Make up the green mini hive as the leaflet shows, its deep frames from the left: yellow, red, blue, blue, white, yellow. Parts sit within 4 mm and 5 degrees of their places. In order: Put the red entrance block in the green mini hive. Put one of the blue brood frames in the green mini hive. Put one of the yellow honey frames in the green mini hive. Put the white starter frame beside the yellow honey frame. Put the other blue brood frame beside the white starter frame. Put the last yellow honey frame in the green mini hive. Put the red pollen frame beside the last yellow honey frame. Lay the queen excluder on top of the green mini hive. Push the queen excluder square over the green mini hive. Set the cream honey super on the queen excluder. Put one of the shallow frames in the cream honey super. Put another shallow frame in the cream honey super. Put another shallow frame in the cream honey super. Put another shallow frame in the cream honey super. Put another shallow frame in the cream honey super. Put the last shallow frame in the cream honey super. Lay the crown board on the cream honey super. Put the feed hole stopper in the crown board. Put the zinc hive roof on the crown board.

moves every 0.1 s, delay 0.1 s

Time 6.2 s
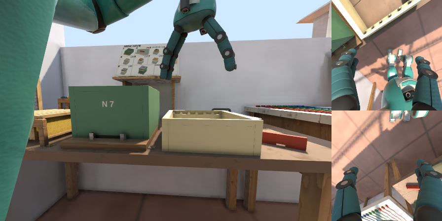C505 R588477255501600500422501563126t500425646i512574647m488574647e622435191 L514484318500600500578500437126t500575645i512426647m488426647e446439342 E539505

hold
R500498500 L500498500
R500494500e503501503 L500494500e503502503
R499488500e504500505 L500488499e504501504
R499483500e503496505 L500483500e504497503
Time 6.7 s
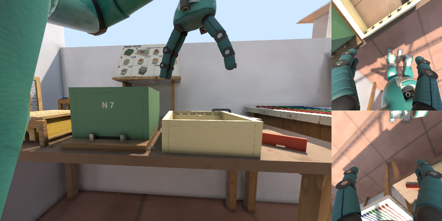C505 R588476254501600500422501563126t500425646i512574647m488574647e623437192 L514484318500600500578500437126t500575645i512426647m488426647e446442343 E539505

R500478499e502493506 L500478500e505495503
R500478500e502490505 L500478500e504491502
R500480500e501487503 L500479500501500500500e503488501
R500479500e500486502 L500478500e502486500
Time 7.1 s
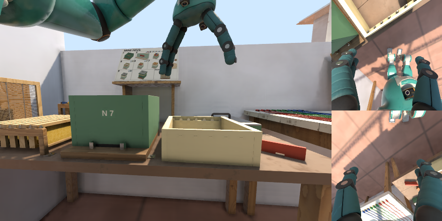C505 R587474254501600500422501563126t500425646i512574647m488574647e623440193 L514482317500600501578501437126t500575645i512426647m488426647e448445343 E539505

R500481500501500499500e500486501 L500482499e501487500
R500480500e500485502 L500481499e501486500
R500478500e499483502 L500478500500500500500e501484499
R500479500e499483501 L500479500e500484498
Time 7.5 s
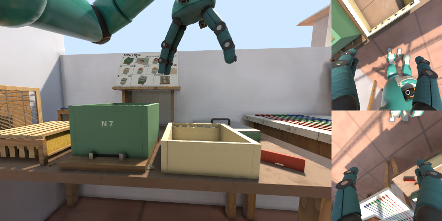C505 R587473253502600501422501563126t500425646i512574647m488574647e622443193 L513481317500600501578501437126t500575645i512426647m488426647e448448343 E539505

R499481500e499484501 L500481500e500485498
R499482500e499484500 L500481500e500484498
R500480500e498483500 L500480500e499483498
R500480500e498484500 L500480500500500499500e499484498
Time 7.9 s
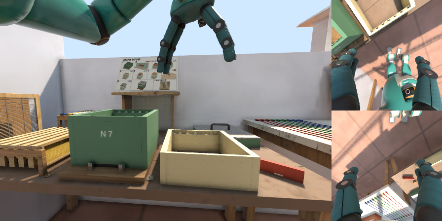C505 R586473252502600501422501563126t500425646i512574647m488574647e621443193 L512481316500600501578501438126t500575645i512426647m488426647e448449341 E539505

R500482499e498484499 L500482499e499485497
R500483499e498484498 L500483499e499484497
R500481500e497482498 L500481500e499482496
R500481500e497482498 L500481500e499482495
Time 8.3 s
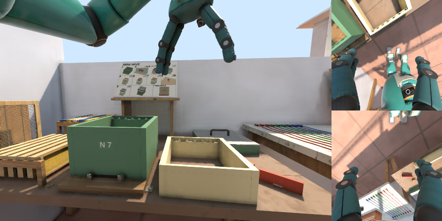C505 R585474251502600501422501563126t500425646i512574647m488574647e619447192 L512482315501600501578500437126t500575645i512426647m488426647e447452339 E539505

R499481500e496483498 L499481500e498482494
R500480500e495481497 L500480500e498480493
R501484501e495484497 L500484500e498483493
R501490501e495489498 L501491501500500501500e499488493
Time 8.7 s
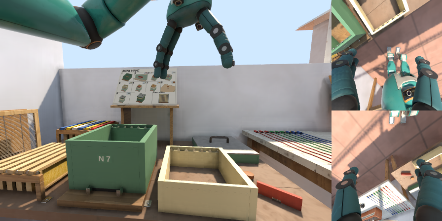C505 R585478250502600501422501563126t500425646i512574647m488574647e616450189 L510485313501600501578500437126t500575645i512426647m488426647e445455335 E539505

R501497501499500501500e497497500 L501497502499500501500e500495495
R501502502e499503502 L501501501e501501498
hold
hold
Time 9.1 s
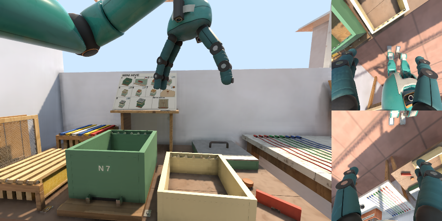C505 R585484250500600500422500563126t500425646i512574647m488574647e615455189 L511491314499600499578500437126t500575645i512426647m488426647e444459333 E539505

hold
hold
L500499500 E494502
E473507
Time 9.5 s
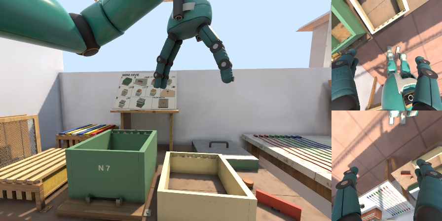C505 R585483250501600500422500563126t500425646i512574647m488574647e615455190 L510490314500600500578500437126t500575645i512426647m488426647e444459333 E539505

E442516
E413524
E400528
E407526
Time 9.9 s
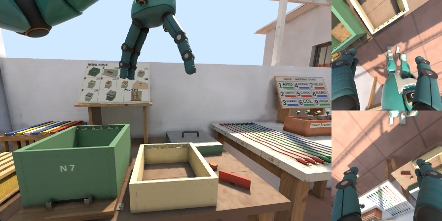C509 R576481271501600500409501541126t500425646i512574647m488574647e621453220 L488489313500600500591500459126t500575645i512426647m488426647e420458315 E524509

E435518
hold
hold
hold
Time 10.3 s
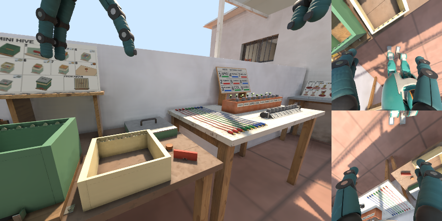C514 R561479290501600501401501515126t500425646i512574647m488574647e618451253 L466487307500600500599500486126t500575645i512426647m488426647e399456290 E509514

hold
hold
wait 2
B502503506
B506509519
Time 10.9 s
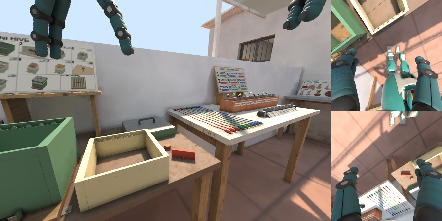C514 R561479290500600501401500514126t500425646i512574647m488574647e618451254 L465487306500600500599500487126t500575645i512426647m488426647e398456289 E508514

B510517534
R497500502 B514524548
B517529559
B518532565
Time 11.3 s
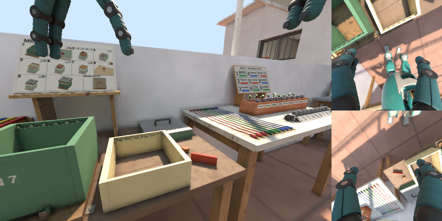C514 R561479290500600501401500514126t500425646i512574647m488574647e621451249 L465487306500600500599500487126t500575645i512426647m488426647e401456290 E508514

B518533565
B517530560
B514525552
B511519539
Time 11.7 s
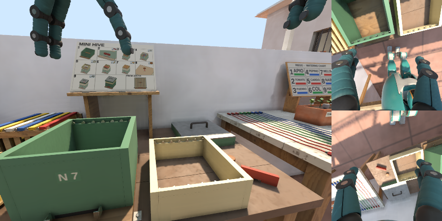C514 R561479290501600500401501514126t500425646i512574647m488574647e619451253 L465487306500600500599500487126t500575645i512426647m488426647e399456288 E508514

B507512524
hold
hold
hold
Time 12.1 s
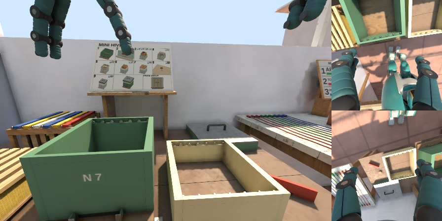C514 R561479290501600500401501514126t500425646i512574647m488574647e618451253 L465487306500600500599500487126t500575645i512426647m488426647e398456288 E508514

hold
hold
hold
hold
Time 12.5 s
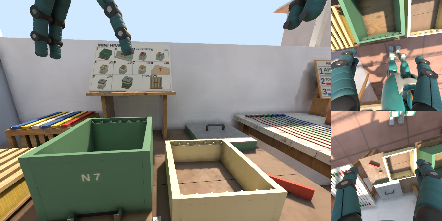C514 R561479290501600501401501514126t500425646i512574647m488574647e618451253 L465487306500600500599500487126t500575645i512426647m488426647e398456289 E508514

hold
R504511505t500503500i500498500m500498500e504498494 L488500499t500494500i500506500m500506500e487492490
R508524511501501500500t500508503i500494502m500494502e507496489 L474501498t500488500i500512500m500512500e474484478
R512534516502502499500t500503500i500497500m500497500e509501489 L462501496t500488500i500512500m500512500e467485469
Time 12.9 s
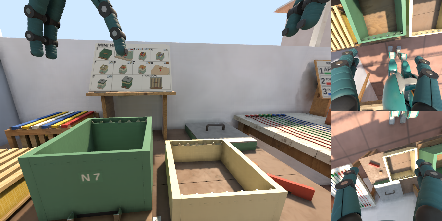C514 R562483292501600501401501514126t500427646i512573647m488573647e619451252 L461487306500600500599500487125t500572646i512429647m488429647e396454287 E508514

R516540519503502499500t500509503i500493502m500493502e508510492 L455500495t500490500i500511500m500511500e463493465
R517544520503502500500t500519504i500485504m500485504 L451501496t500493500i500511500m500511500e464497462
R517545521503502500500t500502500i500498500m500498500 L450502496t500495500i500511500m500511500
R516544521503502499500t500508501i500493501m500493501 L450502495t500495500i500511500m500511500
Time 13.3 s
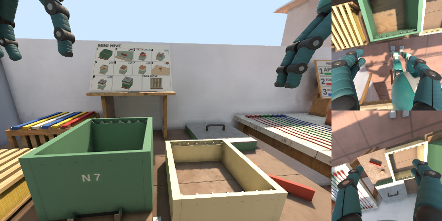C514 R569501300501600504402501518105t500440650i512562650m488562650e622455249 L441488304500600500599500487098t500559646i512444647m488444647e381450272 E508514

R516543520503502499500t500487496i500509497m500509497 L451501495t500494500i500511500m500511500
R516544520504503499500 L451501496t500492500i500511500m500511500
R517545519505504498500 L450501496t500492500i500511500m500511500
R517545517506505497500t500496498 L450501495t500491500i500512500m500512500
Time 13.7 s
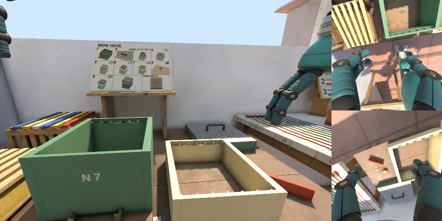C514 R577523310504599509403502522121t500430646i512569648m488569648e624466249 L417488301500600500599500486075t500551646i512459647m488459647e368448249 E508514

R517545516508506497500 L451501495t500491500i500512500m500512500
R517546514510508496500 L451501495t500491500i500512500m500512500
R518546513511509495500 L453501496t500491500i500512500m500512500
R518546513511510495500 L462501497t500489500i500506500m500506500
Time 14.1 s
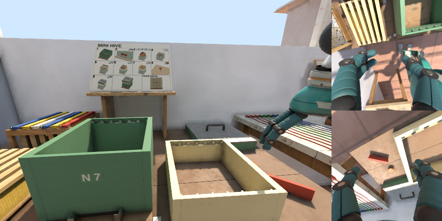C514 R584540316510598520405503532123t500429645i512570647m488570647e625473248 L398489299500600500599500487054t500542646i512470647m488470647e365445236 E508514

R517546514511509495500 L473500498t500488500i500506500m500506500
R516546514509508496500 L486500499t500487500
R514545514507506497500 L495500499501499501500t500496499i500504499m500504499
R511537512505504498500 Lt500488496i500511497m500511497
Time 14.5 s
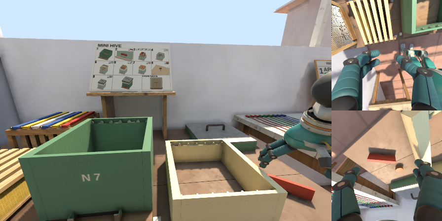C514 R592560323520593531411504545123t500429645i512570647m488570647e624484248 L388489298500600500599500487034t500528646i512477647m488477647e365443229 E508514

R507526509 L501500500500500500500t500496499i500503499m500503499
R503513505 Lt500487497i500508498m500508498
Lt500501501i500495501m500495501
Lt500502501
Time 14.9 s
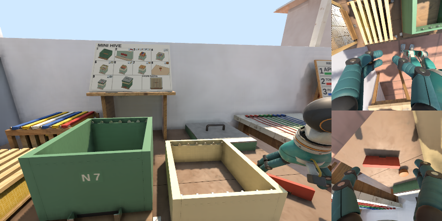C514 R594570326522592533412504547123t500429645i512570647m488570647e622491250 L388489298500600500599500487017t500518643i512484645m488484645e365443229 E508514

Lt500505502
hold
hold
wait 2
R508507500500501500500
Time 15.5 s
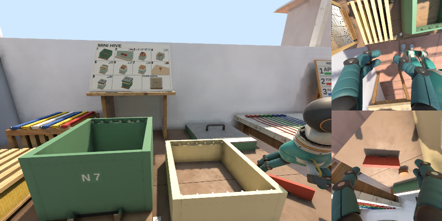C514 R594570326522592533412504547123t500429645i512570647m488570647e622491250 L388489298500600500599500487027t500523645i512479646m488479646e365443229 E508514

R514513501
R513516503 L500500500
R509516504
R506515504
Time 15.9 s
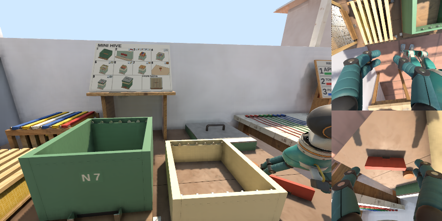C514 R599575327522592533412504547123t500429645i512570647m488570647e622494249 L388489298500600500599500487027t500523645i512479646m488479646e365443229 E508514

R504512504501501500500
R502506503
R501502501
hold
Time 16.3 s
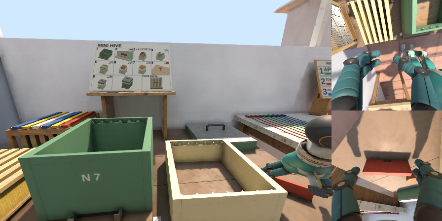C514 R601580328522592533413503548123t500429645i512570647m488570647e621496249 L388489298500600500599500487027t500523645i512479646m488479646e365443229 E508514

hold
Rt500505500i500497499m500497499
Rt500506500i500490499m500490499
hold
Rt500503500i500496500m500496500
Rt500502500i500498500m500498500
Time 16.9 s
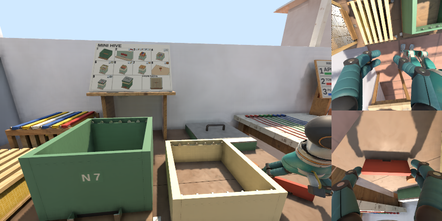C514 R601580328522592534412503548109t500435646i512561647m488561646e621496249 L388489298500600500599500487027t500523645i512479646m488479646e365443229 E508514

Rt500502500
Rt500503500
Rt500505501i500496501m500495501
Rt500517503i500487502m500486502
Rt500526502i500480502m500478502
Rt500521502i500486501m500481502
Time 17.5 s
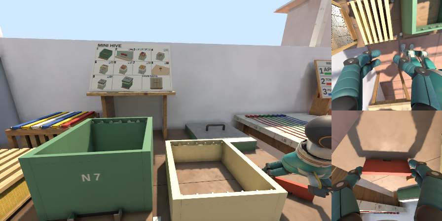C514 R601580328522592533413504548098t500440647i512550648m488561646e621496249 L388489298500600500599500487027t500523645i512479646m488479646e365443229 E508514

Rt500516500m500482501
Rt500508500i500503499m500485501
Rt500504500i500507499m500487501
Rt500502500i500509499m500489501
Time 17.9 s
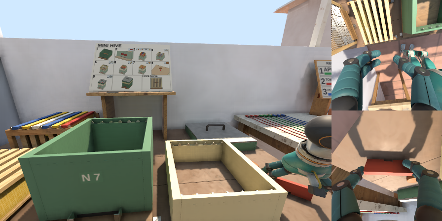C514 R600580328522592533412504548096t500441646i512545648m488562646e621496249 L388489298500600500599500487027t500523645i512479646m488479646e365443229 E508514

R500498500t500501500i500508499m500491501
R500488500t500501500i500507499m500493501e503490501
R499476500500499500500t500501500
R495466496500496500500m500495501
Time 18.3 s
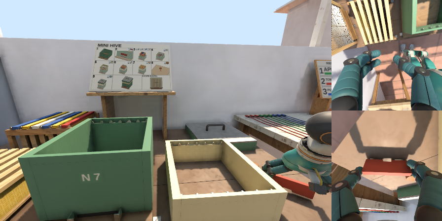C514 R600574328522592534412503548103t500438645i512554647m488561646e622492249 L388489298500600500599500487027t500523645i512479646m488479646e365443229 E508514

R490460492500493500500t500501501i500502500
R484456489499490500500i500502500
R478456487499488500500m500496501
R470461485500488500500t500502500
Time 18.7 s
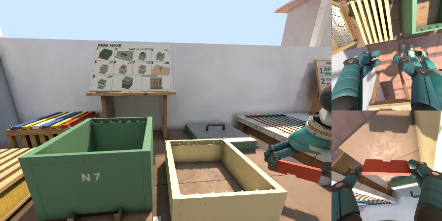C514 R595558325518592536407504537105t500436646i512556647m488560646e625484246 L388489298500600500599500487027t500523645i512479646m488479646e365443229 E508514

R464468484500490500500
R458478483499492500500i500501500
R453486484499495500500e490498516
R449492485500496501500e485503522
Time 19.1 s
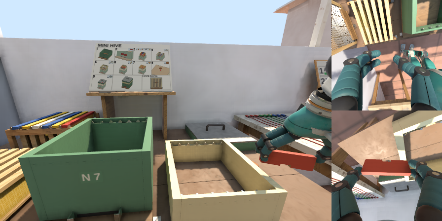C514 R575545317513592538403504523105t500436645i512557647m488560646e625478249 L388489298500600500599500487027t500523645i512479646m488479646e365443229 E508514

R449495485500497500500e482507525
R450497484499497500500e478510527
R449495485e474509528
R449496484500498500500e470509529
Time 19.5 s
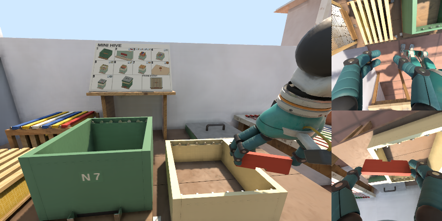C514 R553543310511592538402504519105t500436645i512557647m488560646e615482260 L388489298500600500599500487027t500523645i512479646m488479646e365443229 E508514

R449495485500497500500
R449496484499497500500
R449496484499497500500
R450496484500497500500
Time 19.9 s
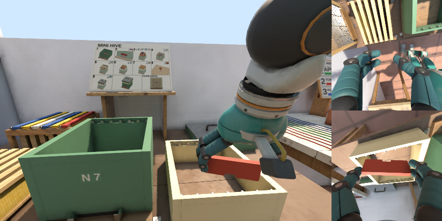C514 R530541303509592539401504515105t500436645i512557647m488560646e599486273 L388489298500600500599500487027t500523645i512479646m488479646e365443229 E508514

R450496485500497500500
R449499487500496501500
R449502488500496501500
R449507491500495500500
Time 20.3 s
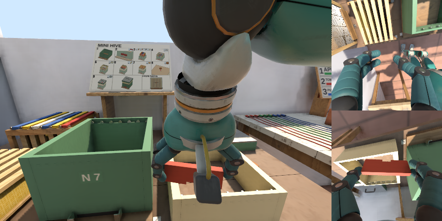C514 R508541297507592539401503509105t500436645i512557647m488560646e578489281 L388489298500600500599500487027t500523645i512479646m488479646e365443229 E508514

R449512494500493500500
R450515496500492500500e456505505
R451517498500491501500
R452518498500491501500
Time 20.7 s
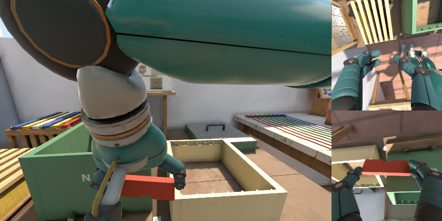C514 R488546295504592539400504500105t500436645i512557647m488560646e562491283 L388489298500600500599500487027t500523645i512479646m488479646e365443229 E508514

R452518498501491501500
R451518499501491501500
R453519500500492500500
R460521506500493500500
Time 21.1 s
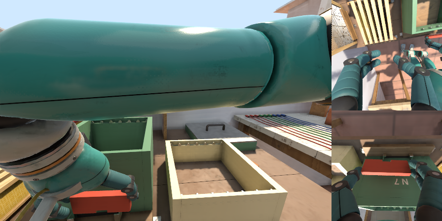C514 R464556295498592540401504486105t500436645i512557647m488560646e539496280 L388489298500600500599500487027t500523645i512479646m488479646e365443229 E508514

R470524512501494501500
R484523516
R494518516
R499510510
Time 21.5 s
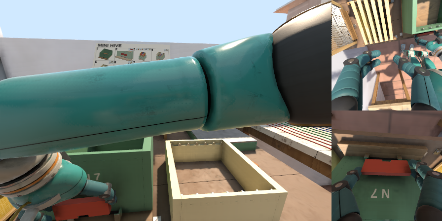C514 R456564300496592540402504481105t500436645i512557647m488560646e532499277 L388489298500600500599500487027t500523645i512479646m488479646e365443229 E508514

hold
R501501501
hold
hold
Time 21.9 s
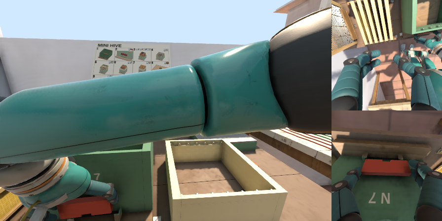C514 R456566302496592540402504481105t500436645i512557647m488560646e531500277 L388489298500600500599500487027t500523645i512479646m488479646e365443229 E508514

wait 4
R503501503
R505503506499501500500
R506504506499501501500
R505503505
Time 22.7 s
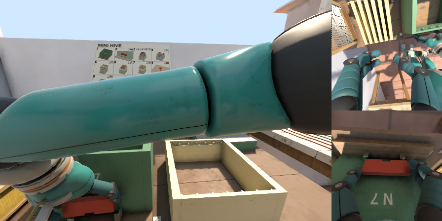C514 R457567303496592540402504481105t500436645i512557647m488560646e533500277 L388489298500600500599500487027t500523645i512479646m488479646e365443229 E508514

R503502503
hold
hold
hold
R500500501500500500500
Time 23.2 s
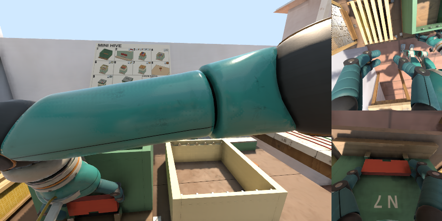C514 R458568304495592539402503482105t500437645i512557647m488560646e534501277 L388489298500600500599500487027t500523645i512479646m488479646e365443229 E508514

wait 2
R500502502
R500505502501500500500
R501507502
R500507502
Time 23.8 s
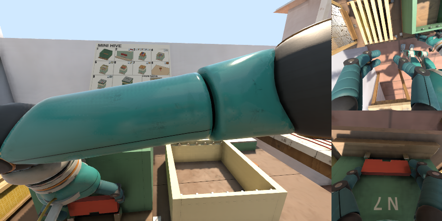C514 R458569305496592540402503483105t500436645i512557647m488560646e534501277 L388489298500600500599500487027t500523645i512479646m488479646e365443229 E508514

R500509502
R500511502
R500511502
R500510501
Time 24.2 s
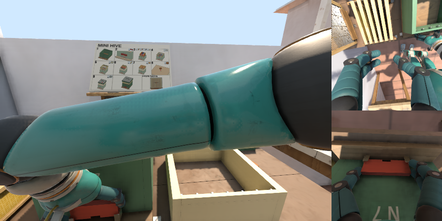C514 R458573305496592540401503483106t500436645i512557647m488560646e533503276 L388489298500600500599500487027t500523645i512479646m488479646e365443229 E508514

R500507501
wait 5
Rt500501500m500499500
Rt500501500m500500501
Rt500498500i500502500m500502500
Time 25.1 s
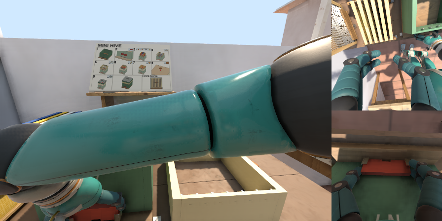C514 R458574305496592540402503483106t500436645i512557647m488560646e533504275 L388489298500600500599500487027t500523645i512479646m488479646e365443229 E508514

Rt500497500i500503500m500503500
Rt500495500i500505500m500504500
R501501502t500492500i500510500m500508500
Rt500492500i500509500m500506500
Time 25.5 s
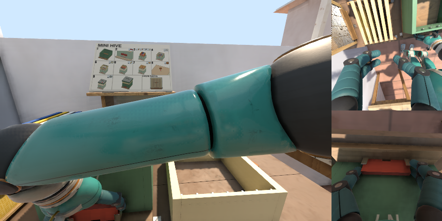C514 R458574305496592540402503483110t500434645i512559647m488563647e533504275 L388489298500600500599500487027t500523645i512479646m488479646e365443229 E508514

Rt500493500i500507500
hold
Rt500497499i500501500
hold
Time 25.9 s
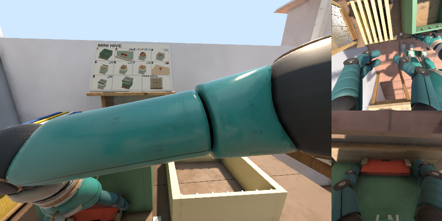C514 R458574304496592540401503483124t500428646i512569647m488569647e533504275 L388489298500600500599500487027t500523645i512479646m488479646e365443229 E508514

hold
R501494499e502493503
R502481494t500499499
R511471488499499500500
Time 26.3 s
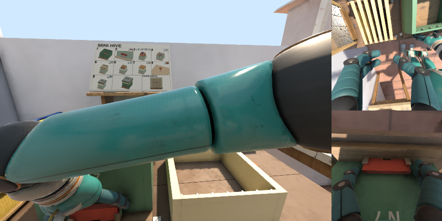C514 R458572304496591540401503483125t500427645i512569647m488569647e533503276 L388489298500600500599500487027t500523645i512479646m488479646e365443229 E508514

R526468485498499500500t500503501
R539469486497499500500t500503501
R545472487497499499500
R547473488497499499500
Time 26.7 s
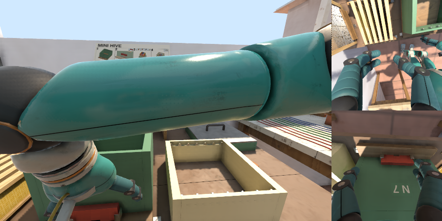C514 R471559298495592538402502481123t500429645i512569647m488569647e545497281 L388489298500600500599500487027t500523645i512479646m488479646e365443229 E508514

R548473488496499499500
R548474488496499499500
R548474488496499499500e547481499
R548474489496499499500
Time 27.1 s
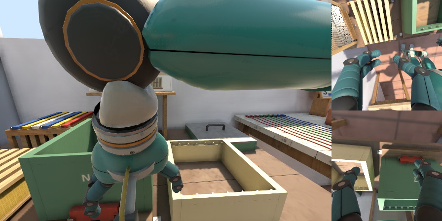C514 R494545292494594533402501479123t500430646i512569647m488569647e571489283 L388489298500600500599500487027t500523645i512479646m488479646e365443229 E508514

R549474490496499499500
R550475492496498498500
R550476494496498498500
R550476494495499499500
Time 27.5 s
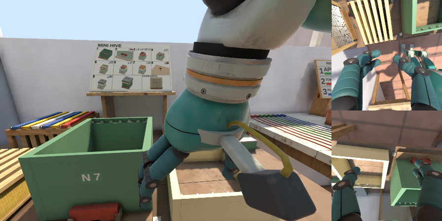C514 R516534288495596528403502476123t500430646i512569647m488569647e593481277 L388489298500600500599500487027t500523645i512479646m488479646e365443229 E508514

R550476495495499499500
R550476496495498499500
R550476496495498499500
R550476496496499499500
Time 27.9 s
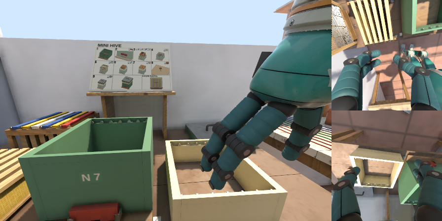C514 R535525286495597522403501474123t500430646i512569647m488569647e609474267 L388489298500600500599500487027t500523645i512479646m488479646e365443229 E508514

R550477496496499499500
R549477495496498499500
R549476496496498498500
R550475496496499498500
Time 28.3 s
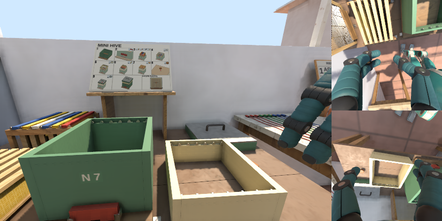C514 R557514284496599516404501471123t500430646i512569647m488569647e626464247 L388489298500600500599500487027t500523645i512479646m488479646e365443229 E508514

R550475497495499499500
R549473497495498499500
R547472497495497498500
R547471497495498498500
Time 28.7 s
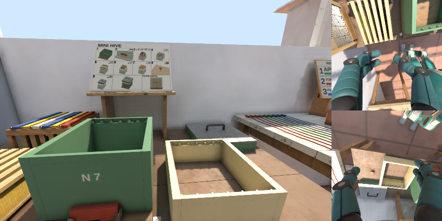C514 R578503282497600509405500469123t500430646i512569647m488569647e633456227 L388489298500600500599500487027t500523645i512479646m488479646e365443229 E508514

R546471498495498498500
R541474498495498498500
R532479498496498498500
R521487499
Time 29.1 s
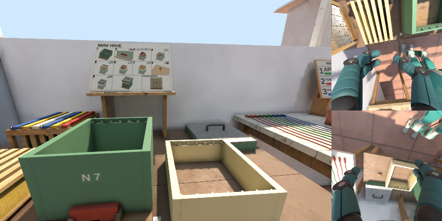C514 R598490280499600501406499465123t500430646i512569647m488569647e634451217 L388489298500600500599500487027t500523645i512479646m488479646e365443229 E508514

R509495500499500499500
hold
hold
hold
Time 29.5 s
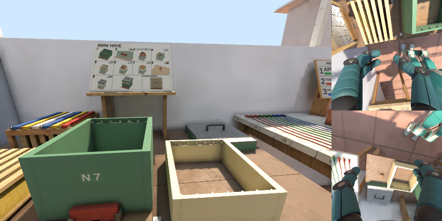C514 R601489280499600500406500465123t500430646i512569647m488569647e634451216 L388489298500600500599500487027t500523645i512479646m488479646e365443229 E508514

B502503500
B504507501
B508512502
B511518504
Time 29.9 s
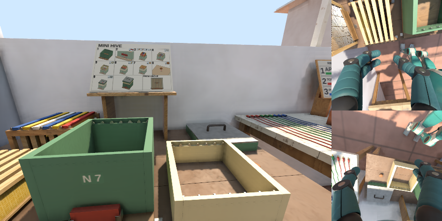C514 R601489280500600500406500465123t500430646i512569647m488569647e634451216 L388488298500600500599500487027t500523645i512479646m488479646e365443229 E508514

B514523504
B516527505
B518530505
B520532506
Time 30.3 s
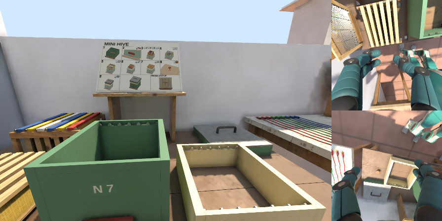C514 R601489280500600500406500465123t500430646i512569647m488569647e634451217 L388489298500600500599500487027t500523645i512479646m488479646e365443229 E508514

B521534506
B522536507
B522536507
B522536507
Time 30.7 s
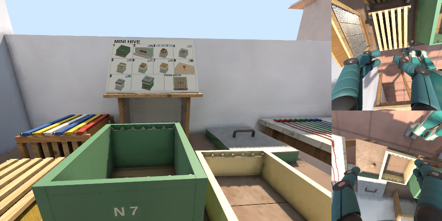C514 R601489280500600500406500465123t500430646i512569647m488569647e636451214 L388489298500600500599500487027t500523645i512479646m488479646e367443228 E508514

B521535506
B520533506
B519531505
B517528505
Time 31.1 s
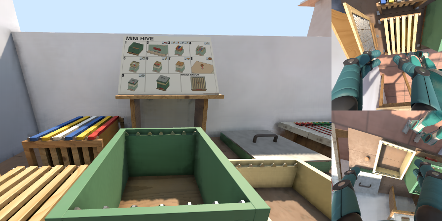C514 R601489280500600500406500465123t500430646i512569647m488569647e634451216 L388489298500600500599500487027t500523645i512479646m488479646e365443229 E508514

B515524504
B512520504
B509515503
B506510502
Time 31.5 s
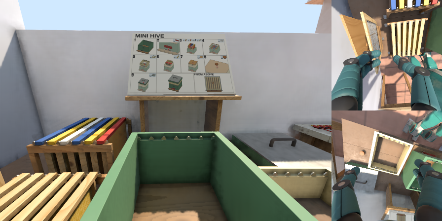C514 R601489280500600500406500465123t500430646i512569647m488569647e634451216 L388489298500600500599500487027t500523645i512479646m488479646e365443229 E508514

hold
hold
hold
hold
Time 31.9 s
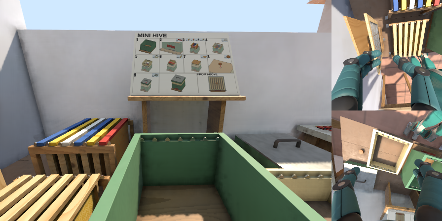C514 R601489280500600500406500465123t500430646i512569647m488569647e634451217 L388489298500600500599500487027t500523645i512479646m488479646e365443229 E508514

hold
L501508512500499500500
L504515524500498500500
L506521535500498500500
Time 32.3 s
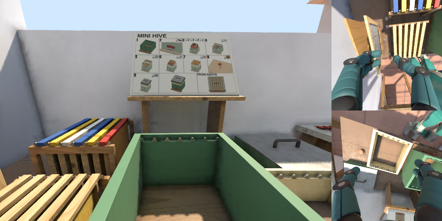C514 R601489280500600500406500465123t500430646i512569647m488569647e634451217 L389492303500600500599500488027t500523645i512479646m488479646e365444234 E508514

L507525542500497500500
L507527545500497500500
L507527545500496500500
L508528545501496500500
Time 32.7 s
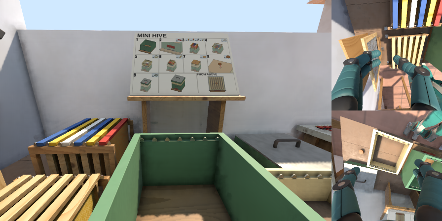C514 R601489280500600500406500465123t500430646i512569647m488569647e634451216 L392503322501600499600499493027t500523645i512479646m488479646e368454253 E508514

L508528545501497501500
L507527545501497501500
L507527545501497500500e523519538
L507527545501497500500e528517539
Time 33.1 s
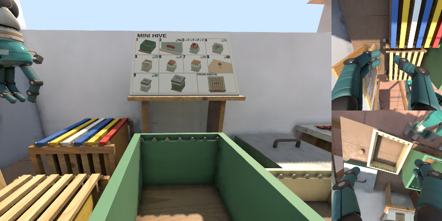C514 R601489280500600500406500465123t500430646i512569647m488569647e634451216 L395514340500600499600500497027t500523645i512479646m488479646e374461267 E508514

L507527545501496501500
L507529543501497501500
L506532538501498500500
L504530525501498500500
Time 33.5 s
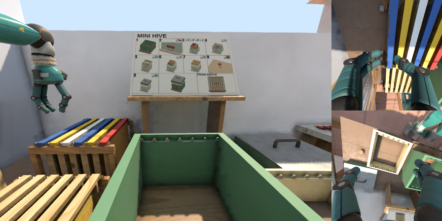C514 R601489280500600500406500465123t500430646i512569647m488569647e634451216 L398527358501600499600499502027t500523645i512479646m488479646e388470283 E508514

L501526511
L499515504
hold
hold
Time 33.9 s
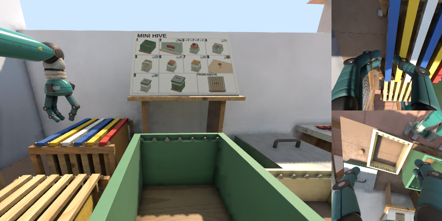C514 R601489280500600500406500465123t500430646i512569647m488569647e634451216 L398536363501600500600499504027t500523645i512479646m488479646e396475289 E508514

L500500500
hold
hold
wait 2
L501508500500500497500
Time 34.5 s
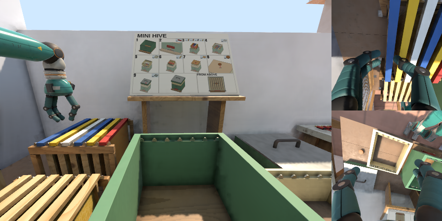C514 R601489280500600500406500465123t500430646i512569647m488569647e634451216 L398536363500600500600500503027t500523645i512479646m488479646e396475289 E508514

L502516499500500493500
L502521499500501491500
L502522500501501492500
L502519500500500495500
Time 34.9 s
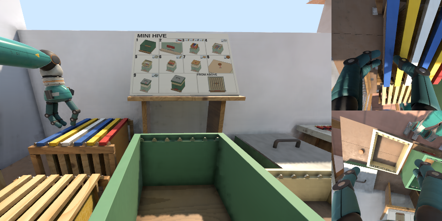C514 R601489280500600500406500465123t500430646i512569647m488569647e634451216 L399544363512599500599488502027t500523645i512479646m488479646e396480289 E508514

L501513500
L500506500
hold
L500502500
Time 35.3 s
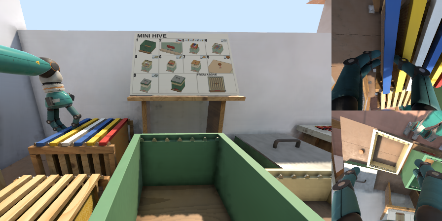C514 R601489280500600500406500465123t500430646i512569647m488569647e634451216 L400547363514599500599486503027t500523645i512479646m488479646e397482289 E508514

hold
Li500503500m500503500
L502501500i500504500m500504500
L503501500
L503501500i500504500m500504500
Li500504501m500504501
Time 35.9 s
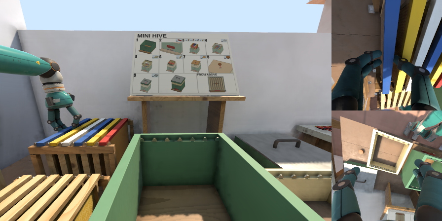C514 R601489280500600500406500465123t500430646i512569647m488569647e634451216 L400547363513599500599487503022t500521645i512482646m488482646e397482289 E508514

Li500504501m500504501
Li500505500m500505500
Lt500495499i500504498m500504498
Lt500483494i500512494m500512494
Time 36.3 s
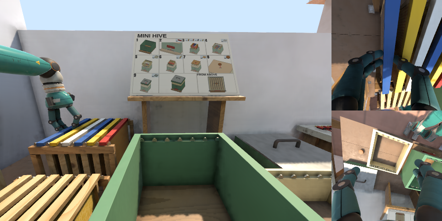C514 R601489280500600500406500465123t500430646i512569647m488569647e634451216 L400547363513599500599487503020t500521645i512485647m488485647e397482289 E508514

L502498500t500473487i500520490m500520490
L501486500t500472485i500522489m500522489
L501471500t500472486i500523489m500523489
L500457500501500501500t500473487
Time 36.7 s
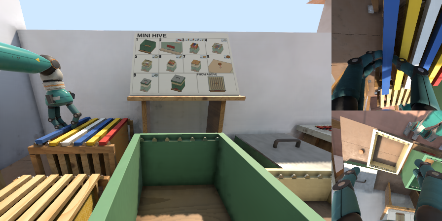C514 R601489280500600500406500465123t500430646i512569647m488569647e634451216 L400543363513599500599487503016t500518644i512485646m488485646e396481289 E508514

L499449500t500474487
L500446500500500501500
L500446500499500501500
L500446500499500501500
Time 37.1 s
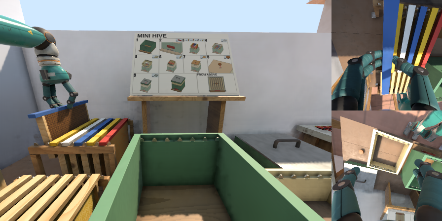C514 R601489280500600500406500465123t500430646i512569647m488569647e634451216 L400522363512599501599488503016t500518644i512485646m488485646e395471288 E508514

L501446499500500501500
L505449494
L509454488500500501500
L516471480
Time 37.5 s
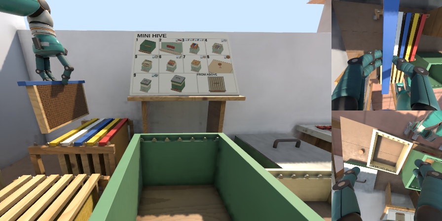C514 R601489280500600500406500465123t500430646i512569647m488569647e634451216 L402496361510599501599490503016t500518644i512485646m488485646e397458288 E508514

L522488472
L525496466
L529498461
L532500457
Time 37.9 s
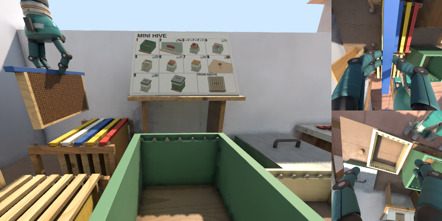C514 R601489280500600500406500465123t500430646i512569647m488569647e634451216 L412493349509600501600491503016t500518644i512485646m488485646e388457281 E508514

L534500456
L535500458
L537500461
L541500464e499494497
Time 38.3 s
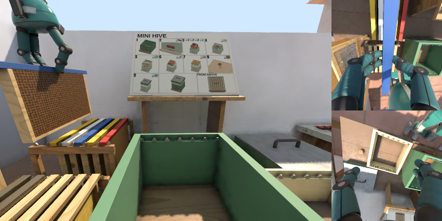C514 R601489280500600500406500465123t500430646i512569647m488569647e634451216 L426493330509600501600491503016t500518644i512485646m488485646e380457273 E508514

L545500469
L548500474
L550501478
L550501480
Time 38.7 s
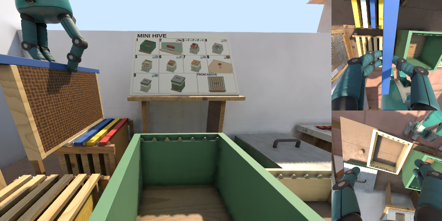C514 R601489280500600500406500465123t500430646i512569647m488569647e634451216 L446493318509600501600491503016t500518644i512485646m488485646e381455275 E508514

L550501481
L551500481499501500500
L551500481
L551501482e536496522
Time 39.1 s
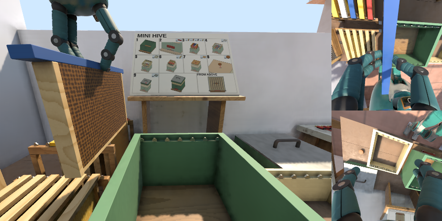C514 R601489280500600500406500465123t500430646i512569647m488569647e634451216 L468493309509600500600491502016t500518644i512485646m488485646e393456285 E508514

L551502485
L551503487
L552505490
L547505492
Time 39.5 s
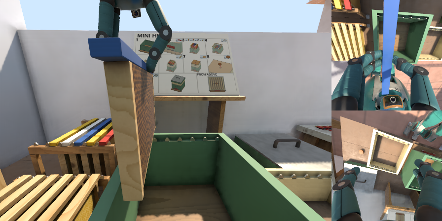C514 R601489280500600500406500465123t500430646i512569647m488569647e634451216 L494495303509600500600491502016t500518644i512485646m488485646e417454297 E508514

L537504494
L524502496
L510501498
L502500499
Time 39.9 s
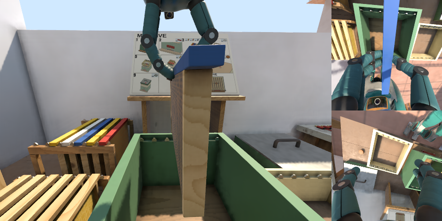C514 R601489280500600500406500465123t500430646i512569647m488569647e634451216 L505496301509600500600491502016t500518644i512485646m488485646e427454299 E508514

hold
hold
hold
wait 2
L498508502500499501500
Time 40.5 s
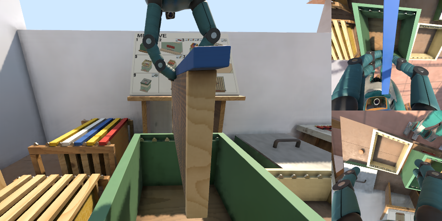C514 R601489280500600500406500465123t500430646i512569647m488569647e634451216 L505496301510600500600490502016t500518644i512485646m488485646e427455299 E508514

L498518503500498503500
L499532502
L500543500
L500550499
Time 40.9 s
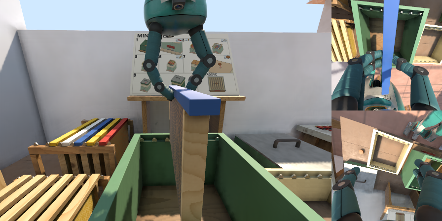C514 R601489280500600500406500465123t500430646i512569647m488569647e634451216 L505507302507600500600493504016t500518644i512485646m488485646e428458300 E508514

L500551500
L500551500e498525501
L500548500t500475488i500524488m500524488
L500537500
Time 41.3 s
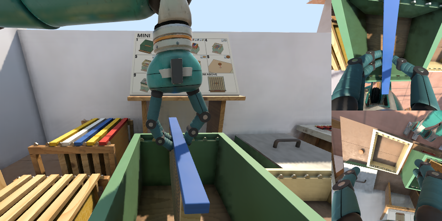C514 R601489280500600500406500465123t500430646i512569647m488569647e634451216 L505532302507600500600493504016t500518644i512485646m488485646e427473301 E508514

L500526500
L500518500
L500513499
L500506500
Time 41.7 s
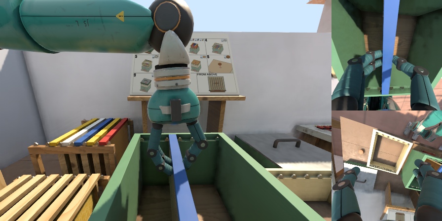C514 R601489280500600500406500465123t500430646i512569647m488569647e634451216 L505541302507600500600493504016t500518644i512485646m488485646e427478301 E508514

hold
L499501500
hold
Lt500480492i500518492m500518492
Lt500493498i500506498m500506498
Lt500501500i500499500m500499500
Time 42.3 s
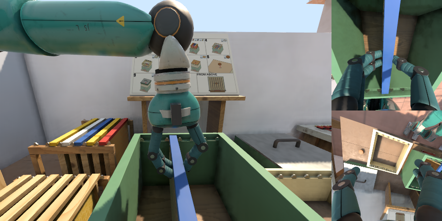C514 R601489280500600500406500465123t500430646i512569647m488569647e634451216 L505542302507600501600493504017t500519644i512485646m488485646e427478301 E508514

Lt500502500i500498500m500498500
Lt500502499i500497500m500497500
hold
hold
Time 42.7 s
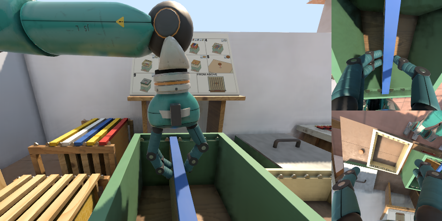C514 R601489280500600500406500465123t500430646i512569647m488569647e634451216 L505542302507600500600493504022t500522644i512483646m488483646e427479301 E508514

hold
Lt500499500
L500498500
L500495500
L500485500
L498474501
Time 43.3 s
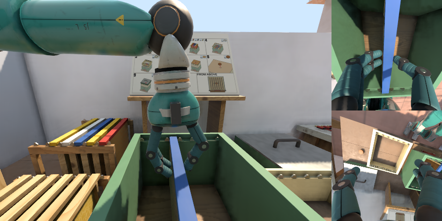C514 R601489280500600500406500465123t500430646i512569647m488569647e634451216 L505541302507600501600493504023t500522644i512482646m488482646e427478301 E508514

L488467505i500497500m500497500
L475468509t500500501
L463481515500500499500i500497500m500497500
L454495518t500501501
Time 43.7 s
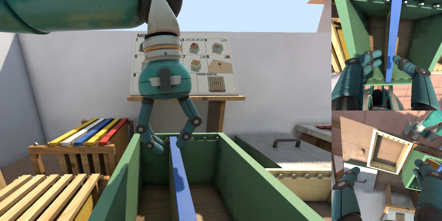C514 R601489280500600500406500465123t500430646i512569647m488569647e634451216 L499528304507600501600493504025t500522644i512480646m488480646e421471300 E508514

L450501520499500499500
L449502520500501499500i500499500
L450502520500501499500
L450501520500500499500e463493476
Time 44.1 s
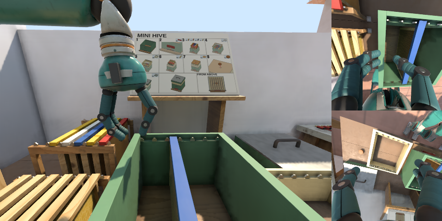C514 R601489280500600500406500465123t500430646i512569647m488569647e634451216 L478527312509600500600491503027t500522645i512479646m488479646e401470292 E508514

L450501520500500499500e467492476
L450502520500500499500e470494476
L450502520500500499500
L451501520
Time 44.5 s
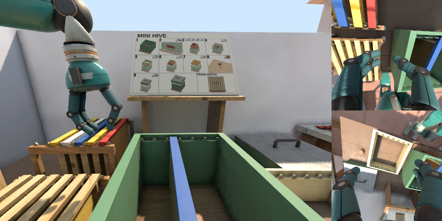C514 R601489280500600500406500465123t500430646i512569647m488569647e634451216 L453528321511599500599489503027t500522645i512478646m488478646e384467279 E508514

L452502522500500499500
L453504525
L456505530
L460507534500500500500
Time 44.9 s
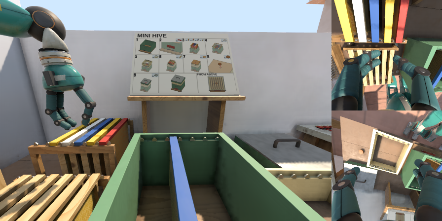C514 R601488280500600500406500465123t500430646i512569647m488569647e634451216 L432529332513599500599487503027t500522645i512478646m488478646e378467274 E508514

L466508539
L470510543501500500500
L473511545
L475510544
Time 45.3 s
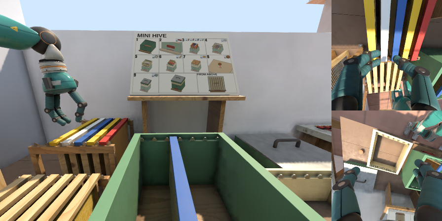C514 R601489280500600500406500465123t500430646i512569647m488569647e634451216 L417533349514599500599486503027t500522645i512478646m488478646e385472281 E508514

L480508537
L486506526
L494503514
hold
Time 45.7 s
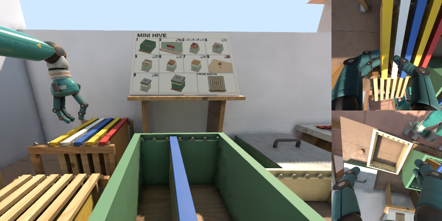C514 R601489280500600500406500465123t500430646i512569647m488569647e634451216 L409536362514599500599486503027t500522645i512478646m488478646e394475288 E508514

L500500501
hold
hold
hold
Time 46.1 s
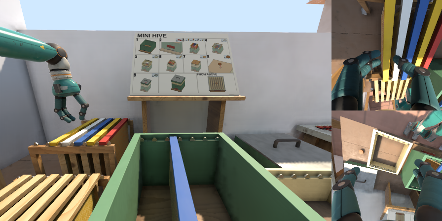C514 R601489280500600500406500465123t500430646i512569647m488569647e634451216 L409536363513599500599487503027t500522645i512478646m488478646e396475289 E508514

hold
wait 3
L501509499
L501519498
L501523498
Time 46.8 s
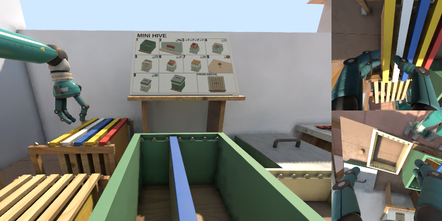C514 R601489280500600500406500465123t500430646i512569647m488569647e634451216 L409540363513599500599487503027t500522645i512478646m488478646e395477289 E508514

L501522499
L501517499
L501512499
L500507500
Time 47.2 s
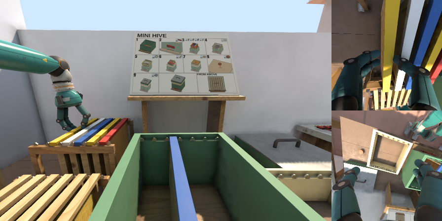C514 R601489280500600500406500465123t500430646i512569647m488569647e634451216 L409546363513599500599487503027t500522645i512478646m488478646e395480289 E508514

Lt500502501
hold
Lt500503501
L501503500i500504500m500504500
L503502500t500502501
L504502500i500504500m500504500
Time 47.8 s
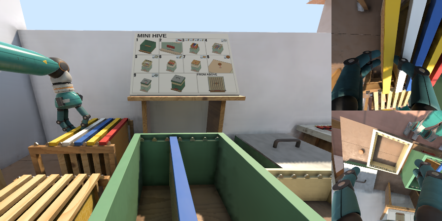C514 R601489280500600500406500465123t500430646i512569647m488569647e634451217 L409547363514599501599486503025t500521645i512479646m488480646e396481289 E508514

L504502500i500504500m500505500
Lt500503501i500504500
L503502500i500504500m500501500
Lt500497500i500503499m500504499
Lt500486495i500511496m500512495
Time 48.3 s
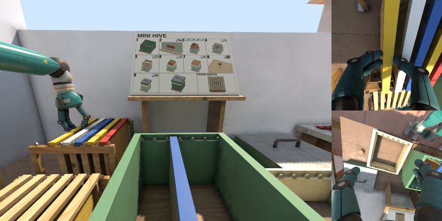C514 R601489280500600500406500465123t500430646i512569647m488569647e634451217 L410547363513599501599487503020t500520645i512483647m488483647e396480289 E508514

Lt500475488i500519491m500521491
L503499500t500473486i500523489m500524489
L502487500t500473486
L502471500
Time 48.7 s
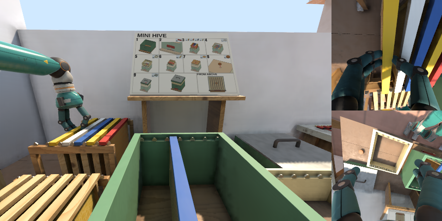C514 R601488280500600500406500465123t500430646i512569647m488569647e634451216 L410547362513599500599487503016t500517644i512484646m488484646e396480289 E508514

L501452501500500501500
L500442500
L500440500500500501500
L500442500
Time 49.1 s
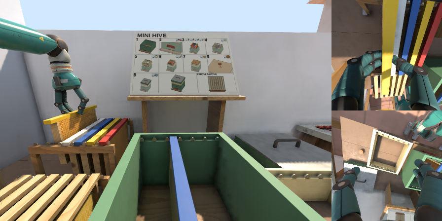C514 R601488280500600500406500465123t500430646i512569647m488569647e634451216 L410524363512599500599488503016t500517644i512484646m488484646e395469289 E508514

L500443500500500501500
L501444498
L506447492500500501500
L513454484
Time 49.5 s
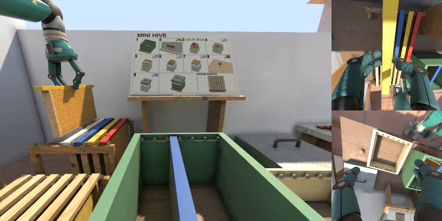C514 R601488280500600500406500465123t500430646i512569647m488569647e634451216 L411503362511599500599489503016t500517644i512484646m488484646e397461289 E508514

L522471472e482486484
L529488462e474492479
L532497457e475497479
L534499455e480497482
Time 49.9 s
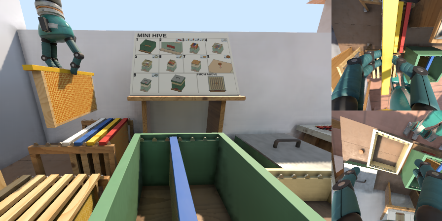C514 R601489280500600500406500465123t500430646i512569647m488569647e634451216 L421493349509600501600490503016t500517644i512484646m488484646e391455283 E508514

L535499456e485496485
L536499456
L539499459
L542499462
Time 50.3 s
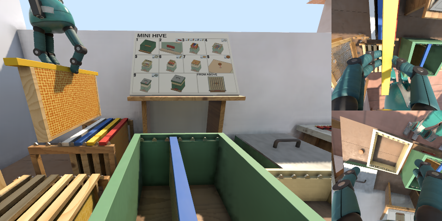C514 R601489280500600500406500465123t500430646i512569647m488569647e634451216 L439493328509600501600491503016t500517644i512484646m488484646e383453276 E508514

L546499467
L549499471
L550499475
L551499477e527496521
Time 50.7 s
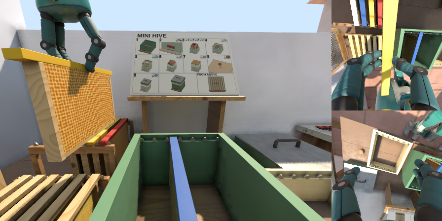C514 R601489280500600500406500465123t500430646i512569647m488569647e634451216 L457493316510600501599490503016t500517644i512484646m488484646e387453279 E508514

L552499477e532495522
L551499478499500500500e536495522
L552500483e541496522
L554501489e545497521
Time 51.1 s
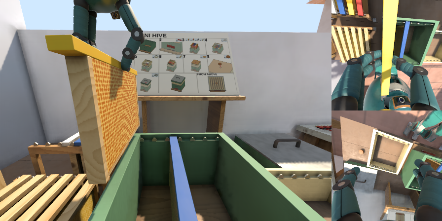C514 R601488280500600500406500465123t500430646i512569647m488569647e634451216 L482494306509600500600491503016t500517644i512484646m488484646e406450292 E508514

L555501493e549497518
L555500496e551497514
L555500496e552497511
L555502496e552499508
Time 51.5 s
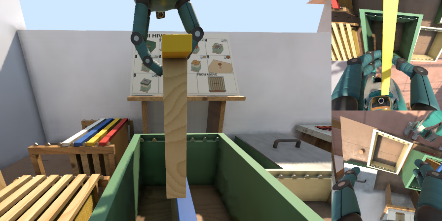C514 R601489280500600500406500465123t500430646i512569647m488569647e634451216 L503495304509600500600491503016t500517644i512484646m488484646e422450297 E508514

L555502496e552499503
L554500496e551497498
L545500496e543498496
L533501497e531499496
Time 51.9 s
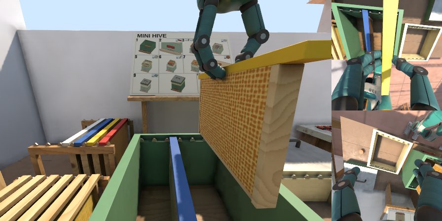C514 R601489280500600500406500465123t500430646i512569647m488569647e634451216 L529496303509600500600491503016t500517644i512484646m488484646e451449298 E508514

L517499499
hold
hold
L499498500
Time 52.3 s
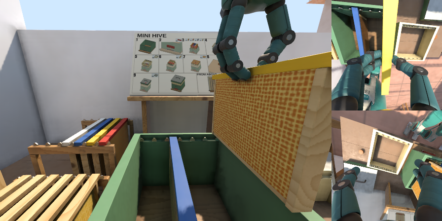C514 R601489280500600500406500465123t500430646i512569647m488569647e634451216 L534496303510600500599490503016t500517644i512484646m488484646e455449298 E508514

hold
hold
hold
hold
L499502499500500502500
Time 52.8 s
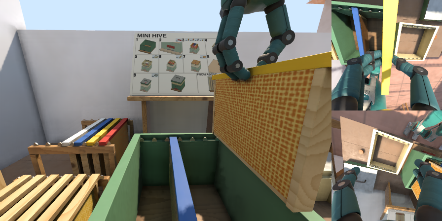C514 R601489280500600500406500465123t500430646i512569647m488569647e634451216 L534496303510600500599490503016t500517644i512484646m488484646e455449298 E508514

L498507498500500505500t500475488i500523490m500524489
L498520498
L499533499501500502500
L499544500
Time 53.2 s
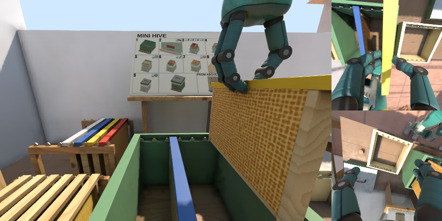C514 R601489280500600500406500465123t500430646i512569647m488569647e634451216 L533504302505600500600495503016t500517644i512484646m488484646e456451298 E508514

L500548500500500500500
L500550500
L500548500
L500537499
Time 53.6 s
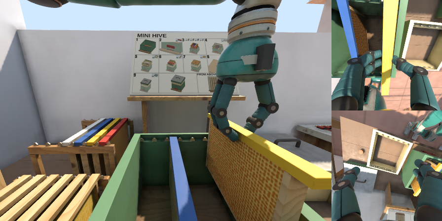C514 R601489280500600500406500465123t500430646i512569647m488569647e634451216 L533525302504600500600496503016t500517644i512484646m488484646e456462300 E508514

L500525499
L500516499
L500512500
L500506500
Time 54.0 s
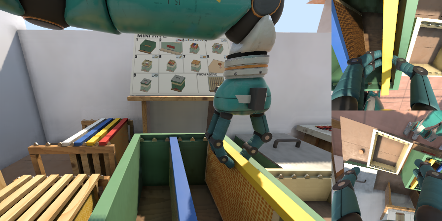C514 R601489280500600500406500465123t500430646i512569647m488569647e634451216 L533537302504600500600496503016t500517644i512484646m488484646e457469300 E508514

hold
hold
hold
hold
L500497500
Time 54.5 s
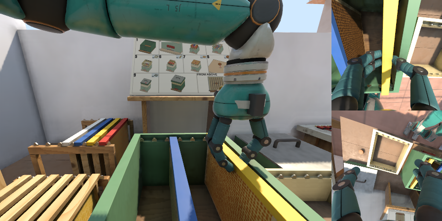C514 R601489280500600500406500465123t500430646i512569647m488569647e634451216 L533538302504600500600496503016t500517644i512484646m488484646e457471300 E508514

hold
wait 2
L500499500t500487494i500512495m500512495
Lt500499500i500501500m500501500
Lt500501500i500499500m500499500
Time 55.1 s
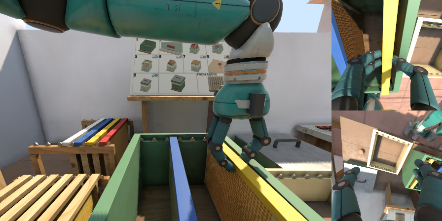C514 R601489280500600500406500465123t500430646i512569647m488569647e634451216 L533538302504600500600496503017t500518644i512484646m488484646e457471300 E508514

Lt500502500i500497500m500497500
Lt500503500i500496500m500496500
Li500495500m500495500
Lt500502501i500496500
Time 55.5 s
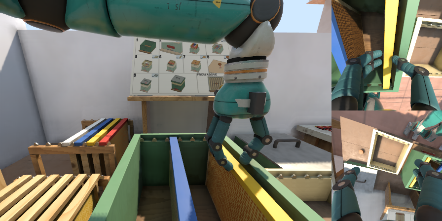C514 R601489280500600500406500465123t500430646i512569647m488569647e634451216 L533538302505600500600495503022t500520644i512481647m488481647e457470300 E508514

Lt500502501
L500500500t500502501
L500499500t500503501
L500491500
L500478500t500503501
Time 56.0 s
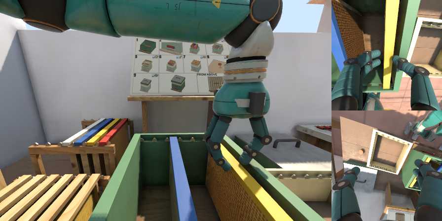C514 R601489280500600500406500465123t500430646i512569647m488569647e634451216 L533537302505600500600495503026t500522645i512478647m488479646e457470300 E508514

L489473503t500501500
L471477509
L456486515500500499500
L450495516
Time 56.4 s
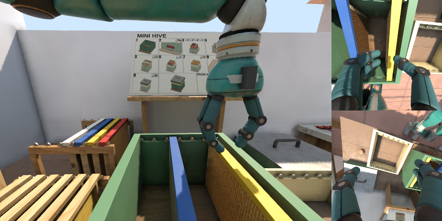C514 R601489280500600500406500465123t500430646i512569647m488569647e634451216 L525527305505600501600495503028t500523645i512478647m488479646e445464302 E508514

L449500516499500499500
L449501516499500499500
L448501517500500499500
L448501517500500499500
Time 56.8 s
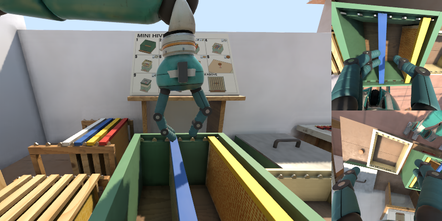C514 R601489280500600500406500465123t500430646i512569647m488569647e634451216 L502527312507600500600493503028t500523645i512478647m488479646e422465300 E508514

L449501517500500499500
L449501516500500499500e456496483
L449501516500500499500e458495480
L449501516500500499500
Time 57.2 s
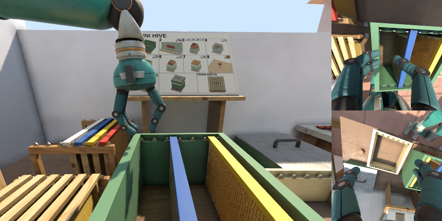C514 R601489280500600500406500465123t500430646i512569647m488569647e634451216 L482527318509600500600491503028t500523645i512478647m488479646e407464295 E508514

L449501517500500499500
L448502517500500499500
L449502518500500499500
L450502520500500499500
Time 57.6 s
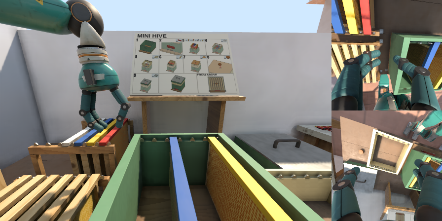C514 R601489280500600500406500465123t500430646i512569647m488569647e634451216 L459528325511599500599489503028t500523645i512478647m488479646e391464285 E508514

L453504525500500499500
L456506530
L461508535e500503501
L466509540e508505508
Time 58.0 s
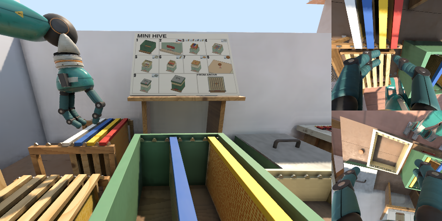C514 R601489280500600500406500465123t500430646i512569647m488569647e634451216 L436530337513599500599487503028t500523645i512478647m488479646e384465279 E508514

L471510543501500500500
L473511545
L477512540
L483509532
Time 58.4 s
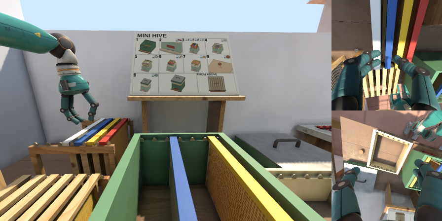C514 R601489280500600500406500465123t500430646i512569647m488569647e634451217 L423535356514599500599486503028t500523645i512478647m488479646e393470287 E508514

L490504520
L496502508
hold
L500500500
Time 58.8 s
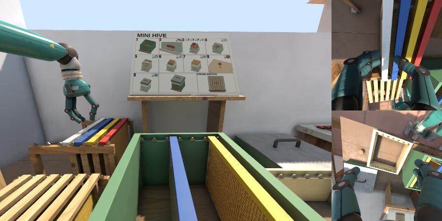C514 R601489280500600500406500465123t500430646i512569647m488569647e634451216 L419536363513599500599487503028t500523645i512478647m488479646e397472290 E508514

hold
hold
hold
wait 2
L500509500
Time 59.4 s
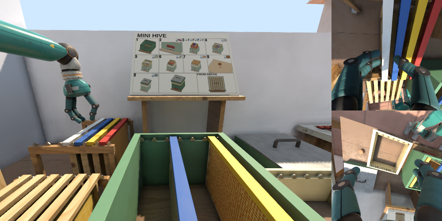C514 R601489280500600500406500465123t500430646i512569647m488569647e634451216 L419536363513599501599487503028t500523645i512478647m488479646e397472290 E508514

L499518500
L499523500
L500522500
L501517500
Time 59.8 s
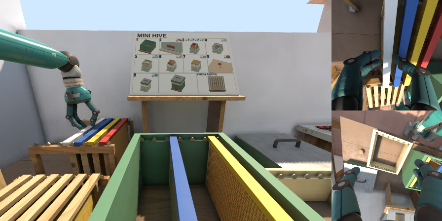C514 R601489280500600500406500465123t500430646i512569647m488569647e634451216 L419544363513599500599487503028t500523645i512478647m488479646e397475290 E508514

L500511500
L500506500
Lt500502501
L501503500
Lt500503501
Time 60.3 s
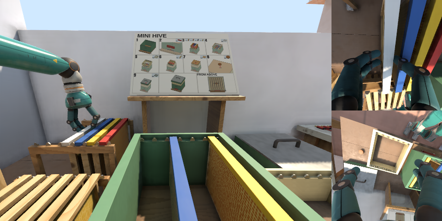C514 R601489280500600500406500465123t500430646i512569647m488569647e634451217 L419547363514599501599486503026t500521645i512478647m488479646e398478291 E508514

Li500504500m500504500
L503502500t500502501i500505500m500505500
L504502500
L504502500i500505500m500505500
Li500505500m500505500
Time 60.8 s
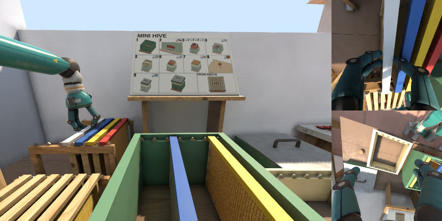C514 R601489280500600500406500465123t500430646i512569647m488569647e634451217 L419547363514599501599486503020t500520645i512483647m488483647e398478291 E508514

L503502500i500502500m500501500
Lt500491497i500508497m500508497
Lt500480492i500516493m500516493
Lt500472486i500523489m500523489
L503499500
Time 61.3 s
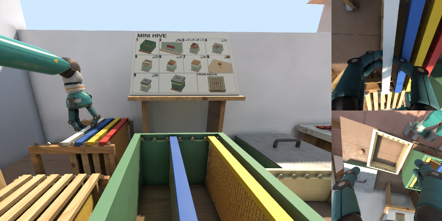C514 R601489280500600500406500465123t500430646i512569647m488569647e634451217 L419547363513599501599487503017t500518644i512484646m488484646e398478291 E508514

L502487500m500523489
L501472500i500523489
L500456500500500501500
L500449499
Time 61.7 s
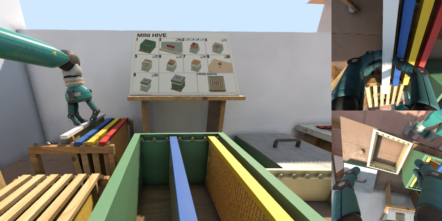C514 R601488280500600500406500465123t500430646i512569647m488569647e634451216 L420539363513599501599487503016t500517644i512484646m488484646e397475290 E508514

L500446500
L500446501499500501500
L500445500
L501446499500500501500
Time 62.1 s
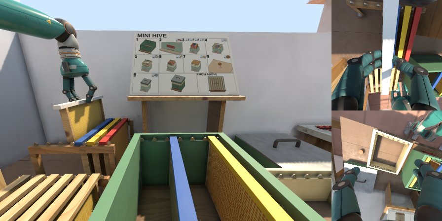C514 R601488280500600500406500465123t500430646i512569647m488569647e634451216 L420516363512599500599488503016t500517644i512484646m488484646e398464290 E508514

L504448495500500502500
L509453489
L519469476
L528486464e477489482
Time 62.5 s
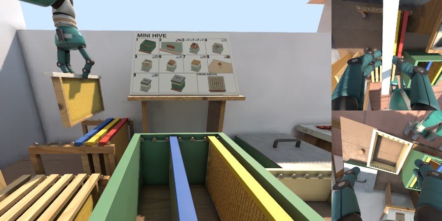C514 R601489280500600500406500465123t500430646i512569647m488569647e634451216 L423494359510600500599490503016t500517644i512484646m488484646e400454290 E508514

L532496457
L533499456
L533500456
L534500457
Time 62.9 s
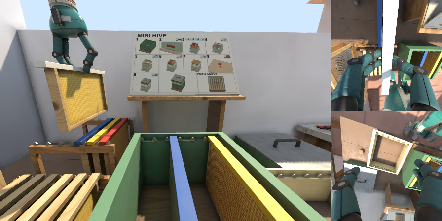C514 R601488280500600500406500465123t500430646i512569647m488569647e634451217 L437492341509600501600491503016t500517644i512484646m488484646e391450282 E508514

L536500459
L538500461
L541501463
L544501466e513493508
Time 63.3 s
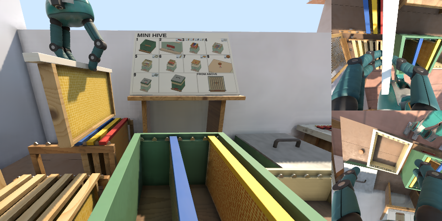C514 R601488280500600500406500465123t500430646i512569647m488569647e634451217 L455492322509600501600491503016t500517644i512484646m488484646e390448281 E508514

L545501469
L546501472
L548502474
L549501477
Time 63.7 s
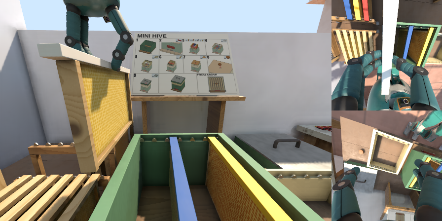C514 R601489280500600500406500465123t500430646i512569647m488569647e634451216 L476493309509600501600491503016t500517644i512484646m488484646e400446287 E508514

L551502484e541494519
L553503491e546495518
L554503495e549498516
L554503496e550497512
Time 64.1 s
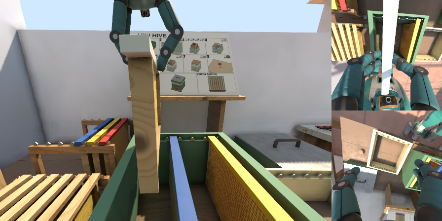C514 R601488280500600500406500465123t500430646i512569647m488569647e634451217 L496494305509600500600491503016t500517644i512484646m488484646e414445293 E508514

L553504495
L551503495
L542502496
L531502497
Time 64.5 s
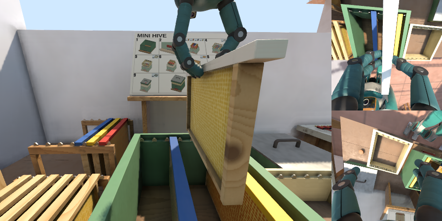C514 R601489280500600500406500465123t500430646i512569647m488569647e634451216 L518495303509600500600491503016t500517644i512484646m488484646e437444298 E508514

L516500499
hold
hold
L499500500
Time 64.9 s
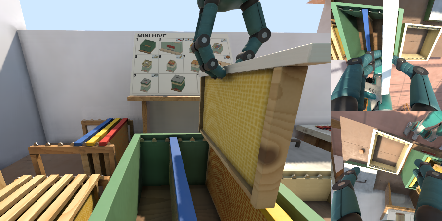C514 R601489280500600500406500465123t500430646i512569647m488569647e634451216 L524496302510600500599490503016t500517644i512484646m488484646e445444298 E508514

hold
hold
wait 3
L499507499500500502500
L499517498500500503500
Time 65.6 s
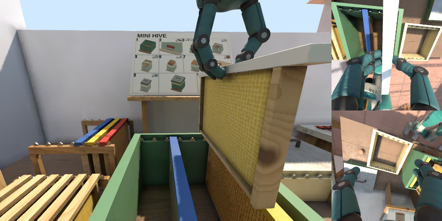C514 R601489280500600500406500465123t500430646i512569647m488569647e634451216 L524496302510600500599490503016t500517644i512484646m488484646e445445298 E508514

L499531498500500503500
L500542499500500501500
L500549499
L500551500
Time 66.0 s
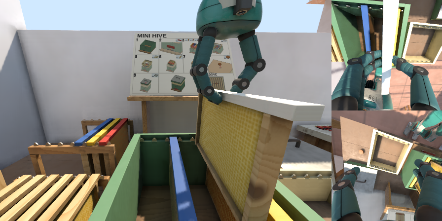C514 R601489280500600500406500465123t500430646i512569647m488569647e634451216 L524511302506600500600494503016t500517644i512484646m488484646e446453300 E508514

L500552500
L500549500
L500539500
L500527500
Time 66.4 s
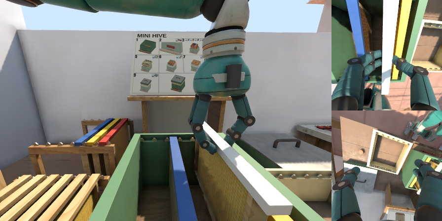C514 R601489280500600500406500465123t500430646i512569647m488569647e634451216 L524531302506600500600494503016t500517644i512484646m488484646e447462301 E508514

L500518500e502507500
L500513500e502504500
L500507500
hold
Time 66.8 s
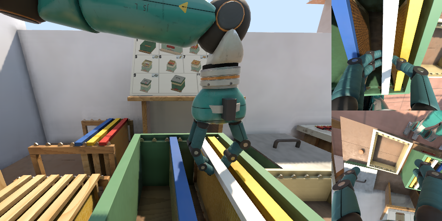C514 R601489280500600500406500465123t500430646i512569647m488569647e634451216 L524541302507600500600493503016t500517644i512484646m488484646e448467302 E508514

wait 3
L499500500
L499501500
hold
hold
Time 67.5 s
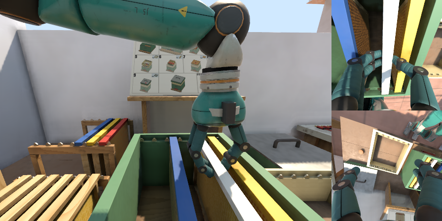C514 R601489280500600500406500465123t500430646i512569647m488569647e634451216 L524541302507600500600493503016t500517644i512485646m488484646e447467302 E508514

Lt500487495i500513495m500512495
Lt500499500i500500501m500500501
L499500500t500501500i500498500m500498500
Lt500502500i500497500m500497500
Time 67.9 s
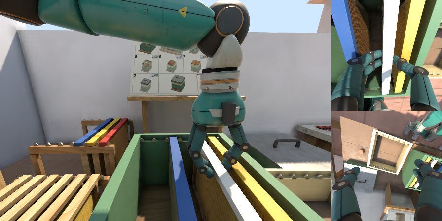C514 R601489280500600500406500465123t500430646i512569647m488569647e634451216 L524541302507600500600493503019t500520644i512483647m488483647e447467302 E508514

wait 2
Li500499500m500499500
hold
Lt500501499
L500498500
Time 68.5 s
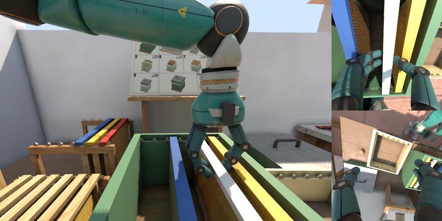C514 R601489280500600500406500465123t500430646i512569647m488569647e634451216 L524541302507600500600493503022t500521644i512481647m488481646e447467302 E508514

L500490500
L500478500
L493471503i500498500m500498500
L480468508t500499501i500497500m500497500
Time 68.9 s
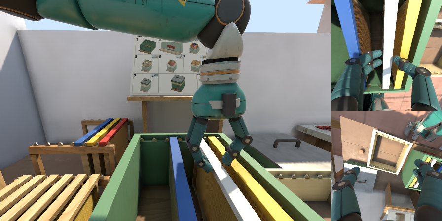C514 R601489280500600500406500465123t500430646i512569647m488569647e634451216 L524537302507600500600493503024t500522643i512481647m488481646e447465302 E508514

L467476513500500499500t500500502
L456490517t500501502
L451500519499500499500
L450501519
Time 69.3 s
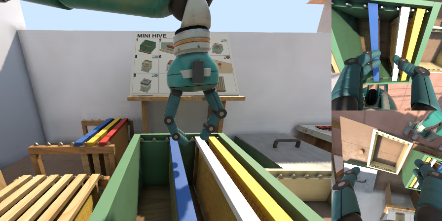C514 R601489280500600500406500465123t500430646i512569647m488569647e634451216 L510527307508600501600492503026t500522645i512479647m488479647e432460301 E508514

L450501519500500499500e454498489
L450502520e455498486
L450502519500500499500e458500484
L450501519e461500482
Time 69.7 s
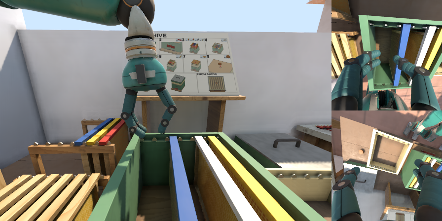C514 R601488280500600500406500465123t500430646i512569647m488569647e634451216 L485527316510600500599490503027t500523645i512478647m488478647e407459294 E508514

L450501519500500499500e464500481
L450501520e467500480
L450502521500500499500e472501481
L451502523e476500482
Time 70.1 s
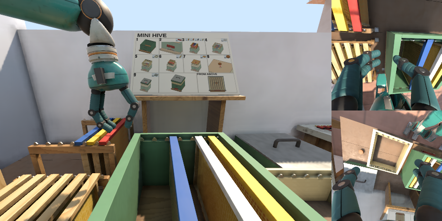C514 R601488280500600500406500465123t500430646i512569647m488569647e634451216 L463528324512599500599488503027t500523645i512478647m488478647e392460286 E508514

L454505526
L458506531500500499500
L463508537
L469509541
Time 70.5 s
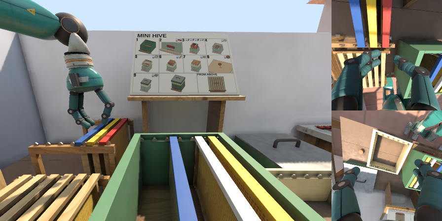C514 R601489280500600500406500465123t500430646i512569647m488569647e634451216 L446530335513599500599487503027t500523645i512478647m488478647e387461282 E508514

L474511544
L477512546
L481511542
L485509533
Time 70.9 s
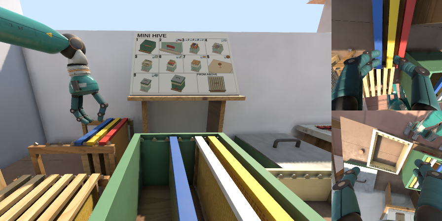C514 R601489280500600500406500465123t500430646i512569647m488569647e634451216 L432535356514599499599486503027t500523645i512478647m488478647e396468290 E508514

L491506521
L497502509
hold
hold
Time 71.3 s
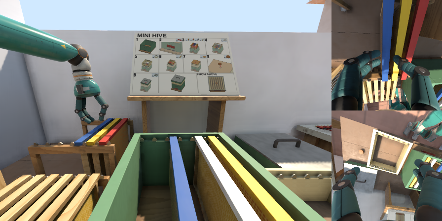C514 R601489280500600500406500465123t500430646i512569647m488569647e634451216 L429537363514599499599486503027t500523645i512478647m488478647e401470292 E508514

hold
hold
hold
L501500500
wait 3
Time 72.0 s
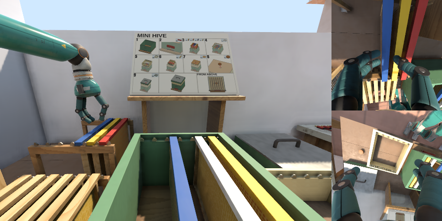C514 R601489280500600500406500465123t500430646i512569647m488569647e634451216 L429537363513599500599487503027t500523645i512478647m488478647e401470292 E508514

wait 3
L500509500
L499518499
L499522499
L499521500
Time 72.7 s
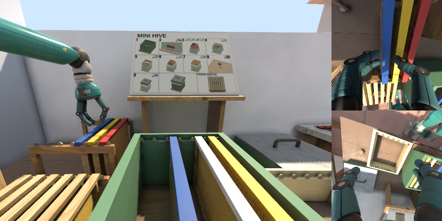C514 R601489280500600500406500465123t500430646i512569647m488569647e634451216 L429542363513599500599487503027t500523645i512478647m488478647e401473292 E508514

L500517500
L500512499
L501507500t500502501
Lt500503501
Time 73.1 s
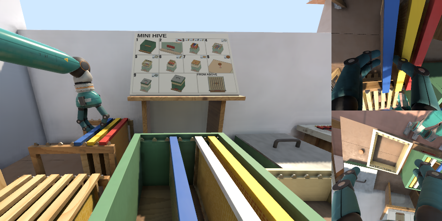C514 R601489280500600500406500465123t500430646i512569647m488569647e634451217 L428547363513599500599487503026t500521645i512478647m488478647e402476293 E508514

hold
Lt500504501
Lt500503501i500504500m500504500
L503502500t500502501i500505500m500505500
L504502500i500505500
L504502500t500502501i500505500m500505500
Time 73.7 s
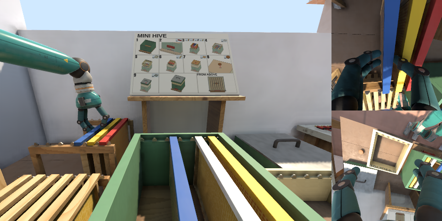C514 R601489280500600500406500465123t500430646i512569647m488569647e634451217 L429547363514599500599486503023t500521645i512481647m488481647e402476293 E508514

Li500505500m500505500
Lt500501501i500501500m500501500
Lt500490497i500509497m500508497
Lt500479491i500517493m500517493
Lt500472486i500524489m500523489
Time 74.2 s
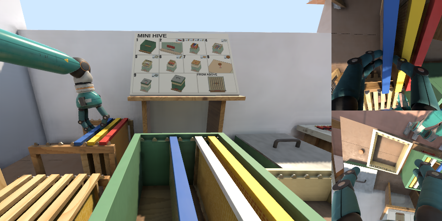C514 R601489280500600500406500465123t500430646i512569647m488569647e634451217 L429547363514599500599486503019t500519645i512483647m488483647e402476293 E508514

L502500500
L502488500t500473486i500525488m500524489
L502473500500500501500
L500457500
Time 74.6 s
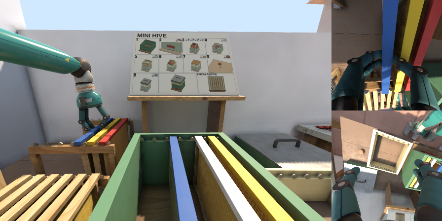C514 R601489280500600500406500465123t500430646i512569647m488569647e634451216 L429546363513599500599487503016t500517644i512484647m488484646e402475293 E508514

L499449499500500501500e499472498
L500446500
L500446500500500501500
L500448500
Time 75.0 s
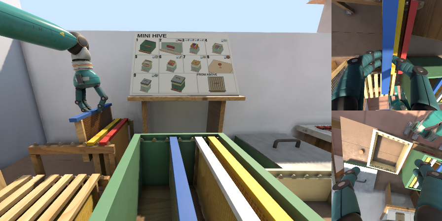C514 R601489280500600500406500465123t500430646i512569647m488569647e634451216 L429525363512599501599488503016t500517644i512484647m488484646e401464292 E508514

L501447500500500501500
L502448496
L506452490499500501500
L513466476
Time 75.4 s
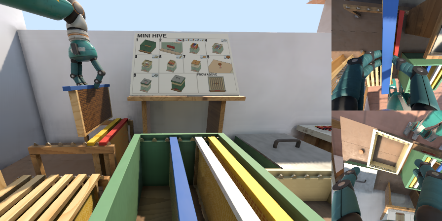C514 R601489280500600500406500465123t500430646i512569647m488569647e634451216 L430502362511599501599489503016t500517644i512484647m488484646e403454291 E508514

L521483462
L524494454
L526498453
L527500453e483491484
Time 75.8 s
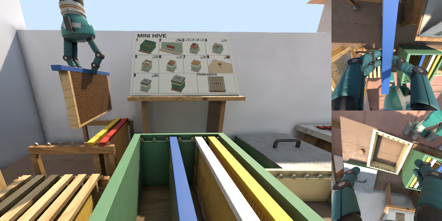C514 R601489280500600500406500465123t500430646i512569647m488569647e634451216 L439493345510600501600490503016t500517644i512484647m488484646e393448283 E508514

L528501454e487491486
L531500456
L534500459
L538501463
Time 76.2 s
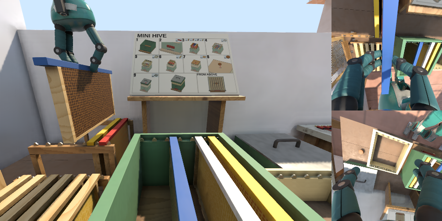C514 R601489280500600500406500465123t500430646i512569647m488569647e634451216 L452493326510600501599490503016t500517644i512484647m488484646e390445279 E508514

L542501466
L545501469
L546501472
L547502476e533492517
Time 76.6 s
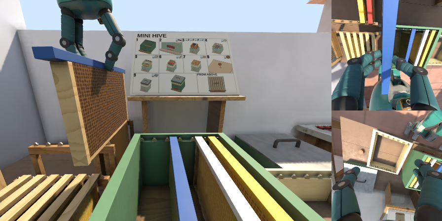C514 R601489280500600500406500465123t500430646i512569647m488569647e634451216 L468493313510600500599490503016t500517644i512484647m488484646e395444283 E508514

L549502480
L551503486
L552504492
L552504495500500500500
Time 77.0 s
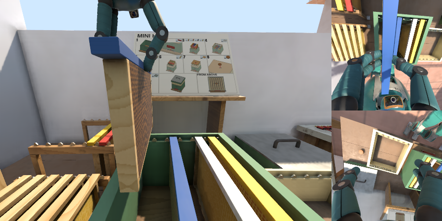C514 R601489280500600500406500465123t500430646i512569647m488569647e634451216 L493495304510600500599490503016t500517644i512484647m488484646e417441293 E508514

L550504495
L541503495e539497506
L530502496e528496502
L515501498
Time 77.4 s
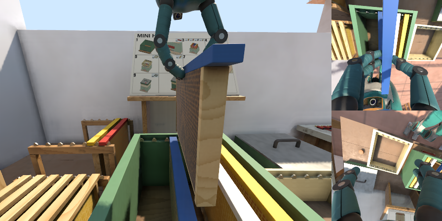C514 R601489280500600500406500465123t500430646i512569647m488569647e634451216 L511496303509600500600491503016t500517644i512484647m488484646e432440296 E508514

L504499499
hold
hold
hold
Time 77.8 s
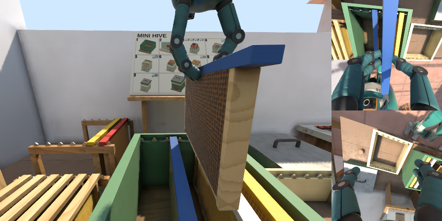C514 R601489280500600500406500465123t500430646i512569647m488569647e634451216 L515496302510600500599490503016t500517644i512484647m488484646e436440296 E508514

hold
hold
L499508499500500501500
L499518498500500502500
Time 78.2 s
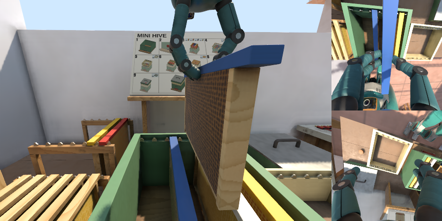C514 R601489280500600500406500465123t500430646i512569647m488569647e634451216 L515496302510600500599490503016t500517644i512484647m488484646e435440296 E508514

L499531498
L500541499
L500548500
L500549500
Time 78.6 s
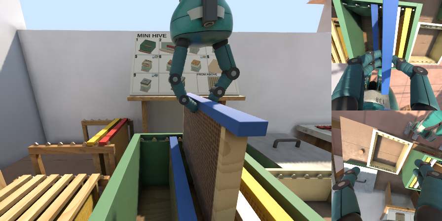C514 R601489280500600500406500465123t500430646i512569647m488569647e634451216 L514512301508600500600492503016t500517644i512484647m488484646e436446298 E508514

L500549500
L500546500
L500535500
L499524500e502510501
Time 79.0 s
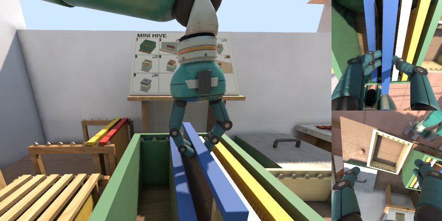C514 R601489280500600500406500465123t500430646i512569647m488569647e634451216 L514534301508600500600492503016t500517644i512484647m488484646e438460301 E508514

L500516500
L500512499
L500507500
L499502500
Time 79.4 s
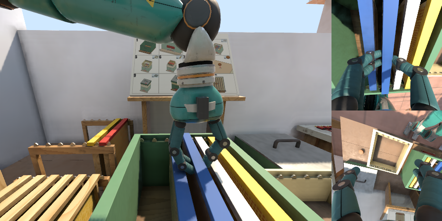C514 R601489280500600500406500465123t500430646i512569647m488569647e634451216 L515539301508600500600492503016t500517644i512484647m488484646e438462301 E508514

hold
hold
L498502500t500486494i500513495m500512495
Lt500499500i500501500m500501500
Lt500501500i500498500m500498500
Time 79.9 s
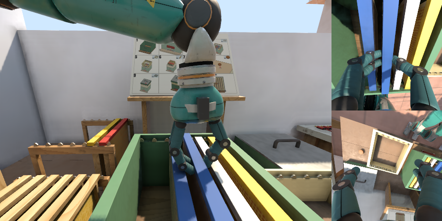C514 R601489280500600500406500465123t500430646i512569647m488569647e634451216 L515539301508600500600492503017t500518644i512484647m488484646e438462302 E508514

Lt500502500i500497500m500497500
Lt500501499i500496500m500496500
hold
L498501500i500495501m500495501
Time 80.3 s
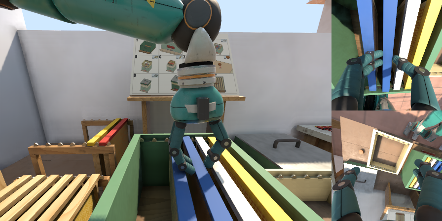C514 R601489280500600500406500465123t500430646i512569647m488569647e634451216 L515539301508600500600492503020t500521644i512484646m488484645e438462302 E508514

Li500494501m500494501
Lt500499500
L498500500i500493501m500493501
L497492500m500493502
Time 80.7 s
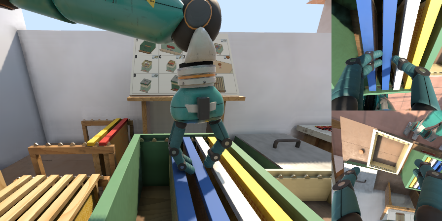C514 R601489280500600500406500465123t500430646i512569647m488569647e634451216 L515539301508600500600492503021t500520644i512482646m488482645e438462302 E508514

L497480500t500499500i500493502
L491472504i500496501
L478472510t500501501i500499500m500500499
L464481516500500499500t500502501i500501499m500501499
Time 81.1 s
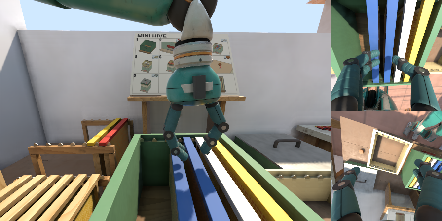C514 R601489280500600500406500465123t500430646i512569647m488569647e634451216 L510529303508600501600492503027t500520644i512476647m488476647e432457300 E508514

L455492520t500503501i500502499
L452500522500500499500m500501500
L452502521i500501500e457499487
L452501521500500499500e459498485
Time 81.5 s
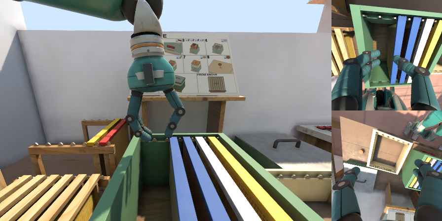C514 R601489280500600500406500465123t500430646i512569647m488569647e634451216 L490527312510600501599490503028t500522645i512478646m488478646e413456296 E508514

L452501521e461500483
L452502522
L452500522500500499500
L452503522
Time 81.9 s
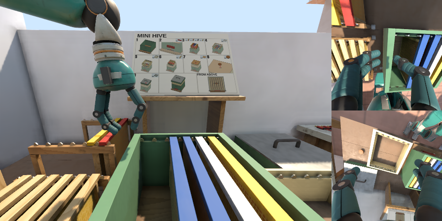C514 R601489280500600500406500465123t500430646i512569647m488569647e634451216 L471528320511599500599489503027t500523645i512478646m488478646e400456290 E508514

L453502523
L456503527500500500500
L460505533500500499500
L467508538e501506502
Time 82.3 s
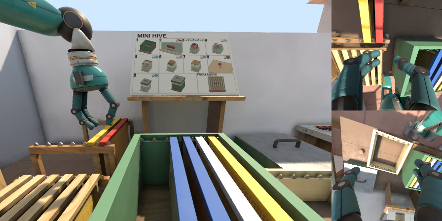C514 R601489280500600500406500465123t500430646i512569647m488569647e634451216 L449529333513599500599487503027t500523645i512478646m488478646e389459283 E508514

L475510544e511508510
L483512548e520512517
L488514549
L493512544
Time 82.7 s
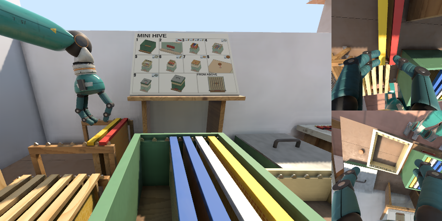C514 R601489280500600500406500465123t500430646i512569647m488569647e634451217 L440533351513599499599487503027t500523645i512478646m488478646e394462287 E508514

L495509534
L497506521
L499502509
hold
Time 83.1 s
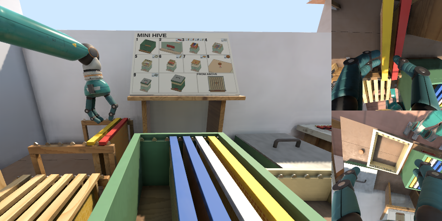C514 R601488280500600500406500465123t500430646i512569647m488569647e634451216 L438537363513599499599487503027t500523645i512478646m488478646e405468294 E508514

L501500500
hold
hold
hold
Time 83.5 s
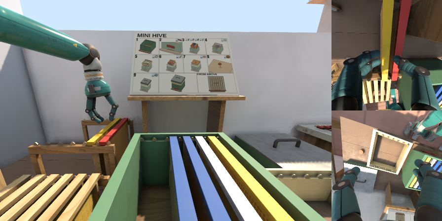C514 R601488280500600500406500465123t500430646i512569647m488569647e634451216 L438537363513599500599487503027t500523645i512478646m488478646e405468294 E508514

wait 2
L500509500
L499518500
L499522500
L499521500501500500500
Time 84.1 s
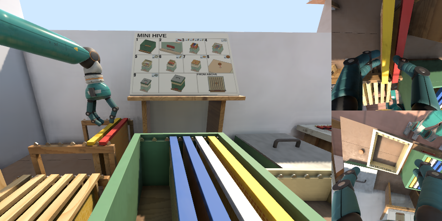C514 R601488280500600500406500465123t500430646i512569647m488569647e634451217 L438542363513599500599487503027t500523645i512478646m488478646e406471295 E508514

L500517500
L500511500
L500508500
L501504500t500502501
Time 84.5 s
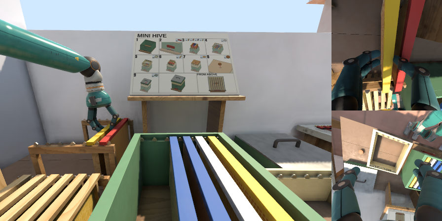C514 R601488280500600500406500465123t500430646i512569647m488569647e634451217 L438547364513599501599487503026t500521645i512478646m488478646e406473295 E508514

Lt500503501
hold
Lt500504502
L501503500500500499500
L501503500500500497500t500504502
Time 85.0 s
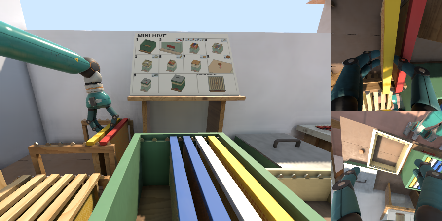C514 R601489280500600500406500465123t500430646i512569647m488569647e634451217 L438547364514599501599486503026t500521645i512478646m488478646e406473295 E508514

L501504500500500497500
L501504500499500498500t500505501
hold
L502502500500501500500
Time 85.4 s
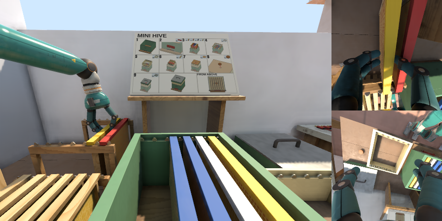C514 R601488280500600500406500465123t500430646i512569647m488569647e634451217 L437548364518598501598482503027t500523646i512478646m488478646e404474294 E508514

hold
L503502500500500500500
Lt500502500i500504500m500504500
L504501500t500501500m500505500
L505501500t500501500i500505500
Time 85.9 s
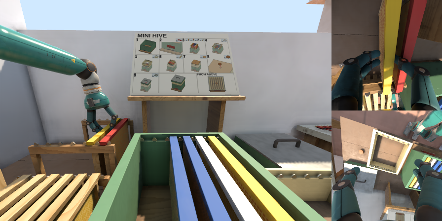C514 R601488280500600500406500465123t500430646i512569647m488569647e634451217 L438548364519598501598481503027t500522645i512479646m488479646e404475294 E508514

L505500500i500505500m500505500
Lt500502501i500505500m500505500
Li500502500m500505500
Lt500491497i500507497m500507497
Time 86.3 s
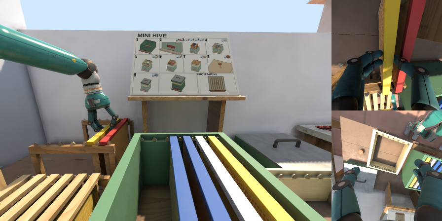C514 R601488280500600500406500465123t500430646i512569647m488569647e634451217 L438548363518598501598482503020t500520645i512484647m488484647e404475294 E508514

Lt500480492i500516493m500515493
Lt500472486i500523489m500522489
L503498500
L503486500i500523490m500523490
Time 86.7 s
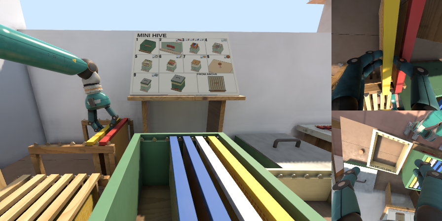C514 R601488280500600500406500465123t500430646i512569647m488569647e634451216 L438548363518598501598482503017t500518644i512484646m488484646e405474294 E508514

L502470500t500474487
L501453500500500501500
L500444499500500502500
L500442500
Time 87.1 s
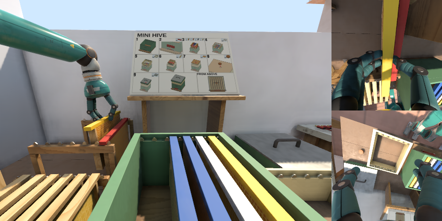C514 R601488280500600500406500465123t500430646i512569647m488569647e634451216 L439531363517599501599483502016t500518644i512484646m488484647e404466293 E508514

L499443500500500501500
L500444500e507473499
L501444498500500501500e509472500
L503446492500500502500
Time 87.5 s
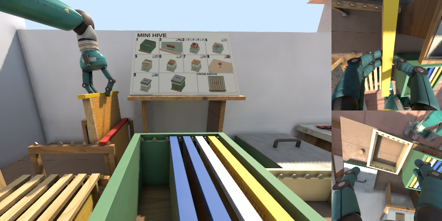C514 R601488280500600500406500465123t500430646i512569647m488569647e634451216 L439510363516599501599484502016t500518644i512484646m488484646e405458293 E508514

L505453483
L510469468
L514486454
L515496448499500500500
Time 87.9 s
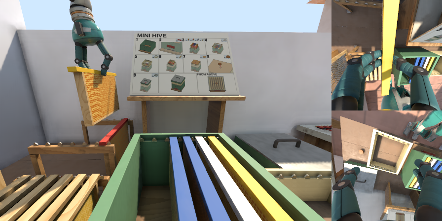C514 R601489280500600500406500465123t500430646i512569647m488569647e634451216 L443493350514599501599486502016t500517644i512484646m488484647e398447286 E508514

L516498447
L520499448e481492482
L525499450e488491486
L530499454e497493494
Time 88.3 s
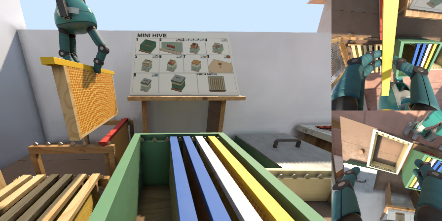C514 R601488280500600500406500465123t500430646i512569647m488569647e634451216 L450493330513599501599487503016t500517644i512484646m488484647e390445279 E508514

L536498459e503494500
L541500463e512493507
L544500467e519493512
L546501469m500524489e524493515
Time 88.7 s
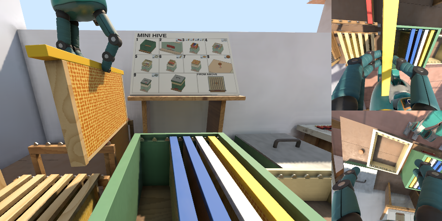C514 R601489280500600500406500465123t500430646i512569647m488569647e634451216 L467494313513599501599487503016t500517644i512484646m488484647e391442279 E508514

L544505471e528495517
L536505478e525496514
L527504486e520497510
L514503493e511498505
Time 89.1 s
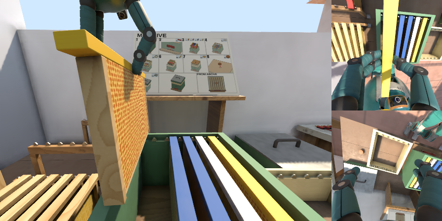C514 R601489280500600500406500465123t500430646i512569647m488569647e634451216 L484496302513599501599487503016t500517644i512484646m488484646e402439286 E508514

hold
hold
L500497500
hold
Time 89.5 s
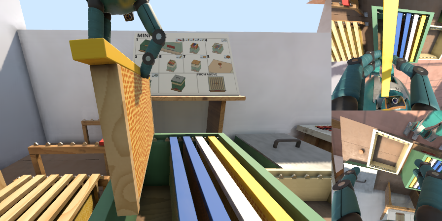C514 R601489280500600500406500465123t500430646i512569647m488569647e634451216 L486497301514599501599486503016t500517644i512484646m488484647e405439287 E508514

hold
hold
hold
hold
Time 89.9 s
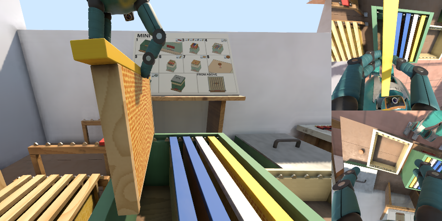C514 R601489280500600500406500465123t500430646i512569647m488569647e634451216 L486497301514599501599486503016t500517644i512484646m488484647e405439287 E508514

L500506499
L500516498
L500530498
L500540499
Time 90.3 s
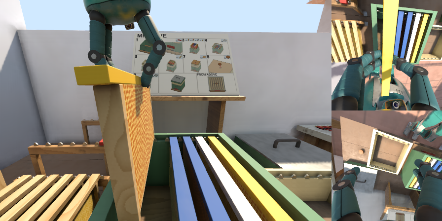C514 R601489280500600500406500465123t500430646i512569647m488569647e634451216 L486502301514599501599486503016t500517644i512484646m488484646e405441288 E508514

L500547500
L500550500e504523509
L500552500e506523509
L500548499500500501500e507522509
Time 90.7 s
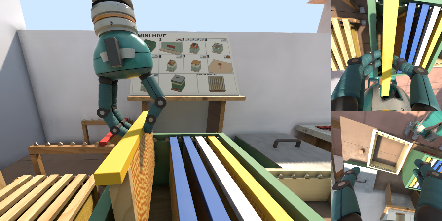C514 R601489280500600500406500465123t500430646i512569647m488569647e634451216 L486527301513599500599487503016t500517644i512484646m488484647e407453293 E508514

L501531499500500506500e516513510
L501514500500500511500e526502510
L502503500500500514500
L502500500500500515500
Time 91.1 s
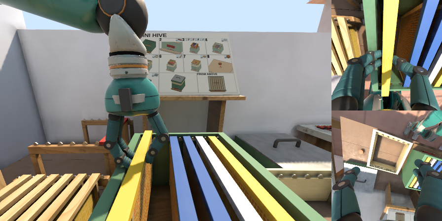C514 R601488280500600500406500465123t500430646i512569647m488569647e634451216 L487537301499600500600501503016t500517644i512484646m488484647e417456297 E508514

L502500500500500515500
L502500500500499514500
L502500499500500512500
L501500499500500510500t500475488i500524488m500524488
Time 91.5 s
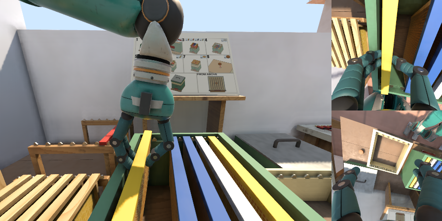C514 R601489280500600500406500465123t500430646i512569647m488569647e634451216 L487537301479598499598521503016t500517643i512484647m488484647e430455300 E508514

L500499500500500507500
hold
hold
L499500500t500482492i500519492m500519492
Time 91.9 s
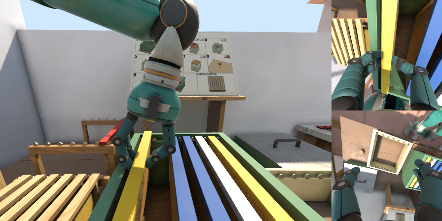C514 R601489280500600500406500465123t500430646i512569647m488569647e634451216 L487538301474596499596526503016t500517643i512484647m488484647e433455300 E508514

Lt500494498i500507498m500507498
Lt500501500i500499500m500499500
Lt500502500i500498500m500498500
L500499500500500500500t500501499i500496500m500496500
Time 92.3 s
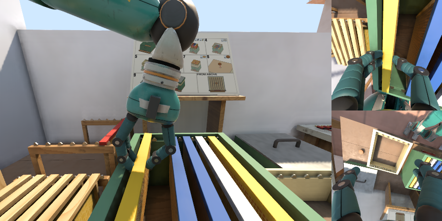C514 R601489280500600500406500465123t500430646i512569647m488569647e634451216 L487538301473596499596527503018t500519644i512484647m488484647e433455300 E508514

Lm500496500
Li500495500m500495500
Lt500500501i500495500m500494500
Li500494500m500494500
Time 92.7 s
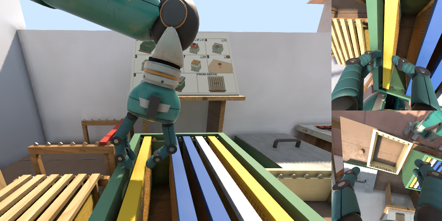C514 R601489280500600500406500465123t500430646i512569647m488569647e634451216 L487538301474596499596526503022t500520643i512481646m488481646e433455300 E508514

L499499500
L499496500i500495501m500495501
L499485500
L496476502500500499500t500501500i500499500m500499500
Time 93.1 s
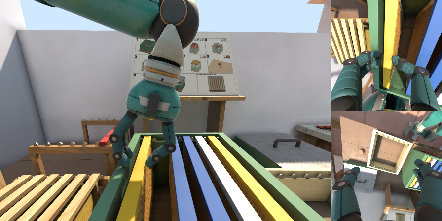C514 R601489280500600500406500465123t500430646i512569647m488569647e634451216 L487535301473596499596527503027t500520644i512476647m488475647e433453300 E508514

L484476512500500497500t500502501i500502500m500502500
L471482522500500495500
L462490527500500493500t500502501i500502500m500502500
L459498529500500493500e453499485
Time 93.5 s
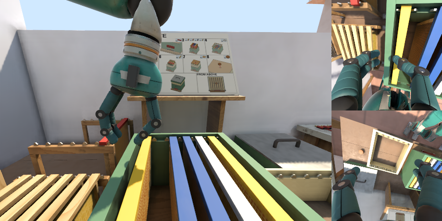C514 R601489280500600500406500465123t500430646i512569647m488569647e634451216 L478527307479598499598521503028t500522645i512477647m488477647e422450298 E508514

L458502530500500493500m500501500
L459502531501500493500t500501500
L459502532501500493500
L461502534500500493500
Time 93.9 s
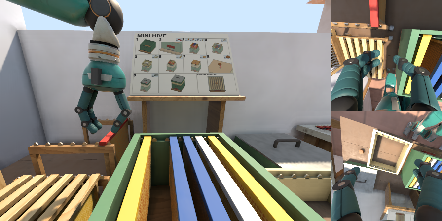C514 R601489280500600500406500465123t500430646i512569647m488569647e634451216 L460528320490599500599510503028t500523646i512477647m488478647e403451290 E508514

L467505538500500494500
L475507543501500495500
L485509547501501496500e510510509
L494511548
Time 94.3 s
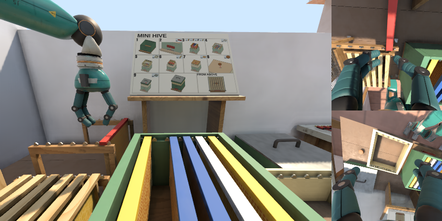C514 R601489280500600500406500465123t500430646i512569647m488569647e634451216 L447530338499600500600501503028t500523646i512477647m488478647e395456287 E508514

L501512548
L505513546
L506510538
L505508527
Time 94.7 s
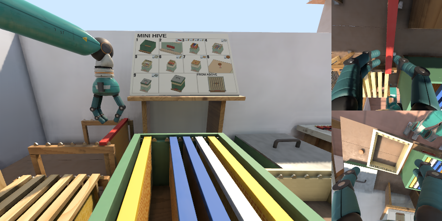C514 R601489280500600500406500465123t500430646i512569647m488569647e634451216 L447536358500600499600500502028t500523646i512478647m488478647e408462295 E508514

L503504515
hold
hold
hold
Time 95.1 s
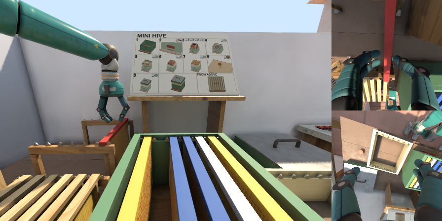C514 R601489280500600500406500465123t500430646i512569647m488569647e634451216 L448537364500600500600500502028t500523646i512478647m488478647e415466298 E508514

hold
hold
hold
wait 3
L501507501
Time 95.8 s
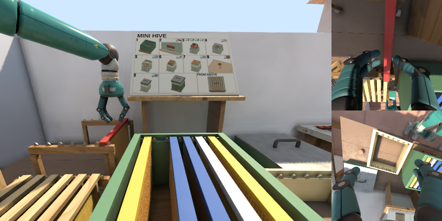C514 R601489280500600500406500465123t500430646i512569647m488569647e634451216 L448537364500600500600500502028t500523646i512478647m488478647e415466298 E508514

L502515502500499500500
L503520502
L502518502
L501514500
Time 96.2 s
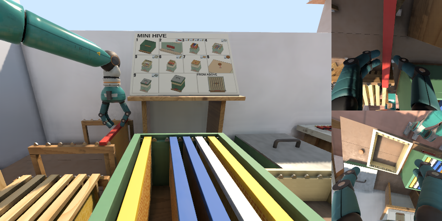C514 R601489280500600500406500465123t500430646i512569647m488569647e634451216 L449543364500600500600500503028t500523646i512478647m488478647e417469299 E508514

L500510500500500499500
hold
L500501500
L500500500
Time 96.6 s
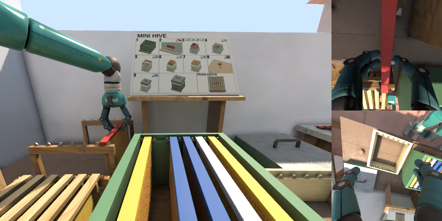C514 R601489280500600500406500465123t500430646i512569647m488569647e634451216 L449547364501600500600499503028t500523646i512478647m488478647e417472299 E508514

hold
Lt500496500i500505500m500504500
Lt500495500m500505500
Lt500495500i500505500m500505500
Lt500495500i500506500m500505500
Lt500497500i500501500m500501500
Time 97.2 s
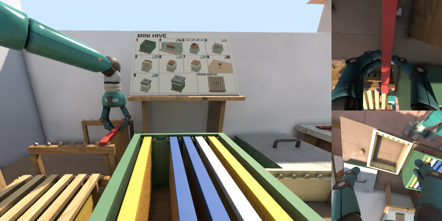C514 R601489280500600500406500465123t500430646i512569647m488569647e634451216 L449547364500600500600500503021t500519646i512481647m488481647e417472299 E508514

Lt500489496i500509497m500509497
Lt500478490i500517493m500517493
Lt500471484i500524489m500524489
hold
Lt500471484i500524489m500524489
hold
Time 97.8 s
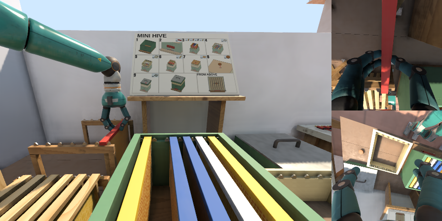C514 R601489280500600500406500465123t500430646i512569647m488569647e634451216 L449547364500600500600500503016t500516645i512483647m488483646e417472299 E508514

Lt500472485
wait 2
L499486500
L496472500
L488459500
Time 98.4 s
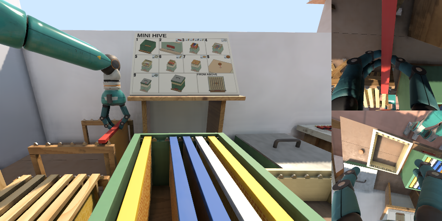C514 R601489280500600500406500465123t500430646i512569647m488569647e634451216 L448543364500600500600500503016t500516645i512483647m488483646e417471299 E508514

L483453499
L488447500
L496446500
L500446500
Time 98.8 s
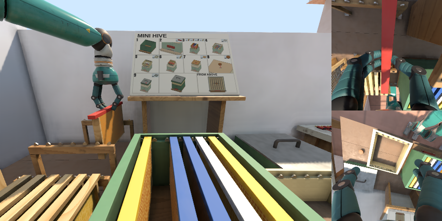C514 R601489280500600500406500465123t500430646i512569647m488569647e634451216 L443520364501600500600499503016t500516645i512483647m488483646e413458296 E508514

L501446499e508473497
L501447494
L502451487
L506468472
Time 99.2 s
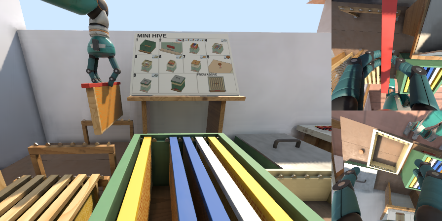C514 R601489280500600500406500465123t500430646i512569647m488569647e634451216 L444497362501600500600499503016t500516645i512483647m488483646e413447294 E508514

L509484457
L509494448
L511497447
L514499448
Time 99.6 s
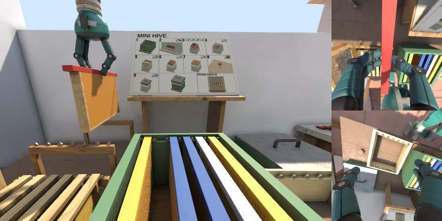C514 R601489280500600500406500465123t500430646i512569647m488569647e634451216 L447493344500600501600500503016t500516645i512483647m488483646e403443287 E508514

L517500450499500500500e484491485
L524500453
L532500457
L539500463
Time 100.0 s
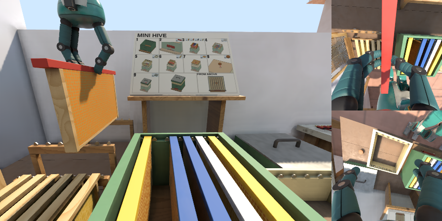C514 R601488280500600500406500465123t500430646i512569647m488569647e634451217 L456493323500600501600500503016t500516645i512483647m488483646e395439281 E508514

L543501468
L546500471e527490512
L546501473e531491513
L547503477e537492514
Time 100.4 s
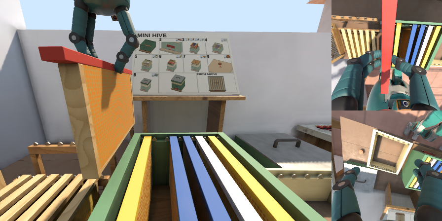C514 R601488280500600500406500465123t500430646i512569647m488569647e634451216 L478494308500600500600500503016t500516645i512483647m488483646e407435286 E508514

L547505481
L540505487
L529504492
L515502496
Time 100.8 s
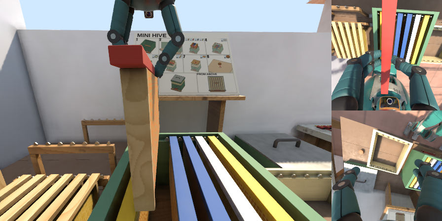C514 R601489280500600500406500465123t500430646i512569647m488569647e634451217 L495496302500600500600500503016t500516645i512483647m488483646e422434291 E508514

hold
hold
hold
hold
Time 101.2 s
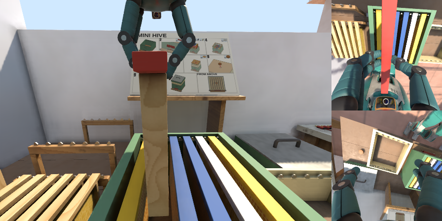C514 R601488280500600500406500465123t500430646i512569647m488569647e634451216 L496496301500600500600500503016t500516645i512483647m488483646e423434291 E508514

hold
hold
L500508499500500501500
L499520499500500502500
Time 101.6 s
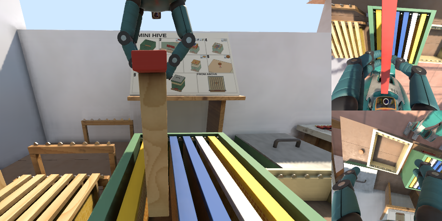C514 R601488280500600500406500465123t500430646i512569647m488569647e634451216 L496498301500600500600500503016t500516645i512483647m488483646e423435292 E508514

L500533500
L500542500e504517508
L500547500e504520509
L500548500e505522509
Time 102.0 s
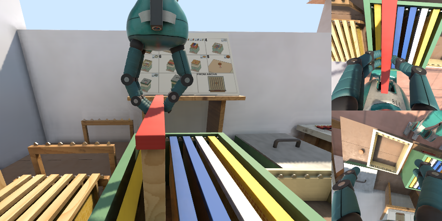C514 R601488280500600500406500465123t500430646i512569647m488569647e634451216 L496516301498600500600502503016t500516645i512483647m488483646e425442295 E508514

L500548499e506524509
L500543500e505522507
L500533500e505519506
L500522500e503512503
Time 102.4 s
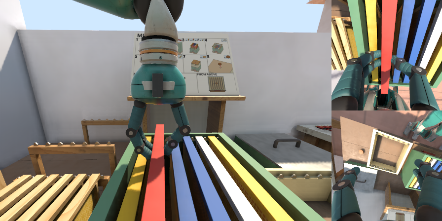C514 R601489280500600500406500465123t500430646i512569647m488569647e634451216 L496533301498600500600502503016t500516645i512483647m488483646e426450298 E508514

L500515499e503508502
L500510500
L500507500
hold
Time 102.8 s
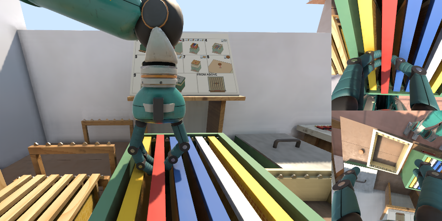C514 R601489280500600500406500465123t500430646i512569647m488569647e634451216 L496540301499600500600501503015t500516645i512483646m488483646e428455300 E508514

hold
hold
L499501500t500485494i500513496m500513496
Lt500499500i500501500m500501500
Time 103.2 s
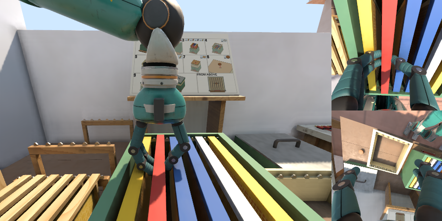C514 R601489280500600500406500465123t500430646i512569647m488569647e634451216 L496540301498600500600502503016t500516645i512483646m488483646e428455300 E508514

Lt500501500i500498500m500498500
Lt500502500i500497500m500497500
Lt500503499i500495500m500495500
hold
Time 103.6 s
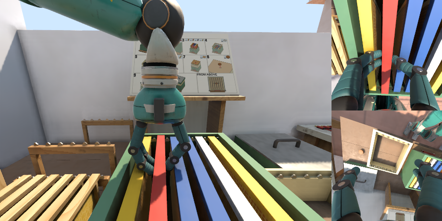C514 R601489280500600500406500465123t500430646i512569647m488569647e634451216 L496540301498600500600502503018t500518645i512483646m488483646e428455300 E508514

Lt500504500i500494501m500494501
Li500493501m500494501
Lt500505501i500493501m500493501
Li500492501m500492501
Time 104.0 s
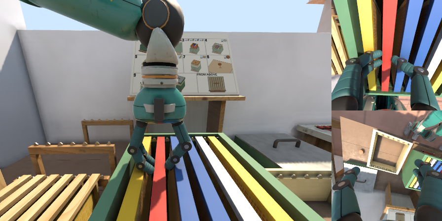C514 R601489280500600500406500465123t500430646i512569647m488569647e634451217 L496540301499600500600501503019t500518644i512482646m488482646e428455300 E508514

Lt500506501i500492501m500492501
L498500500i500491502m500491502
L498491500t500507502i500491502m500491502
L498478500t500507502i500491502m500491502
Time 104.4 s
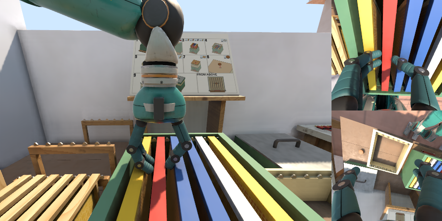C514 R601489280500600500406500465123t500430646i512569647m488569647e634451216 L496539301499600500600501503023t500520644i512480646m488480646e428455300 E508514

L490469499500500499500t500503501i500495501m500495501
L475467498t500499500i500502500m500503500
L460472497500500499500i500505500m500505500
L451480496e451488478
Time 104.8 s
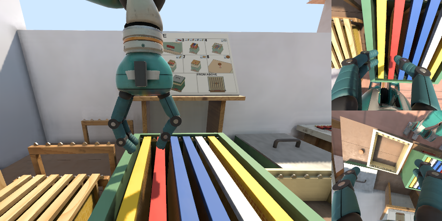C514 R601489280500600500406500465123t500430646i512569647m488569647e634451216 L488526301500600501600500503033t500525646i512474647m488474647e420448296 E508514

L446487496e449490473
L446489496
L446488496
L446488496
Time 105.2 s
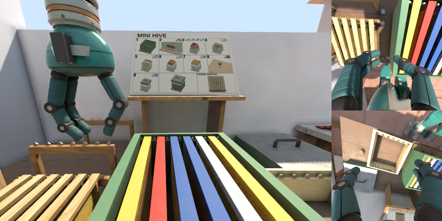C514 R601489280500600500406500465123t500430646i512569647m488569647e634451216 L465520298501600501600499503029t500524646i512478647m488478647e397444285 E508514

L446488496
L446488496
L446488497
L446488497
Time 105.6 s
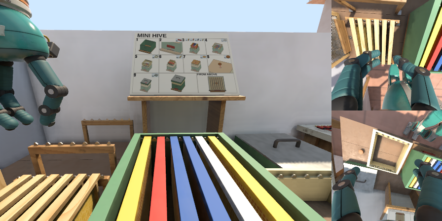C514 R601489280500600500406500465123t500430646i512569647m488569647e634451216 L442515296501600500600499503029t500524646i512478647m488478647e378445266 E508514

L446488496
L446488496
L446489496
L446490497
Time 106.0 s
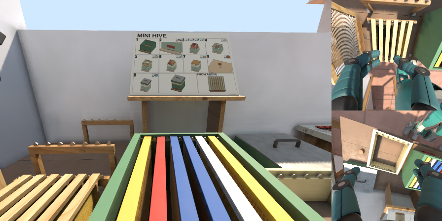C514 R601489280500600500406500465123t500430646i512569647m488569647e634451216 L415509294501600500600499503029t500524646i512478647m488478647e365447239 E508514

L446493497
L445497497e494508469
L445500498e495509473
L445503499e497507477
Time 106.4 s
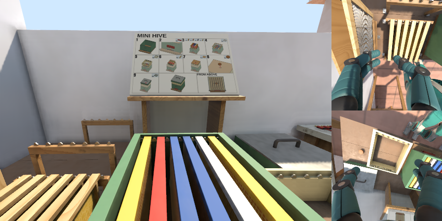C514 R601489280500600500406500465123t500430646i512569647m488569647e634451216 L391507293501600500600499503029t500524646i512478647m488478647e362451224 E508514

L451505499
L462504500
L476502500
L489501500
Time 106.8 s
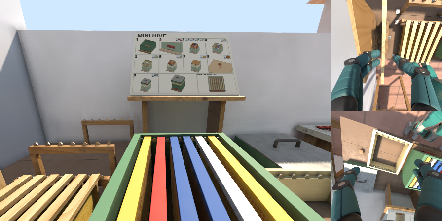C514 R601489280500600500406500465123t500430646i512569647m488569647e634451216 L374509292501600500600499503029t500524646i512478647m488478647e362451219 E508514

hold
hold
hold
L501500500
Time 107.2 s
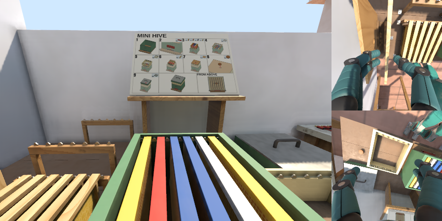C514 R601489280500600500406500465123t500430646i512569647m488569647e634451216 L373509292500600500600500503029t500524646i512478647m488478647e362451219 E508514

hold
hold
hold
hold
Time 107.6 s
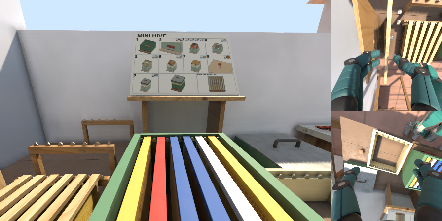C514 R601489280500600500406500465123t500430646i512569647m488569647e634451216 L373509292500600500600500503029t500524646i512478647m488478647e362451219 E508514

hold
hold
hold
hold
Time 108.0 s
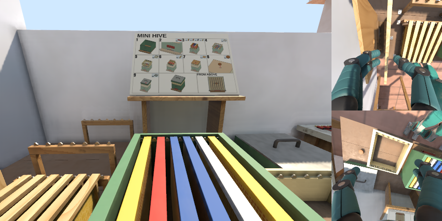C514 R601489280500600500406500465123t500430646i512569647m488569647e634451216 L373509292500600500600500503029t500524646i512478647m488478647e362451219 E508514

hold
hold
hold
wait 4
L500508499
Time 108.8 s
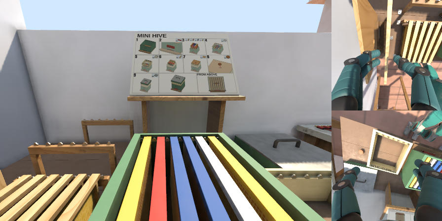C514 R601489280500600500406500465123t500430646i512569647m488569647e634451216 L373509292500600500600500503029t500524646i512478647m488478647e362451219 E508514

L501517498
L501521498
L501521499
L501518499
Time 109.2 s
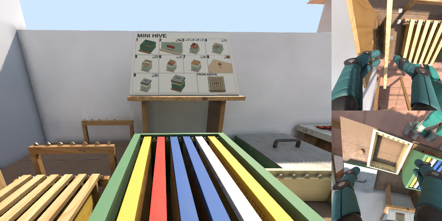C514 R601489280500600500406500465123t500430646i512569647m488569647e634451216 L374515292500600500600500503029t500524646i512478647m488478647e362451219 E508514

L500514500
L500508500
hold
hold
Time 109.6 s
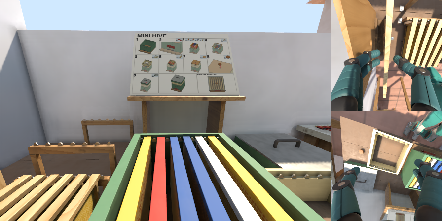C514 R601489280500600500406500465123t500430646i512569647m488569647e634451216 L374521292500600500600500503029t500524646i512478647m488478647e362451220 E508514

Lt500496500i500506500m500505500
Lt500495500m500506500
Lt500495500i500507499m500506499
Lt500495500i500507499m500506499
Lt500495500i500506500m500506500
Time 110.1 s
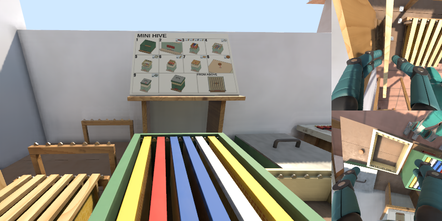C514 R601489280500600500406500465123t500430646i512569647m488569647e634451216 L374521292500600500600500503019t500519645i512483647m488483647e362451219 E508514

Lt500495500i500505500
Lt500495500i500505500m500505500
Lt500495500i500506500m500506500
Lt500500499i500501500m500506500
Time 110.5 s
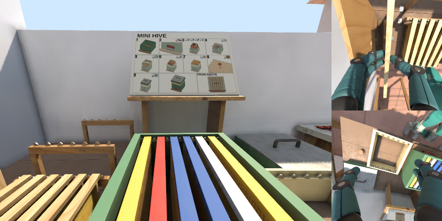C514 R601489280500600500406500465123t500430646i512569647m488569647e634451216 L374521292500600500600500503009t500514646i512489647m488488647e362451219 E508514

Lt500494497i500505497m500504498
Lt500482491i500513493m500512494
Lt500471484i500520489m500519489
Lt500470482i500522488m500521488
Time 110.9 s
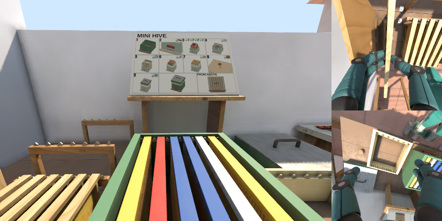C514 R601489280500600500406500465123t500430646i512569647m488569647e634451216 L374521292500600500600500503006t500513645i512491646m488491647e362451219 E508514

Lt500472483
Lm500522489
L500499500
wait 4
L500498500
hold
hold
hold
L500485500
L500469500e499503497
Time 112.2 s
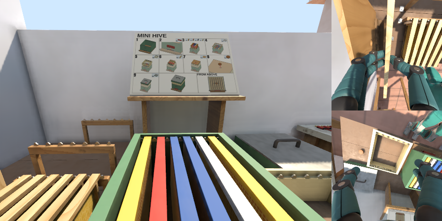C514 R601489280500600500406500465123t500430646i512569647m488569647e634451216 L374520291500600500600500503004t500512645i512491646m488491646e362451219 E508514

L501456500e499503498
L503448500e500500502
L512448500500500495500e501498507
L522453502500500490500e500499510
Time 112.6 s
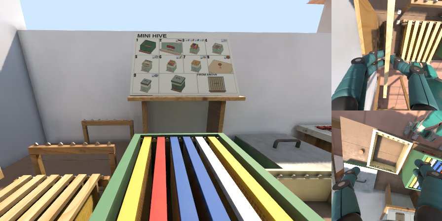C514 R601489280500600500406500465123t500430646i512569647m488569647e634451216 L374503292500600500600500503004t500512645i512491646m488491646e362451219 E508514

L532463503500501486500
L539472503500501482500
L542477503500500481500
L544478503500500481500
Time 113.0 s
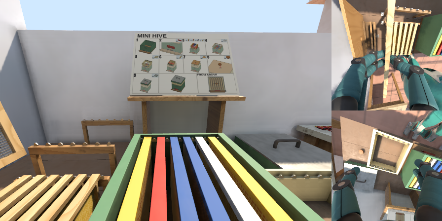C514 R601489280500600500406500465123t500430646i512569647m488569647e634451216 L390486293524597501597476502004t500512645i512491646m488491646e362451223 E508514

L547480504500500483500
L549481505500500485500
L551484505500500488500
L552487506500500492500
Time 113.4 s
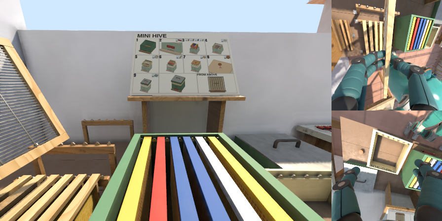C514 R601489280500600500406500465123t500430646i512569647m488569647e634451216 L411477295545589501589455502004t500512645i512491646m488491646e363449229 E508514

L553489506500500494500
L553490506500500495500
L553491506501500496500
L554493505501500496500
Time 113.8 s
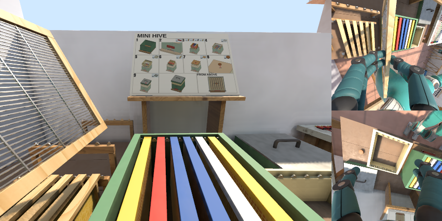C514 R601489280500600500406500465123t500430646i512569647m488569647e634451216 L435473298551586501586449502004t500512645i512491646m488491646e366445240 E508514

L554496504
L554498503500500498500e517487531
L554499502e520485531
L554499501e523486532
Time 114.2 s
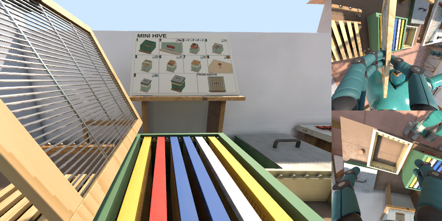C514 R601489280500600500406500465123t500430646i512569647m488569647e634451216 L456472300553585501585447502004t500512645i512491646m488491646e371441251 E508514

L554500501i500521490m500522488e527486533
L554500502e530487533
L555499502e534487532
L554500502e536487529
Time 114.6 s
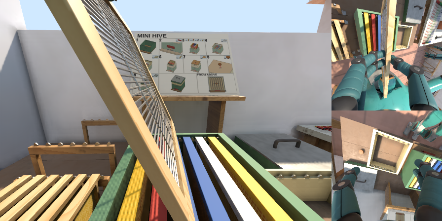C514 R601489280500600500406500465123t500430646i512569647m488569647e634451216 L480472300553585501585447502004t500512645i512491646m488491646e383435266 E508514

L554500502e540487527
L552499501e540488523
L543500501e534492518
L531499501e526495512
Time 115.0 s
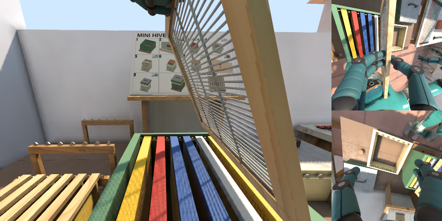C514 R601488280500600500406500465123t500430646i512569647m488569647e634450216 L506472301553585501585447502004t500512645i512491646m488491646e405427281 E508514

L515499501e511498505
Le502500501
L499498500
hold
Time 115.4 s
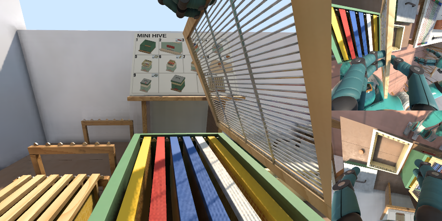C514 R601489280500600500406500465123t500430646i512569647m488569647e634451216 L512472302553585501584447502004t500512645i512491646m488491646e409427282 E508514

hold
L500499500500500498500
hold
hold
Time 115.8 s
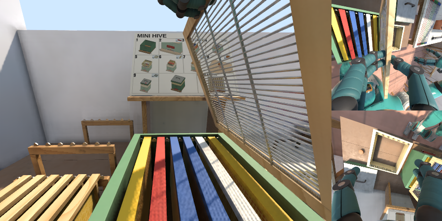C514 R601489280500600500406500465123t500430646i512569647m488569647e634451216 L512472302554584501584446502004t500512645i512491646m488491646e408427282 E508514

hold
hold
hold
hold
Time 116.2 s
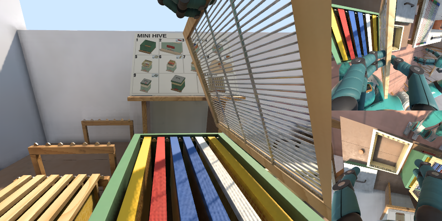C514 R601489280500600500406500465123t500430646i512569647m488569647e634451216 L512472302555584501584445502004t500512645i512491646m488491646e408427282 E508514

hold
L500500499
hold
hold
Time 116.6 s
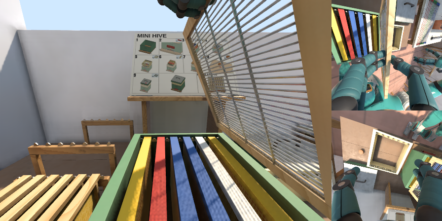C514 R601489280500600500406500465123t500430646i512569647m488569647e634451216 L512473301555584501584445502004t500512645i512491646m488491646e408427282 E508514

hold
L498506500
L497513500501499500500
L496514500501499499500
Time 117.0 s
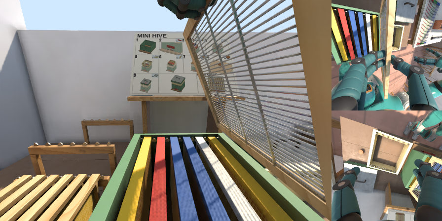C514 R601489280500600500406500465123t500430646i512569647m488569647e634451216 L511475301554584502584446502004t500512645i512491646m488491646e408428282 E508514

L494512500501499498500
L483514500501499494500
L471517500500500491500
L463522500500500488500
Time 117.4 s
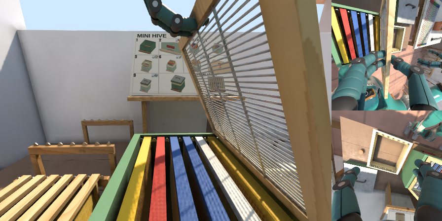C514 R601489280500600500406500465123t500430646i512569647m488569647e634451216 L508480301557582504582443502004t500512645i512491646m488491646e402431281 E508514

L461527499500500487500e452527474
L463531499500500486500
L466533499500501485500
L470533499500501484500
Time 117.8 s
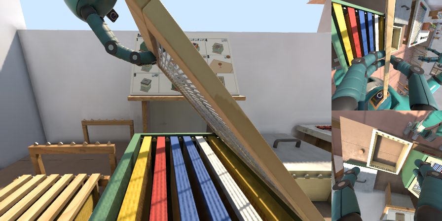C514 R601489280500600500406500465123t500430646i512569647m488569647e634451216 L492491301572569504569428502004t500512645i512491646m488491646e382443270 E508514

L474533500500500484500
L478532500500500485500
L481532500501500485500
L484533500501500485500
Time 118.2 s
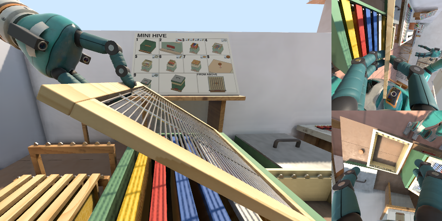C514 R601489280500600500406500465123t500430646i512569647m488569647e634451216 L481505301586551504551414502004t500511644i512491646m488491646e371456260 E508514

L485535500501500484500
L487537500500500484500e495536498
L489538500500500483500
L492536500501500484500
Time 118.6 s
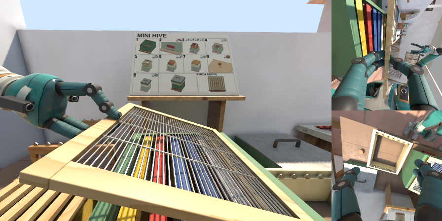C514 R601488280500600500406500465123t500430646i512569647m488569647e634451216 L475520301596529504529404502004t500511644i512491646m488491646e367470257 E508514

L494533499501500485500
L496528499501500488500
L498523499500499491500
L499514500500499494500
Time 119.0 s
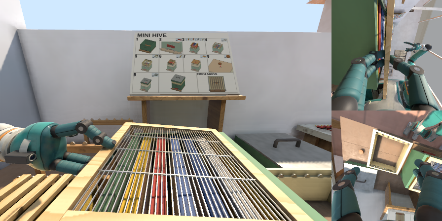C514 R601488280500600500406500465123t500430646i512569647m488569647e634450216 L472534300600508504508400500004t500511644i512491646m488491646e368489256 E508514

hold
hold
hold
hold
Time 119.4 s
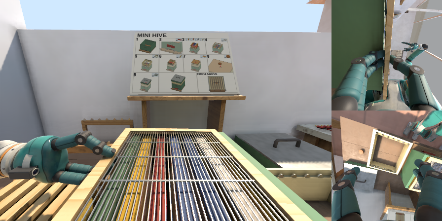C514 R601488280500600500406500465123t500430646i512569647m488569647e634451217 L471537301600502505502400500004t500511644i512491646m488491646e368494256 E508514

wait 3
L501500498500501500500
L501500497
L500499497
hold
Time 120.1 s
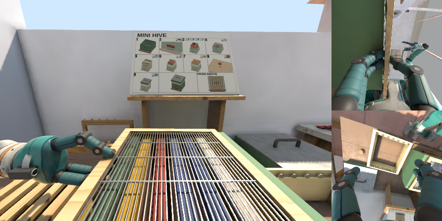C514 R601488280500600500406500465123t500430646i512569647m488569647e634451217 L472537300600503504503400500004t500511644i512491646m488491646e368493256 E508514

hold
hold
L500503500500500498500
L500506500500500497500
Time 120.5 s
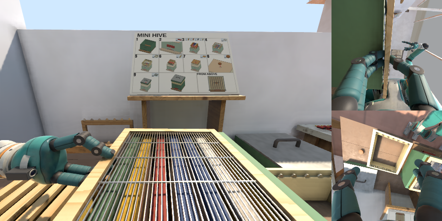C514 R601488280500600500406500465123t500430646i512569647m488569647e634451217 L471537300600502504502400500004t500511644i512491646m488491646e368493256 E508514

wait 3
Lt500486493i500512495m500512495
Lt500499500i500501500m500501500
Lt500501500i500499500m500499500
Lt500502500i500497500m500497500
Lt500503499i500497499m500497499
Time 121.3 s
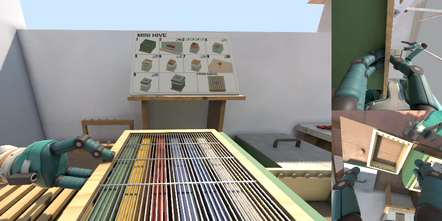C514 R601488280500600500406500465123t500430646i512569647m488569647e634451217 L471538299600500504500400500008t500513645i512489647m488489647e369496255 E508514

Lt500506500i500492500m500493500
L500501500t500507500
Lt500504501
Li500498500
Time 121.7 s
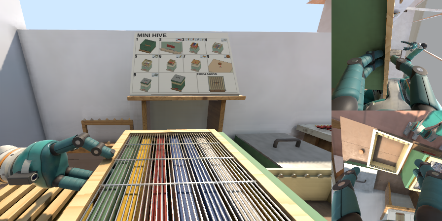C514 R601488280500600500406500465123t500430646i512569647m488569647e634451217 L471539300600500504500400500018t500518645i512483647m488483646e369496256 E508514

hold
hold
hold
L496500500
L489500500
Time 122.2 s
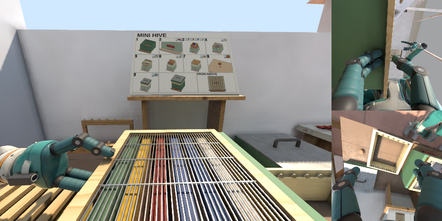C514 R601488280500600500406500465123t500430646i512569647m488569647e634451217 L471539299600500504500400500022t500520645i512481647m488481647e369496256 E508514

L483499501
L481498502e496488498
L482495502e496487498
L487489501
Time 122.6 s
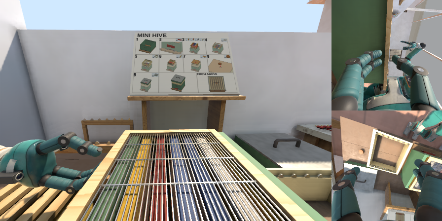C514 R601488280500600500406500465123t500430646i512569647m488569647e634451216 L463538300600500504500400500022t500520645i512481647m488481647e367491254 E508514

L494489500
L503492500
L508496500
L510498500
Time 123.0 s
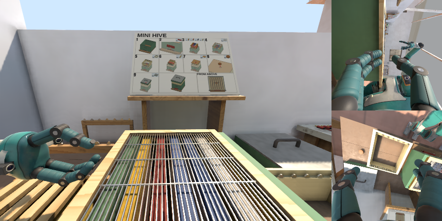C514 R601488280500600500406500465123t500430646i512569647m488569647e634451217 L463534300600500504500400500022t500520645i512481647m488481647e366489253 E508514

L510500501
L510500501
L509500500
L509500500
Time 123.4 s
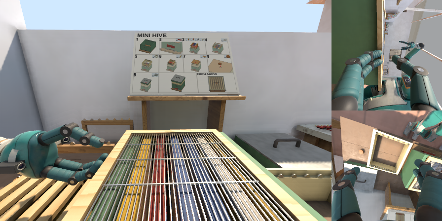C514 R601488280500600500406500465123t500430646i512569647m488569647e634451217 L467534300600500504500400500021t500520645i512481647m488482646e367491255 E508514

L509500500m500499500
L509500500
L507500500
L505500500
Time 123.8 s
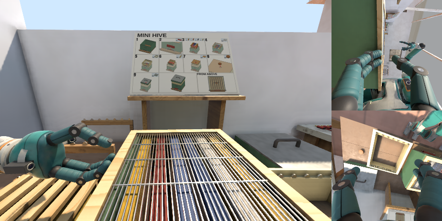C514 R601488280500600500406500465123t500430646i512569647m488569647e634451217 L471534300600500504500400500022t500520645i512481647m488481646e368492255 E508514

L504500501
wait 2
L500500500
hold
L495499500
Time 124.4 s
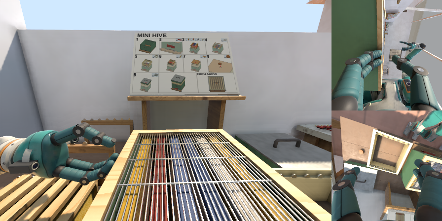C514 R601488280500600500406500465123t500430646i512569647m488569647e634451217 L472534301600500504500400500022t500520645i512481646m488481646e368493256 E508514

L487497499
L483496499
L482495500
L487497500
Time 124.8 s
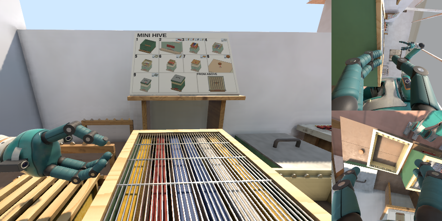C514 R601488280500600500406500465123t500430646i512569647m488569647e634451217 L466533300600500504500400500022t500520645i512481646m488481646e366489253 E508514

L494499500
hold
hold
R505513502500502500500t500504500i500497500m500496500 L503493501500500505500t500504500i500495500m500496500
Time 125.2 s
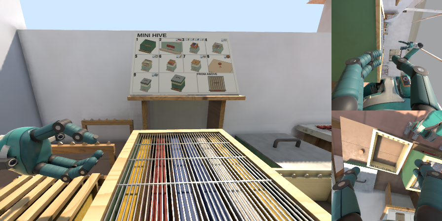C514 R601488280500600500406500465123t500430646i512569647m488569647e634451217 L464532300600500504500400500022t500520645i512481646m488481646e366488253 E508514

R510527505501505500500t500512500i500489500m500488500 L507485503500500510500t500506500i500494500m500494500
R516539507501507499500i500489500m500488500 L510478505500501515500
R518546509501508499500t500509500i500489500m500489500 L513475505500501518500
R519550510502509499500t500506500i500490500m500488500 L513474505500500519500
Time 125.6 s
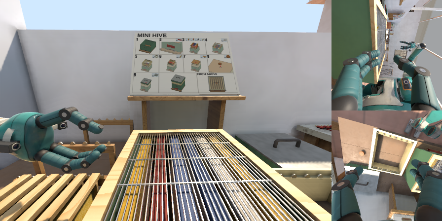C514 R606501283501600501404501473101t500440646i512559647m488558647e635453214 L467525302598517503517401500032t500525646i512476646m488476646e365475254 E508514

R519550510502509499500t500505500i500489500m500488500 L513474505500500519500
R519550509502509499500t500505500i500489500m500488500 L513473505500501518500
R519550509502509499500t500507500i500489500m500488500 L514473505499500518500
R520550509502509499500t500508500i500489500m500488500 L517475505499500519500
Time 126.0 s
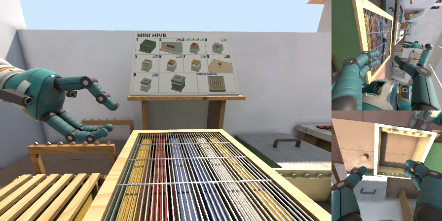C514 R614523287502600503401502486082t500446646i512547647m488545647e636459215 L473515304590544503544410500034t500526646i512475646m488475646e368461258 E508514

R519550509502508499500t500509500i500489500m500488500 L521477504500500519500
R516550508501507499500t500509500i500488500m500488500e501518511 L530484503500500519500e527477532
R513549507501506499500t500509500i500488500m500489500e500518511 L540490501500500519500
R508541505t500509500i500489500m500495500 L548496499500499519500
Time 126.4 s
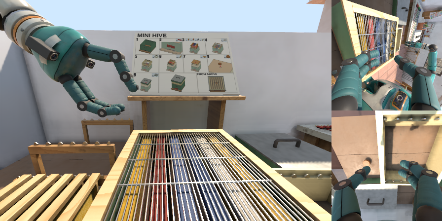C514 R622546291503600504400503498059t500457646i512534647m488531647e636467220 L484507305574567502567426500034t500526646i512475646m488475646e379452271 E508514

R504532502t500511500i500494500m500496500 L553501497500499518500
R501516501t500512500i500496500m500498500 L555502497501500517500
R500504500t500503499i500496499m500496499 L556503496501500517500
Rt500512497i500489497m500489497 L556503496501499517500
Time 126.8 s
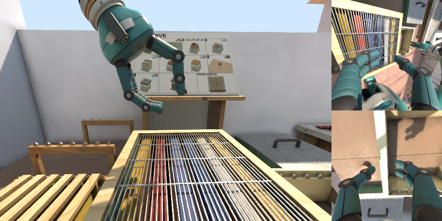C514 R623557292504600505400504500040t500469646i512526647m488526647e636471222 L506508305553584503585447499034t500526646i512475646m488475646e408443290 E508514

Rt500503499i500498499m500498499 L555503496501499517500e584482518
R500500500500501500500t500513497i500493498m500493498 L555504496500500517500e586486509
Rt500500501i500505501m500505501 L556504496500500517500
Ri500505501 L556505496501500517500
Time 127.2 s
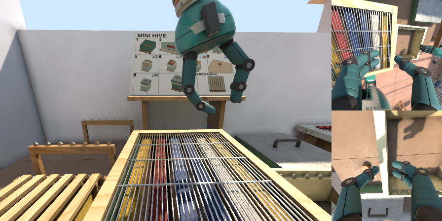C514 R623557292504600504400504501025t500477644i512519645m488520645e636471222 L530510304529596503596471500034t500526646i512475646m488475646e445437295 E508514

Rm500506502 L555506495501500516500
Rm500503501 L552515492501500516500
L546525490501500515500
L533537487501500512500
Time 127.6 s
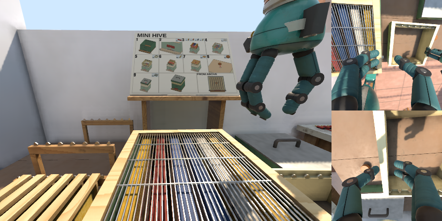C514 R623557292504600505400504501033t500475645i512524646m488525646e636471222 L550513302507600504600493500034t500526646i512475646m488475646e473441289 E508514

L521546485501500509500
L514550485501500507500
L511551486501500506500
L508552487501500505500
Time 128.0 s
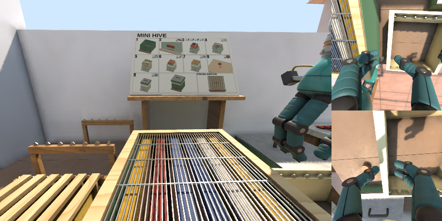C514 R623557292504600505400504501033t500475645i512525646m488525646e636471222 L561532296491600504600509500034t500526646i512475646m488475646e495457280 E508514

L505550490501501504500
L501541495501501503500
L499530499
L499516500
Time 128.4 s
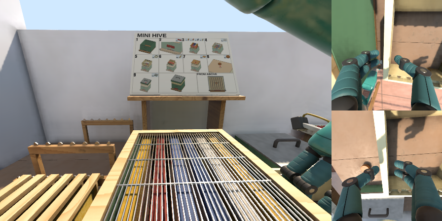C514 R623557292504600505400504501033t500475645i512525646m488525646e636471222 L562553291484599505599516499034t500526646i512475646m488475646e503472273 E508514

L499505500
hold
hold
hold
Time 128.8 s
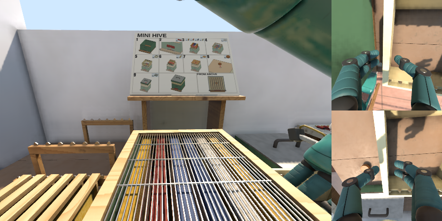C514 R623557292504600505400504501033t500475645i512525646m488525646e636471222 L562557291484599505599516499034t500526646i512475646m488475646e503475272 E508514

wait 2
R504508501 L500509503500499500500
R507515503 L500518506
R506518503500499500500 L499521505
R504516502 L498518505
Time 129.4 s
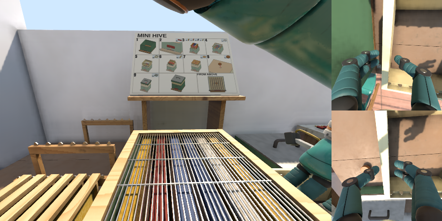C514 R625561293504600504400504500033t500475645i512525646m488525646e636474223 L562562293484599505599516500034t500526646i512475646m488475646e504480270 E508514

R502515500 L498515502
R501512500 L499512501
R501507500 L499507500
L500503500
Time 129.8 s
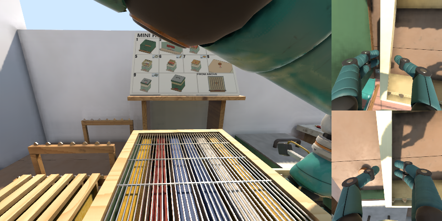C514 R626566293504600505400504500033t500475645i512525646m488525646e636477224 L561567294484599505599516500034t500526646i512475646m488475646e504484269 E508514

hold
hold
Rt500503500i500497500m500496500 Lt500496500i500504500m500504500
Rt500504500i500496500 Lt500495500i500505500m500505500
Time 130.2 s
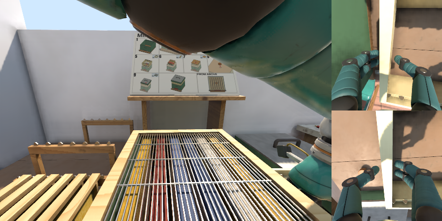C514 R626567293504600505400504500033t500475645i512525646m488525646e636477224 L561568294484599505599516500034t500526646i512475646m488475646e504485269 E508514

Rt500504500i500496500m500495500 Lt500495500
Rt500504500i500496500m500495500 Lt500495500i500505500m500505500
Rt500504500i500496500m500495500 Lt500495500i500505500m500505500
Rt500504500i500496500m500495500 Lt500495500i500505500
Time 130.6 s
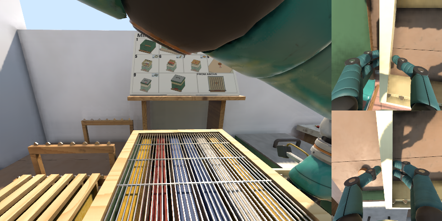C514 R626567293504600505400504500023t500479645i512520646m488519646e636477224 L561568294484599505599516500022t500520645i512481647m488481646e504485269 E508514

Rt500504500i500496500m500499500 Lt500495500i500499500m500502500
Rt500504500i500496500m500501500 Lt500499500i500501500m500501500
Rt500501500i500501500 Lt500489496i500510497m500509497
Rt500509496i500492497m500490497 Lt500479489i500519492m500518493
Rt500520490i500483493m500481493 Lt500471484i500525489m500524489
Rt500527484i500476489m500475489 Lt500473484
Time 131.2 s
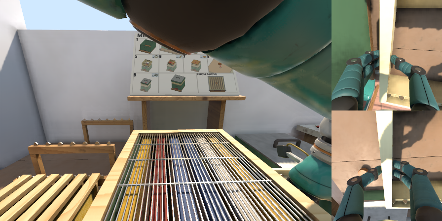C514 R626567293504600505400504500016t500484645i512518646m488517646e636477224 L561568294484599505599516500015t500515645i512483646m488483646e504485269 E508514

Rt500526486i500477490m500477490 Lt500473484i500524489m500524489
Rt500526486 Lt500473485
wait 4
R501499500
hold
hold
R501486500 L499487500
R501473500 L499474499
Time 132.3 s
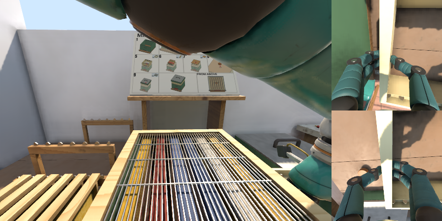C514 R626567293503600505400503500014t500485644i512516646m488516646e636477224 L561568294484599505599516500014t500514644i512483646m488484646e504485269 E508514

R501463500 L500463499
R501459497 L500459496
R502454496 L501455495
R502451495 L501451494e496464503
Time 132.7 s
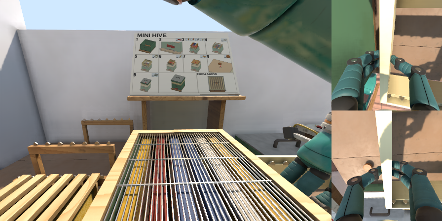C514 R627553292504600505400504500014t500485644i512516646m488516646e636470221 L562555293484599505599516500014t500514645i512484646m488484646e502473273 E508514

R503450494 L501450493499499500500e496465501
R503449495 L501451492e496468499
R502451495500499500500 L501453492
R503450495 L501452494
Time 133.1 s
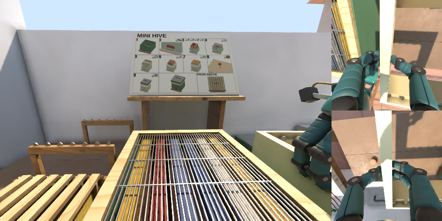C514 R627530290504600505400504499014t500485644i512516646m488516646e636458214 L563531290485599505599515501014t500515645i512484646m488484646e500456274 E508514

R503450494 L501452493
R502450495500500499500 L500451493500499501500
R499450496 L497452494
R494453498 L492455497
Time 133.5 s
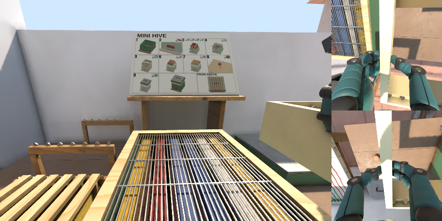C514 R628512288504600505400504498014t500486644i512516646m488516646e635454211 L563513287484599505599516501014t500515645i512484646m488484646e499448272 E508514

R480463504500500500500 L478465504500500500500
R466475511 L465477511
R458489516e498506529 L457490516
R456498518e496507532 L455499518
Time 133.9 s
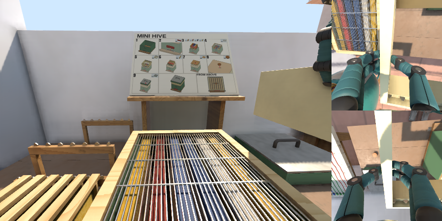C514 R620497289503600505400503498014t500486644i512516646m488516646e635454215 L555498288484599505599515502014t500515645i512484646m488484646e490437276 E508514

R455502518e494509535 L455503518e457489522
R455505517499499500500e492511538 L454506517e458492519
R455502517 L455501517
R454503516 L455503517
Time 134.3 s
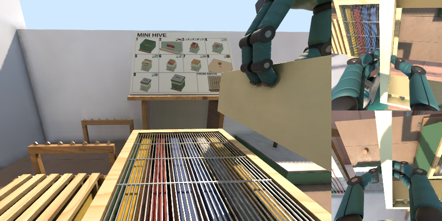C514 R598498298503600505400504497014t500486644i512516646m488516646e631458234 L533499297485599505599515502014t500515645i512484646m488484646e466430287 E508514

R454505514 L454506515
R453504512 L454504512500499500500
R452502508 L453503508
R452502503 L452504504e457495501
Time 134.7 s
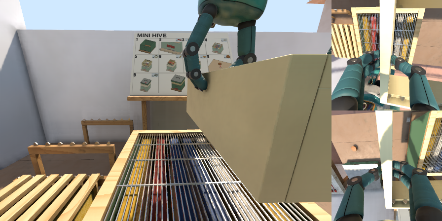C514 R581500303504600505400504497014t500486644i512516646m488516646e626461246 L515501302485599505599515502014t500515645i512484646m488484646e452430290 E508514

R452504499 L453504500500500501500e458495498
R452505497e478495526 L453504498e457498496
R452504496e476489524 L453504497e456500494
R454503496e475492523 L455504496e458500492
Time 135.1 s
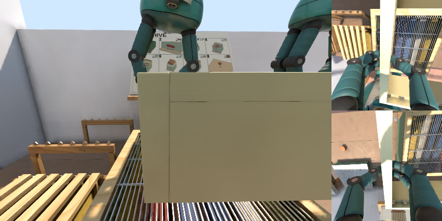C514 R557502304504600505400504497014t500485644i512516646m488516646e614460261 L492504303485599505599515503014t500515645i512484646m488484646e427428289 E508514

R465511495e480503519 L466511497e470504495
R479514497e488507512 L480514498
R491509499e495504505 L492508499
hold
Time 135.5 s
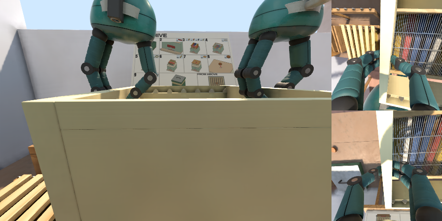C514 R545507303504600505400504498014t500485644i512516646m488516646e608462267 L480508301485599505599515502014t500515645i512484646m488484646e419430288 E508514

hold
hold
hold
hold
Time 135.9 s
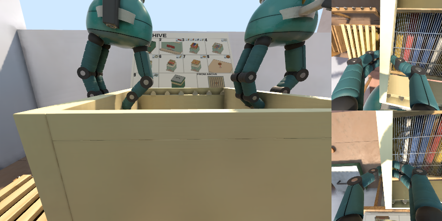C514 R544508302503600505400504497014t500485644i512516646m488516646e608462267 L479509301484599504599516502014t500515645i512484646m488484646e418430288 E508514

hold
R500505500 L501505499500499501500
R500511500500499500500 L501510498
R500513499 L501512499
R500510499500499500500 L500509499
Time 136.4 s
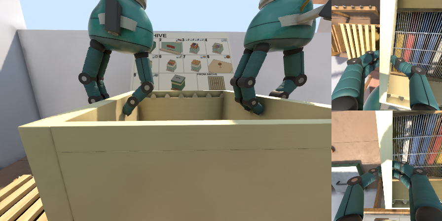C514 R544511303503600505400503497014t500485644i512516646m488516646e608464267 L479512301484599504599516503014t500515645i512484646m488484646e419431289 E508514

R500508499 L500508499
R500506500 L500506499
R500503500 L500503500
hold
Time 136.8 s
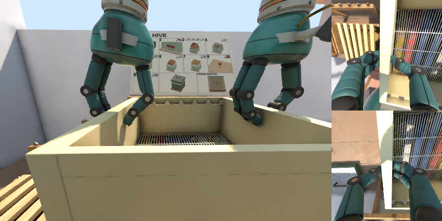C514 R544515303503600505400503496014t500485644i512516646m488516646e609466267 L479516301484599504599516503014t500515645i512484646m488484646e419433290 E508514

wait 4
R500502500t500513495i500488496m500488496 L500502500t500486494i500513496m500512496
Rt500501500i500499500m500499500 Lt500501500i500501500m500501500
Rt500499500i500501500m500501500 Lt500502500i500499500m500499500
Rt500498500i500503500m500503500 Lt500503500i500497500m500498500
Rt500497500i500504500m500504500 Lt500503500i500497500m500497500
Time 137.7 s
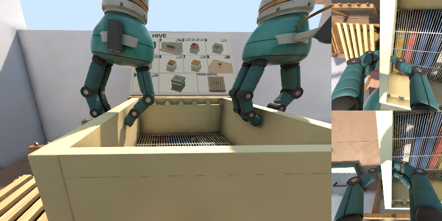C514 R544515303503600505400503496017t500483645i512517646m488517646e609466267 L479516301483599504599516503017t500517645i512482647m488482647e419433290 E508514

Rt500493500i500507500m500508500 Lt500506500i500494500m500494500
Rt500492500 Lt500506501i500496500
Rm500505500 Lm500497500
hold
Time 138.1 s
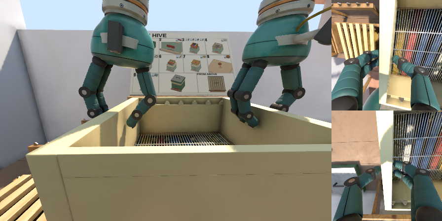C514 R544515303503600505400503496029t500477645i512523646m488523647e609466267 L479516301483599504599517503027t500522645i512478647m488478647e420434290 E508514

Lt500501500
Rt500499501
hold
R500493500 L500492500
R500481500 L500480500
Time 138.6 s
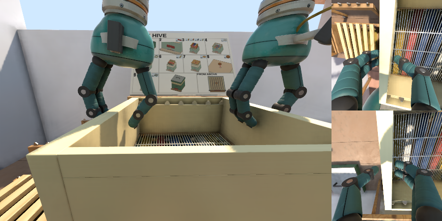C514 R544515303503600505400504496035t500473646i512525646m488525647e609466267 L479516301483598504599517503030t500524646i512477647m488477647e420433290 E508514

R505470499500498500500 L492471501
R513463496499495500500 L478470503499500499500
R523463493499492500500 L465477505e464493481
R534469490499488500500 L455487507500500499500e458499477
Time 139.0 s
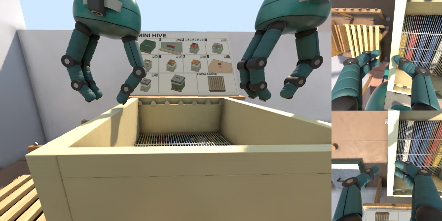C514 R550500301503600504401503489035t500473646i512525646m488525647e612459263 L470504302485599503599515503030t500524646i512477647m488477647e409429284 E508514

R542476489499485501500e526488469 L449494508500500499500e454506476
R546482491498485501500e526484464 L448497507e455510475
R547486495499486500500e523486464 L449502503499500498500e457513472
R549492497499486500500e520495467 L450511498499500497500e457516468
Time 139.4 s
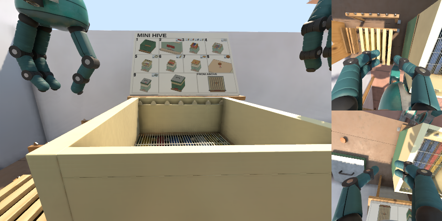C514 R567491297501600503405502470035t500473646i512525646m488525647e620454252 L451502305487599503599513503030t500524646i512477647m488477647e394432275 E508514

R549497494499486500500e518500468 L456522491499500496500
R548498488499487500500e516498466 L464530485499500495500
R544498479499487500500 L467536481499500495500
R538497471499487500500 L468537481499500495500
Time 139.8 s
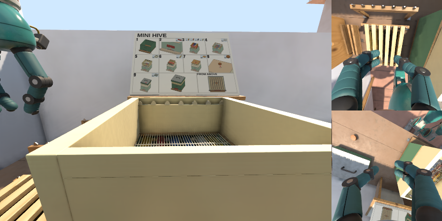C514 R588490293500600502413501451035t500473646i512525646m488525647e629453236 L433513299494600501600506503030t500524646i512477647m488477647e377440261 E508514

R530498469499489499500 L466537483499500497500
R521499475499492499500 L464536487499500498500
R513500484499495500500 L462535489
L461535490500500499500
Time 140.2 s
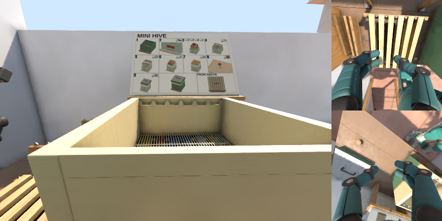C514 R600489280500600500421500438035t500473646i512525646m488525647e634450217 L416531292499600500600501503030t500524646i512477647m488477647e365449243 E508514

R501499499 L465536490
L470540492
L479539495500500500500
L489533497
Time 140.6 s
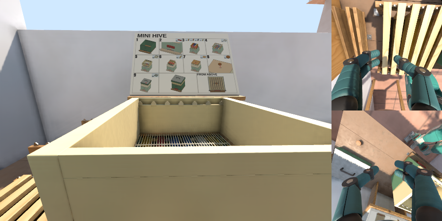C514 R600489280500600500421500438035t500473646i512525646m488525647e634450216 L403548288500600500600500503030t500524646i512477647m488477647e363451238 E508514

L497521499
L499509500
hold
hold
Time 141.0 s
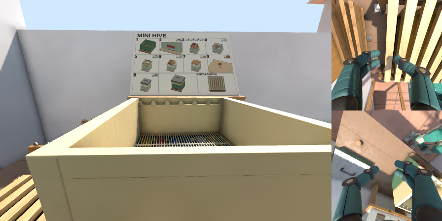C514 R600489280500600500421500438035t500473646i512525646m488525647e634450216 L402553288500600500600500503030t500524646i512477647m488477647e364452241 E508514

hold
hold
hold
R500501500
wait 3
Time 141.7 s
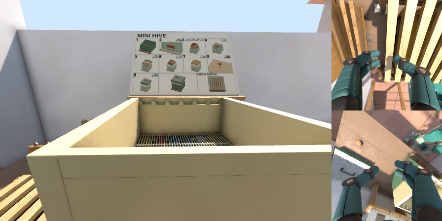C514 R600489280500600500421500438035t500473646i512525646m488525647e634450216 L402553288500600500600500503028t500523646i512478647m488478647e364452241 E508514

Lt500499500i500501500m500501500
hold
hold
Lm500501500
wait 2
L501509500500500497500
L502517500500500494500
L502521500500500494500
L501521500501500495500
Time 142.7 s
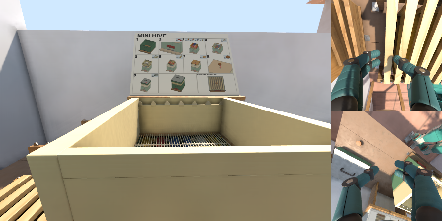C514 R600489280500600500421500438035t500473646i512525646m488525647e634450216 L402557288504600500600496503028t500523646i512478647m488478647e364453242 E508514

L501517499
L500511500500500499500
L501505500
hold
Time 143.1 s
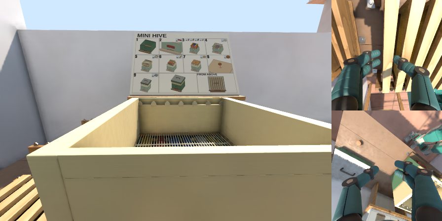C514 R600489280500600500421500438035t500473646i512525646m488525647e634450216 L403564288509600500600491503026t500521645i512478647m488478647e365454246 E508514

Lt500503501
hold
Lt500503501i500505500m500504500
L502501500t500502501m500505500
L503501500i500505500m500505500
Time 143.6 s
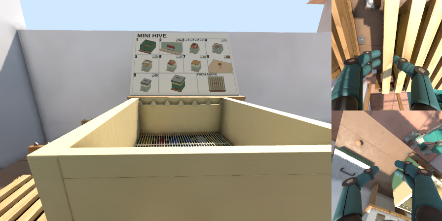C514 R600489280500600500421500438035t500473646i512525646m488525647e634450216 L403564288509600500600491503024t500521645i512480647m488479647e365454246 E508514

L503501500i500506500m500505500
Li500505500m500505500
Lt500497499i500504498m500504498
Lt500485495i500512495m500512495
Lt500475488i500520490m500520490
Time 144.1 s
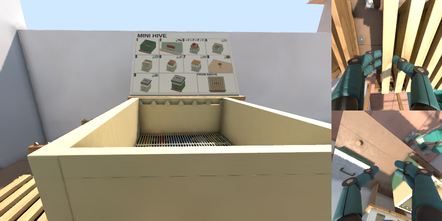C514 R600489280500600500421500438035t500473646i512525646m488525647e634450216 L403564288509600500600491503019t500519645i512483647m488483647e365454246 E508514

Lt500473486i500523489m500523489
L501499500t500473486i500524489
L501487500m500523490
L500472500
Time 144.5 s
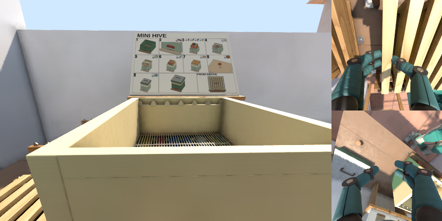C514 R600489280500600500421500438035t500473646i512525646m488525647e634450216 L404564288509600500600491503016t500517644i512484646m488484646e365454245 E508514

L499459500
L500451500
L501447500500501500500
L504448500
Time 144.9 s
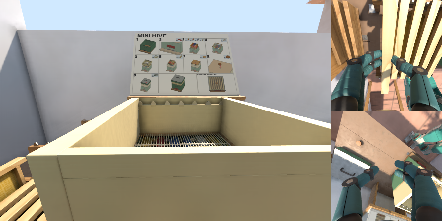C514 R600489280500600500421500438035t500473646i512525646m488525647e634450216 L404545288509600501600491503016t500517644i512484646m488484646e362450232 E508514

L512450502e498501488
L520452504
L525454505
L528456504
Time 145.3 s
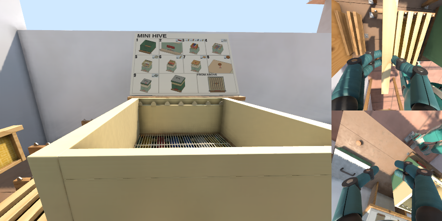C514 R600489280500600500421500438035t500473646i512525646m488525647e634450216 L408526289509600501600491502016t500517644i512484646m488484646e362451229 E508514

L529456505
L529456505
L529456505
L530457505
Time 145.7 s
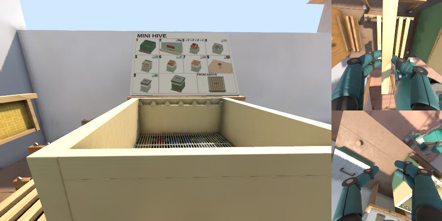C514 R600490280500600500421500438035t500473646i512525646m488525647e634450216 L421506291508600501600492502016t500517644i512484646m488484646e364448237 E508514

L533460505
L537464505
L543473506e524480535
L548482506e529478536
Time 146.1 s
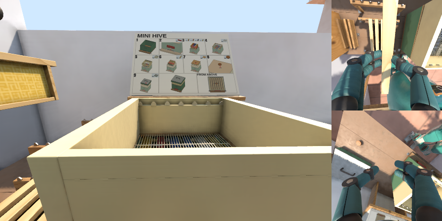C514 R600489280500600500421500438035t500473646i512525646m488525647e634450216 L438487294509600501600491502016t500517644i512484646m488484646e373439254 E508514

L551491506e532481536
L553498505e534484535
R500501500 L553502506e537486534
L553500506e540485530
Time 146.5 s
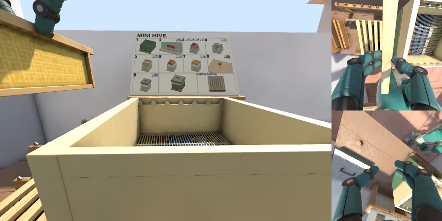C514 R600489280500600500421500438035t500473646i512525646m488525647e634449216 L460483296508600500600492502016t500517644i512484646m488484646e389430270 E508514

L553501505
L552502505
L552502504
L553502503500500499500
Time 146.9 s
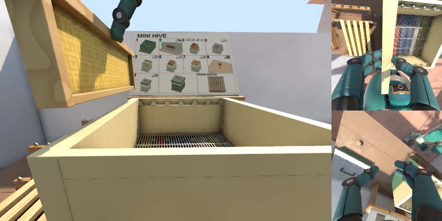C514 R600490280500600500421500438035t500473646i512525646m488525647e634450216 L480484299508600500600492502016t500517644i512484646m488484646e404427279 E508514

L553502502e548494516
L552503501e548495511
L553503501e549498509
L553502502e551501507
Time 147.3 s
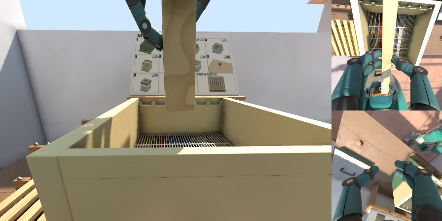C514 R600489280500600500421500438035t500473646i512525646m488525647e634450216 L507485300508600500600492502016t500517644i512484646m488484646e432425288 E508514

L552503502e551503504
L550503502e549505501
L541502501e540504498
L529501500
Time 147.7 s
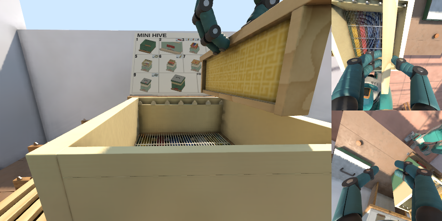C514 R600489280500600500421500438035t500473646i512525646m488525647e634450216 L529486301508600500600492502016t500517644i512484646m488484646e453427288 E508514

L515501501
hold
hold
hold
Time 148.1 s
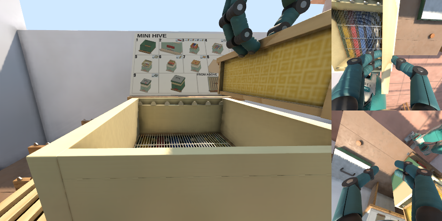C514 R600490280500600500421500438035t500473646i512525646m488525647e634450216 L535487301509600500600491502016t500517644i512484646m488484646e457428288 E508514

hold
hold
hold
L498504502500499502500
L495511504500499504500
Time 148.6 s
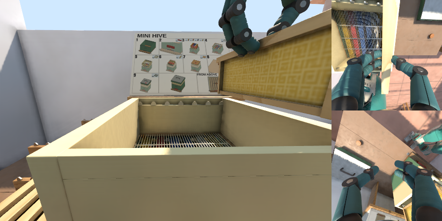C514 R600490280500600500421500438035t500473646i512525646m488525647e634450216 L535487301509600500600491502016t500517644i512484646m488484646e456428288 E508514

L496521504500499503500
L498530502500499502500
L499536501
L500536500
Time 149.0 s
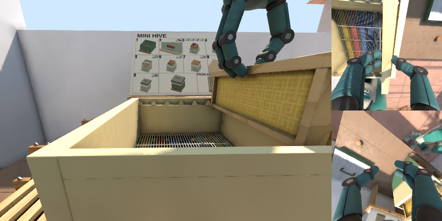C514 R600490280500600500421500438035t500473646i512525646m488525647e634450216 L533497303504600500600496504016t500517644i512484646m488484646e458431290 E508514

L500529500
L500520500
L500514500
L500511500
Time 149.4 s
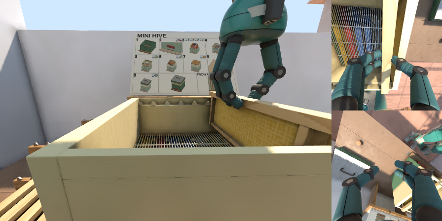C514 R600489280500600500421500438035t500473646i512525646m488525647e634450216 L533509303504600501600496504016t500517644i512484646m488484646e458437292 E508514

L500506500
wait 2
Lt500480491i500518493m500518493
Lt500493498i500506498m500506498
L500499500t500501500i500499500m500499500
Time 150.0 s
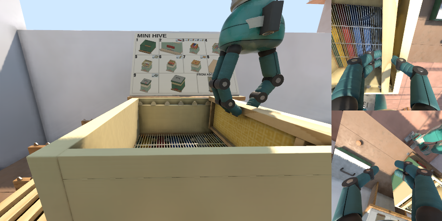C514 R600490280500600500421500438035t500473646i512525646m488525647e634450216 L533511303504600501600496504016t500517644i512484646m488484646e458438293 E508514

Lt500502500i500498500m500498500
Lt500502500i500497500m500497500
hold
Lt500502500
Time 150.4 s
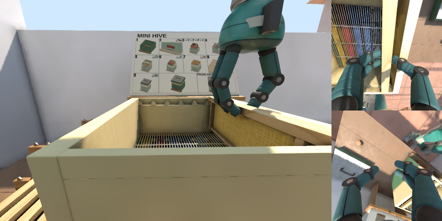C514 R600490280500600500421500438035t500473646i512525646m488525647e634450216 L533511303504600501600496504021t500519644i512481647m488481647e458438293 E508514

hold
hold
L500499500t500502500
L500496500
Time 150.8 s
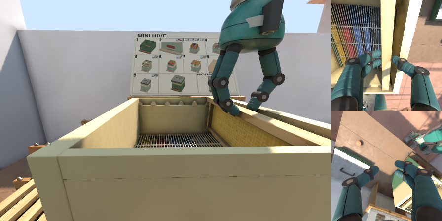C514 R600490280500600500421500438035t500473646i512525646m488525647e634450216 L533511303504600501600496504022t500519644i512480647m488480647e458438293 E508514

L500485500t500502500
L496475500i500499500m500499500
L480474498t500500501i500498500e478483496
L463481497t500501501m500498500e462482497
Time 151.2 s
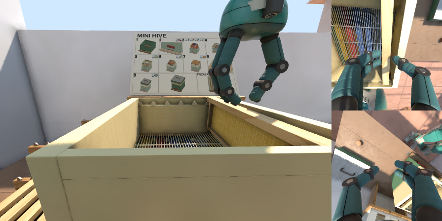C514 R600490280500600500421500438035t500473646i512525646m488525647e634450216 L531503303504600501600496504025t500522644i512480647m488480647e454433292 E508514

L452490497499500499500
L448499496t500501501
L447501496
L447501496500500500500
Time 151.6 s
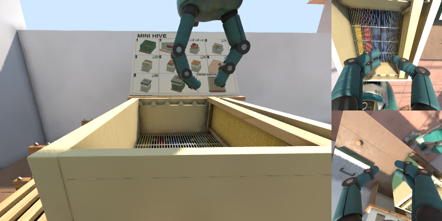C514 R600490280500600500421500438035t500473646i512525646m488525647e634450216 L510500301506600500600494504027t500523645i512478647m488478647e432430291 E508514

L447501496e449499488
L447502495500501500500e449500484
L448502496e451504482
L448501496500500500500e450507479
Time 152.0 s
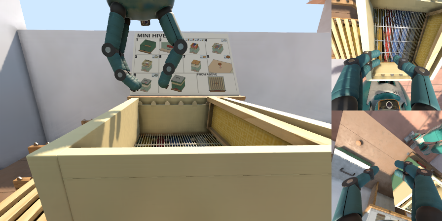C514 R600489280500600500421500438035t500473646i512525646m488525647e634450216 L487500298507600501600493503028t500523646i512478647m488478647e408430284 E508514

L448500496e451508474
L447503496499500500500e453509470
L447502496
L447501496
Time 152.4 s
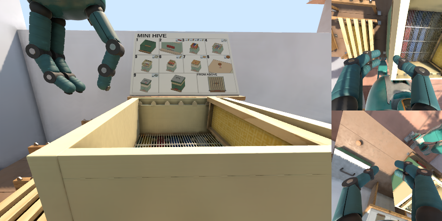C514 R600489280500600500421500438035t500473646i512525646m488525647e634450216 L464501296508600500600492503028t500523646i512478647m488478647e387435271 E508514

L447501496500500500500
L448503496
L449510495
L452518495500501500500
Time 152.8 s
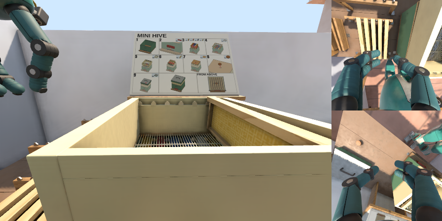C514 R600489280500600500421500438035t500473646i512525646m488525647e634450216 L444502295509600500600491503028t500523646i512478647m488478647e374440257 E508514

L459528494
L465537494
L472543494
L477547494
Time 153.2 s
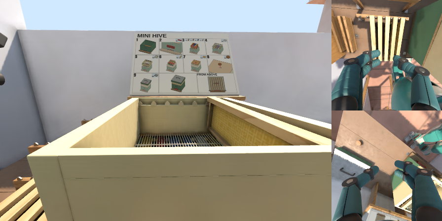C514 R600489280500600500421500438035t500473646i512525646m488525647e634450216 L423516292509600500600491502028t500523646i512478647m488478647e365448240 E508514

L479548494
L481548494
L484549495
L488548497
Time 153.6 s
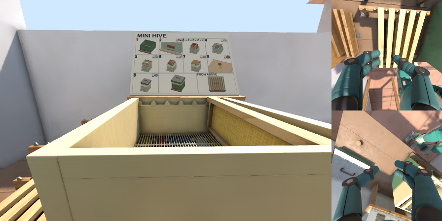C514 R600489280500600500421500438035t500473646i512525646m488525647e634450216 L416535289509600500600491502028t500523646i512478647m488478647e364450238 E508514

L493540498
L497529499
L500516500
hold
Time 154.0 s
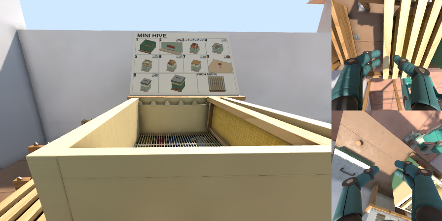C514 R600489280500600500421500438035t500473646i512525646m488525647e634450216 L412552288509600500600491502028t500523646i512478647m488478647e364452243 E508514

hold
hold
L500486500t500506500i500494500m500494500
L499470500
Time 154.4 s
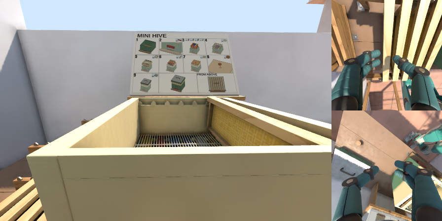C514 R600489280500600500421500438035t500473646i512525646m488525647e634450216 L412553288508600500600492502028t500523646i512478647m488478647e365453244 E508514

L500457500
L500450500
L500446500t500501500
L500445500
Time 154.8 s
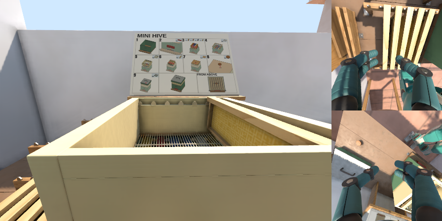C514 R600489280500600500421500438035t500473646i512525646m488525647e634450216 L412533288508600501600492502039t500528646i512472647m488472647e363450235 E508514

L500446500
L501446500
L504446501
L509448503
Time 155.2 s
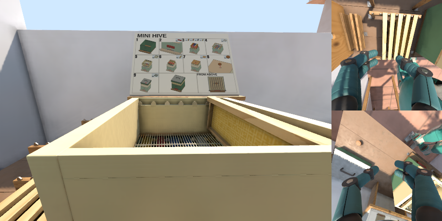C514 R600489280500600500421500438035t500473646i512525646m488525647e634450216 L412507288508600501600492502040t500529646i512472647m488472647e363448228 E508514

L522457507499500499500
L536468512
L546481515499500498500
L551492516e518488546
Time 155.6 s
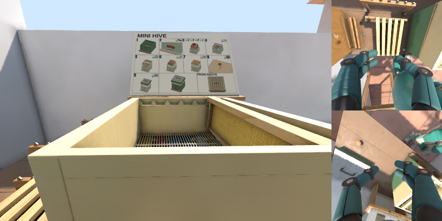C514 R600489280500600500421500438035t500473646i512525646m488525647e634450216 L426492293510599500599490502040t500529646i512472647m488472647e366445243 E508514

L552497516500500498500e523487546
L552498516501500498500
L552499516500500498500
L551499516500500498500
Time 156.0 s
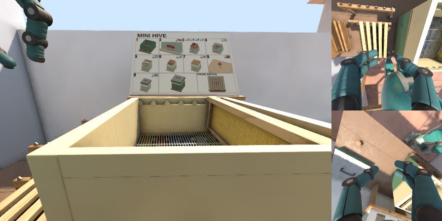C514 R600489280500600500421500438035t500473646i512525646m488525647e634450217 L446491299512599500599488502040t500529646i512472647m488472647e375441258 E508514

L551499517500500497500
L552499516e537493535
L552498516501500498500e540491531
L552498516501500497500
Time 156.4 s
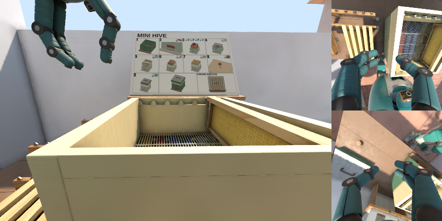C514 R600489280500600500421500438035t500473646i512525646m488525647e634450216 L469491306514599500599486502040t500529646i512472647m488472647e390438276 E508514

L551499516
L551499516500500498500
L551498516501500498500
L551498516501499497500
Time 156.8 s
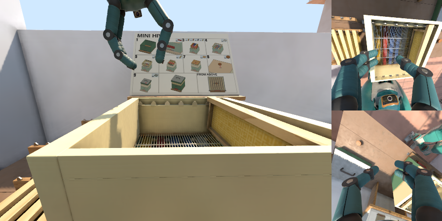C514 R600489280500600500421500438035t500473646i512525646m488525647e634450216 L492490314517599500598483502040t500529646i512472647m488472647e409436288 E508514

L552498516e548499513
L552498516500500498500e550500510
L551498516e550503507
L549502515501500498500e549506505
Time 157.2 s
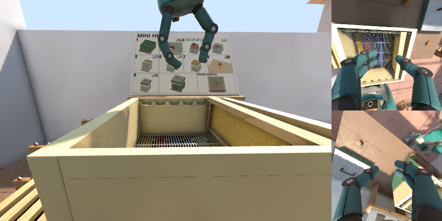C514 R600489280500600500421500438035t500473646i512525646m488525647e634450217 L517489322520598500598480503040t500529646i512472647m488472647e437437295 E508514

L543514513501500498500e541511503
L533528511501500498500
L518538507
L505541502
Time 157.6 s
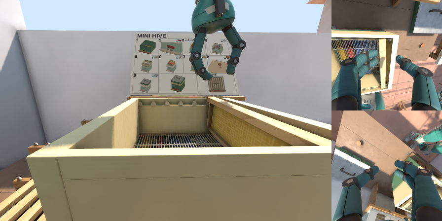C514 R600490280500600500421500438035t500473646i512525646m488525647e634450216 L532497326522598500598478503040t500529646i512472647m488472647e450442296 E508514

L500532500
L500521500
L503511500
L506505500
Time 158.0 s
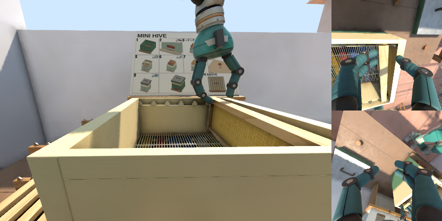C514 R600489280500600500421500438035t500473646i512525646m488525647e634450216 L533510327522598501597478503040t500529646i512472647m488472647e451449298 E508514

L508501500
L507500500
L505498500
L503495500
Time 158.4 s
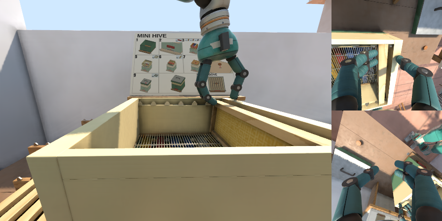C514 R600490280500600500421500438035t500473646i512525646m488525647e634450216 L535510327522598501597478503040t500529646i512472647m488472647e454449298 E508514

L500484500
L498474500
L498469500
L499473500
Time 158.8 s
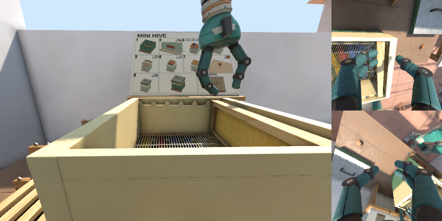C514 R600490280500600500421500438035t500473646i512525646m488525647e634450216 L535500327522597501597478503040t500529646i512472647m488472647e454445297 E508514

L500484500
hold
L500500500
hold
Lt500495500i500505500m500505500
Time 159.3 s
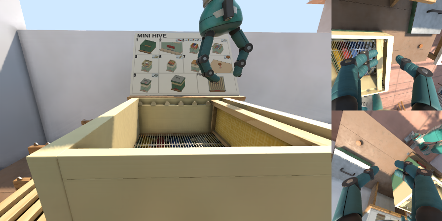C514 R600490280500600500421500438035t500473646i512525646m488525647e634450216 L535496327522597501597478503040t500529646i512472647m488472647e454443296 E508514

Li500506500
Lt500495500m500505500
Lt500493498i500506499m500506499
L500499500t500499500i500501500m500501500
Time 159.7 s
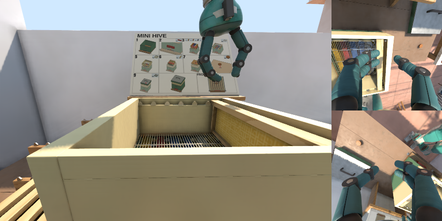C514 R600490280500600500421500438035t500473646i512525646m488525647e634450216 L535496327522597501597478503028t500523645i512478647m488477647e454443296 E508514

L500498500m500501500
L500495500
L495487499
L487479496
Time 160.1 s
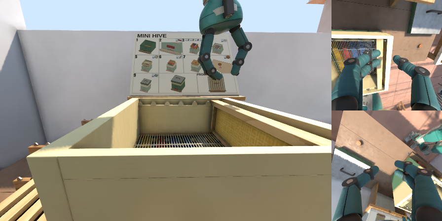C514 R600490280500600500421500438035t500473646i512525646m488525647e634450216 L535494326522597501597478503028t500523645i512478647m488478647e454443296 E508514

L471485491500500501500
L456497486499500502500e455489499
L449504485499500502500
L448506485500500502500
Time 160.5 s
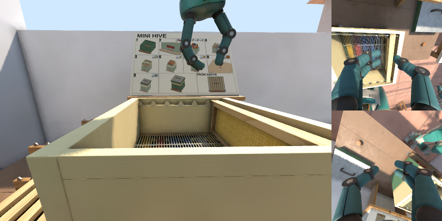C514 R600490280500600500421500438035t500473646i512525646m488525647e634450216 L518490321521598501598479503028t500523646i512478647m488478647e436437295 E508514

L449507484500500502500
L449507484499500503500
L449507485
L448507485499500502500e453500482
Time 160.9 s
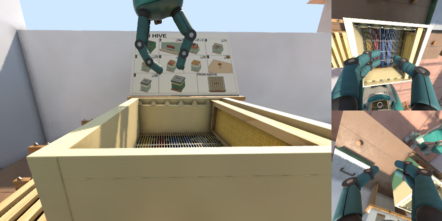C514 R600490280500600500421500438035t500473646i512525646m488525647e634450216 L498493315518598501598482503028t500523646i512478647m488478647e420437292 E508514

L448507484499500503500
L449507484
L449507485500501502500
L449507485500501503500
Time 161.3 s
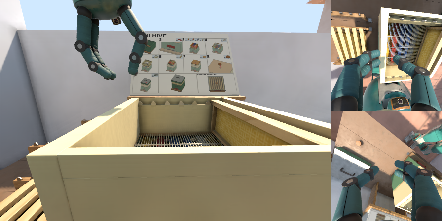C514 R600489280500600500421500438035t500473646i512525646m488525647e634450216 L472496307515599501599485503028t500523646i512478647m488478647e394439280 E508514

L449507484499500503500
L449507484499500502500
L449507485500500502500e465505459
L449508485500500503500
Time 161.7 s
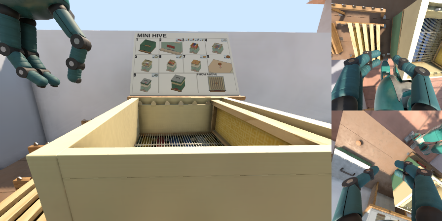C514 R600489280500600500421500438035t500473646i512525646m488525647e634450216 L450499300512599501599488503028t500523646i512478647m488478647e378442264 E508514

L451512485
L453520486499500502500
L458530488
L464538490500500502500
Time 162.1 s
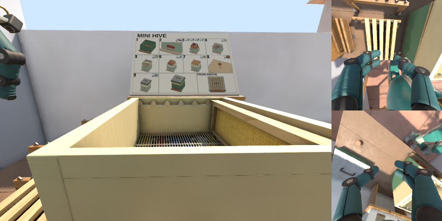C514 R600489280500600500421500438035t500473646i512525646m488525647e634450216 L429508293510600500599490503028t500523646i512478647m488478647e367446246 E508514

L471544491
L476547493
L479549494500500500500
L480549494
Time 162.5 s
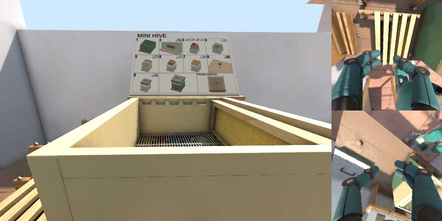C514 R600489280500600500421500438035t500473646i512525646m488525647e634450216 L419526290509600500600491503028t500523646i512478647m488478647e364448239 E508514

L483550495
L487550496
L493542498
L497530499
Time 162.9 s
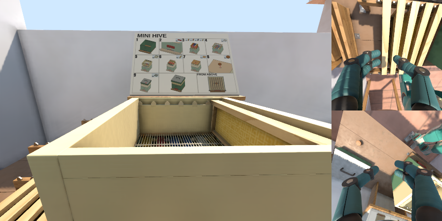C514 R600489280500600500421500438035t500473646i512525646m488525647e634450216 L412548288509600500600491503028t500523646i512478647m488478647e364451240 E508514

L499516499
hold
L500500500
hold
hold
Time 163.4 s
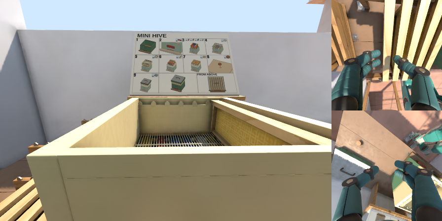C514 R600489280500600500421500438035t500473646i512525646m488525647e634450216 L412554288509600500600491503028t500523646i512478647m488478647e364453244 E508514

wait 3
L500509500
L500518500
L500522500e504505514
L501520501
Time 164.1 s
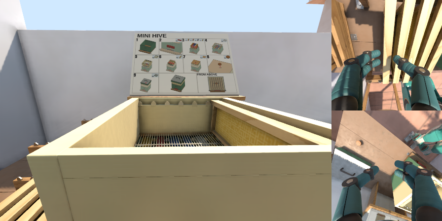C514 R600489280500600500421500438035t500473646i512525646m488525647e634450216 L412559288509600500600492503028t500523646i512478647m488478647e365455248 E508514

L501515501
L500511499
L501506499
L501503500t500503501
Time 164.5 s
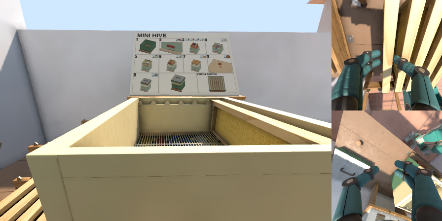C514 R600489280500600500421500438035t500473646i512525646m488525647e634450216 L412564288509600500600491503025t500521645i512478647m488478647e366456251 E508514

Lt500504501
hold
Lt500503501i500505500m500504500
L502502500m500505500
L503501500i500506500m500505500
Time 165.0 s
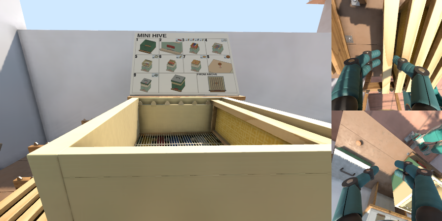C514 R600489280500600500421500438035t500473646i512525646m488525647e634450217 L412564288509600500600491503024t500520644i512479647m488479647e366456251 E508514

L503501500t500503501i500506500m500505500
Li500506500m500505500
Lt500497500i500505498m500504499
Lt500486495i500513494m500512495
L503502500t500475489i500521490m500520491
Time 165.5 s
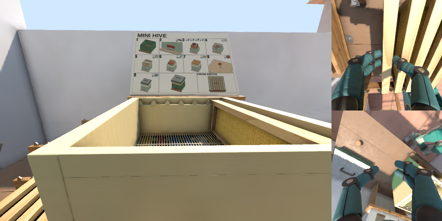C514 R600489280500600500421500438035t500473646i512525646m488525647e634450217 L412564288509600500600491503019t500519644i512484648m488483647e366457251 E508514

Lt500474487i500524489m500523489
L502499500t500474487i500524489m500524489
L502487500
L501472500
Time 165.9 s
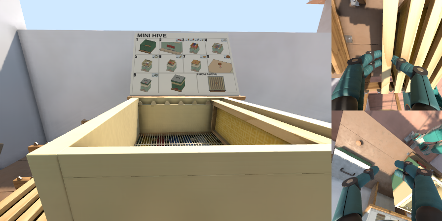C514 R600489280500600500421500438035t500473646i512525646m488525647e634450216 L413564288509600500600491503016t500517644i512484647m488484646e366456250 E508514

L499457500
L500449500
L502446500
L504447501
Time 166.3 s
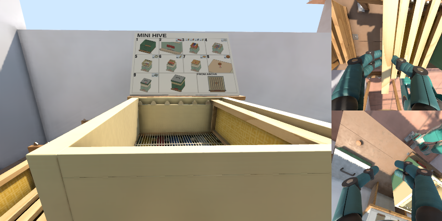C514 R600489280500600500421500438035t500473646i512525646m488525647e634450216 L413544288509600501600491503016t500517644i512484647m488484646e364450238 E508514

L512449502
L521451504
L527453505
L529455505
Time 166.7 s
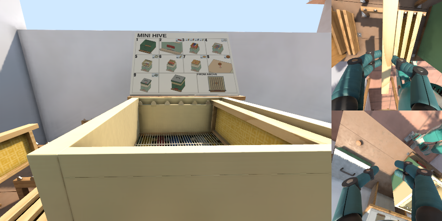C514 R600489280500600500421500438035t500473646i512525646m488525647e634450217 L420522289509600501600491503016t500517644i512484647m488484646e364448238 E508514

L529456505
L530455506
L530455506e514487527
L530456505
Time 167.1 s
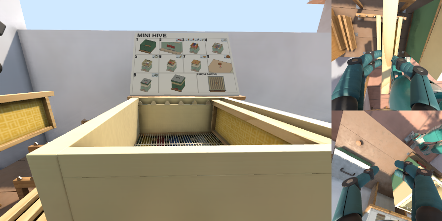C514 R600489280500600500421500438035t500473646i512525646m488525647e634450216 L433502292508600501600491503016t500517644i512484647m488484646e369444249 E508514

L534459506
L539465507
L545475508
L550485508
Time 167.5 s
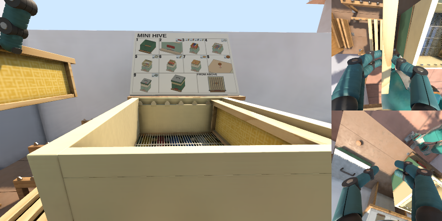C514 R600489280500600500421500438035t500473646i512525646m488525647e634450217 L446487294508600500600492503016t500517644i512484647m488484646e376439260 E508514

L553494508
L554499508e542487533
L554502508e544489530
L554502507e546491527
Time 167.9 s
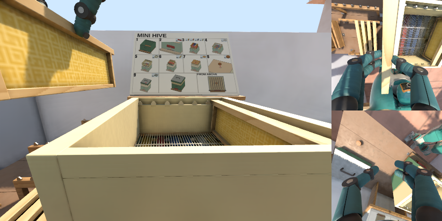C514 R600489280500600500421500438035t500473646i512525646m488525647e634450216 L469483298508600500600492503016t500517644i512484647m488484646e394433276 E508514

L553503506e547493523
L554502504
L554503502
L554505502
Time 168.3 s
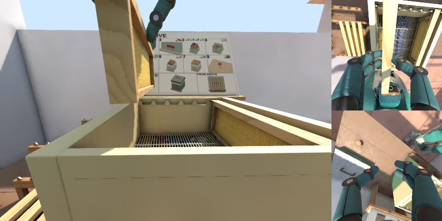C514 R600489280500600500421500438035t500473646i512525646m488525647e634450216 L495484301508600500600492503016t500517644i512484647m488484646e421430288 E508514

L553503502
L551503502
L542503502
L531502501e530499499
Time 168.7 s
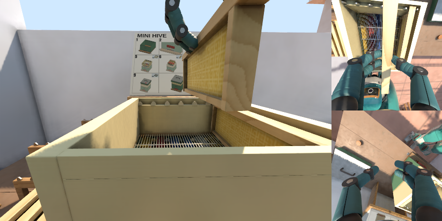C514 R600490280500600500421500438035t500473646i512525646m488525647e634450216 L518486302508600500600492503016t500517644i512484647m488484646e442431292 E508514

L516501501
L505500500
hold
hold
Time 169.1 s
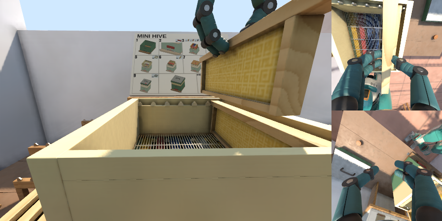C514 R600490280500600500421500438035t500473646i512525646m488525647e634450216 L524487302508600500600492503016t500517644i512484647m488484646e446431291 E508514

hold
hold
hold
L499506500500500502500
L500514500500500504500
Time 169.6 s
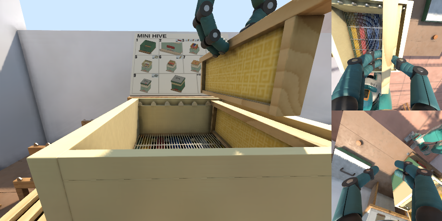C514 R600490280500600500421500438035t500473646i512525646m488525647e634450216 L524487302509600501600491503016t500517644i512484647m488484646e446431291 E508514

L500526500
L500534500500500501500
L500539499
L500538500
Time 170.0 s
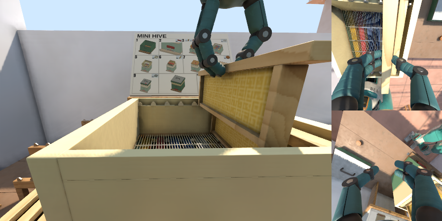C514 R600490280500600500421500438035t500473646i512525646m488525647e634450216 L524499302505600500600495503016t500517644i512484647m488484646e448437294 E508514

L500530500
L500521500
L500515499
L500511499
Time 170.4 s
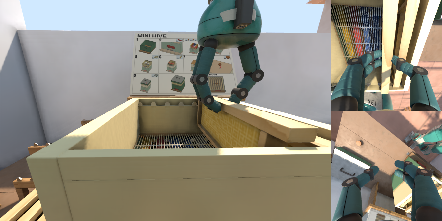C514 R600490280500600500421500438035t500473646i512525646m488525647e634450216 L524510302505600500600495503016t500517644i512484647m488484646e448441296 E508514

L500506500
hold
hold
Lt500480491i500518492m500518492
Lt500493498i500506498m500506498
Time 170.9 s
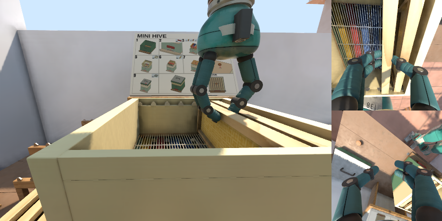C514 R600490280500600500421500438035t500473646i512525646m488525647e634450216 L524514302505600500600495503016t500517644i512484647m488484646e448443296 E508514

Lt500501500i500499500m500499500
Lt500502500i500498500m500498500
Lt500503500i500497500m500497500
hold
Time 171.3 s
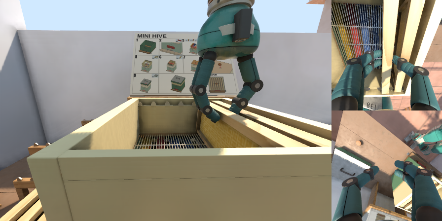C514 R600490280500600500421500438035t500473646i512525646m488525647e634450216 L524513302505600500600495503020t500520644i512482647m488482647e448443296 E508514

hold
Lt500501500
hold
L501499500t500501500
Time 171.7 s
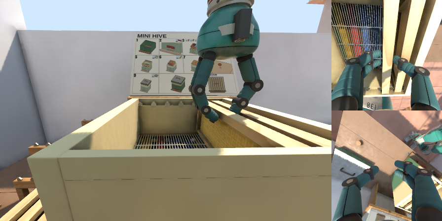C514 R600490280500600500421500438035t500473646i512525646m488525647e634450216 L524513302505600500600495503023t500520644i512480647m488480647e448443297 E508514

L501495500t500502500
L500483500
L497472500e496483494
L483470499t500500501i500497500m500498500
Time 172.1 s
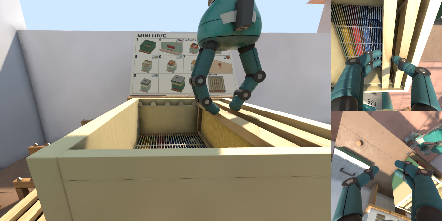C514 R600490280500600500421500438035t500473646i512525646m488525647e634450216 L524508302505600501600495503024t500522644i512480647m488480647e448441296 E508514

L466475497t500500501
L453485496i500498500m500498500
L446497495499500499500t500501501
L445502495
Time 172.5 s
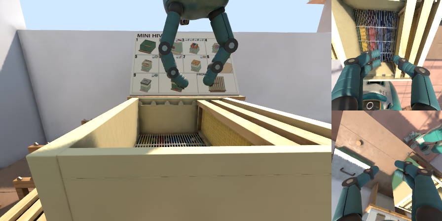C514 R600489280500600500421500438035t500473646i512525646m488525647e634450216 L505500300506600500600494503027t500522645i512478647m488479647e428435293 E508514

L445502496e446501486
L445502495500500500500e448501481
L445502495e446504477
L444502495e448506473
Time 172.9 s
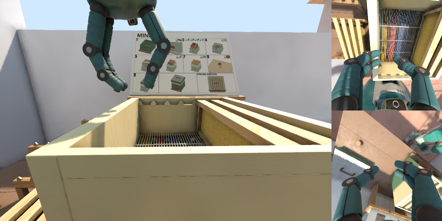C514 R600489280500600500421500438035t500473646i512525646m488525647e634450216 L484500298507600501600493503028t500523646i512478647m488478647e410435287 E508514

L444503495499500500500e449509469
L445502496e452509464
L445503495500500500500e456509460
L446507495500500500500
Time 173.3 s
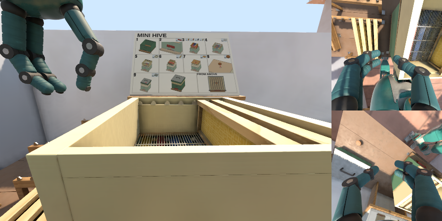C514 R600489280500600500421500438035t500473646i512525646m488525647e634450216 L456502295508600500600492503028t500523646i512478647m488478647e382440269 E508514

L448514495
L454526494499500500500
L461535493
L469543493500500500500
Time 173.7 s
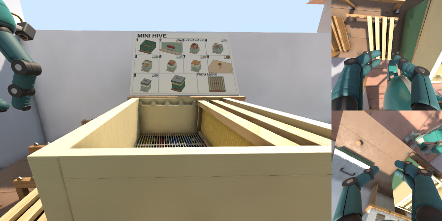C514 R600490280500600500421500438035t500473646i512525646m488525647e634450216 L438510293509600500600491503028t500523646i512478647m488478647e372445255 E508514

L475548493
L477550493
L479550493
L483551494
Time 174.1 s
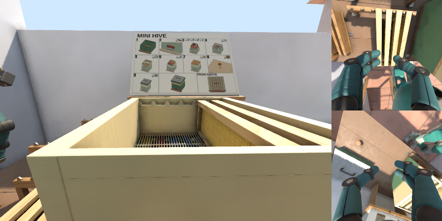C514 R600489280500600500421500438035t500473646i512525646m488525647e634450216 L426534289509600500600491503028t500523646i512478647m488478647e366450246 E508514

L487551495
L492543498
L497532499
L500517499e504501509
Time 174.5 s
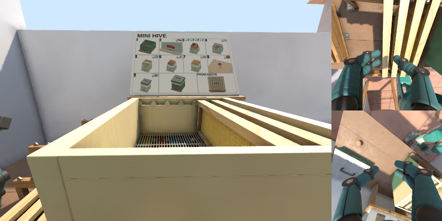C514 R600489280500600500421500438035t500473646i512525646m488525647e634450216 L422551288509600499600491503028t500523646i512478647m488478647e366454249 E508514

L500505500e502497504
Le500500500
hold
hold
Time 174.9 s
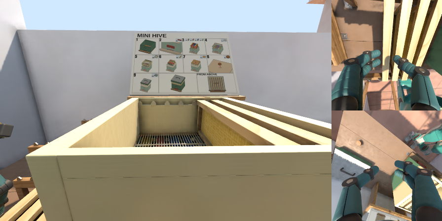C514 R600489280500600500421500438035t500473646i512525646m488525647e634450216 L422554288509600500600491503028t500523646i512478647m488478647e367454251 E508514

hold
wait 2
L500508500
L500517500
L500522501
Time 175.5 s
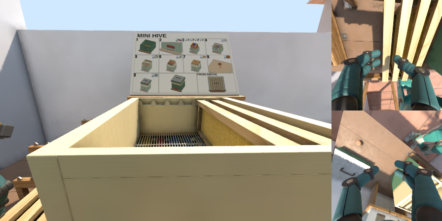C514 R600489280500600500421500438035t500473646i512525646m488525647e634450216 L422556288509600500600491503028t500523646i512478647m488478647e367456253 E508514

L500521501
L500516500
L500510500
L501506500
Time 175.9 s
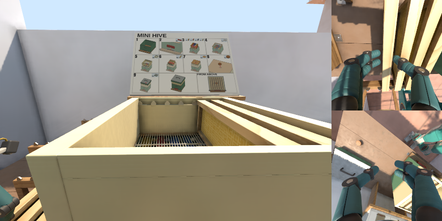C514 R600489280500600500421500438035t500473646i512525646m488525647e634450216 L422564288509600500600491503025t500521645i512478647m488478647e368459257 E508514

Lt500504501
hold
Lt500506502
Lt500504502i500505500m500505500
L502502500t500503501i500506500
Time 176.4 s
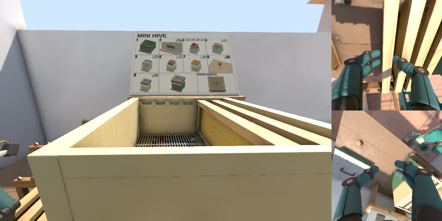C514 R600489280500600500421500438035t500473646i512525646m488525647e634450217 L422564288509600500600491503024t500520644i512478647m488478647e368459257 E508514

L504502500t500502501m500505500
Li500506500m500506500
Lt500498500i500505498m500504498
Lt500487496i500514495m500513495
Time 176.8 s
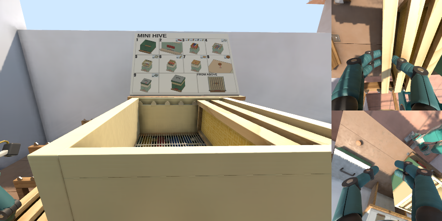C514 R600489280500600500421500438035t500473646i512525646m488525647e634450217 L422564288509600500600491503019t500518644i512482648m488482647e368459257 E508514

Lt500477489i500522490m500521490
Lt500474486i500525488m500524489
Li500525488m500525489
L501499500t500475487
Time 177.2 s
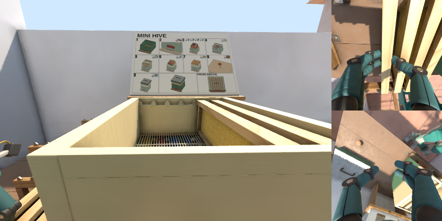C514 R600489280500600500421500438035t500473646i512525646m488525647e634450216 L422565288509600500600491503016t500516644i512483647m488483646e369459258 E508514

L501488500
L501473500
L500459500
L499451500
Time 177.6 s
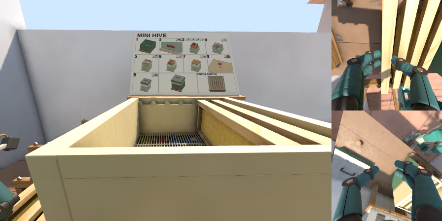C514 R600489280500600500421500438035t500473646i512525646m488525647e634450216 L423557288509600500600491503016t500516644i512483647m488483646e367455252 E508514

L500448500
L503449500
L511451502
L519453503
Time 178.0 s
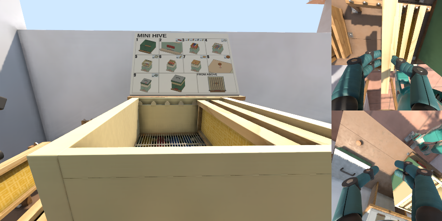C514 R600489280500600500421500438035t500473646i512525646m488525647e634450216 L423537288509600500600491503016t500516644i512483647m488483646e365451244 E508514

L525455504
L527456505
L528456506e512488521
L528456506
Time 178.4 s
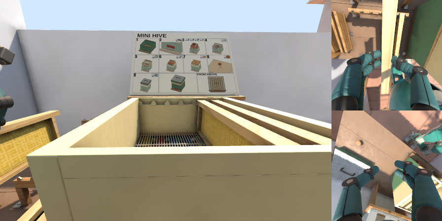C514 R600489280500600500421500438035t500473646i512525646m488525647e634450216 L433517290509600500600491503016t500516644i512483647m488483646e367448248 E508514

L528456505
L529457505
L531459506
L534462506
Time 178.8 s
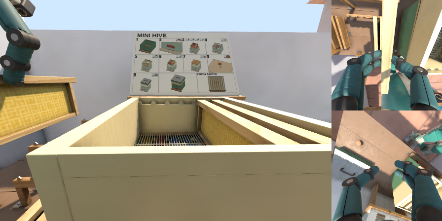C514 R600489280500600500421500438035t500473646i512525646m488525647e634450216 L445497292509600500600491503016t500516644i512483647m488483646e374441258 E508514

L539470508e531482529
L545479510e537481530
L549490510
L551498510
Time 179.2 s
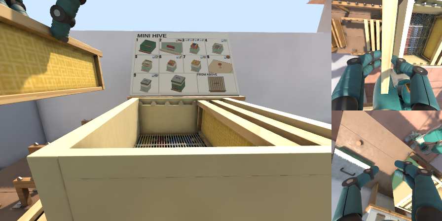C514 R600489280500600500421500438035t500473646i512525646m488525647e634450217 L465483297509600500600491503016t500516644i512483647m488483646e393432274 E508514

L551501510
L551502508
L552503505e545493519
L552504503e546495516
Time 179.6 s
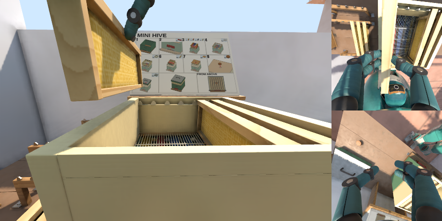C514 R600489280500600500421500438035t500473646i512525646m488525647e634450216 L488484300508600500600492503016t500516644i512483647m488483646e413429286 E508514

L551505502e548498514
L549505502e547498510
L540503502
L529502501
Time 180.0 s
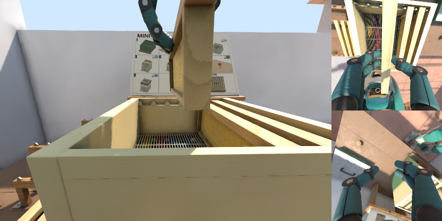C514 R600489280500600500421500438035t500473646i512525646m488525647e634450216 L507485302508600500600492503016t500516644i512483647m488483646e429428290 E508514

L515500501
hold
L500500500
hold
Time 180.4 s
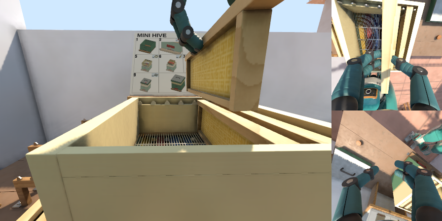C514 R600489280500600500421500438035t500473646i512525646m488525647e634450216 L515486302509600500600491503016t500516644i512483647m488483646e437428291 E508514

hold
hold
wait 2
L499507499500501502500
L499515499500501504500
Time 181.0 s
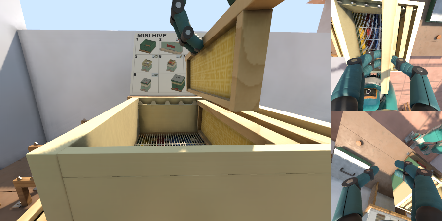C514 R600489280500600500421500438035t500473646i512525646m488525647e634450216 L515486302509600500600491503016t500516644i512483647m488483646e437429291 E508514

L500526499
L500535500
L500540500
L500539500
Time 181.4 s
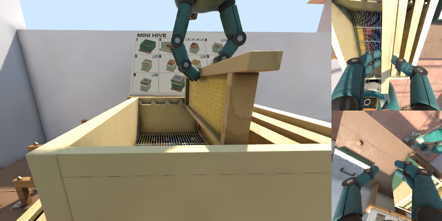C514 R600489280500600500421500438035t500473646i512525646m488525647e634450216 L515501302505600500600495502016t500516644i512483647m488483646e439435294 E508514

L500531499
L500521500
L500515500e502503501
L500511500
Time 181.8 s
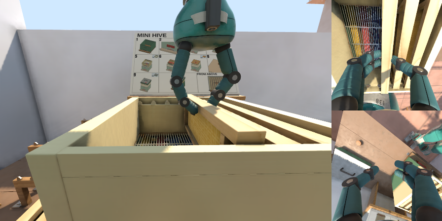C514 R600489280500600500421500438035t500473646i512525646m488525647e634450216 L515511302505600500600495502016t500516644i512483647m488483646e439439296 E508514

L500505500
hold
L500500500
hold
Lt500481492i500520492m500519493
Lt500493498i500507498m500507498
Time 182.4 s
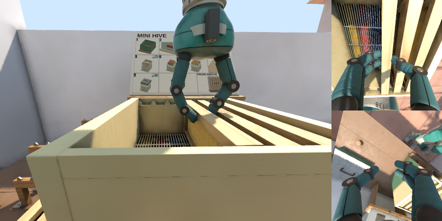C514 R600489280500600500421500438035t500473646i512525646m488525647e634450216 L515514302505600500600495502016t500516644i512483647m488483646e440440296 E508514

Lt500501500i500499500m500499500
Lt500502500i500498500m500498500
Lt500502500i500497500m500497500
Lt500502500
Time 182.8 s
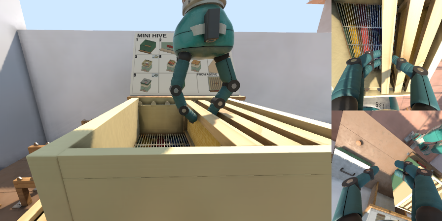C514 R600489280500600500421500438035t500473646i512525646m488525647e634450216 L515514302505600500600495502020t500518644i512481647m488481647e440440296 E508514

hold
hold
L500500500t500502500
L500499500
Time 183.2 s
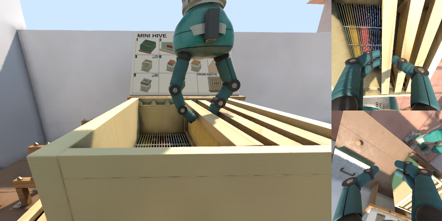C514 R600489280500600500421500438035t500473646i512525646m488525647e634450216 L515513302505600500600495502022t500519644i512479647m488480647e439440296 E508514

L500496500t500503500
L500485500
L498473500
L485469499t500500501i500498500m500499500
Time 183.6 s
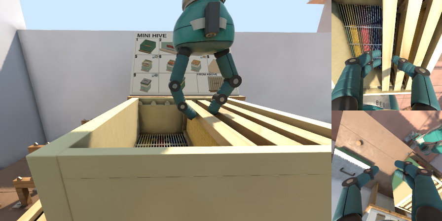C514 R600489280500600500421500438035t500473646i512525646m488525647e634450216 L515511302506600500600494502024t500521644i512479647m488480647e439438296 E508514

L471472497t500500501
L458484495t500501501i500499499
L450496495500500499500t500501501m500499500
L447503495t500501501e446501485
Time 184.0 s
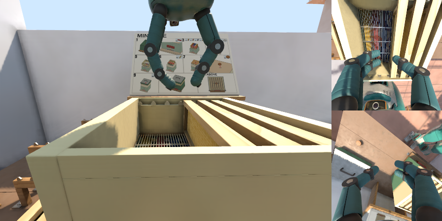C514 R600489280500600500421500438035t500473646i512525646m488525647e634450216 L501500300506600501600494502026t500522645i512478647m488479647e421434291 E508514

L447503495e447502481
L447502494e448505478
L447502494499500500500e450507474
L447503495e451507470
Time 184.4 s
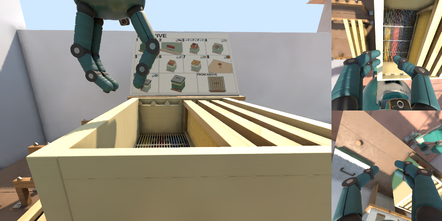C514 R600489280500600500421500438035t500473646i512525646m488525647e634450216 L480500298507600501600493502027t500523646i512478646m488478647e403435284 E508514

L447504495500500499500
L449512494
L452518494
L459529493
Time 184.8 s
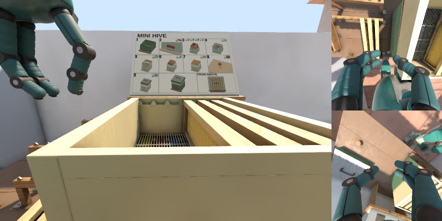C514 R600489280500600500421500438035t500473646i512525646m488525647e634450216 L457503295509600500600491502027t500523646i512478646m488478647e383440269 E508514

L466538493
L472544494
L477547494500499500500
L480548493
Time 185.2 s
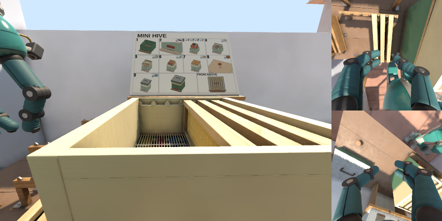C514 R600489280500600500421500438035t500473646i512525646m488525647e634450216 L441519292509600500600491502027t500523646i512478646m488478647e372447258 E508514

L481549493
L483550495e497510500
L487549496e501510507
L494540498
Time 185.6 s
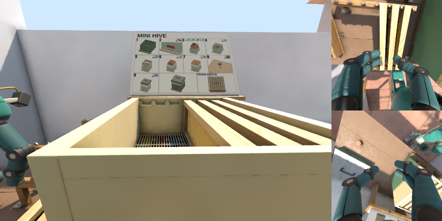C514 R600489280500600500421500438035t500473646i512525646m488525647e634450216 L432544289509600500600491503027t500523646i512478646m488478647e369453257 E508514

L498529499
L499515500
hold
hold
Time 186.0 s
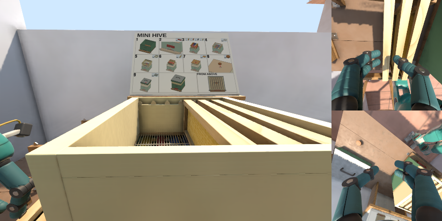C514 R600489280500600500421500438035t500473646i512525646m488525647e634450216 L431554288509600500600491503027t500523646i512478646m488478647e370456259 E508514

hold
hold
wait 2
L500509500
L500518500
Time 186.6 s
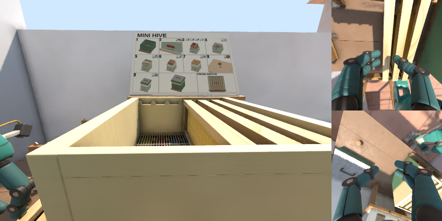C514 R600489280500600500421500438035t500473646i512525646m488525647e634450216 L431554288509600500600491503027t500523646i512478646m488478647e370456259 E508514

L500521500
L501519501
L501515500
L500511500t500501500
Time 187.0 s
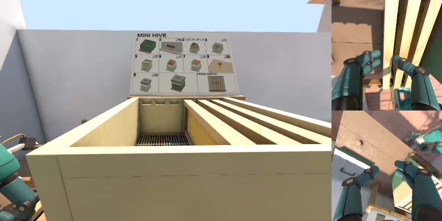C514 R600489280500600500421500438035t500473646i512525646m488525647e634450216 L431562288508600500600492503027t500522646i512478646m488478647e372460263 E508514

L500506500
Lt500504501
Lt500505501
hold
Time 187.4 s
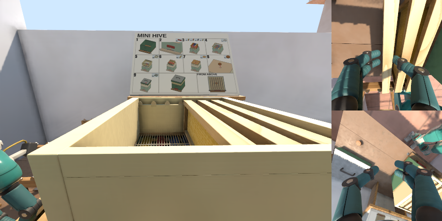C514 R600489280500600500421500438035t500473646i512525646m488525647e634450217 L431564288509600500600491503025t500520644i512478646m488478647e372461264 E508514

Lt500504501i500503500m500505499
L503502500t500503501i500504500m500506499
L504502500i500504500
Li500504500m500505500
Li500504500m500499500
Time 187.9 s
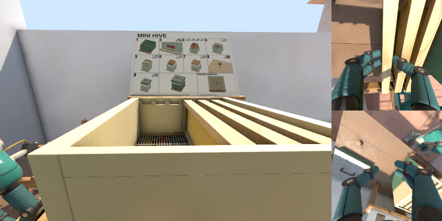C514 R600489280500600500421500438035t500473646i512525646m488525647e634450217 L431564288509600500600491503020t500518644i512481646m488482646e372461265 E508514

Lt500503502i500499500m500501500
Lt500493498i500508497m500509497
Lt500482493i500516494m500518493
L502502500t500475487i500523490m500524489
L502499500
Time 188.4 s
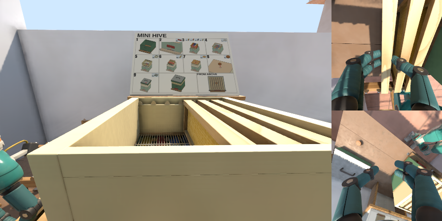C514 R600489280500600500421500438035t500473646i512525646m488525647e634450217 L432564288509600500600491503017t500517644i512482646m488483646e372461265 E508514

L502487500i500523490m500524489
L501471500t500476488
L499457500
L499449500500501500500
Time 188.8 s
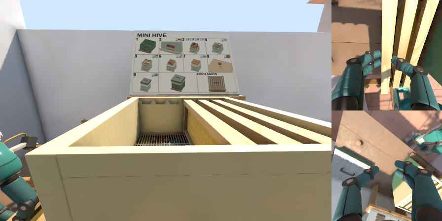C514 R600489280500600500421500438035t500473646i512525646m488525647e634450216 L432558288509600500600491503016t500516643i512483646m488483646e371459262 E508514

L501445500
L504445500
L511447502
L518449504e507485504
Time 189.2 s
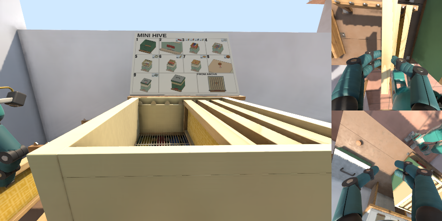C514 R600489280500600500421500438035t500473646i512525646m488525647e634450216 L433535288509600501600491502016t500516643i512483646m488483646e368451252 E508514

L523450506
L524451506
L524452506
L524451506
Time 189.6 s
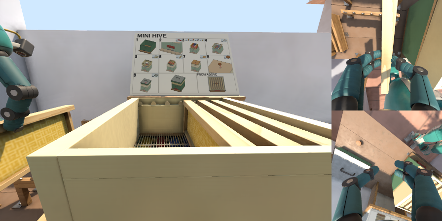C514 R600489280500600500421500438035t500473646i512525646m488525647e634450216 L443510291509600500600491502016t500516643i512483646m488483646e373443258 E508514

L526452506
L528454506e522480519
L534461508e528479523
L542470510e535479527
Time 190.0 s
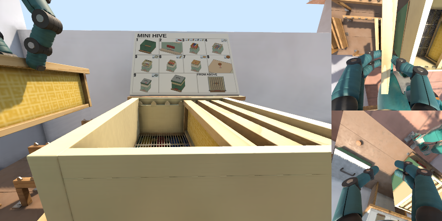C514 R600489280500600500421500438035t500473646i512525646m488525647e634450216 L455490294509600501600491502016t500516643i512483646m488483646e383435267 E508514

L549484511
L553494511
L554500510
L554503508
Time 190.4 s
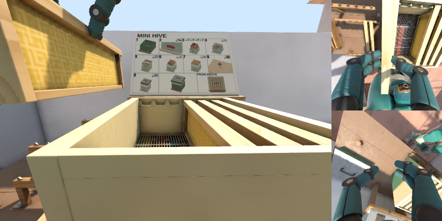C514 R600489280500600500421500438035t500473646i512525646m488525647e634450216 L476483299508600500600492502016t500516643i512483646m488483646e403429280 E508514

L554506506e549494521
L552506504
L543505502
L532503501
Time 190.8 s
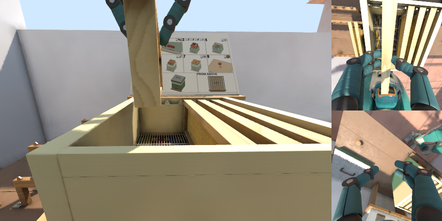C514 R600489280500600500421500438035t500473646i512525646m488525647e634450217 L497485301508600500600492502016t500516643i512483646m488483646e419428287 E508514

L516502501
hold
L500500500
hold
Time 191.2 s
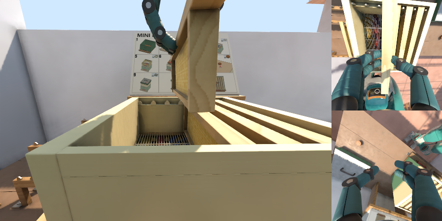C514 R600489280500600500421500438035t500473646i512525646m488525647e634450216 L506486302509600500600491502016t500516643i512483646m488483646e428428289 E508514

hold
hold
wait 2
L499507500500500502500
L499515499500499503500
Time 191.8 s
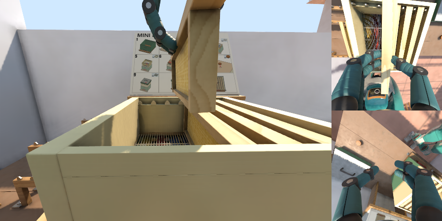C514 R600489280500600500421500438035t500473646i512525646m488525647e634450216 L506486302509600501600491502016t500516643i512483646m488483646e428428289 E508514

L500526499
L500535500500500501500
L499540500e502513507
L500539500
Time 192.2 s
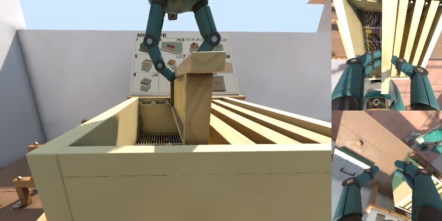C514 R600489280500600500421500438035t500473646i512525646m488525647e634450216 L505502301505600500600495503016t500516643i512483646m488483646e429433292 E508514

L500530500
L500522500
L500514500
L500511500
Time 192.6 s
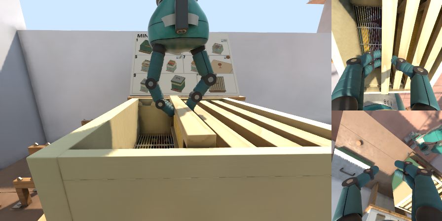C514 R600490280500600500421500438035t500473646i512525646m488525647e634450216 L505512301505600500600495503016t500516643i512483646m488483646e430438295 E508514

L500506500
hold
hold
Lt500482492i500518493m500518493
Lt500494498i500506498m500506498
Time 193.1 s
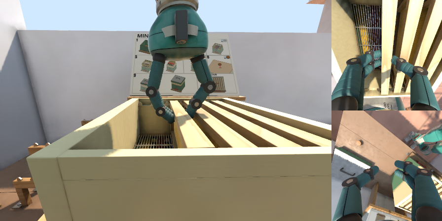C514 R600490280500600500421500438035t500473646i512525646m488525647e634450216 L505514301506600500600494503016t500516643i512483646m488483646e430439295 E508514

Lt500501500i500499500m500499500
Lt500502500i500498500m500498500
Li500498500m500498500
Lt500501500
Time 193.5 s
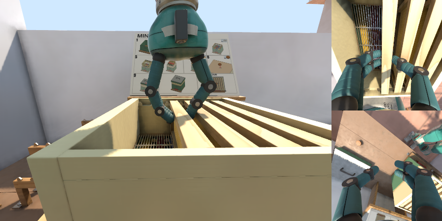C514 R600490280500600500421500438035t500473646i512525646m488525647e634450216 L505514301506600500600494503020t500518643i512481646m488481646e430439295 E508514

hold
L500499500t500501500
L500496500
L500486500t500501500
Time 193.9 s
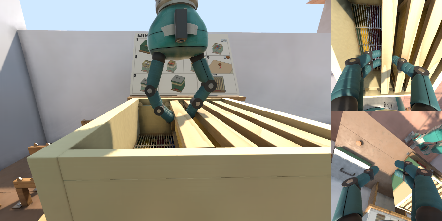C514 R600490280500600500421500438035t500473646i512525646m488525647e634450216 L505514301506600500600494503021t500519643i512481646m488481646e430439295 E508514

L498475500
L488469498i500498500m500498500
L475471496t500502501
L461483495t500503502m500498500e460492486
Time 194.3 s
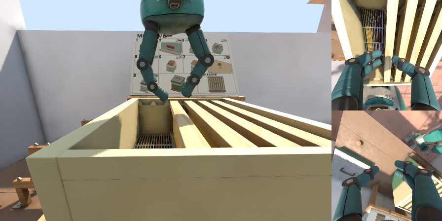C514 R600490280500600500421500438035t500473646i512525646m488525647e634450216 L500501300506600501600494503023t500520644i512479646m488479646e423434291 E508514

L452496495500500499500e454497483
L449503494t500502501i500499500
L450503493500500499500
L450504493
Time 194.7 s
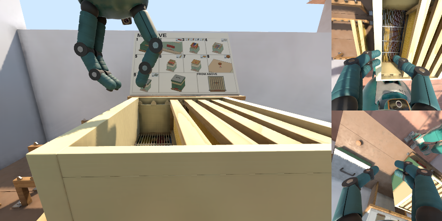C514 R600489280500600500421500438035t500473646i512525646m488525647e634450216 L481500298507600501600493503027t500522645i512478647m488478647e407433285 E508514

L450506493499500500500
L452513493499500500500
L456521493e463512470
L463531493500500500500e471514475
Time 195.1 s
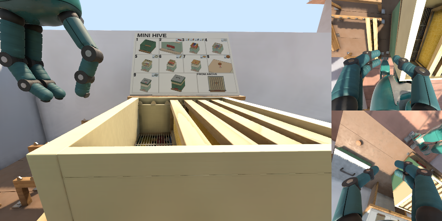C514 R600489280500600500421500438035t500473646i512525646m488525647e634450216 L458506294508600500600492503027t500523645i512478647m488478647e383440270 E508514

L470539493e478515481
L477545493e485516489
L482546494500500500500e489516494
L484548494e492515497
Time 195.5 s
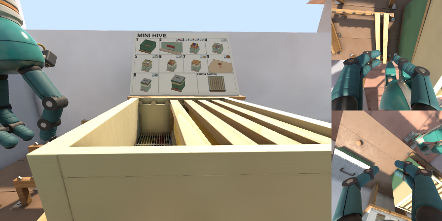C514 R600489280500600500421500438035t500473646i512525646m488525647e634450216 L448522291509600500600491503027t500523645i512478647m488478647e377445264 E508514

L485548494
L487549495
L491547496
L495538498
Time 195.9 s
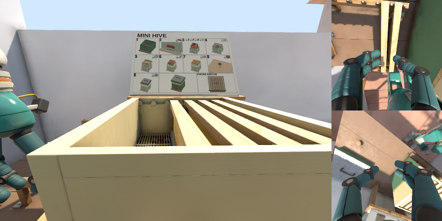C514 R600489280500600500421500438035t500473646i512525646m488525647e634450216 L442544289509600500600491503027t500523645i512478647m488478647e374452264 E508514

L498528499
L499515499
hold
hold
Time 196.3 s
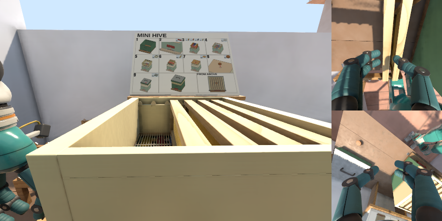C514 R600489280500600500421500438035t500473646i512525646m488525647e634450216 L441554288509600500600491503027t500523645i512478647m488478647e375458268 E508514

hold
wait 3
L500508501
L500517502
L500521502e506508510
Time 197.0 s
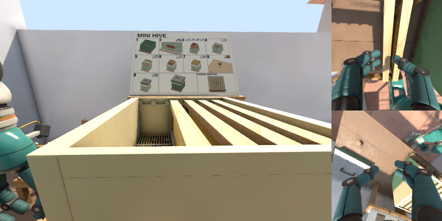C514 R600489280500600500421500438035t500473646i512525646m488525647e634450216 L441555289509600500600491503027t500523645i512478647m488478647e375458268 E508514

L500519501
L501515500
L500511499
L500506500t500502501
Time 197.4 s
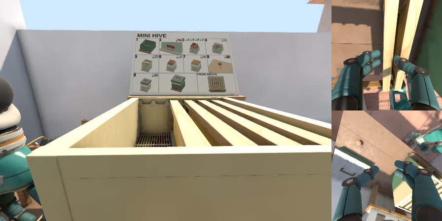C514 R600489280500600500421500438035t500473646i512525646m488525647e634450216 L441563289508600500600492503026t500521645i512478647m488478647e377462272 E508514

hold
L500502500500500500500t500504501
Lt500505502
L501502500t500503501i500504500m500504500
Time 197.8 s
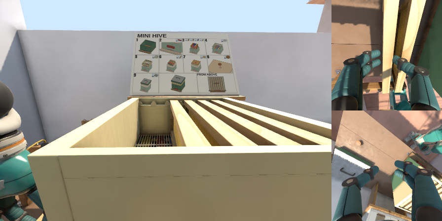C514 R600489280500600500421500438035t500473646i512525646m488525647e634450217 L440564289509600500600491503025t500520644i512478647m488478647e377463272 E508514

L503501500i500505500m500505500
L504501500t500502501i500505500
Li500505500m500505500
Lt500503501i500501500m500501500
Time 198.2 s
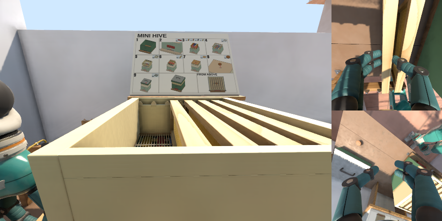C514 R600489280500600500421500438035t500473646i512525646m488525647e634450217 L441564289509600500600491503020t500519644i512482647m488482647e378463272 E508514

Lt500492498i500509497m500509497
Lt500481492i500517493m500517493
Lt500474486i500524489m500524489
Lt500475487
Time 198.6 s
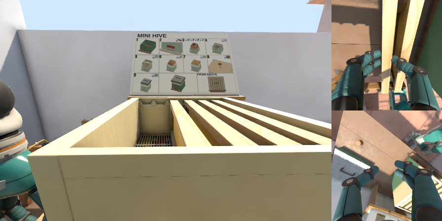C514 R600489280500600500421500438035t500473646i512525646m488525647e634450216 L441564289509600500600491503017t500517644i512483646m488483646e378463273 E508514

L501498500t500475487m500524489
L501487500
L500472501
L500458500
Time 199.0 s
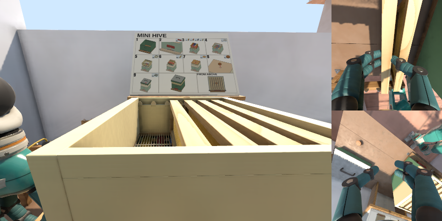C514 R600489280500600500421500438035t500473646i512525646m488525647e634450216 L442562289509600500600491503016t500516643i512483646m488483646e377462272 E508514

L500449500
L500445500
L502446501e495478483
L507447502e501480489
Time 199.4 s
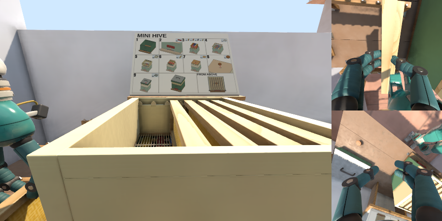C514 R600489280500600500421500438035t500473646i512525646m488525647e634450216 L442538289509600501600491503016t500516643i512483646m488483646e373450262 E508514

L512448504e504483496
L514450505e507486502
L515448506e509485504
L516446506e511482505
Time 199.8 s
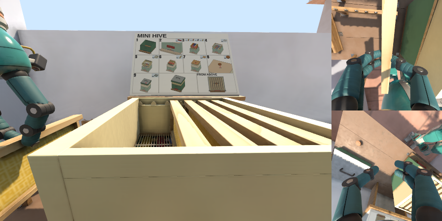C514 R600489280500600500421500438035t500473646i512525646m488525647e634449216 L447515291509600500600491503016t500516643i512483646m488483646e375443261 E508514

L516450505e513483508
L519451506
L523452507
L532464508
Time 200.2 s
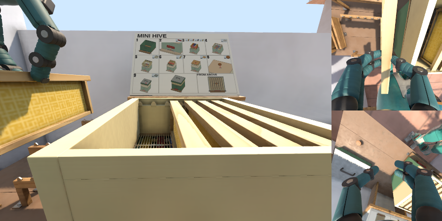C514 R600489280500600500421500438035t500473646i512525646m488525647e634450216 L453496293509600501600491503016t500516643i512483646m488483646e380438264 E508514

L543475510e537480526
L550488512
L552497511
L553503509
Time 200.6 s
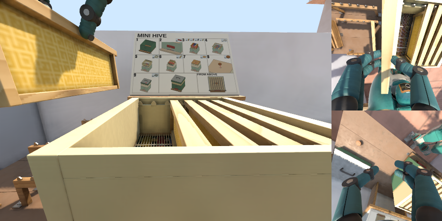C514 R600489280500600500421500438035t500473646i512525646m488525647e634450216 L474484298509600500600491503016t500516643i512483646m488483646e400429278 E508514

L551507507
L542507505
L531505503
L516503501e514498504
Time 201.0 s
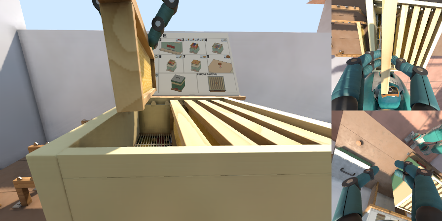C514 R600489280500600500421500438035t500473646i512525646m488525647e634450216 L492486301508600500600492503016t500516643i512483646m488483646e415428285 E508514

Le504498500
hold
hold
hold
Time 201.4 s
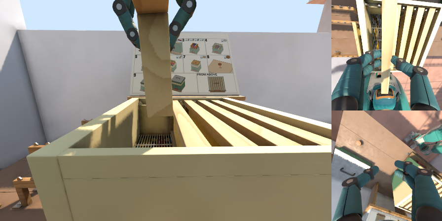C514 R600489280500600500421500438035t500473646i512525646m488525647e634450216 L496487301509600500600491503016t500516643i512483646m488483646e418428286 E508514

hold
hold
L500506500500500502500
L500514500500500504500
L500525500499500504500
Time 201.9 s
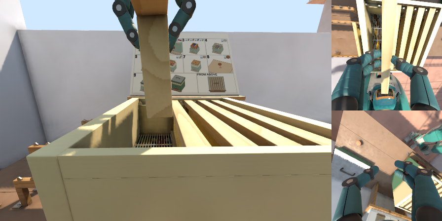C514 R600489280500600500421500438035t500473646i512525646m488525647e634450216 L496488301508600500600492503016t500516643i512483646m488483646e419428287 E508514

L500534500
L500540500e502513508
L500539500
L500531500
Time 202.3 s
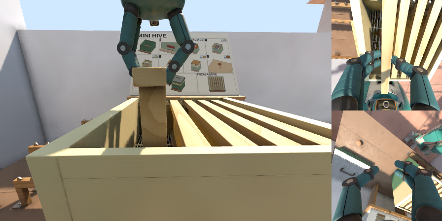C514 R600489280500600500421500438035t500473646i512525646m488525647e634450216 L496504301504600499600496503016t500516643i512483646m488483646e422434291 E508514

L500522500
L500515500
L500511500
L500506500
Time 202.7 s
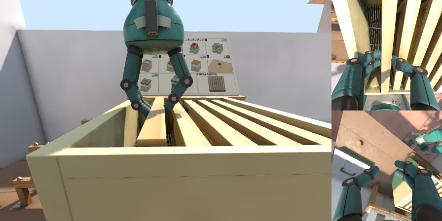C514 R600489280500600500421500438035t500473646i512525646m488525647e634450216 L496512301504600499600496503016t500516643i512483646m488483646e422437293 E508514

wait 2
Lt500481492i500519493m500519493
Lt500494498i500507498m500507498
Lt500501500i500499500m500499500
Lt500502500i500498500m500498500
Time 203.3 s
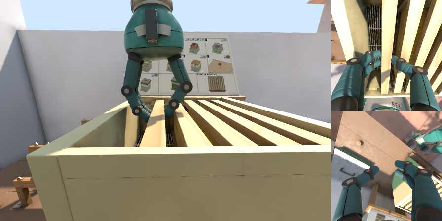C514 R600489280500600500421500438035t500473646i512525646m488525647e634450216 L496514301504600500600496503017t500516644i512483647m488483647e422438293 E508514

Lt500502500i500497500m500498500
Lt500502500
hold
hold
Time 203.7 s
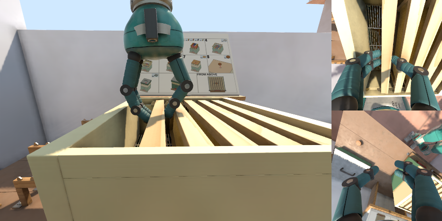C514 R600489280500600500421500438035t500473646i512525646m488525647e634450216 L496514301505600500600495503020t500518643i512480647m488480647e422438293 E508514

Lt500503500
L500499500
L500496500t500503501
L501486500t500503501
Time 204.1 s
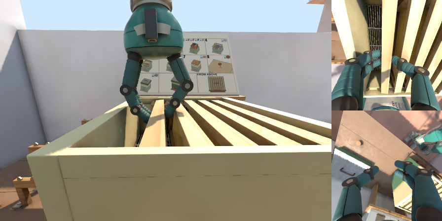C514 R600489280500600500421500438035t500473646i512525646m488525647e634450216 L496513301504600500600496503021t500518643i512479647m488480647e422438293 E508514

L499475500
L488469499t500500501i500499500m500498500
L476471496500500501500t500501501e478485485
L463483494t500501501
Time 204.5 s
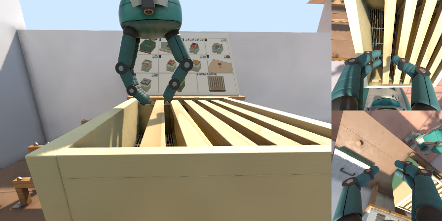C514 R600489280500600500421500438035t500473646i512525646m488525647e634450216 L494504301504600500600496503024t500521644i512479647m488480647e419434290 E508514

L454497493500500502500t500502501
L450504492
L451505492500500502500
L453511491e461509475
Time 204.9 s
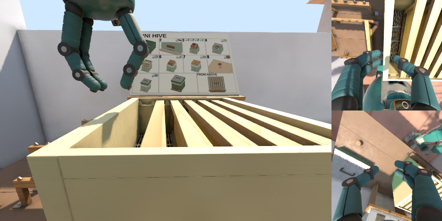C514 R600490280500600500421500438035t500473646i512525646m488525647e634450216 L475501298503600500600497503027t500522645i512479647m488479647e402433282 E508514

L457519491500500502500e466510477
L465531492e475514484
L475540493e482516491
L484546493e490516499
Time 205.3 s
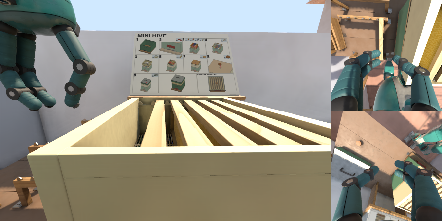C514 R600489280500600500421500438035t500473646i512525646m488525647e634450216 L457509294501600500600499503027t500523645i512479647m488479647e387438272 E508514

L491548493
L494549494
L495550494
L496549495
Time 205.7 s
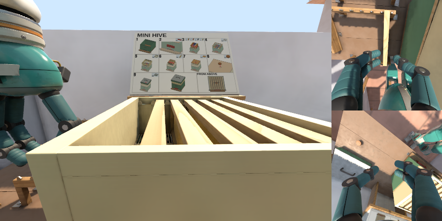C514 R600489280500600500421500438035t500473646i512525646m488525647e634450216 L451533291500600500600500503027t500523645i512479647m488479647e384448275 E508514

L497547497
L499539498e507518512
L500528499
L500514500
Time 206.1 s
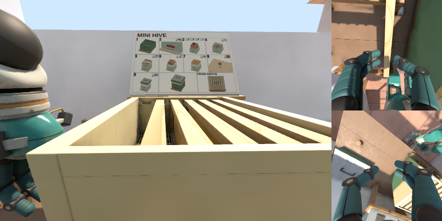C514 R600489280500600500421500438035t500473646i512525646m488525647e634450216 L450550289500600500600500503027t500523645i512479647m488479647e386455280 E508514

hold
hold
hold
hold
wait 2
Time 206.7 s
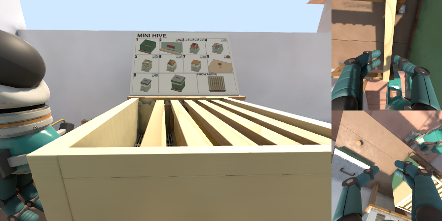C514 R600489280500600500421500438035t500473646i512525646m488525647e634450216 L450554289500600500600500503027t500523645i512479647m488479647e387457281 E508514

L501508500
L502516501
L503520501
L502519501
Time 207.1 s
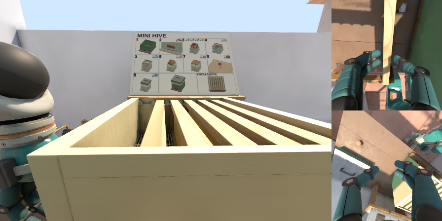C514 R600489280500600500421500438035t500473646i512525646m488525647e634450216 L451558289500600500600500503027t500523645i512479647m488479647e388460282 E508514

L501515500
L500510500
L500505500
hold
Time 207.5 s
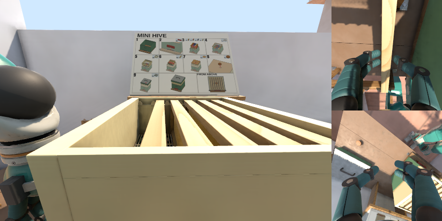C514 R600489280500600500421500438035t500473646i512525646m488525647e634450216 L451564289500600500600500503027t500523645i512479647m488479647e389464284 E508514

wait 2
Lt500496501i500506500m500506500
Lt500496501
Lt500495500m500506500
L500500500t500494499i500501499m500501499
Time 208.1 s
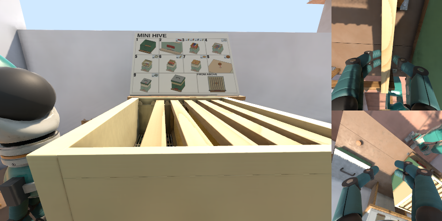C514 R600489280500600500421500438035t500473646i512525646m488525647e634450216 L451564289500600500600500503021t500520646i512482647m488482647e389464284 E508514

Lt500498499i500502499m500502499
Lt500487495i500511496m500511496
Lt500477489i500520492m500520492
Lt500470484i500526489m500526489
hold
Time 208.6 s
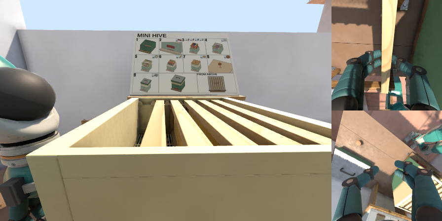C514 R600489280500600500421500438035t500473646i512525646m488525647e634450216 L451564289500600500600500503016t500517645i512483647m488483647e389464284 E508514

hold
Li500524489
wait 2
L500486500
L500470500e497478493
L500457500e493471488
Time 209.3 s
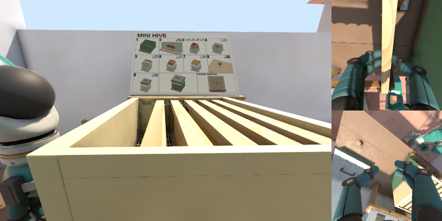C514 R600489280500600500421500438035t500473646i512525646m488525647e634450216 L451560289500600500600500503016t500516645i512484646m488484647e388460283 E508514

L500450500
L500446500
L501446501
L502446502
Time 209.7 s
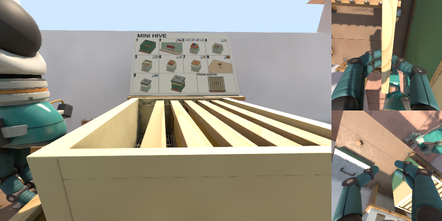C514 R600490280500600500421500438035t500473646i512525646m488525647e634450216 L451541290501600501600499503016t500516645i512484646m488484647e385451277 E508514

L504446504499500501500e499475488
L506446505
L506447505
L506447506
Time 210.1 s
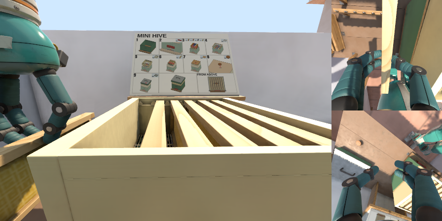C514 R600490280500600500421500438035t500473646i512525646m488525647e634450216 L453514291500600500600500503016t500516645i512484646m488484647e384439270 E508514

L507447506
L511448506e512480499
L517452508
L531466510
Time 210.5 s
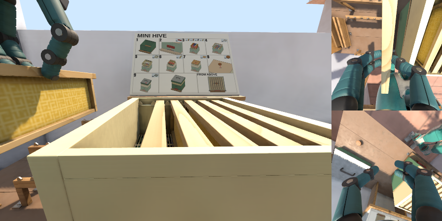C514 R600489280500600500421500438035t500473646i512525646m488525647e634450216 L456494293500600500600500503016t500516645i512484646m488484647e386433269 E508514

L544482512
L550496513
L550503512e546492524
L541507508e539495518
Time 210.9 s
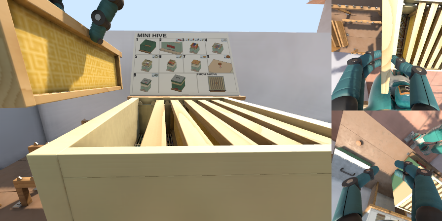C514 R600489280500600500421500438035t500473646i512525646m488525647e634450216 L476484299500600499600500503016t500516645i512484646m488484647e407426281 E508514

L530507505e528498512
L515505502
L504502501
L500500500
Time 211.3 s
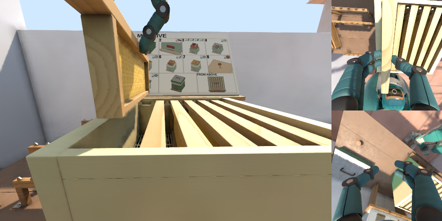C514 R600490280500600500421500438035t500473646i512525646m488525647e634450216 L487487301499600499600501503016t500516645i512484646m488484647e415426284 E508514

hold
hold
hold
hold
hold
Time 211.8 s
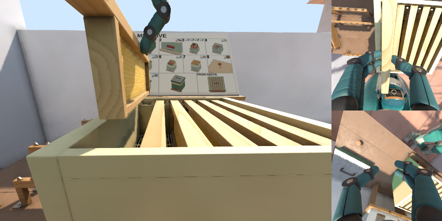C514 R600489280500600500421500438035t500473646i512525646m488525647e634450216 L487487301500600500600500503016t500516645i512484646m488484647e415426284 E508514

L500509500
L500521499500501501500
L500535499
L501543500
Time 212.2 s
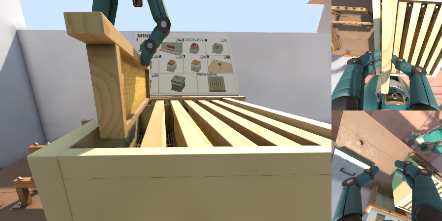C514 R600489280500600500421500438035t500473646i512525646m488525647e634450216 L487496301499600500600501502016t500516645i512484646m488484647e415429286 E508514

L500538500
L500527500e501508505
L500519499
L500514499
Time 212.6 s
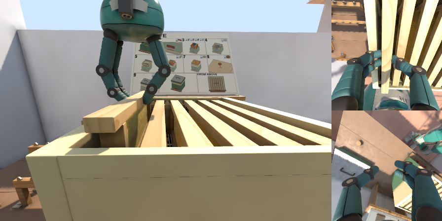C514 R600489280500600500421500438035t500473646i512525646m488525647e634450216 L487508301499600500600501502016t500516645i512484646m488484647e416434289 E508514

L500508500
hold
hold
hold
Lt500478489i500518492m500518492
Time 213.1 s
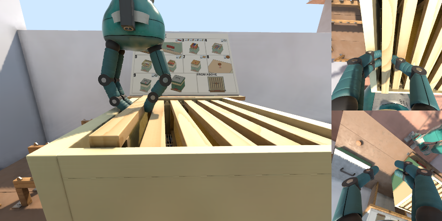C514 R600489280500600500421500438035t500473646i512525646m488525647e634450216 L487510301499600500600501502015t500517645i512484646m488484646e417435290 E508514

Lt500492497i500506498m500506498
Lt500501500i500499500m500499500
Lt500502500i500497500m500497500
Lt500502499i500496500m500496500
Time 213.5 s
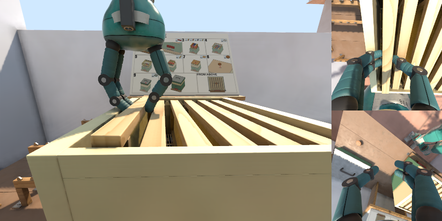C514 R600489280500600500421500438035t500473646i512525646m488525647e634450217 L487510301499600500600501502018t500519646i512484646m488484646e417435290 E508514

Lt500502499i500495500m500495500
Lt500502500i500494501m500494501
Lt500503500i500493501m500493501
L498501500t500503501i500492502m500492502
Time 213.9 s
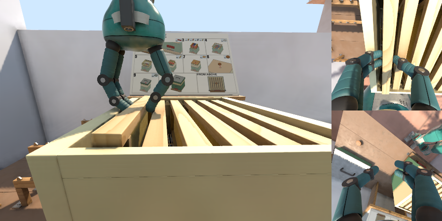C514 R600489280500600500421500438035t500473646i512525646m488525647e634450216 L488511301499600500600501502020t500520645i512483645m488483645e417435290 E508514

L498500500i500491502m500491502
L497497500i500491502m500491502
L496486500500499500500t500503501i500491502m500491502
L493476500i500492502m500492502
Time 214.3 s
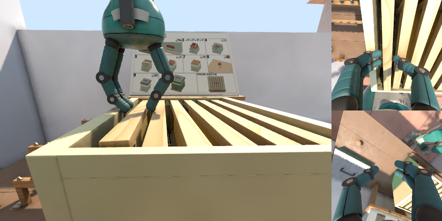C514 R600489280500600500421500438035t500473646i512525646m488525647e634450216 L487508301499600500600501502029t500523645i512477647m488477647e416434289 E508514

L479475499500500499500t500499500i500498501m500498501
L462481497t500499500i500503500m500502500
L452490496i500504499m500504499e455500476
L448497496500500500500e454504472
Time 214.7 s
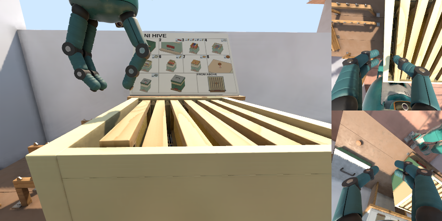C514 R600489280500600500421500438035t500473646i512525646m488525647e634450216 L476500300500600500600500502030t500523645i512475647m488475647e406432284 E508514

L447500497t500501500e456508470
L448501497e458509467
L448501496
L448500496
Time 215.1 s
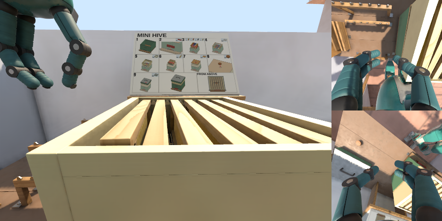C514 R600489280500600500421500438035t500473646i512525646m488525647e634449216 L453500298501600500600499502029t500523645i512477647m488478647e387435271 E508514

L447501496
L447501497
L448501497
L448500497
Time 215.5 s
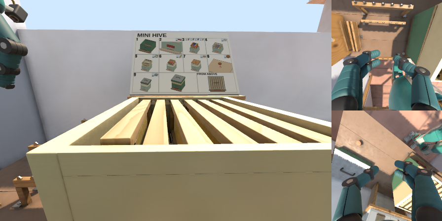C514 R600489280500600500421500438035t500473646i512525646m488525647e634449216 L429500296501600500600499502029t500523645i512477647m488478647e372442253 E508514

L448500496
L447501496
L447501496
L448501497
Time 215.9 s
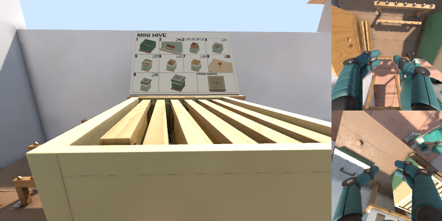C514 R600489280500600500421500438035t500473646i512525646m488525647e634450216 L406500294501600500600499502029t500523645i512477647m488478647e364448236 E508514

L448502497
L448504497e496509478
L448507498e497509482
L449510499e498506485
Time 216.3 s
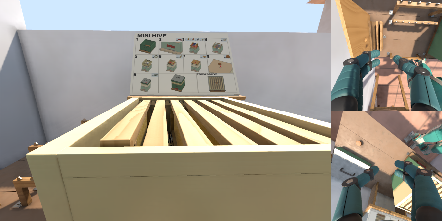C514 R600489280500600500421500438035t500473646i512525646m488525647e634450216 L383502293501600500600499502029t500523645i512477647m488478647e361452224 E508514

L449513499e499505489
L452512500
L461511499
L471507499
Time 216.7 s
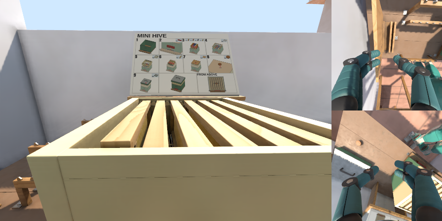C514 R600490280500600500421500438035t500473646i512525646m488525647e634450216 L362507292501600499600499502029t500523645i512477647m488478647e361454219 E508514

L485504500
L496501501
hold
L500500500
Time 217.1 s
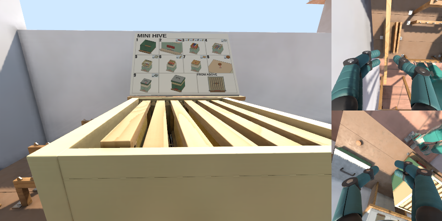C514 R600489280500600500421500438035t500473646i512525646m488525647e634450216 L356509292500600500600500502029t500523645i512477647m488478647e361454218 E508514

L500498500t500504500i500496500m500496500
L501487500t500506500i500495500m500494500
L505474500i500495500
L517465498500500501500m500497500
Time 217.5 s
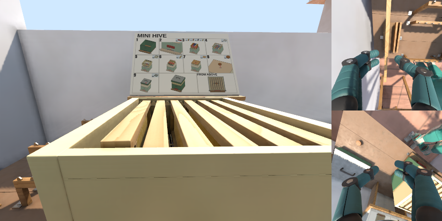C514 R600489280500600500421500438035t500473646i512525646m488525647e634450216 L357505292500600500600500502036t500527646i512474647m488474647e361454219 E508514

L531465496500500502500e500501503
L543476495500500502500
L550488495500500502500
L553495494499500502500
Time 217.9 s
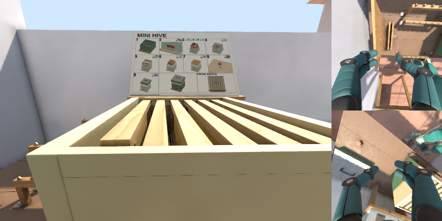C514 R600489280500600500421500438035t500473646i512525646m488525647e634450216 L374492290496600501600504503040t500529645i512472647m488472647e361453220 E508514

L554498494499500502500
L554499494500500502500
L554499494500500502500
L554499494499500501500
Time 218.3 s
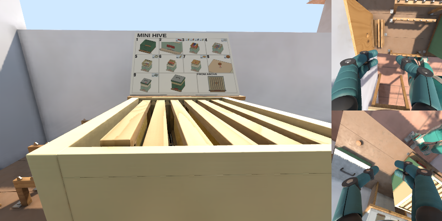C514 R600489280500600500421500438035t500473646i512525646m488525647e634450217 L398491288492600500600508503040t500529645i512472647m488472647e362449227 E508514

L554499494499500501500
L553499494500500502500
L553499494500500502500
L554499494499500502500e521479543
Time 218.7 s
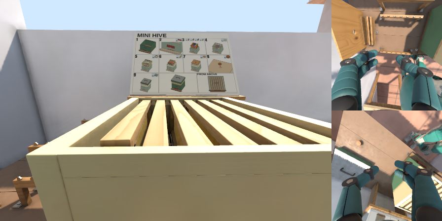C514 R600489280500600500421500438035t500473646i512525646m488525647e634450216 L418490286489599500599511502040t500529645i512472647m488472647e365445239 E508514

L554499494499500502500
L554498493500500502500
L554499493500500501500
L553498494500500501500
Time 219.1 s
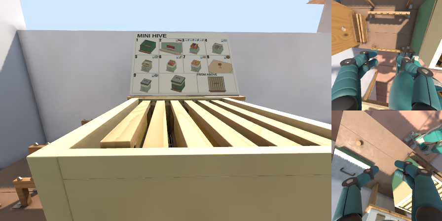C514 R600490280500600500421500438035t500473646i512525646m488525647e634450216 L442490283485599500599515502040t500529645i512472647m488472647e377436259 E508514

L553498494499499502500e548479537
L554499494499500502500e553480533
L554499494500500502500e556484529
L554499494500500502500e558485523
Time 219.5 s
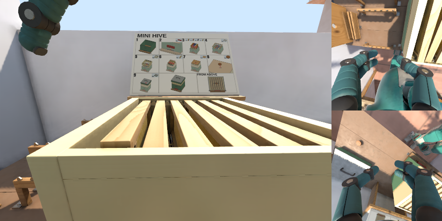C514 R600489280500600500421500438035t500473646i512525646m488525647e634450216 L465489280481598499598519502040t500529645i512472647m488472647e399427276 E508514

L552501494500500502500
L546512494500500501500
L537526496500500501500
L521536498
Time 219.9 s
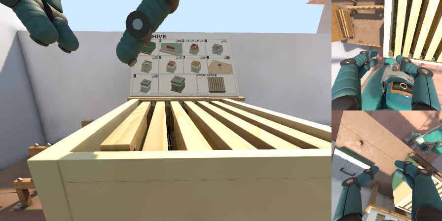C514 R600490280500600500421500438035t500473646i512525646m488525647e633450216 L487493278478597499597522502040t500529645i512472647m488472647e424424285 E508514

L506541499e513514511
L499533500
L498522500
L497511500
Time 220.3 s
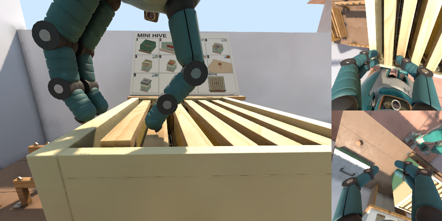C514 R600489280500600500421500438035t500473646i512525646m488525647e634450216 L490508278477597499597523502040t500529645i512472647m488472647e433429290 E508514

L493507500
L490506500
L488506500
L490505500t500500501
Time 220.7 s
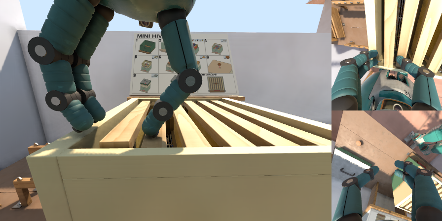C514 R600490280500600500421500438035t500473646i512525646m488525647e633450217 L488509278480598500598520503041t500530645i512472647m488472647e430430291 E508514

L493501500
L496490500t500499502
L499476500
L501469500t500499500
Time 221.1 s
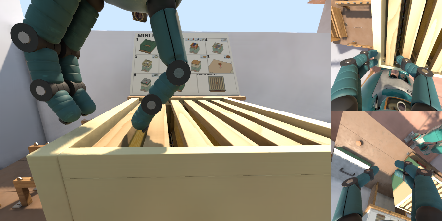C514 R600489280500600500421500438035t500473646i512525646m488525647e634450216 L487505278478598499598522502040t500529646i512472647m488472647e429429290 E508514

L501472499t500500499
L500484500
hold
hold
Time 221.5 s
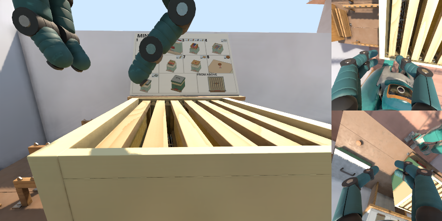C514 R600489280500600500421500438035t500473646i512525646m488525647e634450216 L487496278478597500597522502040t500529645i512472647m488472647e428425287 E508514

hold
hold
hold
L486500502500500499500t500495500i500505500m500505500e484499496
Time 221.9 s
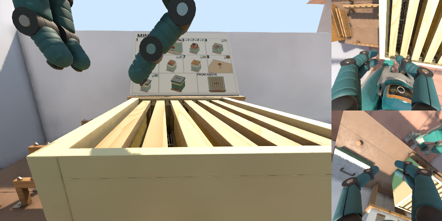C514 R600489280500600500421500438035t500473646i512525646m488525647e634450216 L487496278478597500597522502040t500529645i512472647m488472647e428425287 E508514

L470500505500500498500e465501492
L456500507500500497500i500505500m500505500e449507487
L449500508500500497500t500497499m500503499e441510481
L446500508500500497500t500489497i500509498m500509498e438513474
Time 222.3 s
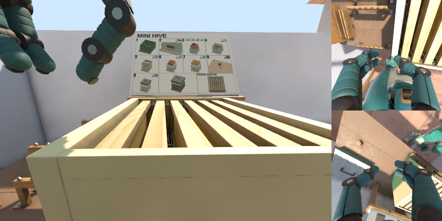C514 R600490280500600500421500438035t500473646i512525646m488525647e634450216 L470496280482598499598518503030t500524645i512477647m488477647e407427281 E508514

L446499508500500497500t500497499i500503499m500503499
L445500508500500497500t500491498i500507498m500507499
L445500509500500497500t500505502i500496501m500496501
L446500508500500498500i500496501
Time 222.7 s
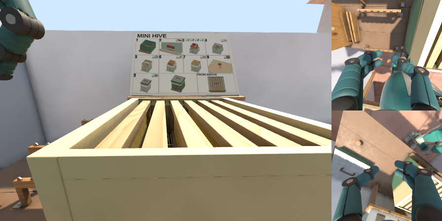C514 R600490280500600500421500438035t500473646i512525646m488525647e634450216 L446496284487599499599513503017t500517644i512483645m488483645e382436265 E508514

L446500508500500498500t500506502
L446499509500500497500
L446499509501500497500
L445500508501500498500
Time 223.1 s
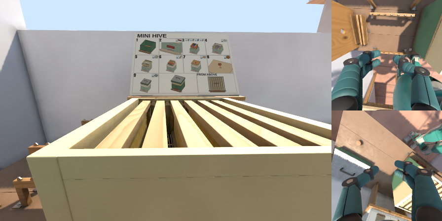C514 R600490280500600500421500438035t500473646i512525646m488525647e634450216 L422496287492600500600508503028t500523645i512478646m488478646e367444244 E508514

L445500508500500498500
L446500509500500497500e490514467
L446501509500500497500
L446503508501501498500
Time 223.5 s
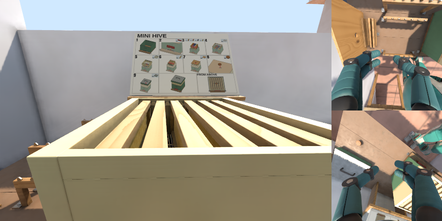C514 R600490280500600500421500438035t500473646i512525646m488525647e634450216 L398496291498600500600502503028t500523645i512478646m488478646e362450228 E508514

L446506506500501499500
L447510504500500499500
L448515503
L449519501501500500500e499506489
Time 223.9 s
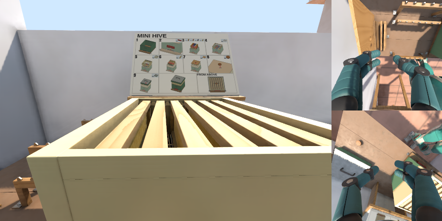C514 R600490280500600500421500438035t500473646i512525646m488525647e634450216 L378500292500600499600500503028t500523645i512478646m488478646e361452222 E508514

L452520500e499506492
L461517500e500502496
L472513500e500501499
L485507500
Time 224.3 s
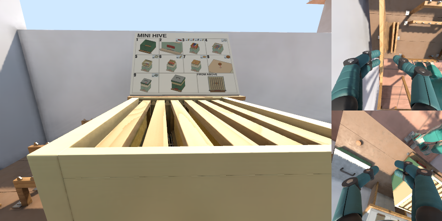C514 R600489280500600500421500438035t500473646i512525646m488525647e634450216 L359507292501600500600499502028t500523645i512478646m488478646e361453218 E508514

hold
L500500500
hold
hold
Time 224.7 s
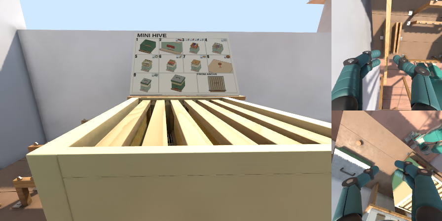C514 R600489280500600500421500438035t500473646i512525646m488525647e634450216 L356508292500600500600500502028t500523645i512478646m488478646e361453218 E508514

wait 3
L500509499
L500517498
L500521498
L500521498
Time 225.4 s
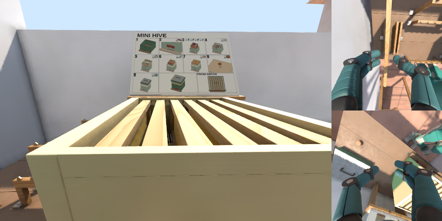C514 R600489280500600500421500438035t500473646i512525646m488525647e634450216 L356512292500600500600500502028t500523645i512478646m488478646e361453218 E508514

L500518499
L500514499
L500507500
L500502500
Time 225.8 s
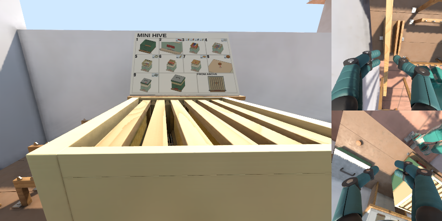C514 R600489280500600500421500438035t500473646i512525646m488525647e634450216 L356520291500600500600500502028t500523645i512478646m488478646e361453218 E508514

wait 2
Lt500495500i500504500m500504500
hold
Lt500495500i500504500m500504500
Lt500495500i500504500m500504500
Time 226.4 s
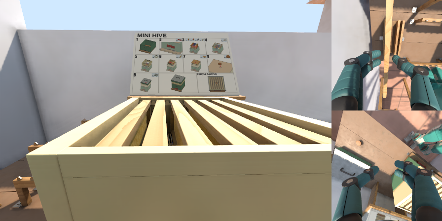C514 R600489280500600500421500438035t500473646i512525646m488525647e634450216 L356520291500600500600500502022t500520645i512480646m488480646e361453218 E508514

Lt500495500i500504500m500504500
Lt500495500i500504500m500504500
Lt500495500i500504500m500504500
Lt500495500i500504500m500504500
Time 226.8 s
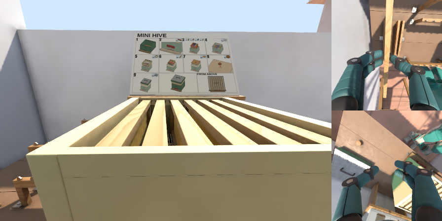C514 R600489280500600500421500438035t500473646i512525646m488525647e634450216 L356520291500600500600500502012t500514645i512485646m488485646e361453218 E508514

Lt500495500i500504500m500504500
Lt500500499i500499500m500505500
Lt500489495i500508497m500508497
Lt500479488i500516493m500515493
Lt500470482i500522489m500521489
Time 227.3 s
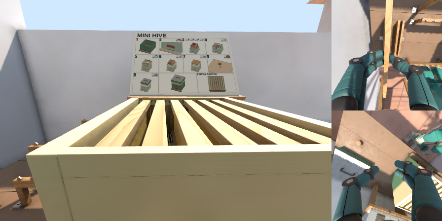C514 R600489280500600500421500438035t500473646i512525646m488525647e634450216 L356520291500600500600500502007t500512646i512487646m488488647e361453218 E508514

Lm500521489
Li500522490m500522489
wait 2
L500485500
L501469500e499503499
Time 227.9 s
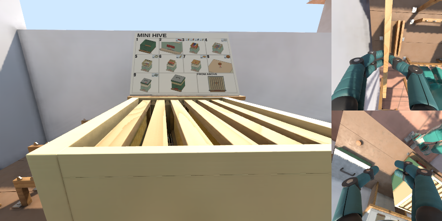C514 R600489280500600500421500438035t500473646i512525646m488525647e634450216 L356520291500600500600500502004t500509645i512488646m488489646e361453218 E508514

L501455500
L503447500500500499500
L512448501499500495500
L523453502499500489500
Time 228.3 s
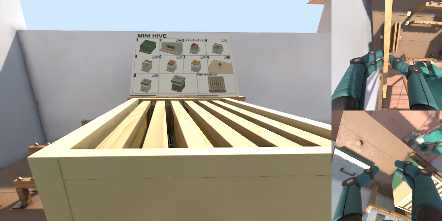C514 R600490280500600500421500438035t500473646i512525646m488525647e634450216 L359498291503600500600497503004t500509645i512488646m488489646e361453218 E508514

L533463503500500485500
L540472503500500482500e500501509
L543476503500500481500e500502508
L544476503500500481500e500501508
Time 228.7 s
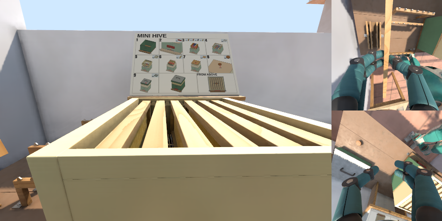C514 R600490280500600500421500438035t500473646i512525646m488525647e634450216 L373485292524597501597476503004t500509645i512488646m488489646e361452222 E508514

L545475503500500483500
L546473504500500486500
L547472504500500490500
L548471504500500493500
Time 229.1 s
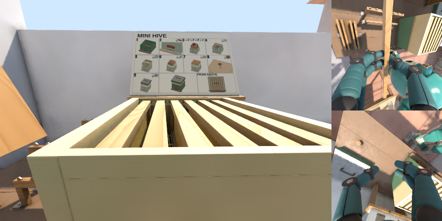C514 R600489280500600500421500438035t500473646i512525646m488525647e634450216 L393474294545589501589455503004t500509645i512489646m488489646e362452225 E508514

L547471504500500495500
L546471504501500496500
L546470504501500497500
L547470504500500497500
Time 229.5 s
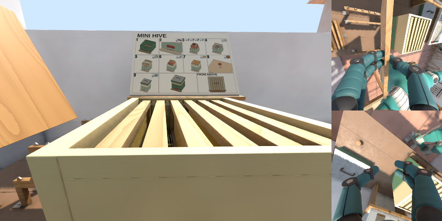C514 R600489280500600500421500438035t500473646i512525646m488525647e634450216 L417460297550587502587450502004t500510645i512489646m488489646e364446235 E508514

L547471504500500497500
L547471504500500497500
L548474503500500497500
L550479504500500497500e517481522
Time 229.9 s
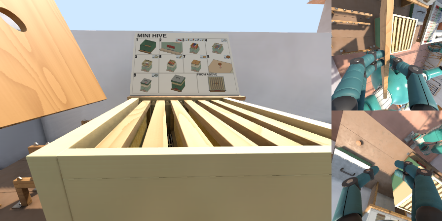C514 R600489280500600500421500438035t500473646i512525646m488525647e634450216 L435449298552585501585448502004t500510645i512489646m488489646e369441245 E508514

L552485503
L554490502500500498500
L555496502
L555499502
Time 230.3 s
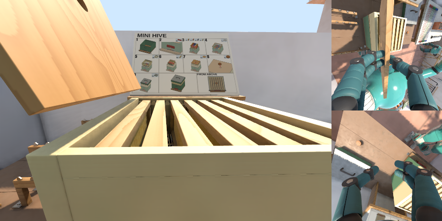C514 R600489280500600500421500438035t500473646i512525646m488525647e634450216 L458444300553585501585447502004t500510645i512489646m488489646e377432255 E508514

L554500502
L554500501e529485522
L555500502e532484520
L555500502e534485519
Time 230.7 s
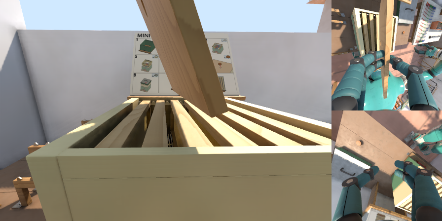C514 R600489280500600500421500438035t500473646i512525646m488525647e634450216 L483444301553585501585447502004t500510645i512489646m488489646e390426266 E508514

L554501502e536487518
L552500501e538488516
L543500501e533492513
L532499501e523495508
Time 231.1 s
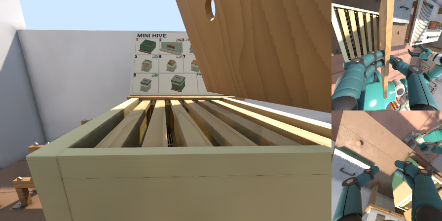C514 R600489280500600500421500438035t500473646i512525646m488525647e634450216 L506445302553585501585447502004t500510645i512489646m488489646e407419275 E508514

L516498500
L504499500
hold
hold
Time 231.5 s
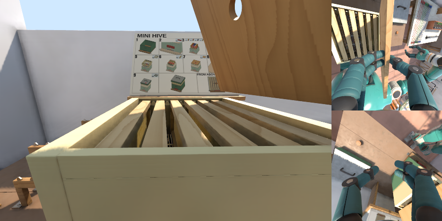C514 R600489280500600500421500438035t500473646i512525646m488525647e634450216 L512445302554584501584446502004t500510645i512489646m488489646e414417277 E508514

hold
hold
L499499500500500499500
hold
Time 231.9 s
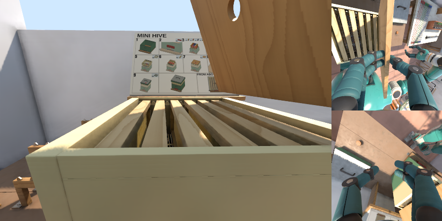C514 R600489280500600500421500438035t500473646i512525646m488525647e634450216 L512445302554584501584446502004t500510645i512489646m488489646e414418277 E508514

hold
hold
L501506500501500499500
L500513500502500499500
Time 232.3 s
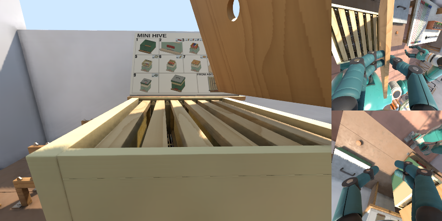C514 R600489280500600500421500438035t500473646i512525646m488525647e634450216 L512445302554584502584446502004t500510645i512489646m488489646e414418277 E508514

L494515500502499497500
L486513499501499495500
L472517499500500491500
L461523499500501488500
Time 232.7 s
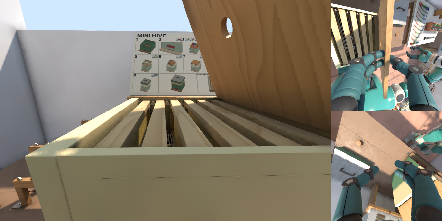C514 R600489280500600500421500438035t500473646i512525646m488525647e634450216 L508452302558581504581442502004t500510645i512489646m488489646e408421277 E508514

L456530499500500486500e444531476
L458533499500500486500e447533471
L463535498500500484500e453536469
L467537499500501483500e460533467
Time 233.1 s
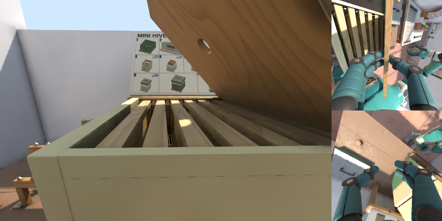C514 R600489280500600500421500438035t500473646i512525646m488525647e634450216 L491465301574567504567426501004t500510645i512489646m488489646e384434267 E508514

L472537499500501482500
L476536499500500482500
L480537499500500483500
L483537500501501484500
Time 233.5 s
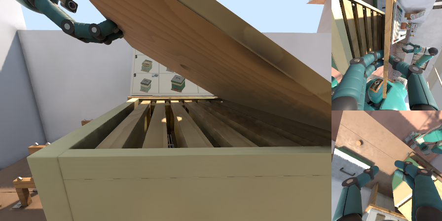C514 R600490280500600500421500438035t500473646i512525646m488525647e634450216 L479481300589545504545411501004t500509645i512489646m488489646e370447254 E508514

L486538500501501484500
L488539500501500484500
L491539500501500484500
L494537500501500484500
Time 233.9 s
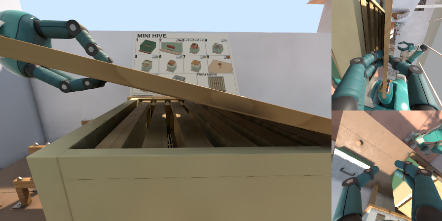C514 R600490280500600500421500438035t500473646i512525646m488525647e634450216 L473499300598519504519402500004t500509645i512489646m488489646e366457252 E508514

L496531500501500486500
L498524499500500489500
L499514499500500494500
L500505499
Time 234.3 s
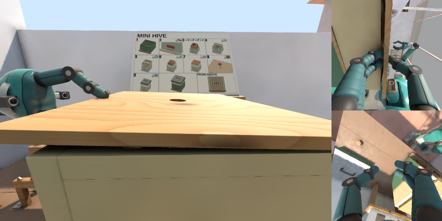C514 R600490280500600500421500438035t500473646i512525646m488525647e634450216 L472510300600503504503400500004t500509645i512488646m488489646e367468256 E508514

L500500500
L500500500500500500500
hold
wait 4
L501500500500500498500t500482490i500515493m500515493
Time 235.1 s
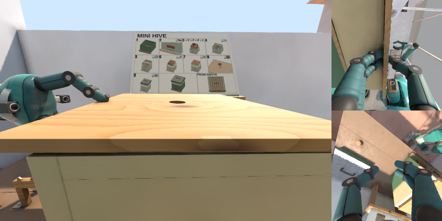C514 R600490280500600500421500438035t500473646i512525646m488525647e634450216 L472510300600503505503400500004t500509645i512488646m488489646e367468257 E508514

L501500500500500497500t500496498i500504499m500504499
Lt500501500i500499500m500499500
L499499500t500502500i500498500m500498500
L493499499t500503500i500497500m500497500
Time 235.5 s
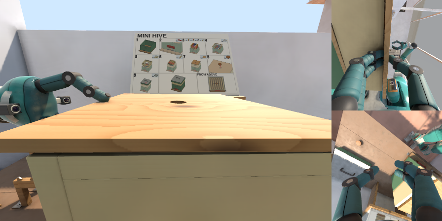C514 R600490280500600500421500438035t500473646i512525646m488525647e634450216 L472510300600500505500400500008t500511645i512486647m488486647e367469257 E508514

L486500500t500506500i500496500m500496500
L481499501t500508500i500495499m500495499
L480498502i500495499m500495499
L484495502i500498500m500498500
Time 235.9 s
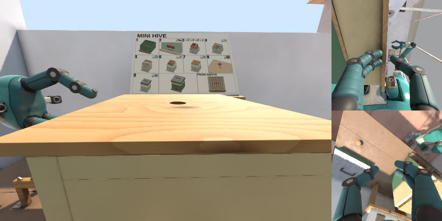C514 R600490280500600500421500438035t500473646i512525646m488525647e634450216 L464510301600500505500400500020t500518645i512481646m488481646e366466253 E508514

L491492501
L499492500i500501500m500501500
L506495500
L509498501i500501500m500501500
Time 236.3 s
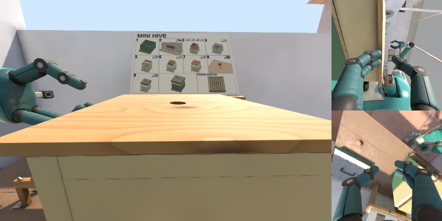C514 R600490280500600500421500438035t500473646i512525646m488525647e634450216 L463507301600500505500400500022t500520645i512480647m488480647e365464252 E508514

L510500500
L511500500
L512500500e503501507
L513499500
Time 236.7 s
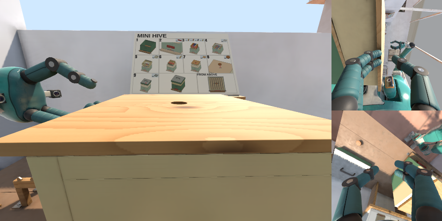C514 R600490280500600500421500438035t500473646i512525646m488525647e634450216 L467507301600500504500400500022t500520645i512481647m488481646e366465254 E508514

L513499500
L509500499
L505500500
hold
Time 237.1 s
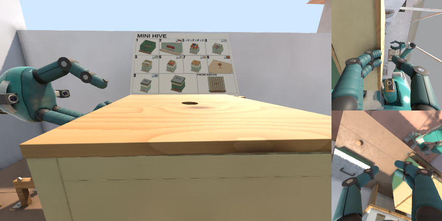C514 R600490280500600500421500438035t500473646i512525646m488525647e634450216 L472507301600500505500400500022t500520645i512481647m488481646e367467256 E508514

L501500500
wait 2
L492498500
L484496500
L481495499
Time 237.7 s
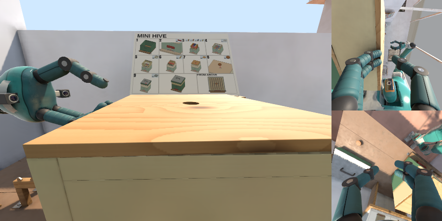C514 R600490280500600500421500438035t500473646i512525646m488525647e634450216 L470506301600500505500400500022t500520645i512481647m488481647e366465254 E508514

L484496499
L490498500
hold
hold
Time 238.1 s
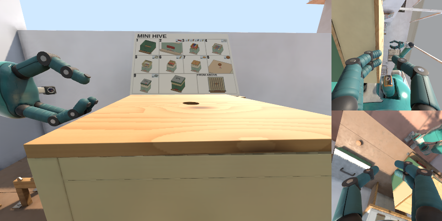C514 R600490280500600500421500438035t500473646i512525646m488525647e634450216 L464505301600500505500400500022t500520645i512481647m488481647e365463252 E508514

hold
R507509507t500492500i500509500m500508500 L497496500500500504500
R516519515t500488500i500512500m500511500 L492492501500500510500
R523528521 L489489501500500514500
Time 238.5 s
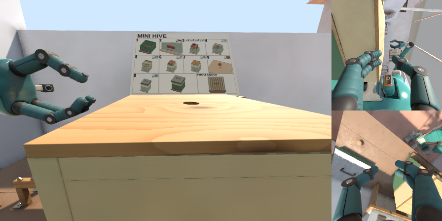C514 R602492282500600500421500438041t500470646i512529646m488529647e634450217 L463504301600504505504400500022t500520645i512481647m488481647e365462251 E508514

R528532525m500506500 L488487501499500517500
R530535527t500498500 L487487501499500519500
R529535527 L486486501499500519500
R529535527501500499500 L486486501499500518500
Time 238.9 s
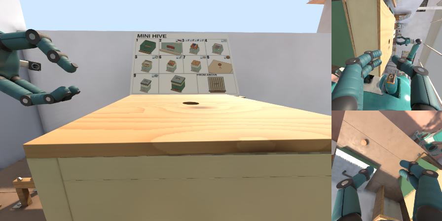C514 R616508295499600499421499438058t500462646i512537646m488536647e634457223 L456498301594534505534406501022t500520645i512481647m488481647e364451241 E508514

R530535528 L487486501499500518500
R530536527 L487487502499500518500
R529536525 L487487502499501519500
R528539520 L487488501499500519500
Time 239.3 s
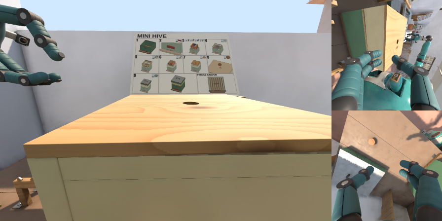C514 R629524306499600499421499438058t500462646i512537646m488536647e633466232 L450493302581558503558419502022t500520645i512481647m488481647e364447237 E508514

R527543514 L487490501499500518500
R526546505e498517508 L487493501499500518500
R524547499e499516503 L487495501499500519500
R522547495501499499500e500518501 L488497501499500519500
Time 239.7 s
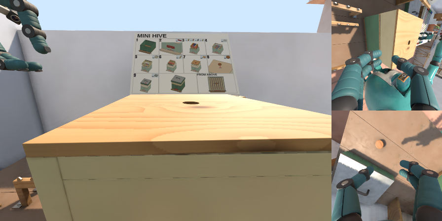C514 R640543309499600499421499438058t500462646i512537646m488536647e631474237 L444490302562579503579438503022t500520645i512481647m488481647e365447240 E508514

R521548494 L488498502499500518500
R518549494 L488500502499500518500
R514547496 L488499501499500519500
R508540497 L488500501499500519500
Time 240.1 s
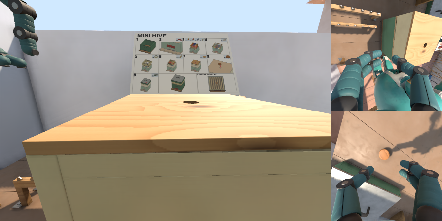C514 R647562307499600500422500438058t500462646i512537646m488536647e631481238 L438490303541591502591459504022t500520645i512481647m488481647e366448245 E508514

R503530498 L488500501499500519500
R501516500 L488500501499500519500
L488500501499500518500
L490500501500500515500
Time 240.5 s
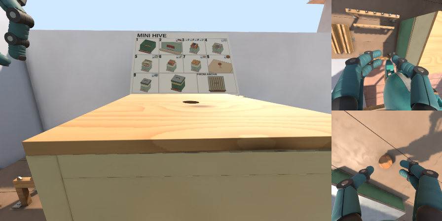C514 R649573307500600500422500438058t500462646i512537646m488536647e628489240 L432490303513599501599487504022t500520645i512481647m488481647e369449254 E508514

L493500501500500511500e506498510
hold
L499500500
hold
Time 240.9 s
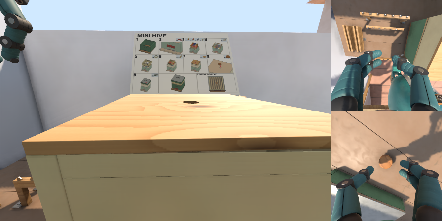C514 R649573307500600500422500438058t500462646i512537646m488536647e628489240 L429489303501600501600499505022t500520645i512481647m488481647e372449259 E508514

hold
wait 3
R501508501
R502516502
R502518502
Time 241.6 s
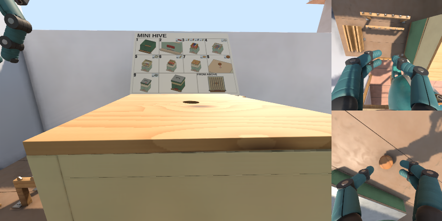C514 R649575307500600500422500438058t500462646i512537646m488536647e628490240 L429489303501600501600499505022t500520645i512481647m488481647e372449259 E508514

R501516501
R500514500
R500511500
R500506501
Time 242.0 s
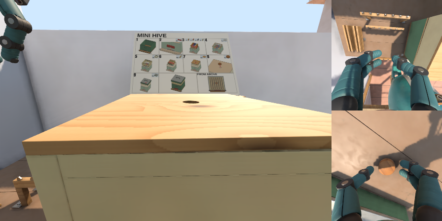C514 R650582308500600500422500438058t500462646i512537646m488536647e625495243 L429489303501600501600499505022t500520645i512481647m488481647e372449259 E508514

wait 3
Rt500505500i500495500m500495500
hold
Rt500505500m500495500
Rt500505500i500495500m500495500
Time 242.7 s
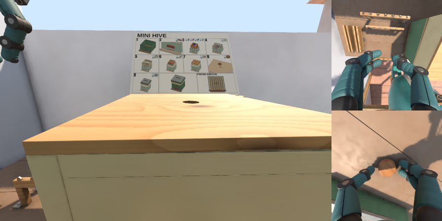C514 R650583308500600500422500438052t500465646i512534646m488534647e625496243 L429489303501600501600499505022t500520645i512481647m488481647e372449259 E508514

Rt500505500i500495500m500495500
Rt500506500m500495500
Rt500506500i500495500m500495500
Rt500506500i500496500m500495500
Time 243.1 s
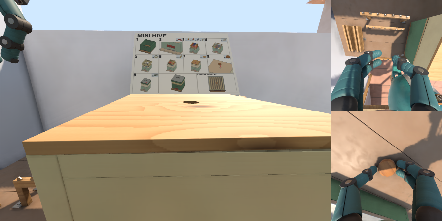C514 R650583308500600500422500438041t500471646i512529646m488528647e625496243 L429489303501600500600499505022t500520645i512481647m488481647e372449259 E508514

Rt500506500i500496500m500495500
Rt500501500i500501500m500495500
Rt500507498i500496499m500496499
Rt500513495i500491498m500491497
Rt500516494i500489497m500490496
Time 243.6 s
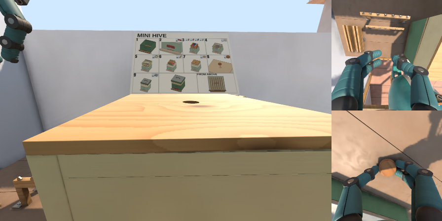C514 R650583308500600500422500438034t500475646i512527646m488525647e625496243 L429489303501600500600499505022t500520645i512481647m488481647e372449259 E508514

Rt500512496i500491498m500491497
Ri500490498m500490498
Rm500490498
Rt500512496
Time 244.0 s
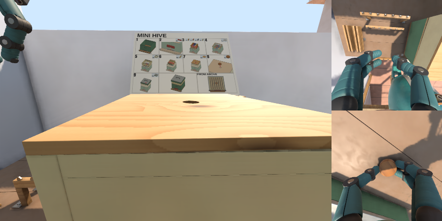C514 R650583308500600500422500438032t500477645i512526646m488524646e625496243 L429489303501600500600499505022t500520645i512481647m488481647e372449259 E508514

Ri500489497m500490497
Rt500513496
R500494500i500488497m500490497
R500482500m500490497
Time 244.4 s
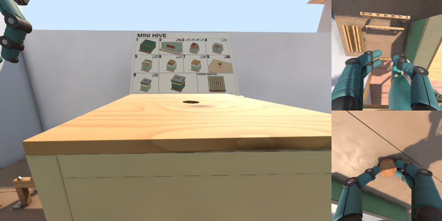C514 R650582308500600500422500438031t500477645i512526646m488524646e625496243 L429489303501600500600499505022t500520645i512481647m488481647e372449259 E508514

R494471500t500514496e510478491
R482466499m500490497e512473488
R470466497t500514495i500487496
R462467497t500515495m500489497
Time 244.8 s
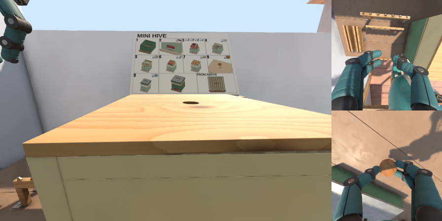C514 R644570307500600500422501438031t500477645i512526646m488523646e629488240 L429490303501600501600499505022t500520645i512481647m488481647e372449259 E508514

R458467497t500516494i500486496
R457467497
R457467498m500489497
R457466498499500501500
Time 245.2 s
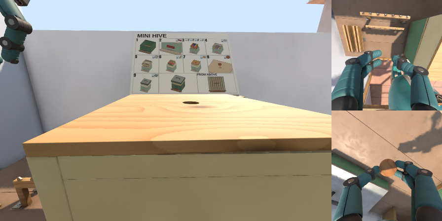C514 R624554306501600501422501437030t500477645i512526646m488523646e632477234 L429490303501600500600499505022t500520645i512481647m488481647e372449259 E508514

R458465499
R459465499e498485506
R459465499
R459465499
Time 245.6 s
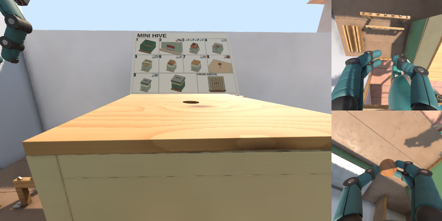C514 R608540305501600500422501438030t500477645i512526646m488522646e632472235 L429489303501600500600499505022t500520645i512481647m488481647e372449259 E508514

R459464499
R459465498
R459464499
R459464499
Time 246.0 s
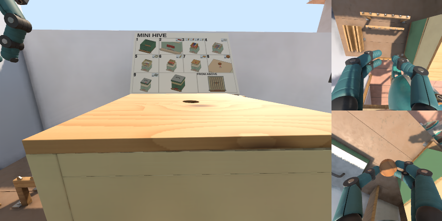C514 R590524305501600500422501438030t500477645i512526646m488522646e630467240 L429489303501600501600499505022t500520645i512481647m488481647e372449259 E508514

R459464499
R459465499e484487523
R459465499e481485524
R459466499e479486525
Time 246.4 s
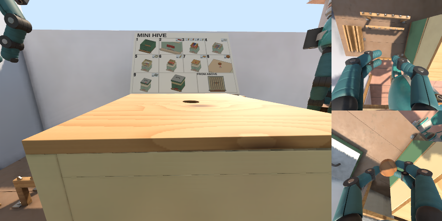C514 R570507304501600501422501438030t500477645i512526646m488521646e621461252 L429489303501600501600499505022t500520645i512481647m488481647e372449259 E508514

R457469499e476488526
R453475498e472489528
R450481498e470488527
R448492497e468484525
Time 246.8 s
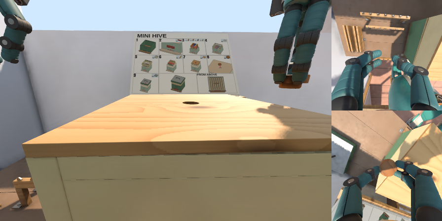C514 R549496303501600500422501438030t500477645i512526646m488521646e610456264 L429490303501600500600499505022t500520645i512481647m488481647e372449259 E508514

R446495498e465484523
R446498498e461491524
R446500497e460496523
R447503497e459498521
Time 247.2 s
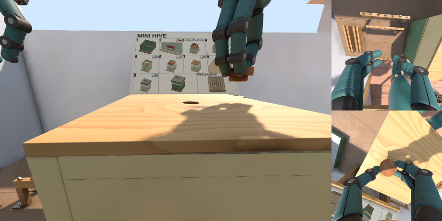C514 R526495302501600500422501438030t500477645i512526646m488521646e593451275 L429490303501600500600499505022t500520645i512481647m488481647e372449259 E508514

R456506498e465499515
R473514499
R488515499500500501500
R497509499 L501501500
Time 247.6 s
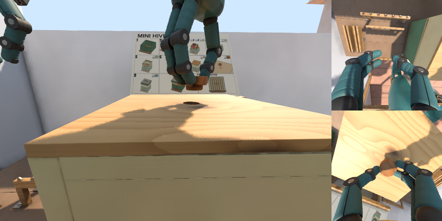C514 R512499302500600500422500438030t500477645i512526646m488521646e582453280 L429490303501600500600499505022t500520645i512481647m488481647e372449259 E508514

R500502500t500515495i500485495m500491497
hold
hold
hold
hold
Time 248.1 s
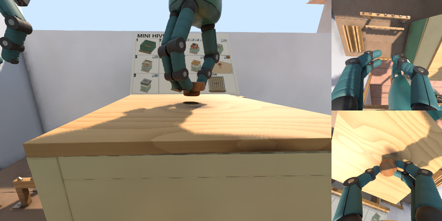C514 R512500301500600500422500438030t500477645i512526646m488521646e582453280 L429490303501600501600499505022t500520645i512481647m488481647e372449259 E508514

hold
R500504503
R501507505
hold
R500501501
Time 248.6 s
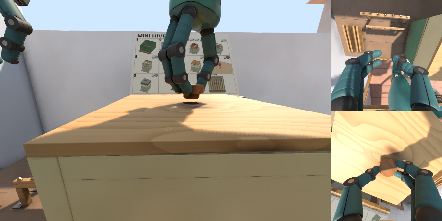C514 R512501303500600500422500438030t500477645i512526646m488521646e582454280 L429490303501600501600499505022t500520645i512481647m488481647e372449259 E508514

hold
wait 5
R500503500
R500505500
R500506500
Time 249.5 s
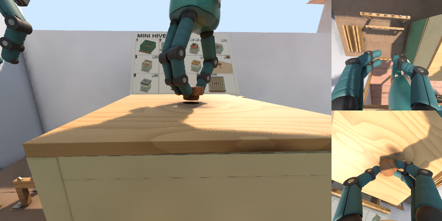C514 R512502303500600500422500438030t500477645i512526646m488521646e582455280 L429490303501600501600499505022t500520645i512481647m488481647e372449259 E508514

R500505500
R500505500
R500505500
hold
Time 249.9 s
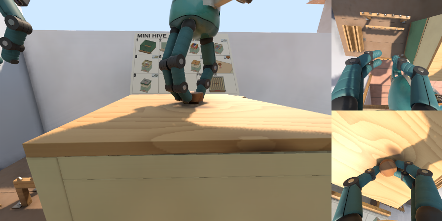C514 R512505303500600500422500438030t500477645i512526646m488521646e583456280 L429490303501600501600499505022t500520645i512481647m488481647e372449259 E508514

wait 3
Rt500508498i500492498m500496499
Rt500499500i500499500m500499500
Rt500498500i500501500m500501500
Rt500497500i500502500m500502500
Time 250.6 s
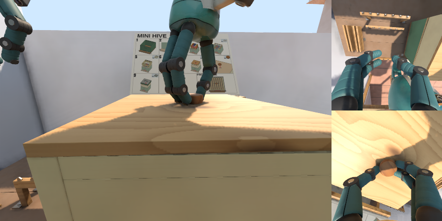C514 R512505303500600500422500438032t500476645i512527646m488522646e583456280 L429490303501600500600499505022t500520645i512481647m488481647e372449259 E508514

Rt500496500i500504500m500504500
Rt500491500i500508500m500509500
R500501500t500489500i500509500m500511500
Rt500490500i500509500m500511500
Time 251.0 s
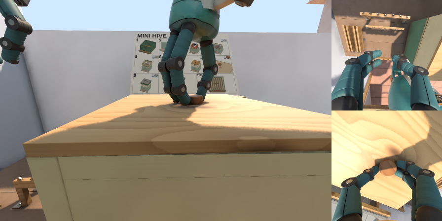C514 R512505303500600500422500438038t500473645i512530646m488526646e583456280 L429490303501600500600499505022t500520645i512481647m488481647e372449259 E508514

Rt500492500i500507500m500509500
hold
Rt500501500i500499500m500500501
Rt500510499i500492500m500492500
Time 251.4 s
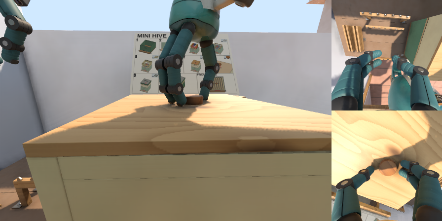C514 R512505303500600500422500438058t500462645i512538646m488536646e583456280 L429490303501600500600499505022t500520645i512481647m488481647e372449259 E508514

R500495500t500517498i500487499m500487499
R500485500t500517497i500487499m500485498
R500477500t500495501i500501500m500502500
R500476500i500505501m500507501
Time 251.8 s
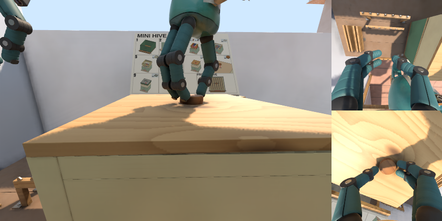C514 R512501303500600500422500438031t500478643i512527645m488524645e582454280 L429490303501600500600499505022t500520645i512481647m488481647e372449259 E508514

R500482500
hold
hold
R500500501
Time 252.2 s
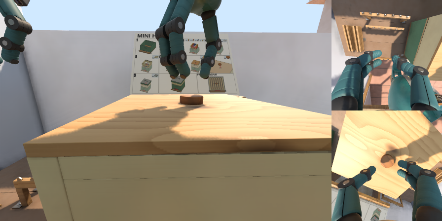C514 R512495303500600500422500438049t500466645i512533646m488532646e581451279 L429490303501600501600499505022t500520645i512481647m488481647e372449259 E508514

hold
R500500500
hold
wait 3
B500499501
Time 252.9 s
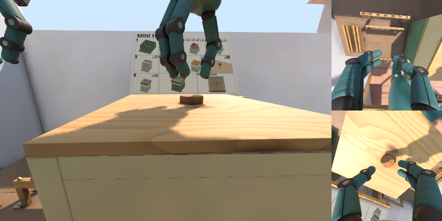C514 R512495303500600500422500438050t500466645i512533646m488532646e581451279 L429490303501600501600499505022t500520645i512481647m488481647e372449259 E508514

B500496502
B499493504
B499489507
B500485510
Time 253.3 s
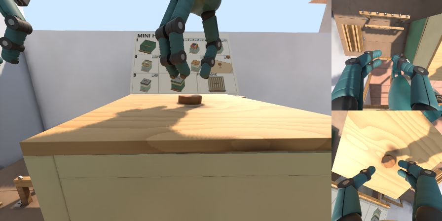C514 R512495303500600500422500438050t500466645i512533646m488532646e582451279 L429490303501600500600499505022t500520645i512481647m488481647e372449259 E508514

B500482512
B499479514
B499476516
B500473517
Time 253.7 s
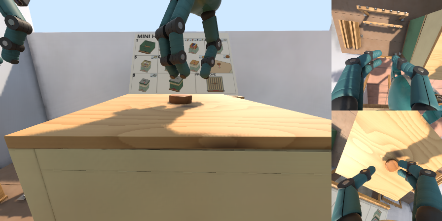C514 R512495303500600500422500438050t500466645i512533646m488532646e581451279 L429490303501600500600499505022t500520645i512481647m488481647e371449260 E508514

B500471519
B499468521
B499466522
B499465523
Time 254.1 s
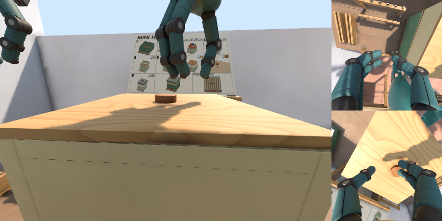C514 R512495303500600500422500438050t500466645i512533646m488532646e582451279 L429490303501600500600499505022t500520645i512481647m488481647e372449259 E508514

B500464524
B500462525
B499462525
B499462525
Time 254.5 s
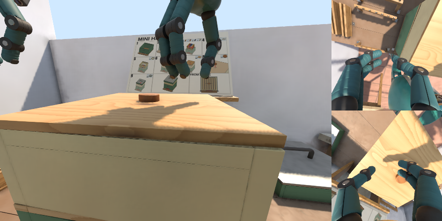C514 R512495303500600500422500438050t500466645i512533646m488532646e580451279 L429490303501600500600499505022t500520645i512481647m488481647e371449260 E508514

B499462525
B500462525
B500463525
B499464524
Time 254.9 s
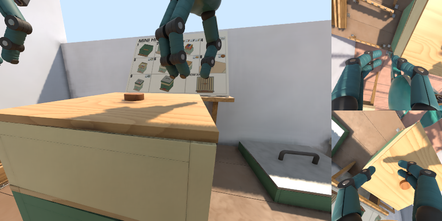C514 R512495303500600500422500438050t500466645i512533646m488532646e580451279 L429490303501600501600499505022t500520645i512481647m488481647e370449260 E508514

B499466522
B499468521
B500470520
B500473518
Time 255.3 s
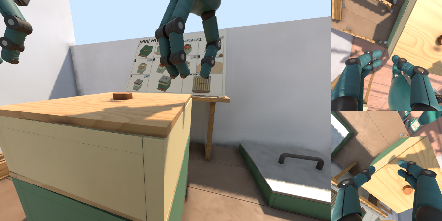C514 R512495303500600500422500438050t500466645i512533646m488532646e581451279 L429490303501600501600499505022t500520645i512481647m488481647e372449259 E508514

B499476516
B499479514
B500482512
B500485510
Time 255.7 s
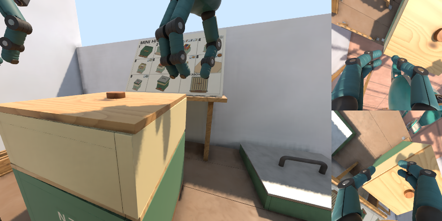C514 R512495303500600500422500438050t500466645i512533646m488532646e581451280 L429490303501600501600499505022t500520645i512481647m488481647e372449259 E508514

B499488507
B499492505
B500496503
hold
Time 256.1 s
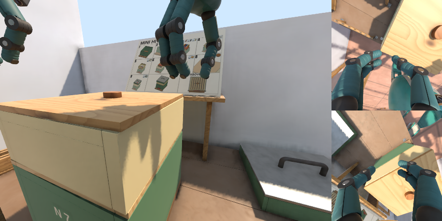C514 R512495303500600500422500438050t500466645i512533646m488532646e581451280 L429490303501600501600499505022t500520645i512481647m488481647e372449259 E508514

hold
hold
hold
hold
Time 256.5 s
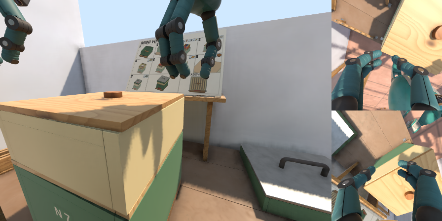C514 R512495303500600500422500438050t500466645i512533646m488532646e581451279 L429490303501600500600499505022t500520645i512481647m488481647e372449259 E508514

R511506504500497500500t500508500i500492500m500495500 L487500504
R524513509500494500500t500510500i500490500 L473500510
R535518512500492500500t500505500i500495500 L461500514
R542521514500490500500t500505500i500495500m500495500 L454499516500499501500
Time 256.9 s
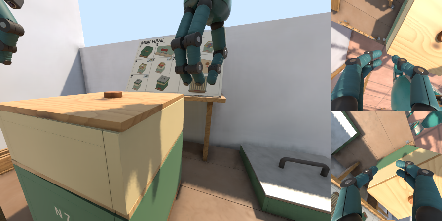C514 R519499305500600500426500433038t500473645i512526646m488529646e586454278 L422490306501600500600499504022t500520645i512481647m488481647e370449256 E508514

R545523515500490500500m500495500 L450500517
R545523516500490500500t500500501i500501500m500499500 L452500517
R545523516500489500500t500504499i500497499m500497499e527511485 L460500515
R545523516501489500500t500501500i500499500m500498500 L471500511
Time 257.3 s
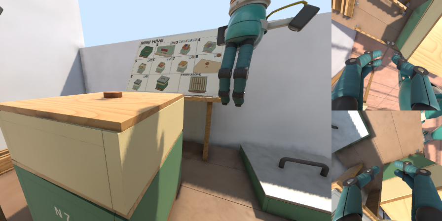C514 R539508312500600500437499422033t500475646i512524646m488525646e599461273 L401490313501600500600499505022t500520645i512481647m488481647e368449249 E508514

R545523516501489499500t500506498i500496499m500496499 L485500506
R545522516500489499500t500509497i500493498m500493498
R546523516500490500500t500499501i500500501m500500501
R545523515500490500500i500502501
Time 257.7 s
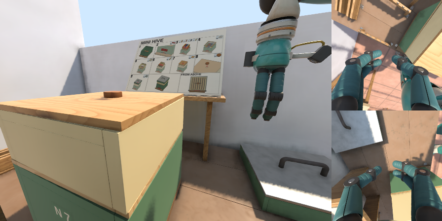C514 R559518319500600499451500413021t500482643i512519645m488520645e609466266 L395489315500600500600500505022t500520645i512481647m488481647e367449249 E508514

R545523515501490500500t500494502 L500500500
R545523515501491500500e510507490
R545524515501494499500e508506492
R545523514501496499500
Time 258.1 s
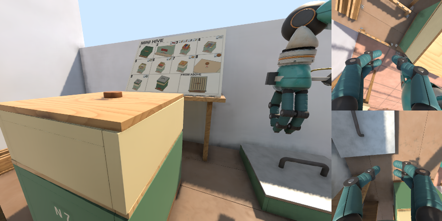C514 R579529326499600500463500407029t500476646i512522646m488523647e615471261 L395490315500600500600500505022t500520645i512481647m488481647e367449249 E508514

R545525513
R546523513
R546524512
R544524512
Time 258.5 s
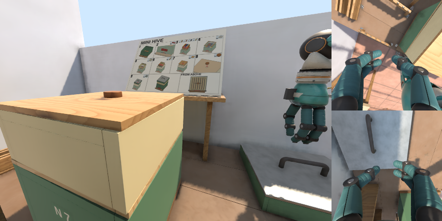C514 R601540332500600500465500406030t500476646i512522646m488523647e616476259 L395489315500600500600500505022t500520645i512481647m488481647e367449249 E508514

R539529512
R533534509
R520533505
R509527503
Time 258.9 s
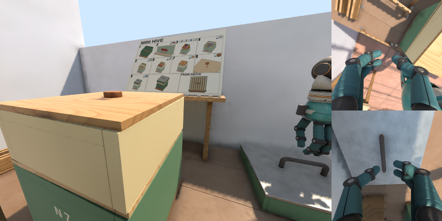C514 R615552336499600500465499406030t500476646i512522646m488523647e614482262 L395490315500600500600500505022t500520645i512481647m488481647e367449249 E508514

R502515501
R500505500
hold
hold
hold
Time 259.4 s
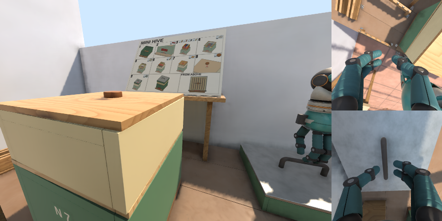C514 R616558336500600500465500406030t500476646i512522646m488523647e612486263 L395489315500600500600500505022t500520645i512481647m488481647e367449249 E508514

hold
hold
R499499501 L500500501
hold
R499500500500499500500
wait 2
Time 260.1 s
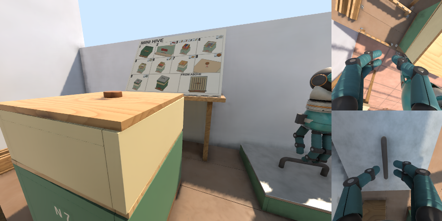C514 R615558336500600500466500406030t500476646i512522646m488523647e612486263 L395490316500600500600500505022t500520645i512481647m488481647e367449249 E508514

hold
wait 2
R503508502
R505515503500501500500
R504518502
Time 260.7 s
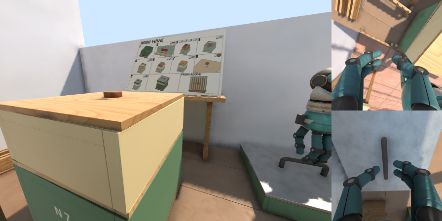C514 R616560337500600500466500406030t500476646i512522646m488523647e610488264 L395489316500600500600500505022t500520645i512481647m488481647e367449249 E508514

R502516502
R501514501500500499500
R500512500
R501507499
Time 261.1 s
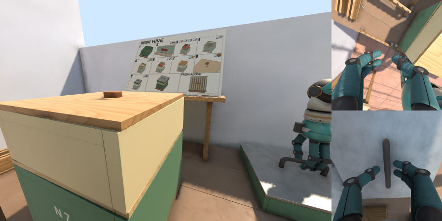C514 R617567337500600500465500406030t500476646i512522646m488523647e607491266 L395489316500600500600500505022t500520645i512481647m488481647e367449249 E508514

hold
hold
hold
Rt500504500i500496500m500495500
Rt500505500m500494500
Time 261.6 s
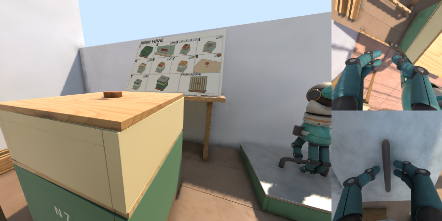C514 R617568337500600500465500406029t500476646i512522646m488523647e607492265 L395489316500600500600500505022t500520645i512481647m488481647e367449249 E508514

Rt500505500i500495500
Rt500505500i500495500m500494500
Rt500505500i500495500m500494500
Rt500505500i500495500m500494500
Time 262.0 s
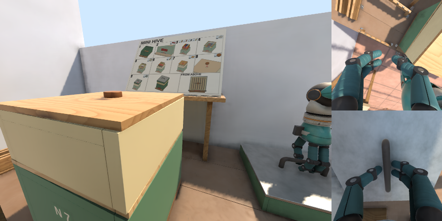C514 R617568337500600500465500406017t500482645i512517646m488516647e607492265 L395489316500600500600500505022t500520645i512481647m488481647e367449249 E508514

Rt500505500i500495500m500494500
Rt500505500i500495500m500494500
Rt500505500i500495500m500494500
Rt500505500i500495500m500494499
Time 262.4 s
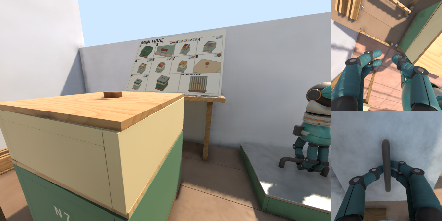C514 R617568337500600500465500406005t500488646i512511647m488509647e607492265 L395489316500600500600500505022t500520645i512481647m488481647e367449249 E508514

Rt500505500i500495500
Rt500504500i500495500
Rt500503498i500498499m500497499
Rt500513493i500491495m500489495
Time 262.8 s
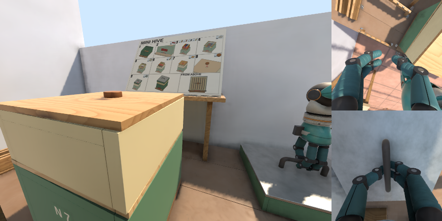C514 R617568337500600500465500406000t500493646i512506647m488505647e607492265 L395489316500600500600500505022t500520645i512481647m488481647e367449249 E508514

Rt500523485i500484490m500481490
Rt500526483i500481489m500479488
hold
Rt500522486
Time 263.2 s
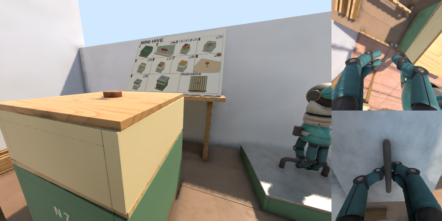C514 R617569337500600500465500406000t500497643i512503644m488502645e607492265 L395489316500600500600500505022t500520645i512481647m488481647e367449249 E508514

Rm500481489
R499490501
R499479501e506485499
R497467498i500482490
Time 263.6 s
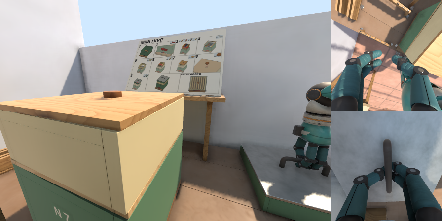C514 R617565337500600500465500406000t500497643i512503644m488502645e608489265 L395489316500600500600500505022t500520645i512481647m488481647e367449249 E508514

R492459491i500483491
R486457486
R482458482
R479459480
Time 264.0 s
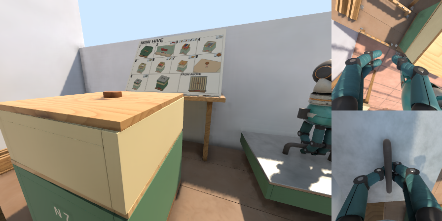C514 R613551333501600500465501406000t500498643i512503644m488502645e615482260 L395489316500600500600500505022t500520645i512481647m488481647e367449249 E508514

R478458479499501501500
R479458479
R479459480e509478487
R478459480e507478489
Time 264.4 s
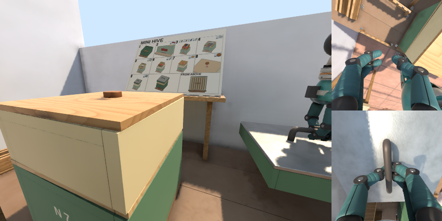C514 R604534324501600500465501406000t500498643i512503644m488502645e622473253 L395489316500600500600500505022t500520645i512481647m488481647e367449249 E508514

R478459480e505480490
R479459480e504482491
R479458480e503482492
R479460479499500501500e502484494
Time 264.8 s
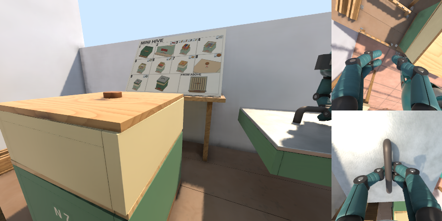C514 R595517315501600501465501407000t500498643i512503644m488501645e625465248 L395490316500600500600500505022t500520645i512481647m488481647e367449249 E508514

R478458480e500483495
R478458480e499483496
R478459480e498483497
R475462482e495486503
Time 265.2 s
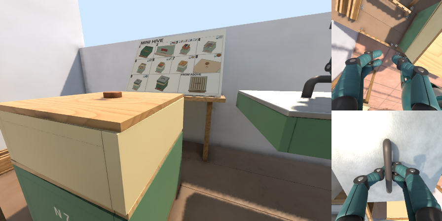C514 R584498305500600500465501406000t500498643i512503644m488501645e625456245 L395490316500600500600500505022t500520645i512481647m488481647e367449249 E508514

R470463486e491486509
R464469490e486487516
R458475495e482488521
R454481500e477482523
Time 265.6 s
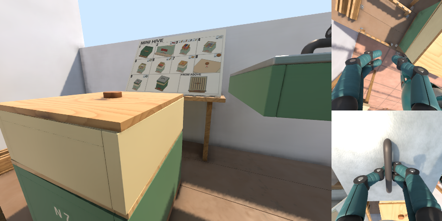C514 R569486300500600501465501406000t500498643i512502644m488501645e619450251 L395490316500600500600500505022t500520645i512481647m488481647e367449249 E508514

R453487503499501500500e474483524
R453487504e471488526
R453487504e469491526
R453489504e468491524
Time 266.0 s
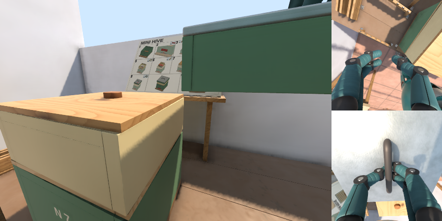C514 R548481302501600500464500407000t500498643i512502644m488502645e607445262 L395490316500600500600500505022t500520645i512481647m488481647e367449249 E508514

R453488505e466480517
R453487505e465479514
R453487504e462486516
R453489504e460491516
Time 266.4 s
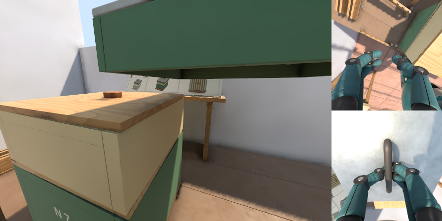C514 R528477304500600500464500407000t500498643i512502644m488501645e591438270 L395490316500600500600500505022t500520645i512481647m488481647e367449249 E508514

R454489506e458491514
R453490507e456492512
R453493508e456496510
R453495509e455496507
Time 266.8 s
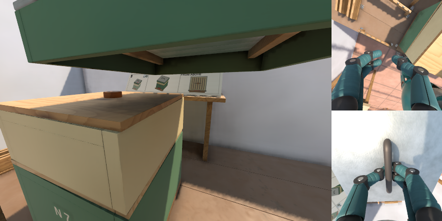C514 R507474307500600499464500407000t500498643i512502644m488501645e571435276 L395490316500600500600500505022t500520645i512481647m488481647e367449249 E508514

R454499511e453498505
R455502513e450502504
R455501514e448503500
R455503514501500500500e447504495
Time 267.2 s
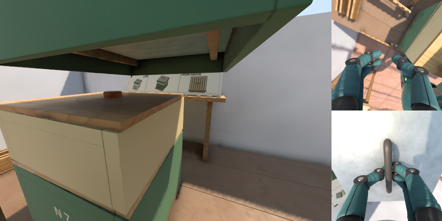C514 R489475312500600499464499407000t500498643i512502644m488501645e555435278 L395490316500600500600500505022t500520645i512481647m488481647e367449249 E508514

R455503515e442507491
R462506513e449510489
R475512508e467511492
R488509505e485507495
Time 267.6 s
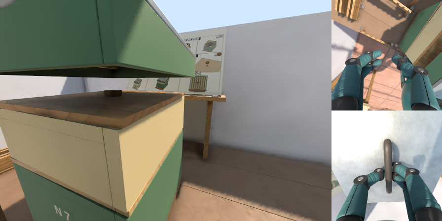C514 R471479318501600499464499407000t500498643i512502644m488501645e528440274 L395489316500600500600500505022t500520645i512481647m488481647e368449249 E508514

R496503502i500483490e496503498
R500500500t500521487e501500499 Le499499501
R501496500501500500500e502498499
Re501497498
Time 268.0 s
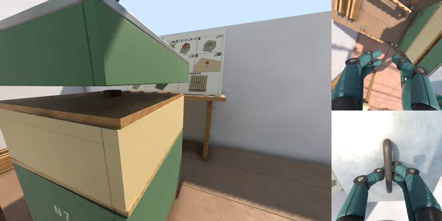C514 R469481319500600500464500407000t500498643i512502644m488501645e526441274 L395489316500600500600500505022t500520645i512481647m488481647e367449249 E508514

Rt500522485m500480489 L500503499
hold
hold
hold
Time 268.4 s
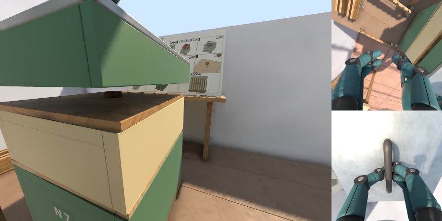C514 R469482319500600500464500407000t500498643i512502644m488501645e526441274 L395490316500600500600500505022t500520645i512481647m488481647e367449249 E508514

R500497499
hold
hold
hold
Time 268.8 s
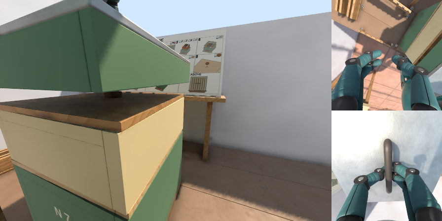C514 R469482319500600500464500407000t500498643i512502644m488501645e526441274 L395490316500600500600500505022t500520645i512481647m488481647e367449249 E508514

hold
R501497498
hold
hold
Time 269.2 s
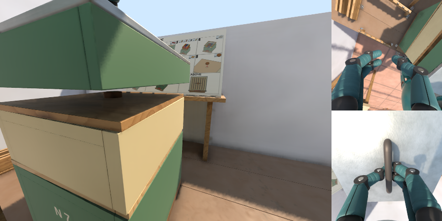C514 R469482319500600500464500407000t500498643i512502644m488501645e527441274 L395490316500600500600500505022t500520645i512481647m488481647e367449249 E508514

hold
R501503501
R502508503499499500500
R502511504
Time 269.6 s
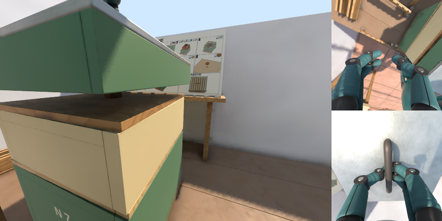C514 R470483319500600500464500407000t500498643i512502644m488501645e527442275 L395490316500600500600500505022t500520645i512481647m488481647e367449249 E508514

R501510503
R501508501
R501506500
R501507499
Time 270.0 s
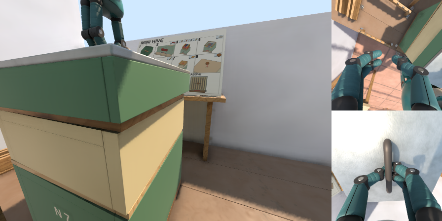C514 R470489320500600499465500406000t500498643i512502644m488501645e528445276 L395490316500600500600500505022t500520645i512481647m488481647e367449249 E508514

R500508499e505502501
R500509499e504502502
R500509499e503504502
R500509500e503505502
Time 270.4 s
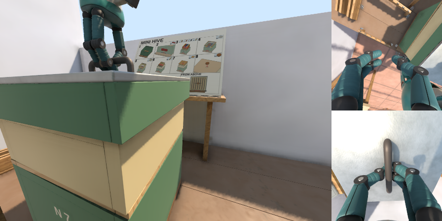C514 R470493320500600499465500406000t500498643i512502644m488501645e530446277 L395490316500600500600500505022t500520645i512481647m488481647e367449249 E508514

R500507500e502503501
R501505499e503502501
R500499499e502500499
Ri500483491e500500499
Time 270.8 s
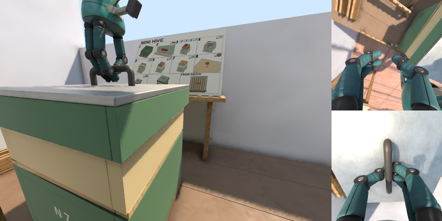C514 R470497320500600500465500406000t500498643i512502644m488500645e531448278 L395490316500600500600500505022t500520645i512481647m488481647e367449249 E508514

hold
R500501499t500516491i500488495m500489493
Rt500502499i500499500m500499499
Rt500491502i500509502m500509501
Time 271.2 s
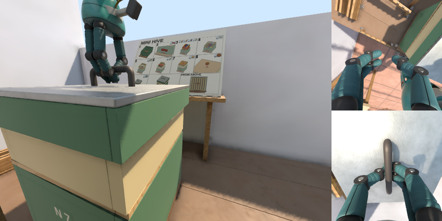C514 R470497320500600499465500406000t500498643i512502645m488501645e531449278 L395490316500600500600500505022t500520645i512481647m488481647e367449249 E508514

Rt500483502i500517502m500517501
Rt500476502i500524502m500519501
Ri500519501m500520501
hold
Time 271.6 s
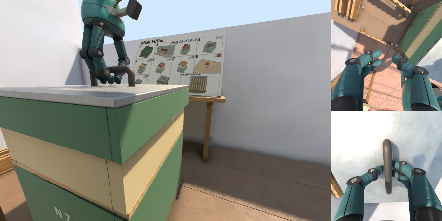C514 R470497320500600499465499406028t500476645i512522647m488519646e531449279 L395490316500600500600500505022t500520645i512481647m488481647e367449249 E508514

hold
hold
hold
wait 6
R500497500
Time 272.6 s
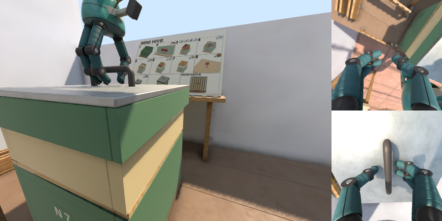C514 R470497320500600499465499406038t500472645i512527647m488527647e531449279 L395490316500600500600500505022t500520645i512481647m488481647e367449249 E508514

R500486500
R501473499
R507463494
R515461487e519475497
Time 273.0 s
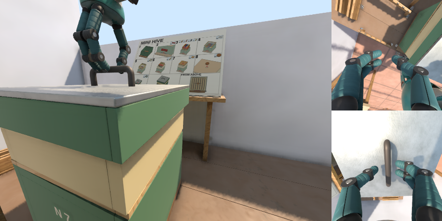C514 R472487319500600499465500406038t500472645i512527647m488527647e531444277 L395490316500600500600500505022t500520645i512481647m488481647e367449249 E508514

R524472478
R532486471
R537494468
R539495465e554493500
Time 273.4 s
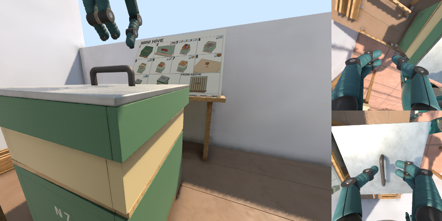C514 R482479310500600500465501406038t500472645i512527647m488527647e544437278 L395490316500600500600500505022t500520645i512481647m488481647e367449249 E508514

R533496469e545493496
R526497476e532494495
R515499486498500500500
R505499495
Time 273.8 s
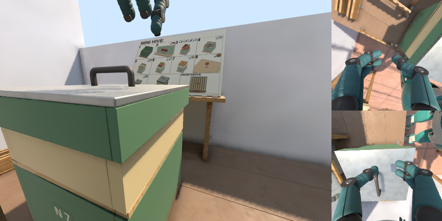C514 R495477298500600501465501406038t500472645i512527647m488527647e564434277 L395490316500600500600500505022t500520645i512481647m488481647e367449249 E508514

hold
hold
hold
hold
hold
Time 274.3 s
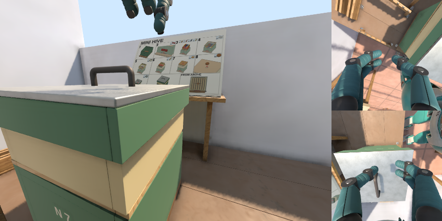C514 R496477297500600499465499406038t500472645i512527647m488527647e566434277 L395490316500600500600500505022t500520645i512481647m488481647e367449249 E508514

R500500501
hold
hold
hold
hold
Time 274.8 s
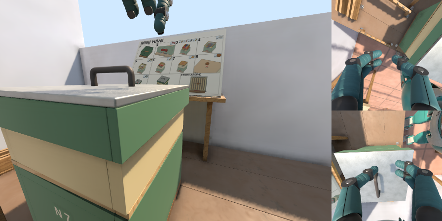C514 R496477297500600499465499406038t500472645i512527647m488527647e566434277 L395490316500600500600500505022t500520645i512481647m488481647e367449249 E508514

hold
hold
hold
hold
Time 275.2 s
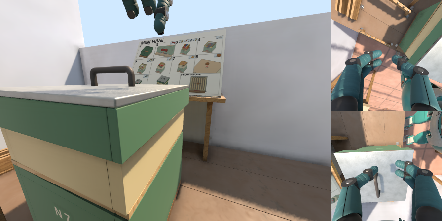C514 R496477297500600499465499406038t500472645i512527647m488527647e566434277 L395490316500600500600500505022t500520645i512481647m488481647e367449249 E508514

hold
hold
hold
hold
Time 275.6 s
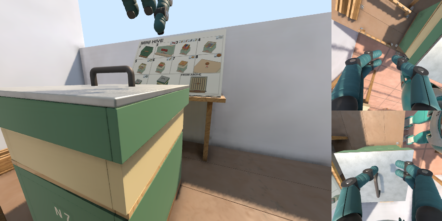C514 R496477297500600499465499406038t500472645i512527647m488527647e566434277 L395490316500600500600500505022t500520645i512481647m488481647e367449249 E508514

done
